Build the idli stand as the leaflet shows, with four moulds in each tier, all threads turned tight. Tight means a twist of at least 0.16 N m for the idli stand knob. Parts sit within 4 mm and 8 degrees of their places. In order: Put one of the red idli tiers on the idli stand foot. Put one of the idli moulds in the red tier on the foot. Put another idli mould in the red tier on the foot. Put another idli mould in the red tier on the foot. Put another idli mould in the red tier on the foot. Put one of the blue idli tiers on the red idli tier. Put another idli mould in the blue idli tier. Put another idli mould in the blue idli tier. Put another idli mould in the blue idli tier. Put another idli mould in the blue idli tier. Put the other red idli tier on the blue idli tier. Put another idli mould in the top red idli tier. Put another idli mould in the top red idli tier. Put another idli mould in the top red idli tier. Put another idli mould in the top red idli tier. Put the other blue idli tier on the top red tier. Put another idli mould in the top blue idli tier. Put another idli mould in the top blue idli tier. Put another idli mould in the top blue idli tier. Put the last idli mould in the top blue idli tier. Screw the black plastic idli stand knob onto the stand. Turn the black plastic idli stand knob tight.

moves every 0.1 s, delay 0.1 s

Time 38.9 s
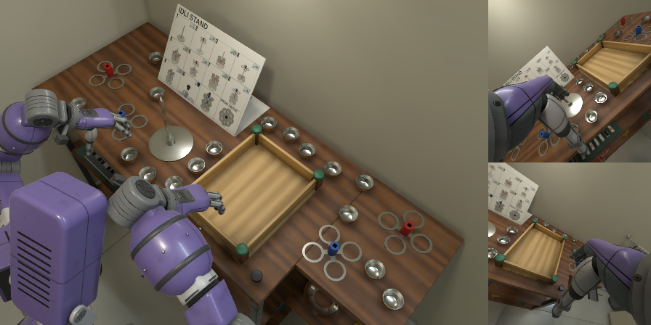C556 R469706356500600501581500558096t515488623i521606624m504606625r487607622e491681283 L404728424500600500419500442096t515512623i521394624m504394625r487393622e331732406

hold
R500497500 L500497500
R499489499e502499506 L500489500e502493501
R499480499e503494509 L499480500e502485501
R499476500e501488507 L499475500e501479500
R500475500500500499500e499485505 L500475499500500500500e500476500
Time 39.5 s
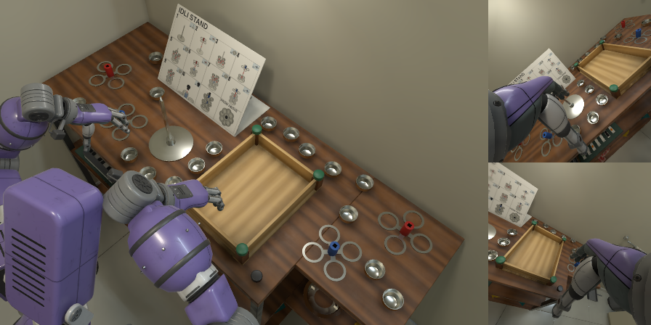C556 R468699356500600501581500559096t515488623i521606624m504606625r487607622e491680285 L404722424500600500419500442096t515512623i521394624m504394625r487393622e332728407

R500478500e499485503 L501478500e500478500
R501484501500500500500e501487502 L501484500e500483500
R502493501500500501500e502493502 L501493501e501493500
R501499501e502499502 Le501499500
hold
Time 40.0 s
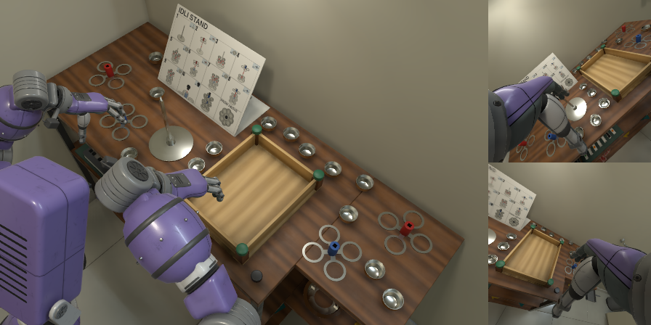C556 R469691356500600501581500558096t515488623i521606624m504606625r487607622e491673287 L404713424500600500419500442096t515512623i521394624m504394625r487393622e332718407

hold
hold
hold
R500500500 B504501506
B511504517
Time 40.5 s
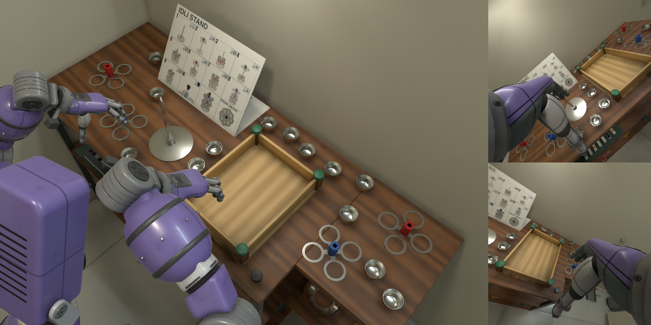C556 R468691356500600501581500558096t515488623i521606624m504606625r487607622e491673287 L404713424500600500419500441096t515512623i521394624m504394625r487393622e333719407

B520508532
B528512546
B535514557
B540517565
B543518570
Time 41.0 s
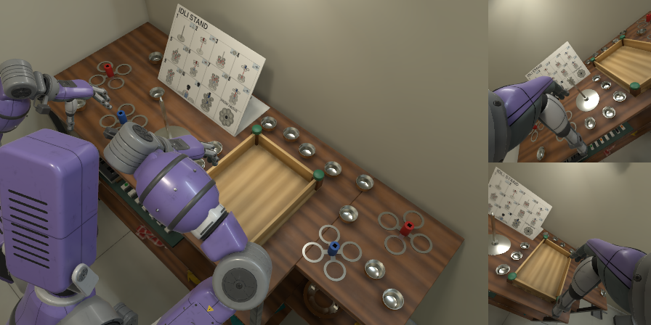C556 R465691381500600501571500570096t515488623i521606624m504606625r487607622e497673312 L391713438501600500429501430096t515512623i521394624m504394625r487393622e324719409

B545519574
B545519574
B543519570
B539517564
B532513553
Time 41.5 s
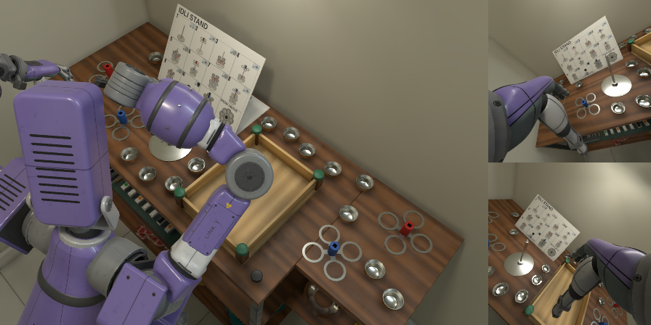C556 R450691421499600500550500587096t515488623i521606624m504606625r487607622e499673363 L363713457500600500450500413096t515512623i521394624m504394625r487393622e306719411

B526510542
B518507529
B508503515
hold
hold
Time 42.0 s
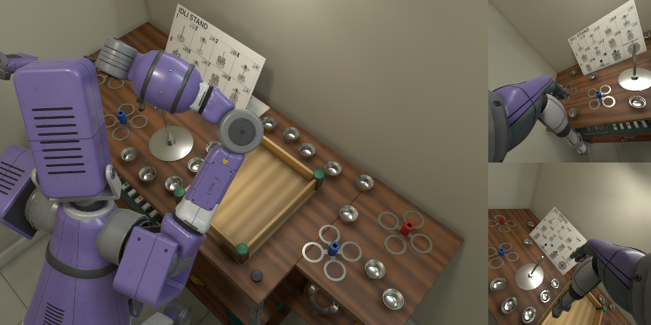C556 R440692438499600500539500592096t515488623i521606624m504606625r487607622e495673390 L350714462500600500461500408096t515512623i521394624m504394625r487393622e297719410

hold
hold
hold
hold
hold
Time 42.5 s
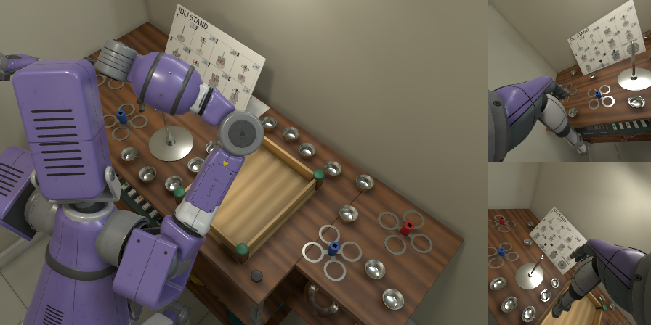C556 R440691437499600500540500592096t515488623i521606624m504606625r487607622e495673389 L350713462500600500460500408096t515512623i521394624m504394625r487393622e297719410

R510493502t500504501i500497501m500496500r500496500e506492489
R523487504500501500500t500509501i500491501m500491500r500491500e512485477
R542487500501505501500t500511501i500489501m500488500r500488500e523490470
R556490494501510503500t500513500i500488500m500488500r500488500e531501469
R564495490502514504500t500512500i500489500m500488500r500488500
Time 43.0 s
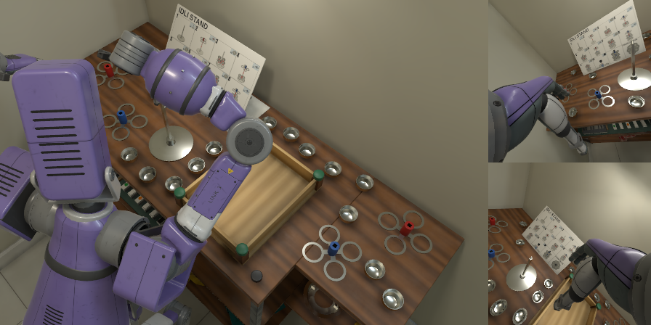C556 R452687437498600501544499590083t515498624i521595626m504596625r488596622e500670381 L350713461500600500460500408096t515512623i521394624m504394625r487393622e297719410

R565499488502516504500t500512500i500489500m500488500r500488500
R563502487503517503500t500513500i500489500m500488500r500488500
R562505487503517503500t500512500i500489500m500488500r500488500
R563508486503517503500t500504500i500499500m500499500r500495500
R562510486503517503500t501513498i500493499m500497499r500496500
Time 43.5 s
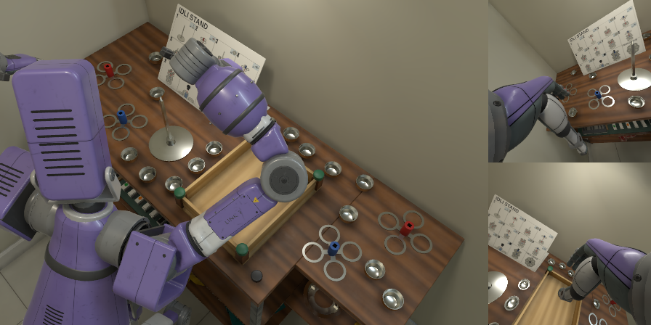C556 R486688431492599508569500573046t515517624i521578626m504578625r488578622e518677365 L350713461500600500460500408096t515512623i521394624m504394625r487393622e297719410

R563512486503518503500t500501500i500497500m500497500e519518467
R562514486504517502500t500505499i500494499m500496499
R560516487504517502500t501514497i500489498m500493499
R561519487504518502500t500501500i500499500m500499500
R559520488504517501500t499494501i500503501
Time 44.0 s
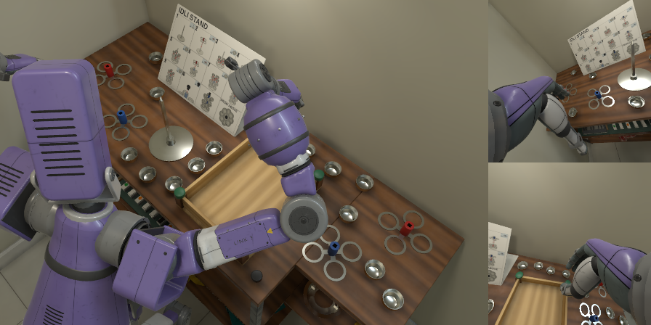C556 R520695424490598517588500547027t516528623i521569624m504573624r488575622e528688348 L350713461500600500460500408096t515512623i521394624m504394625r487393622e297719410

R559522488504517501500
R558525488504517501500
R557527488505517501500
R556529489505517500500
R555530489505517500500
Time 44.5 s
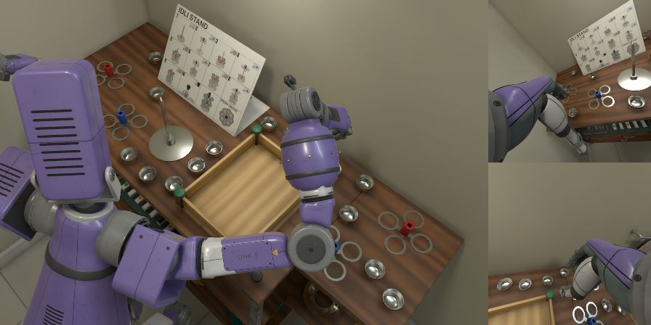C556 R552708418495596527598500517040t515519624i521574625m504574625r488575622e532699336 L350713461500600500460500408096t515512623i521394624m504394625r487393622e297719410

R554532489505518500500
R553535490505518500500
R552537490505518499500
R550538490505517498500
R549540489505517498500
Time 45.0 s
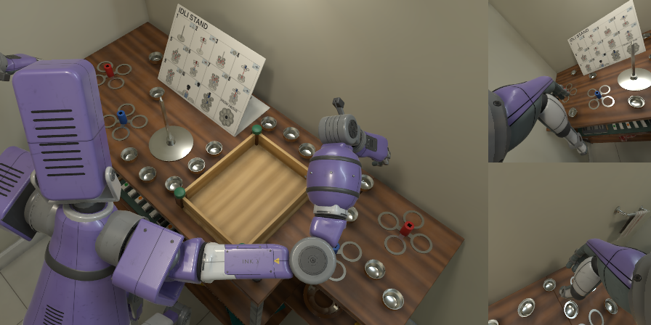C556 R581726412505593535599501485040t515519624i521574625m504574625r488575622e533707331 L350713461500600500460500408096t515512623i521394624m504394625r487393622e297719410

R547541488505517498500
R545542488505518498500
R544545486505518498500e501506509
R541545483505517497500e501508511
R539545479505518497500
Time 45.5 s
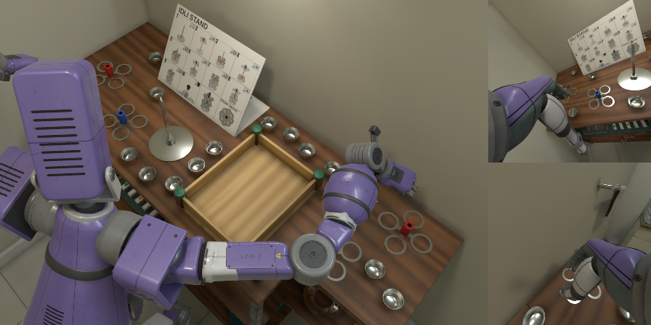C556 R603746406518590539591500458040t515519624i521574625m504574625r488575622e533712333 L350713461500600500460500408096t515512623i521394624m504394625r487393622e297719410

R533545472504518497500
R526541466504517497500
R515528467503513497500
R506517471502509498500
R501507484501505499500
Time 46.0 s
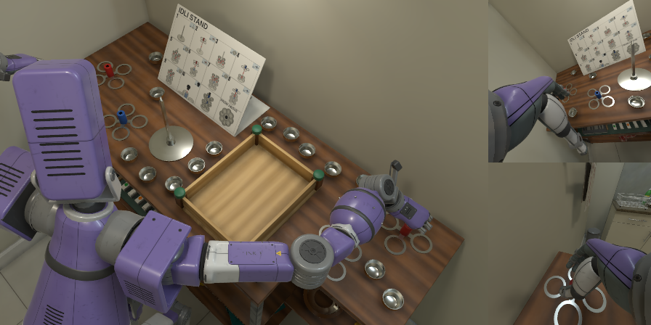C556 R620768389535586537573500432040t514519624i521574625m504574625r488575622e533718334 L350713461500600500460500408096t515512623i521394624m504394625r487393622e297719410

hold
hold
R500500500
R499502500
R498514500
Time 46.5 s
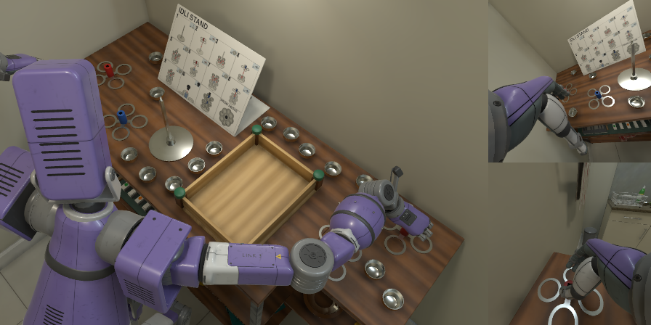C556 R620769386536586537571500430040t514519624i521574625m504574625r488575622e533718332 L350713461500600500460500408096t515512623i521394624m504394625r487393622e297719410

R498527500
R499531500
R499525500
R499513500
R500504500
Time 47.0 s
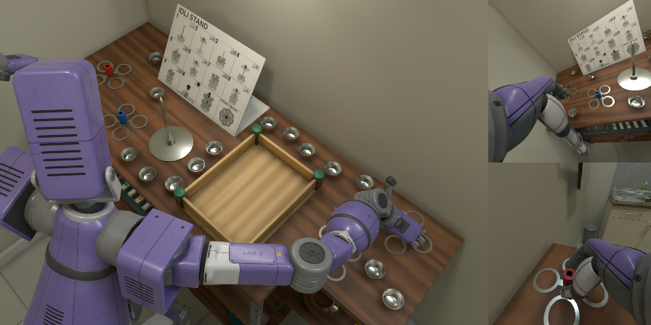C556 R620781386536586537571500430040t514519624i521574625m504574625r488575622e533722334 L350713461500600500460500408096t515512623i521394624m504394625r487393622e297719410

hold
hold
R500500500500499500500t501506500i500494500m500495500r500494500
Rt501511500i500488500m500489500r500489500
Rt500512500i500488500m500489500r500488500
Rt500511500i500488500m500488500r500487500
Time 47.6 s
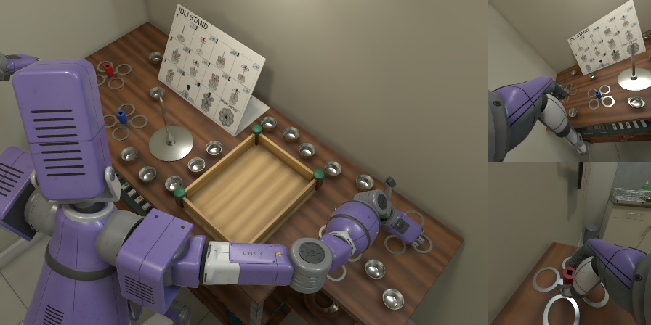C556 R620782386536586537572500431031t515524624i521569626m504570625r488570622e533722334 L350713461500600500460500408096t515512623i521394624m504394625r487393622e297719410

Rt500502500i500494500m500501500r500494500
Rt500505498i500496498m500499499r500496500
Rt501513496i499494497m500498498
R500498500t501517494i499492496m500496498
R500486501t501512497i499493498m500497499
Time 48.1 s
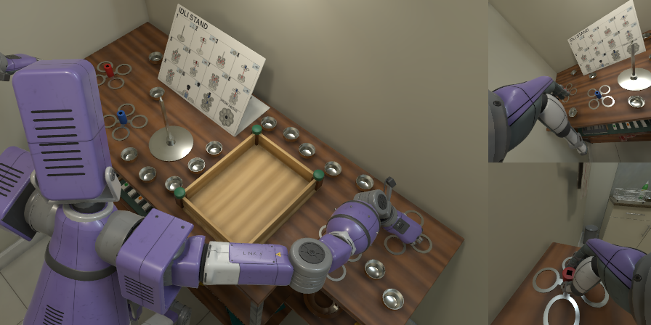C556 R620782386536586537572500431020t515528624i521562626m504565625r488559622e533722334 L350713461500600500460500408096t515512623i521394624m504394625r487393622e297719410

R499471503t501512497i500492498m500495499r500499500
R493456509500501500500i500491498
R485447517t501512497m501494498
R476445524t502514496i499490497m501494498
R470449527500499500500t502517495i499489496e501484503
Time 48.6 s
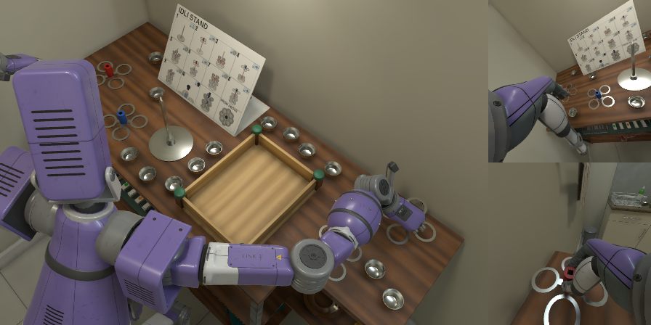C556 R617765390536586537571500430019t515529624i521562626m504565626r488558622e533717332 L350713461500600500460500408096t515512623i521394624m504394625r487393622e297719410

R465453529500495500500m500493497
R460455530500490500500
R457460529500487500500t502518495
R454462530500486500500
R452466531500485501500
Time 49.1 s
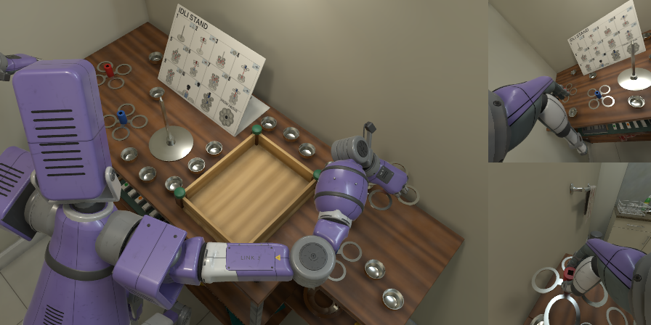C556 R597740405532585541579500439018t515529624i521561625m504564625r488558622e533711332 L350713461500600500460500408096t515512623i521394624m504394625r487393622e297719410

R451469530500485501500
R448471530500485500500
R446473530500484500500
R445475529500484501500e498487515
R445478528500485501500
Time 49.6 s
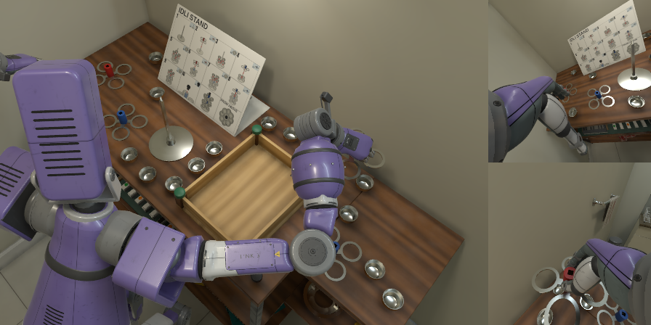C556 R570723421520585548593499463018t515530624i521562625m504564625r488558622e533707336 L350713461500600500460500408096t515512623i521394624m504394625r487393622e297719410

R444480528500485500500
R443482528500485500500
R444485527500486501500
R443486526500485501500
R441488526500485500500
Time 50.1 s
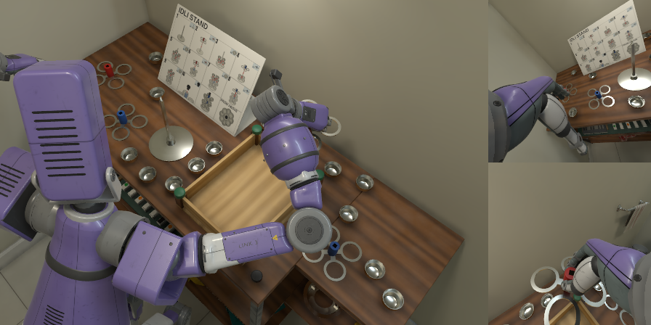C556 R542714434507585551599500486018t515530624i521561625m504565625r488558622e531701347 L350713461500600500460500408096t515512623i521394624m504394625r487393622e297719410

R442491525499485500500e491487528
R441493525500485500500e489487529
R440494525500485500500e487489531
R439497525500485501500e485492533
R439497524500485501500e483493533
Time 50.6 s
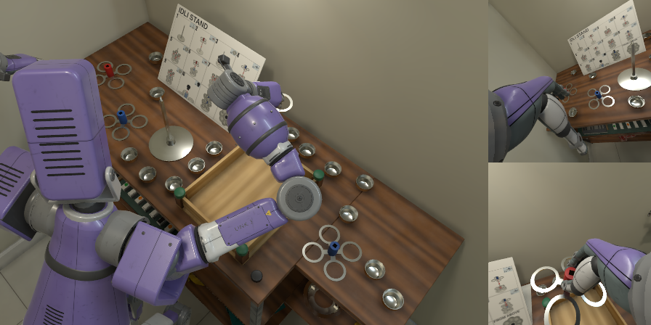C556 R510709448493586551599499514018t515530624i521561625m504565625r488558622e526695363 L350713461500600500460500408096t515512623i521394624m504394625r487393622e297719410

R439500523500485500500e481494533
R439502523500485500500e478495534
R440504522500486500500e477496532
R438506522500485501500e474497532
R439508521500485501500e473498530
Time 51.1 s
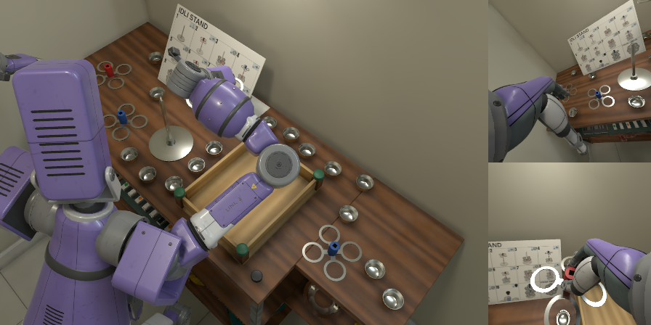C556 R473709461479586546591500543018t515530624i521561625m504565625r488558622e514691381 L350713461500600500460500408096t515512623i521394624m504394625r487393622e297719410

R440510520501485500500
R440513519501485500500
R443516515500486500500
R457517506500490500500
R475516497501493501500
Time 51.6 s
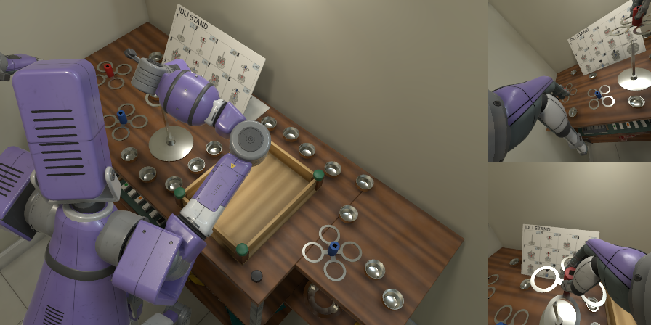C556 R443714470468586540577500563018t515530624i521561625m504565625r488558622e499692396 L350713461500600500460500408096t515512623i521394624m504394625r487393622e297719410

R490509495
R498503498500499500500
R500500500
hold
hold
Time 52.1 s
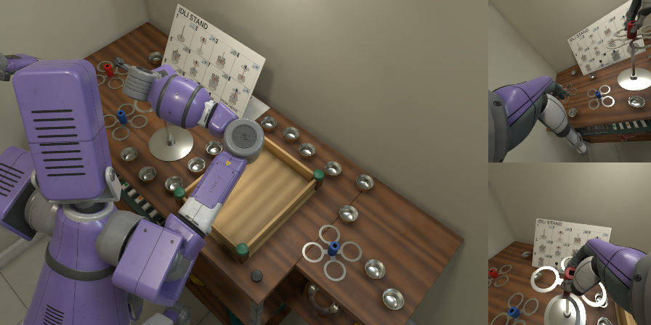C556 R433719470464586537571500570018t515530624i521561625m504565625r488558622e497694399 L350713461500600500460500408096t515512623i521394624m504394625r487393622e297719410

R500500501498501498500
R499501502496503495500
R497504503494504493500
R497507502495503493500
R499511501497502496500
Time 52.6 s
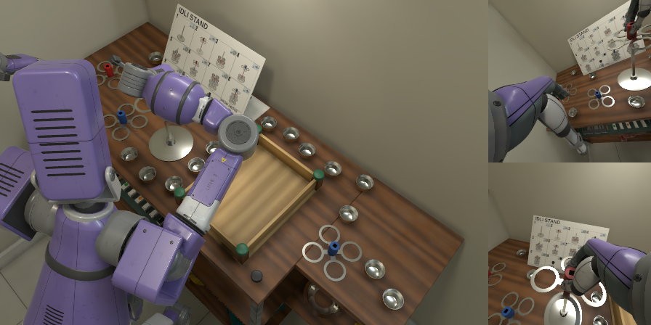C556 R433720471471590533574499567018t515530624i521561625m504565625r488558622e493692400 L350713461500600500460500408096t515512623i521394624m504394625r487393622e297719410

R500516500
R500518500
R500520500
R500531500t500517494i500491497
R500543500
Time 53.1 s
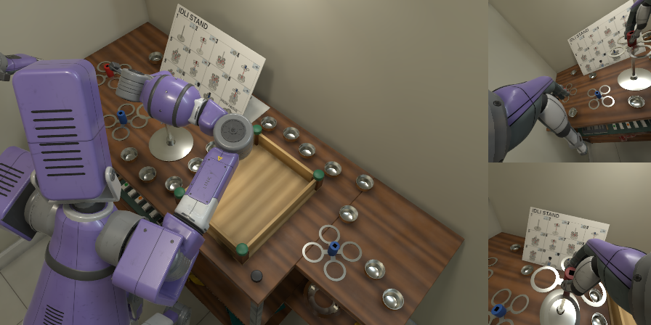C556 R433728471474591532575498566018t515530624i521561625m504565625r488558622e491695402 L350713461500600500460500408096t515512623i521394624m504394625r487393622e297719410

R500549500
R501550500
R501548500
R501550500
R500549500
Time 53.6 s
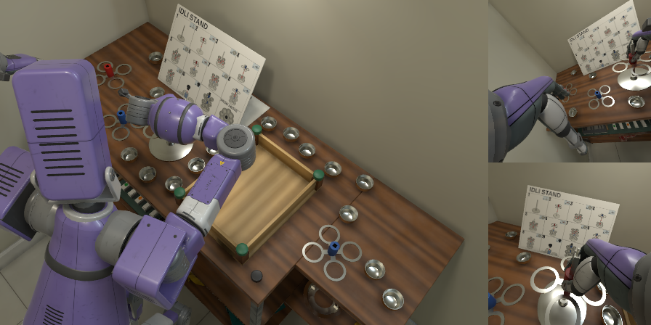C556 R433754471474591531575498566017t515530624i522561625m504565625r488558622e493708404 L350713461500600500460500408096t515512623i521394624m504394625r487393622e297719410

R500548500
R500533500
R500517500
R500506500
hold
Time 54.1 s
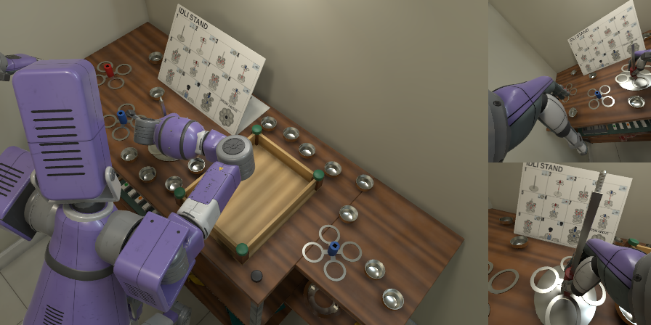C556 R433774471474591531575498566017t515530624i522561625m504565625r488558622e492719404 L350713461500600500460500408096t515512623i521394624m504394625r487393622e297719410

hold
Rt501508498i499495499m500496499 L505509495500504500500t500495501i500505501m500506500r500506500
R501501500500499500500t499500500i500499500m500499500 L511519489500510500500t500489501i500511501m500511500r500511500
Rt500499500i500501500m500501500r500501500 L521529484500519500500t500489501i500512501m500512500r500512500
R500501500t500499500i500502500m500502500r500502500 L530536481500528500500t500488500i500512500m500512500r500512500
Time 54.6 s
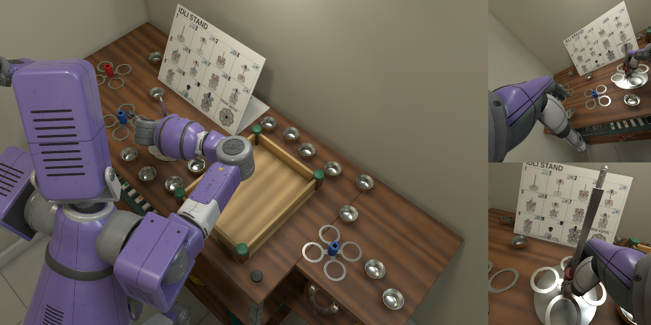C556 R433774471474591531575498566018t515530624i521561625m503565625r488558622e492719404 L351716460500600500456501410096t515509624i521398625m504397625r488397622e298723410

Rt500499500i500503500m500503500r500503500 L536541479499533500500t500495500i500502500m500501500r500506500
R500498500t500498500i500503500m500503500r500504500 L537539478499533500500t500484501i500507501m500504500r500505500
R503489496t500491500i500510500m500508500r500509500 L539539477500534500500t500497500i500503500m500504500
R509477492500501500500t500486500i500515500m500513500r500520500 L540538476500534499500t500490500i500505500m500504500r500502500
R522467489498503498500t500483500i500518500m500516500 L541537475499534499500t500504499i500498499
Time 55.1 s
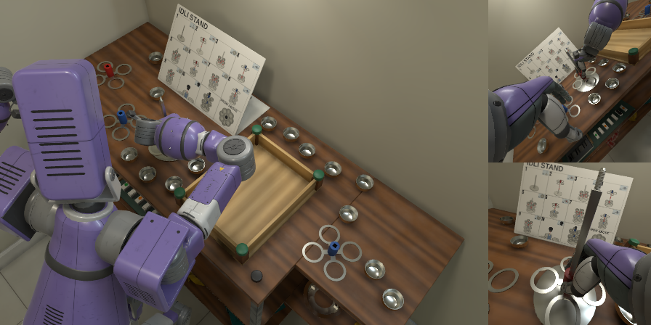C556 R433772470474591531574498567028t515525624i522566625m503570625r488563622e493718404 L370738448499600500413500450063t515490625i521413626m504410625r488411622e302738410

R535463489496504497500t500486500i500515500m501513500r500519500 L542536476500534500500i500499500m500501500
R547468493494504496500t500491500 L543535476500534500500e512501519
R556478499493505496500 L543534476500534499500e526517526
R560487505493505496500m500501500 L545533477500534499500e542533531
R561494508493505495500 L546532480500533500500
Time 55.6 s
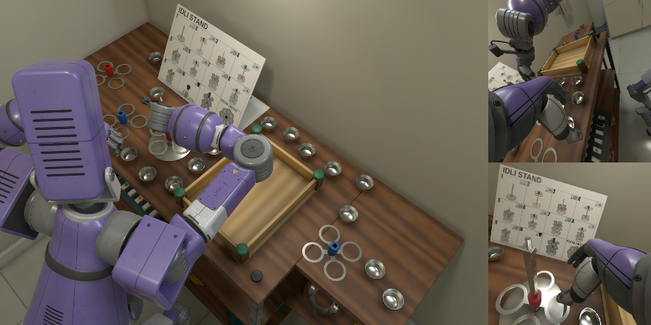C556 R453757466481595526579499562065t515507624i522587626m504587625r487587622e505708395 L393757435500600500401500510066t515493624i521412626m504412625r488411622e308742418

R561499511493505495500 L548529489500530500500
R559503514494506496500 L546525499500525500500
R559507518494506496500 L536518509500516499500
R558511521493505496500 L521510516
R553514524493505496500 L508503512
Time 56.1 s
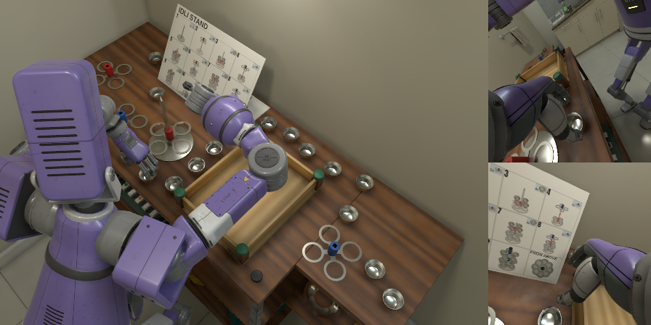C556 R483756472490598517584500554066t515506624i522587626m504587625r487588622e512706389 L415770430499600500417500555066t515494624i521412626m504412625r488411622e336758431

R549517527494505496500
R544519528495505496500
R541521529495505496500
R531521523496504497500
R522521514497503497500
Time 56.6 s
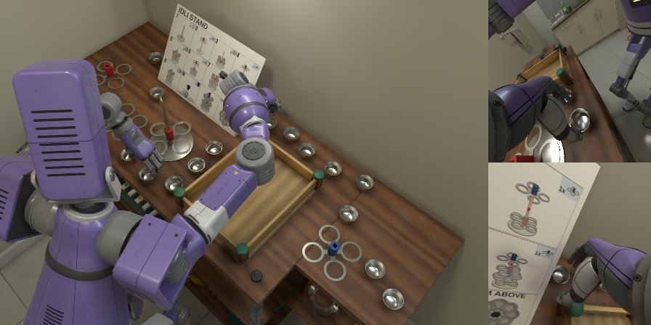C556 R513766486497600503589501546066t515506624i522587626m504587625r487588622e502712398 L418772434500600500417500556066t515494624i521412626m504412625r488411622e338758432

R512515506498501498500
L500500500
R500502501
hold
hold
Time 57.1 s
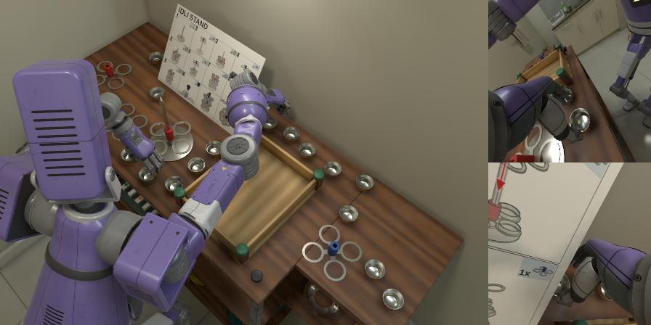C556 R519772489500600500590501544066t515506624i522587626m504587625r487588622e495716403 L418772434500600500417500556066t515494624i521412626m504412625r488411622e338758432

R499500500 L500509500
L501522500500500501500
L500528499
L500525500
L500518500
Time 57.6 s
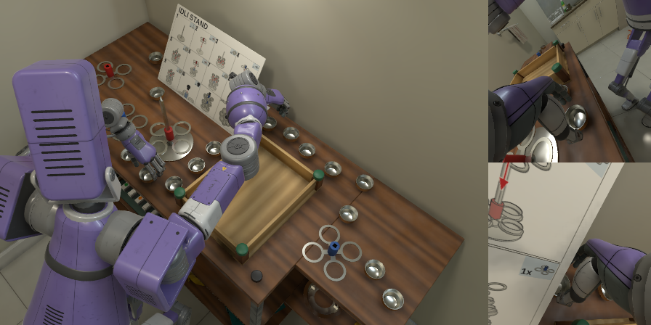C556 R519772490500600500590500544066t515506624i522587626m504587625r487588622e495716403 L418779434499600500417500556066t515494624i521412626m504412625r488411622e337760430

hold
L500501500
hold
Lt500499500i500499500
Lt500493500i500504500m500506500r500506500
Lt500488500i500510499m500512500r500512500
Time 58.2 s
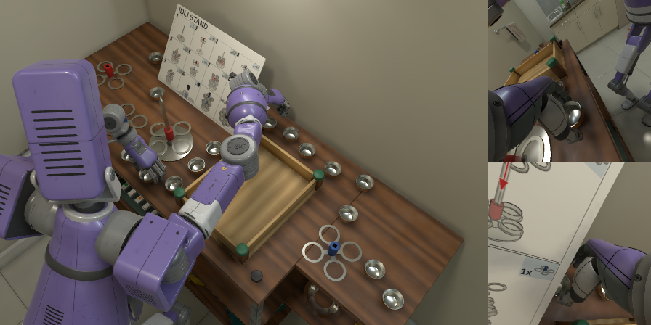C556 R519772490500600500590500544066t515506624i522587626m504587625r487588622e495716403 L418784434500600500417500556066t515494624i521412626m504412625r488411622e336762428

Lt500494500r500512500
Lt500496500i500504500m500505500r500505500
Lt500497500m500500499r500503500
Lt501488499i500504500m500501499
L500493500t501481498i500509499m500504499
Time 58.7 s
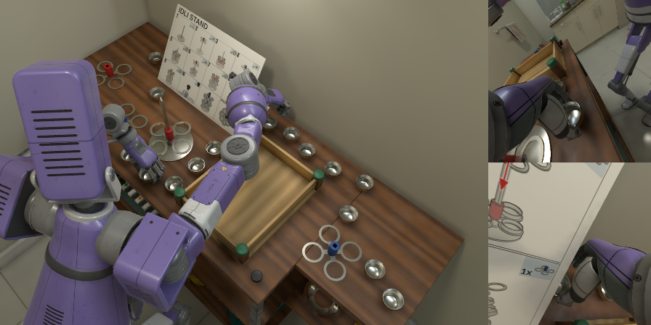C556 R519772490500600500590500544066t515506624i522587626m504587625r487588622e495716403 L418784434499600500417500556051t515487624i521419626m504421625r488424622e336762428

L499481500t501482497i500510499m500506499
L496474502500493500500t501482497i499512499m500508499r500502500
L492474504500481500500t501482497m500509499r500503500
L490478507500470500500
L490482509500466500500
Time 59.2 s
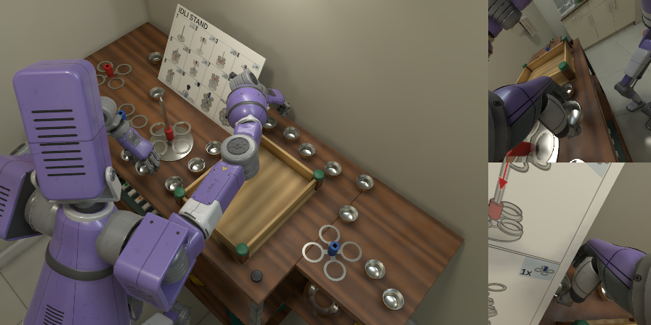C556 R519772490500600500590500544066t515506624i522587626m504587625r487588622e495716403 L416773436499600500408499540048t515484624i521420626m503421626r488427622e334758430

L490484511500463499500
L491486514500463499500e484495492
L492489516500463500500
L495491518500463500500
L499494519500463500500
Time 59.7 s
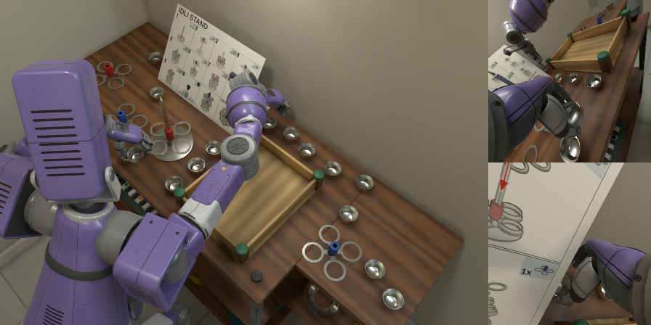C556 R519772490500600500590500544066t515506624i522587626m504587625r487588622e495716403 L411766443500600500403500474048t515484624i521420626m503421626r488427622e325755426

L504496520500463500500
L509500519500462500500
L512503518500462500500
L514506515500464500500e533501517
L515508513500464500500e531490521
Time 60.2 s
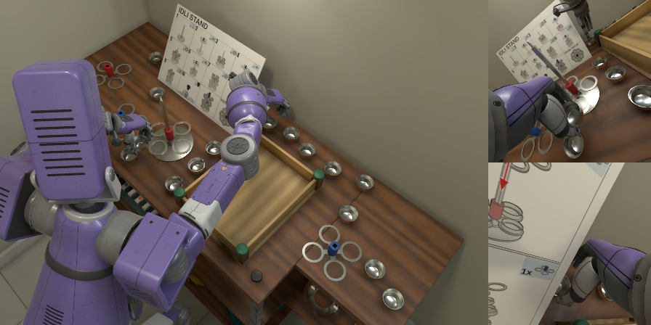C556 R519772490500600500590500544066t515506624i522587626m504587625r487588622e495716403 L415766453500600499442500418048t515484624i521420626m503421626r488427622e335758431

L515508512500464501500e533487521
L517508510500465500500e532474525
L516508509501469500500e523459528
L512506509501476500500t500482496m501508498e518457524
L507504507500485500500e512471514
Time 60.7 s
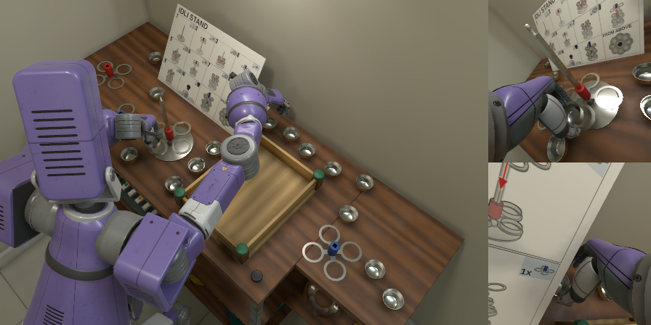C556 R519772490500600500590500544066t515506624i522587626m504587625r487588622e495716403 L423770459500600501500501400048t515484624i521420626m503421626r488427622e351746443

L503502503499493500500e506486506
hold
hold
hold
hold
R500514499500501500500 L502506498e500499500
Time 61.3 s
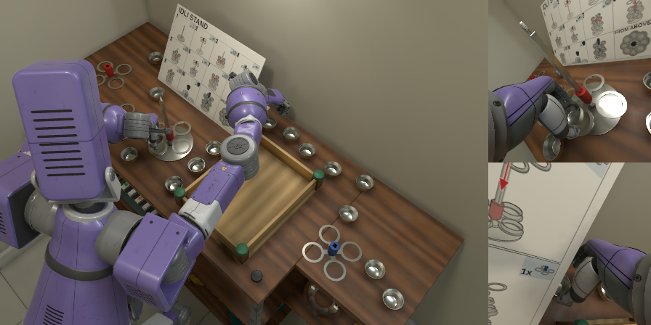C556 R519772490500600500590500544066t515506624i522587626m504587625r487588622e495716403 L424770460500600500510500400048t515484624i521421626m504421626r488427622e354738447

R500527499 L504512497e501496502
R500529499 L504514498e500492503
R500524500 L502514499e499493502
R500513500 L500511500e498497500
L499509500e499502499
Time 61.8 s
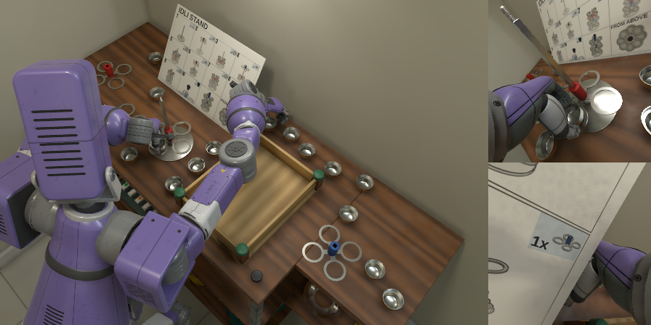C556 R519781489500600500590500543066t515506624i522587626m504587625r487588622e493722403 L426775459500600500510500400048t515484624i521421626m504421626r488427622e354736448

L498505501e497501499
L497503502
hold
L499502500500500500500
L500502499
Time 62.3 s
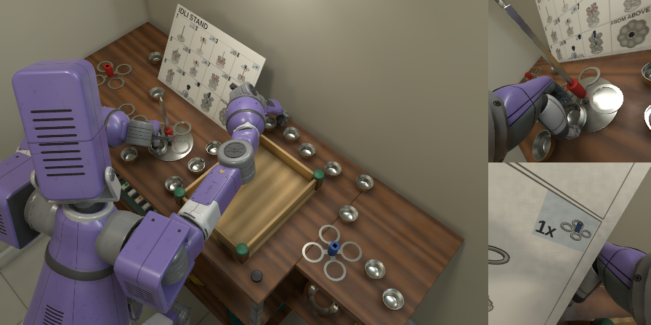C556 R519784489500600500590500543066t515506624i522587626m504587625r487588622e493722404 L425778460500600500510500400048t515484624i521421626m504421625r488427622e353736448

hold
hold
L500500500500500500500
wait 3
Rt500503500i499499500m500498500r500499499 L500501500t500484498i499509499m501506499
Rt500508500i499493500m500493500r500493499 L500502500499499500500t500493500i500504500m500503500
R501500500500499499500t500512500i500488500m500488500r500488500 Lt500501500i500499500m500499500
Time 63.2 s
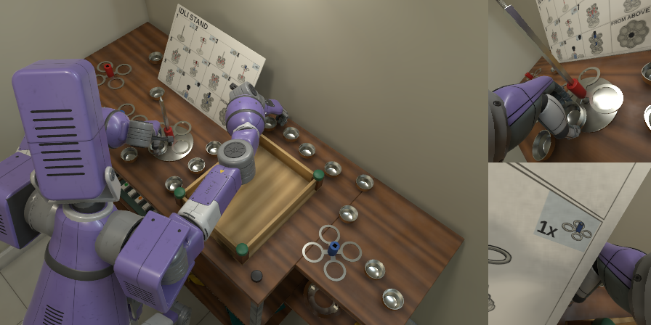C556 R519784489500600500590500543064t515507624i521586626m504586625r487587622e493722404 L425778460500600501510501400048t514485624i521421626m504421625r488427622e353736448

Rt500505500i500497500m500499500r500494500 Lr500499500
R500500500500500500500t500499500i500499500m500499500r500499500 Lt500501500i500498500m500498500r500497500
R500498500t500505499i500497499m500498499r500497500 L500500500t500501500i500497500m500497500r500496500
R500487499t501512499i500491499m500494499 L500490500t500504500i500495500m500495501r500494500e500490503
R500473497500499500500t501519498i500489499m500493499r500495500 L498479502500501500500t501508500i500490500m500490501r500486500e497483504
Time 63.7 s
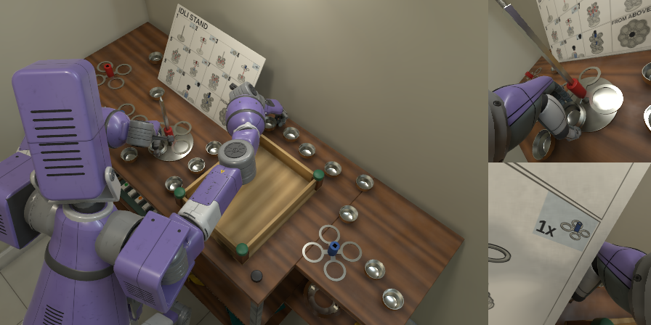C556 R519783489500600500590500543051t515514624i521579625m504580625r487578622e493722403 L425778459500600500510500401054t514488624i521418626m504419625r488424622e353736448

R497457490500491500500 L487476513500503500500i500494500m500493500r500488500e482482501
R492447483500483500500t501519497i500488499m500492499r500497500 L476480527500506500500t500504500m500497500e466483496
R482445477500477500500 L471488543500513500500t500501500i500501500
R470450475499475501500i499487498 L473496553500520500500
R457461477499474501500 L480502560500524500500
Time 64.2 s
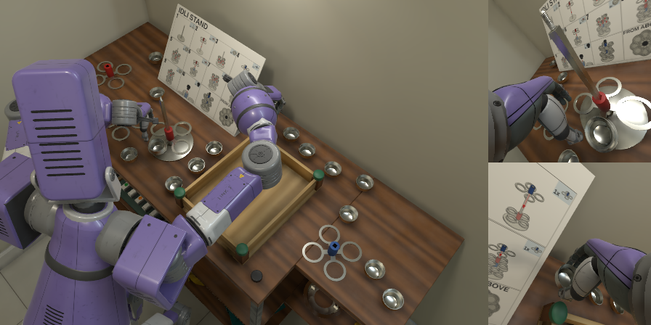C556 R514759481501600501576499565049t515515624i521578626m504579626r488573622e508709392 L415769473500600500496500400068t515495624i521411626m504412626r488412622e341727447

R447473481499474501500 L488503563500524499500
R441487487499474500500 L496503564500524499500
R437499492499474500500 L502504565500524500500e514497507
R436509498499474501500 L509504564501521499500e529496513
R438516502499474501500 L513504560501517499500
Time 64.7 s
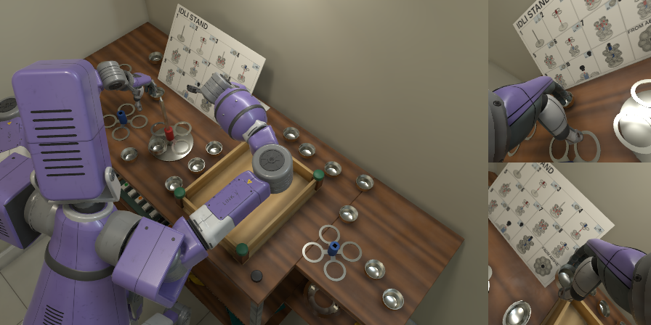C556 R484750474501600500538499593048t515515624i521578626m504579626r488572622e514703385 L412770506499600499454498411067t515495624i521412626m504412626r488411622e335725445

R439522505499474501500 L512505549501510500500
R442528507500474501500 L509506533
R444532510500474501500 L505504517
R449534512500476500500
R459529511500480500500
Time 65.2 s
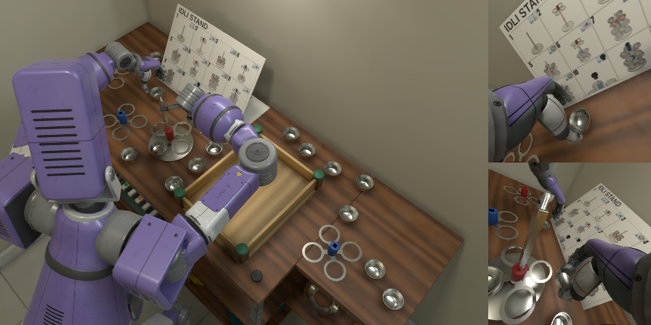C556 R453763477501600500491500600048t515515624i521578626m504579626r488572622e506709395 L416772525500600499444499417067t515495624i521412626m504412626r488411622e352725450

R471521510500485501500
R486511506 L501501500
R496504502501498500500
hold
hold
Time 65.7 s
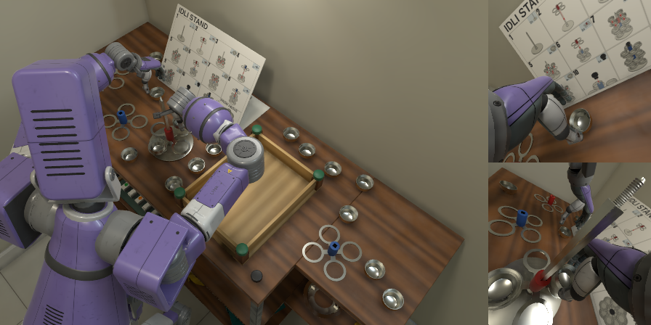C556 R443771480501600500473500596048t515515624i521578626m504579626r488572622e499716401 L416772525500600500444499417067t515495624i521412626m504412626r488411622e352725450

R501508500 L500513500t500499500
R501516499 L500526500500500499500
R501519499 L500529500
R500515500 L500522500
R499509500 L500513499
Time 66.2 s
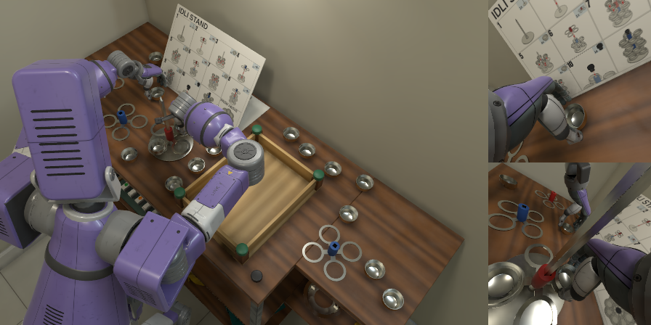C556 R443776480501600500473500596048t515515624i521578626m504579626r488572622e499718400 L416780525500600499444500417067t515494624i521412626m504412626r488411622e353729449

hold
hold
hold
Rt500510499i500494499m500496499 Lt500494500i500503499m500506499r500505500
R500500500499499500500t499500500i500499500m500499500 Lt500488500i500509499m500511499r500511500
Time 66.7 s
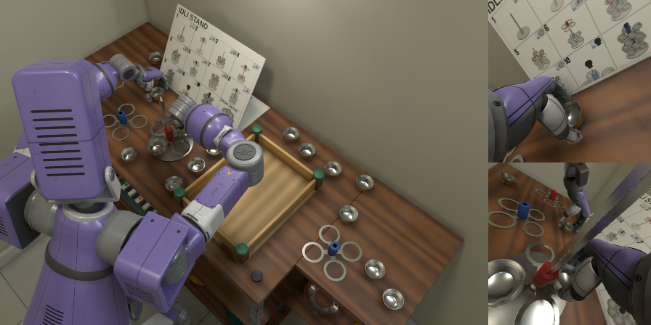C556 R443778480501600501473500596048t515515624i521578625m504579626r488572622e498720400 L416784525500600500444500417066t515494624i521412626m504412626r488411622e353731449

Rt500499500i500501500m500501500r500501500 Li500510500m500512500r500512500
R500500501t500499500i500502500m500502500r500502500 Lt500498500i500501500m500500501r500505500
Rt500499500i500503500m500503500r500503500 Lt500493499i500502500m501500500r500502500
R500499500t500498500i500503500m500503500r500504500 L500499500t501485498i499506499m500502499
R500489499t500492500i500509500m500508500r500513500 L500491500t501482497i499509499m500505498
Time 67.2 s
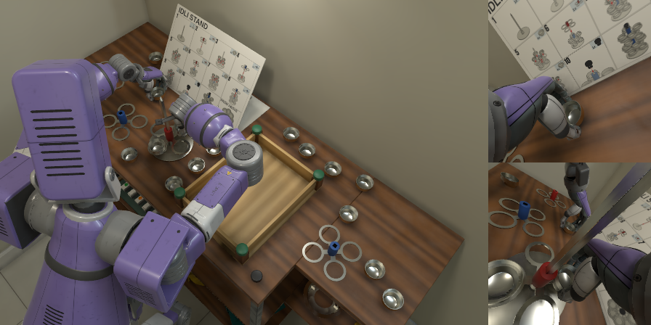C556 R443778480501600500473500596053t515512625i521580625m504581626r487574622e498719401 L416784525500600500444500417052t515486624i521418625m504419626r488422622e353731449

R504478499500501500500i500507500m500506500r500513500 L500481498t501485498i499510499m500506498
R519473495t500495500 L500476488t501483498i500513499m501509499r500503500
R535475491500501501500 L501476476e478489497
R550479487500506501500e531486474 L504479461t501483497e472489495
R557484484500513501500 L507485450
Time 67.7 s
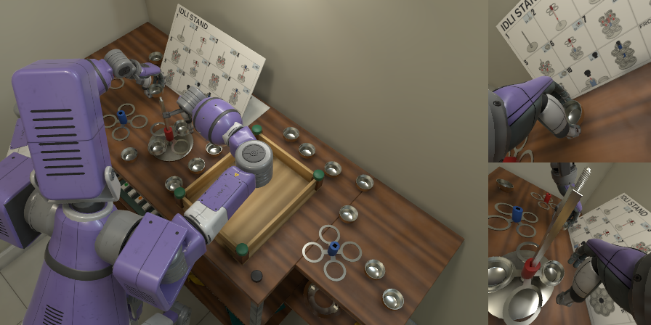C556 R450768478500600500474500597068t515505625i521588625m504588626r487588622e504714397 L416775520501600500444500417049t515484624i521420625m504420625r488425622e348727449

R560489483500519502500 L508490445
R562491484500523503500 L509492444
R562493483499525503500 L510495444500501501500
R560494483499525502500 L510498448
R560496482500525502500 L509503460499500500500e498500499
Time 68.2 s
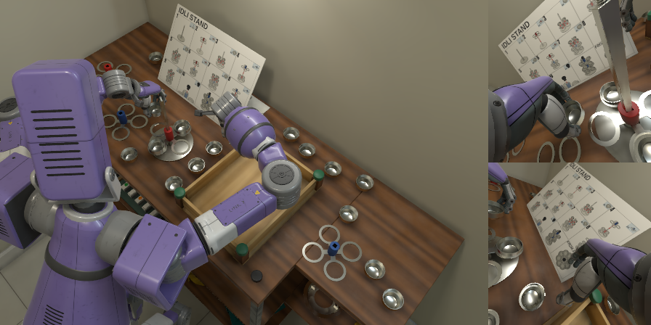C556 R485762469496600500513500599068t515505625i521588625m504588626r487588622e520711380 L421769489500600501443501418049t515484624i521420625m504421626r488425622e336725445

R561496482501525502500 L507507474
R561497481501525502500e513498473 L505506487
R560498480501524502500e511497474
R560499480501524502500
R559499479501524502500
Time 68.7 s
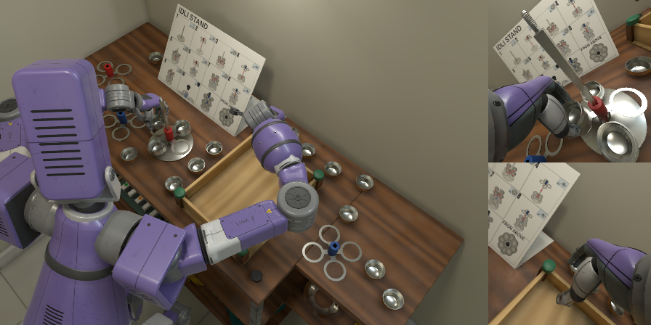C556 R518760459492600505556500583068t515505625i521588625m504588626r487588622e528710364 L424770479500600500443500418049t515484624i521420625m504421626r488425622e335726444

R559499478502525502500
R558500478502524501500
R558501477502524501500
R558502476502525501500
R558503474502525501500e502498489
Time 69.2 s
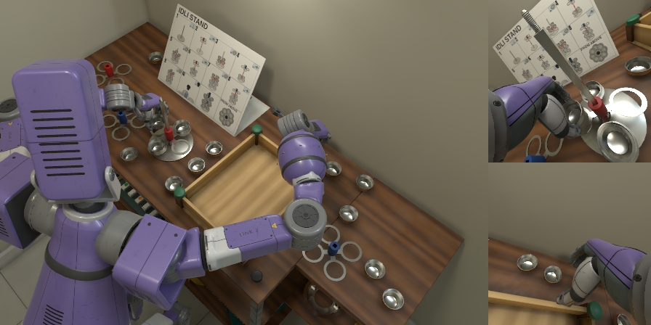C556 R547760449492599512584501554068t515505625i521588625m504588626r487588622e531711354 L424771479500600500443500418049t515484624i521420625m504421626r488425622e335726444

R556504474502524500500
R557506473503525500500
R556509473503525500500
R554513473502522499500
R550516475502519499500
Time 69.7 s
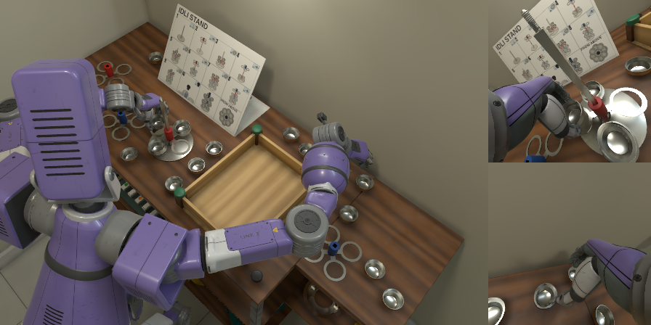C556 R580763433498598519600501506068t515505625i521588625m504588626r487588622e532712350 L424771479500600500443500418049t515484624i521420625m504421626r488425622e335726444

R538520482501511499500
R522520492
R510514497
R502504500500500500500
hold
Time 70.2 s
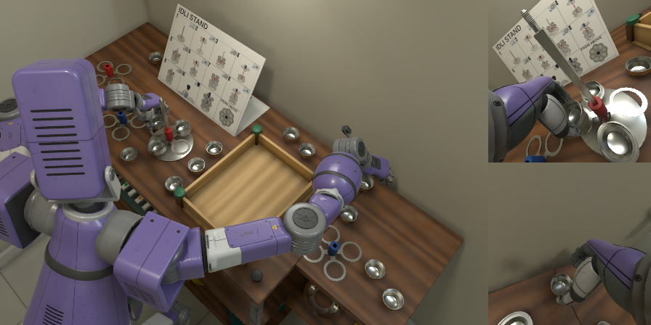C556 R595772427501598520600500493068t515505625i521588625m504588626r487588622e531717353 L424771480500600500443500418049t515484624i521420625m504421626r488425622e335726444

hold
R499514500 L499506499
R499527500t501505500i500498500m500498499 L498512498
R500529500t500501500i500499500m500500499 L499514499
R500523500 L500514500
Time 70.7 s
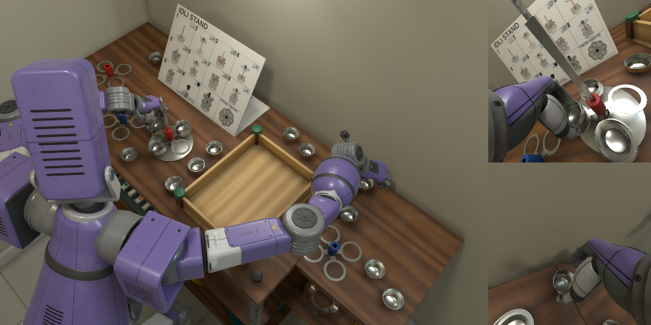C556 R595779427501598520600500493065t515507625i521587625m504587625r487588622e531719354 L423774479500600500443500418049t515484624i521420625m504421626r488425622e335727444

R499512501m500501500 L500512500
R499505500t500499500 L500510500
R500500500
hold
L500501500
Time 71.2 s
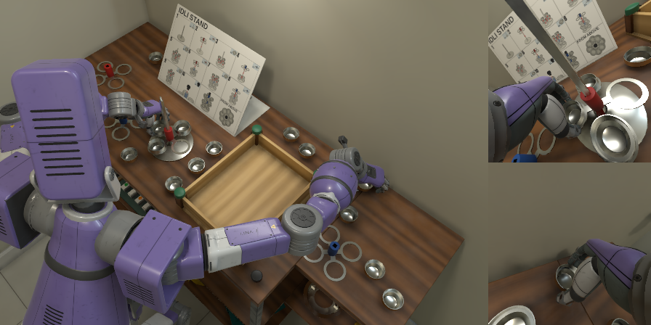C556 R595784427501598520600500493066t515506625i521587625m504588625r487588622e530721355 L423778479500600500443500418049t515484624i522420625m504421626r488425622e335730443

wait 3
Rt500505500i500495500m500494500r500494500 Lt500491499i500505500m500503499
Rt500510500i500489500m500489500r500489500 Lt500501500i500501500m500501500
Rt500511500i500489500m500488500r500488500 Li500499500m500499500r500499500
Rt500502500i500499500m500499500r500495500 Lt500501500i500498500m500498500r500498500
Rt501507499i500497499m500501500r500498500 L500500500500499500500t500501500i500497500m500497500r500497500
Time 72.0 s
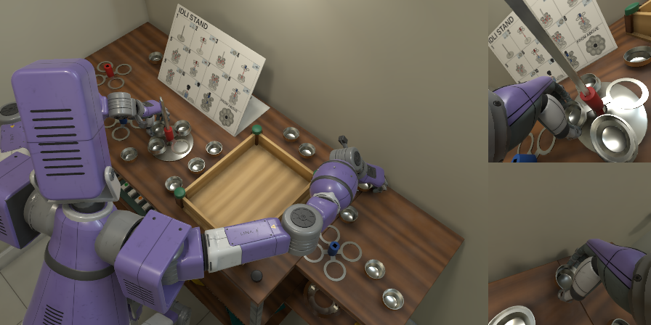C556 R595783427501598520600500493051t515513625i521579626m504578625r487577622e530721355 L423778479500600500443500418052t515487624i522419626m504420625r488425622e335730443

R500498500t501515498i500493499m500500499 L500498501t500502500i500497500m500496500r500496500
R500488501t501517497i500490499m500497499 L500489501500500500500t500509500i500493500m500491500r500488500
R497476502t501515498m500496499 L499478501500500500500t500508500i499495500m500493500
R486464507500496499500t502517497i500486498m500493499r500496500 L492476503499494498500t500505500m500496500
R472459513500492500500i500485498m500492499 L485483506497485496500
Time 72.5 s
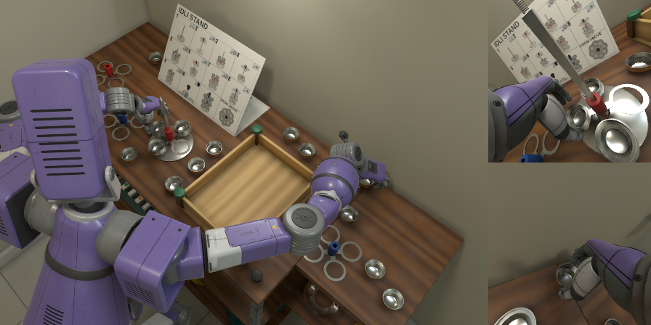C556 R593776428501598520600500493049t515516624i521581625m504580625r487577622e531719354 L423772480501600500445501417067t515494624i521412626m504411625r488413622e335728444

R460462517500489500500 L478488510496476492500r500499500
R451469519500487500500e502485489 L473492512496468490500e484497493
R445475520500486500500 L471495513497464488500e484498492
R444480519500487501500 L471497512499465488500e485501491
R443483519500487501500 L470499511501465488500e486502491
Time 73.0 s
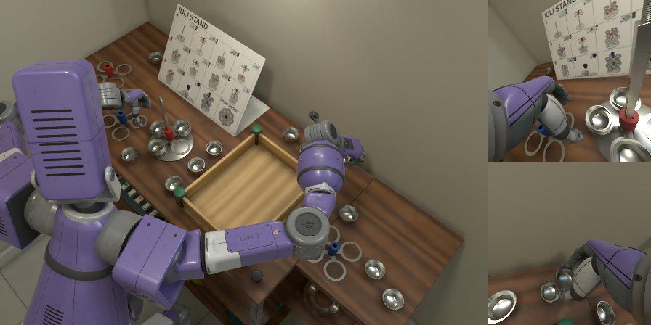C556 R569759437498598521599499515049t515515624i521579625m504578625r488573622e532712348 L410767485519598499494500400068t515494624i521412626m504411625r488412622e328726441

R443487519499487501500 L471500511502465489500
R440489520499487500500 L471500511503464488500
R442491519500487500500 L473501510505465489500
R440493519500486501500 L473502510506464490500
R441496517500487501500 L475503509507466491500
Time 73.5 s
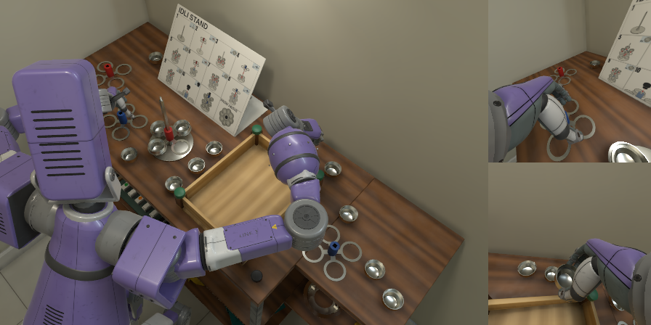C556 R538753447493598519593499538049t515515624i521579625m504578625r488573622e531709352 L395767491533592523556501417068t515494624i521412626m504411625r488412622e322728437

R440498517500487501500e494494521 L480505507507472493500e504506501
R441500516500487501500 L487506505505481496500e505504502
R439502516500487500500 L494504503503490498500
R439505515500487500500
R439506513500487501500
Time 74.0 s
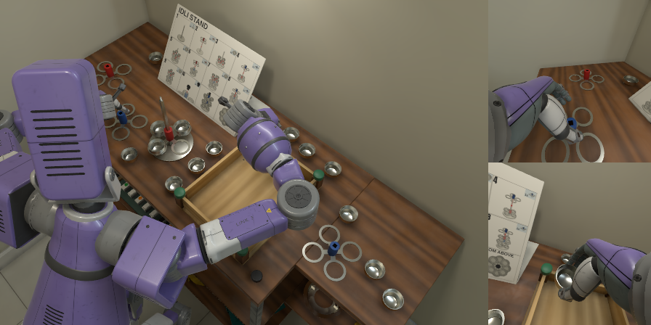C556 R505752455489598517581499559049t515515624i521579625m504578625r488573622e528707364 L388769495529586543582500443068t515494624i521412626m504411625r488412622e323731437

R440508512500488501500 L500500499500500500500
R439510511500491500500
R440512509500495500500 L500500500
R440515507e473501537
R441518505e468504538
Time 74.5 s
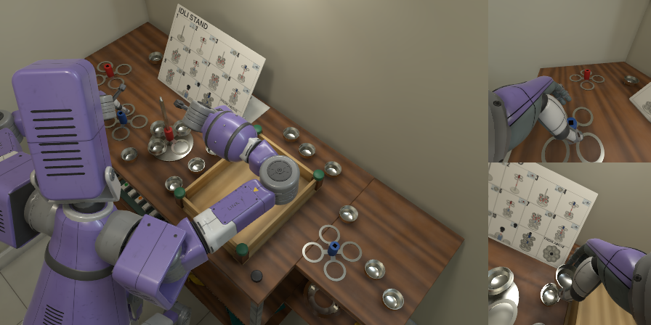C556 R473758461486598515570500571049t515515624i521579625m504578625r488573622e518709381 L387769495529586543582500443068t515494624i521412626m504411625r488412622e324731437

R442521503
R446524501
R458522499500499500500
R473518498
R487511498
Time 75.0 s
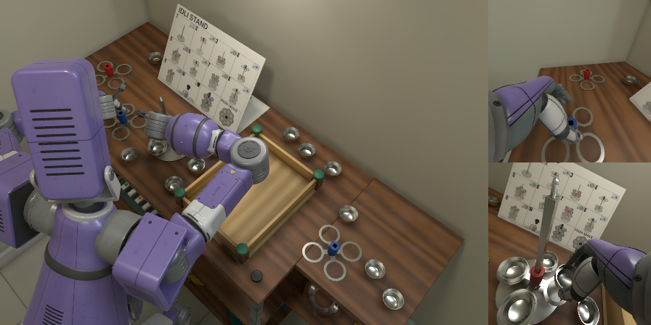C556 R447768461486598515570500571049t515515624i521579625m504578625r488573622e501713398 L387769495529586543582500443068t515494624i521412626m504411625r488412622e324731437

hold
hold
hold
R500505498 L500515500t500495500i500505500m500506500r500505500
R500510497 L500528499t500489500i500510500m500511500r500511500
R500513498 L500531499t500488500i500511500m500512500r500512500
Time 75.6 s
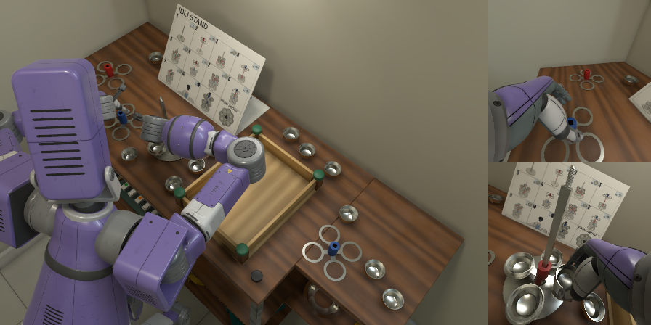C556 R444771461486598515570500571049t515515624i521579625m504578625r488573622e499716400 L388769495529586543582500443067t515494624i521412626m504411625r488412622e324732436

R500512500 L500525500t500499500i500501500m500501500r500505500
R500511500 L501514500t500493499i500503499m500502499r500504500
R500510500 Lt500498500i500504500m500503500
R500506500 Lt500496500
Lt500497500i500502500m500501500
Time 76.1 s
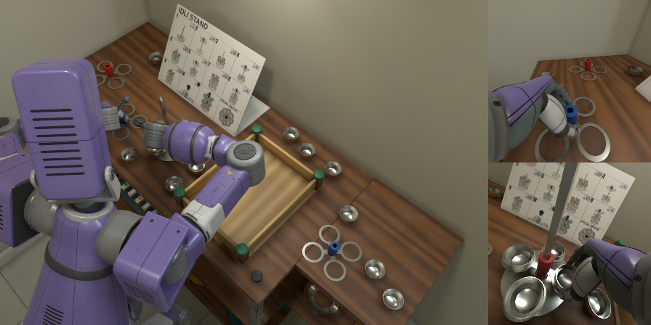C556 R444778460486598514570500571049t515515624i521579625m504578625r488573622e499719400 L388781495529586543582500443044t515482624i521423625m504422625r488424622e324736436

Lt500488498i500506499m500503499
Lt499500500i500501500m500501500
Rt501514498i499490499m501496499 Lt500500501i500502500m500502500r500503500
Rt500505500i500497500m500499500 L500500500500499500500t500498501i500505501m500506501r500509500
Rt500499500i500501500m500501500r500501500 Lt500489500i500511500m500511500r500513500
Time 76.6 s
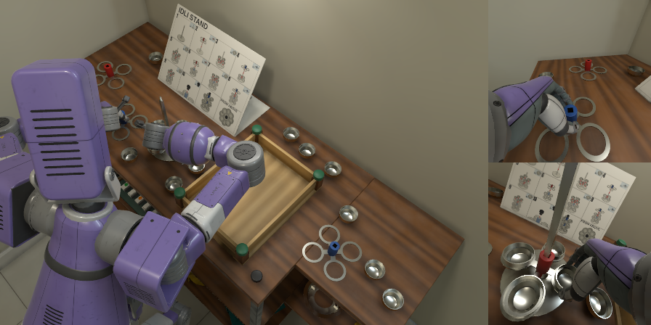C556 R444778460486598515570500571049t515515624i521579625m504578625r488573622e499719400 L388781495529586543582500443036t515478624i521427625m504426625r488425622e324736436

Rt500499500i500501500r500502500 Lt500488500i500512500m500512500r500513500
Rt500498500i500502500m500502500r500503500 Lt500489500i500507500m500512500r500506500
Rt500498500i500502500m500503500r500503500 Lt500497499i500502499m500500499r500503500
R500499501t500494500i500505500m500506500r500507500 Lt501490496i500505498m500501498
R500489501t500493500i500507500m500508500r500513500 L500501500t502482493i500509496m500503497
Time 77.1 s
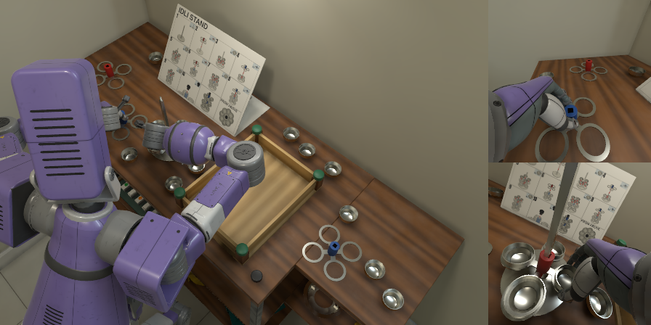C556 R444778460486598515570500572054t515512624i521582625m504581625r487576622e499719400 L388781495529586543583500444020t515472626i521436626m504436627r488439622e324736436

R502477501i500505500 L500498500t502482494i500510497
R514469507 L500486500500501500500t502482494i499512496m500507498r500502500
R529466513 L500472501500504500500
R544471516499501499500 L502456503500514500500m501507498e484476497
R551478516498500498500 L504443504500525500500e476468491
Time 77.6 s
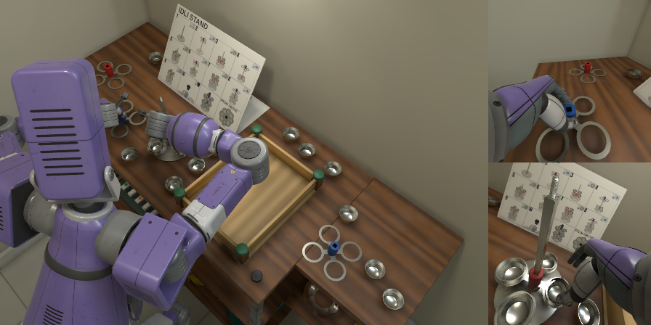C556 R448768462486598515570500571068t515505624i521588625m504588625r487588622e503713398 L388778495529586542582500443018t515469624i521436625m503434625r488441622e323734436

R556484514497500497500 L506436503499533500500e473467486
R557487511497500497500 L509436502499536500500
R558491507497500497500 L513438499500537499500
R561492506498500497500 L517436497500538499500
R561494504498500498500 L523439492500538499500
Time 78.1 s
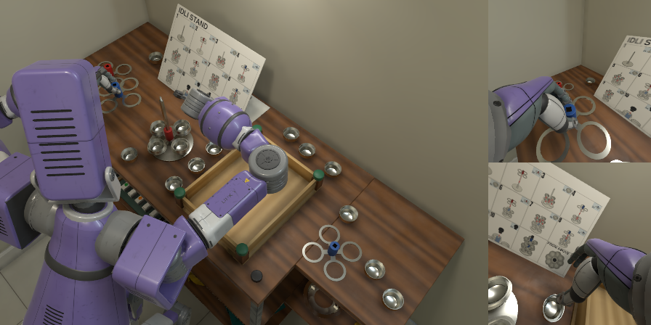C556 R479758470490599510570500571068t515505624i521588625m504588625r487588622e513708387 L393744495547586518537499407018t515469624i521436625m504434625r488442622e313720430

R560496503498500498500 L528444487500538499500
R560497502498500497500 L534450482501537500500
R560500502497501497500 L540457477501537500500e529487522
R559505504497501497500 L547469472500532500500
R558511506498500497500 L551480468500526499500
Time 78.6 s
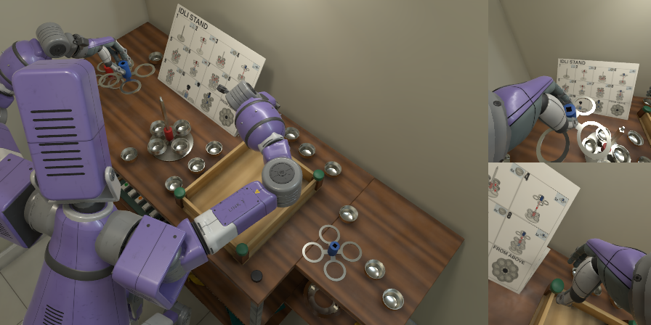C556 R512756471495600505570500571068t515505624i521588625m504588625r487588622e520708379 L409715486549586484469500405018t515469624i521436625m504434625r488442622e321713438

R552523508498500497500 L550497467500514500500t501484495m500507497
R543531510498500497500 L546509470500505500500
R528532510498500497500 L531519481
R513526508 L513523494e499509500
R504516505 L502516499
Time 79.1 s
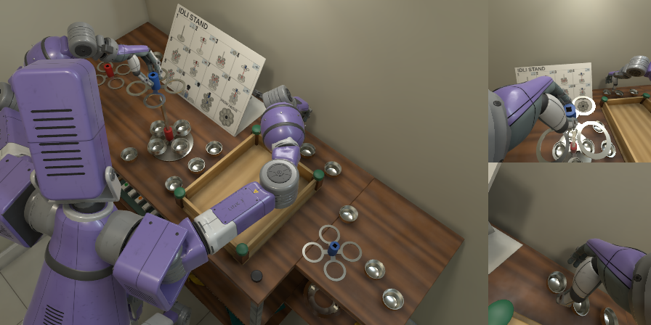C556 R537767475499600500570501571068t515505624i521588625m504588625r487588622e518714382 L433714470543586473447500415018t515469624i521436625m503435625r488442622e336713446

R500506501 L499506500
hold
hold
R500514501t500501500m500499500 L501505499503502501500
R500527501 L502510497505503502500
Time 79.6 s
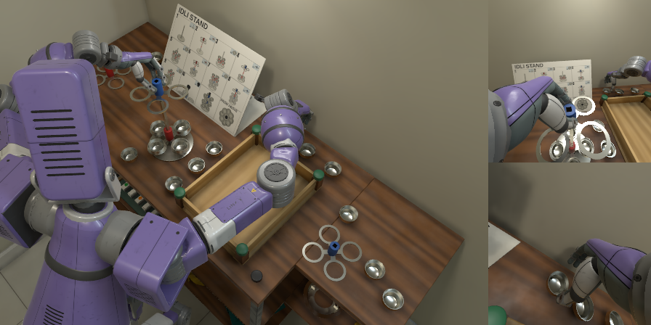C556 R538771476500600500570500571068t515505624i521588625m504588625r487588622e517716383 L433719470543586473447500415018t515469624i521436625m503435625r488442622e335714445

R500530501 L502514498504502502500
R500524500 L500516499
R500513500 L499517500
R499504500 L500520500
L500530500
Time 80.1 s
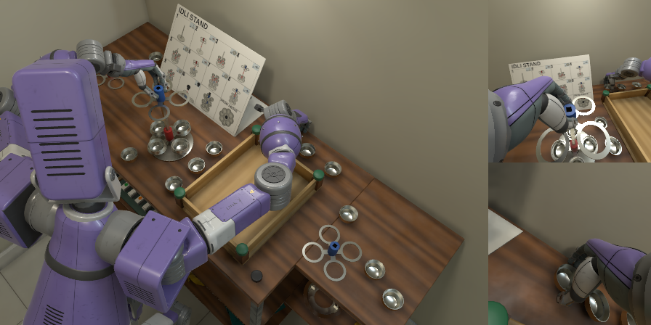C556 R538783477500600500570500571066t515506624i521588625m504588625r487588622e515722385 L434726470541588476444503417018t515469624i521436625m503435625r488442622e334717445

L500541500
L500547500e490518493
L500549500e491516493
L500546500
L500544499
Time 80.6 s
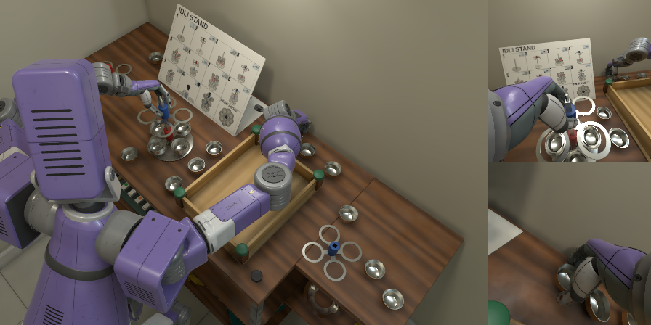C556 R538783477500600500570500571066t515506624i521588625m504588625r487588622e515722385 L434748470541588476444503417018t515469624i521436625m503435625r488442622e330726442

L500532499
L500516500
L500506500
hold
hold
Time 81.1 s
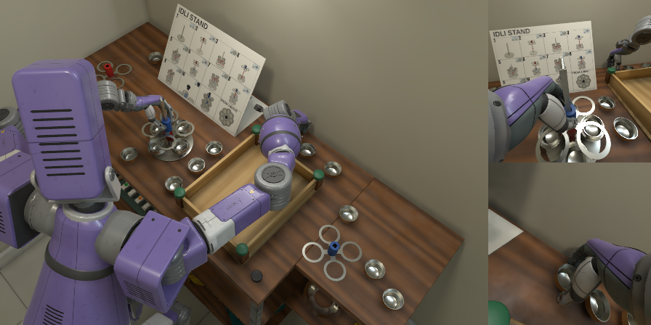C556 R538783477500600500570500571066t515506624i521588625m504588625r487588622e515722385 L434761469541588476444503417018t515469624i521437625m503435625r488442622e328731440

R500500500500499500500t500506500i500495500m500494500r500495500 L500501500t500492498i500506499m501504499
Rt500511500i500489500m500489500r500489500 Lt499500500i500501500m500501500
Rt500511500i500488500m500489500r500488500 Lt500501500i500499500m500499500r500499500
Rt500504500i500498500m500499500r500494500 Lt500501500i500498500m500498500r500498500
Rt501511499i499497500m500500499r500498500 Lt500501500i500497500m500497500r500497500
R500498500t501518497i499493499m500498499 L499499501t500502500i500497500m500497500r500496500
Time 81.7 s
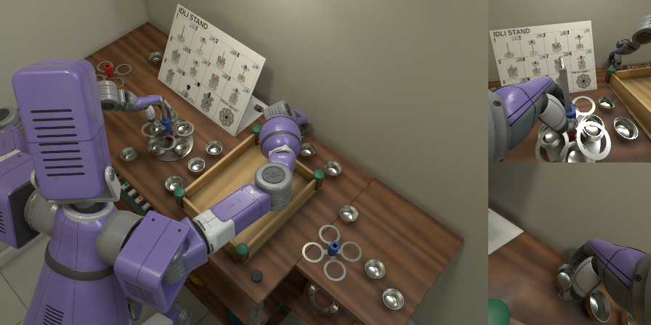C556 R538783477500600500570500572052t515513625i522580626m504579625r487577622e515722384 L434762469541588476444503417022t515471624i521435626m503433625r488441622e328731440

R500487500t501518497i499491499m500496499 L496490503t500509500i500492500m500492500r500491500
R498472500t501518497i500487498m500492499r500498500 L490483507t500514500i500487500m500487500r500480500
R490457499500501500500r500497500 L481487515501502502500t500518500i500483500m500484500r500482500
R480448498m501492499 L472497524502505504500t500515500i500486500m500487500r500481499
R464449496e503470496 L459506528504508505500
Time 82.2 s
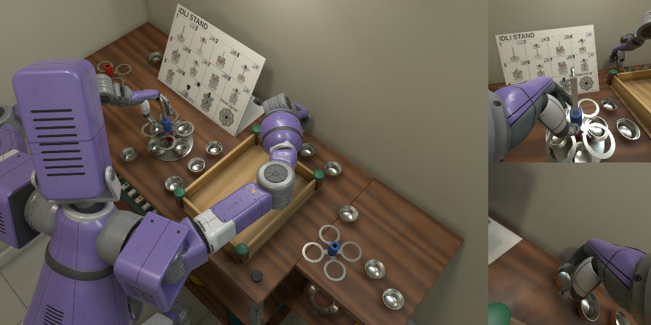C556 R537773477500600500570500571049t515516624i522581625m503580625r487576622e517717383 L429757473540589476444503418049t515484624i521421626m503419625r487423622e326729439

R451460493 L449513527505509507500
R443472491 L445515525506509508500r500498500
R438480490 L444516525506510508500
R435488489 L443515526506510507500e485494489
R434493488 L443514526507511507500e488494491
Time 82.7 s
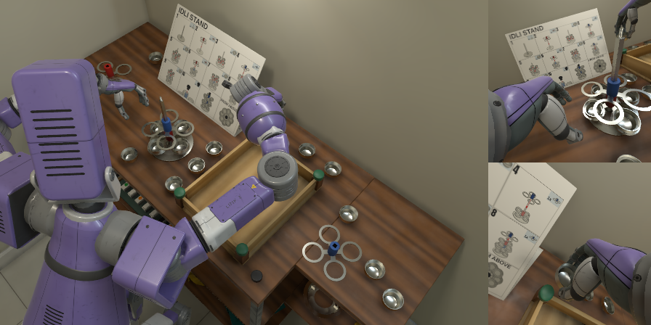C556 R515754473500600501570499571049t515516624i522580625m504580625r487574622e517705382 L406762485526594478432502426066t515494624i521413626m503412625r487412621e317727433

R435497488 L445510525507510507500
R433499486 L443510526507510507500
R434503484 L443508527508511507500
R435505483 L442507527508511507500
R436507482 L442505525508510506500
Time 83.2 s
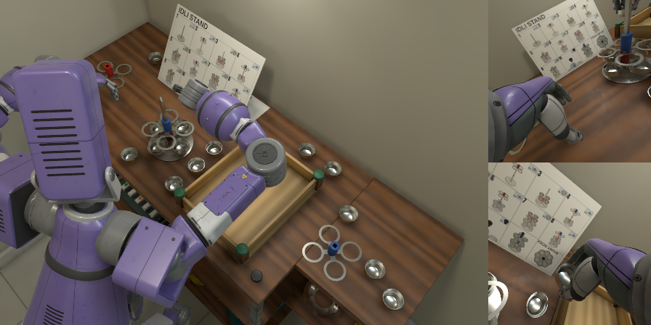C556 R480751466500600501570499571049t515516624i522580625m504580625r487574622e510702390 L375769499512598486420501440066t515494624i521413626m503412625r487412622e313725430

R437508482 L445503523508510505500
R438510482 L455503516507508505500
R440511485 L467504508505506504500
R451510493 L483503503
R466508501 L495501501501501501500
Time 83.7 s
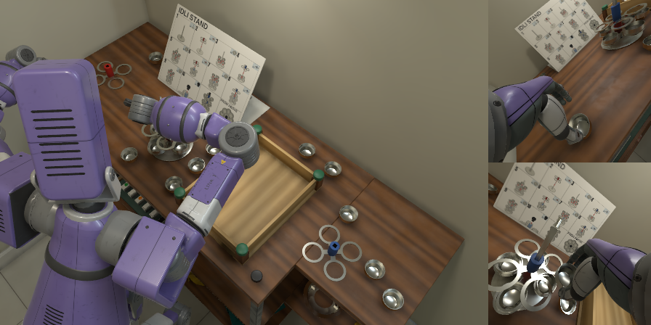C556 R446755457500600500570500571049t515516624i522580625m504580625r487574622e492703403 L347771511501600498411500455066t515494624i521413626m503412625r487412622e315726431

R482505502
R495501501500499500500
hold
hold
hold
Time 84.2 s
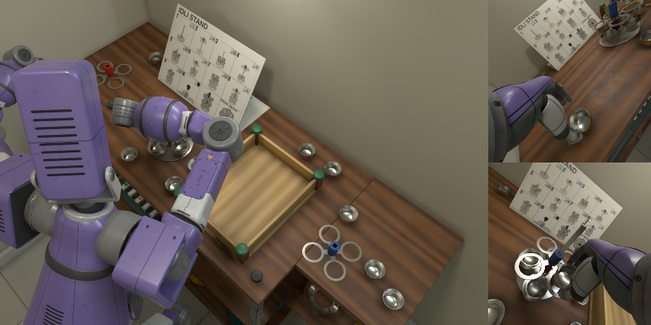C556 R434758456500600500570500572049t515516624i522580625m504580625r487574622e485704407 L345772511500600500410500457066t515494624i521413626m503412625r487412622e315726431

hold
R499509500
R499518499
R499520499
R500516500
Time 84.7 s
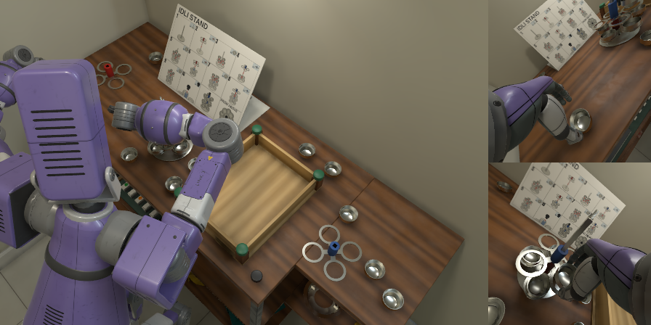C556 R433762456500600500570500572049t515516624i522580625m504580625r487574622e485706408 L344772511500600500410500457066t515494624i521413626m503412625r487412622e315726431

R500509500
R500503500
hold
hold
Rt500509499i499494500m500496500
Rt500501500i500499500m500499500
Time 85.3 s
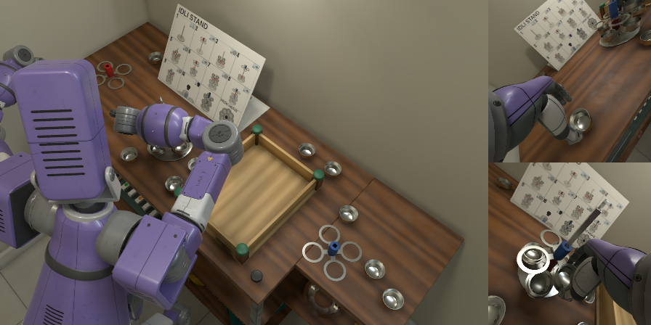C556 R433766456500600500570500572050t515516624i522580625m504580625r487574622e484708408 L344772511500600500410500457066t515494624i521413626m503412625r487412622e315726431

Rt500499500i500501500m500501500r500501500
Rt500499500i500502500m500502500r500502500
Rt500499500i500502500m500503500r500503500
R500499500t500498500i500503500m500503500r500504500
R500490500t500491500i500507500m500509500r500512500
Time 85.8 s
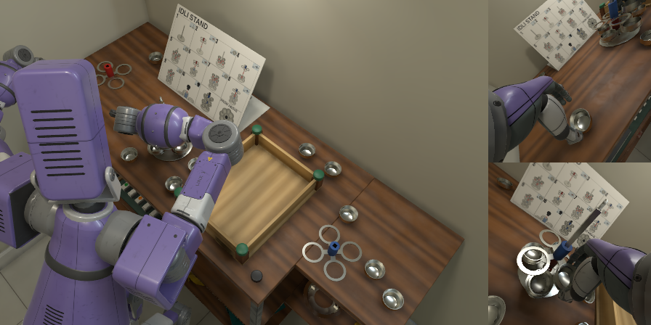C556 R433766456500600500570500572055t515513624i522583626m504582625r487577622e484708408 L345772511500600500410500457066t515494624i521413626m503412625r487412622e315726431

R502480498500501500500t500492500i499506500m500506500r500512500e500483498
R513479488499504499500i499503500m500503500e508474493
R526484477499507499500r500503500e519474486 Le500500500
R538491468499511499500i500499500e528474480
R548495464499514499500e530469474
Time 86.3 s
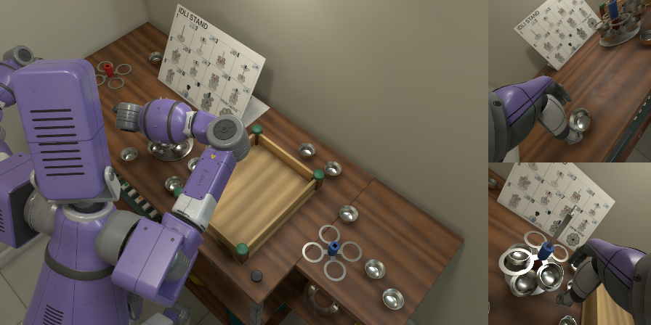C556 R441758449501600499575500566068t515505624i521589626m504588625r487589622e488699405 L344772511500600500410500457066t515494624i521413626m503412625r487412622e315725431

R552498463498515499500t500501500e530467469 L500499500
R553499463497516499500e531476467
R553500463497516499500e534490466
R554501463497516499500e535499464
R554501464498516498500e535502461
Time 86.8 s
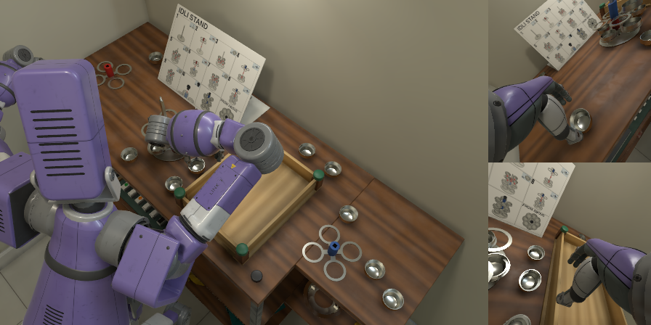C556 R469757430502600496590500543068t515506624i521588626m504588625r487589622e506687388 L344772511500600500410500457066t515494624i521413626m503412625r487412622e315726431

R554501464498516498500e533505458
R554502464497516499500e531507454
R554503464497516499500e528509451
R553503465497516499500e524511450
R555502464497516499500
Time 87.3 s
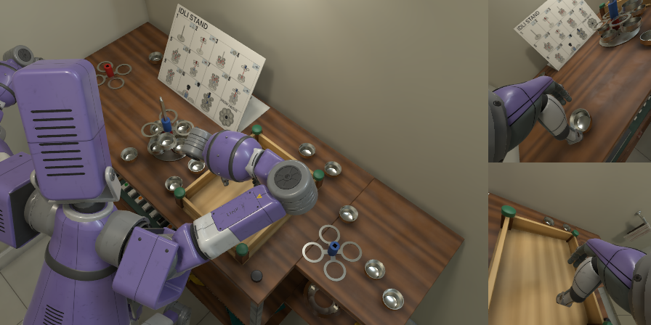C556 R497758410501600492599500515067t515506624i521588626m504588625r487589622e523690365 L344772511500600500410500457066t515494624i521413626m503412625r487412622e315726431

R553502465498515500500
R553503465498515500500
R554503465497516499500
R553503465497516499500
R554503465498516500500
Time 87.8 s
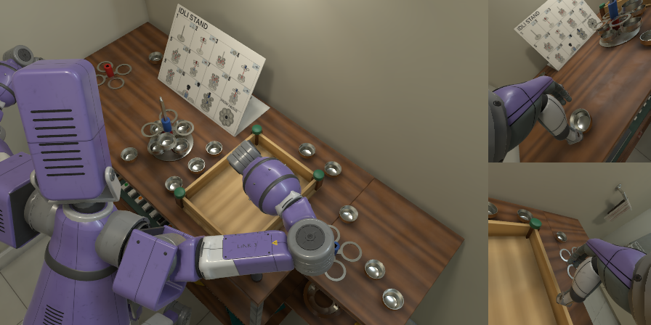C556 R526759391498599487599500486067t515506624i521588626m504588625r487589622e532700335 L344771511500600500410500457066t515494624i521413626m503412625r487412622e315725431

R554503465498516500500
R554503465498515500500
R553503466498515499500
R553504465497515499500
R554504464497516500500
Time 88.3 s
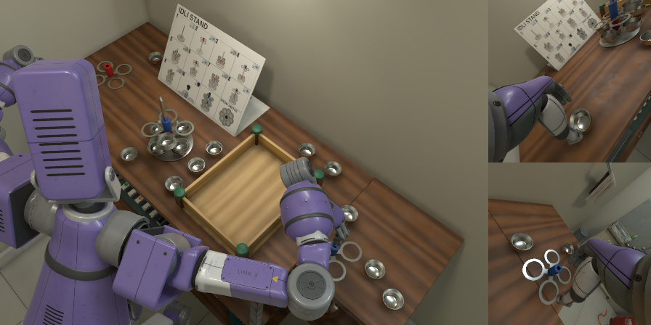C556 R555761372493599486591501458067t515506624i521588626m504588625r487589622e531711316 L344772511500600500410500457066t515494624i521413626m503412625r487412622e315725431

R555505463498516500500
R554505464499515500500
R553506463498515500500
R551507462498513500500
R547509461499508499500
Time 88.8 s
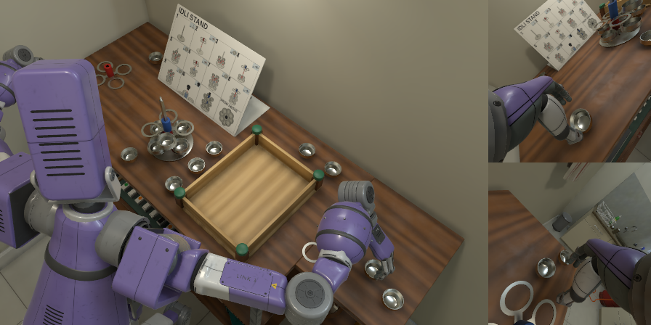C556 R583765352486598485575501434067t515506624i521588626m504588625r487589622e530714312 L344771511500600500410500457066t515494624i521413626m503412625r487412622e315725431

R543511459
R529512464500501498500
R516512472
R506507486
R502502496
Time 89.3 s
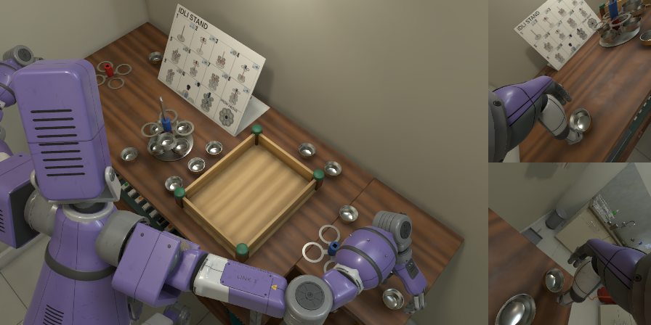C556 R598770334485598485571500429067t515506624i521588626m504588625r487589622e529715311 L345771511500600500410500457066t515494624i521413626m503412625r487412622e315725431

hold
hold
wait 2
R501514502r500499500
R501528502
R501531501500500501500
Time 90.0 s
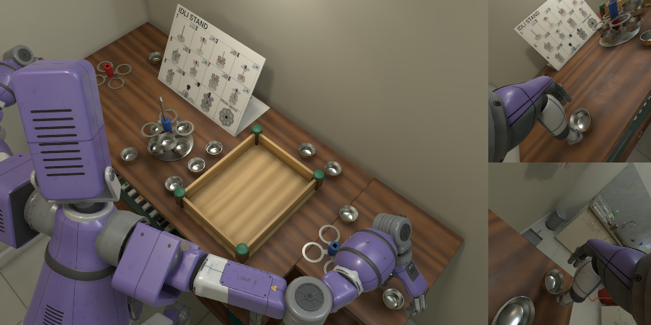C556 R599771333486598485571500430067t515506624i521588626m504588625r487589622e529715311 L344772511500600500410500457066t515494624i521413626m503412625r487412622e315725431

R501524500
R500513500
hold
R500500500
hold
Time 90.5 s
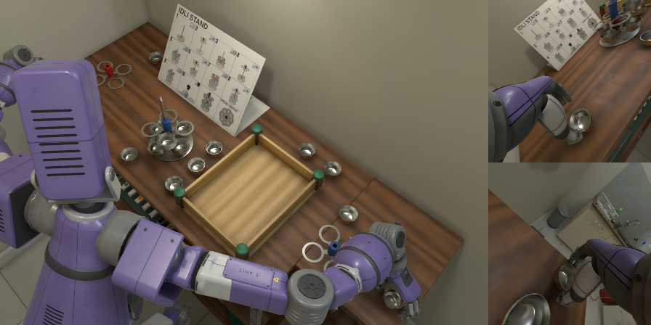C556 R599783334485598485571500430067t515506624i521588626m504588625r487588622e530716314 L344772511500600500410500457066t515494624i521413626m503412625r487412622e315725431

Rt500503500i500498500m500497500r500498500
R500500500500499500500t500508500i500492500m500492500r500492500
Rt500512500i500489500m500488500r500488500
Rt500501500i500498500m500497500r500495500
Rt500505500i500498500m500499500r500496500
Rt501512499i500495500m500499500
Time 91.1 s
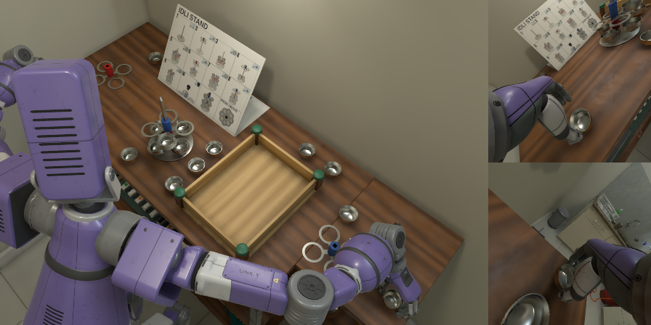C556 R599783334485598485572500431052t515513624i521580626m504579625r487578622e530716313 L344772511500600500410500457066t515494624i521413626m503412625r487412622e315725431

R500498500t501520497i500490499m500495499r500497500
R500487500i499489499
R497474502500499500500t501518497i499487498m500492499r500497500
R486463509500493500500
R473458516500485500500
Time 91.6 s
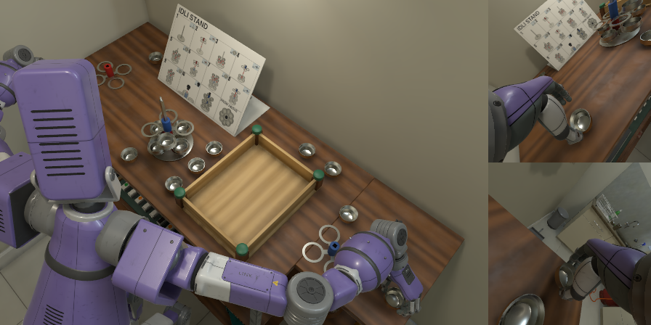C556 R598778334485598485572500431049t515517624i521581626m504580625r487576622e529715311 L345772511500600500410500457066t515494624i521413626m503412625r487412622e315725431

R461461525500479500500
R455470531499476500500e489509479
R451479536499475501500e493509487
R451485539500475501500e496506493
R450488540500475501500
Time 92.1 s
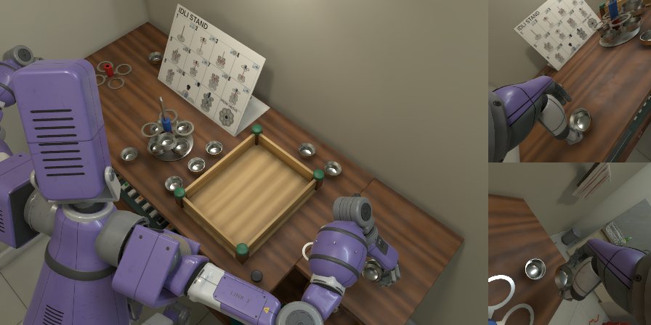C556 R579760347493598480592499462048t515516624i521580625m504579626r488574622e524719299 L344772511500600500410500457066t515494624i521413626m503412625r487412622e315726431

R449489540500475502500
R450492540500475502500
R450493541500475501500
R449494541500475501500
R449496540500475501500
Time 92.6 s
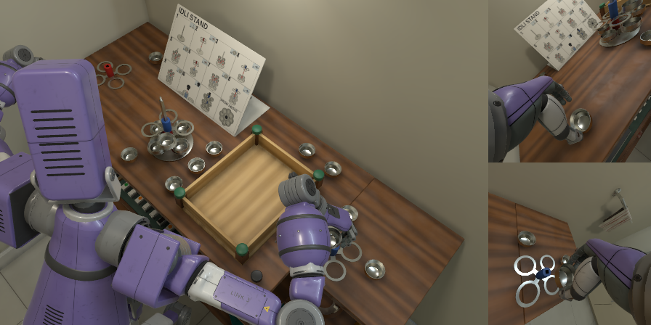C556 R553754368503598479600499507048t515516624i521580625m504579626r488574622e526717302 L344771511500600500410500457066t515494624i521413626m503412625r487412622e315726431

R448496541500474502500
R447497541499474502500
R447498540500475501500e510481537 Le500500500
R447498539500475501500
R448497537500475501500
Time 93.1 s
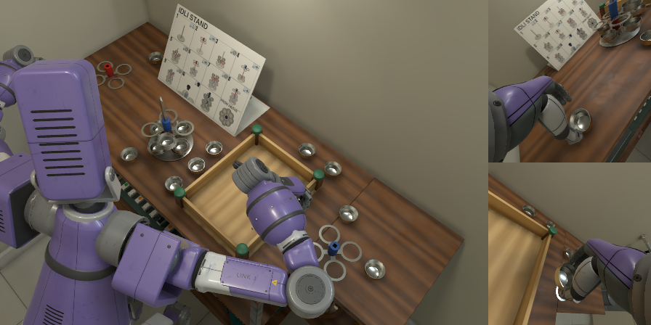C556 R525752390512598482586499551048t515516624i521580625m504579626r488574622e531710318 L345771511500600500410500457066t515494624i521413626m503412625r487412622e315726431

R447499537500475501500
R447499537500475501500
R446500536500475502500e494479550
R445500536500475501500
R444499535500474501500
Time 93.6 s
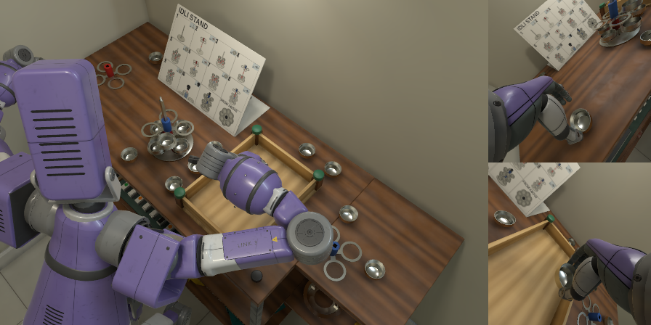C556 R498751409518598488555500584048t515516624i521580625m504579626r488574622e531699343 L345772511500600500410500457066t515494624i521413626m503412625r487412622e315726431

R444500534500474501500
R446501533500475501500e482490546
R444502533500475501500e478490546
R444501532500475501500
R444502531500475501500
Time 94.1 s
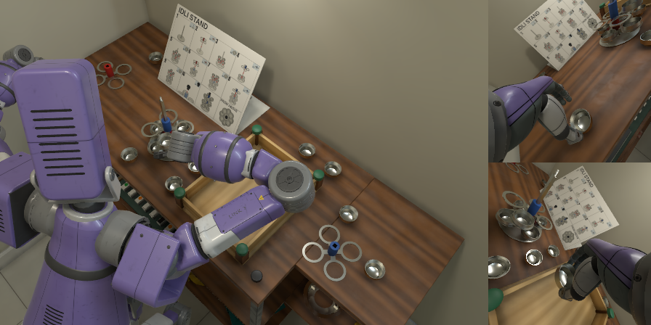C556 R468750427522598497511500599048t515516624i521580625m504579626r488574622e522692369 L345771511500600500410500457066t515494624i521413626m503412625r487412622e315725431

R444503531500475501500
R444503531500475501500
R444504531500475501500e470503534
R445506533500475501500e469506532
R448507535500476501500e469511530
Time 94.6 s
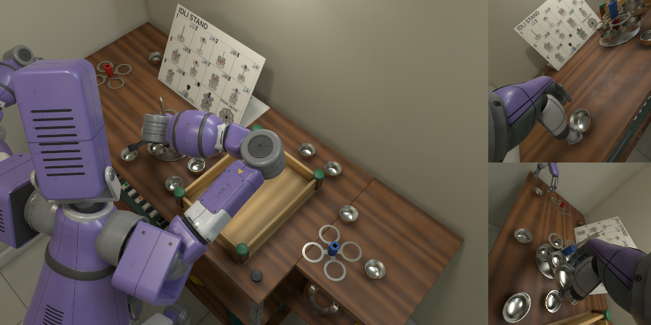C556 R441751442521598505470501595048t515516624i521580625m504579626r488574622e507693390 L345772511500600500410500457066t515494624i521413626m503412625r487412622e315726431

R456510541501482501500e466514529
R467514545501490501500e466513525
R483514541 Le499497500
R498511532501499501500
R504506519
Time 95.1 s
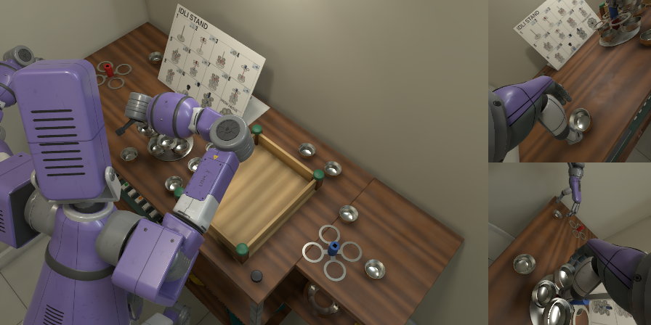C556 R418757464518598511442501581048t515516624i521580625m504579626r488574622e490698404 L344772511500600500410500457066t515494624i521413626m503412625r487412622e314725431

hold
R501500501
hold
R501501500 L500502500
R502505500 L500514500
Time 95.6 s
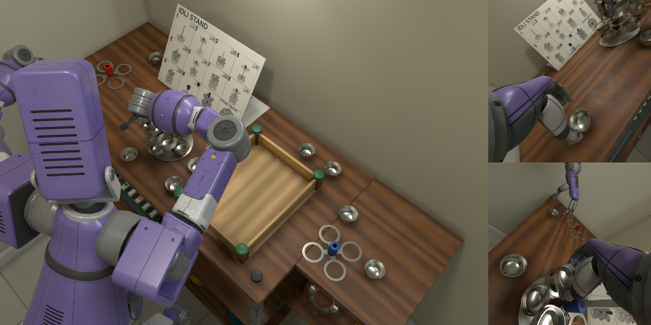C556 R419759469517598512442500581048t515516624i521580625m504579626r488574622e489700405 L344772511500600500410500457066t515494624i521413626m503412625r487412622e314725431

R502510500 L500525501
R501512500 L501528500
R500512500 L501523500
R500511500 L500513500
R500510500
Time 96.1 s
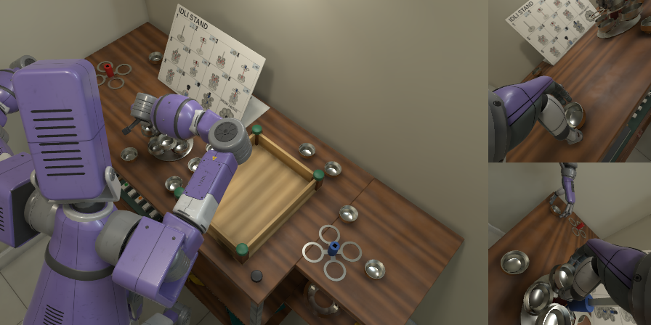C556 R419764469517598512442500581048t515516624i521580625m504579626r488574622e489703405 L345783511500600500410500457066t515494624i521413626m503412625r487412622e315728431

R501506501
hold
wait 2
R500500500500499500500t500509499i500494500m500496499 Lt500494500i500505500m501506500r500506500
Rt501500500i500499500m500499500 L500500500500499500500t500488500i500510500m501511500r500511500
Rt500499500i500501500m500501500r500501500 Li500511500m500512500r500512500
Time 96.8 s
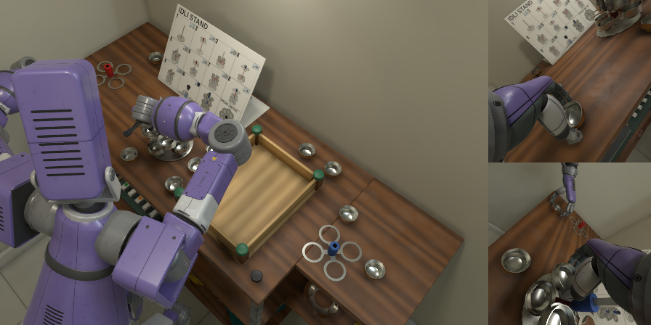C556 R420766469517598512441500581049t515516624i521580625m504579625r488574622e489704405 L345783511500600500410500457064t515493624i521414626m504413625r487413622e316729431

Rt500499500i500502500m500502500r500502500 Lt500497500i500501500m500501500r500505500
Rt500499500i500503500m500503500r500503500 Lt501491499i499503499m500499499r500501500
R500498500t500498500i500503500m500503500r500504500 L500498500t501484498i499507499m500500499
R500487500t500491500i500508500m500508500r500513500 L500488500t501483498i499510499m500503499
R502472500500502500500t500492500i500506500m500506500 L502477499500501500500t501482497i500514498m500507499r500501500
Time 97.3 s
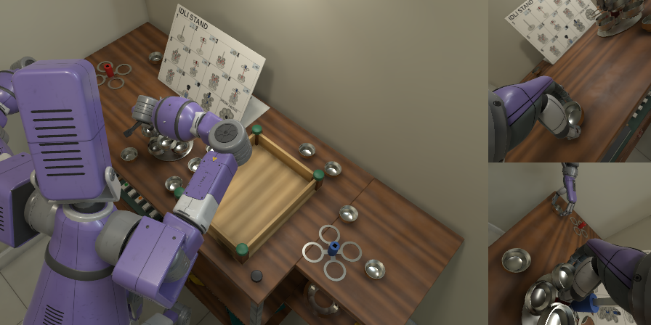C556 R420766469517598512441500581055t515513625i521583626m504582626r487577622e489704405 L345783511500600500410500456050t515484624i521418625m504420625r487423622e315729431

R509457499499509501500i500503500 L515471496m500508499r500503500
R518446500499516501500 L532468494r500504500
R531448501499519502500 L547473493
R544455502499521502500 L555479493t501482497e506495505
R555465502499523502500 L561483491e510496509
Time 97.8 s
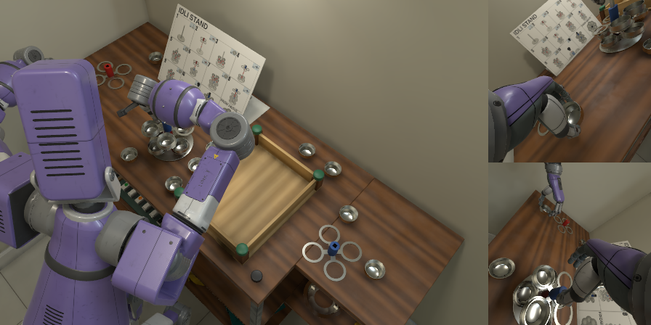C556 R427744469517598508458500591068t515506625i521589626m504588626r487589622e492692401 L356769509500600500410500457048t515484624i522420625m503421625r487426622e314725431

R560475500499523502500 L560485488
R563483498499523502500 L560487486
R565488497500523502500 L560488484
R566495496500523502500 L560489482
R566500495500523502500e522500477 L559490481e522498514
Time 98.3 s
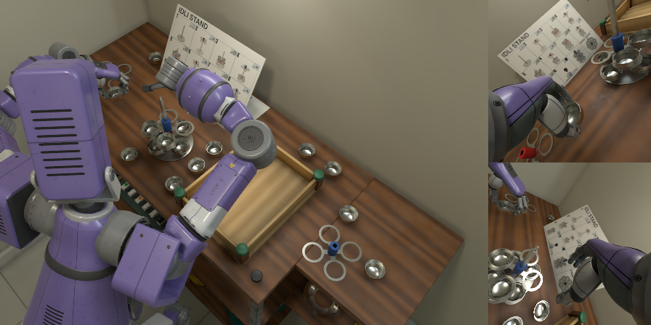C556 R459731469514599500499500600068t515505625i521589626m504588626r487589622e505687389 L389761503500600500410500457048t515484624i522420625m503421625r487426622e322725437

R566504494500523502500 L559491479
R565507494501522502500 L558492477
R564513494501522502500 L556496475
R565516494501523501500 L554498474
R563519494501523501500 L542502477
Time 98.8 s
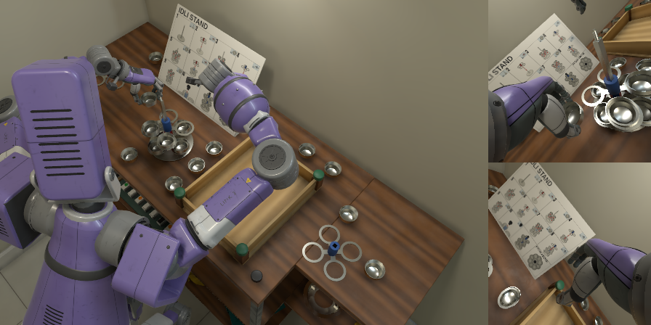C556 R494733466508600496540500591068t515505625i521589626m504588626r487589622e516690378 L420757491500600500410500457048t515484624i522420625m503421625r487426622e336725445

R562522494501523501500 L529504482e517500506
R561525495502523501500 L514504490
R559528495502523501500e506513495
R558532496502523501500e503513500
R553535497502522501500
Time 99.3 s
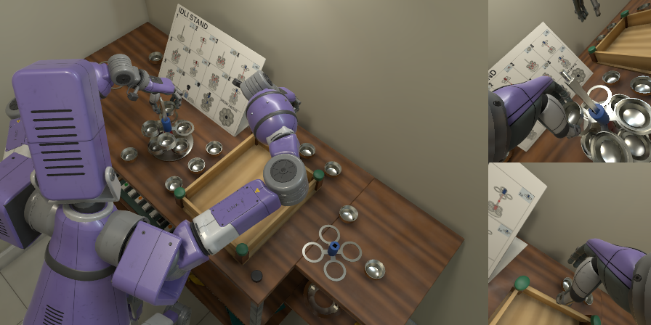C556 R527746463503600496575501566068t515505625i521589626m504588626r487589622e521697374 L433758484500600500410500457048t515484624i522420625m503421625r487426622e343725448

R549540497502522501500
R544545496503522500500
R527540495503518500500
R509531494502512500500
R500518496501506499500
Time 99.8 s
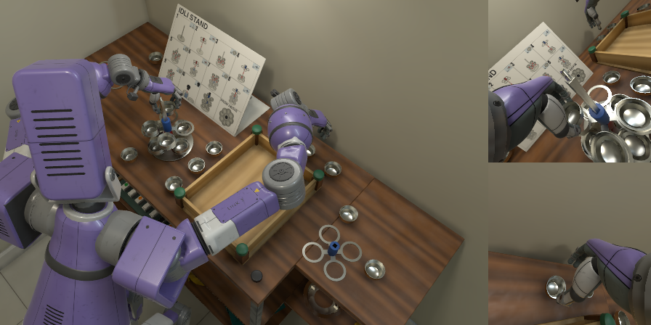C556 R551767460500600499594501533068t515505625i521589626m504588626r487589622e521707378 L433758484500600500410500457048t515484624i522420625m503421625r487426622e343725448

R499506499500502499500
hold
hold
R499513499t500501500i500499500r500499500 L499506499
R499527499 L498511498
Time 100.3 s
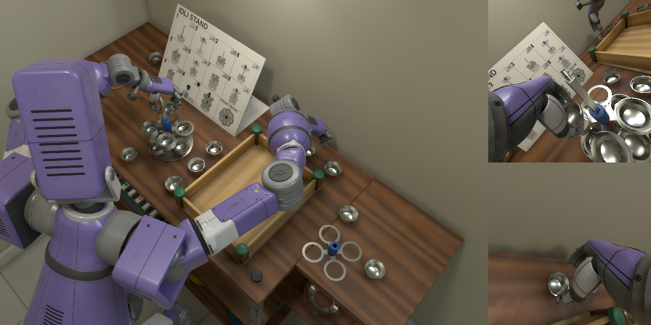C556 R551771460500600500596500527068t515505625i521589626m504588626r487589622e520709378 L433758484500600500410500457048t515484624i522420625m503421625r487426622e343725448

R499530499 L499514499
R500523500 L500514500
R500513500 L500513500
R500505500 L501510500
L501506500
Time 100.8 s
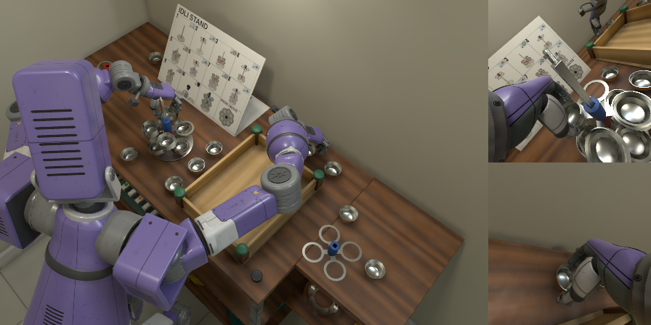C556 R551783459500600499596500527067t515506625i521588626m504588626r487588622e520715379 L433764483500600500410500457048t515484624i522420625m503421625r487426622e342728447

hold
hold
hold
Rt500505500i500496500m500494500r500495500 Lt500491499i499506500m501503500
Rt500510500i500490500m500489500r500489500 L500500500501499500500t501500500i500501500m500501500
Rt500511500i500489500m500488500r500489500 Lt500501500i500499500m500499500r500499500
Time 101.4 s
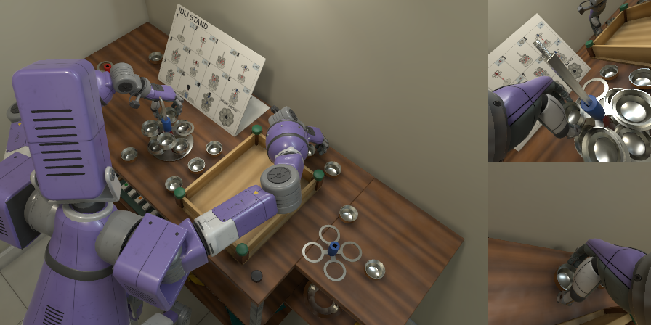C556 R551783459500600500596500527065t515507625i521587626m504587626r487587622e520715379 L433766483500600500410500457048t515484624i522420625m503421625r487426622e343729447

Rt500501500i500500499m500499500r500495500 Lt500501500i500498500m500498500r500498500
Rt501507499i500498499m501500499r500498500 Lt500501500i500498500m500497500r500497500
R500498500t501514498i500495499m501498499 L500498500t500502500i500497500m500497500r500496500
R500487501t501518497i500491499m500495498 L500488500t500510500i500492500m500492500r500487500
R498474503500499500500i500490500m500495499 L498477503499499500500t500509500i499494500m500494500
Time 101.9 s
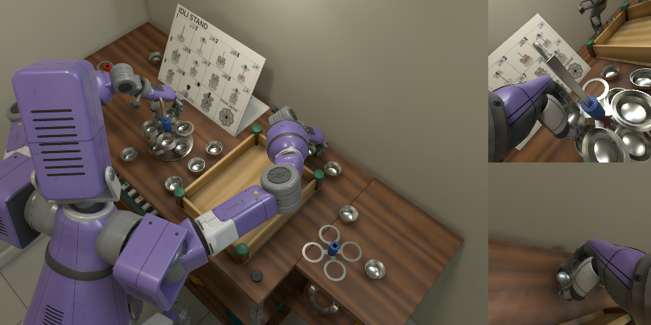C556 R551782459500600499596500527049t515516624i521581625m504580625r488577622e520715379 L433765483500600501410500456055t515487625i522417625m503417625r487423622e342729447

R492462512500494500500t501517497i499487499m500492499r500497500 L488477515497491499500t500506500i499497500r500491500
R483454521500489500500 L475482529495481497500
R468457523500485500500 L463494540494472495500e483494495
R454464520500483500500 L456503546493466494500m501500500e479497492
R445475514500483500500 L454508546494465492500e481501492
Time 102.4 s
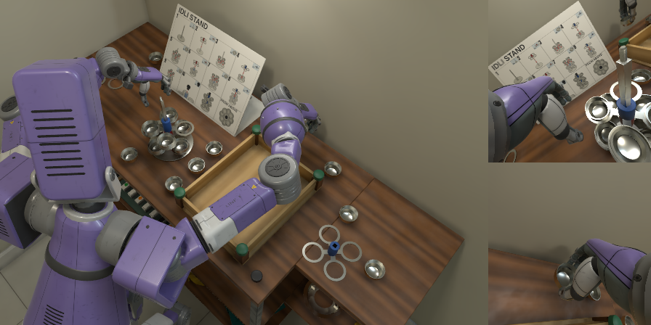C556 R540762467500600500590500544048t515517624i521580625m504579625r488574622e519706381 L421757496506600494428500430067t515495625i521412625m503412625r487412622e339725446

R440481511500482501500 L453509546495464491500e483503492
R439488508500483501500 L453510545496464491500e487503493
R436491506500483501500 L453510546497463491500
R436495504499483500500 L454510546499464490500
R437497503499482500500 L455509545501465490500
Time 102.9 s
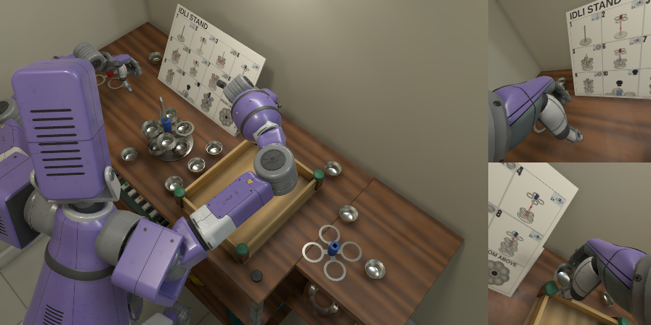C556 R508754472500600500571500570048t515516624i521580625m504579625r488574622e516700382 L397762521528596496488500401067t515495625i521412625m504412625r487412622e331726442

R437499502500482501500e489493511 L455508545502464491500
R436501500500483501500 L456508545503464491500
R436502499500483500500 L458507545505464491500
R435504499500482501500 L459508544505464492500
R436506498500482501500 L467508535505471494500
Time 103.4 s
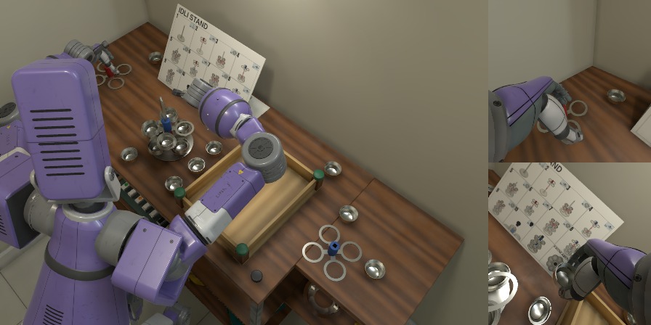C556 R473754472501600500545500589047t515517624i521580625m504577625r488574622e509697389 L373766546539589523551500414067t515495625i521412625m504412625r487411622e335729444

R440507497500484500500 L477507523505480496500
R452508496500489500500 L488504512503489498500
R465508496500494501500
R483506498500497501500
R495502500
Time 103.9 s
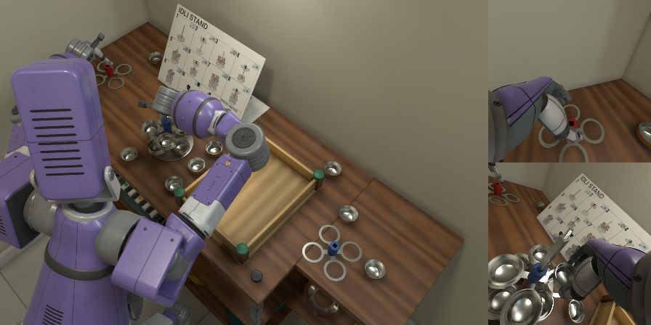C556 R447758470500600500525500597047t515517624i521580625m504577625r488574622e500699398 L364768555536586537572500430067t515495625i521412625m504412625r487411622e344729447

hold
hold
R503506500 L500515500t500498500i500503500m500503500r500503500e500503500
R504511500 L501529500t500492500i500509500m500508500r500508500
R503514500 L500531500t500489500i500512500m500512500r500512500
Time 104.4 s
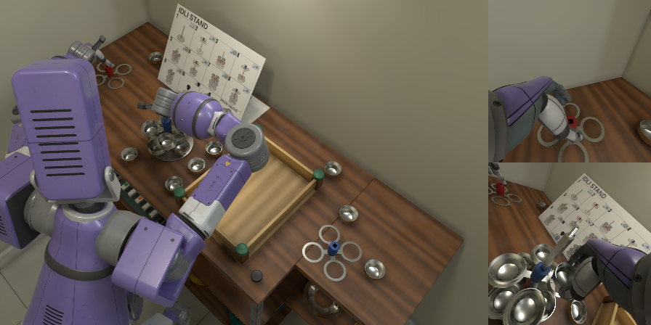C556 R448760470500600500525500597047t515517624i521580625m504577625r488574622e500700398 L364773555536586537572500430065t515494625i521414625m504413625r487413622e344730447

R501513500 L500524500t500489500i500510500m500510500r500510500
R500513499t500517497e499502501 L500515499t500497500i500505500m500505500r500505500
R500510499e499501501 Lt500497500i500502500m500503500r500502500
R500505499 Lt500500499i500501500m500501500r500501500
L500501500t500493499i500505499m500503499
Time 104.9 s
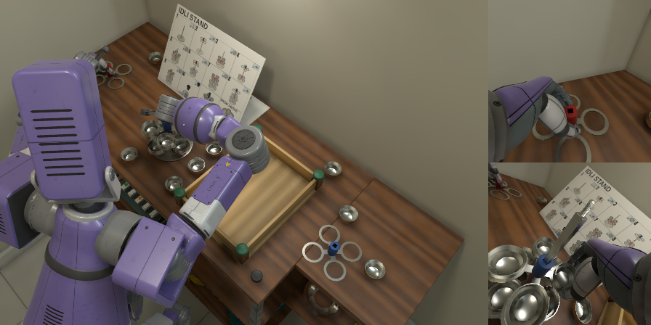C556 R448765470500600500525500597047t514517624i521580625m504578625r488574622e500702399 L365781555536586537571500430044t515484625i521425625m504424625r487424622e346734447

Lt500499500i500501500m500501500
Lt500493500i500503500m500502500
Rt501513498i500491499m501496499 Lt500499500m500502500r500503500
Rt500504500i500497500m500499500 Lt500494500i500507500m500507500r500509500
Rt500499500i500501500m500501500r500501500 L500500500500499500500t500490500i500511500m500512500r500512500
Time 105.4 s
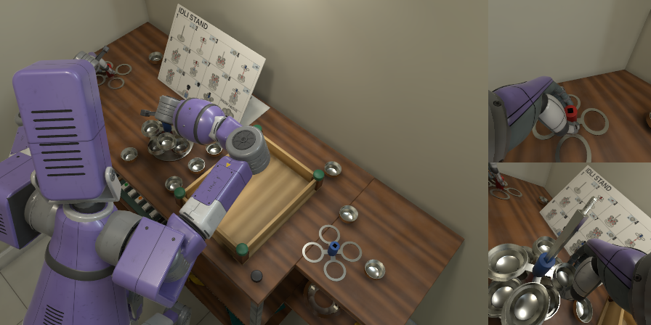C556 R448766470500600500525500597047t514517624i521580625m504578625r488574622e500703399 L365781555536586537571500430034t515478624i521429625m504428625r487426622e346734447

Rt500499500i500501500m500501500r500502500 Lt500490500i500511500m500511500r500513500
Rt500499500i500502500m500502500r500503500 Lt500490500m500510500r500506500
Rt500498500i500502500m500503500r500503500 Lt500497499i500501499m500500499r500505500
R500498500t500493500i500506500m500506500r500507500 Lt501490497i500504498m500501498
R501488501t501491500i500508500m500508500r500512500 Lt501483494i499508497m500504497
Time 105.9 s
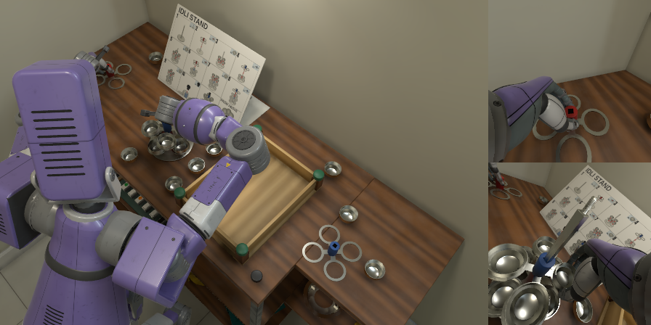C556 R448766470500600500525500597053t514514624i521583626m503581625r487577622e500703399 L364781555536586537572500431021t515473625i521437626m504436626r487440622e346734447

R504477501500501500500i500505500 L500498500t501482494i499510497
R520475498500505500500i500501500 L499486499t501483495i499511497m500508498r500502500
R540478494500510500500 L499472497500502500500
R555486490500515500500 L500457488500508500500
R563492489500517500500 L503446478500515500500e459480488
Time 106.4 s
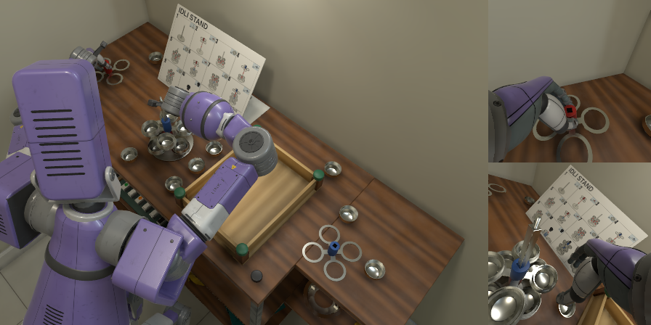C556 R460755469500600500534500594068t515506624i521588626m503588625r487589622e504698394 L365773554536586536570500429019t515470624i521437625m504436626r487443622e344732446

R564497488499517500500 L509445469500519500500
R566499488499518499500 L517448463500520500500
R565502489500518499500 L524454460500521500500
R565502490500518500500 L528457459499521500500
R566503490500518500500 L532460458499521500500
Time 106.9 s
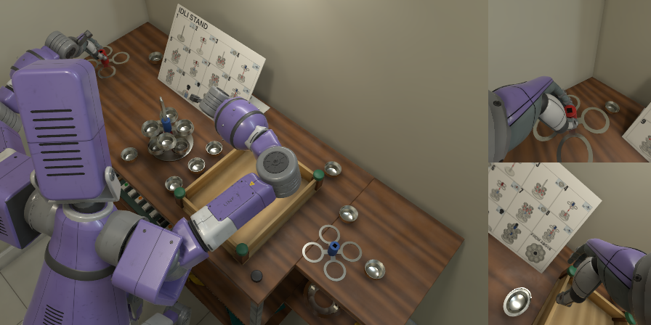C556 R495754463500600500563500578068t515506624i521588626m503588625r487589622e517698380 L373746536546586523543501410019t515470624i521437625m504436626r487443622e324724439

R566504490500518499500e511502482 L535463457499521499500
R564505490500518499500 L536467457499521499500e493489496
R564505491500518500500 L537468457499521500500e498490499
R564508489500518500500 L539470457500521500500e502490502
R565510488500518499500 L543473456499521500500
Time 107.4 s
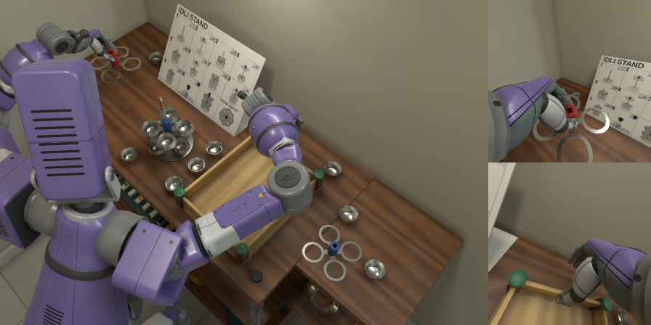C556 R530757458499600500585501552068t515506624i521588626m503588625r487589622e523700371 L392728512551586504506501400019t515470624i521437625m504436626r487443622e320718436

R563512485500517499500 L544476457499521500500
R562514482500518499500 L546477456500521499500
R557519477500518499500 L546481457500520499500
R550522473500517499500 L546484458499520500500
R536522473500514499500 L548491457499521500500e524496513
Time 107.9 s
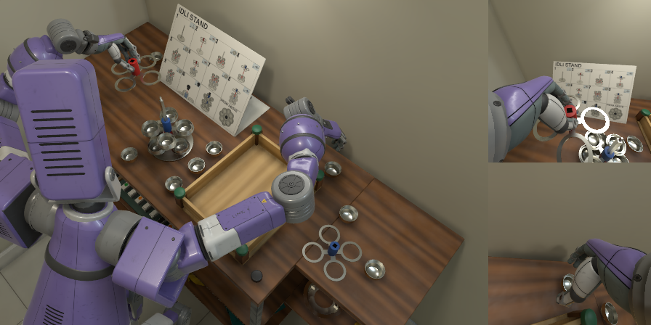C556 R562765448500600499598501522068t515506624i521588626m503588625r487589622e526706368 L415716488549586485470501405019t515470624i521437625m504436626r487443622e326715441

R521518477500510499500 L547498457500519500500
R508509487501505500500 L533508466500512500500
R502503495 L519514476
L508511488
hold
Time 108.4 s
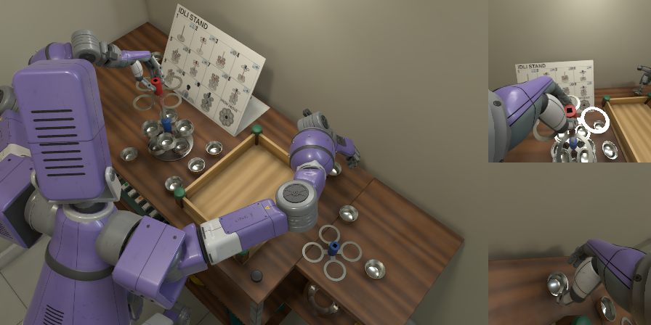C556 R571771440500600500600500509068t515506624i521588626m503588625r487589622e528710364 L433719470544586474449500414019t515470624i521437625m504436626r487443622e336716446

hold
L500500500
R499502500i500499500 L500501500500501500500
R499514501 L501504500503502501500
R500527501 L501507500505502502500t500484495m501508497
R500529500t500501500 L501512500
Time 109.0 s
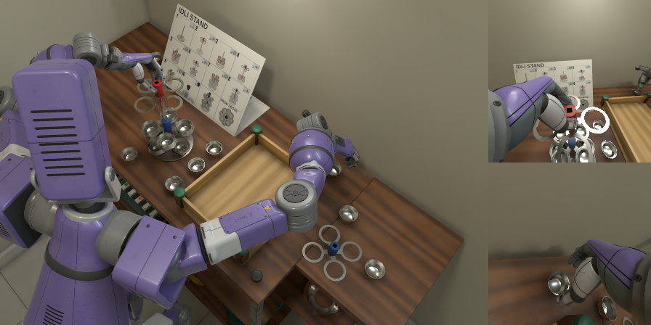C556 R570772440500600500600500510067t515505624i521588626m503588625r487589622e527711365 L434719470544586474448501414019t515470624i521437625m504436626r487443622e336716446

R500523499 L500516500501500501500
R499513500 L500518500
L500519500
R500501500 L499528500
L500538500
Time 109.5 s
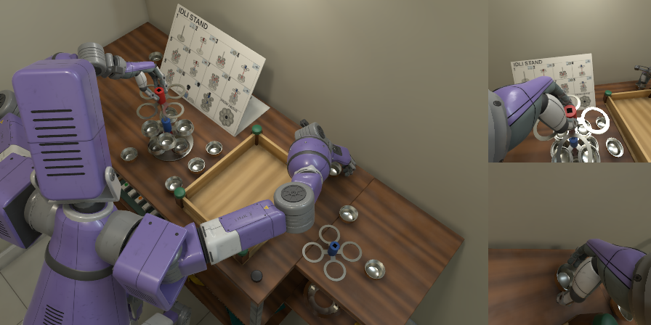C556 R570783440500600500600500510067t515506624i521588626m503588625r487589622e527715366 L434728470541588477447503415019t515470624i521437625m504436626r487443622e334720445

L500544500e490516493
L500541500
L499528500
L500515500
L500507500
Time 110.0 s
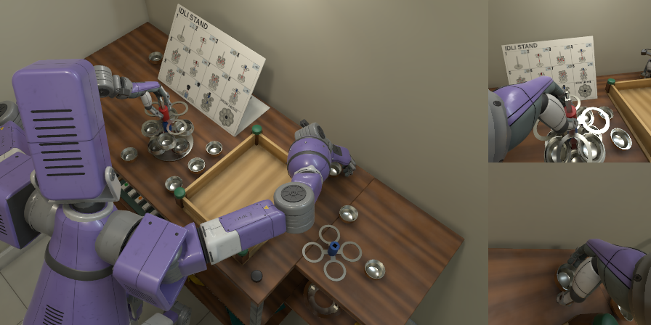C556 R570783440500600500600500510067t515506624i521588626m503588625r487589622e527715366 L434748470542588477447503415019t515471624i521437625m504436626r487443622e330728442

hold
hold
R500500500499499500500t500506500i500495500m501494500r500495500 Lt500492498i500505498m500504498
Rt500512500i500490500m501489500r500490500 Lt499500500i500501500m500501500
Ri500489500m500488500r500489500 Lt500501500i500499500m500499500r500499500
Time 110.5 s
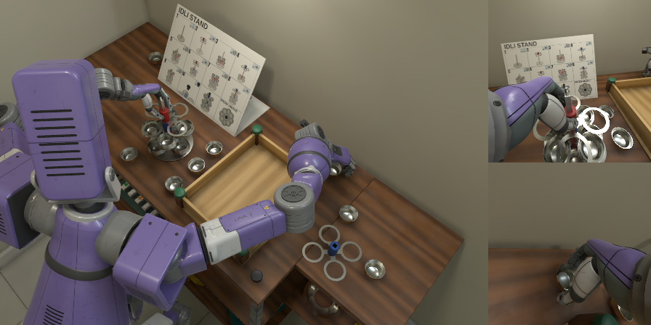C556 R570783440500600500599500510065t515507624i521587626m504587625r487588622e527715366 L434749470542588477447503415019t515471624i521437625m504436626r487443622e330729441

Rt500503500i500499500m500499500r500494499 Lt500501500i500498500m500498500r500498500
Rt500509499i499497499m500500499r500497499 Lt500502500i500498500m500497500r500497500
R500498500t501516498i499494499m500498499 L499499500t500502500i500497500m500497500r500496500
R500488501t501518497i499490499m500495499r500499500 L496491502t500508500i500491500m500492500r500491499
R498475504500499500500t501518497i500488499m500492499 L491482506501500501500t500513500i500486500m500488500r500480500
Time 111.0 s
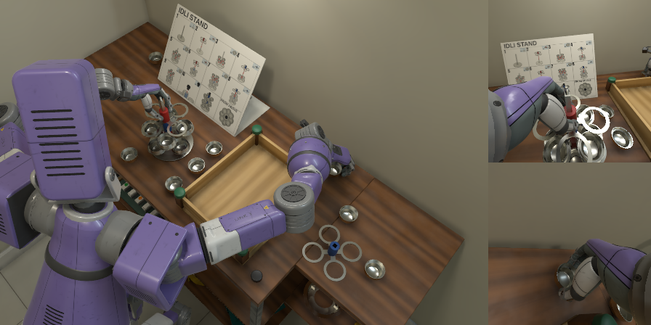C556 R570783440500600499599500511049t515516624i521581625m504580625r488577621e527715366 L434749470541588477447503415025t515474624i521434626m504433626r487440622e330729441

R490464513501492500500i500487499r500497500 L483478516503501505500t500517500i500483500m500485500r500481500
R479458521500485500500e499480500 L476478525506501510500t500514500i500486500m500486500r500480500
R465458525500479500500e499477499 L471483534508501514500t500509500i500491500m500491499
R454464525500476500500 L468490539510501518500
R448471523500475500500 L469495541511501519500
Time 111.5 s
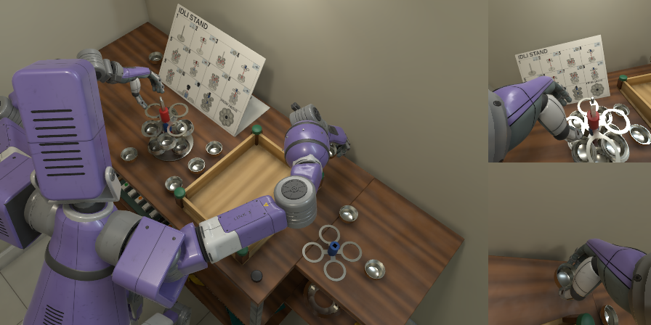C556 R564767446500600500597500525048t515517624i521580626m504579625r488575621e527706366 L425740478532593482446503416061t515492624i521415626m504415626r487416622e329722442

R445474523500475500500 L471498539511501518500
R443477523500475501500 L477503531508501514500
R441480524500474501500 L484505521506501510500e502495501
R441483523500474501500 L492504511504501506500e500496500
R440486523500475501500
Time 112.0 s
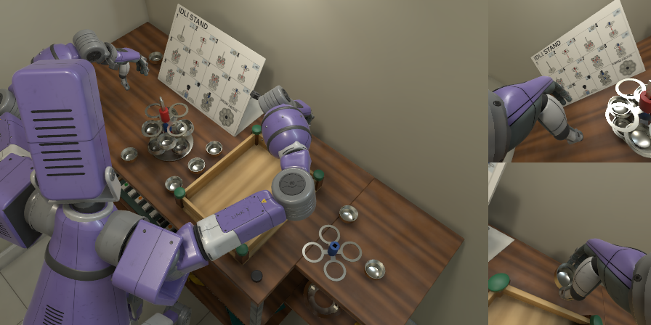C556 R535752459500600500575500566048t515517624i521580626m504579625r488574621e525700367 L409739498503600498444500417066t515494624i521413626m504412625r487412622e333718444

R440489522499476500500
R440490522500475500500
R439493521500475501500e485496523
R439495520500475501500e483495523
R438495519500475501500
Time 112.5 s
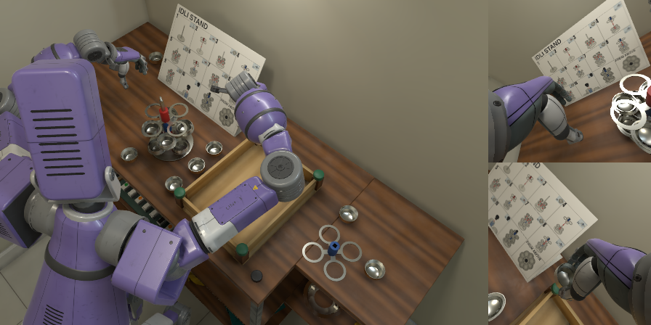C556 R503745471501600500537500593048t515517624i521580626m504579625r488574621e518697378 L408740500500600500443500418066t515494624i521413626m504412625r487412622e333717444

R437497518500475501500
R437500517500475500500
R437501514500476500500
R435503510500475501500
R438504505500476501500
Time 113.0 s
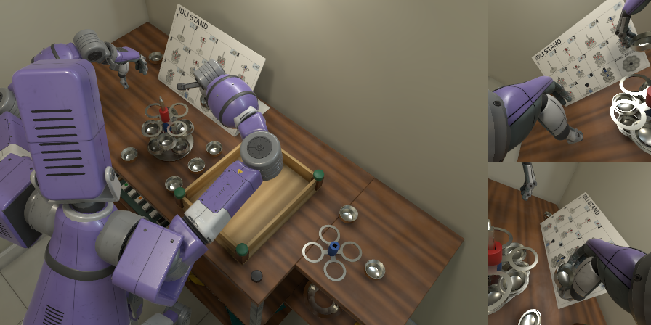C556 R465744481501600499487501599048t515517624i521580626m504579625r488574621e506698392 L408740500500600500443500418066t515494624i521413626m504412625r487412622e333717444

R451506498501480501500
R466505494501486500500
R483503494500493500500
hold
hold
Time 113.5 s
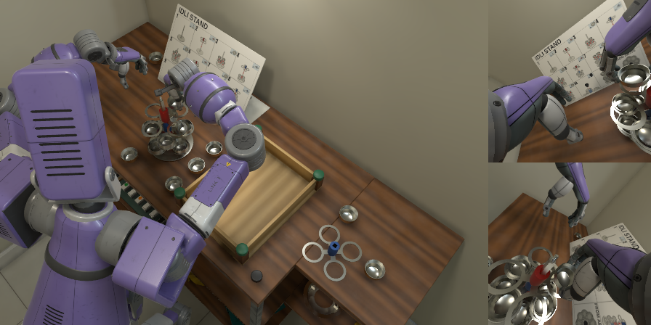C556 R443746480501600500457501590048t515517624i521580626m504579625r488574621e498701399 L408740499500600500443500418066t515494624i521413626m504412625r487412622e333717444

hold
hold
R502506500
R503511500
R503514500
R501513500e501503500
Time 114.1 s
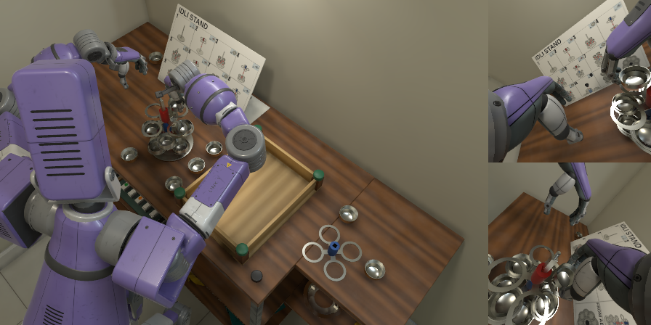C556 R443749480500600499457501590048t515517624i521580626m504579625r488574621e499702399 L408740499500600500443500418066t515494624i521413626m504412625r487412622e333717444

R500512500
R500509500
R500506500
hold
hold
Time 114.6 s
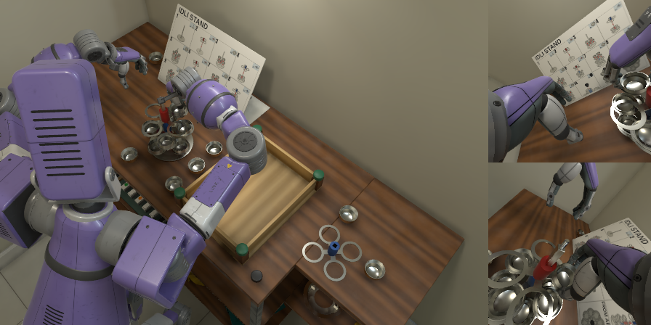C556 R443754480500600499457501590048t515517624i521580626m504579625r488574621e499704399 L408740500500600500443500418066t515494624i521413626m504412625r487412622e333717444

hold
R500500500500499500500t500509499i499494499m501497499 L498496489499502499500
Rt501500500i500499500m500499500 L496491476499505499500
Rt500499500i500501500m500501500r500501500 L492491460498510498500
Rt500499500i500502500m500502500r500502500 L490494447497516496500
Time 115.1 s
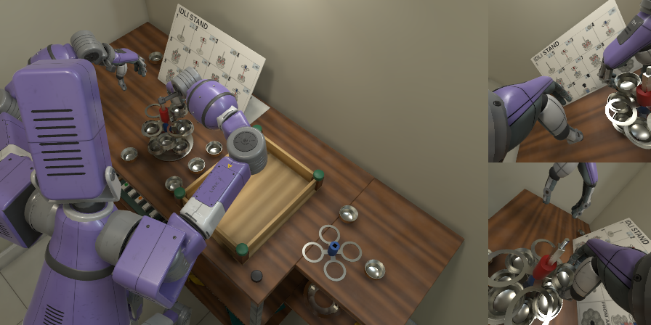C556 R444754480500600500456501590049t515516624i521580626m504579625r488574621e499704399 L407739496500600500442500419066t515494624i521412626m504412625r487412622e330717443

Rt500499500i500503500m500503500r500503500 L490499440495519496500e465499477
R500498500t500498500i500503500m500503500r500504500 L493503437494520496500
R500490500t500491500i500508500m500508500r500512500 L498508437494521496500
R503482500i500505500m500506500 L504512438494521496500
R515482496 L512516442494520497500
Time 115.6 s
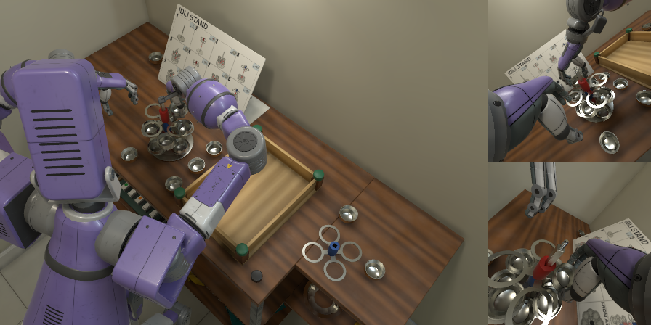C556 R443752480500600499456501590058t515512624i521585626m504584625r487580621e499703399 L404739463506599492417500444066t515494624i521412626m504412625r487412622e314717432

R531489491r500503500 L519520445494519498500
R546494486 L528525451494516498500
R557496481500502500500 L535529455495512499500e523514518
R558499477500507500500 L540531463497506499500e531517522
R559501474500514500500 L544533469e541522524
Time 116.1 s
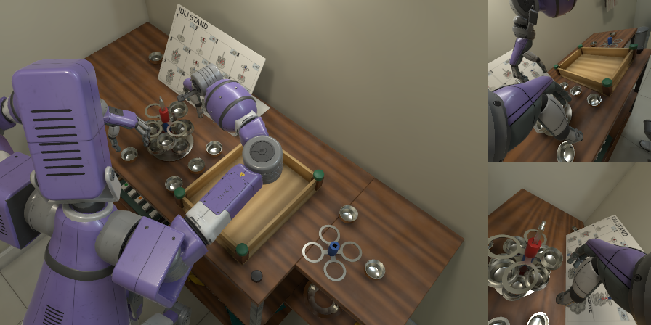C556 R461746475500600500457500590068t515505624i521588626m504588625r487588621e511702389 L415750435505598481404499471066t515494624i521412626m504412625r487412622e317722434

R557502473499524500500 L547536478e547527523
R555503472499532500500 L545535486
R555503470500535500500 L536531493
R554503469500536500500e516495463 L525524498501500500500
R554505467500537500500 L513514501
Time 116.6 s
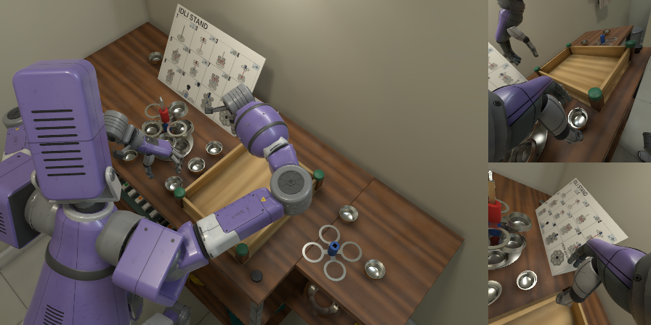C556 R492747460500600500501500600068t515505624i521588626m504588625r487588621e525702368 L438768425505598479404499473066t515494624i521412626m504412625r487412622e339735444

R551506468500536500500
R552508467499537500500
R551507466499537499500
R550508466499536499500
R551509465500536500500e503503482
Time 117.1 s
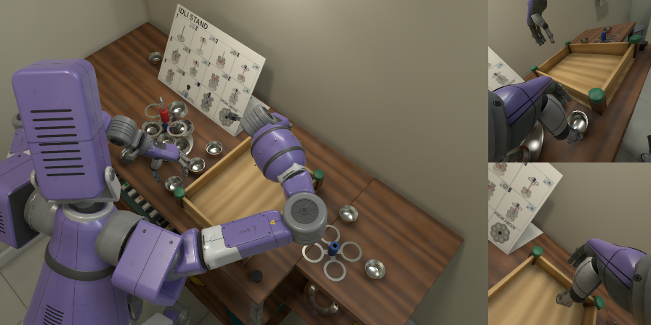C556 R520751442499600500564500577068t515505624i521588626m504588625r487588621e531703351 L441771425505598480404500473066t515494624i521412626m504412625r487412622e343737445

R552511464500537500500e503504483
R550511464499537500500e502504487
R550513464499537500500
R549514464499536499500
R549516464499536499500
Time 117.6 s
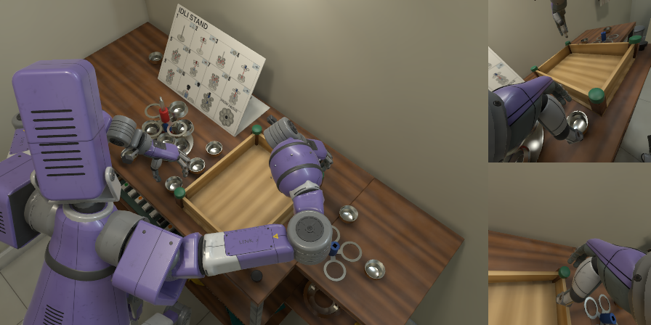C556 R547756423499600501598501520068t515505624i521588626m504588625r487588621e532706342 L441771425505598480404500473066t515494624i521412626m504412625r487412622e343737445

R547517465499536499500
R546520464499536500500
R543522466500534500500
R532522473500525499500
R519518481500514499500
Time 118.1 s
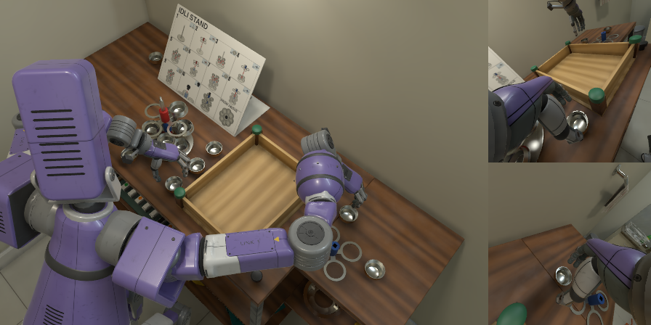C556 R573766404499600500589501455068t515505624i521588626m504588625r487588621e533710342 L441771425505598480404500473066t515494624i521412626m504412625r487412622e342737445

R508510490500506499500
R503504497
hold
hold
hold
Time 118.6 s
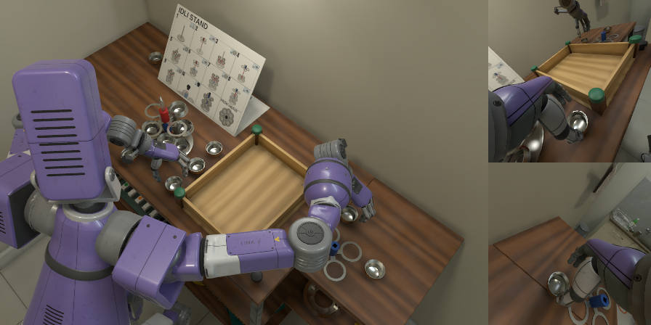C556 R578772399500600500583500444068t515505624i521588626m504588625r487588621e533712342 L441771425505598480404500473066t515494624i521412626m504412625r487412622e343737445

hold
R499513500t500501500i500499500e500499503
R498526500e500504505
R499528500
R499523500
R500513500
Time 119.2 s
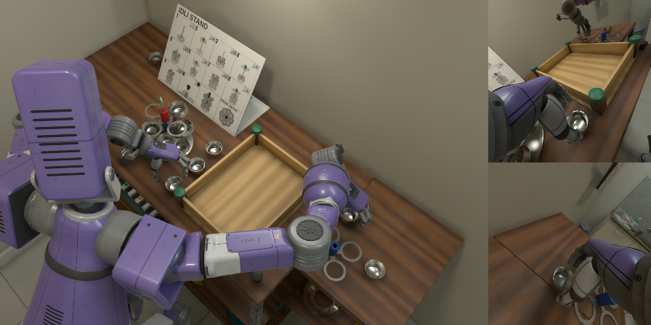C556 R578780399500600500583500444067t515506624i521588626m504588625r487588621e533713343 L441771425505598480404500473066t515494624i521412626m504412625r487412622e343737445

hold
hold
hold
Rt500506500i500495500m500494500r500494500 L500499500500494500500
Rt500512500i500490500m500489500r500488500 L499499500500487500500
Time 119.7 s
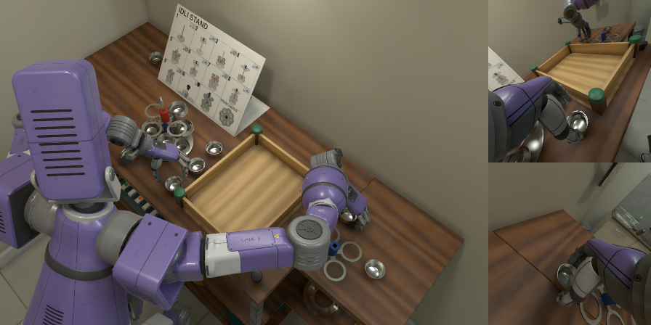C556 R578783399500600500583500444067t515506624i521587626m504588625r487588621e533715344 L441771425505598480404500472066t515494624i521412626m504412625r487412622e343737445

R500500499499499501500i500489500m500488500r500488500 L499498500500478500500
Rt500503500i500499500m500499500r500495500 L499497499500472500500
R500500500500500500500t500508499i499498499m501500499r500499500 L500497499500471500500
R500498501t501516498i499494499m501498499 L500497499500474500500
R500487501t501518497i499491499m500495499 L500499500500476500500
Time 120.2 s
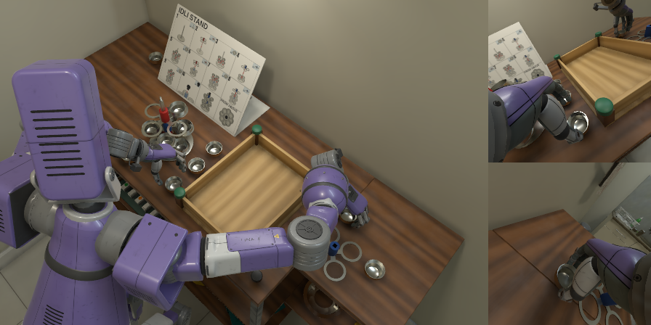C556 R577783399500600500583500444052t515514624i521580626m504581625r487577621e533715344 L441770425513598484422500438066t515494624i521412626m504412625r487412622e347740445

R499473503500499500500t501518497i500488499m500492499r500499500 L500502500500477500500
R492460512500493500500m500491499r500497500 L499503499500474500500e528509501
R484453522500486500500 L499503498500472500500
R471456528500482500500 L500502499500476500500e531502501
R459465530500480500500 L500502499500483501500e523494503
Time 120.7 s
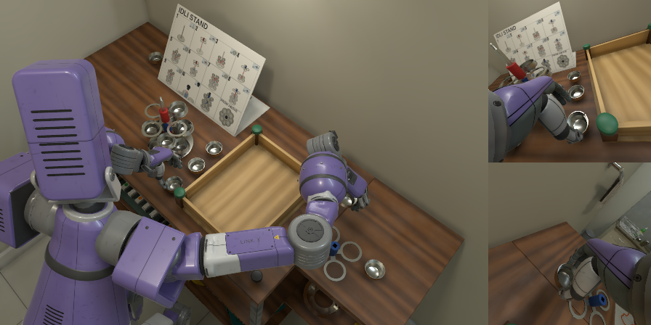C556 R573765405500600500590500456048t515517624i521580625m504580625r487575621e533710343 L441771425520598492464500407066t515494624i521412626m504412625r487412622e360746445

R450472531500479500500 L500501500501490501500
R447479529500479501500
R444483529500479501500 L500501500500500500500
R444486528500480501500e496490517 L500500500
R443489527500480501500e495488519
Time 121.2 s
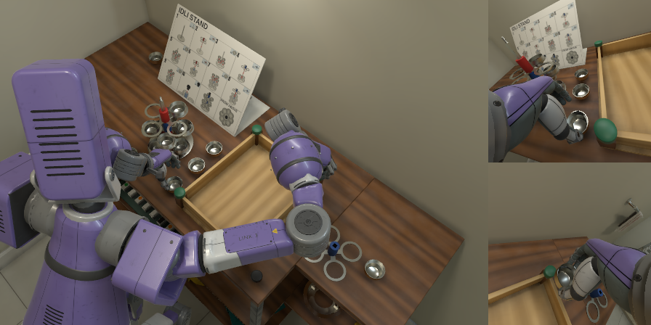C556 R545752421500600500600500493048t515516624i521580625m504580625r487574621e532705347 L441771425520598495475500403066t515494624i521412626m504412625r487412622e366745446

R441490527500479500500
R442492526500480500500
R443493526500480501500
R442494526500479501500
R441494525500479501500e485490532
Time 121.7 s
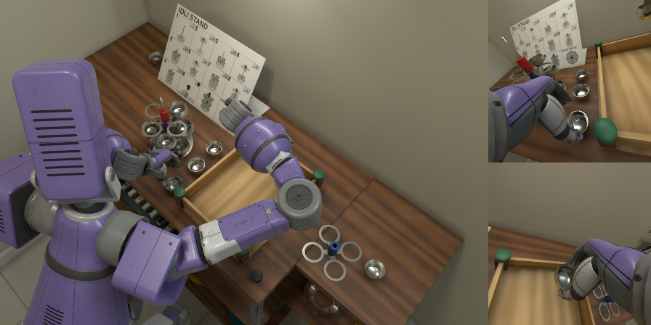C556 R514747435500600500595500531048t515516624i521580625m504580625r487574621e528700360 L441771425520598495475500403066t515494624i521412626m504412625r487412622e367745446

R440494525500479501500e483488532
R441495524500480501500
R440496524500480500500
R441497524500480500500
R440497524500479501500
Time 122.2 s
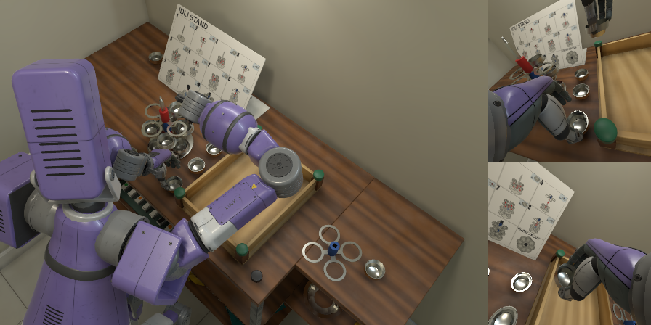C556 R482745448500600499577500564048t515516624i521580625m504580625r487574621e518695377 L441771425520598495475500403066t515494624i521412626m504412625r487412622e366745446

R440497524500479501500
R440498523501479501500
R443500520501481501500
R453503514500484500500
R466505508500488500500
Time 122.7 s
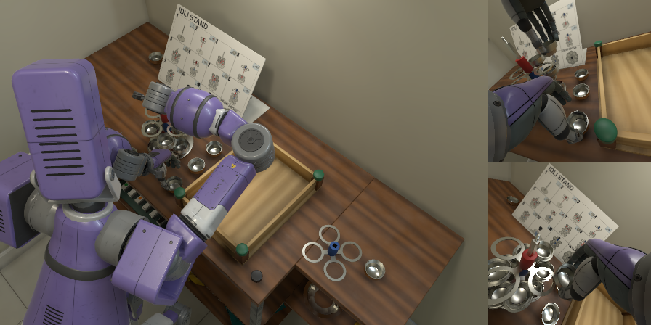C556 R450744459500600499548501588048t515516624i521580625m504580625r487574621e503694394 L441771425520598495475500403066t515494624i521412626m504412625r487412622e366745446

R483504504e491499506
R495502501
R500500500
hold
hold
hold
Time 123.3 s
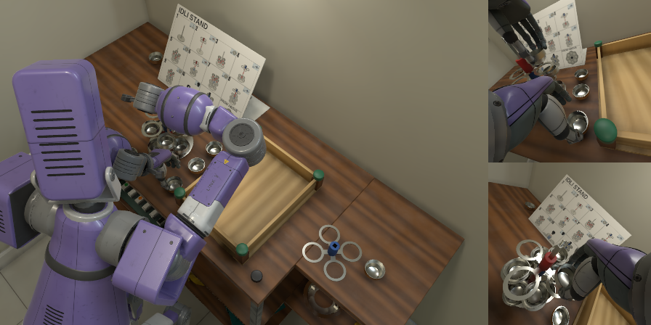C556 R444745461500600499542501591048t515516624i521580625m504580625r487574621e498694398 L441771425520598495475500403066t515494624i521412626m504412625r487412622e367745446

R500510499 L500514500e495494502
R500520499 L500527500e492496501
R500521500 L500530501e492504498
R500516500 L500524500
R500509500 L499513500
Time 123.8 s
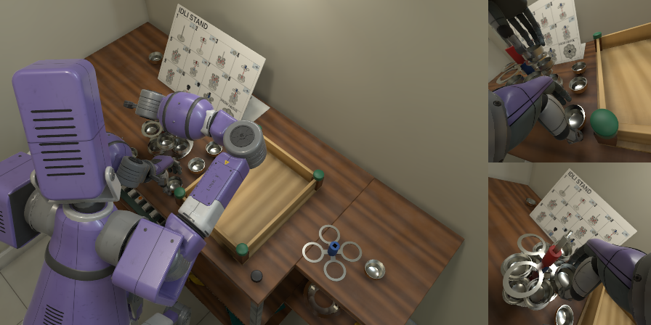C556 R444752461500600499542501591048t515516624i521580625m504580625r487574621e498697399 L441781425520598495475500403066t515494624i521412626m504412625r487412622e364744446

hold
hold
hold
R500500500500499500500t500509499i500494499m500496499 Lt500494500i500504500m500506500r500506500
Rt500501500i500499500m500499500 L501500500500499500500t500488500i500510500m500511500r500511500
Rt500499500i500501500m500501500r500501500 Lt500488500i500511500m500511500r500511500
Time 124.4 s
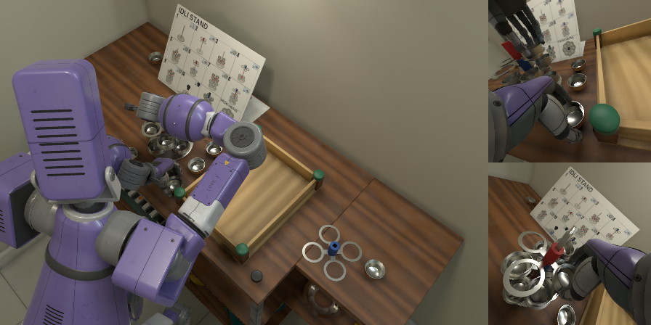C556 R444754460500600499541501591049t515516624i521580625m504580625r487574621e498698399 L441783425520598495475500403065t515493624i521413626m504413625r487413622e363746445

Rt500499500i500502500m500502500r500502500 Lt500498500i500501500m500501500r500504500
Rt500499500i500503500m500503500r500503500 Lt500494499i500501499m500499499r500501500
R500498500t500498500i500503500m500503500r500504500 L499498500t501486498i500505499m500501499
R501488500t500491500i500507500m500507500r500513500 L499487500t501483497i500509499m500504499
R503478499i500505500m500505500 L499473500500501500500m500505500e505484507
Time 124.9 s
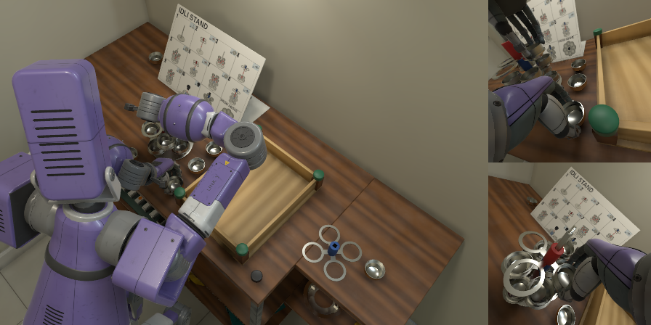C556 R444754460500600499541501591055t515514624i521583625m504583626r487577621e498698399 L441783425520598495476500403049t515484624i521419625m504420625r487422622e363746445

R517473495500496500500t500494500 L496456502t501483497i499513498m500508499r500504500e505459515
R534475491500492500500 L491445507m500509499e498434518
R549480487500488500500 L487443517500499501500e483423513
R558486485500486500500 L482446528500497501500m501507499e468436504
R561491484500485500500 L477457538499494500500e455461496
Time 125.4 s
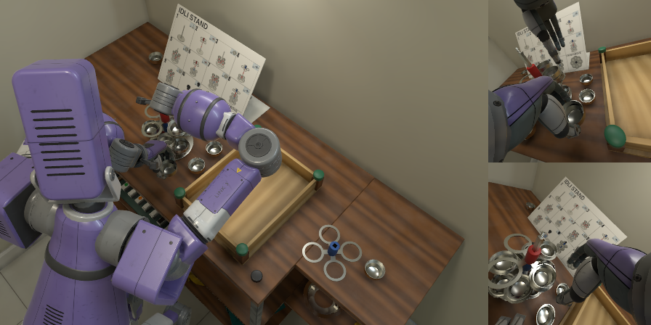C556 R453743458500600500534500594067t515506624i521588625m504588626r487589621e510694388 L438763427520598495475500403047t515483624i521420625m503421625r487426622e362722451

R558494485500485500500 L473468546499491500500e454480491
R548499488500488500500 L470479552500490500500e454493488
R532503492500492500500 L473490550501491500500e460500488
R517503496 L486498541501494500500e478502493
L501503527e499502499
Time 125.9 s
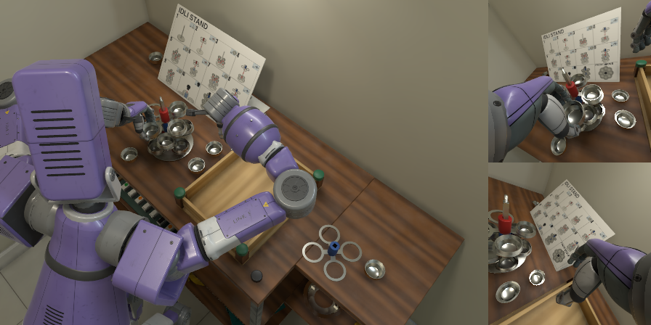C556 R483740450500600501508499600067t515506624i521588625m504588626r487589621e526699365 L424745452521598498490500401047t515483624i521420625m504421625r487426622e338711447

R501500500500500500500 L506503514
hold
L500501500500499500500
R499500500
hold
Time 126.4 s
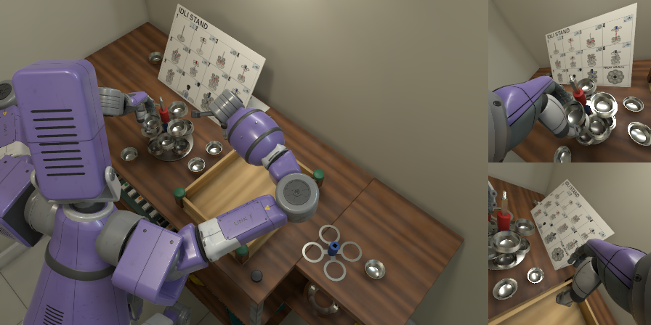C556 R485740450500600501507500600067t515506624i521588625m504588626r487589621e527700364 L424746460521598498492500400047t515483624i521420625m504421625r487426622e338712447

L500501500
L498506499
L497511498
L497514498
L499513499
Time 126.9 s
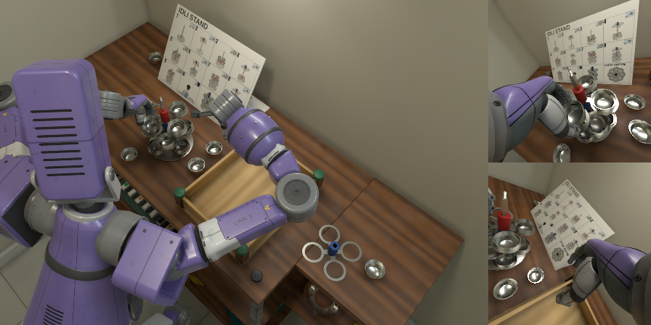C556 R485740450500600500508500600067t515506624i521588625m504588626r487589621e526700364 L423749459521598498493500400047t515483624i521420625m504421625r487426622e337713446

L501512500
L501510500
L501506500
hold
hold
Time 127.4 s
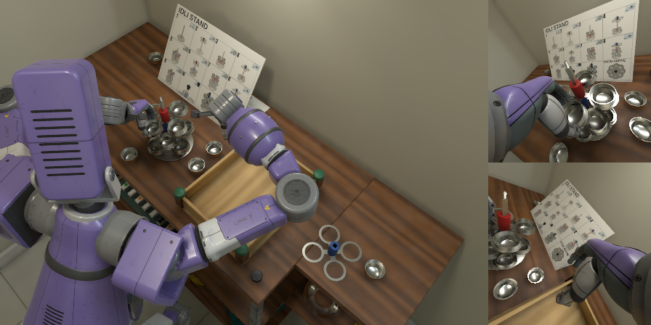C556 R485740450500600501508500600067t515506624i521588625m504588626r487589621e526700364 L424754459521598499493500400047t515483624i521420625m504421625r487426622e337716446

R510504495m500499500r500499500 Lt500487498i500509499m500505499
R522509488500501500500 Lt500495500i500503500m500502500
R535514478500508499500 Lt500501500i500499500m500499500r500499500
R543517469499517498500 Lt500501500i500498500r500498500
R546517464499525498500 Lt500501500i500498500m500498500r500497500
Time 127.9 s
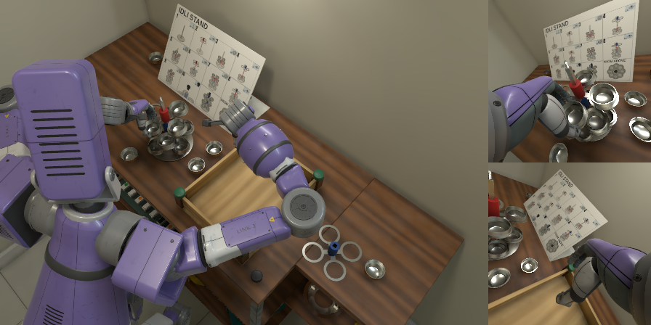C556 R496744443501600500516499599067t515505624i521588625m504588626r487588621e530703356 L424754459521598499493500400050t515485624i521419625m504421625r487426622e337716446

R548517464499529497500 L500499500t500501500i500497500m500497501r500497500
R548517464498531497500 L500489500t500507500i500495500m500493501r500493500
R548516464498531497500e503505473 L498477503500500501500t500509500i500493500m500489501r500488500
R549515463498532497500 L490471516500500504500t500507500i499496500m500494500
R549514464498532498500 L480472532501500507500
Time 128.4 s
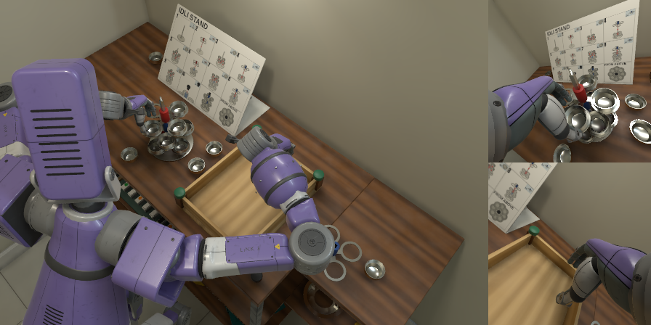C556 R519753426504600497560500580067t515505624i521588625m504588626r487588621e533708338 L423749460520598498493500400062t515491624i522413625m504414626r487418622e337714446

R550515463497532498500 L472479545501500510500
R550513463497532498500 L469485549501500512500m500501500
R548512464496531498500 L475495540501500510500e494493497
R550513462496532499500 L481501530501500508500
R548512462497531499500e500502491 L490502514
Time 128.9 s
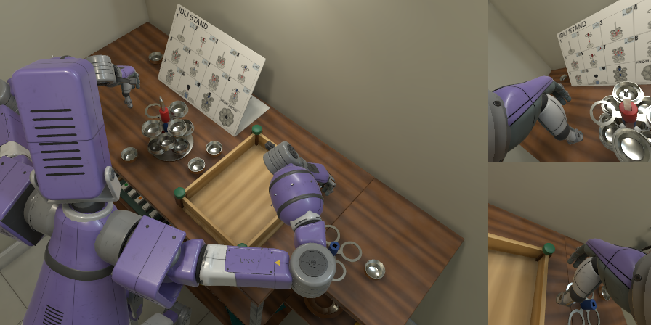C556 R548761404503599489596500528067t515505624i521588625m504587626r487588621e533711327 L408740482502600499493500400067t515494624i521412625m504412625r487412622e333708444

R549511461497531499500e499499493 L497501505
R549510460497531499500
R548510458496532500500
R545510457496532500500
R543510455497531501500
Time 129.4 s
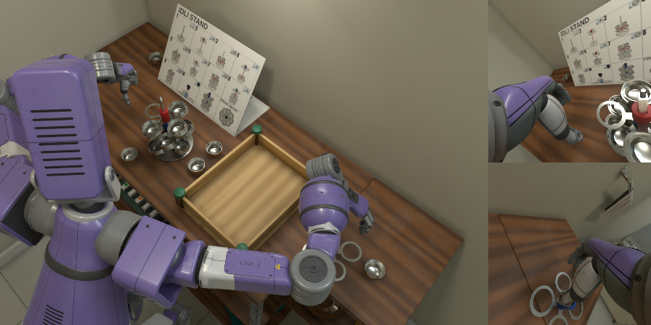C556 R571766384496599484597500475067t515505624i521588625m504587626r487588621e532713324 L407740484500600500492500400067t515494624i521412625m504412625r487412622e332708444

R539509452498530501500
R533508452498528501500
R522507458498519500500
R511506469
R504503484
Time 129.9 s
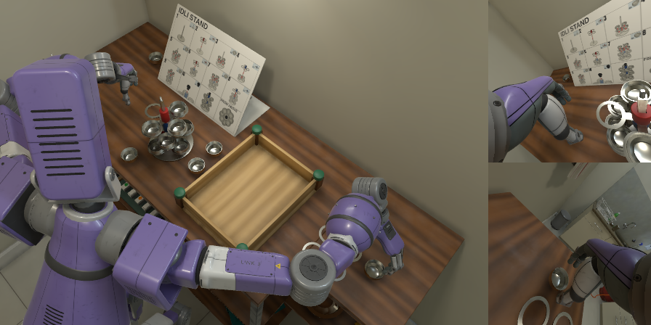C556 R590770359485598485572500431067t515505624i521588625m504587626r487588621e532714324 L407740484500600500492500400067t515494624i521412625m504412625r487412622e332708444

R501500495500500500500
hold
L500500500
hold
hold
R499515500
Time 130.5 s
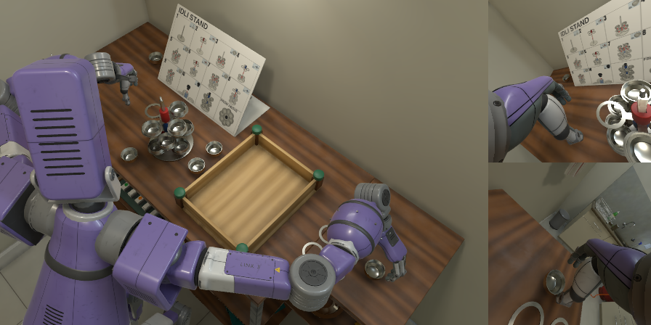C556 R591771355485598485572500430067t515505624i521588625m504587626r487588621e532714322 L407740484500600500492500400067t515494624i521412625m504412625r487412622e332708444

R499528499
R500530498
R500524499
R499513500
hold
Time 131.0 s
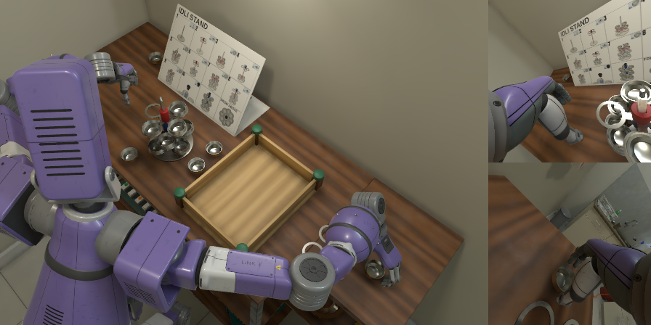C556 R590782355485598485572500430067t515505624i521588625m504587626r487588621e532716323 L407740484500600500492500400067t515494624i521412625m504412625r487412622e332708444

hold
hold
Rt500506500i500495500m500494500r500494500
R500500500500499499500t500511500i500489500m500489500r500489500
Rt500512500i500488500m500489500r500489500
Rt500503500i500498500m500499500r500495500
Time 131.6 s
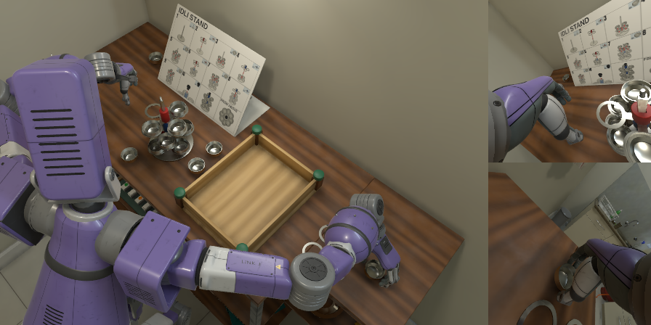C556 R590783355486598485572500431057t515510624i521583626m504582626r487583621e532717323 L407740484500600500492500400067t515494624i521412625m504412625r487412622e332708444

Rt500508499i499497499m500500499r500498500
R501499500t501516498i499493499m500498499
R500489500t501518498i499490499m500495499
R501477501500501500500t501518497i500487499m500493499r500499500
R507463505m501492499r500496500
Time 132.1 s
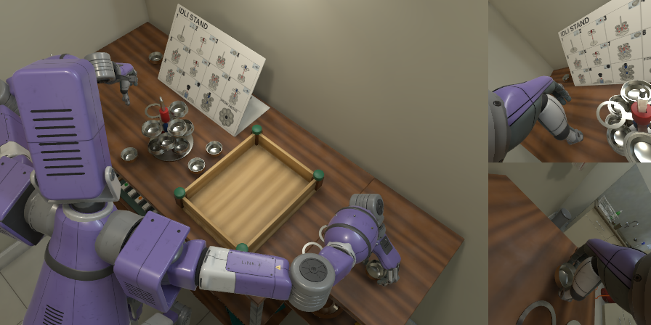C556 R590782355486598485572499431049t515516624i521581625m503579625r487577622e532716322 L407740484500600500492500400067t515494624i521412625m504412625r487412622e332708444

R515453511i500486498e503488515
R521452516t501518497
R524457518
R520472515
R514484510
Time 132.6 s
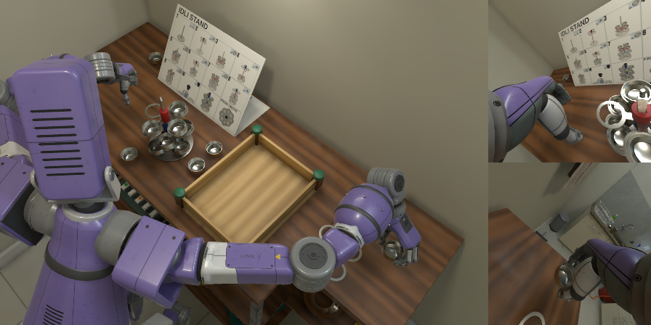C556 R599759361486598485572500430048t515515624i522579625m504578625r488573621e533711333 L407740484500600500492500400067t515494624i521412625m504412625r487412622e332708444

R507494504
hold
hold
hold
B500502496
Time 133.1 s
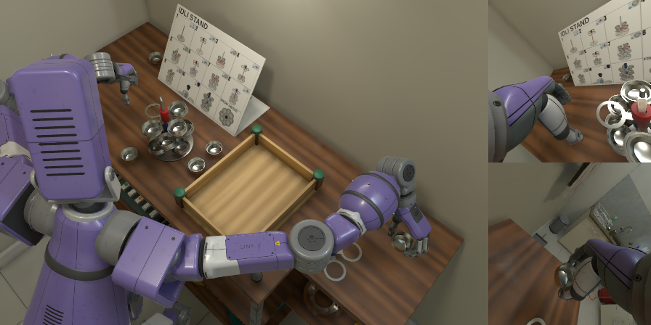C556 R602755363486598485572499430048t515515624i522579625m504578625r488573621e533709339 L407740484500600500492500400067t515494624i521412625m504412625r487412622e332708444

B501508484
B502515467
B504523452
B505528441
B506532434
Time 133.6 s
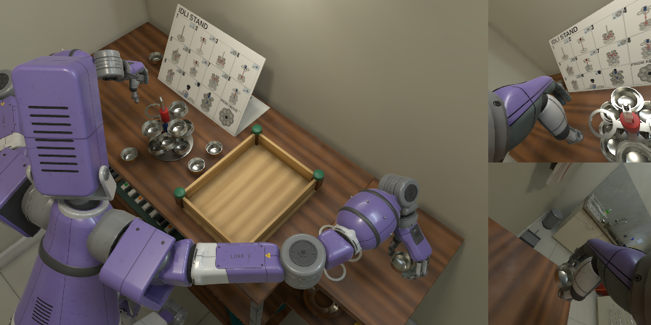C556 R598755346484598486564499423048t515515624i522579625m504578625r488573621e528709331 L416740487500600500482500402067t515494624i521412625m504412625r487412622e336708452

R500500501 B506532434
B505530438
B504524448
B503517462
B502509479
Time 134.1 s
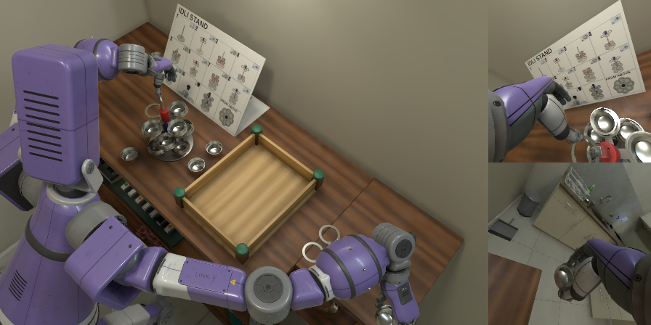C556 R582755313482598490545499411048t515515624i522579625m504578625r488573621e510709313 L436740490500600500461500408067t515494624i521412625m504412625r487412622e351708474

hold
hold
hold
hold
hold
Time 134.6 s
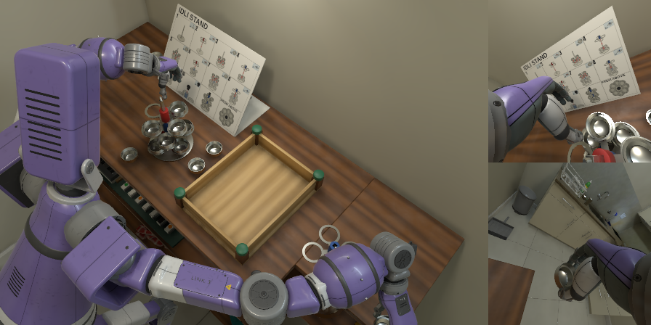C556 R581755309482598491543499410048t515515624i522579625m504578625r488573621e507709310 L439740489500600500459500409067t515494624i521412625m504412625r487412622e355708477

L505499504i500501500
L511497509
L519496516
L523496521
L521501518
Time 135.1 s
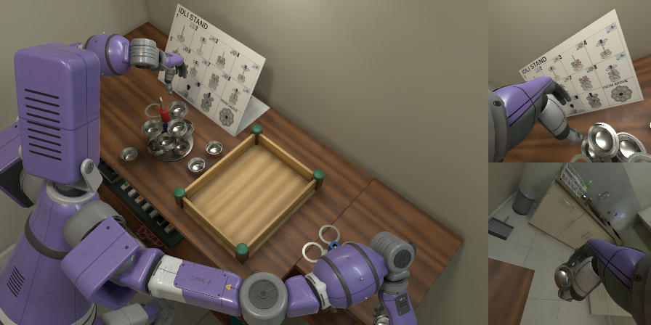C556 R581755309482598490543499410048t515515624i522579625m504578625r488573621e507709310 L443739493500600500459500409067t515495624i521412625m504412625r487412622e359708478

L514504512
L506504506
hold
hold
hold
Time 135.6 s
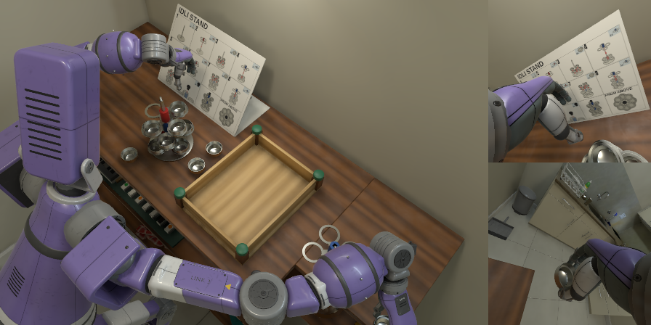C556 R581755309482598490543499410048t515515624i522579625m504578625r488573621e507709310 L449740499500600500459500409067t515494624i521412625m504412625r487412622e365708478

hold
B500504500
B500508500
B500513500
B500518500
L500500500 B500522500
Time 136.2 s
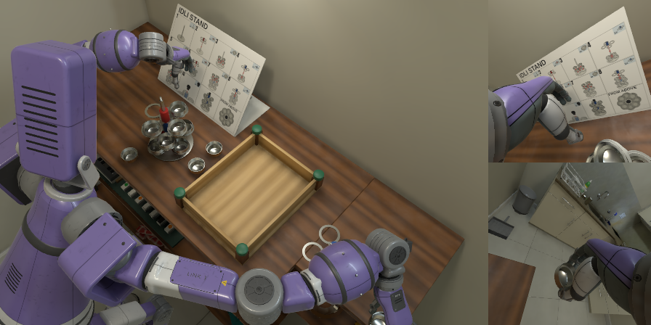C556 R579755311482598491543499410048t515515624i522579625m504578625r488573621e505709312 L447740501500600500459500409067t515494624i521412625m504412625r487412622e363708480

B500525500
B500528500
B500531500
B500534500
B500536500
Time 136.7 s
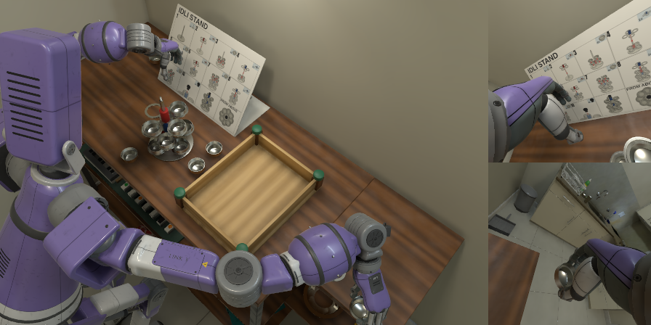C556 R567755322482598491543499410048t515515624i522579625m504578625r488573621e495709322 L436740512500600500459500409067t515494624i521412625m504412625r487412622e353708489

B500537500
B500538500
B500538500
B500537500
B500537500
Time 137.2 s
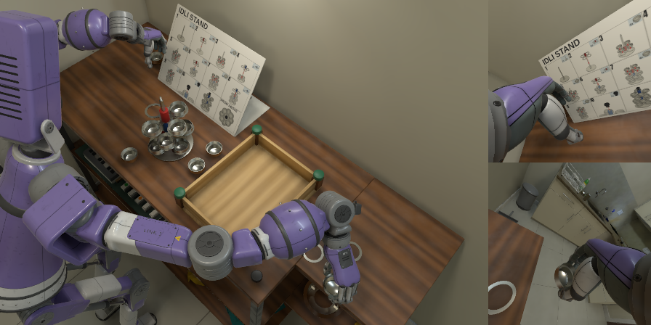C556 R553755336482598490543499410048t515515624i522579625m504578625r488573621e481709336 L421740526500600500459500409067t515494624i521412625m504412625r487412622e338708503

B499536500
B499534500
L500500500 B500532500
B500529500
B500527500
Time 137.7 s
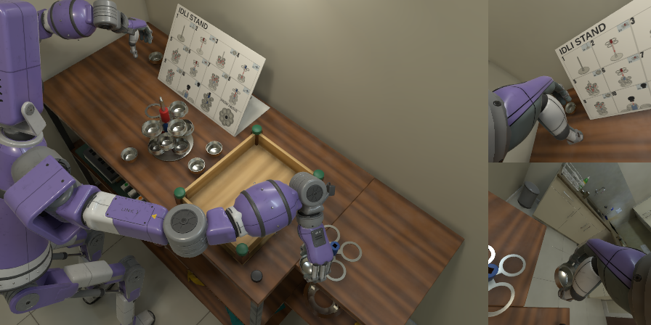C556 R539755348482598490543499410048t515515624i522579625m504578625r488573621e467709349 L407740538500600500459500409067t515494624i521412625m504412625r487412622e324708516

B500523500
B500519500
B500515500
B500511500
B500506500
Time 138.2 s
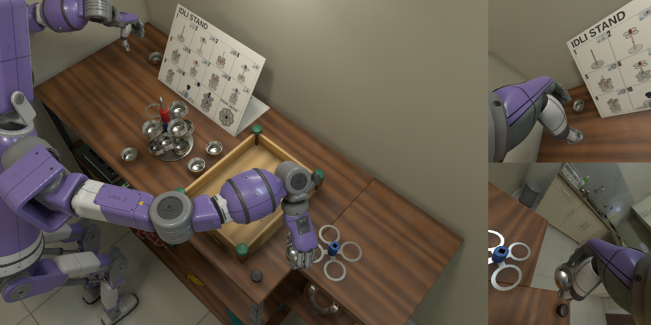C556 R531755356482598490543499410048t515515624i522579625m504578625r488573621e458709356 L400740546500600500459500409067t515494624i521412625m504412625r487412622e316708524

hold
hold
hold
hold
hold
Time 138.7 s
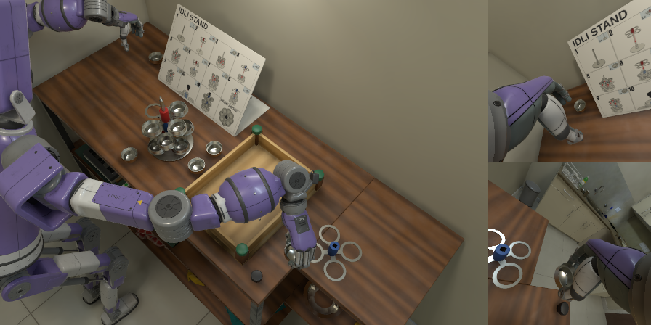C556 R531755356482598490543499410048t515515624i522579625m504578625r488573621e457709357 L399740546500600500459500409067t515494624i521412625m504412625r487412622e315708525

R506494510 L502508505
R513489522500498500500 L506517511500501500500
R516485540500491500500 L509528521500507500500
R514484554500484500500 L510535530500515500500
R508485561500480500500 L510537534500523500500
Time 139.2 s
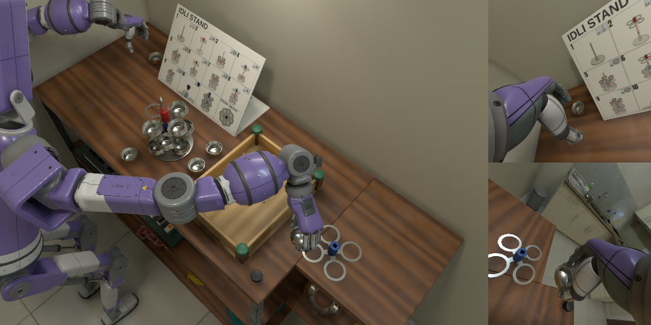C556 R536750368482598489551500414048t515515624i522579625m504578625r488573621e460707368 L402749553500600500452500412067t515494624i521412625m504412625r487412622e316711525

R502488563500478500500t502519497i499488499m500494499 L511538536500529499500
R496490564500477500500 L513537537500531499500
R492492564500477500500 L512534536500530499500
R487493563500477500500 L507526528501523499500
R482493564500477500500 L502519520501516498500
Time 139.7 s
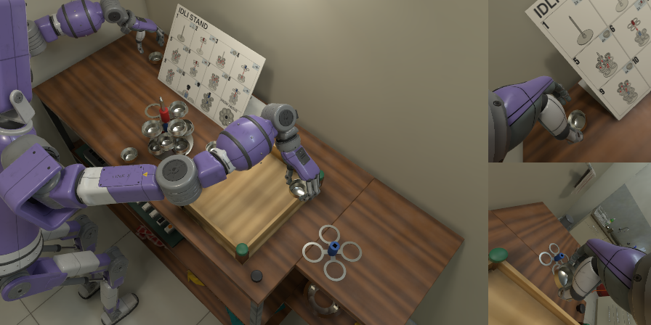C556 R535744402488598482581499442048t516515624i521580626m504578626r488573621e460704378 L408768571499600499415499447067t515494624i521412625m504412625r487411622e320721524

R478494560501478500500 L500509510501508499500
R474495560501477500500
R470496557500477501500 L500500500
R467496556500477501500
R464496554501477500500
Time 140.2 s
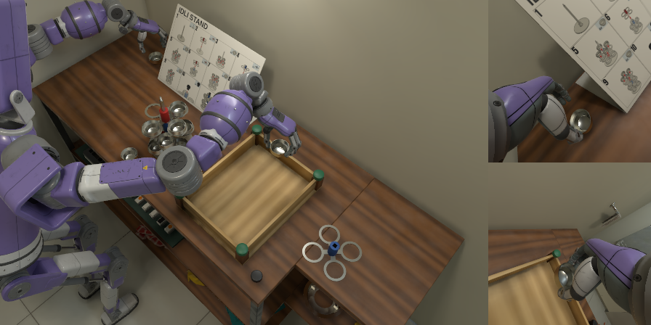C556 R521742434497598479598499481048t516515624i521580626m504578626r488573621e460702383 L408771575500600500410500456067t515494624i521412625m504412625r487411622e325724524

R461496553501477500500
R458497549500477501500
R455498546500478501500e498495514
R453498543500478501500e497493512
R451498542500477501500 Le499497500
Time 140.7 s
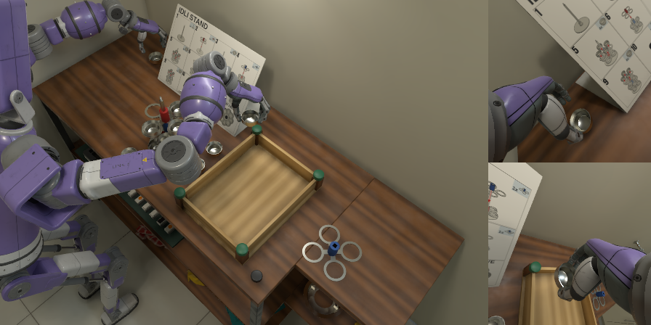C556 R499740461506598480597499523048t516515624i521580626m504578626r488573621e459701390 L408771575500600500410500456067t515494624i521412625m504412625r487411622e325724524

R449498538500478500500
R447499535501478500500t500519497
R445501531500477501500 L500502499500501500500
R442500529500477501500
R441501525500478501500 L500500500
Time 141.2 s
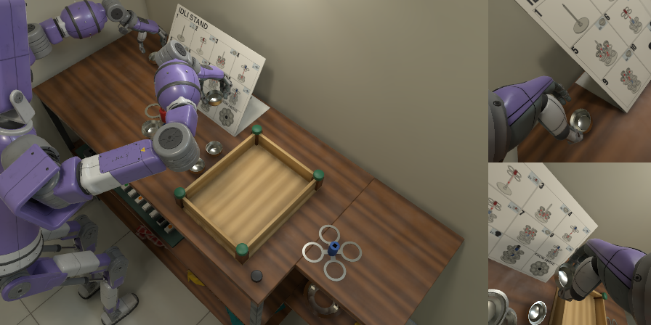C556 R471739480514598483579499562048t515515624i521580626m504578626r488573621e457698397 L408771575500600500410500456067t515494624i521412625m504412625r487411622e325723524

R439502521500477501500
R438503515500477501500
R437505508500478500500
R438508497500478500500
R445511486500478501500
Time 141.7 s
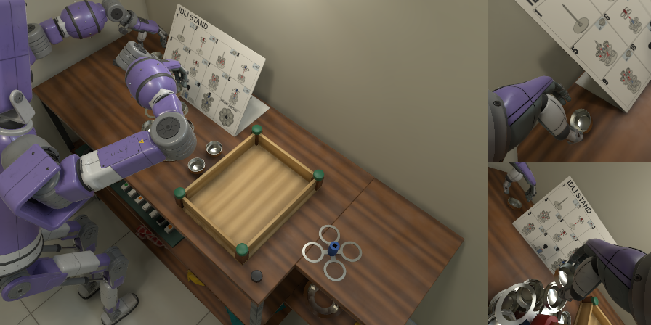C556 R437741488519598490547499588048t515515624i521580626m504578626r488573621e455698405 L408771575500600500410500456067t515494624i521412625m504412625r487411622e325723524

R460513478500482501500
R479511477500488501500
R492507485500493501500
R498502495
hold
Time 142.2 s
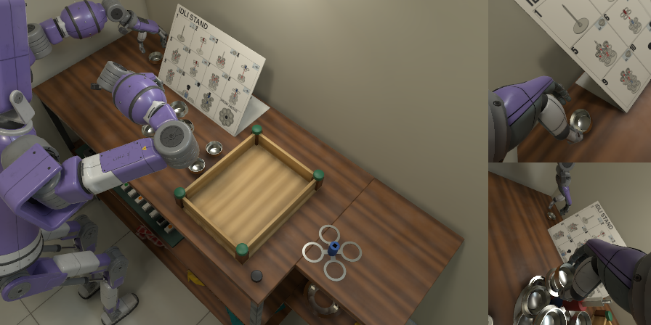C556 R422746480521598496524499597048t515515624i521580626m504578626r488573621e457700401 L408771574500600500410500456067t515494624i521412625m504412625r487411622e325723524

hold
R502506499
R503512499
R502514499
R501513500
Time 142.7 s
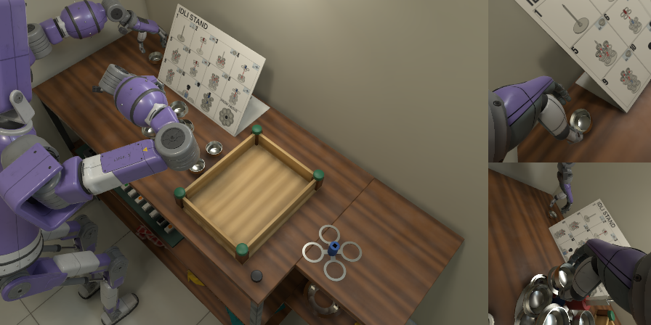C556 R423749479520598495524500597048t515515624i521580626m504578626r488573621e457702401 L408771575500600500410500456067t515494624i521412625m504412625r487411622e324723524

R500512500
R500510499
R500506499
hold
hold
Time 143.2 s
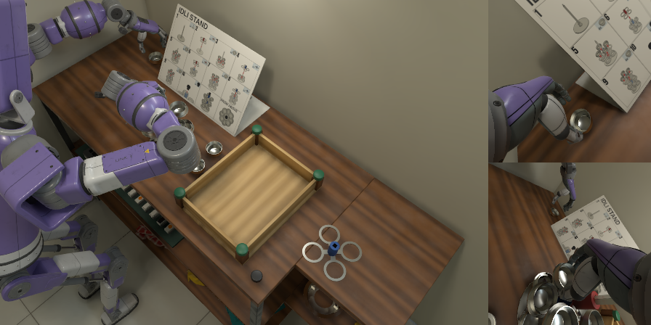C556 R423754479520598495524500597048t515515624i521580626m504578626r488573621e458705400 L408771575500600500410500456067t515494624i521412625m504412625r487411622e324723524

hold
Rt500509499i500494499m500497499
Rt501500500i500499500m500499500
Rt500499500i500501500m500501500r500501500
Rt500499500i500502500m500502500r500502500
Rt500499500i500502500m500503500r500503500
R500498500t500498500i500503500m500503500r500504500
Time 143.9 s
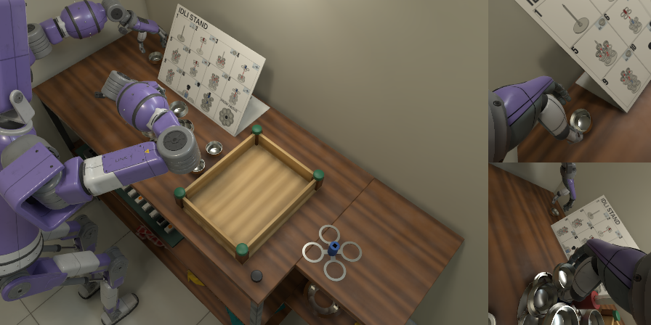C556 R423754479520598495524500597052t515513625i521581626m504580626r487574622e458705400 L408771575500600500410500456067t515494624i521412625m504412625r487411622e324723524

R500487500t500492500i500509500m500508500r500513500
R503475498500501500500r500513500
R516469487500507502500i500504500
R531471474501513505500i500499500
R544478466502517506500
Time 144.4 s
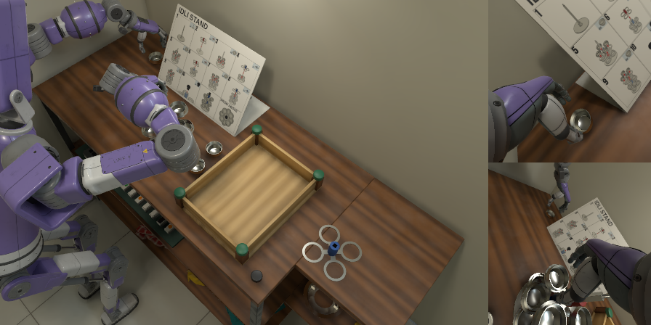C556 R426745477519598495528500596068t515506625i521590626m503588626r487588622e458701397 L408771575500600500410500456067t515494624i521412625m504412625r487411622e324723524

R552486463503519507500e503500444
R554493464503519507500
R556496464504519506500
R556499465504519505500
R557500465505520506500
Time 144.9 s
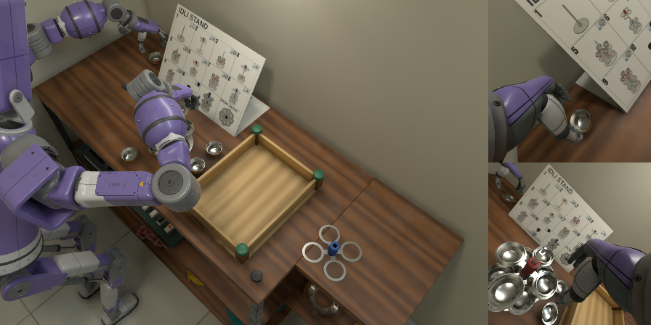C556 R452738458505600497558500581068t515505625i521588626m503588626r487589622e459703369 L408771575500600500410500456067t515494624i521412625m504412625r487411622e325723524

R556502465505519505500
R556503465505519504500
R556505466506519504500
R556506466506520504500
R557507464506520503500
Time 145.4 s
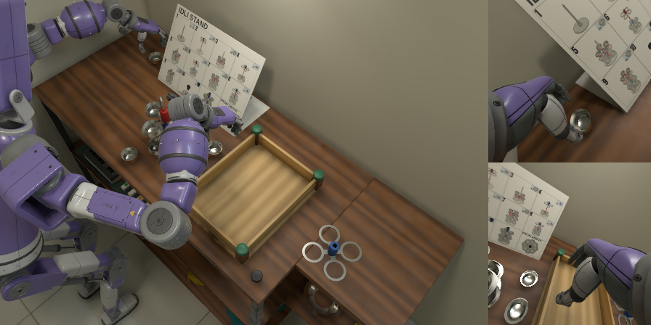C556 R482739440495600506583500556068t515505625i521588626m503588626r487589622e454708350 L408771575500600500410500456067t515494624i521412625m504412625r487411622e325723524

R556507464507520502500
R556509464507520502500
R554510465507519502500
R553511464507519501500
R552512464507519500500
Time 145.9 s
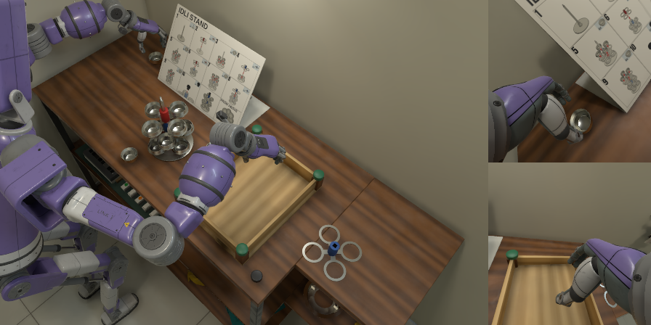C556 R512744421494598521597501522068t515505625i521588626m503588626r487589622e451711343 L408771575500600500410500456067t515494624i521412625m504412625r487411622e325723524

R552514463508520499500e501500501 Le499500500
R550515463508520499500
R549516461507520498500
R547519461507519498500
R546521458507520497500
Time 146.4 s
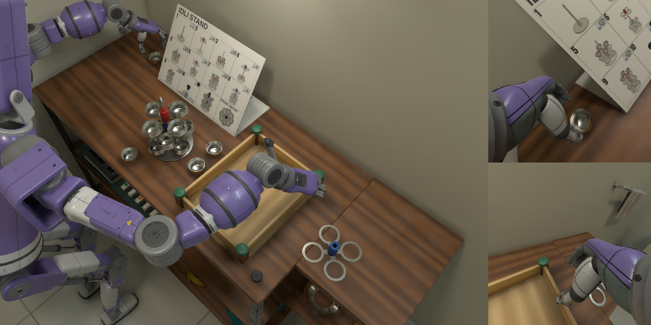C556 R540751401504594535599500487068t515505625i521588626m503588626r487589622e452712344 L408771575500600500410500456067t515494624i521412625m504412625r487411622e324723524

R542523457507520497500
R535526454507520497500
R526527454507518496500
R514523460505515496500
R504518471503511497500
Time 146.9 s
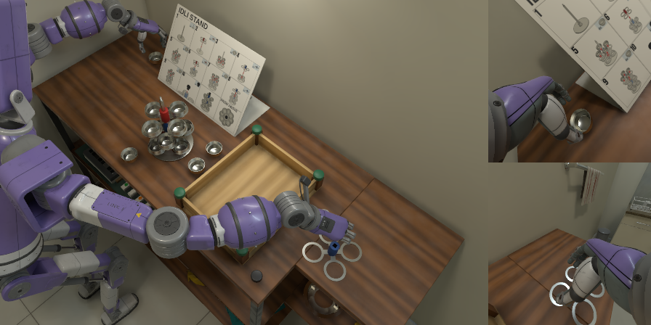C556 R560762380520589542590501456068t515505625i521588626m503588626r487589622e455717351 L408771575500600500410500456067t515494624i521412625m504412625r487411622e324723524

R500510485502506498500
hold
hold
hold
hold
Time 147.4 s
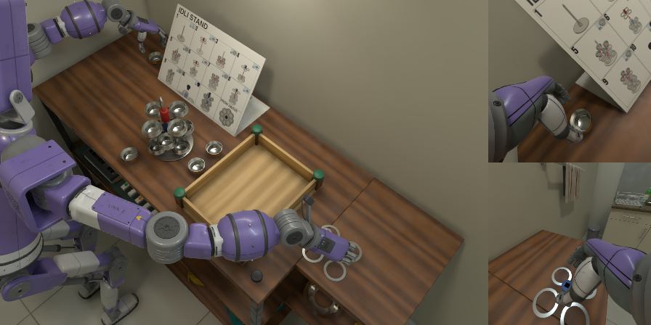C556 R562768369529586543583500444068t515505625i521588626m503588626r487589622e454719349 L408771575500600500410500456067t515494624i521412625m504412625r487411622e324723524

hold
R500515501t500505500i500496500m501494500r500494500
R500529502t500511500i500490500m501489500r500489500
R500531501t500512500i500490500m500488500r500488500
R500524500t499510500i500490500m500495500r500495500
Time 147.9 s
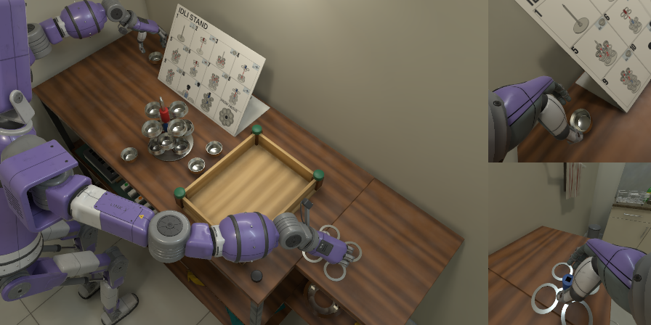C556 R562776369529586543583500444054t515512625i521582626m504581626r487581622e454721351 L408771575500600500410500456067t515494624i521412625m504412625r487411622e324723524

R500514500t499503500m500496500r500496500
Rt500502500
Rt500503499i500497499m500496499
Rt500501500i500500499m500499500
Rt500502500i500496500m500497500r500497500
Rt500506500i500492500m500492500r500492500
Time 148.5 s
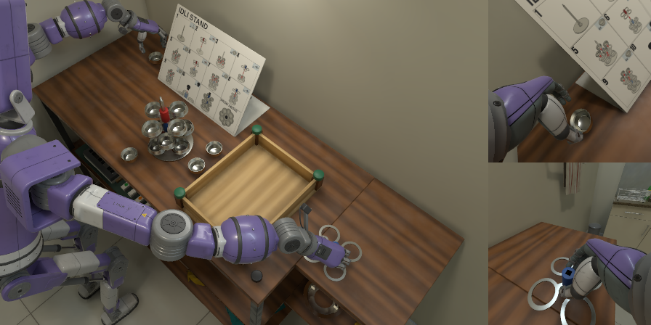C556 R562781369529586543583500444039t515520624i521573625m504574625r487575622e455724353 L408771575500600500410500456067t515494624i521412625m504412625r487411622e324723524

Rt500512500i500489500m500487500r500488500
Rt500512500i500488500m500487500r500488500
Rt500511500i500493500m500494500r500489500
Rt500503499i499499500m500499499r500495500
Rt501511496i499496497m500498497
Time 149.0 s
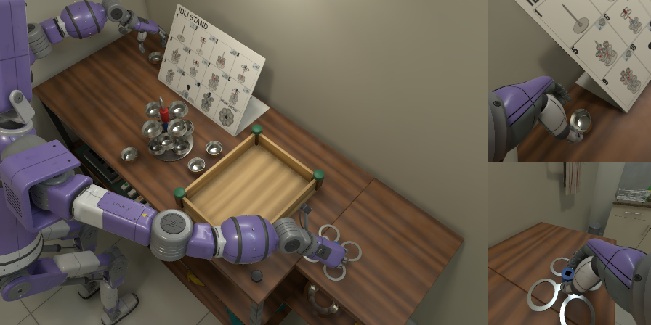C556 R562781369529586543583500444022t515527625i522563626m504563627r487561622e455724353 L408771575500600500410500456067t515494624i521412625m504412625r487411622e324723524

Rt502517494i499492496m500495497
R500498500t502518494i500490496
R500486500t502518495i500489497m500493498r500499500
R500472502
R500455506500496500500t501517495i499488497
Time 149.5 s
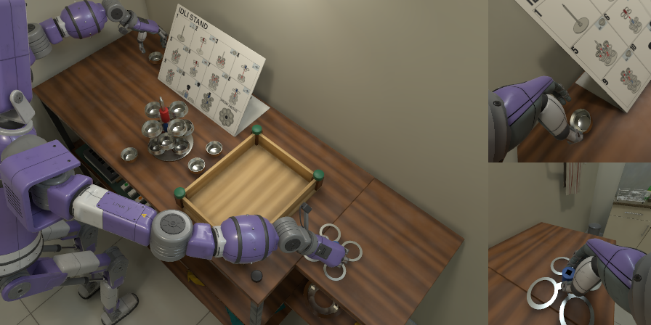C556 R562779369529586543583500444020t515529624i521564625m504564625r487559622e455723352 L408771575500600500410500456067t515494624i521412625m504412625r487411622e324723524

R500443511500492501500
R497438518500488501500e499477497
R492439524500485500500e499480497
R487443529500484500500e498484497
R483446534500484500500
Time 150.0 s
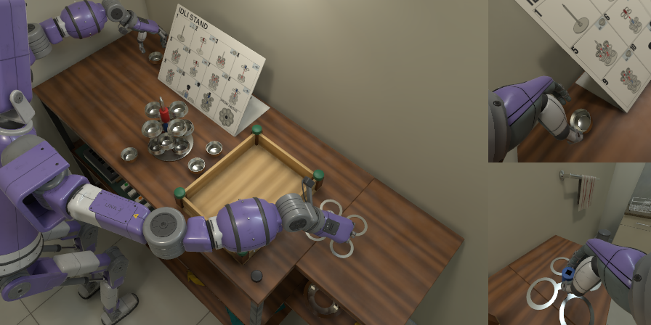C556 R561750377521586546591500458020t515529624i521564626m503564625r487558622e454713349 L408771575500600500410500456067t515494624i521412625m504412625r487411622e324723524

R478450538500484500500
R473456541500484500500
R469461542501484500500
R465465543501484500500
R462469543500484501500
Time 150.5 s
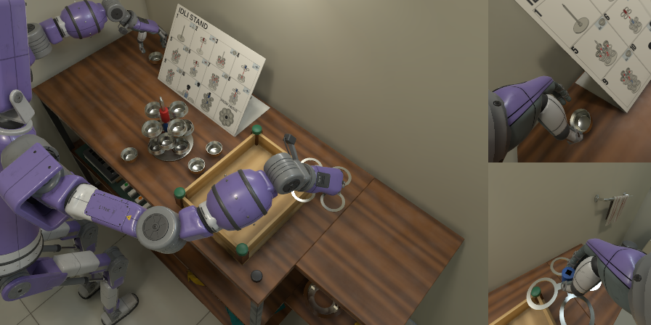C556 R547725397507586550599500486020t515529624i521564626m503564625r487558622e453707348 L408771575500600500410500456067t515494624i521412625m504412625r487411622e325723524

R460473544500484501500
R457476545501483501500
R455480543501484501500
R452483542500484500500e500494502
R450486542500484500500e500494502
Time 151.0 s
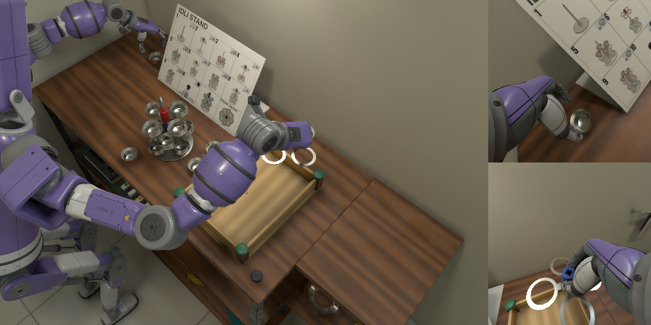C556 R527712418494586551599500512020t515529624i521564626m503564625r487558622e453705349 L408771575500600500410500456067t515494624i521412625m504412625r487411622e325723524

R449488540501484501500e501495504
R448491539501483501500
R447494537500484501500
R445495538500484501500
R446497535500484501500
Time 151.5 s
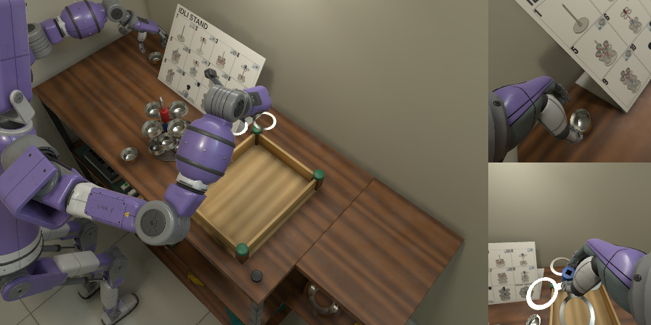C556 R499706439479586546591500541020t515529624i521564626m503564625r487558622e454703351 L408771575500600500410500456067t515494624i521412625m504412625r487411622e324723524

R444499533500484501500e503496510
R442501532501484501500e503494511
R441503531501484501500
R443507528500484501500
R441511527500484501500
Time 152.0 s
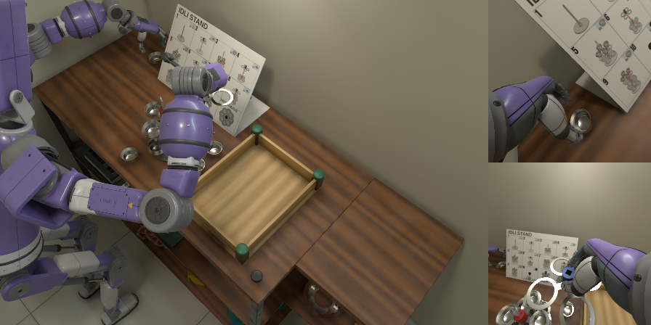C556 R466705458465586538574500567020t515529624i521564626m503564625r487558622e456701357 L408771575500600500410500456067t515494624i521412625m504412625r487411622e324723524

R443516525500485500500
R447521522500488500500e504500517
R461525515500493501500t500517495i499488496m501494498e503503510
R475524508e502506504
R489515503e501504499
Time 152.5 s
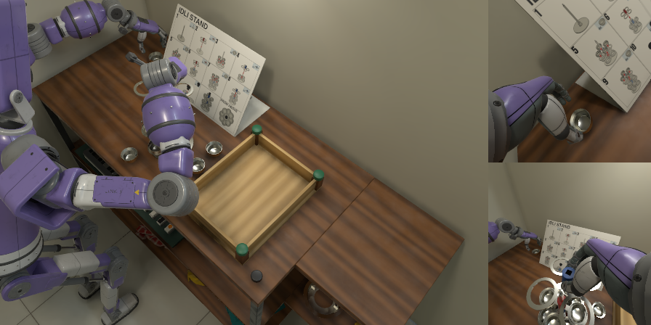C556 R438713469458586528557501582020t515529624i521564626m503564625r487558622e458701367 L408771575500600500410500456067t515494624i521412625m504412625r487411622e324723524

hold
hold
hold
hold
hold
hold
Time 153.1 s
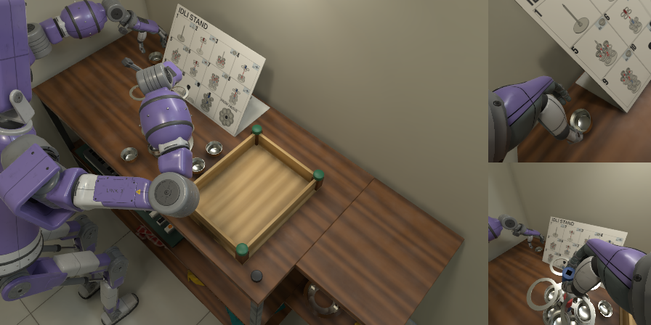C556 R434718471457586528556501583020t514529624i521564625m504564626r487558622e459702367 L408771575500600500410500456067t515494624i521412625m504412625r487411622e324723524

R501500500
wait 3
R499504499500499497500 L500514500
R498508498499498494500 L501527500
R499513499499498495500 L500530500
R500515500 L500522501
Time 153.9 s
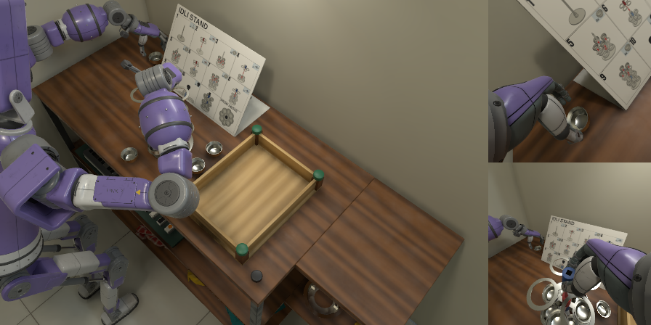C556 R434720470460588527555499584020t514529624i521564625m504564626r487558622e459702367 L408777574500600500410500456067t515494624i521412625m504412625r487411622e325726523

R500517499 L500513500
R500519499
R500524500
R500526500
R500522500
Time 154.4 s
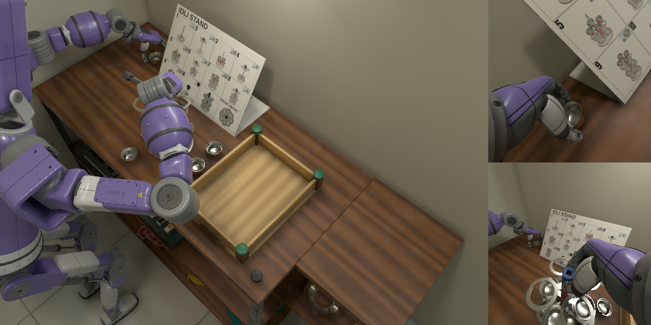C556 R434730470461588526554499584020t514529624i521564625m504564626r487558622e459706365 L408783575500600500410500456067t515494624i521412625m504412625r487411622e326729522

R500514500
Rt502517495
R500502500
hold
hold
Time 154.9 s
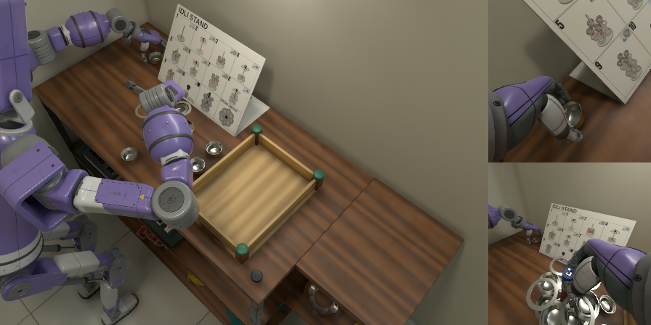C556 R434737470461588527554498584020t514529624i521564625m504564626r487558622e459709364 L408783575500600500410500456067t515494624i521412625m504412625r487411622e326729522

Rt501513496i500491497m501495498 L500500500499499500500t500497500i500504500m500503500r500503500
Rt500504499i500497499m500498499 Lt500491500i500510500m500508500r500508500
R500501500500499500500t500499500i500501500m500501500r500501500 Lt500488500i500512500m500512500r500512500
Rt500499500i499502500m500502500r500502500 Lt500497500i500502500m500501500r500507500
Rt500499500i500502500m500502500r500503500 Lt500493499i500503500m500500499r500504500
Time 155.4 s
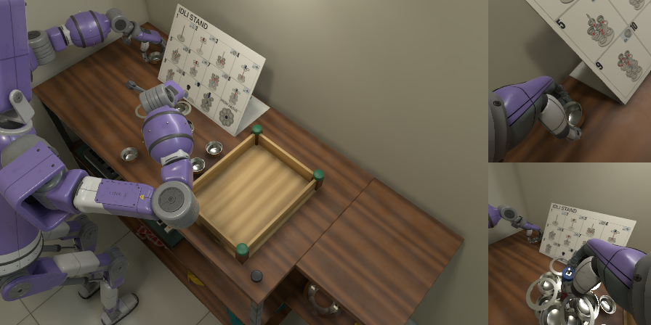C556 R434737470461588526554498584022t515527624i521565625m504564625r487558622e459709364 L408783575500600499410500456053t515488624i521420625m504419626r487419622e326729522

R501498500t500498500i500502500m500503500r500503500 L500498500t501485498i500507499m500500499
R504490497500501500500t500494500i500505500m500506500r500507500 L500487500t501482498i500511499m500504499
R509482494t500490500i500510500m500511500r500515500 L499473499500502500500t501485498
R520479489498498497500t500486500i500514500m500514500r500521500 L497457493501510500500t501483497i500515498m500507499r500504500
R532483486496495494500t501484500i500516500m500516500r500517500e497492491 L495446486500519500500e494489503
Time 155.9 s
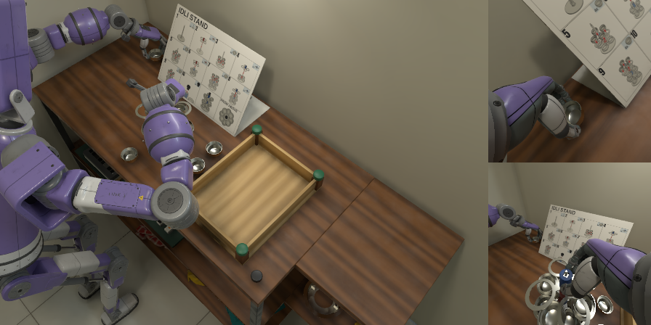C556 R436734469461588526554499584035t514522624i521571625m504572626r487567622e459708363 L408778574500600499410500456050t515485624i521419625m504419625r487423622e325727523

R539500485494493491500i500512500r500513500 L494446475500524501500e490477504
R543519485493492489500r500508500 L495450463500526501500t502482497e487475504
R540533489494491488500t500498500 L495458454499527500500e487482503
R534542493494491488500 L496467447499527500500
R529546497494491487500 L496472443499527500500
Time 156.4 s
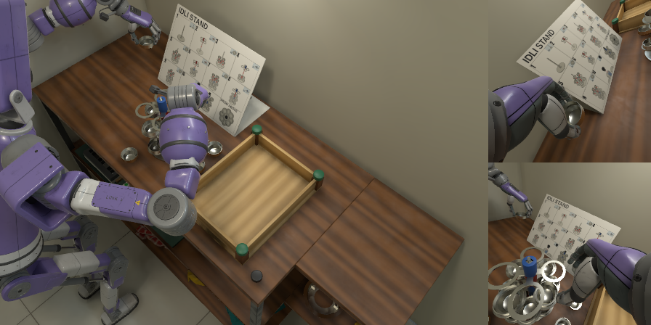C556 R454735461472595515544499590066t515506624i521587626m504587626r487587622e458708359 L406753562500600501400500492049t515485624i522420625m504421625r487426622e319717525

R525549500494491486500 L497477440499527500500
R521551502495491486500 L498481438499528501500
R516551502496491488500 L499484437499528501500e505495500
R510541502498494492500e501508504 L500486436499527500500
R506527500499498496500 L501488437499527500500
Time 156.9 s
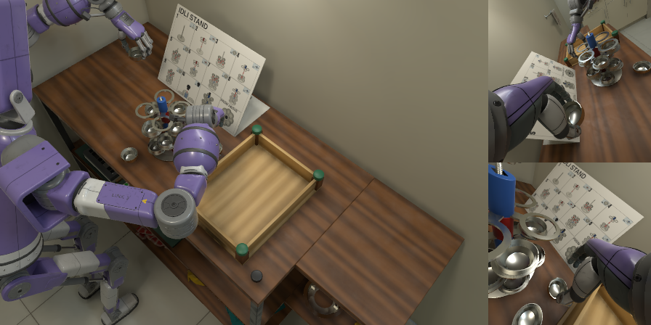C556 R470764460496600501526500596067t515506624i521588626m504587626r487588622e459716362 L404739527500600501411500546049t515485624i522420625m504421625r487426622e317714525

R503513500 L504488436499527500500
L506490436499527501500
L509491435499528501500
L512492437499527500500
L519495439499526500500e548495485
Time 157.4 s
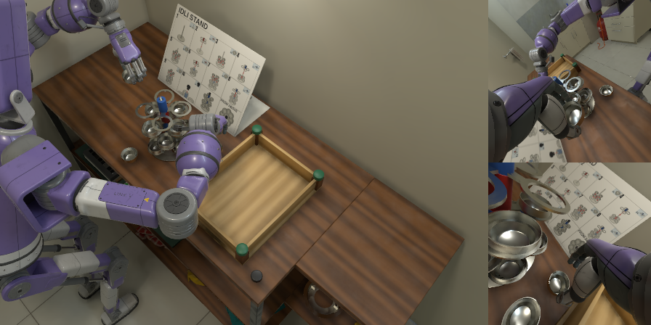C556 R472772460500600500525500597067t515506624i521588626m504587626r487588622e459717363 L407733494500600501444499583049t515485624i522420625m504421625r487426622e329713523

L524498446499522500500e549494481
L527503461499514500500e540497482
L524507478
L515505492
hold
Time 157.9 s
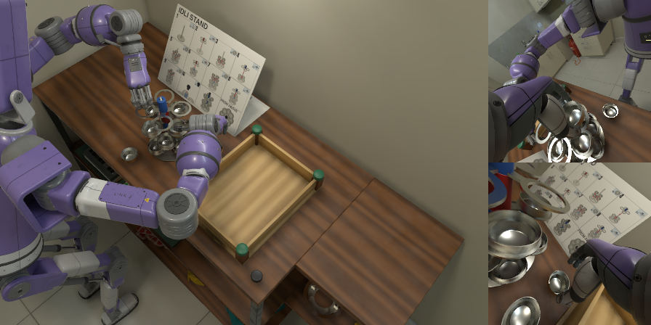C556 R472772460500600500525500597067t515506624i521588626m504587626r487588622e459717363 L419733470499600500472500596049t515485624i522420625m504421625r487426622e351711515

hold
hold
R500514501 L499506501
R500527501 L498512502
R500529501 L499515502
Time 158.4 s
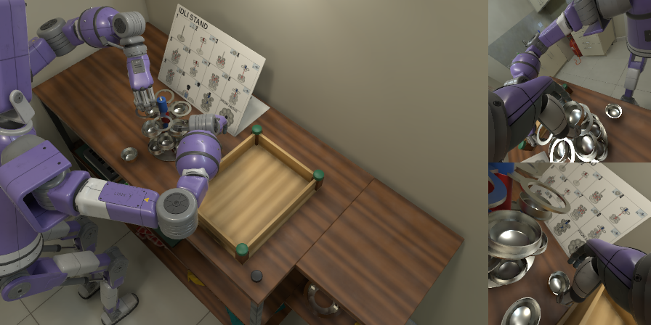C556 R472773461500600500525500597067t515506624i521588626m504587626r487588622e459717363 L420734469500600500472500596049t515485624i522420625m504421625r487426622e352712515

R500523500 L500515501
R500514499 L499513500
L499510500
L500506500
hold
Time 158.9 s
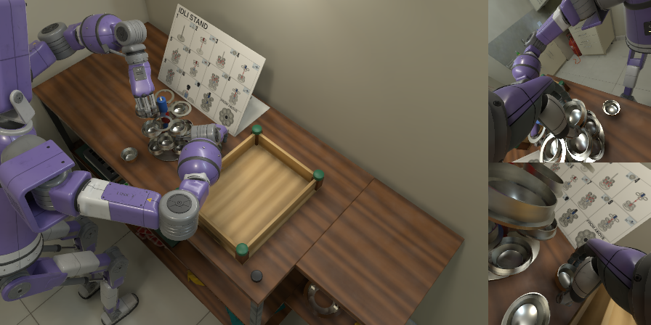C556 R472783461499600500525500597067t515506624i521588626m504587626r487588622e459721364 L419742470500600499472500596049t515485624i522420625m504421625r487426622e350717516

hold
hold
R500500500500499499500t500506500i500495500m500494500r500495500 Lt501491499i499507499m501503500
Rt500512500i500490500m500489500r500489500 Lt500499500i500501500m500501500
Ri500489500m500489500r500488500 Lt500501500i500499500m500499500r500499500
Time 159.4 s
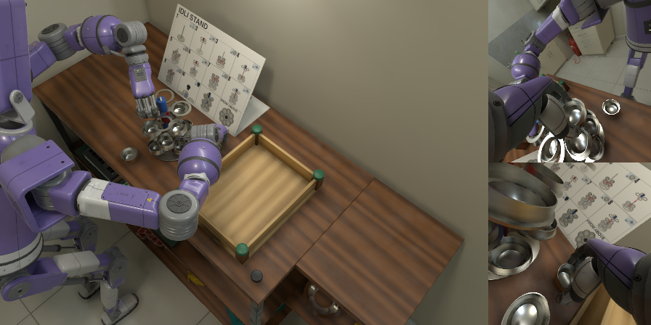C556 R472783461500600500524500597065t515507624i521587626m504586626r487588622e459721364 L419742470500600499472501596049t516485624i521420625m504421625r487426622e350717516

Rt500503500i500499500m500499500r500494500 Lt500501500i500498500m500498500r500498500
Rt501509499i500497499m500500499r500498500 Lt500501500i500498500m500497500r500497500
R501498501t501517498i499493499m500498499 L500498500t500502500i500497500m500497500r500496500
R501487501t501518497i499490499m500496499 L500489500t500508500i500493500m500491500r500488500
R501472502500501500500t501518497i499487499m500493499r500499500 L498479500t500507500i500494500m500493500r500488500
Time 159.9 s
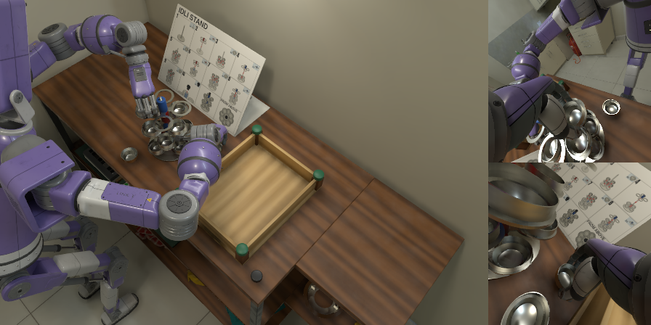C556 R472783461500600500524500597050t515516624i521582625m504580625r487577622e459721364 L419742470500600499472501596055t516488624i522417625m504418625r487423622e350717515

R502456506500502500500i500486499m500492499r500497500 L490474496501501499500m500496500
R503444512500503500500 L482478490501503497500e491487505
R500438516500503500500e503478513 L474500480501505495500
R495438517500503500500e503477518 L469526473501505494500
R489440519500504500500e502477522 L471544473501506493500
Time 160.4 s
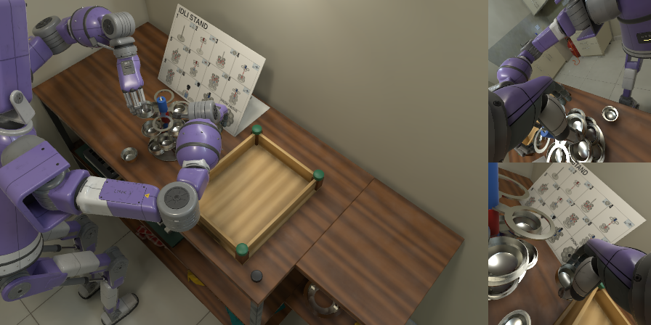C556 R473763464500600500527500596049t515516624i521581626m503579626r487575622e460713367 L415732467503600501475500597068t515495624i522412625m504412625r487412622e347712517

R481442521500504500500e501475525 L476555477501507493500
R472447525500504500500e499473528 L482559482501507492500
R465457528500504500500 L487559486501506493500
R456467531500504500500 L490551493500505495500
R451479529500504500500 L494534500
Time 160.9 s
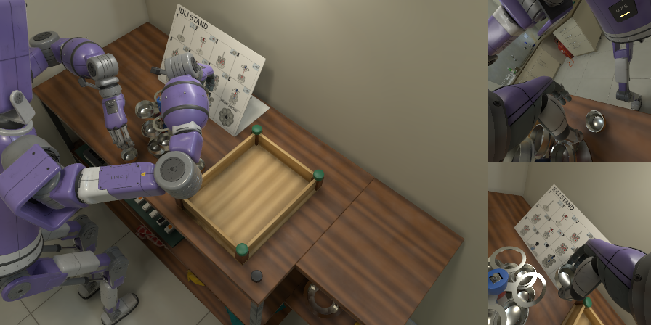C556 R461730477500600500534500594049t515516624i521581626m503579626r487574622e460700382 L402762454518598503487500599068t515495624i522412625m504412625r487412622e336730520

R445497521500503500500 L497519502500501499500
R447513509500503500500
R462523498500503500500 L500501500
R478524492
R490516494e501503498
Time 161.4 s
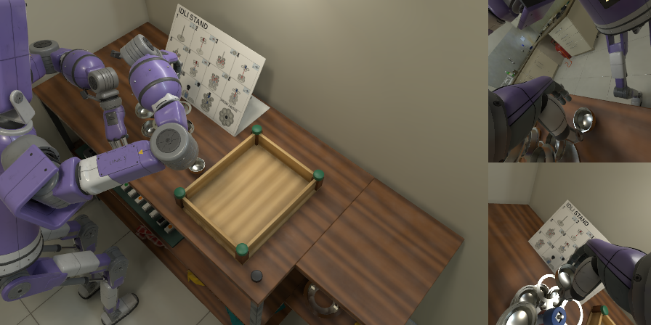C556 R435730486501600500540500591049t515516624i521581626m503579626r487574622e457695395 L400771454521598502490500599068t515495624i522412625m504412625r487412622e332736519

R497505498e500498498
hold
hold
R500510500 L501514500t500499500i499501500m500501500
R499518500 L501527500
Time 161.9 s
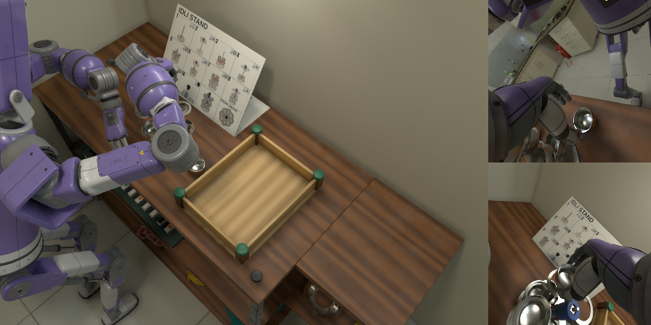C556 R432734484500600500541500591049t515516624i521581626m503579626r487574622e457696395 L400771454520598502490500599068t515495624i522412625m504412625r487412622e332736519

R499520500 L500529500
R500515500 L500523500
R500509500 L500514500
hold
R500501500
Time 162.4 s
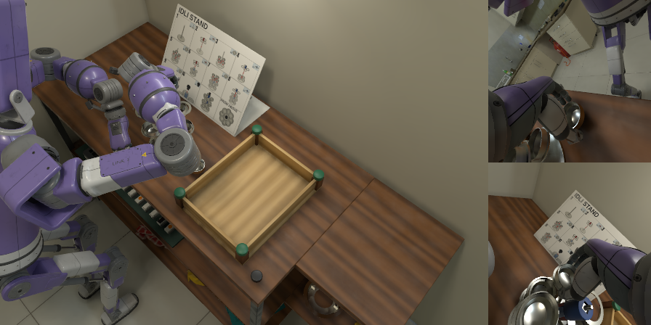C556 R432742484500600500541500591049t515516624i521581626m503579626r487574622e458700395 L400783454520598502490500599066t515494624i521412625m504412625r487412622e331742518

hold
hold
hold
Rt500509499i499494499m501497499 Lt500493500i500506500m500506500r500505500
R500500500500499500500t500499500i500501500m501500500 L500500500500499500500t500488500i500512500m500511500r500511500
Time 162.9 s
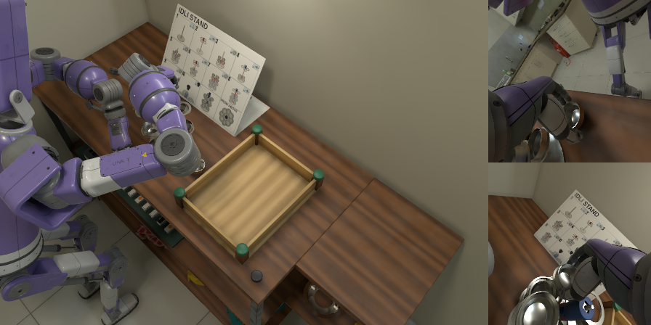C556 R432742484500600500541500591048t515516624i522580626m503579626r487574622e458700395 L400783454520598502490500599066t515494624i521412625m504412625r487412622e331742518

Rm500501500r500501500 Lt500498500i500501500m500501500r500506500
Rt500499500i500502500m500502500r500502500 Lt500494500i500503500m500501500r500506500
Rt500499500i500502500m500502500r500503500 Lt500488499i500506500m500501500r500503500
R500498500t500498500i500503500m500503500r500504500 Lt501480497i500512499m500506499
R500488500t500491500i500508500m500509500r500513500 Lr500502500
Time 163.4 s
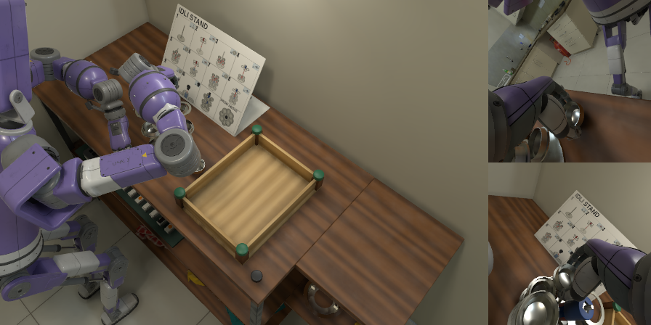C556 R432742484500600500540500592053t515514624i522583626m504581625r487576622e458700395 L400783454520598502489500599051t515485624i521419625m504418625r487421622e330742518

R500474499500501500500t500492500i500505500 L500498500t502482497i500513498m500507499r500503500
R501458495m500505500 L500488500i500514498
R504448490 L500475500e504485505
R515451479 L501460499500498500500e507477506
R528463470i499500500 L502448499500496500500e509472506
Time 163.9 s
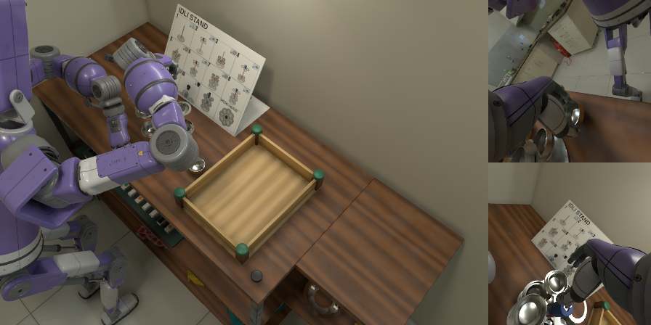C556 R433726482500600500541500591068t515505624i522588626m503589625r487589622e457693393 L400778454520598502489500599048t515484624i521420625m504420625r487425622e331739519

R536486462 L503442500500494500500e510468505
R537509458 L505440500500493500500
R534528459 L509439500500493500500
R530539462 L513440500500492500500
R524547469e495524457 L519444501500492500500e520462494
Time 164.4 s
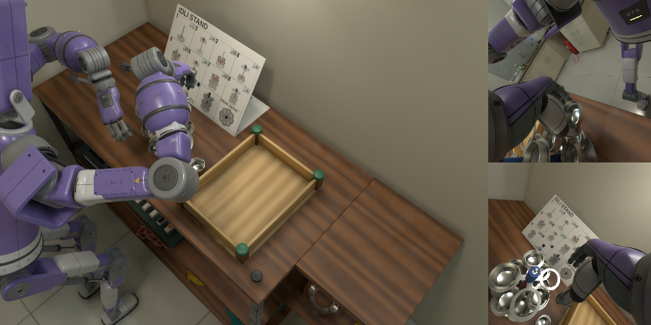C556 R450722462500600500541499591069t515505624i521589626m503589625r487589622e459698370 L403747454521598504478500598048t515484624i521420625m504421625r487425622e337722521

R519552474e493522462 L527448502500493500500
R515557477e492522467 L540458502500493500500
R511558480500500501500e491521473 L549474502500492500500
R505560483e492517479 L552497503500492500500
R499557486 L548517503500493499500
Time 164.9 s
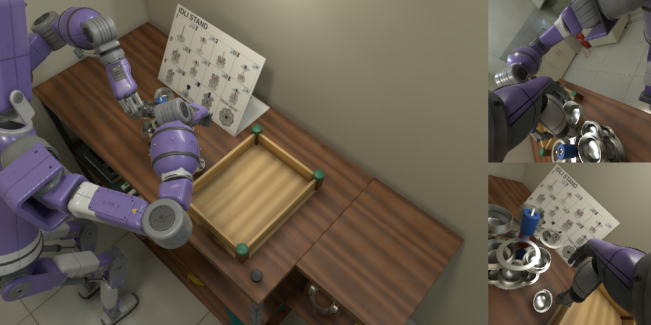C556 R460750448500600500541500591069t515505624i521589626m504589625r487589622e455710351 L420724455519598507465500594048t515484624i521420625m504421625r487425622e351706515

R494545490 L531528502501495499500
R493532493 L514527501501496499500
R495516496 L503517501
L500508501500499499500
R500500500
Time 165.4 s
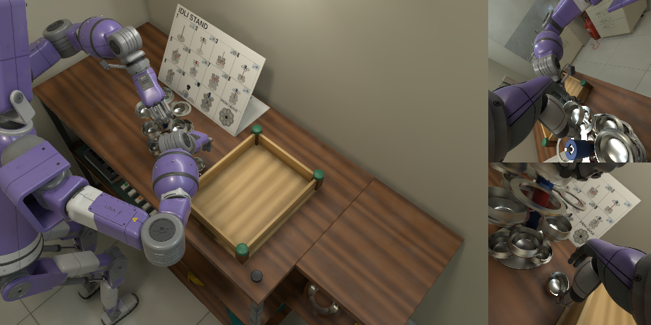C556 R458771443500600500540500591069t515505624i521589626m504589625r487589622e453715346 L434734456518598509457500590048t515484624i521420625m504421625r487425622e358710510

hold
R500502501t500501500i500499500m500499500r500499500 L500502500
R500514501t500505500i500498500 L500509500
R501526500t500501500i500499500 L500517501
R501528500 L500520501
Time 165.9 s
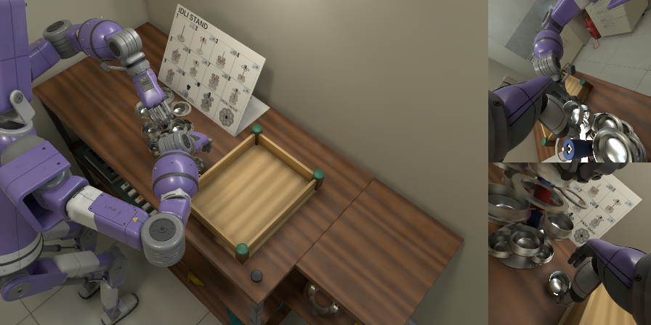C556 R458774443500600500541500591067t515506624i521588626m504588625r487588622e453716346 L434735456519598509456500590048t515484624i521420625m504421625r487425622e358711511

R500523500 L500517501
R500513500 L500509501
hold
hold
hold
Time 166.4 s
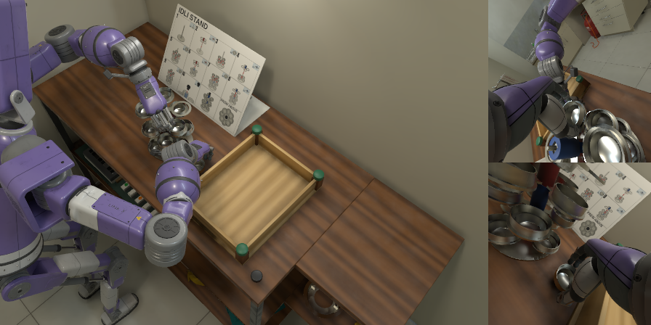C556 R458783443500600500541500591066t515506624i521587626m504588625r487588622e453719347 L434742456519598509456500590048t515484624i521420625m504421625r487425622e357715511

Rt500505500i500495500m500494500r500495500 Lt501491499i499506500m500503500
Rt500511500i500490500m500489500r500489500 L500500500500499500500t500499500i500500501m500501500
Rt500511500i500489500m500488500r500489500 Lt500501500i500499500m500499500r500499500
Rt500503500i500499500m500499500r500495500 Lt500502500i500499500m500498500r500498500
Rt501509499i500497499m501501499r500498500 Lt500502500i500498500m500498500r500497500
R500498500t501516498i500493499m501499499 L500498500t500502500i500497500m500497500r500496500
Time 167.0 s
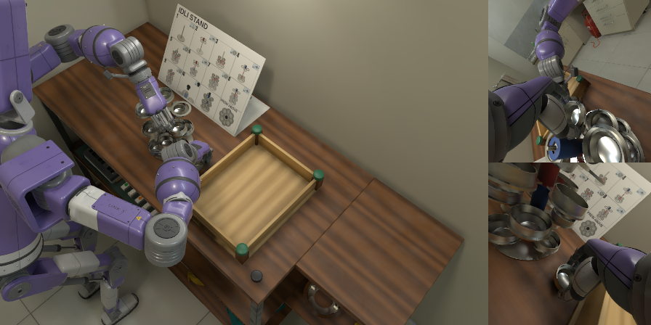C556 R458783443500600500541500591051t515513625i521580626m503578626r487577622e453719347 L434742456519598509455500590052t515486624i521418626m504419625r487424622e357715512

R500487500t501517498i500490499m500496499 L500489500t500509500i500492500m500493500r500488500e500490500
R501473501t501518497i500487499m500493499r500499500 L499478501t500508500m500494500
R504456504i500486498m500492499r500497500 L495465510499495502500i500497500
R507445507 L491459522498488503500
R510438511 L485464537498484503500
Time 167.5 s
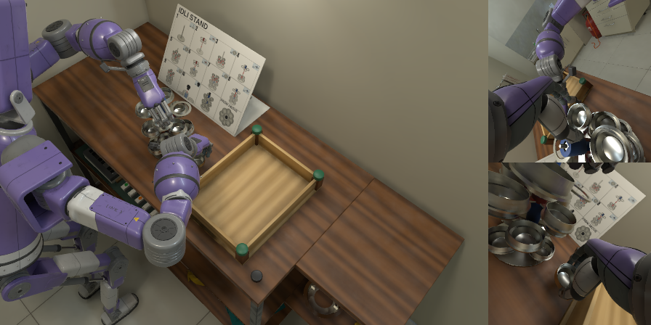C556 R459773444500600500541500591049t515516624i521581625m504579625r487576622e453716347 L433734458518598509453500588067t515494624i521410626m504412625r487412622e356710512

R510440515499500500500e507481517 L481478547498482503500e468487517
R509439520 L478489554497481504500e463494518
R506440525 L477497556497481504500e461500517
R498447529 L477505555497481504500e461505515
R488456532t502519497i499488499m500494499 L477508554497481503500e463506512
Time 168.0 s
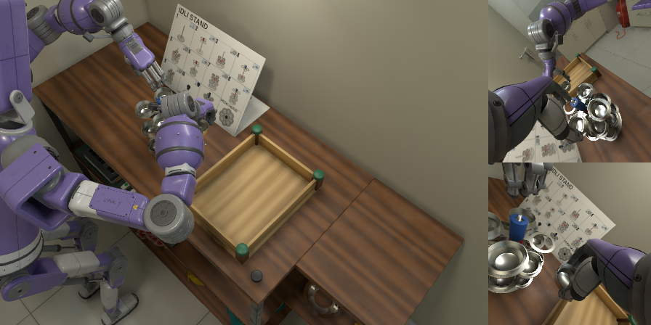C556 R463740453500600500541500591049t515515624i521580625m504578625r487574622e457706357 L422723482509599509427500569068t515495624i521411626m504412625r487412622e340704520

R472478530 L478513553496481503500e464510510
R460499528 L478517553496481502500e464510508
R466515524 L479525549496482502500
R480516520 L481527544497483502500
R492512512 L487528531497486502500
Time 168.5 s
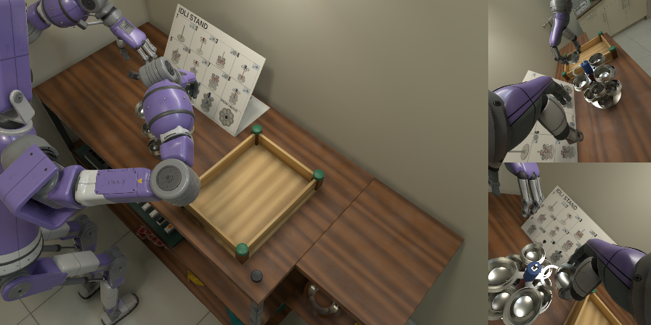C556 R449731468500600499541500591049t515516624i521580625m504579625r487574622e459699375 L410730510502600503408501539068t515495624i521411626m504412625r487412622e320710525

R498504504 L493523518498490501500
L497513507
L499504501500498500500
hold
hold
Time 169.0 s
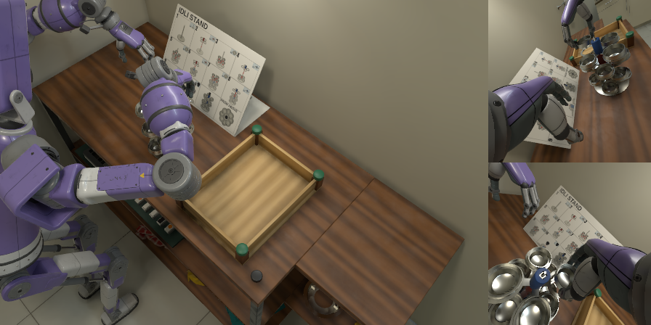C556 R447734471500600500541500591049t515516624i521580625m504579625r487574622e460700378 L406740519500600500403500524068t515495624i521411626m504412625r487412622e313714525

R501510499
R501518499
R501520499
R500516500
R500509500
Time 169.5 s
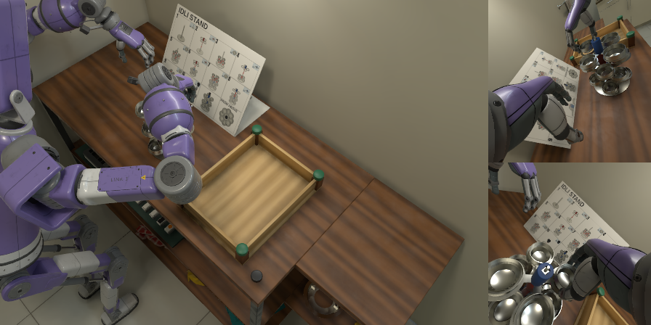C556 R448740471500600500541501591049t515516624i521580625m504579625r487574622e460703377 L406740519500600500403500524068t515495624i521411626m504412625r487412622e313714525

R500503500
hold
hold
Rt501510499i500494500m500497500
Rt500501500i500500501m500500501
Rt500499500i500501500m500501500r500501500
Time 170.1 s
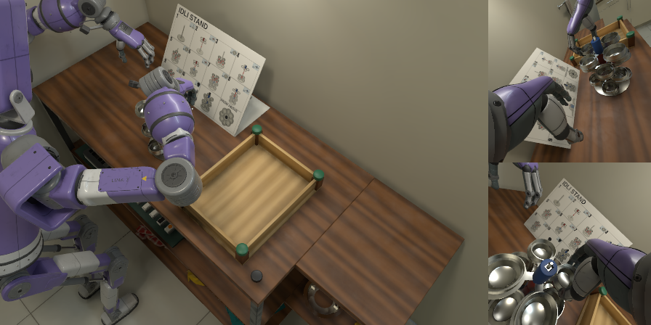C556 R448742471500600500541500591049t515515624i521580626m504579625r487574622e460704377 L406740519500600500403500524068t515495624i521411626m504412625r487412622e313714525

Rt500498500i500501500m500502500r500502500
Rt500498500i500502499m500502499r500503500
R500498500t500498500i500503500m500503500r500504500
R500488500t500492500i500508500m500508500r500512500
R502477497500501499500i500506500r500512500
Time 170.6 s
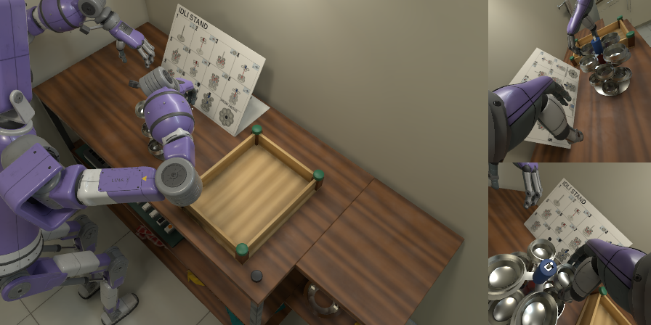C556 R448742471500600500541500591055t515512625i521583626m504581625r487577622e460704377 L406740519500600500403500524068t515495624i521411626m504412625r487412622e313714525

R509474482500504499500i500503500
R519479464500508500500t500498500e495493465
R526488450500512500500
R528496444500513500500
R529502441500514500500
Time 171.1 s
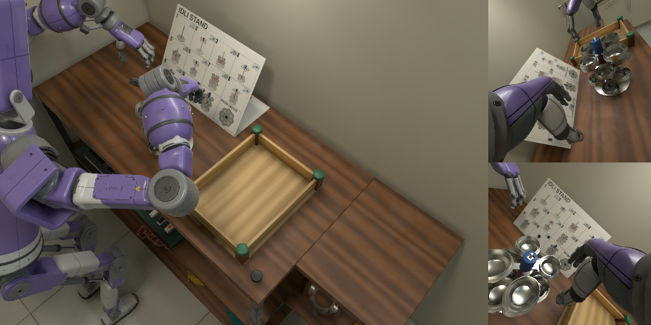C556 R455732458500600500550500586068t515505625i521589626m504588625r487589622e458701365 L406740519500600500403500524068t515495624i521411626m504412625r487412622e313714525

R529505440500514500500
R527508441499514500500
R527511442499514500500
R527513440500514500500
R525514442500514500500
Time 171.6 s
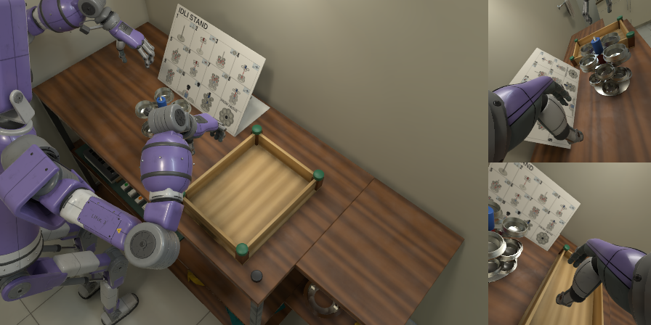C556 R470735426501600500571500570068t515505625i521588626m504588625r487589622e447709337 L406740519500600499403500524068t515495624i521411626m504412625r487412622e313714525

R525516443499514500500e468514465
R525518442499514500500e467515470 Le502501500
R524519443500514500500e467515474
R524520442500514500500
R523524443499514500500
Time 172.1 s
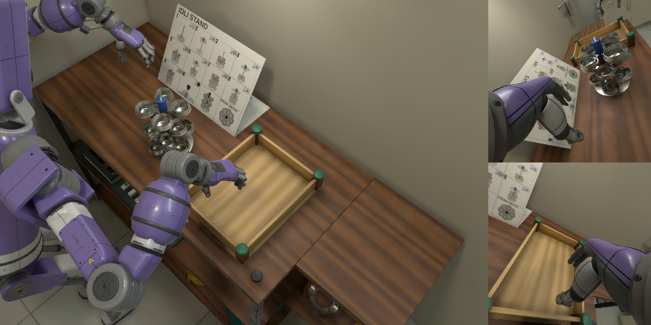C556 R484743395501600501587499550068t515505625i521588626m504588625r487589622e429717318 L406740519500600500403500524068t515495624i521411626m504412625r487412622e313715525

R524525444500514500500e473507485
R523527446500512500500e478508489
R523529447500509500500e481506491 Le499496500
R523533450499505499500e486504494
R524534455e492504497
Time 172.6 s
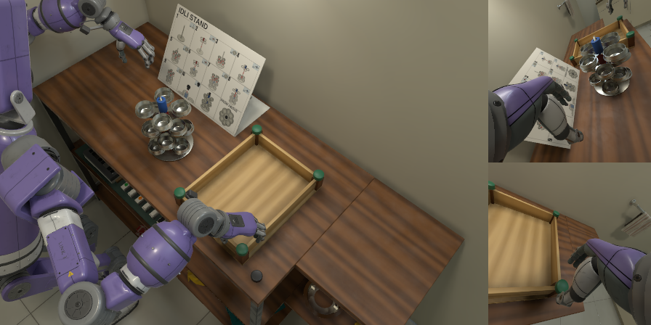C556 R495756367500600500595500530068t515505625i521588626m504588625r487589622e416721310 L406740519500600499403500524068t515495624i521411626m504412625r487412622e313714525

R521533467e501504501
R517525483500500500500
R510514494
R503505499
hold
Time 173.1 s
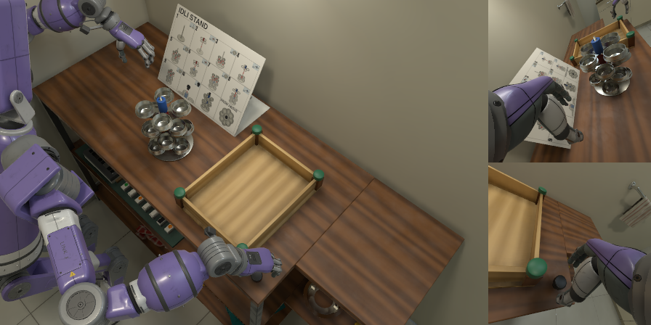C556 R506772350500600500596500527068t515505625i521588626m504588625r487589622e416722310 L406740519500600500403500524068t515495624i521411626m504412625r487412622e313714525

R500500500
hold
R500502500t500502500i500499500m500497500r500498500
R500513500t500508500i500494500m500492500r500493500
R501524500t500511500i500490500m500489500r500489500
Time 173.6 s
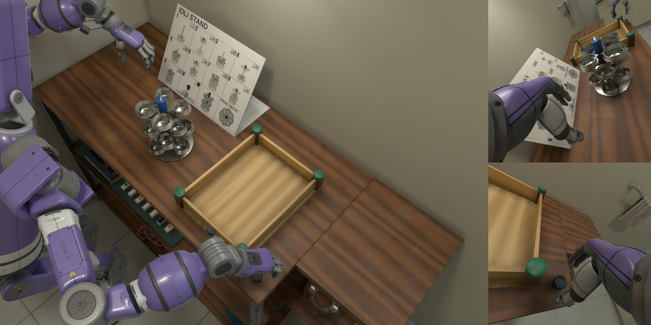C556 R506772350500600500596500527068t515505625i521588626m504588626r487589622e416722310 L406740519500600500403500524068t515495624i521411626m504412625r487412622e313714525

R501526500t500510500i500490500m500495500e503504502
R501522499t500503500i500496500m500495500e503505502
R500513499t500498500m500499500
Rt500503499i500497499m500497499
Rt500501500i500498500m500499500
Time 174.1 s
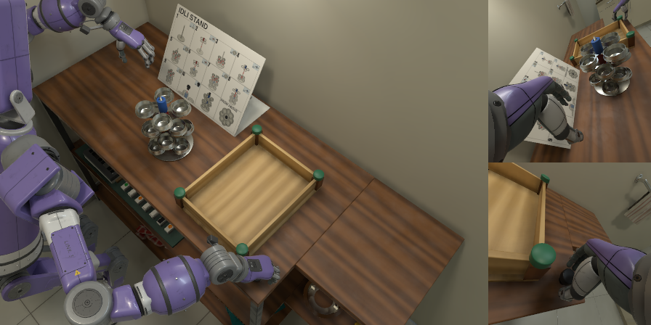C556 R507783349500600500596500527048t515515625i521579626m504578626r487578622e417723311 L406740519500600500403500524068t515495624i521411626m504412625r487412622e313714525

Rt500504500i500497500m500498500
Ri500498500m500498500r500497499
Rt500507500i500492500m500492500r500491499
R500500500500499500500t500512500i500488500m500488500r500487500
Rt500512500i500488500m500488500r500488500
Rt500507500i500494500m500495500r500495500
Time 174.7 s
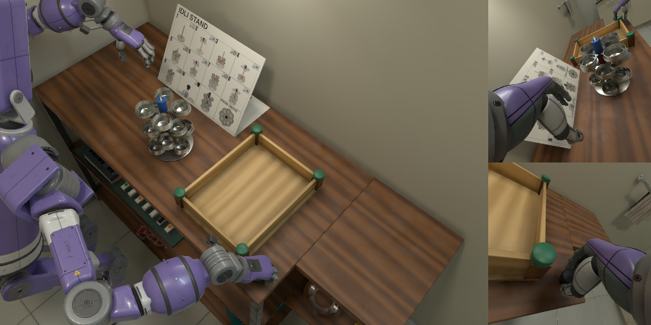C556 R506783349500600500596500528032t515523625i521569626m504570625r487570621e417723311 L406740519500600500403500524068t515495624i521411626m504412625r487412622e313714525

Rt501504499i500496499m500500499r500495500
R500498500t501512496i500493497m500498498
R500487501t502519494i499489496m500496498
R500472502t502520494i499488496m500495498
R498456508500497500500i499487497m500494498e498499499
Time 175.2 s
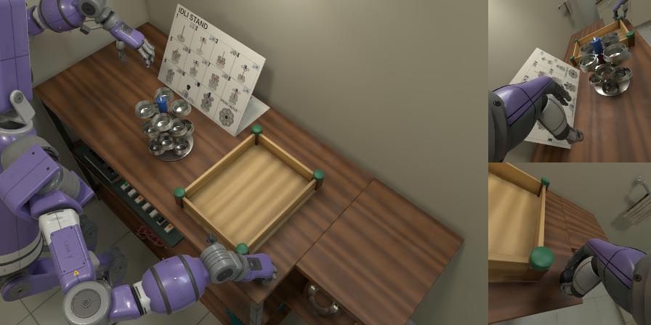C556 R506779350500600500596500528026t515526624i521567626m504567625r487561622e416723311 L406740519500600500403500524068t515495624i521411626m504412625r487412622e313714525

R495446516500492500500e503498501
R489443526500488500500e505497502
R482447534500486500500t501518495m501494498
R478452541500485500500
R474459545500485501500
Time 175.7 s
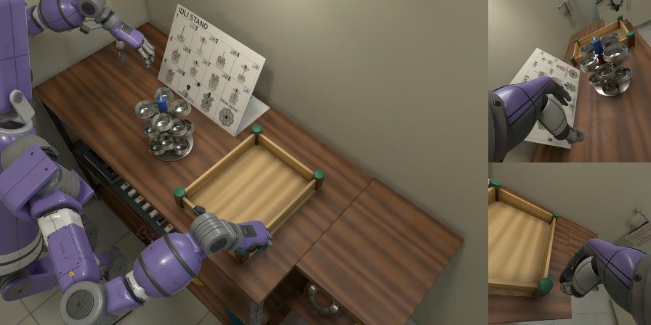C556 R501752362501600500589499545026t515526624i521567626m504567625r487561622e417721311 L406740519500600500403500524068t515495624i521411626m504412625r487412622e313714525

R472465548500485501500e517495509
R471470549500485501500e519498511
R469472552500485500500
R468475553500485500500
R467479554500485501500
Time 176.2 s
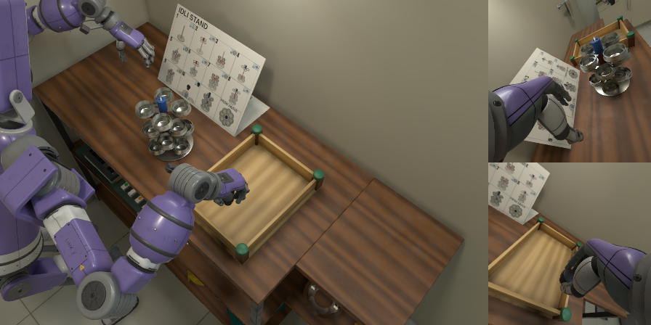C556 R487736385501600500576499566026t515526624i521567626m504567625r487561622e426718316 L406740519500600500403500524068t515495624i521411626m504412625r487412622e313714525

R467481554501485501500
R467484553501486501500
R465486555500485500500
R464488555500485500500
R464489555500486500500
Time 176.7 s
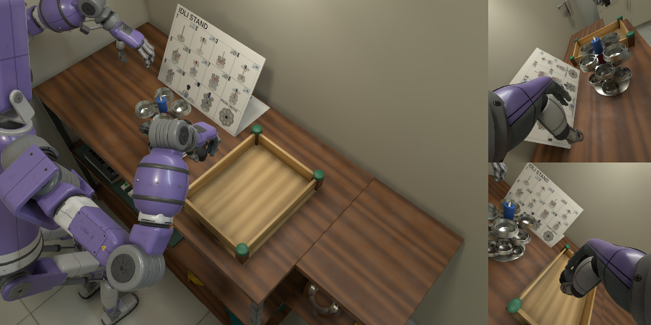C556 R466725417501600499552500585026t515526624i521567626m504567625r487561622e441711329 L406740519500600500403500524068t515495624i521411626m504412625r487412622e313714525

R464491554501486501500e525483542
R464493554501485501500e522480544
R463494555501485500500
R462496555500485500500
R463498555500485500500
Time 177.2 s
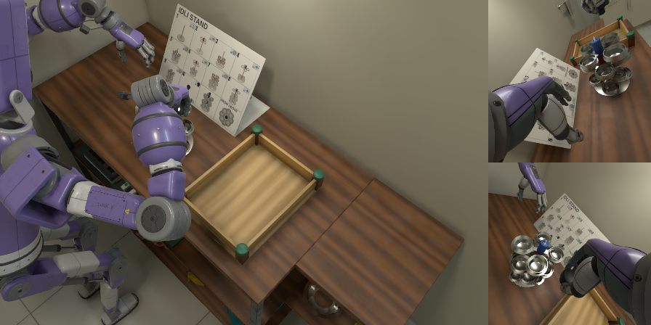C556 R447721446500600500528500596026t515526624i521567626m504567625r487561622e454701352 L406740519500600500403500524068t515495624i521411626m504412625r487412622e313714525

R466499553501486500500
R476501543501489500500e504491544
R486503531501492500500e501495531 L500500500
R495502517e500498517
hold
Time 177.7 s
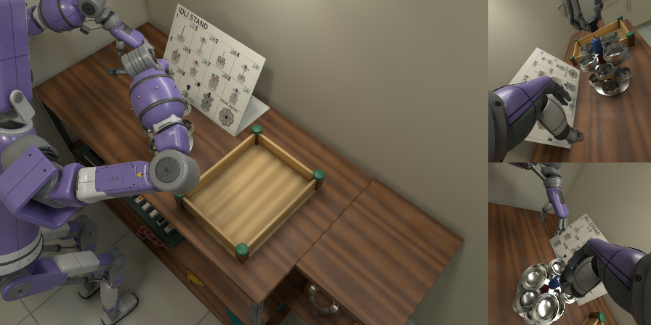C556 R433722469501600500507500600026t515526624i521567626m504567625r487561622e459696378 L406740519500600500403500524068t515495624i521411626m504412625r487412622e313714525

R501500500
hold
hold
R501502500502500501500
R501505500503500501500
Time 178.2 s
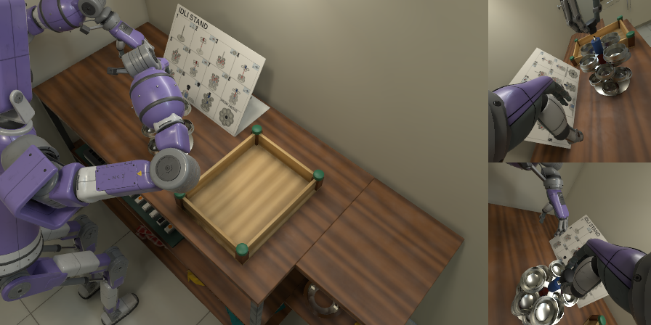C556 R433722470500600500507499600026t515526624i521567626m504567625r487561622e459696379 L406740519500600500403500524068t515495624i521411626m504412625r487412622e313714525

R501506499504500501500
R500506499503500501500
R500506500
R500506500
R500506500
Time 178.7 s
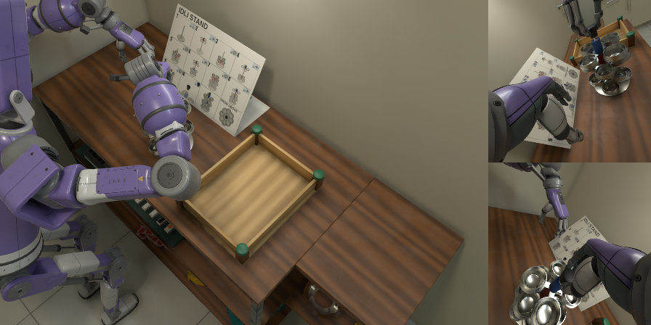C556 R433725470499600505508495600026t515526624i521567626m504567625r487561622e459699376 L406740519500600500403500524068t515495624i521411626m504412625r487412622e313714525

R500506500
R500505500
Ri499486495
hold
hold
R500501499500508500500t502520494i499483495m500493497
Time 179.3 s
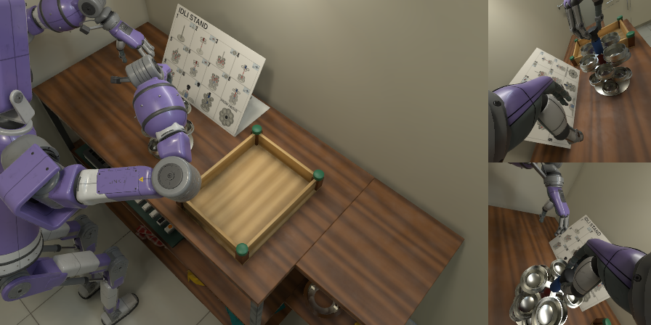C556 R433727470499600505508495600026t515526624i521568626m504567625r487561622e459700376 L406740519500600500403500524068t515495624i521411626m504412625r487412622e313714525

R500501499500519500500t503528491i499479494m501490497
R500501500500530499500t503528490i499478493
R500501500500539499500t503528490e496481522
R500502500500549500500m500489496
R501502501500556500500
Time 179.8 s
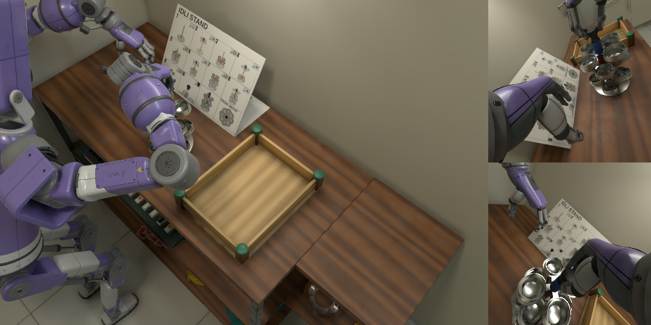C556 R433727470501600505554495584025t515527624i521568626m504567626r487561622e459695381 L406740519500600500403500524068t515495624i521411626m504412625r487412622e313714525

R500502501500557499500e481466550
R501501501500558499500e470452546
R501501500499559499500e463453544
R502501500499559499500e462464542
R502501500499558499500e463473539
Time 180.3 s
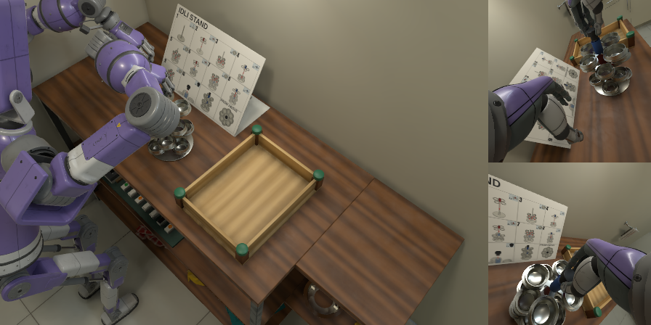C556 R433727470504600502600496505025t515527624i521567626m503566625r487561622e447676405 L406740519500600500403500524068t515495624i521411626m504412625r487412622e313714525

R502501499500559499500e464479535
R502501499500558499500e472492531
R502501499500558499500e477499528
R502501499499557500500e477498523
R501501498500559500500e479498520
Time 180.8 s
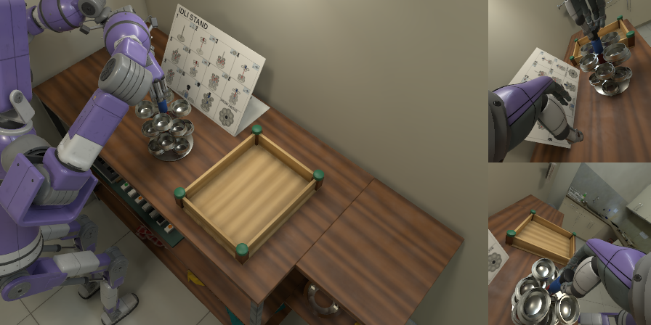C556 R434727470504600496544495410025t514526624i520566626m503566625r487561622e430668422 L406740519500600500403500524068t515495624i521411626m504412625r487412622e313714525

R501501498500559500500e486501515
R501500499500558500500
R501501499500557500500e521514493
R501501498500558500500e539520477
R501501498500557501500e547523464
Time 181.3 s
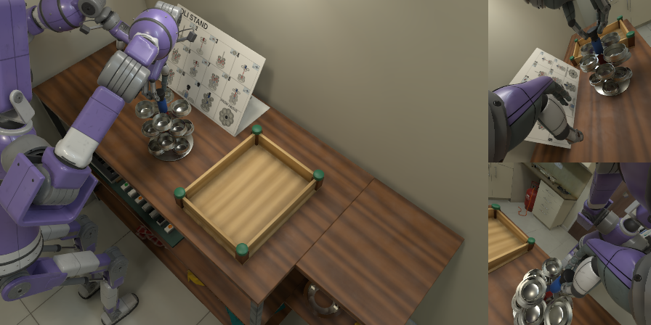C556 R434727470499600495442496418025t514526624i520566626m503566625r487561622e428670427 L406740519500600500403500524068t515495624i521411626m504412625r487412622e313714525

R501501498501558501500e547522453
R501501498501559501500e540516445
R500501498501559501500e532512440
R500502499501560501500e526512436
R500502499501559501500t506530490i500480493e520514436
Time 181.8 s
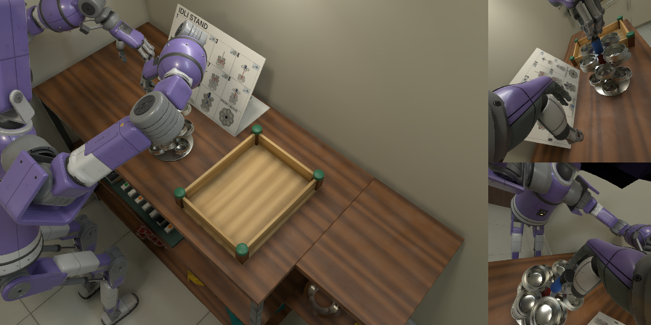C556 R434727470496600498400496500025t513526624i520566626m503566625r487561622e449678403 L406740519500600500403500524068t515495624i521411626m504412625r487412622e313714525

R500502499501557500500e514516441
R500502499501556500500e507511448
R500502499502549501500e501504459
R500502499502537501500
R500501499501523500500t507528490
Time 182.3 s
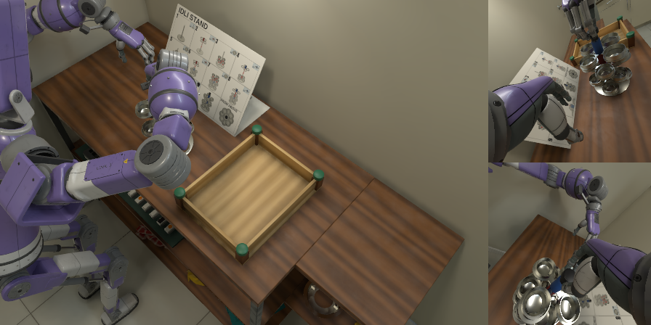C556 R433727470496600504452495588025t513527624i522567626m504567625r487561622e454683376 L406740519500600500403500524068t515495624i521411626m504412625r487412622e313714525

hold
hold
hold
R500500500500500500500
hold
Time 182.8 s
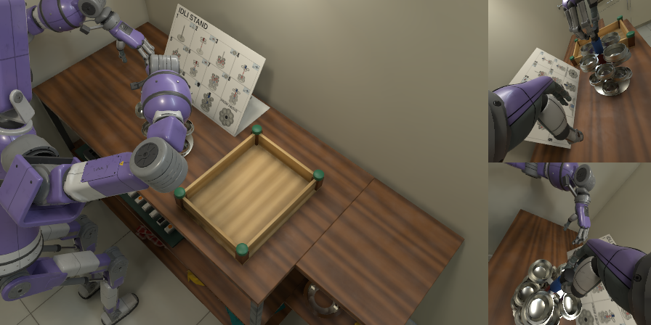C556 R433727470497600504465495593025t514527624i522567626m504567625r487561622e453680372 L406740519500600500403500524068t515495624i521411626m504412625r487412622e313714525

hold
hold
R500500500500500500500
hold
hold
hold
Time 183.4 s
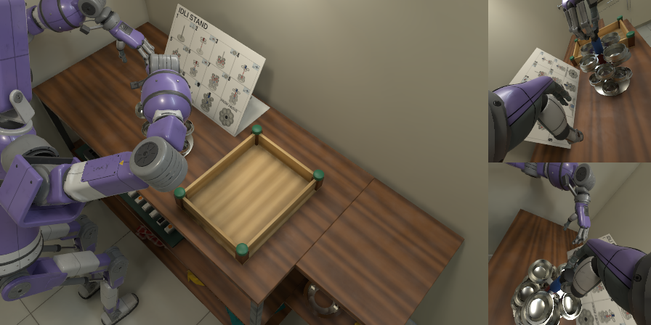C556 R434727470497600504465495593025t515527624i522567626m504567625r487561622e453680373 L406740519500600500403500524068t515495624i521411626m504412625r487412622e313714525

hold
R500501499501499500500t503515496i498489497m501495498
R500502499501497500500t499500500i500499500m500499500
R500502499500490500500t500499500i500501500m500501500r500501500
R501502499500482500500t500498500i501501500m500501500r500502500
R501501499500471500500t500498500i500501500m500502500r500503500
R501500499499460500500t500497500i500502500m500502500r500504500
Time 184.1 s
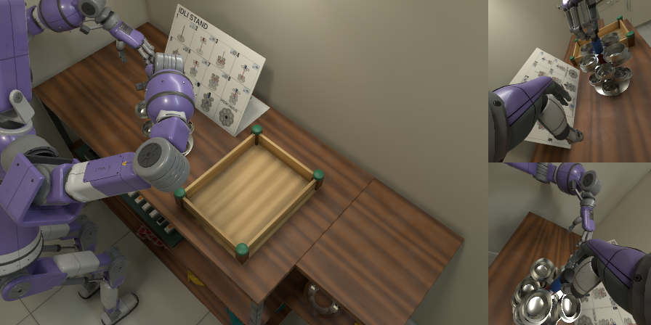C556 R434727470497600504452495588029t514525624i522569626m503569626r487562622e454683374 L406740519500600500403500524068t515495624i521411626m504412625r487412622e313714525

R501500499499450499500t500493500i499507499m500508499r500513500
R501500500500444499500t501494500i499507499m501508499r500510500
R501500501500441499500t501496500i499504499r500509500
R500500501500439499500t500499500i499500500m501500500e486502561
R500500501500441499500m500498500
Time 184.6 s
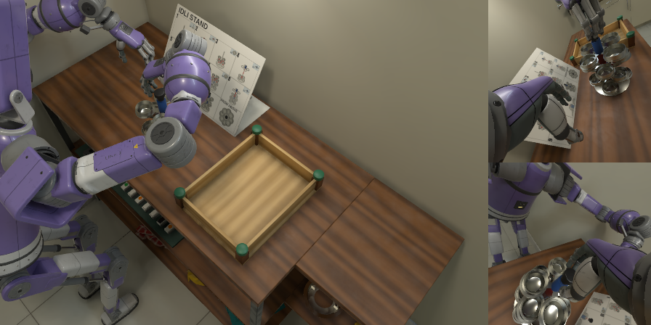C556 R434727469496600500401496515044t515518624i521577625m504578625r487574622e455690398 L406740519500600500403500524068t515495624i521411626m504412625r487412622e313714525

R500500502500442498500i500499500e475490550
R500500502500449498500e467468539
R500499501500459498500m500499500e461454527
R501498500500463499500e459457522
R501499500501458499500e462467518
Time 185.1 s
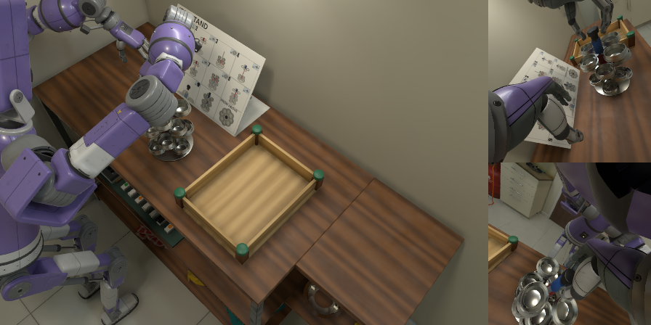C556 R434727470498600498432498427043t515518624i521575625m504576625r487576622e441679420 L406740519500600500403500524068t515495624i521411626m504412625r487412622e313714525

R501499501501447499500e469474511
R500500501501442499500
R499500501501441500500
R500500501501440501500
R499500501501440501500
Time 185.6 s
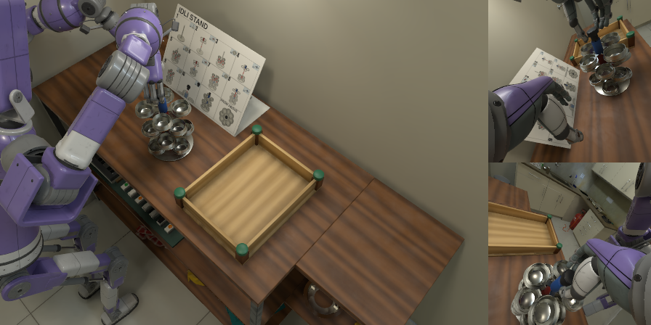C556 R434727470500600500519500402042t515518624i521575625m504575625r487576622e428667424 L406740519500600500403500524068t515495624i521411626m504412625r487412622e313714525

R499499501500440500500e508487473
R499500500500441500500
R498500500500442500500e524503464
R499500499500441500500e535518461
R499501499500441501500e541532459
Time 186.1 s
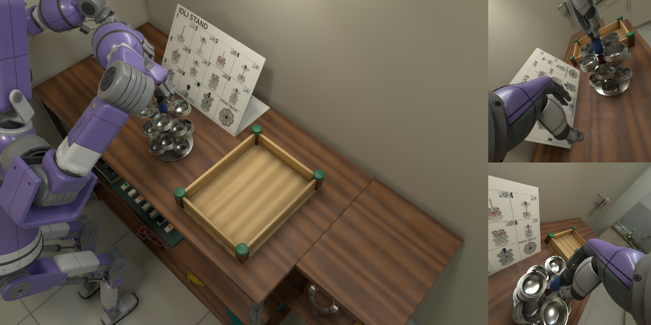C556 R434727470500600500597500474042t515518624i521575625m504575625r487576622e436663409 L406740519500600499403500524068t515495624i521411626m504412625r487412622e313714525

R499501499500441501500e540541457
R500501499500442500500
R500500499500441500500
R500500499500448500500
R501501499500458500500
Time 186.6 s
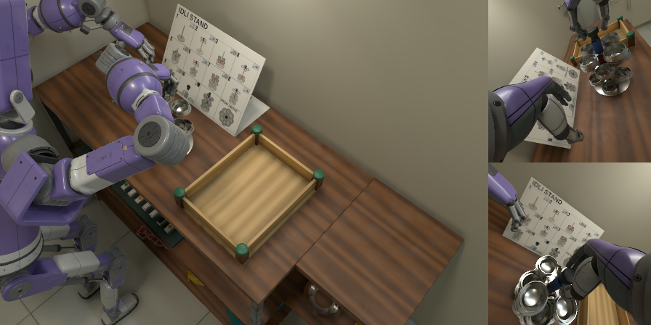C556 R433727470500600500567500574042t515518624i521575625m504575625r487576622e454681385 L406740519500600500403500524068t515495624i521411626m504412625r487412622e313714525

R501500500500474501500
hold
hold
hold
R500501500500500500500
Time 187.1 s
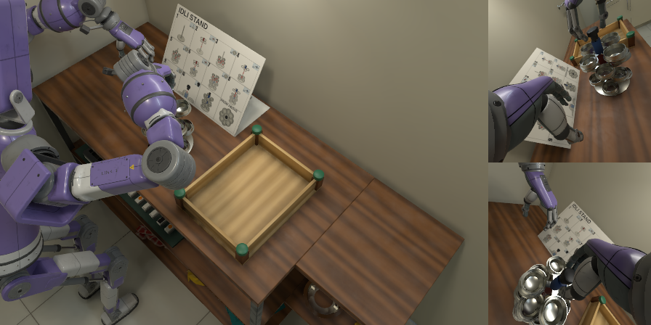C556 R433727470500600500532500595042t515518624i521575625m504575625r487576622e457688378 L406740519500600500403500524068t515495624i521411626m504412625r487412622e313714525

hold
Rt500504500i500496500m500497500r500496500
R500500500500501500500t500509500i500491500m500491500r500490500
R500500500500504500500t500511500i500488500m500489500r500488500
R500500501500511500500t500511500i500492500m500490500r500494500
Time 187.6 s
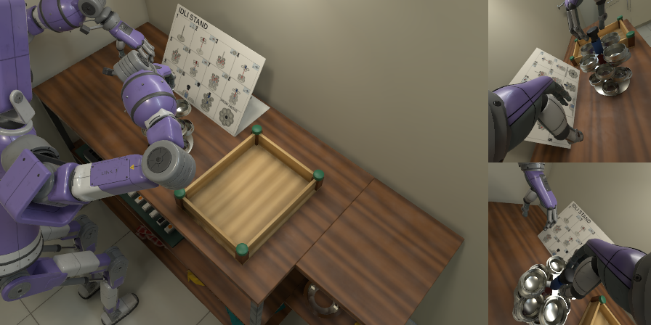C556 R433727470500600501532499595035t515521624i521572625m504572625r487572622e457688378 L406740519500600500403500524068t515495624i521411626m504412625r487412622e313714525

R499500500499520500500t501502499i500498499m500501499
R499500500499531500500t502514496i499493497m500499498
R500501500500542500500t504525491i499486495m500495497e489477530
R500500501500552500500t504526490i499483494m500492497
R501499501500558499500t504528490i499480494m500490497r500499500
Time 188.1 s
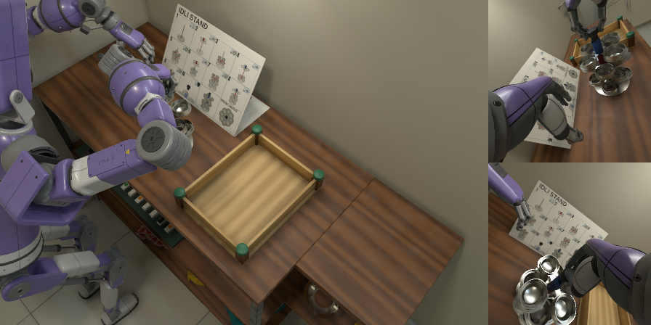C556 R433727470499600500577501564026t515528624i521569625m504568625r487566622e454682386 L406740519500600500403500524068t515495624i521411626m504412625r487412622e313714525

R502499502500559499500t503527490r500497500e477480550
R502499501500560499500e474483548
R502499501500561499500i499482495e471483542
R502499500500561499500
R502499500500559499500e479497531
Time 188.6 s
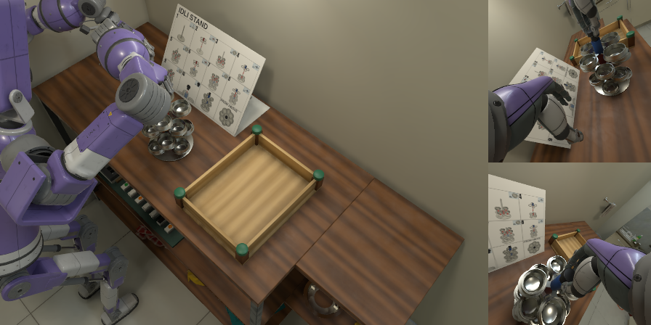C556 R433727471500600500592500461025t514527624i521568625m503567625r487563622e441671411 L406740519500600500403500524068t515495624i521411626m504412625r487412622e313714525

R503500499500560500500e477493526
R502499499500561500500e477492521
R502499498500560500500e483496516
R502499498500561500500e492501510
R502499498501560500500
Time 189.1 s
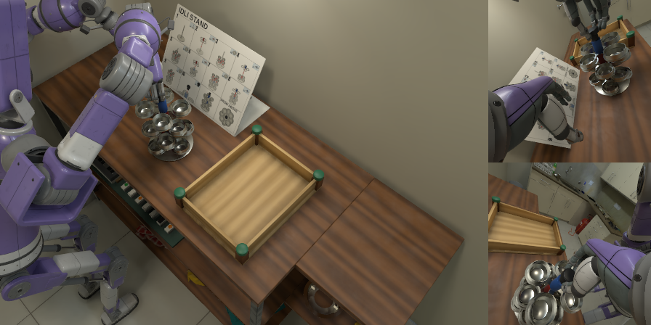C556 R434727470500600500507500400025t513527624i522567625m503567625r487563622e430669424 L406740519500600500403500524068t515495624i521411626m504412625r487412622e313714525

R501500498501560500500t505529489e523517490
R501500497501560500500
R501500497501561501500e532513468
R501500497500560501500e532512459
R500500497500561501500e532512450
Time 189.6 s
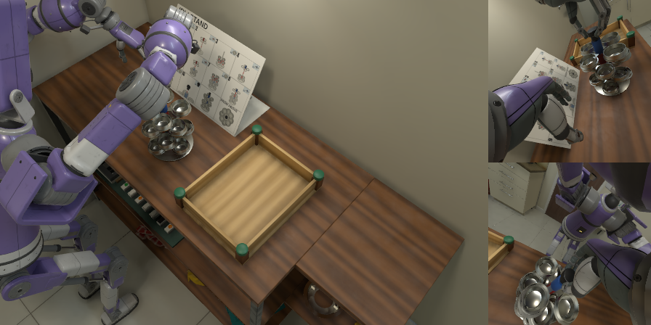C556 R434727470501600500414501449025t513527624i522567625m503567625r487563622e439674417 L406740519500600499403500524068t515495624i521411626m504412625r487412622e313714525

R500500498501560500500t507529489e529512444
R499500498501561500500e525514439
R499500498501560500500e518513441
R499500498502559500500e511510445
R499500499502556500500t508528489
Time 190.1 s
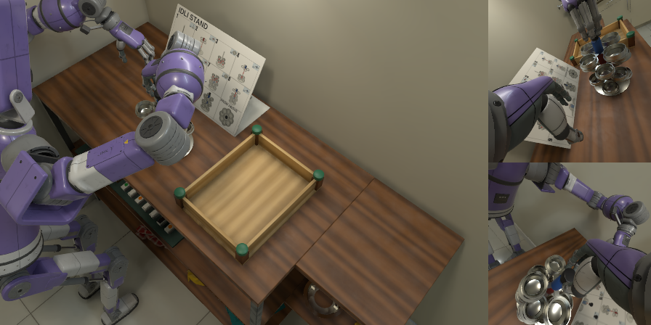C556 R434727470501600498410502544025t512527624i522568626m503568625r487563622e453680390 L406740519500600499403500524068t515495624i521411626m504412625r487412622e313714525

R499500499502549501500e499499464
R498500499502537501500e500503477
R498500499501520500500
Rt507528490i498481494
hold
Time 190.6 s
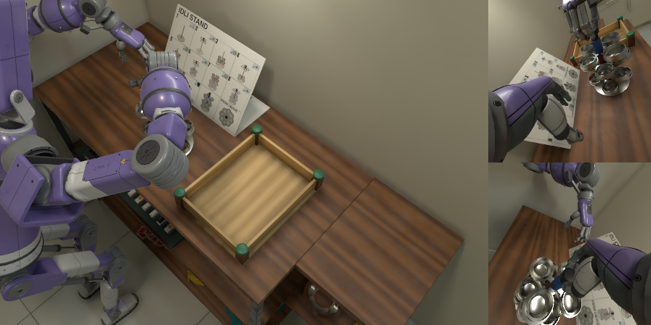C556 R434727469500600500465500594025t514528623i522568626m503568625r487563622e453680375 L406740519500600499403500524068t515495624i521411626m504412625r487412622e313714525

hold
R500500500500500500500
hold
hold
R499500499
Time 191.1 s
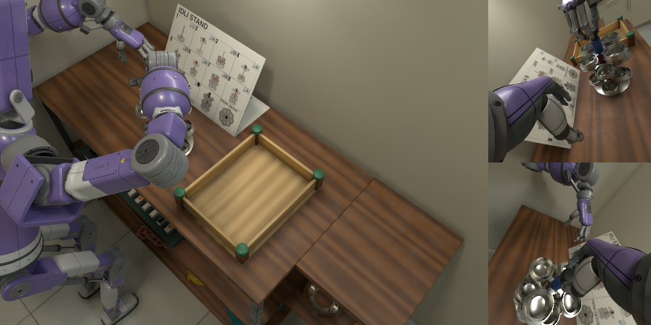C556 R434727470500600499465501594025t515528624i520569626m503567625r487563622e453680375 L406740519500600500403500524068t515495624i521411626m504412625r487412622e313714525

R500500500500500500500
hold
hold
hold
R499500499501498500500t503525492i500482495m501493498
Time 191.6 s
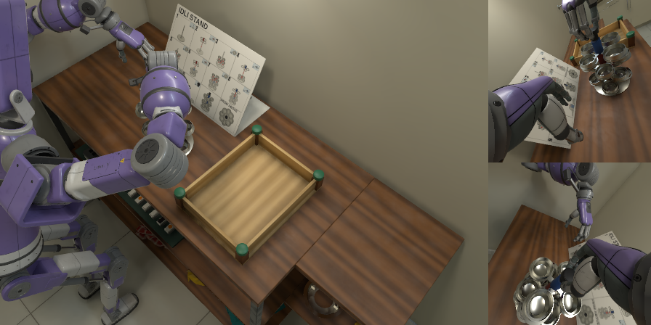C556 R434727470500600499465501594025t516527624i520569626m503567625r487563622e453680375 L406740519500600500403500524068t515495624i521411626m504412625r487412622e313714525

R498500499501496500500t501512497i500492498m501497499
R498500499501490500500t500499500i499500500m500501500
R498500499500483500500i500501500r500501500
R499500499500471500500t501498500i500502500m500501500r500502500
R500500499500460500500t501498500i500502500m500501500r500503500
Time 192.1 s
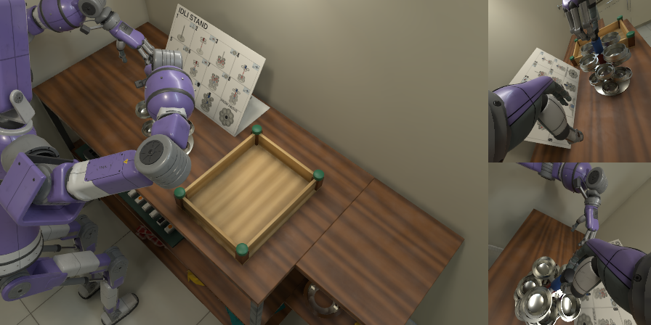C556 R433727469500600500448500585029t515525624i520570626m503569625r487563622e454682376 L406740519500600500403500524068t515495624i521411626m504412625r487412622e313714525

R501500500500451500500t500496500i500504500m500503500r500505500
R501500500500443500500t500493500i500505500m501508500r500510500
R501500501500440500500i501503500r500510500
R501500501500440500500t500496500m501503500e488504558
R501500502499440500500t499499500m500499500
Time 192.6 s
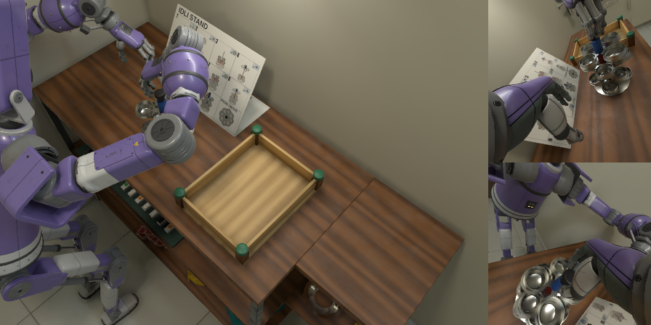C556 R434727469500600501400500505042t516519624i521575626m504577625r487574622e455690397 L406740519500600500403500524068t515495624i521411626m504412625r487412622e313714525

R501500501499441499500m500498500e477492550
R500500502500449499500e470470536
R500499501500455499500e463455527
R501498500500459499500e460455521
R501499501500453499500e460463519
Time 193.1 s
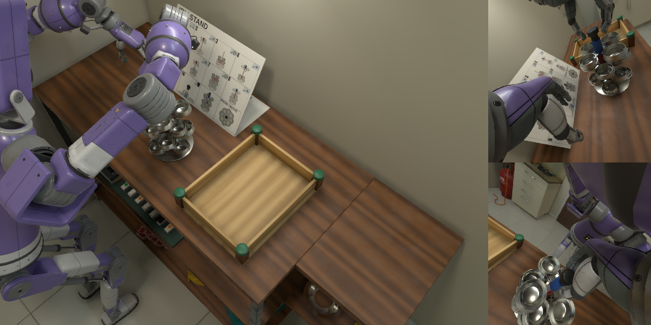C556 R434727470499600500439500421042t515518624i521575626m504575625r487576622e442680419 L406740519500600500403500524068t515495624i521411626m504412625r487412622e313714525

R501500501500446499500e471475511
R500500501500441499500
R500499501500439500500
R500500501500440500500e500487485
R499500501500440500500
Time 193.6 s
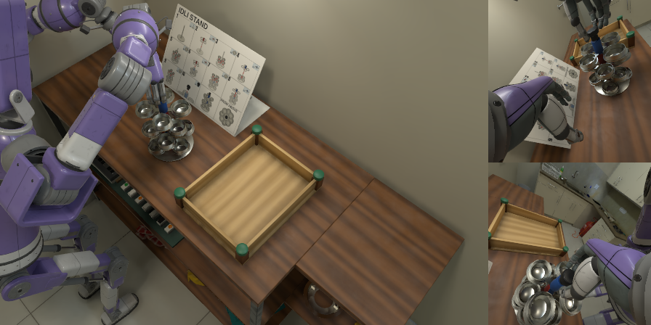C556 R434727470500600500525500403042t515518624i521575626m504575625r487576622e430668423 L406740519500600500403500524068t515495624i521411626m504412625r487412622e313714525

R498500500500440500500e508487472
R499500500500440500500
R499500500500439500500e524502462
R498501500499440501500e537521460
R499501499499440501500e543536458
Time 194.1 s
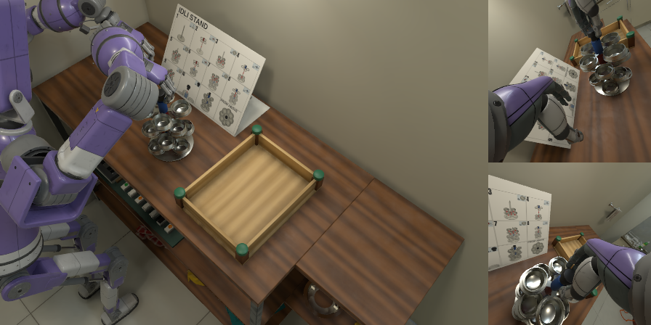C556 R433727471500600500598500479042t515518624i521575626m504575625r487576622e436663408 L406740519500600499403500524068t515495624i521411626m504412625r487412622e313714525

R500501499500440500500e541544455
R500500499501440500500
R500500498500442500500
R500500499500451500500
R500501500500463501500
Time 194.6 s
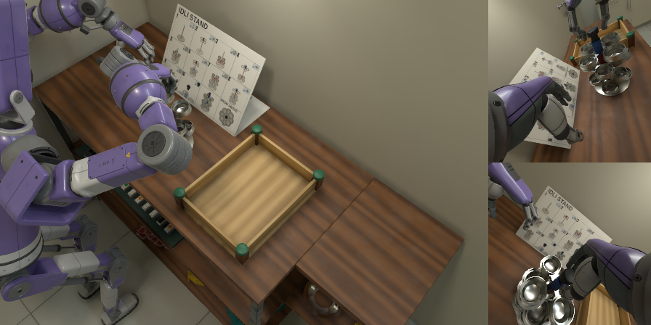C556 R433727470501600500556499583042t515518624i521575626m504575625r487576622e454683384 L406740519500600500403500524068t515495624i521411626m504412625r487412622e313714525

R501501500500478501500
R501500500
hold
hold
hold
hold
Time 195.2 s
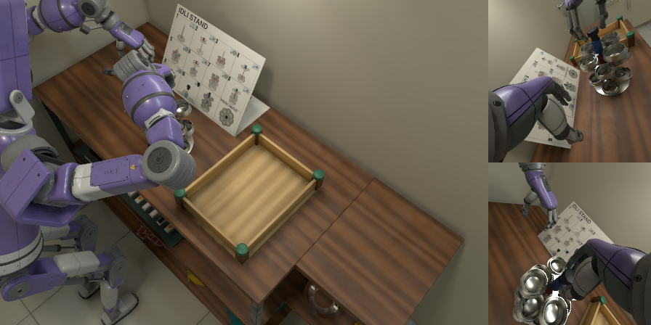C556 R433727470500600501532499595042t515518624i521575626m504575625r487576622e457689378 L406740519500600500403500524068t515495624i521411626m504412625r487412622e313714525

R499501500
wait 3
Rt500505500i500492499m500494500r500494500
R500500500499503500500t500511500i500487499m500489500r500488500
R500500500500509500500t500511500i500488500m500488500r500487500e497491504
R500500500500517500500t500504500i500499500m500499500r500494500
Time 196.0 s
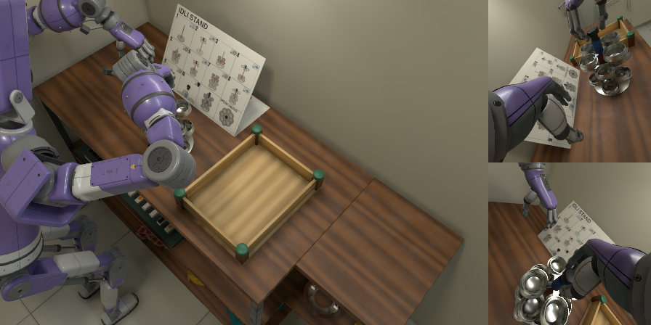C556 R433727470500600500534500594032t515523624i521569625m504570626r487570622e457688378 L406740519500600500403500524068t515495624i521411626m504412625r487412622e313714525

R500500499500529500500t501505498i500497498m500499498
R500500500499540500500t502517495i499490496m501496497
R501500501500551499500t503526490i499482494m501490496e484474541
R501499501500557499500
R501499500500559499500t503526490i499481494m500489496r500498500
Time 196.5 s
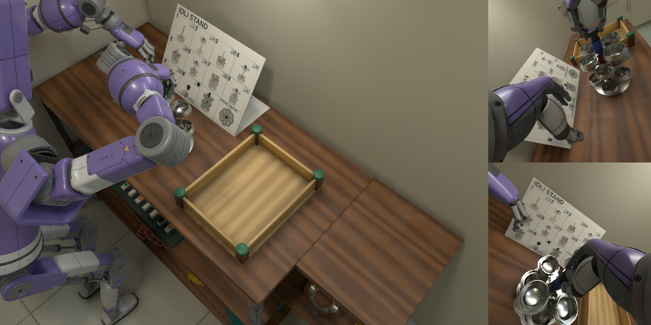C556 R433727470499600500574501567026t515527624i521568625m504570625r487564622e452679390 L406740519500600500403500524068t515495624i521411626m504412625r487412622e313714525

R502499500500559499500t502526491e476485547
R501499500500560499500m500489497e471482542
R501499499500559499500e470484536
R501499498500560499500e472488532
R501499498500559500500e479496527
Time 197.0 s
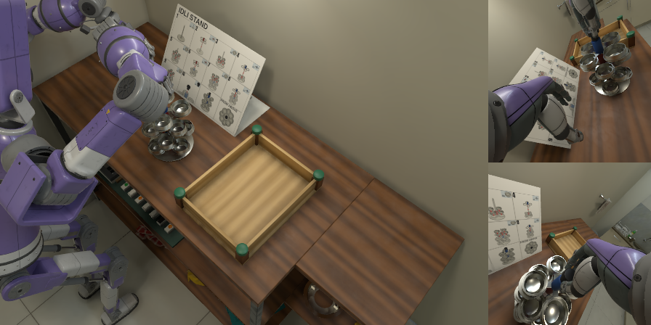C556 R434727471500600500589500455025t516528624i522567625m504568625r487562622e438670414 L406740519500600500403500524068t515495624i521411626m504412625r487412622e313714525

R501499498500560500500e483500522
R500499498500560500500e486501518
R499499499500559499500e491502512
R499499499501560499500
R498499499501558500500e522517492
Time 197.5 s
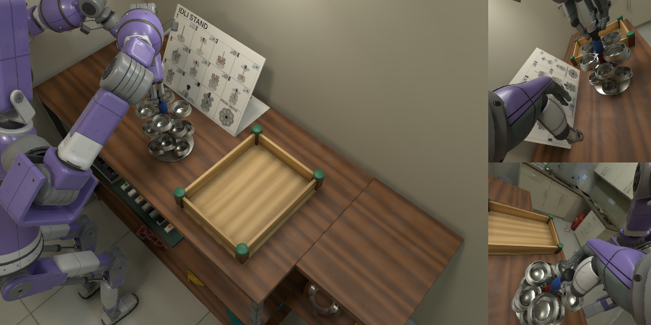C556 R435727470500600500499500400025t516528624i522568625m504569626r487562622e430669425 L406740519500600500403500524068t515495624i521411626m504412625r487412622e313714525

R499499499501559500500e530519482
R500500499500559500500
R498500499500559500500e528509463
R497500500500560500500e531511453
R498500500500560500500e528511446
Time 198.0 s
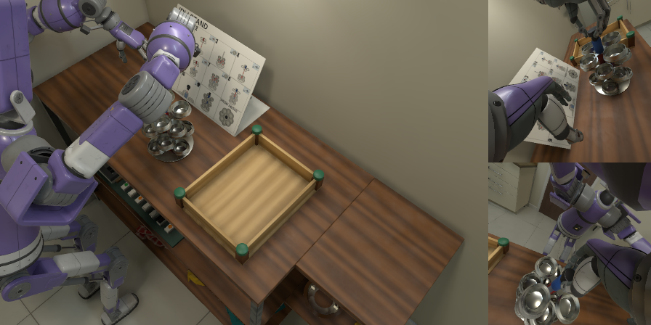C556 R434727469501600500411501455025t516528624i522567625m504568625r487562622e443676413 L406740519500600500403500524068t515495624i521411626m504412625r487412622e313714525

R498500500501559500500e522509444
R498500500501560500500e517510443
R498500501501559500500e511510447
R498500502501559500500
R499500502501549501500e497494467
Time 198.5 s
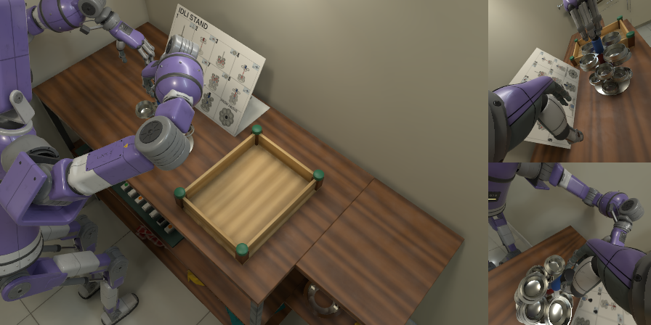C556 R434727469501600499420501559025t516527624i522567625m503568625r487562622e454681384 L406740519500600500403500524068t515495624i521411626m504412625r487412622e313714525

R499500502501538501500e498498479
R499500502500521501500
R499500502500508501500
hold
R500500501500500500500
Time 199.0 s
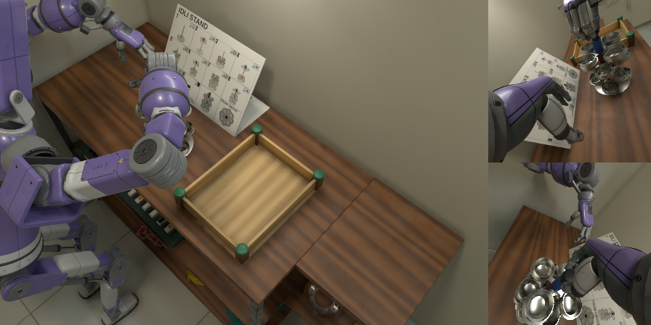C556 R433727469500600500464500593025t515527624i522566625m503567625r487562622e452679374 L406740519500600500403500524068t515495624i521411626m504412625r487412622e313714525

R500500501500500500500
hold
hold
hold
R500500500500500500500
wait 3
R500500501t502526491i498484495
R500500501500499500500t501513497i499492498m501496499
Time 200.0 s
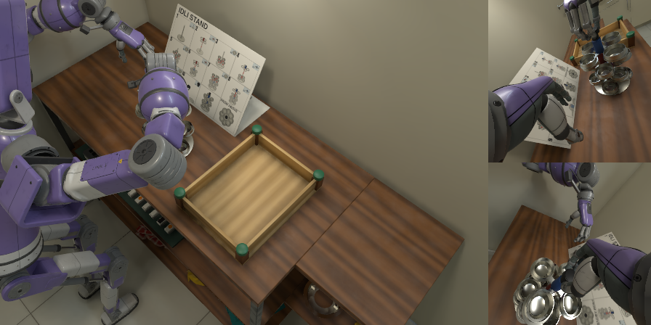C556 R433727469500600500465500594025t515527624i522566625m503568625r487562622e452679374 L406740519500600500403500524068t515495624i521411626m504412625r487412622e313714525

R500500502500496500500t501500500i501500500m500501500
R500500502500490500500t500499500i501501500r500501500
R500500501499483500500t499499500i500502500m500502500r500502500
R501500500499471500500t499499500i500503500m500503500r500503500
R501501500500460500500t499498499i500504500m500504500r500504500
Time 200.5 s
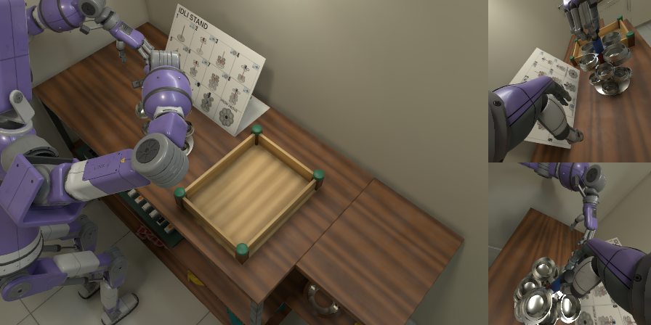C556 R433727469500600500453500588029t516524624i522568625m503569626r487563622e454681376 L406740519500600500403500524068t515495624i521411626m504412625r487412622e313714525

R501501500500450501500t499493499i500506500m500506500r500510500
R502500500499443501500r500510500
R501500501499440501500t500496500i499503500
R501500501500440500500t500500501e488504558
R501500501500440500500
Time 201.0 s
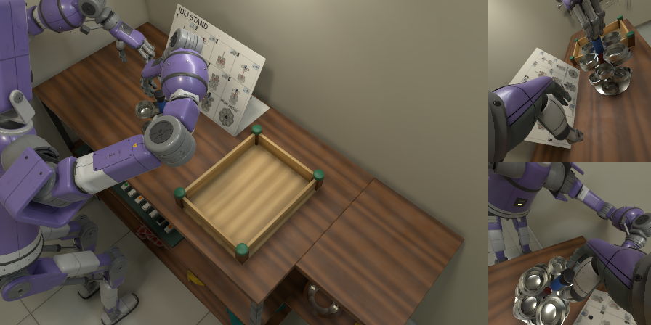C556 R434727469500600500401500516043t515517624i522574625m503575626r487574622e455689397 L406740519500600500403500524068t515495624i521411626m504412625r487412622e313714525

R500500501499442500500e478496549
R499500501499448500500e471475538
R499499501499455499500e464458528
R500498500499460499500e460456522
R501499500499454500500e460464520
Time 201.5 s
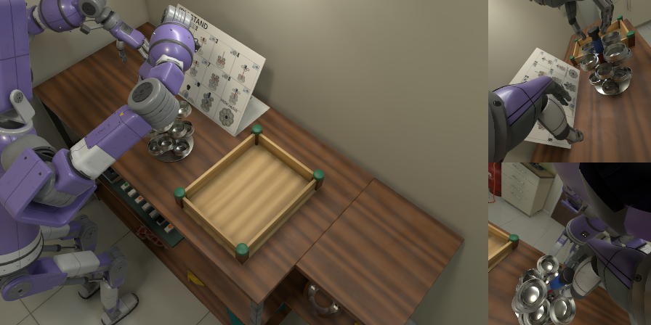C556 R434727470500600500432500427042t515518625i521574625m503576626r487575622e442680419 L406740519500600500403500524068t515495624i521411626m504412625r487412622e313714525

R501500501500445500500e468473512
R500500501500441500500
R500500501500440500500e493486493
R500500501500441500500
R499500501500441500500
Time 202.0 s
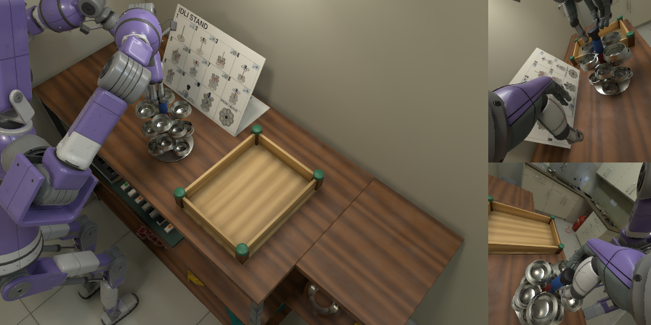C556 R434727470500600500524500403042t515518625i521574625m503576626r487575622e429667423 L406740519500600500403500524068t515495624i521411626m504412625r487412622e313714525

R498500501500441500500e515495474
R499500500500441500500
R499500500500441501500
R499500500499441501500e529512460
R498500499499440500500e538529457
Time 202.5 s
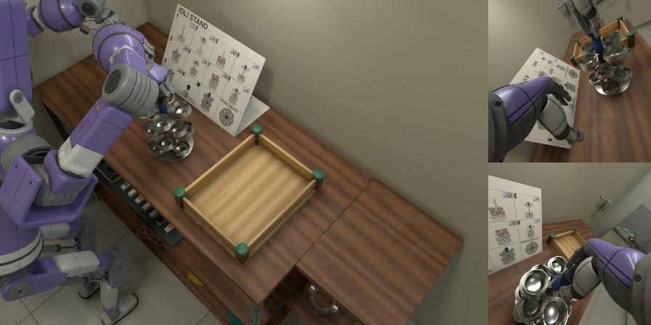C556 R434727471500600500594500467042t515518625i521574625m503576626r487575622e437664408 L406740519500600499403500524068t515495624i521411626m504412625r487412622e313714525

R499501499500441500500e540541456
R500501499500441501500
R501501498500441501500
R500500498500449501500
R500500499500462501500
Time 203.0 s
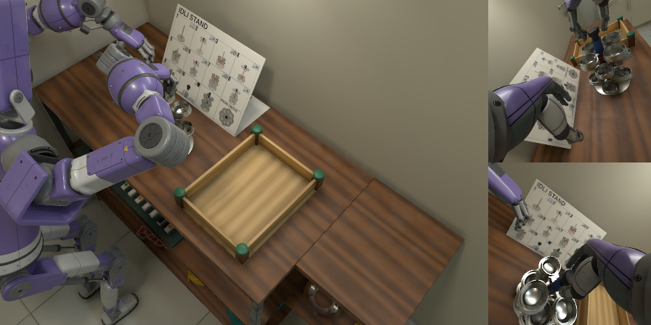C556 R433727470500600500564500577042t515518625i521574625m503576626r487575622e454682385 L406740519500600500403500524068t515495624i521411626m504412625r487412622e313714525

R501500501500477501500
hold
R500501500500499500500
hold
Rt500503500i500498500m501497500r500497499
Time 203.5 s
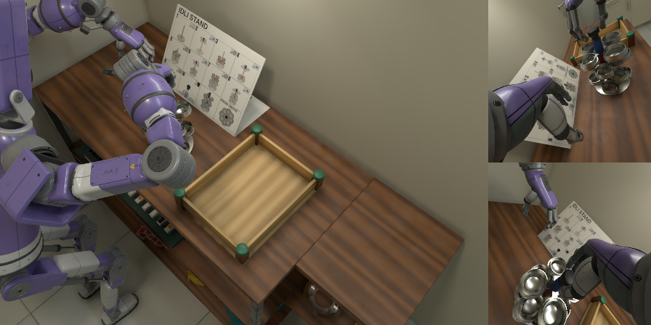C556 R433727470500600500532500595042t515518625i521574625m503576626r487575622e457688378 L406740519500600500403500524068t515495624i521411626m504412625r487412622e313714525

Rt500509500i500492500m501491500r500491499
R500500500500502500500t500513500i500488500m500487500r500487500
R500500500500509500500t500504500i500496500m500497500r500495500
R500500500500517500500t501510497i500497499m500500499r500498500
R500501500500528500500t503522493i499492497m500497497
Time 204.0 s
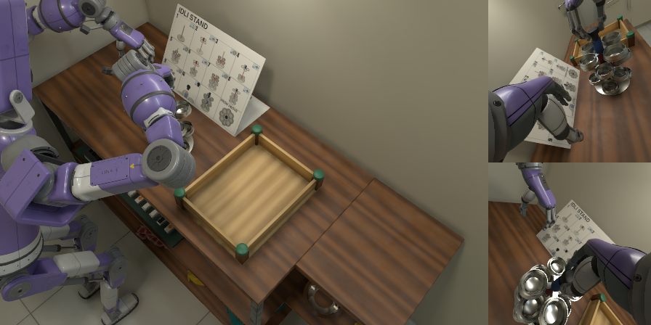C556 R433727470500600500537500593028t514524625i521567626m504568626r487565622e456688379 L406740519500600500403500524068t515495624i521411626m504412625r487412622e313714525

R500500501500539500500t504530489i499486495m500492496
R501500502500549500500t503527490i499485495e485473538
R501499502500555499500t503528490i500482495m501489497r500498500
R501499502500560499500
R502499501500561499500e476485550
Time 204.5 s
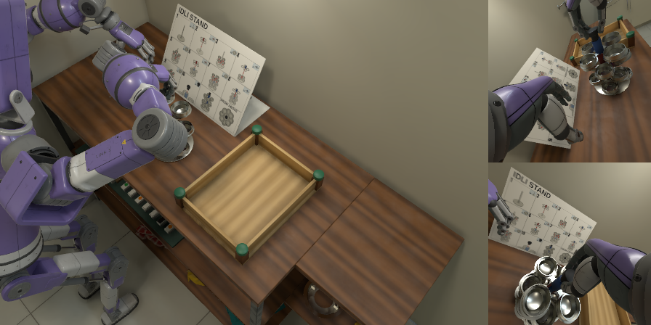C556 R433728470499600500585501552026t515528624i521568625m504569625r487565621e450677395 L406740519500600500403500524068t515495624i521411626m504412625r487412622e313714525

R501499501499559500500m500489496e471482543
R501500500499560500500e468481538
R501499500500561499500e471487533
R501499500500560499500e479497529
R500499499500559499500e483500523
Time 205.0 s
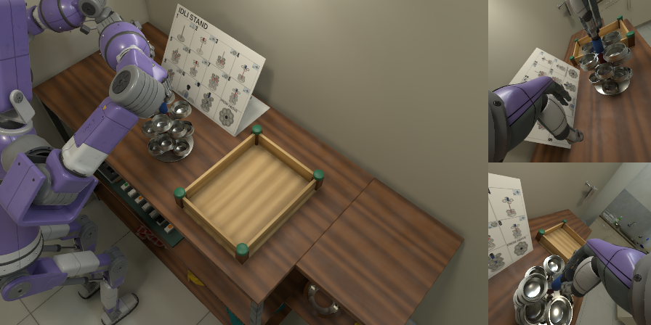C556 R434728470500600500578500438025t514527624i522567625m504569625r487564621e436669416 L406740519500600500403500524068t515495624i521411626m504412625r487412622e313714525

R500499499500560500500e484499518
R499499499500560500500t504528489i498483494e490501511
R499499499501559500500
R499499499501558500500e519515493
R499499499500559500500e528519483
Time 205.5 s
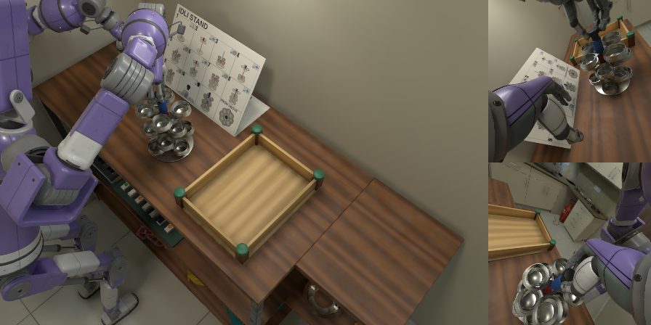C556 R434728470500600500491500400025t515528624i522567625m504569625r487564621e431670424 L406740519500600500403500524068t515495624i521411626m504412625r487412622e313714525

R499500499500560500500t502525491i498483494
R498500499500561500500t501518494i499486496m501492497e529509462
R498500499500559499500t500520494e531511453
R498500500500559500500t499520494e528511448
R498500500500559500500t499520494i499487496m500493498e522509444
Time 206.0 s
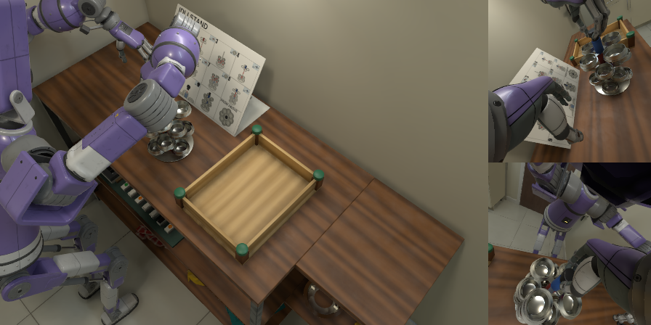C556 R434728469501600500403501474026t517527624i522568625m504568625r487564621e446677408 L406740519500600500403500524068t515495624i521411626m504412625r487412622e313714525

R498500500500560500500t500522493e518511442
R498500501501560500500t501525492i498486496m500492498e512510446
R499500502501560500500t502528490i499484495m501491497
R499500502501550500500t502530489e497494465
R499500502501540500500i499483494e498499477
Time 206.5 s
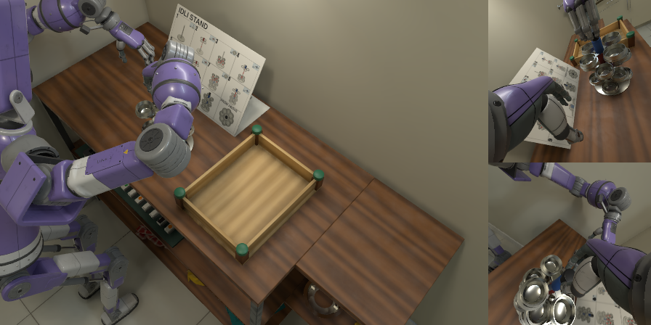C556 R434728469501600499425501566026t516527624i521567625m504568625r487564621e453680381 L406740519500600500403500524068t515495624i521411626m504412625r487412622e313714525

R500500502501523501500
R500500501500509501500
hold
hold
R500500501500499500500t502524492i499487496m500493497
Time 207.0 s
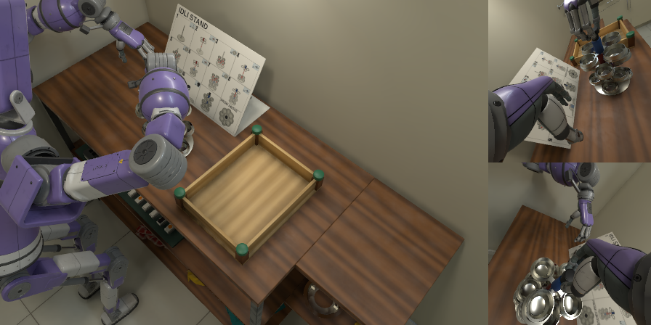C556 R433728469500600500465500594025t515527624i521566625m505568625r487564621e453679374 L406740519500600500403500524068t515495624i521411626m504412625r487412622e313714525

R500500501500497500500t501509498i500495499m500497499
R500500501499490500500t500499500i500501500m500501500
R501500501499482500500t500499500i500501500r500502500
R501500501499471501500t499499500i500502500m500502500r500503500
R501500500500460501500t499499500i500502500m500503500r500504500
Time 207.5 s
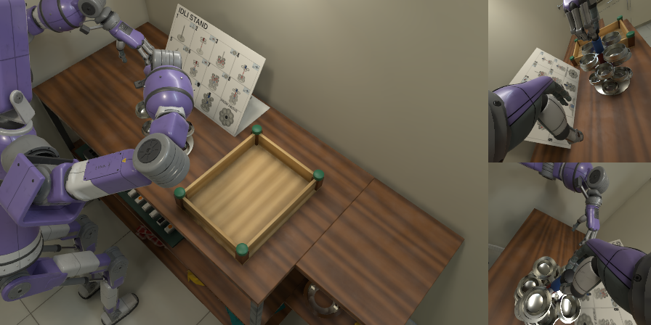C556 R433727469501600500452501588029t516524625i521568625m504569625r487564621e454681376 L406740519500600500403500524068t515495624i521411626m504412625r487412622e313714525

R501500500500450501500t499495500i500505500m500505500r500506500
R502499500500443500500t500493499i500506500m500505500r500509500
R501499501499441500500t500495500i500504500
R500500501499440500500t500498500i500502500
R500500501499439501500e482502556
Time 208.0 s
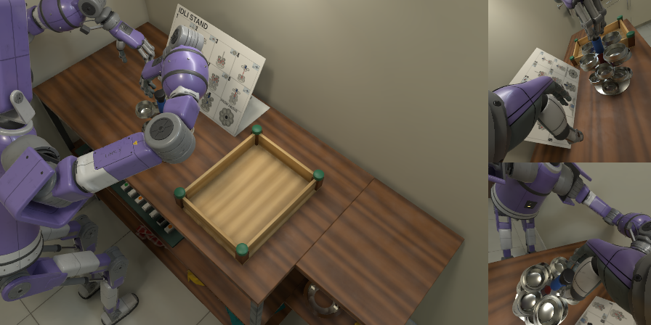C556 R434727469501600500400500506042t515518624i521574625m504575625r487575622e455689397 L406740519500600500403500524068t515495624i521411626m504412625r487412622e313714525

R501500501499440501500t500501500e476491550
R500500501499447500500e470473539
R499499501499455499500e463458528
R500499500499458499500e458455523
R501499501500453499500e460463519
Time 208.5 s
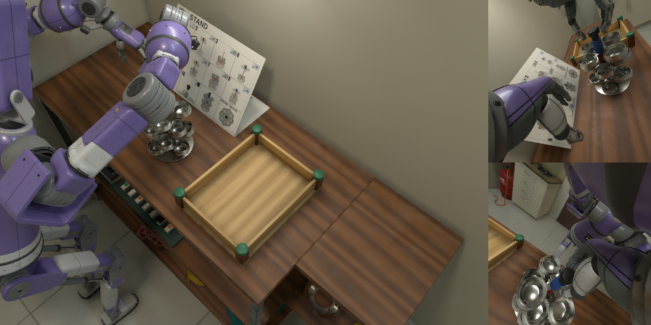C556 R434727470500600500438500421041t515518624i521575625m504575625r487575622e442680420 L406740519500600500403500524068t515495624i521411626m504412625r487412622e313714525

R501499501500445500500e469474513
R500499501500441500500
R499500501500440500500
R499500501500440500500
R499500501500441500500e504487479
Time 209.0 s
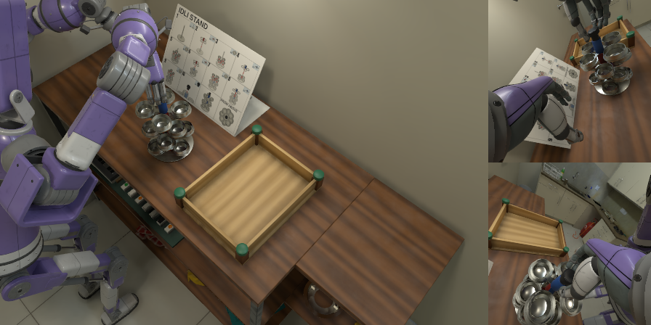C556 R434727470500600500536500407041t515518624i521575625m504575625r487575622e429667423 L406740519500600500403500524068t515495624i521411626m504412625r487412622e313714525

R499500501500440501500
R499500500499441501500
R498500499499441500500e526505463
R498500499500441500500e536519460
R499500500500441501500e541532457
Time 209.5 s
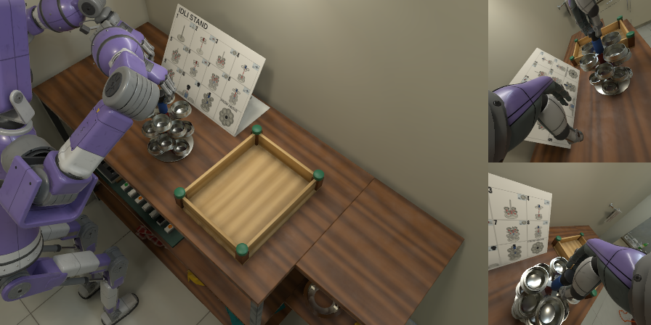C556 R433727470500600499600500490041t515518624i521575625m504575625r487575622e436664408 L406740519500600499403500524068t515495624i521411626m504412625r487412622e313714525

R500501499500441501500e539541455
R500501499500442501500
R500500498500442501500
R500500499500450500500
R501501499500462500500
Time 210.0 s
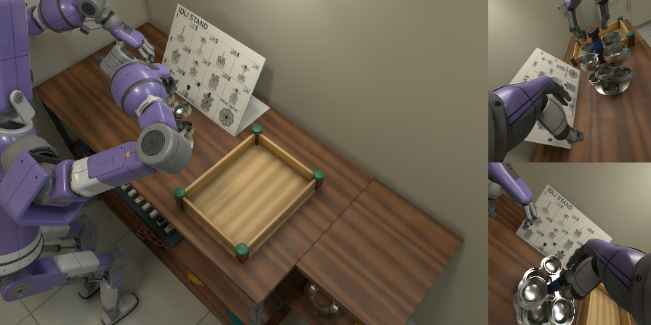C556 R433727470500600500556500583041t515518624i521575625m504575625r487575622e454682384 L406740519500600500403500524068t515495624i521411626m504412625r487412622e313714525

R501501500500479501500
hold
hold
hold
Rt500506500i500495500m500494500r500494500
R500500500500501500500t500511500i500489500m500489500r500489500
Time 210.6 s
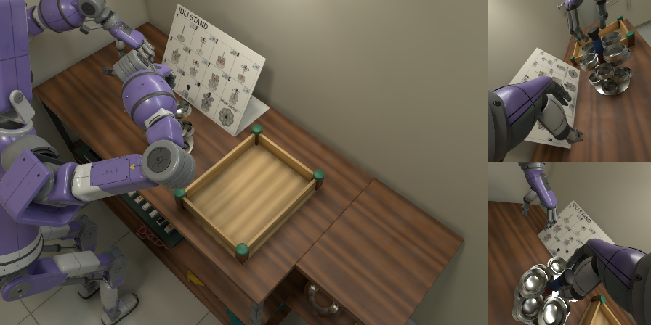C556 R433727470500600500532500595041t515519624i521575625m504575625r487575622e457688378 L406740519500600500403500524068t515495624i521411626m504412625r487412622e313714525

R499500500500506500500t500512500i500489500m500488500r500488500
R499500500500513500500t500503500i500499500m500499500r500495500
R500501501499522500500t502513496i499496498m500498498
R500504501499533500500t504524491i499489496m500495496
R500505501500542500500t504529489i499485495m500492496
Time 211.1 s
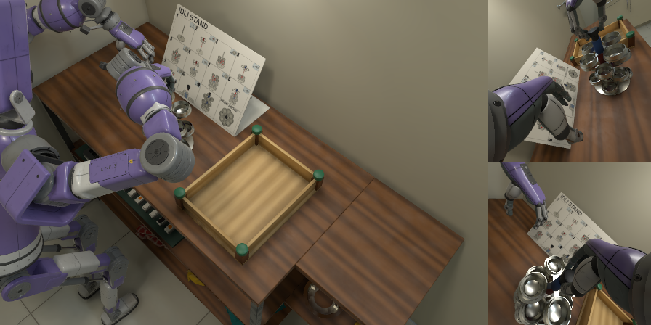C556 R433727470500600499549501587028t514525625i521568625m504569626r487564622e456686381 L406740519500600500403500524068t515495624i521411626m504412625r487412622e313714525

R501505501500548500500t504527490
R501505502500551499500t504528490i499483495m501490497r500498500
R502506502499552499500
R502506501499554500500
R502506501499554500500
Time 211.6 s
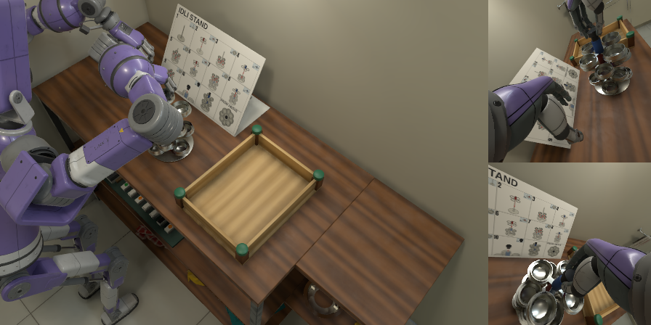C556 R433728470500600500600500509025t514528624i521567625m504569624r487563622e449677401 L406740519500600500403500524068t515495624i521411626m504412625r487412622e313714525

R501506500499553500500
R501506500499552500500
R501507500499553500500
R501506500499552500500
R501506499500552500500
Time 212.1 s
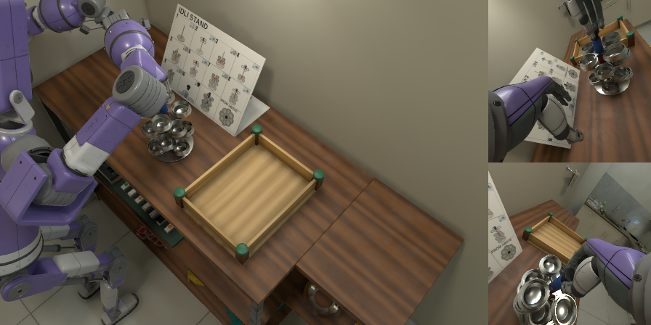C556 R434728470500600500571500429025t515528623i521568625m504569625r487563622e438673418 L406740519500600500403500524068t515495624i521411626m504412625r487412622e313714525

R501506499500553500500
R500506499500554501500
R500506499500554501500
R500506499500552500500
R499506499500553500500
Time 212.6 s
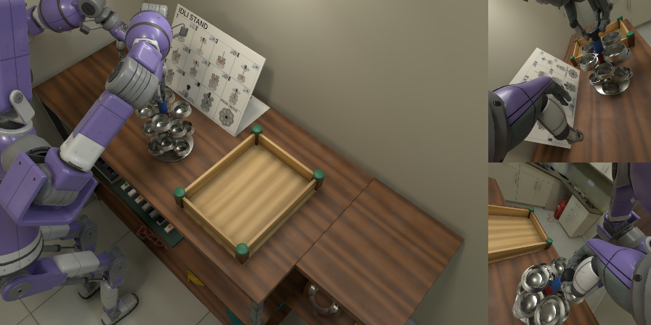C556 R435728470501600500472500404025t515528624i521568625m504568624r487563622e433672424 L406740519500600500403500524068t515495624i521411626m504412625r487412622e313714525

R499506500501552501500
R499506500501554501500
R499506500500548501500
R499506500500541501500
R499506501500534501500
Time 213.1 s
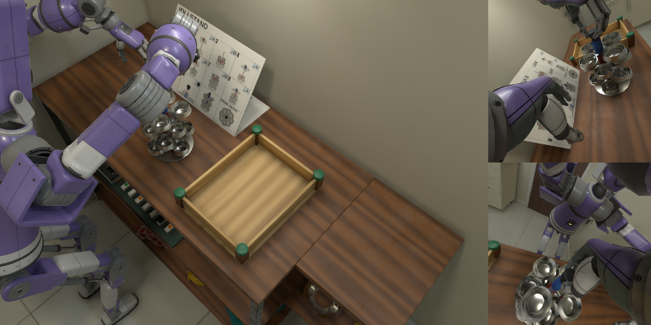C556 R434728469501600500410500456025t515528624i521567625m504568624r487563622e440673414 L406740519500600500403500524068t515495624i521411626m504412625r487412622e313714525

R499505501500528500500
R499505501501522500500
R499506502501515501500
R499506502500510501500
R499506502500509500500
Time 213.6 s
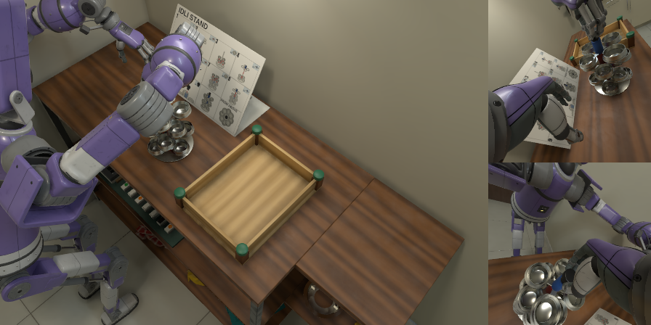C556 R434728469500600499400500503025t512527623i521566625m505568625r487563622e444670403 L406740519500600500403500524068t515495624i521411626m504412625r487412622e313714525

R499505502501508500500
R499506502501508500500t508529490
R500506503500509500500
R500505503500509500500
R500506502500508501500t510529489i499485495m499490497
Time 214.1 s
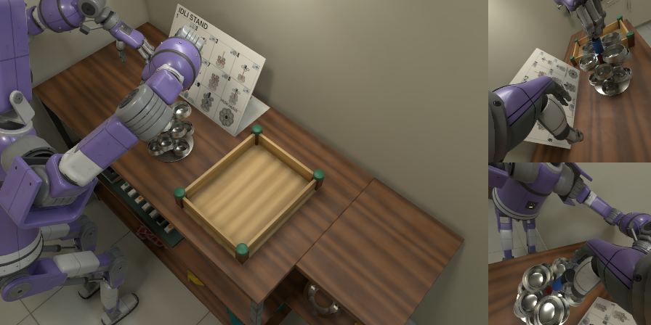C556 R434728468500600499401500517025t512527624i521566625m505568625r487563622e444669399 L406740519500600500403500524068t515495624i521411626m504412625r487412622e313714525

R500500501500499500500
hold
R500501502
hold
hold
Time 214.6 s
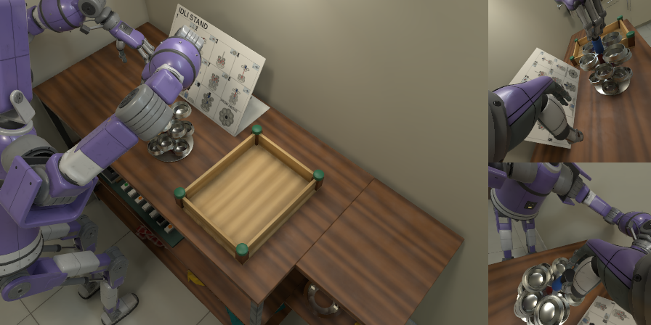C556 R434728469501600499401501517025t513527624i521566625m503568625r487563622e444668399 L406740519500600500403500524068t515495624i521411626m504412625r487412622e313714525

R500501501500500500500t507522493i499488496m501493498
Rt502508498i500496499m500498499e503504499
Rt500499500i500501500m500501500r500501500
Rt500499500i500501500r500502500
Rt500499500i500502500m500502500r500503500
R500499501t500498500i500502500m500502500r500503500
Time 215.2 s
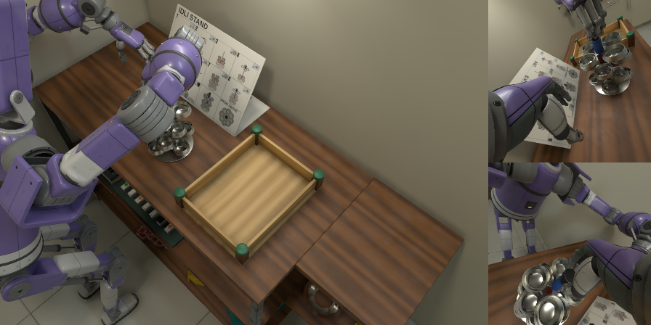C556 R434728469500600499401501517029t513525624i522568625m503569625r487564622e445670398 L406740519500600500403500524068t515495624i521411626m504412625r487412622e313714525

R500490500t501493500i499506500m500506500r500507500e501501498
R498479500t502487500i499512500m500511500r500511500e502501496
R491467499t502487500i499513500m500512500r500516500e502500495
R480460498t501492500i500508500m501507500e501499494
R464468496m501503500e502501493
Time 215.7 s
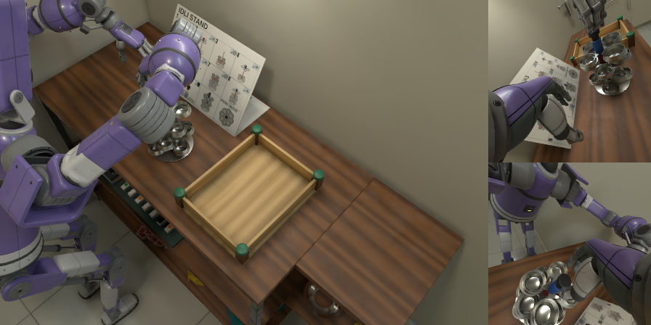C556 R432720469501600499401501517051t514514624i521580625m503580625r487576622e445670397 L406740519500600500403500524068t515495624i521411626m504412625r487412622e313714525

R451482495e504504494
R446494495e506508497
R447502495e507511501
R461509496e507512504
R476513497e507513504
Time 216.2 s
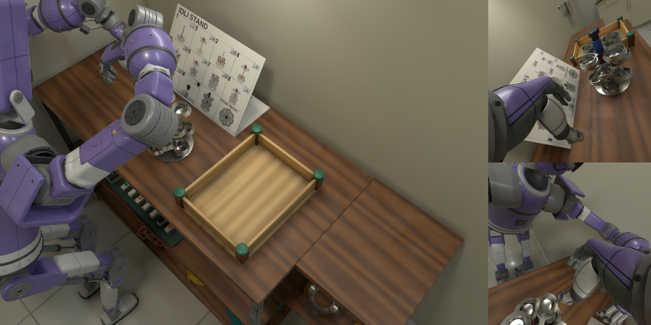C556 R411710466501600499401501517057t514510624i521582625m504583625r487583622e447672395 L406740519500600500403500524068t515495624i521411626m504412625r487412622e313714525

R489510499e505509502
R497504500e502504501
hold
R500501500
hold
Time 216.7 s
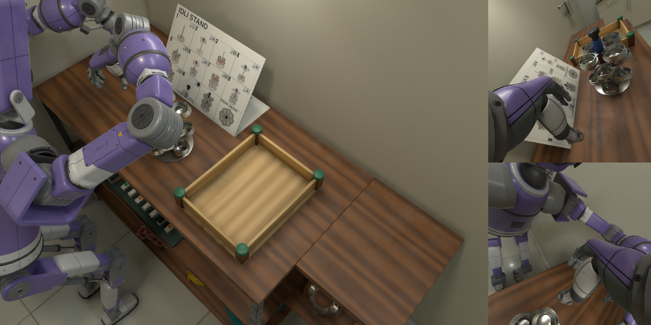C556 R402714465500600499401501517057t514510624i521582625m504583625r487583622e449675397 L406740519500600500403500524068t515495624i521411626m504412625r487412622e313714525

hold
hold
hold
hold
hold
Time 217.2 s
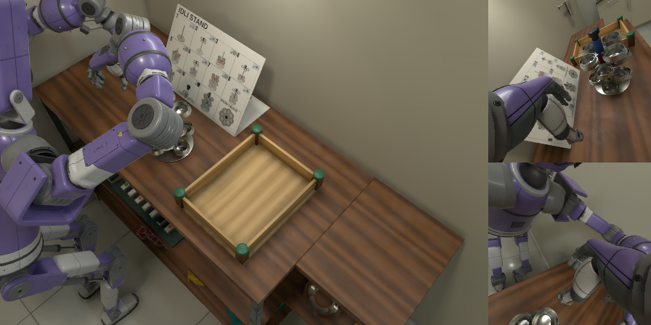C556 R402714465500600499401500517057t514510624i521582625m504583625r487583622e449675397 L406740519500600500403500524068t515495624i521411626m504412625r487412622e313714525

done
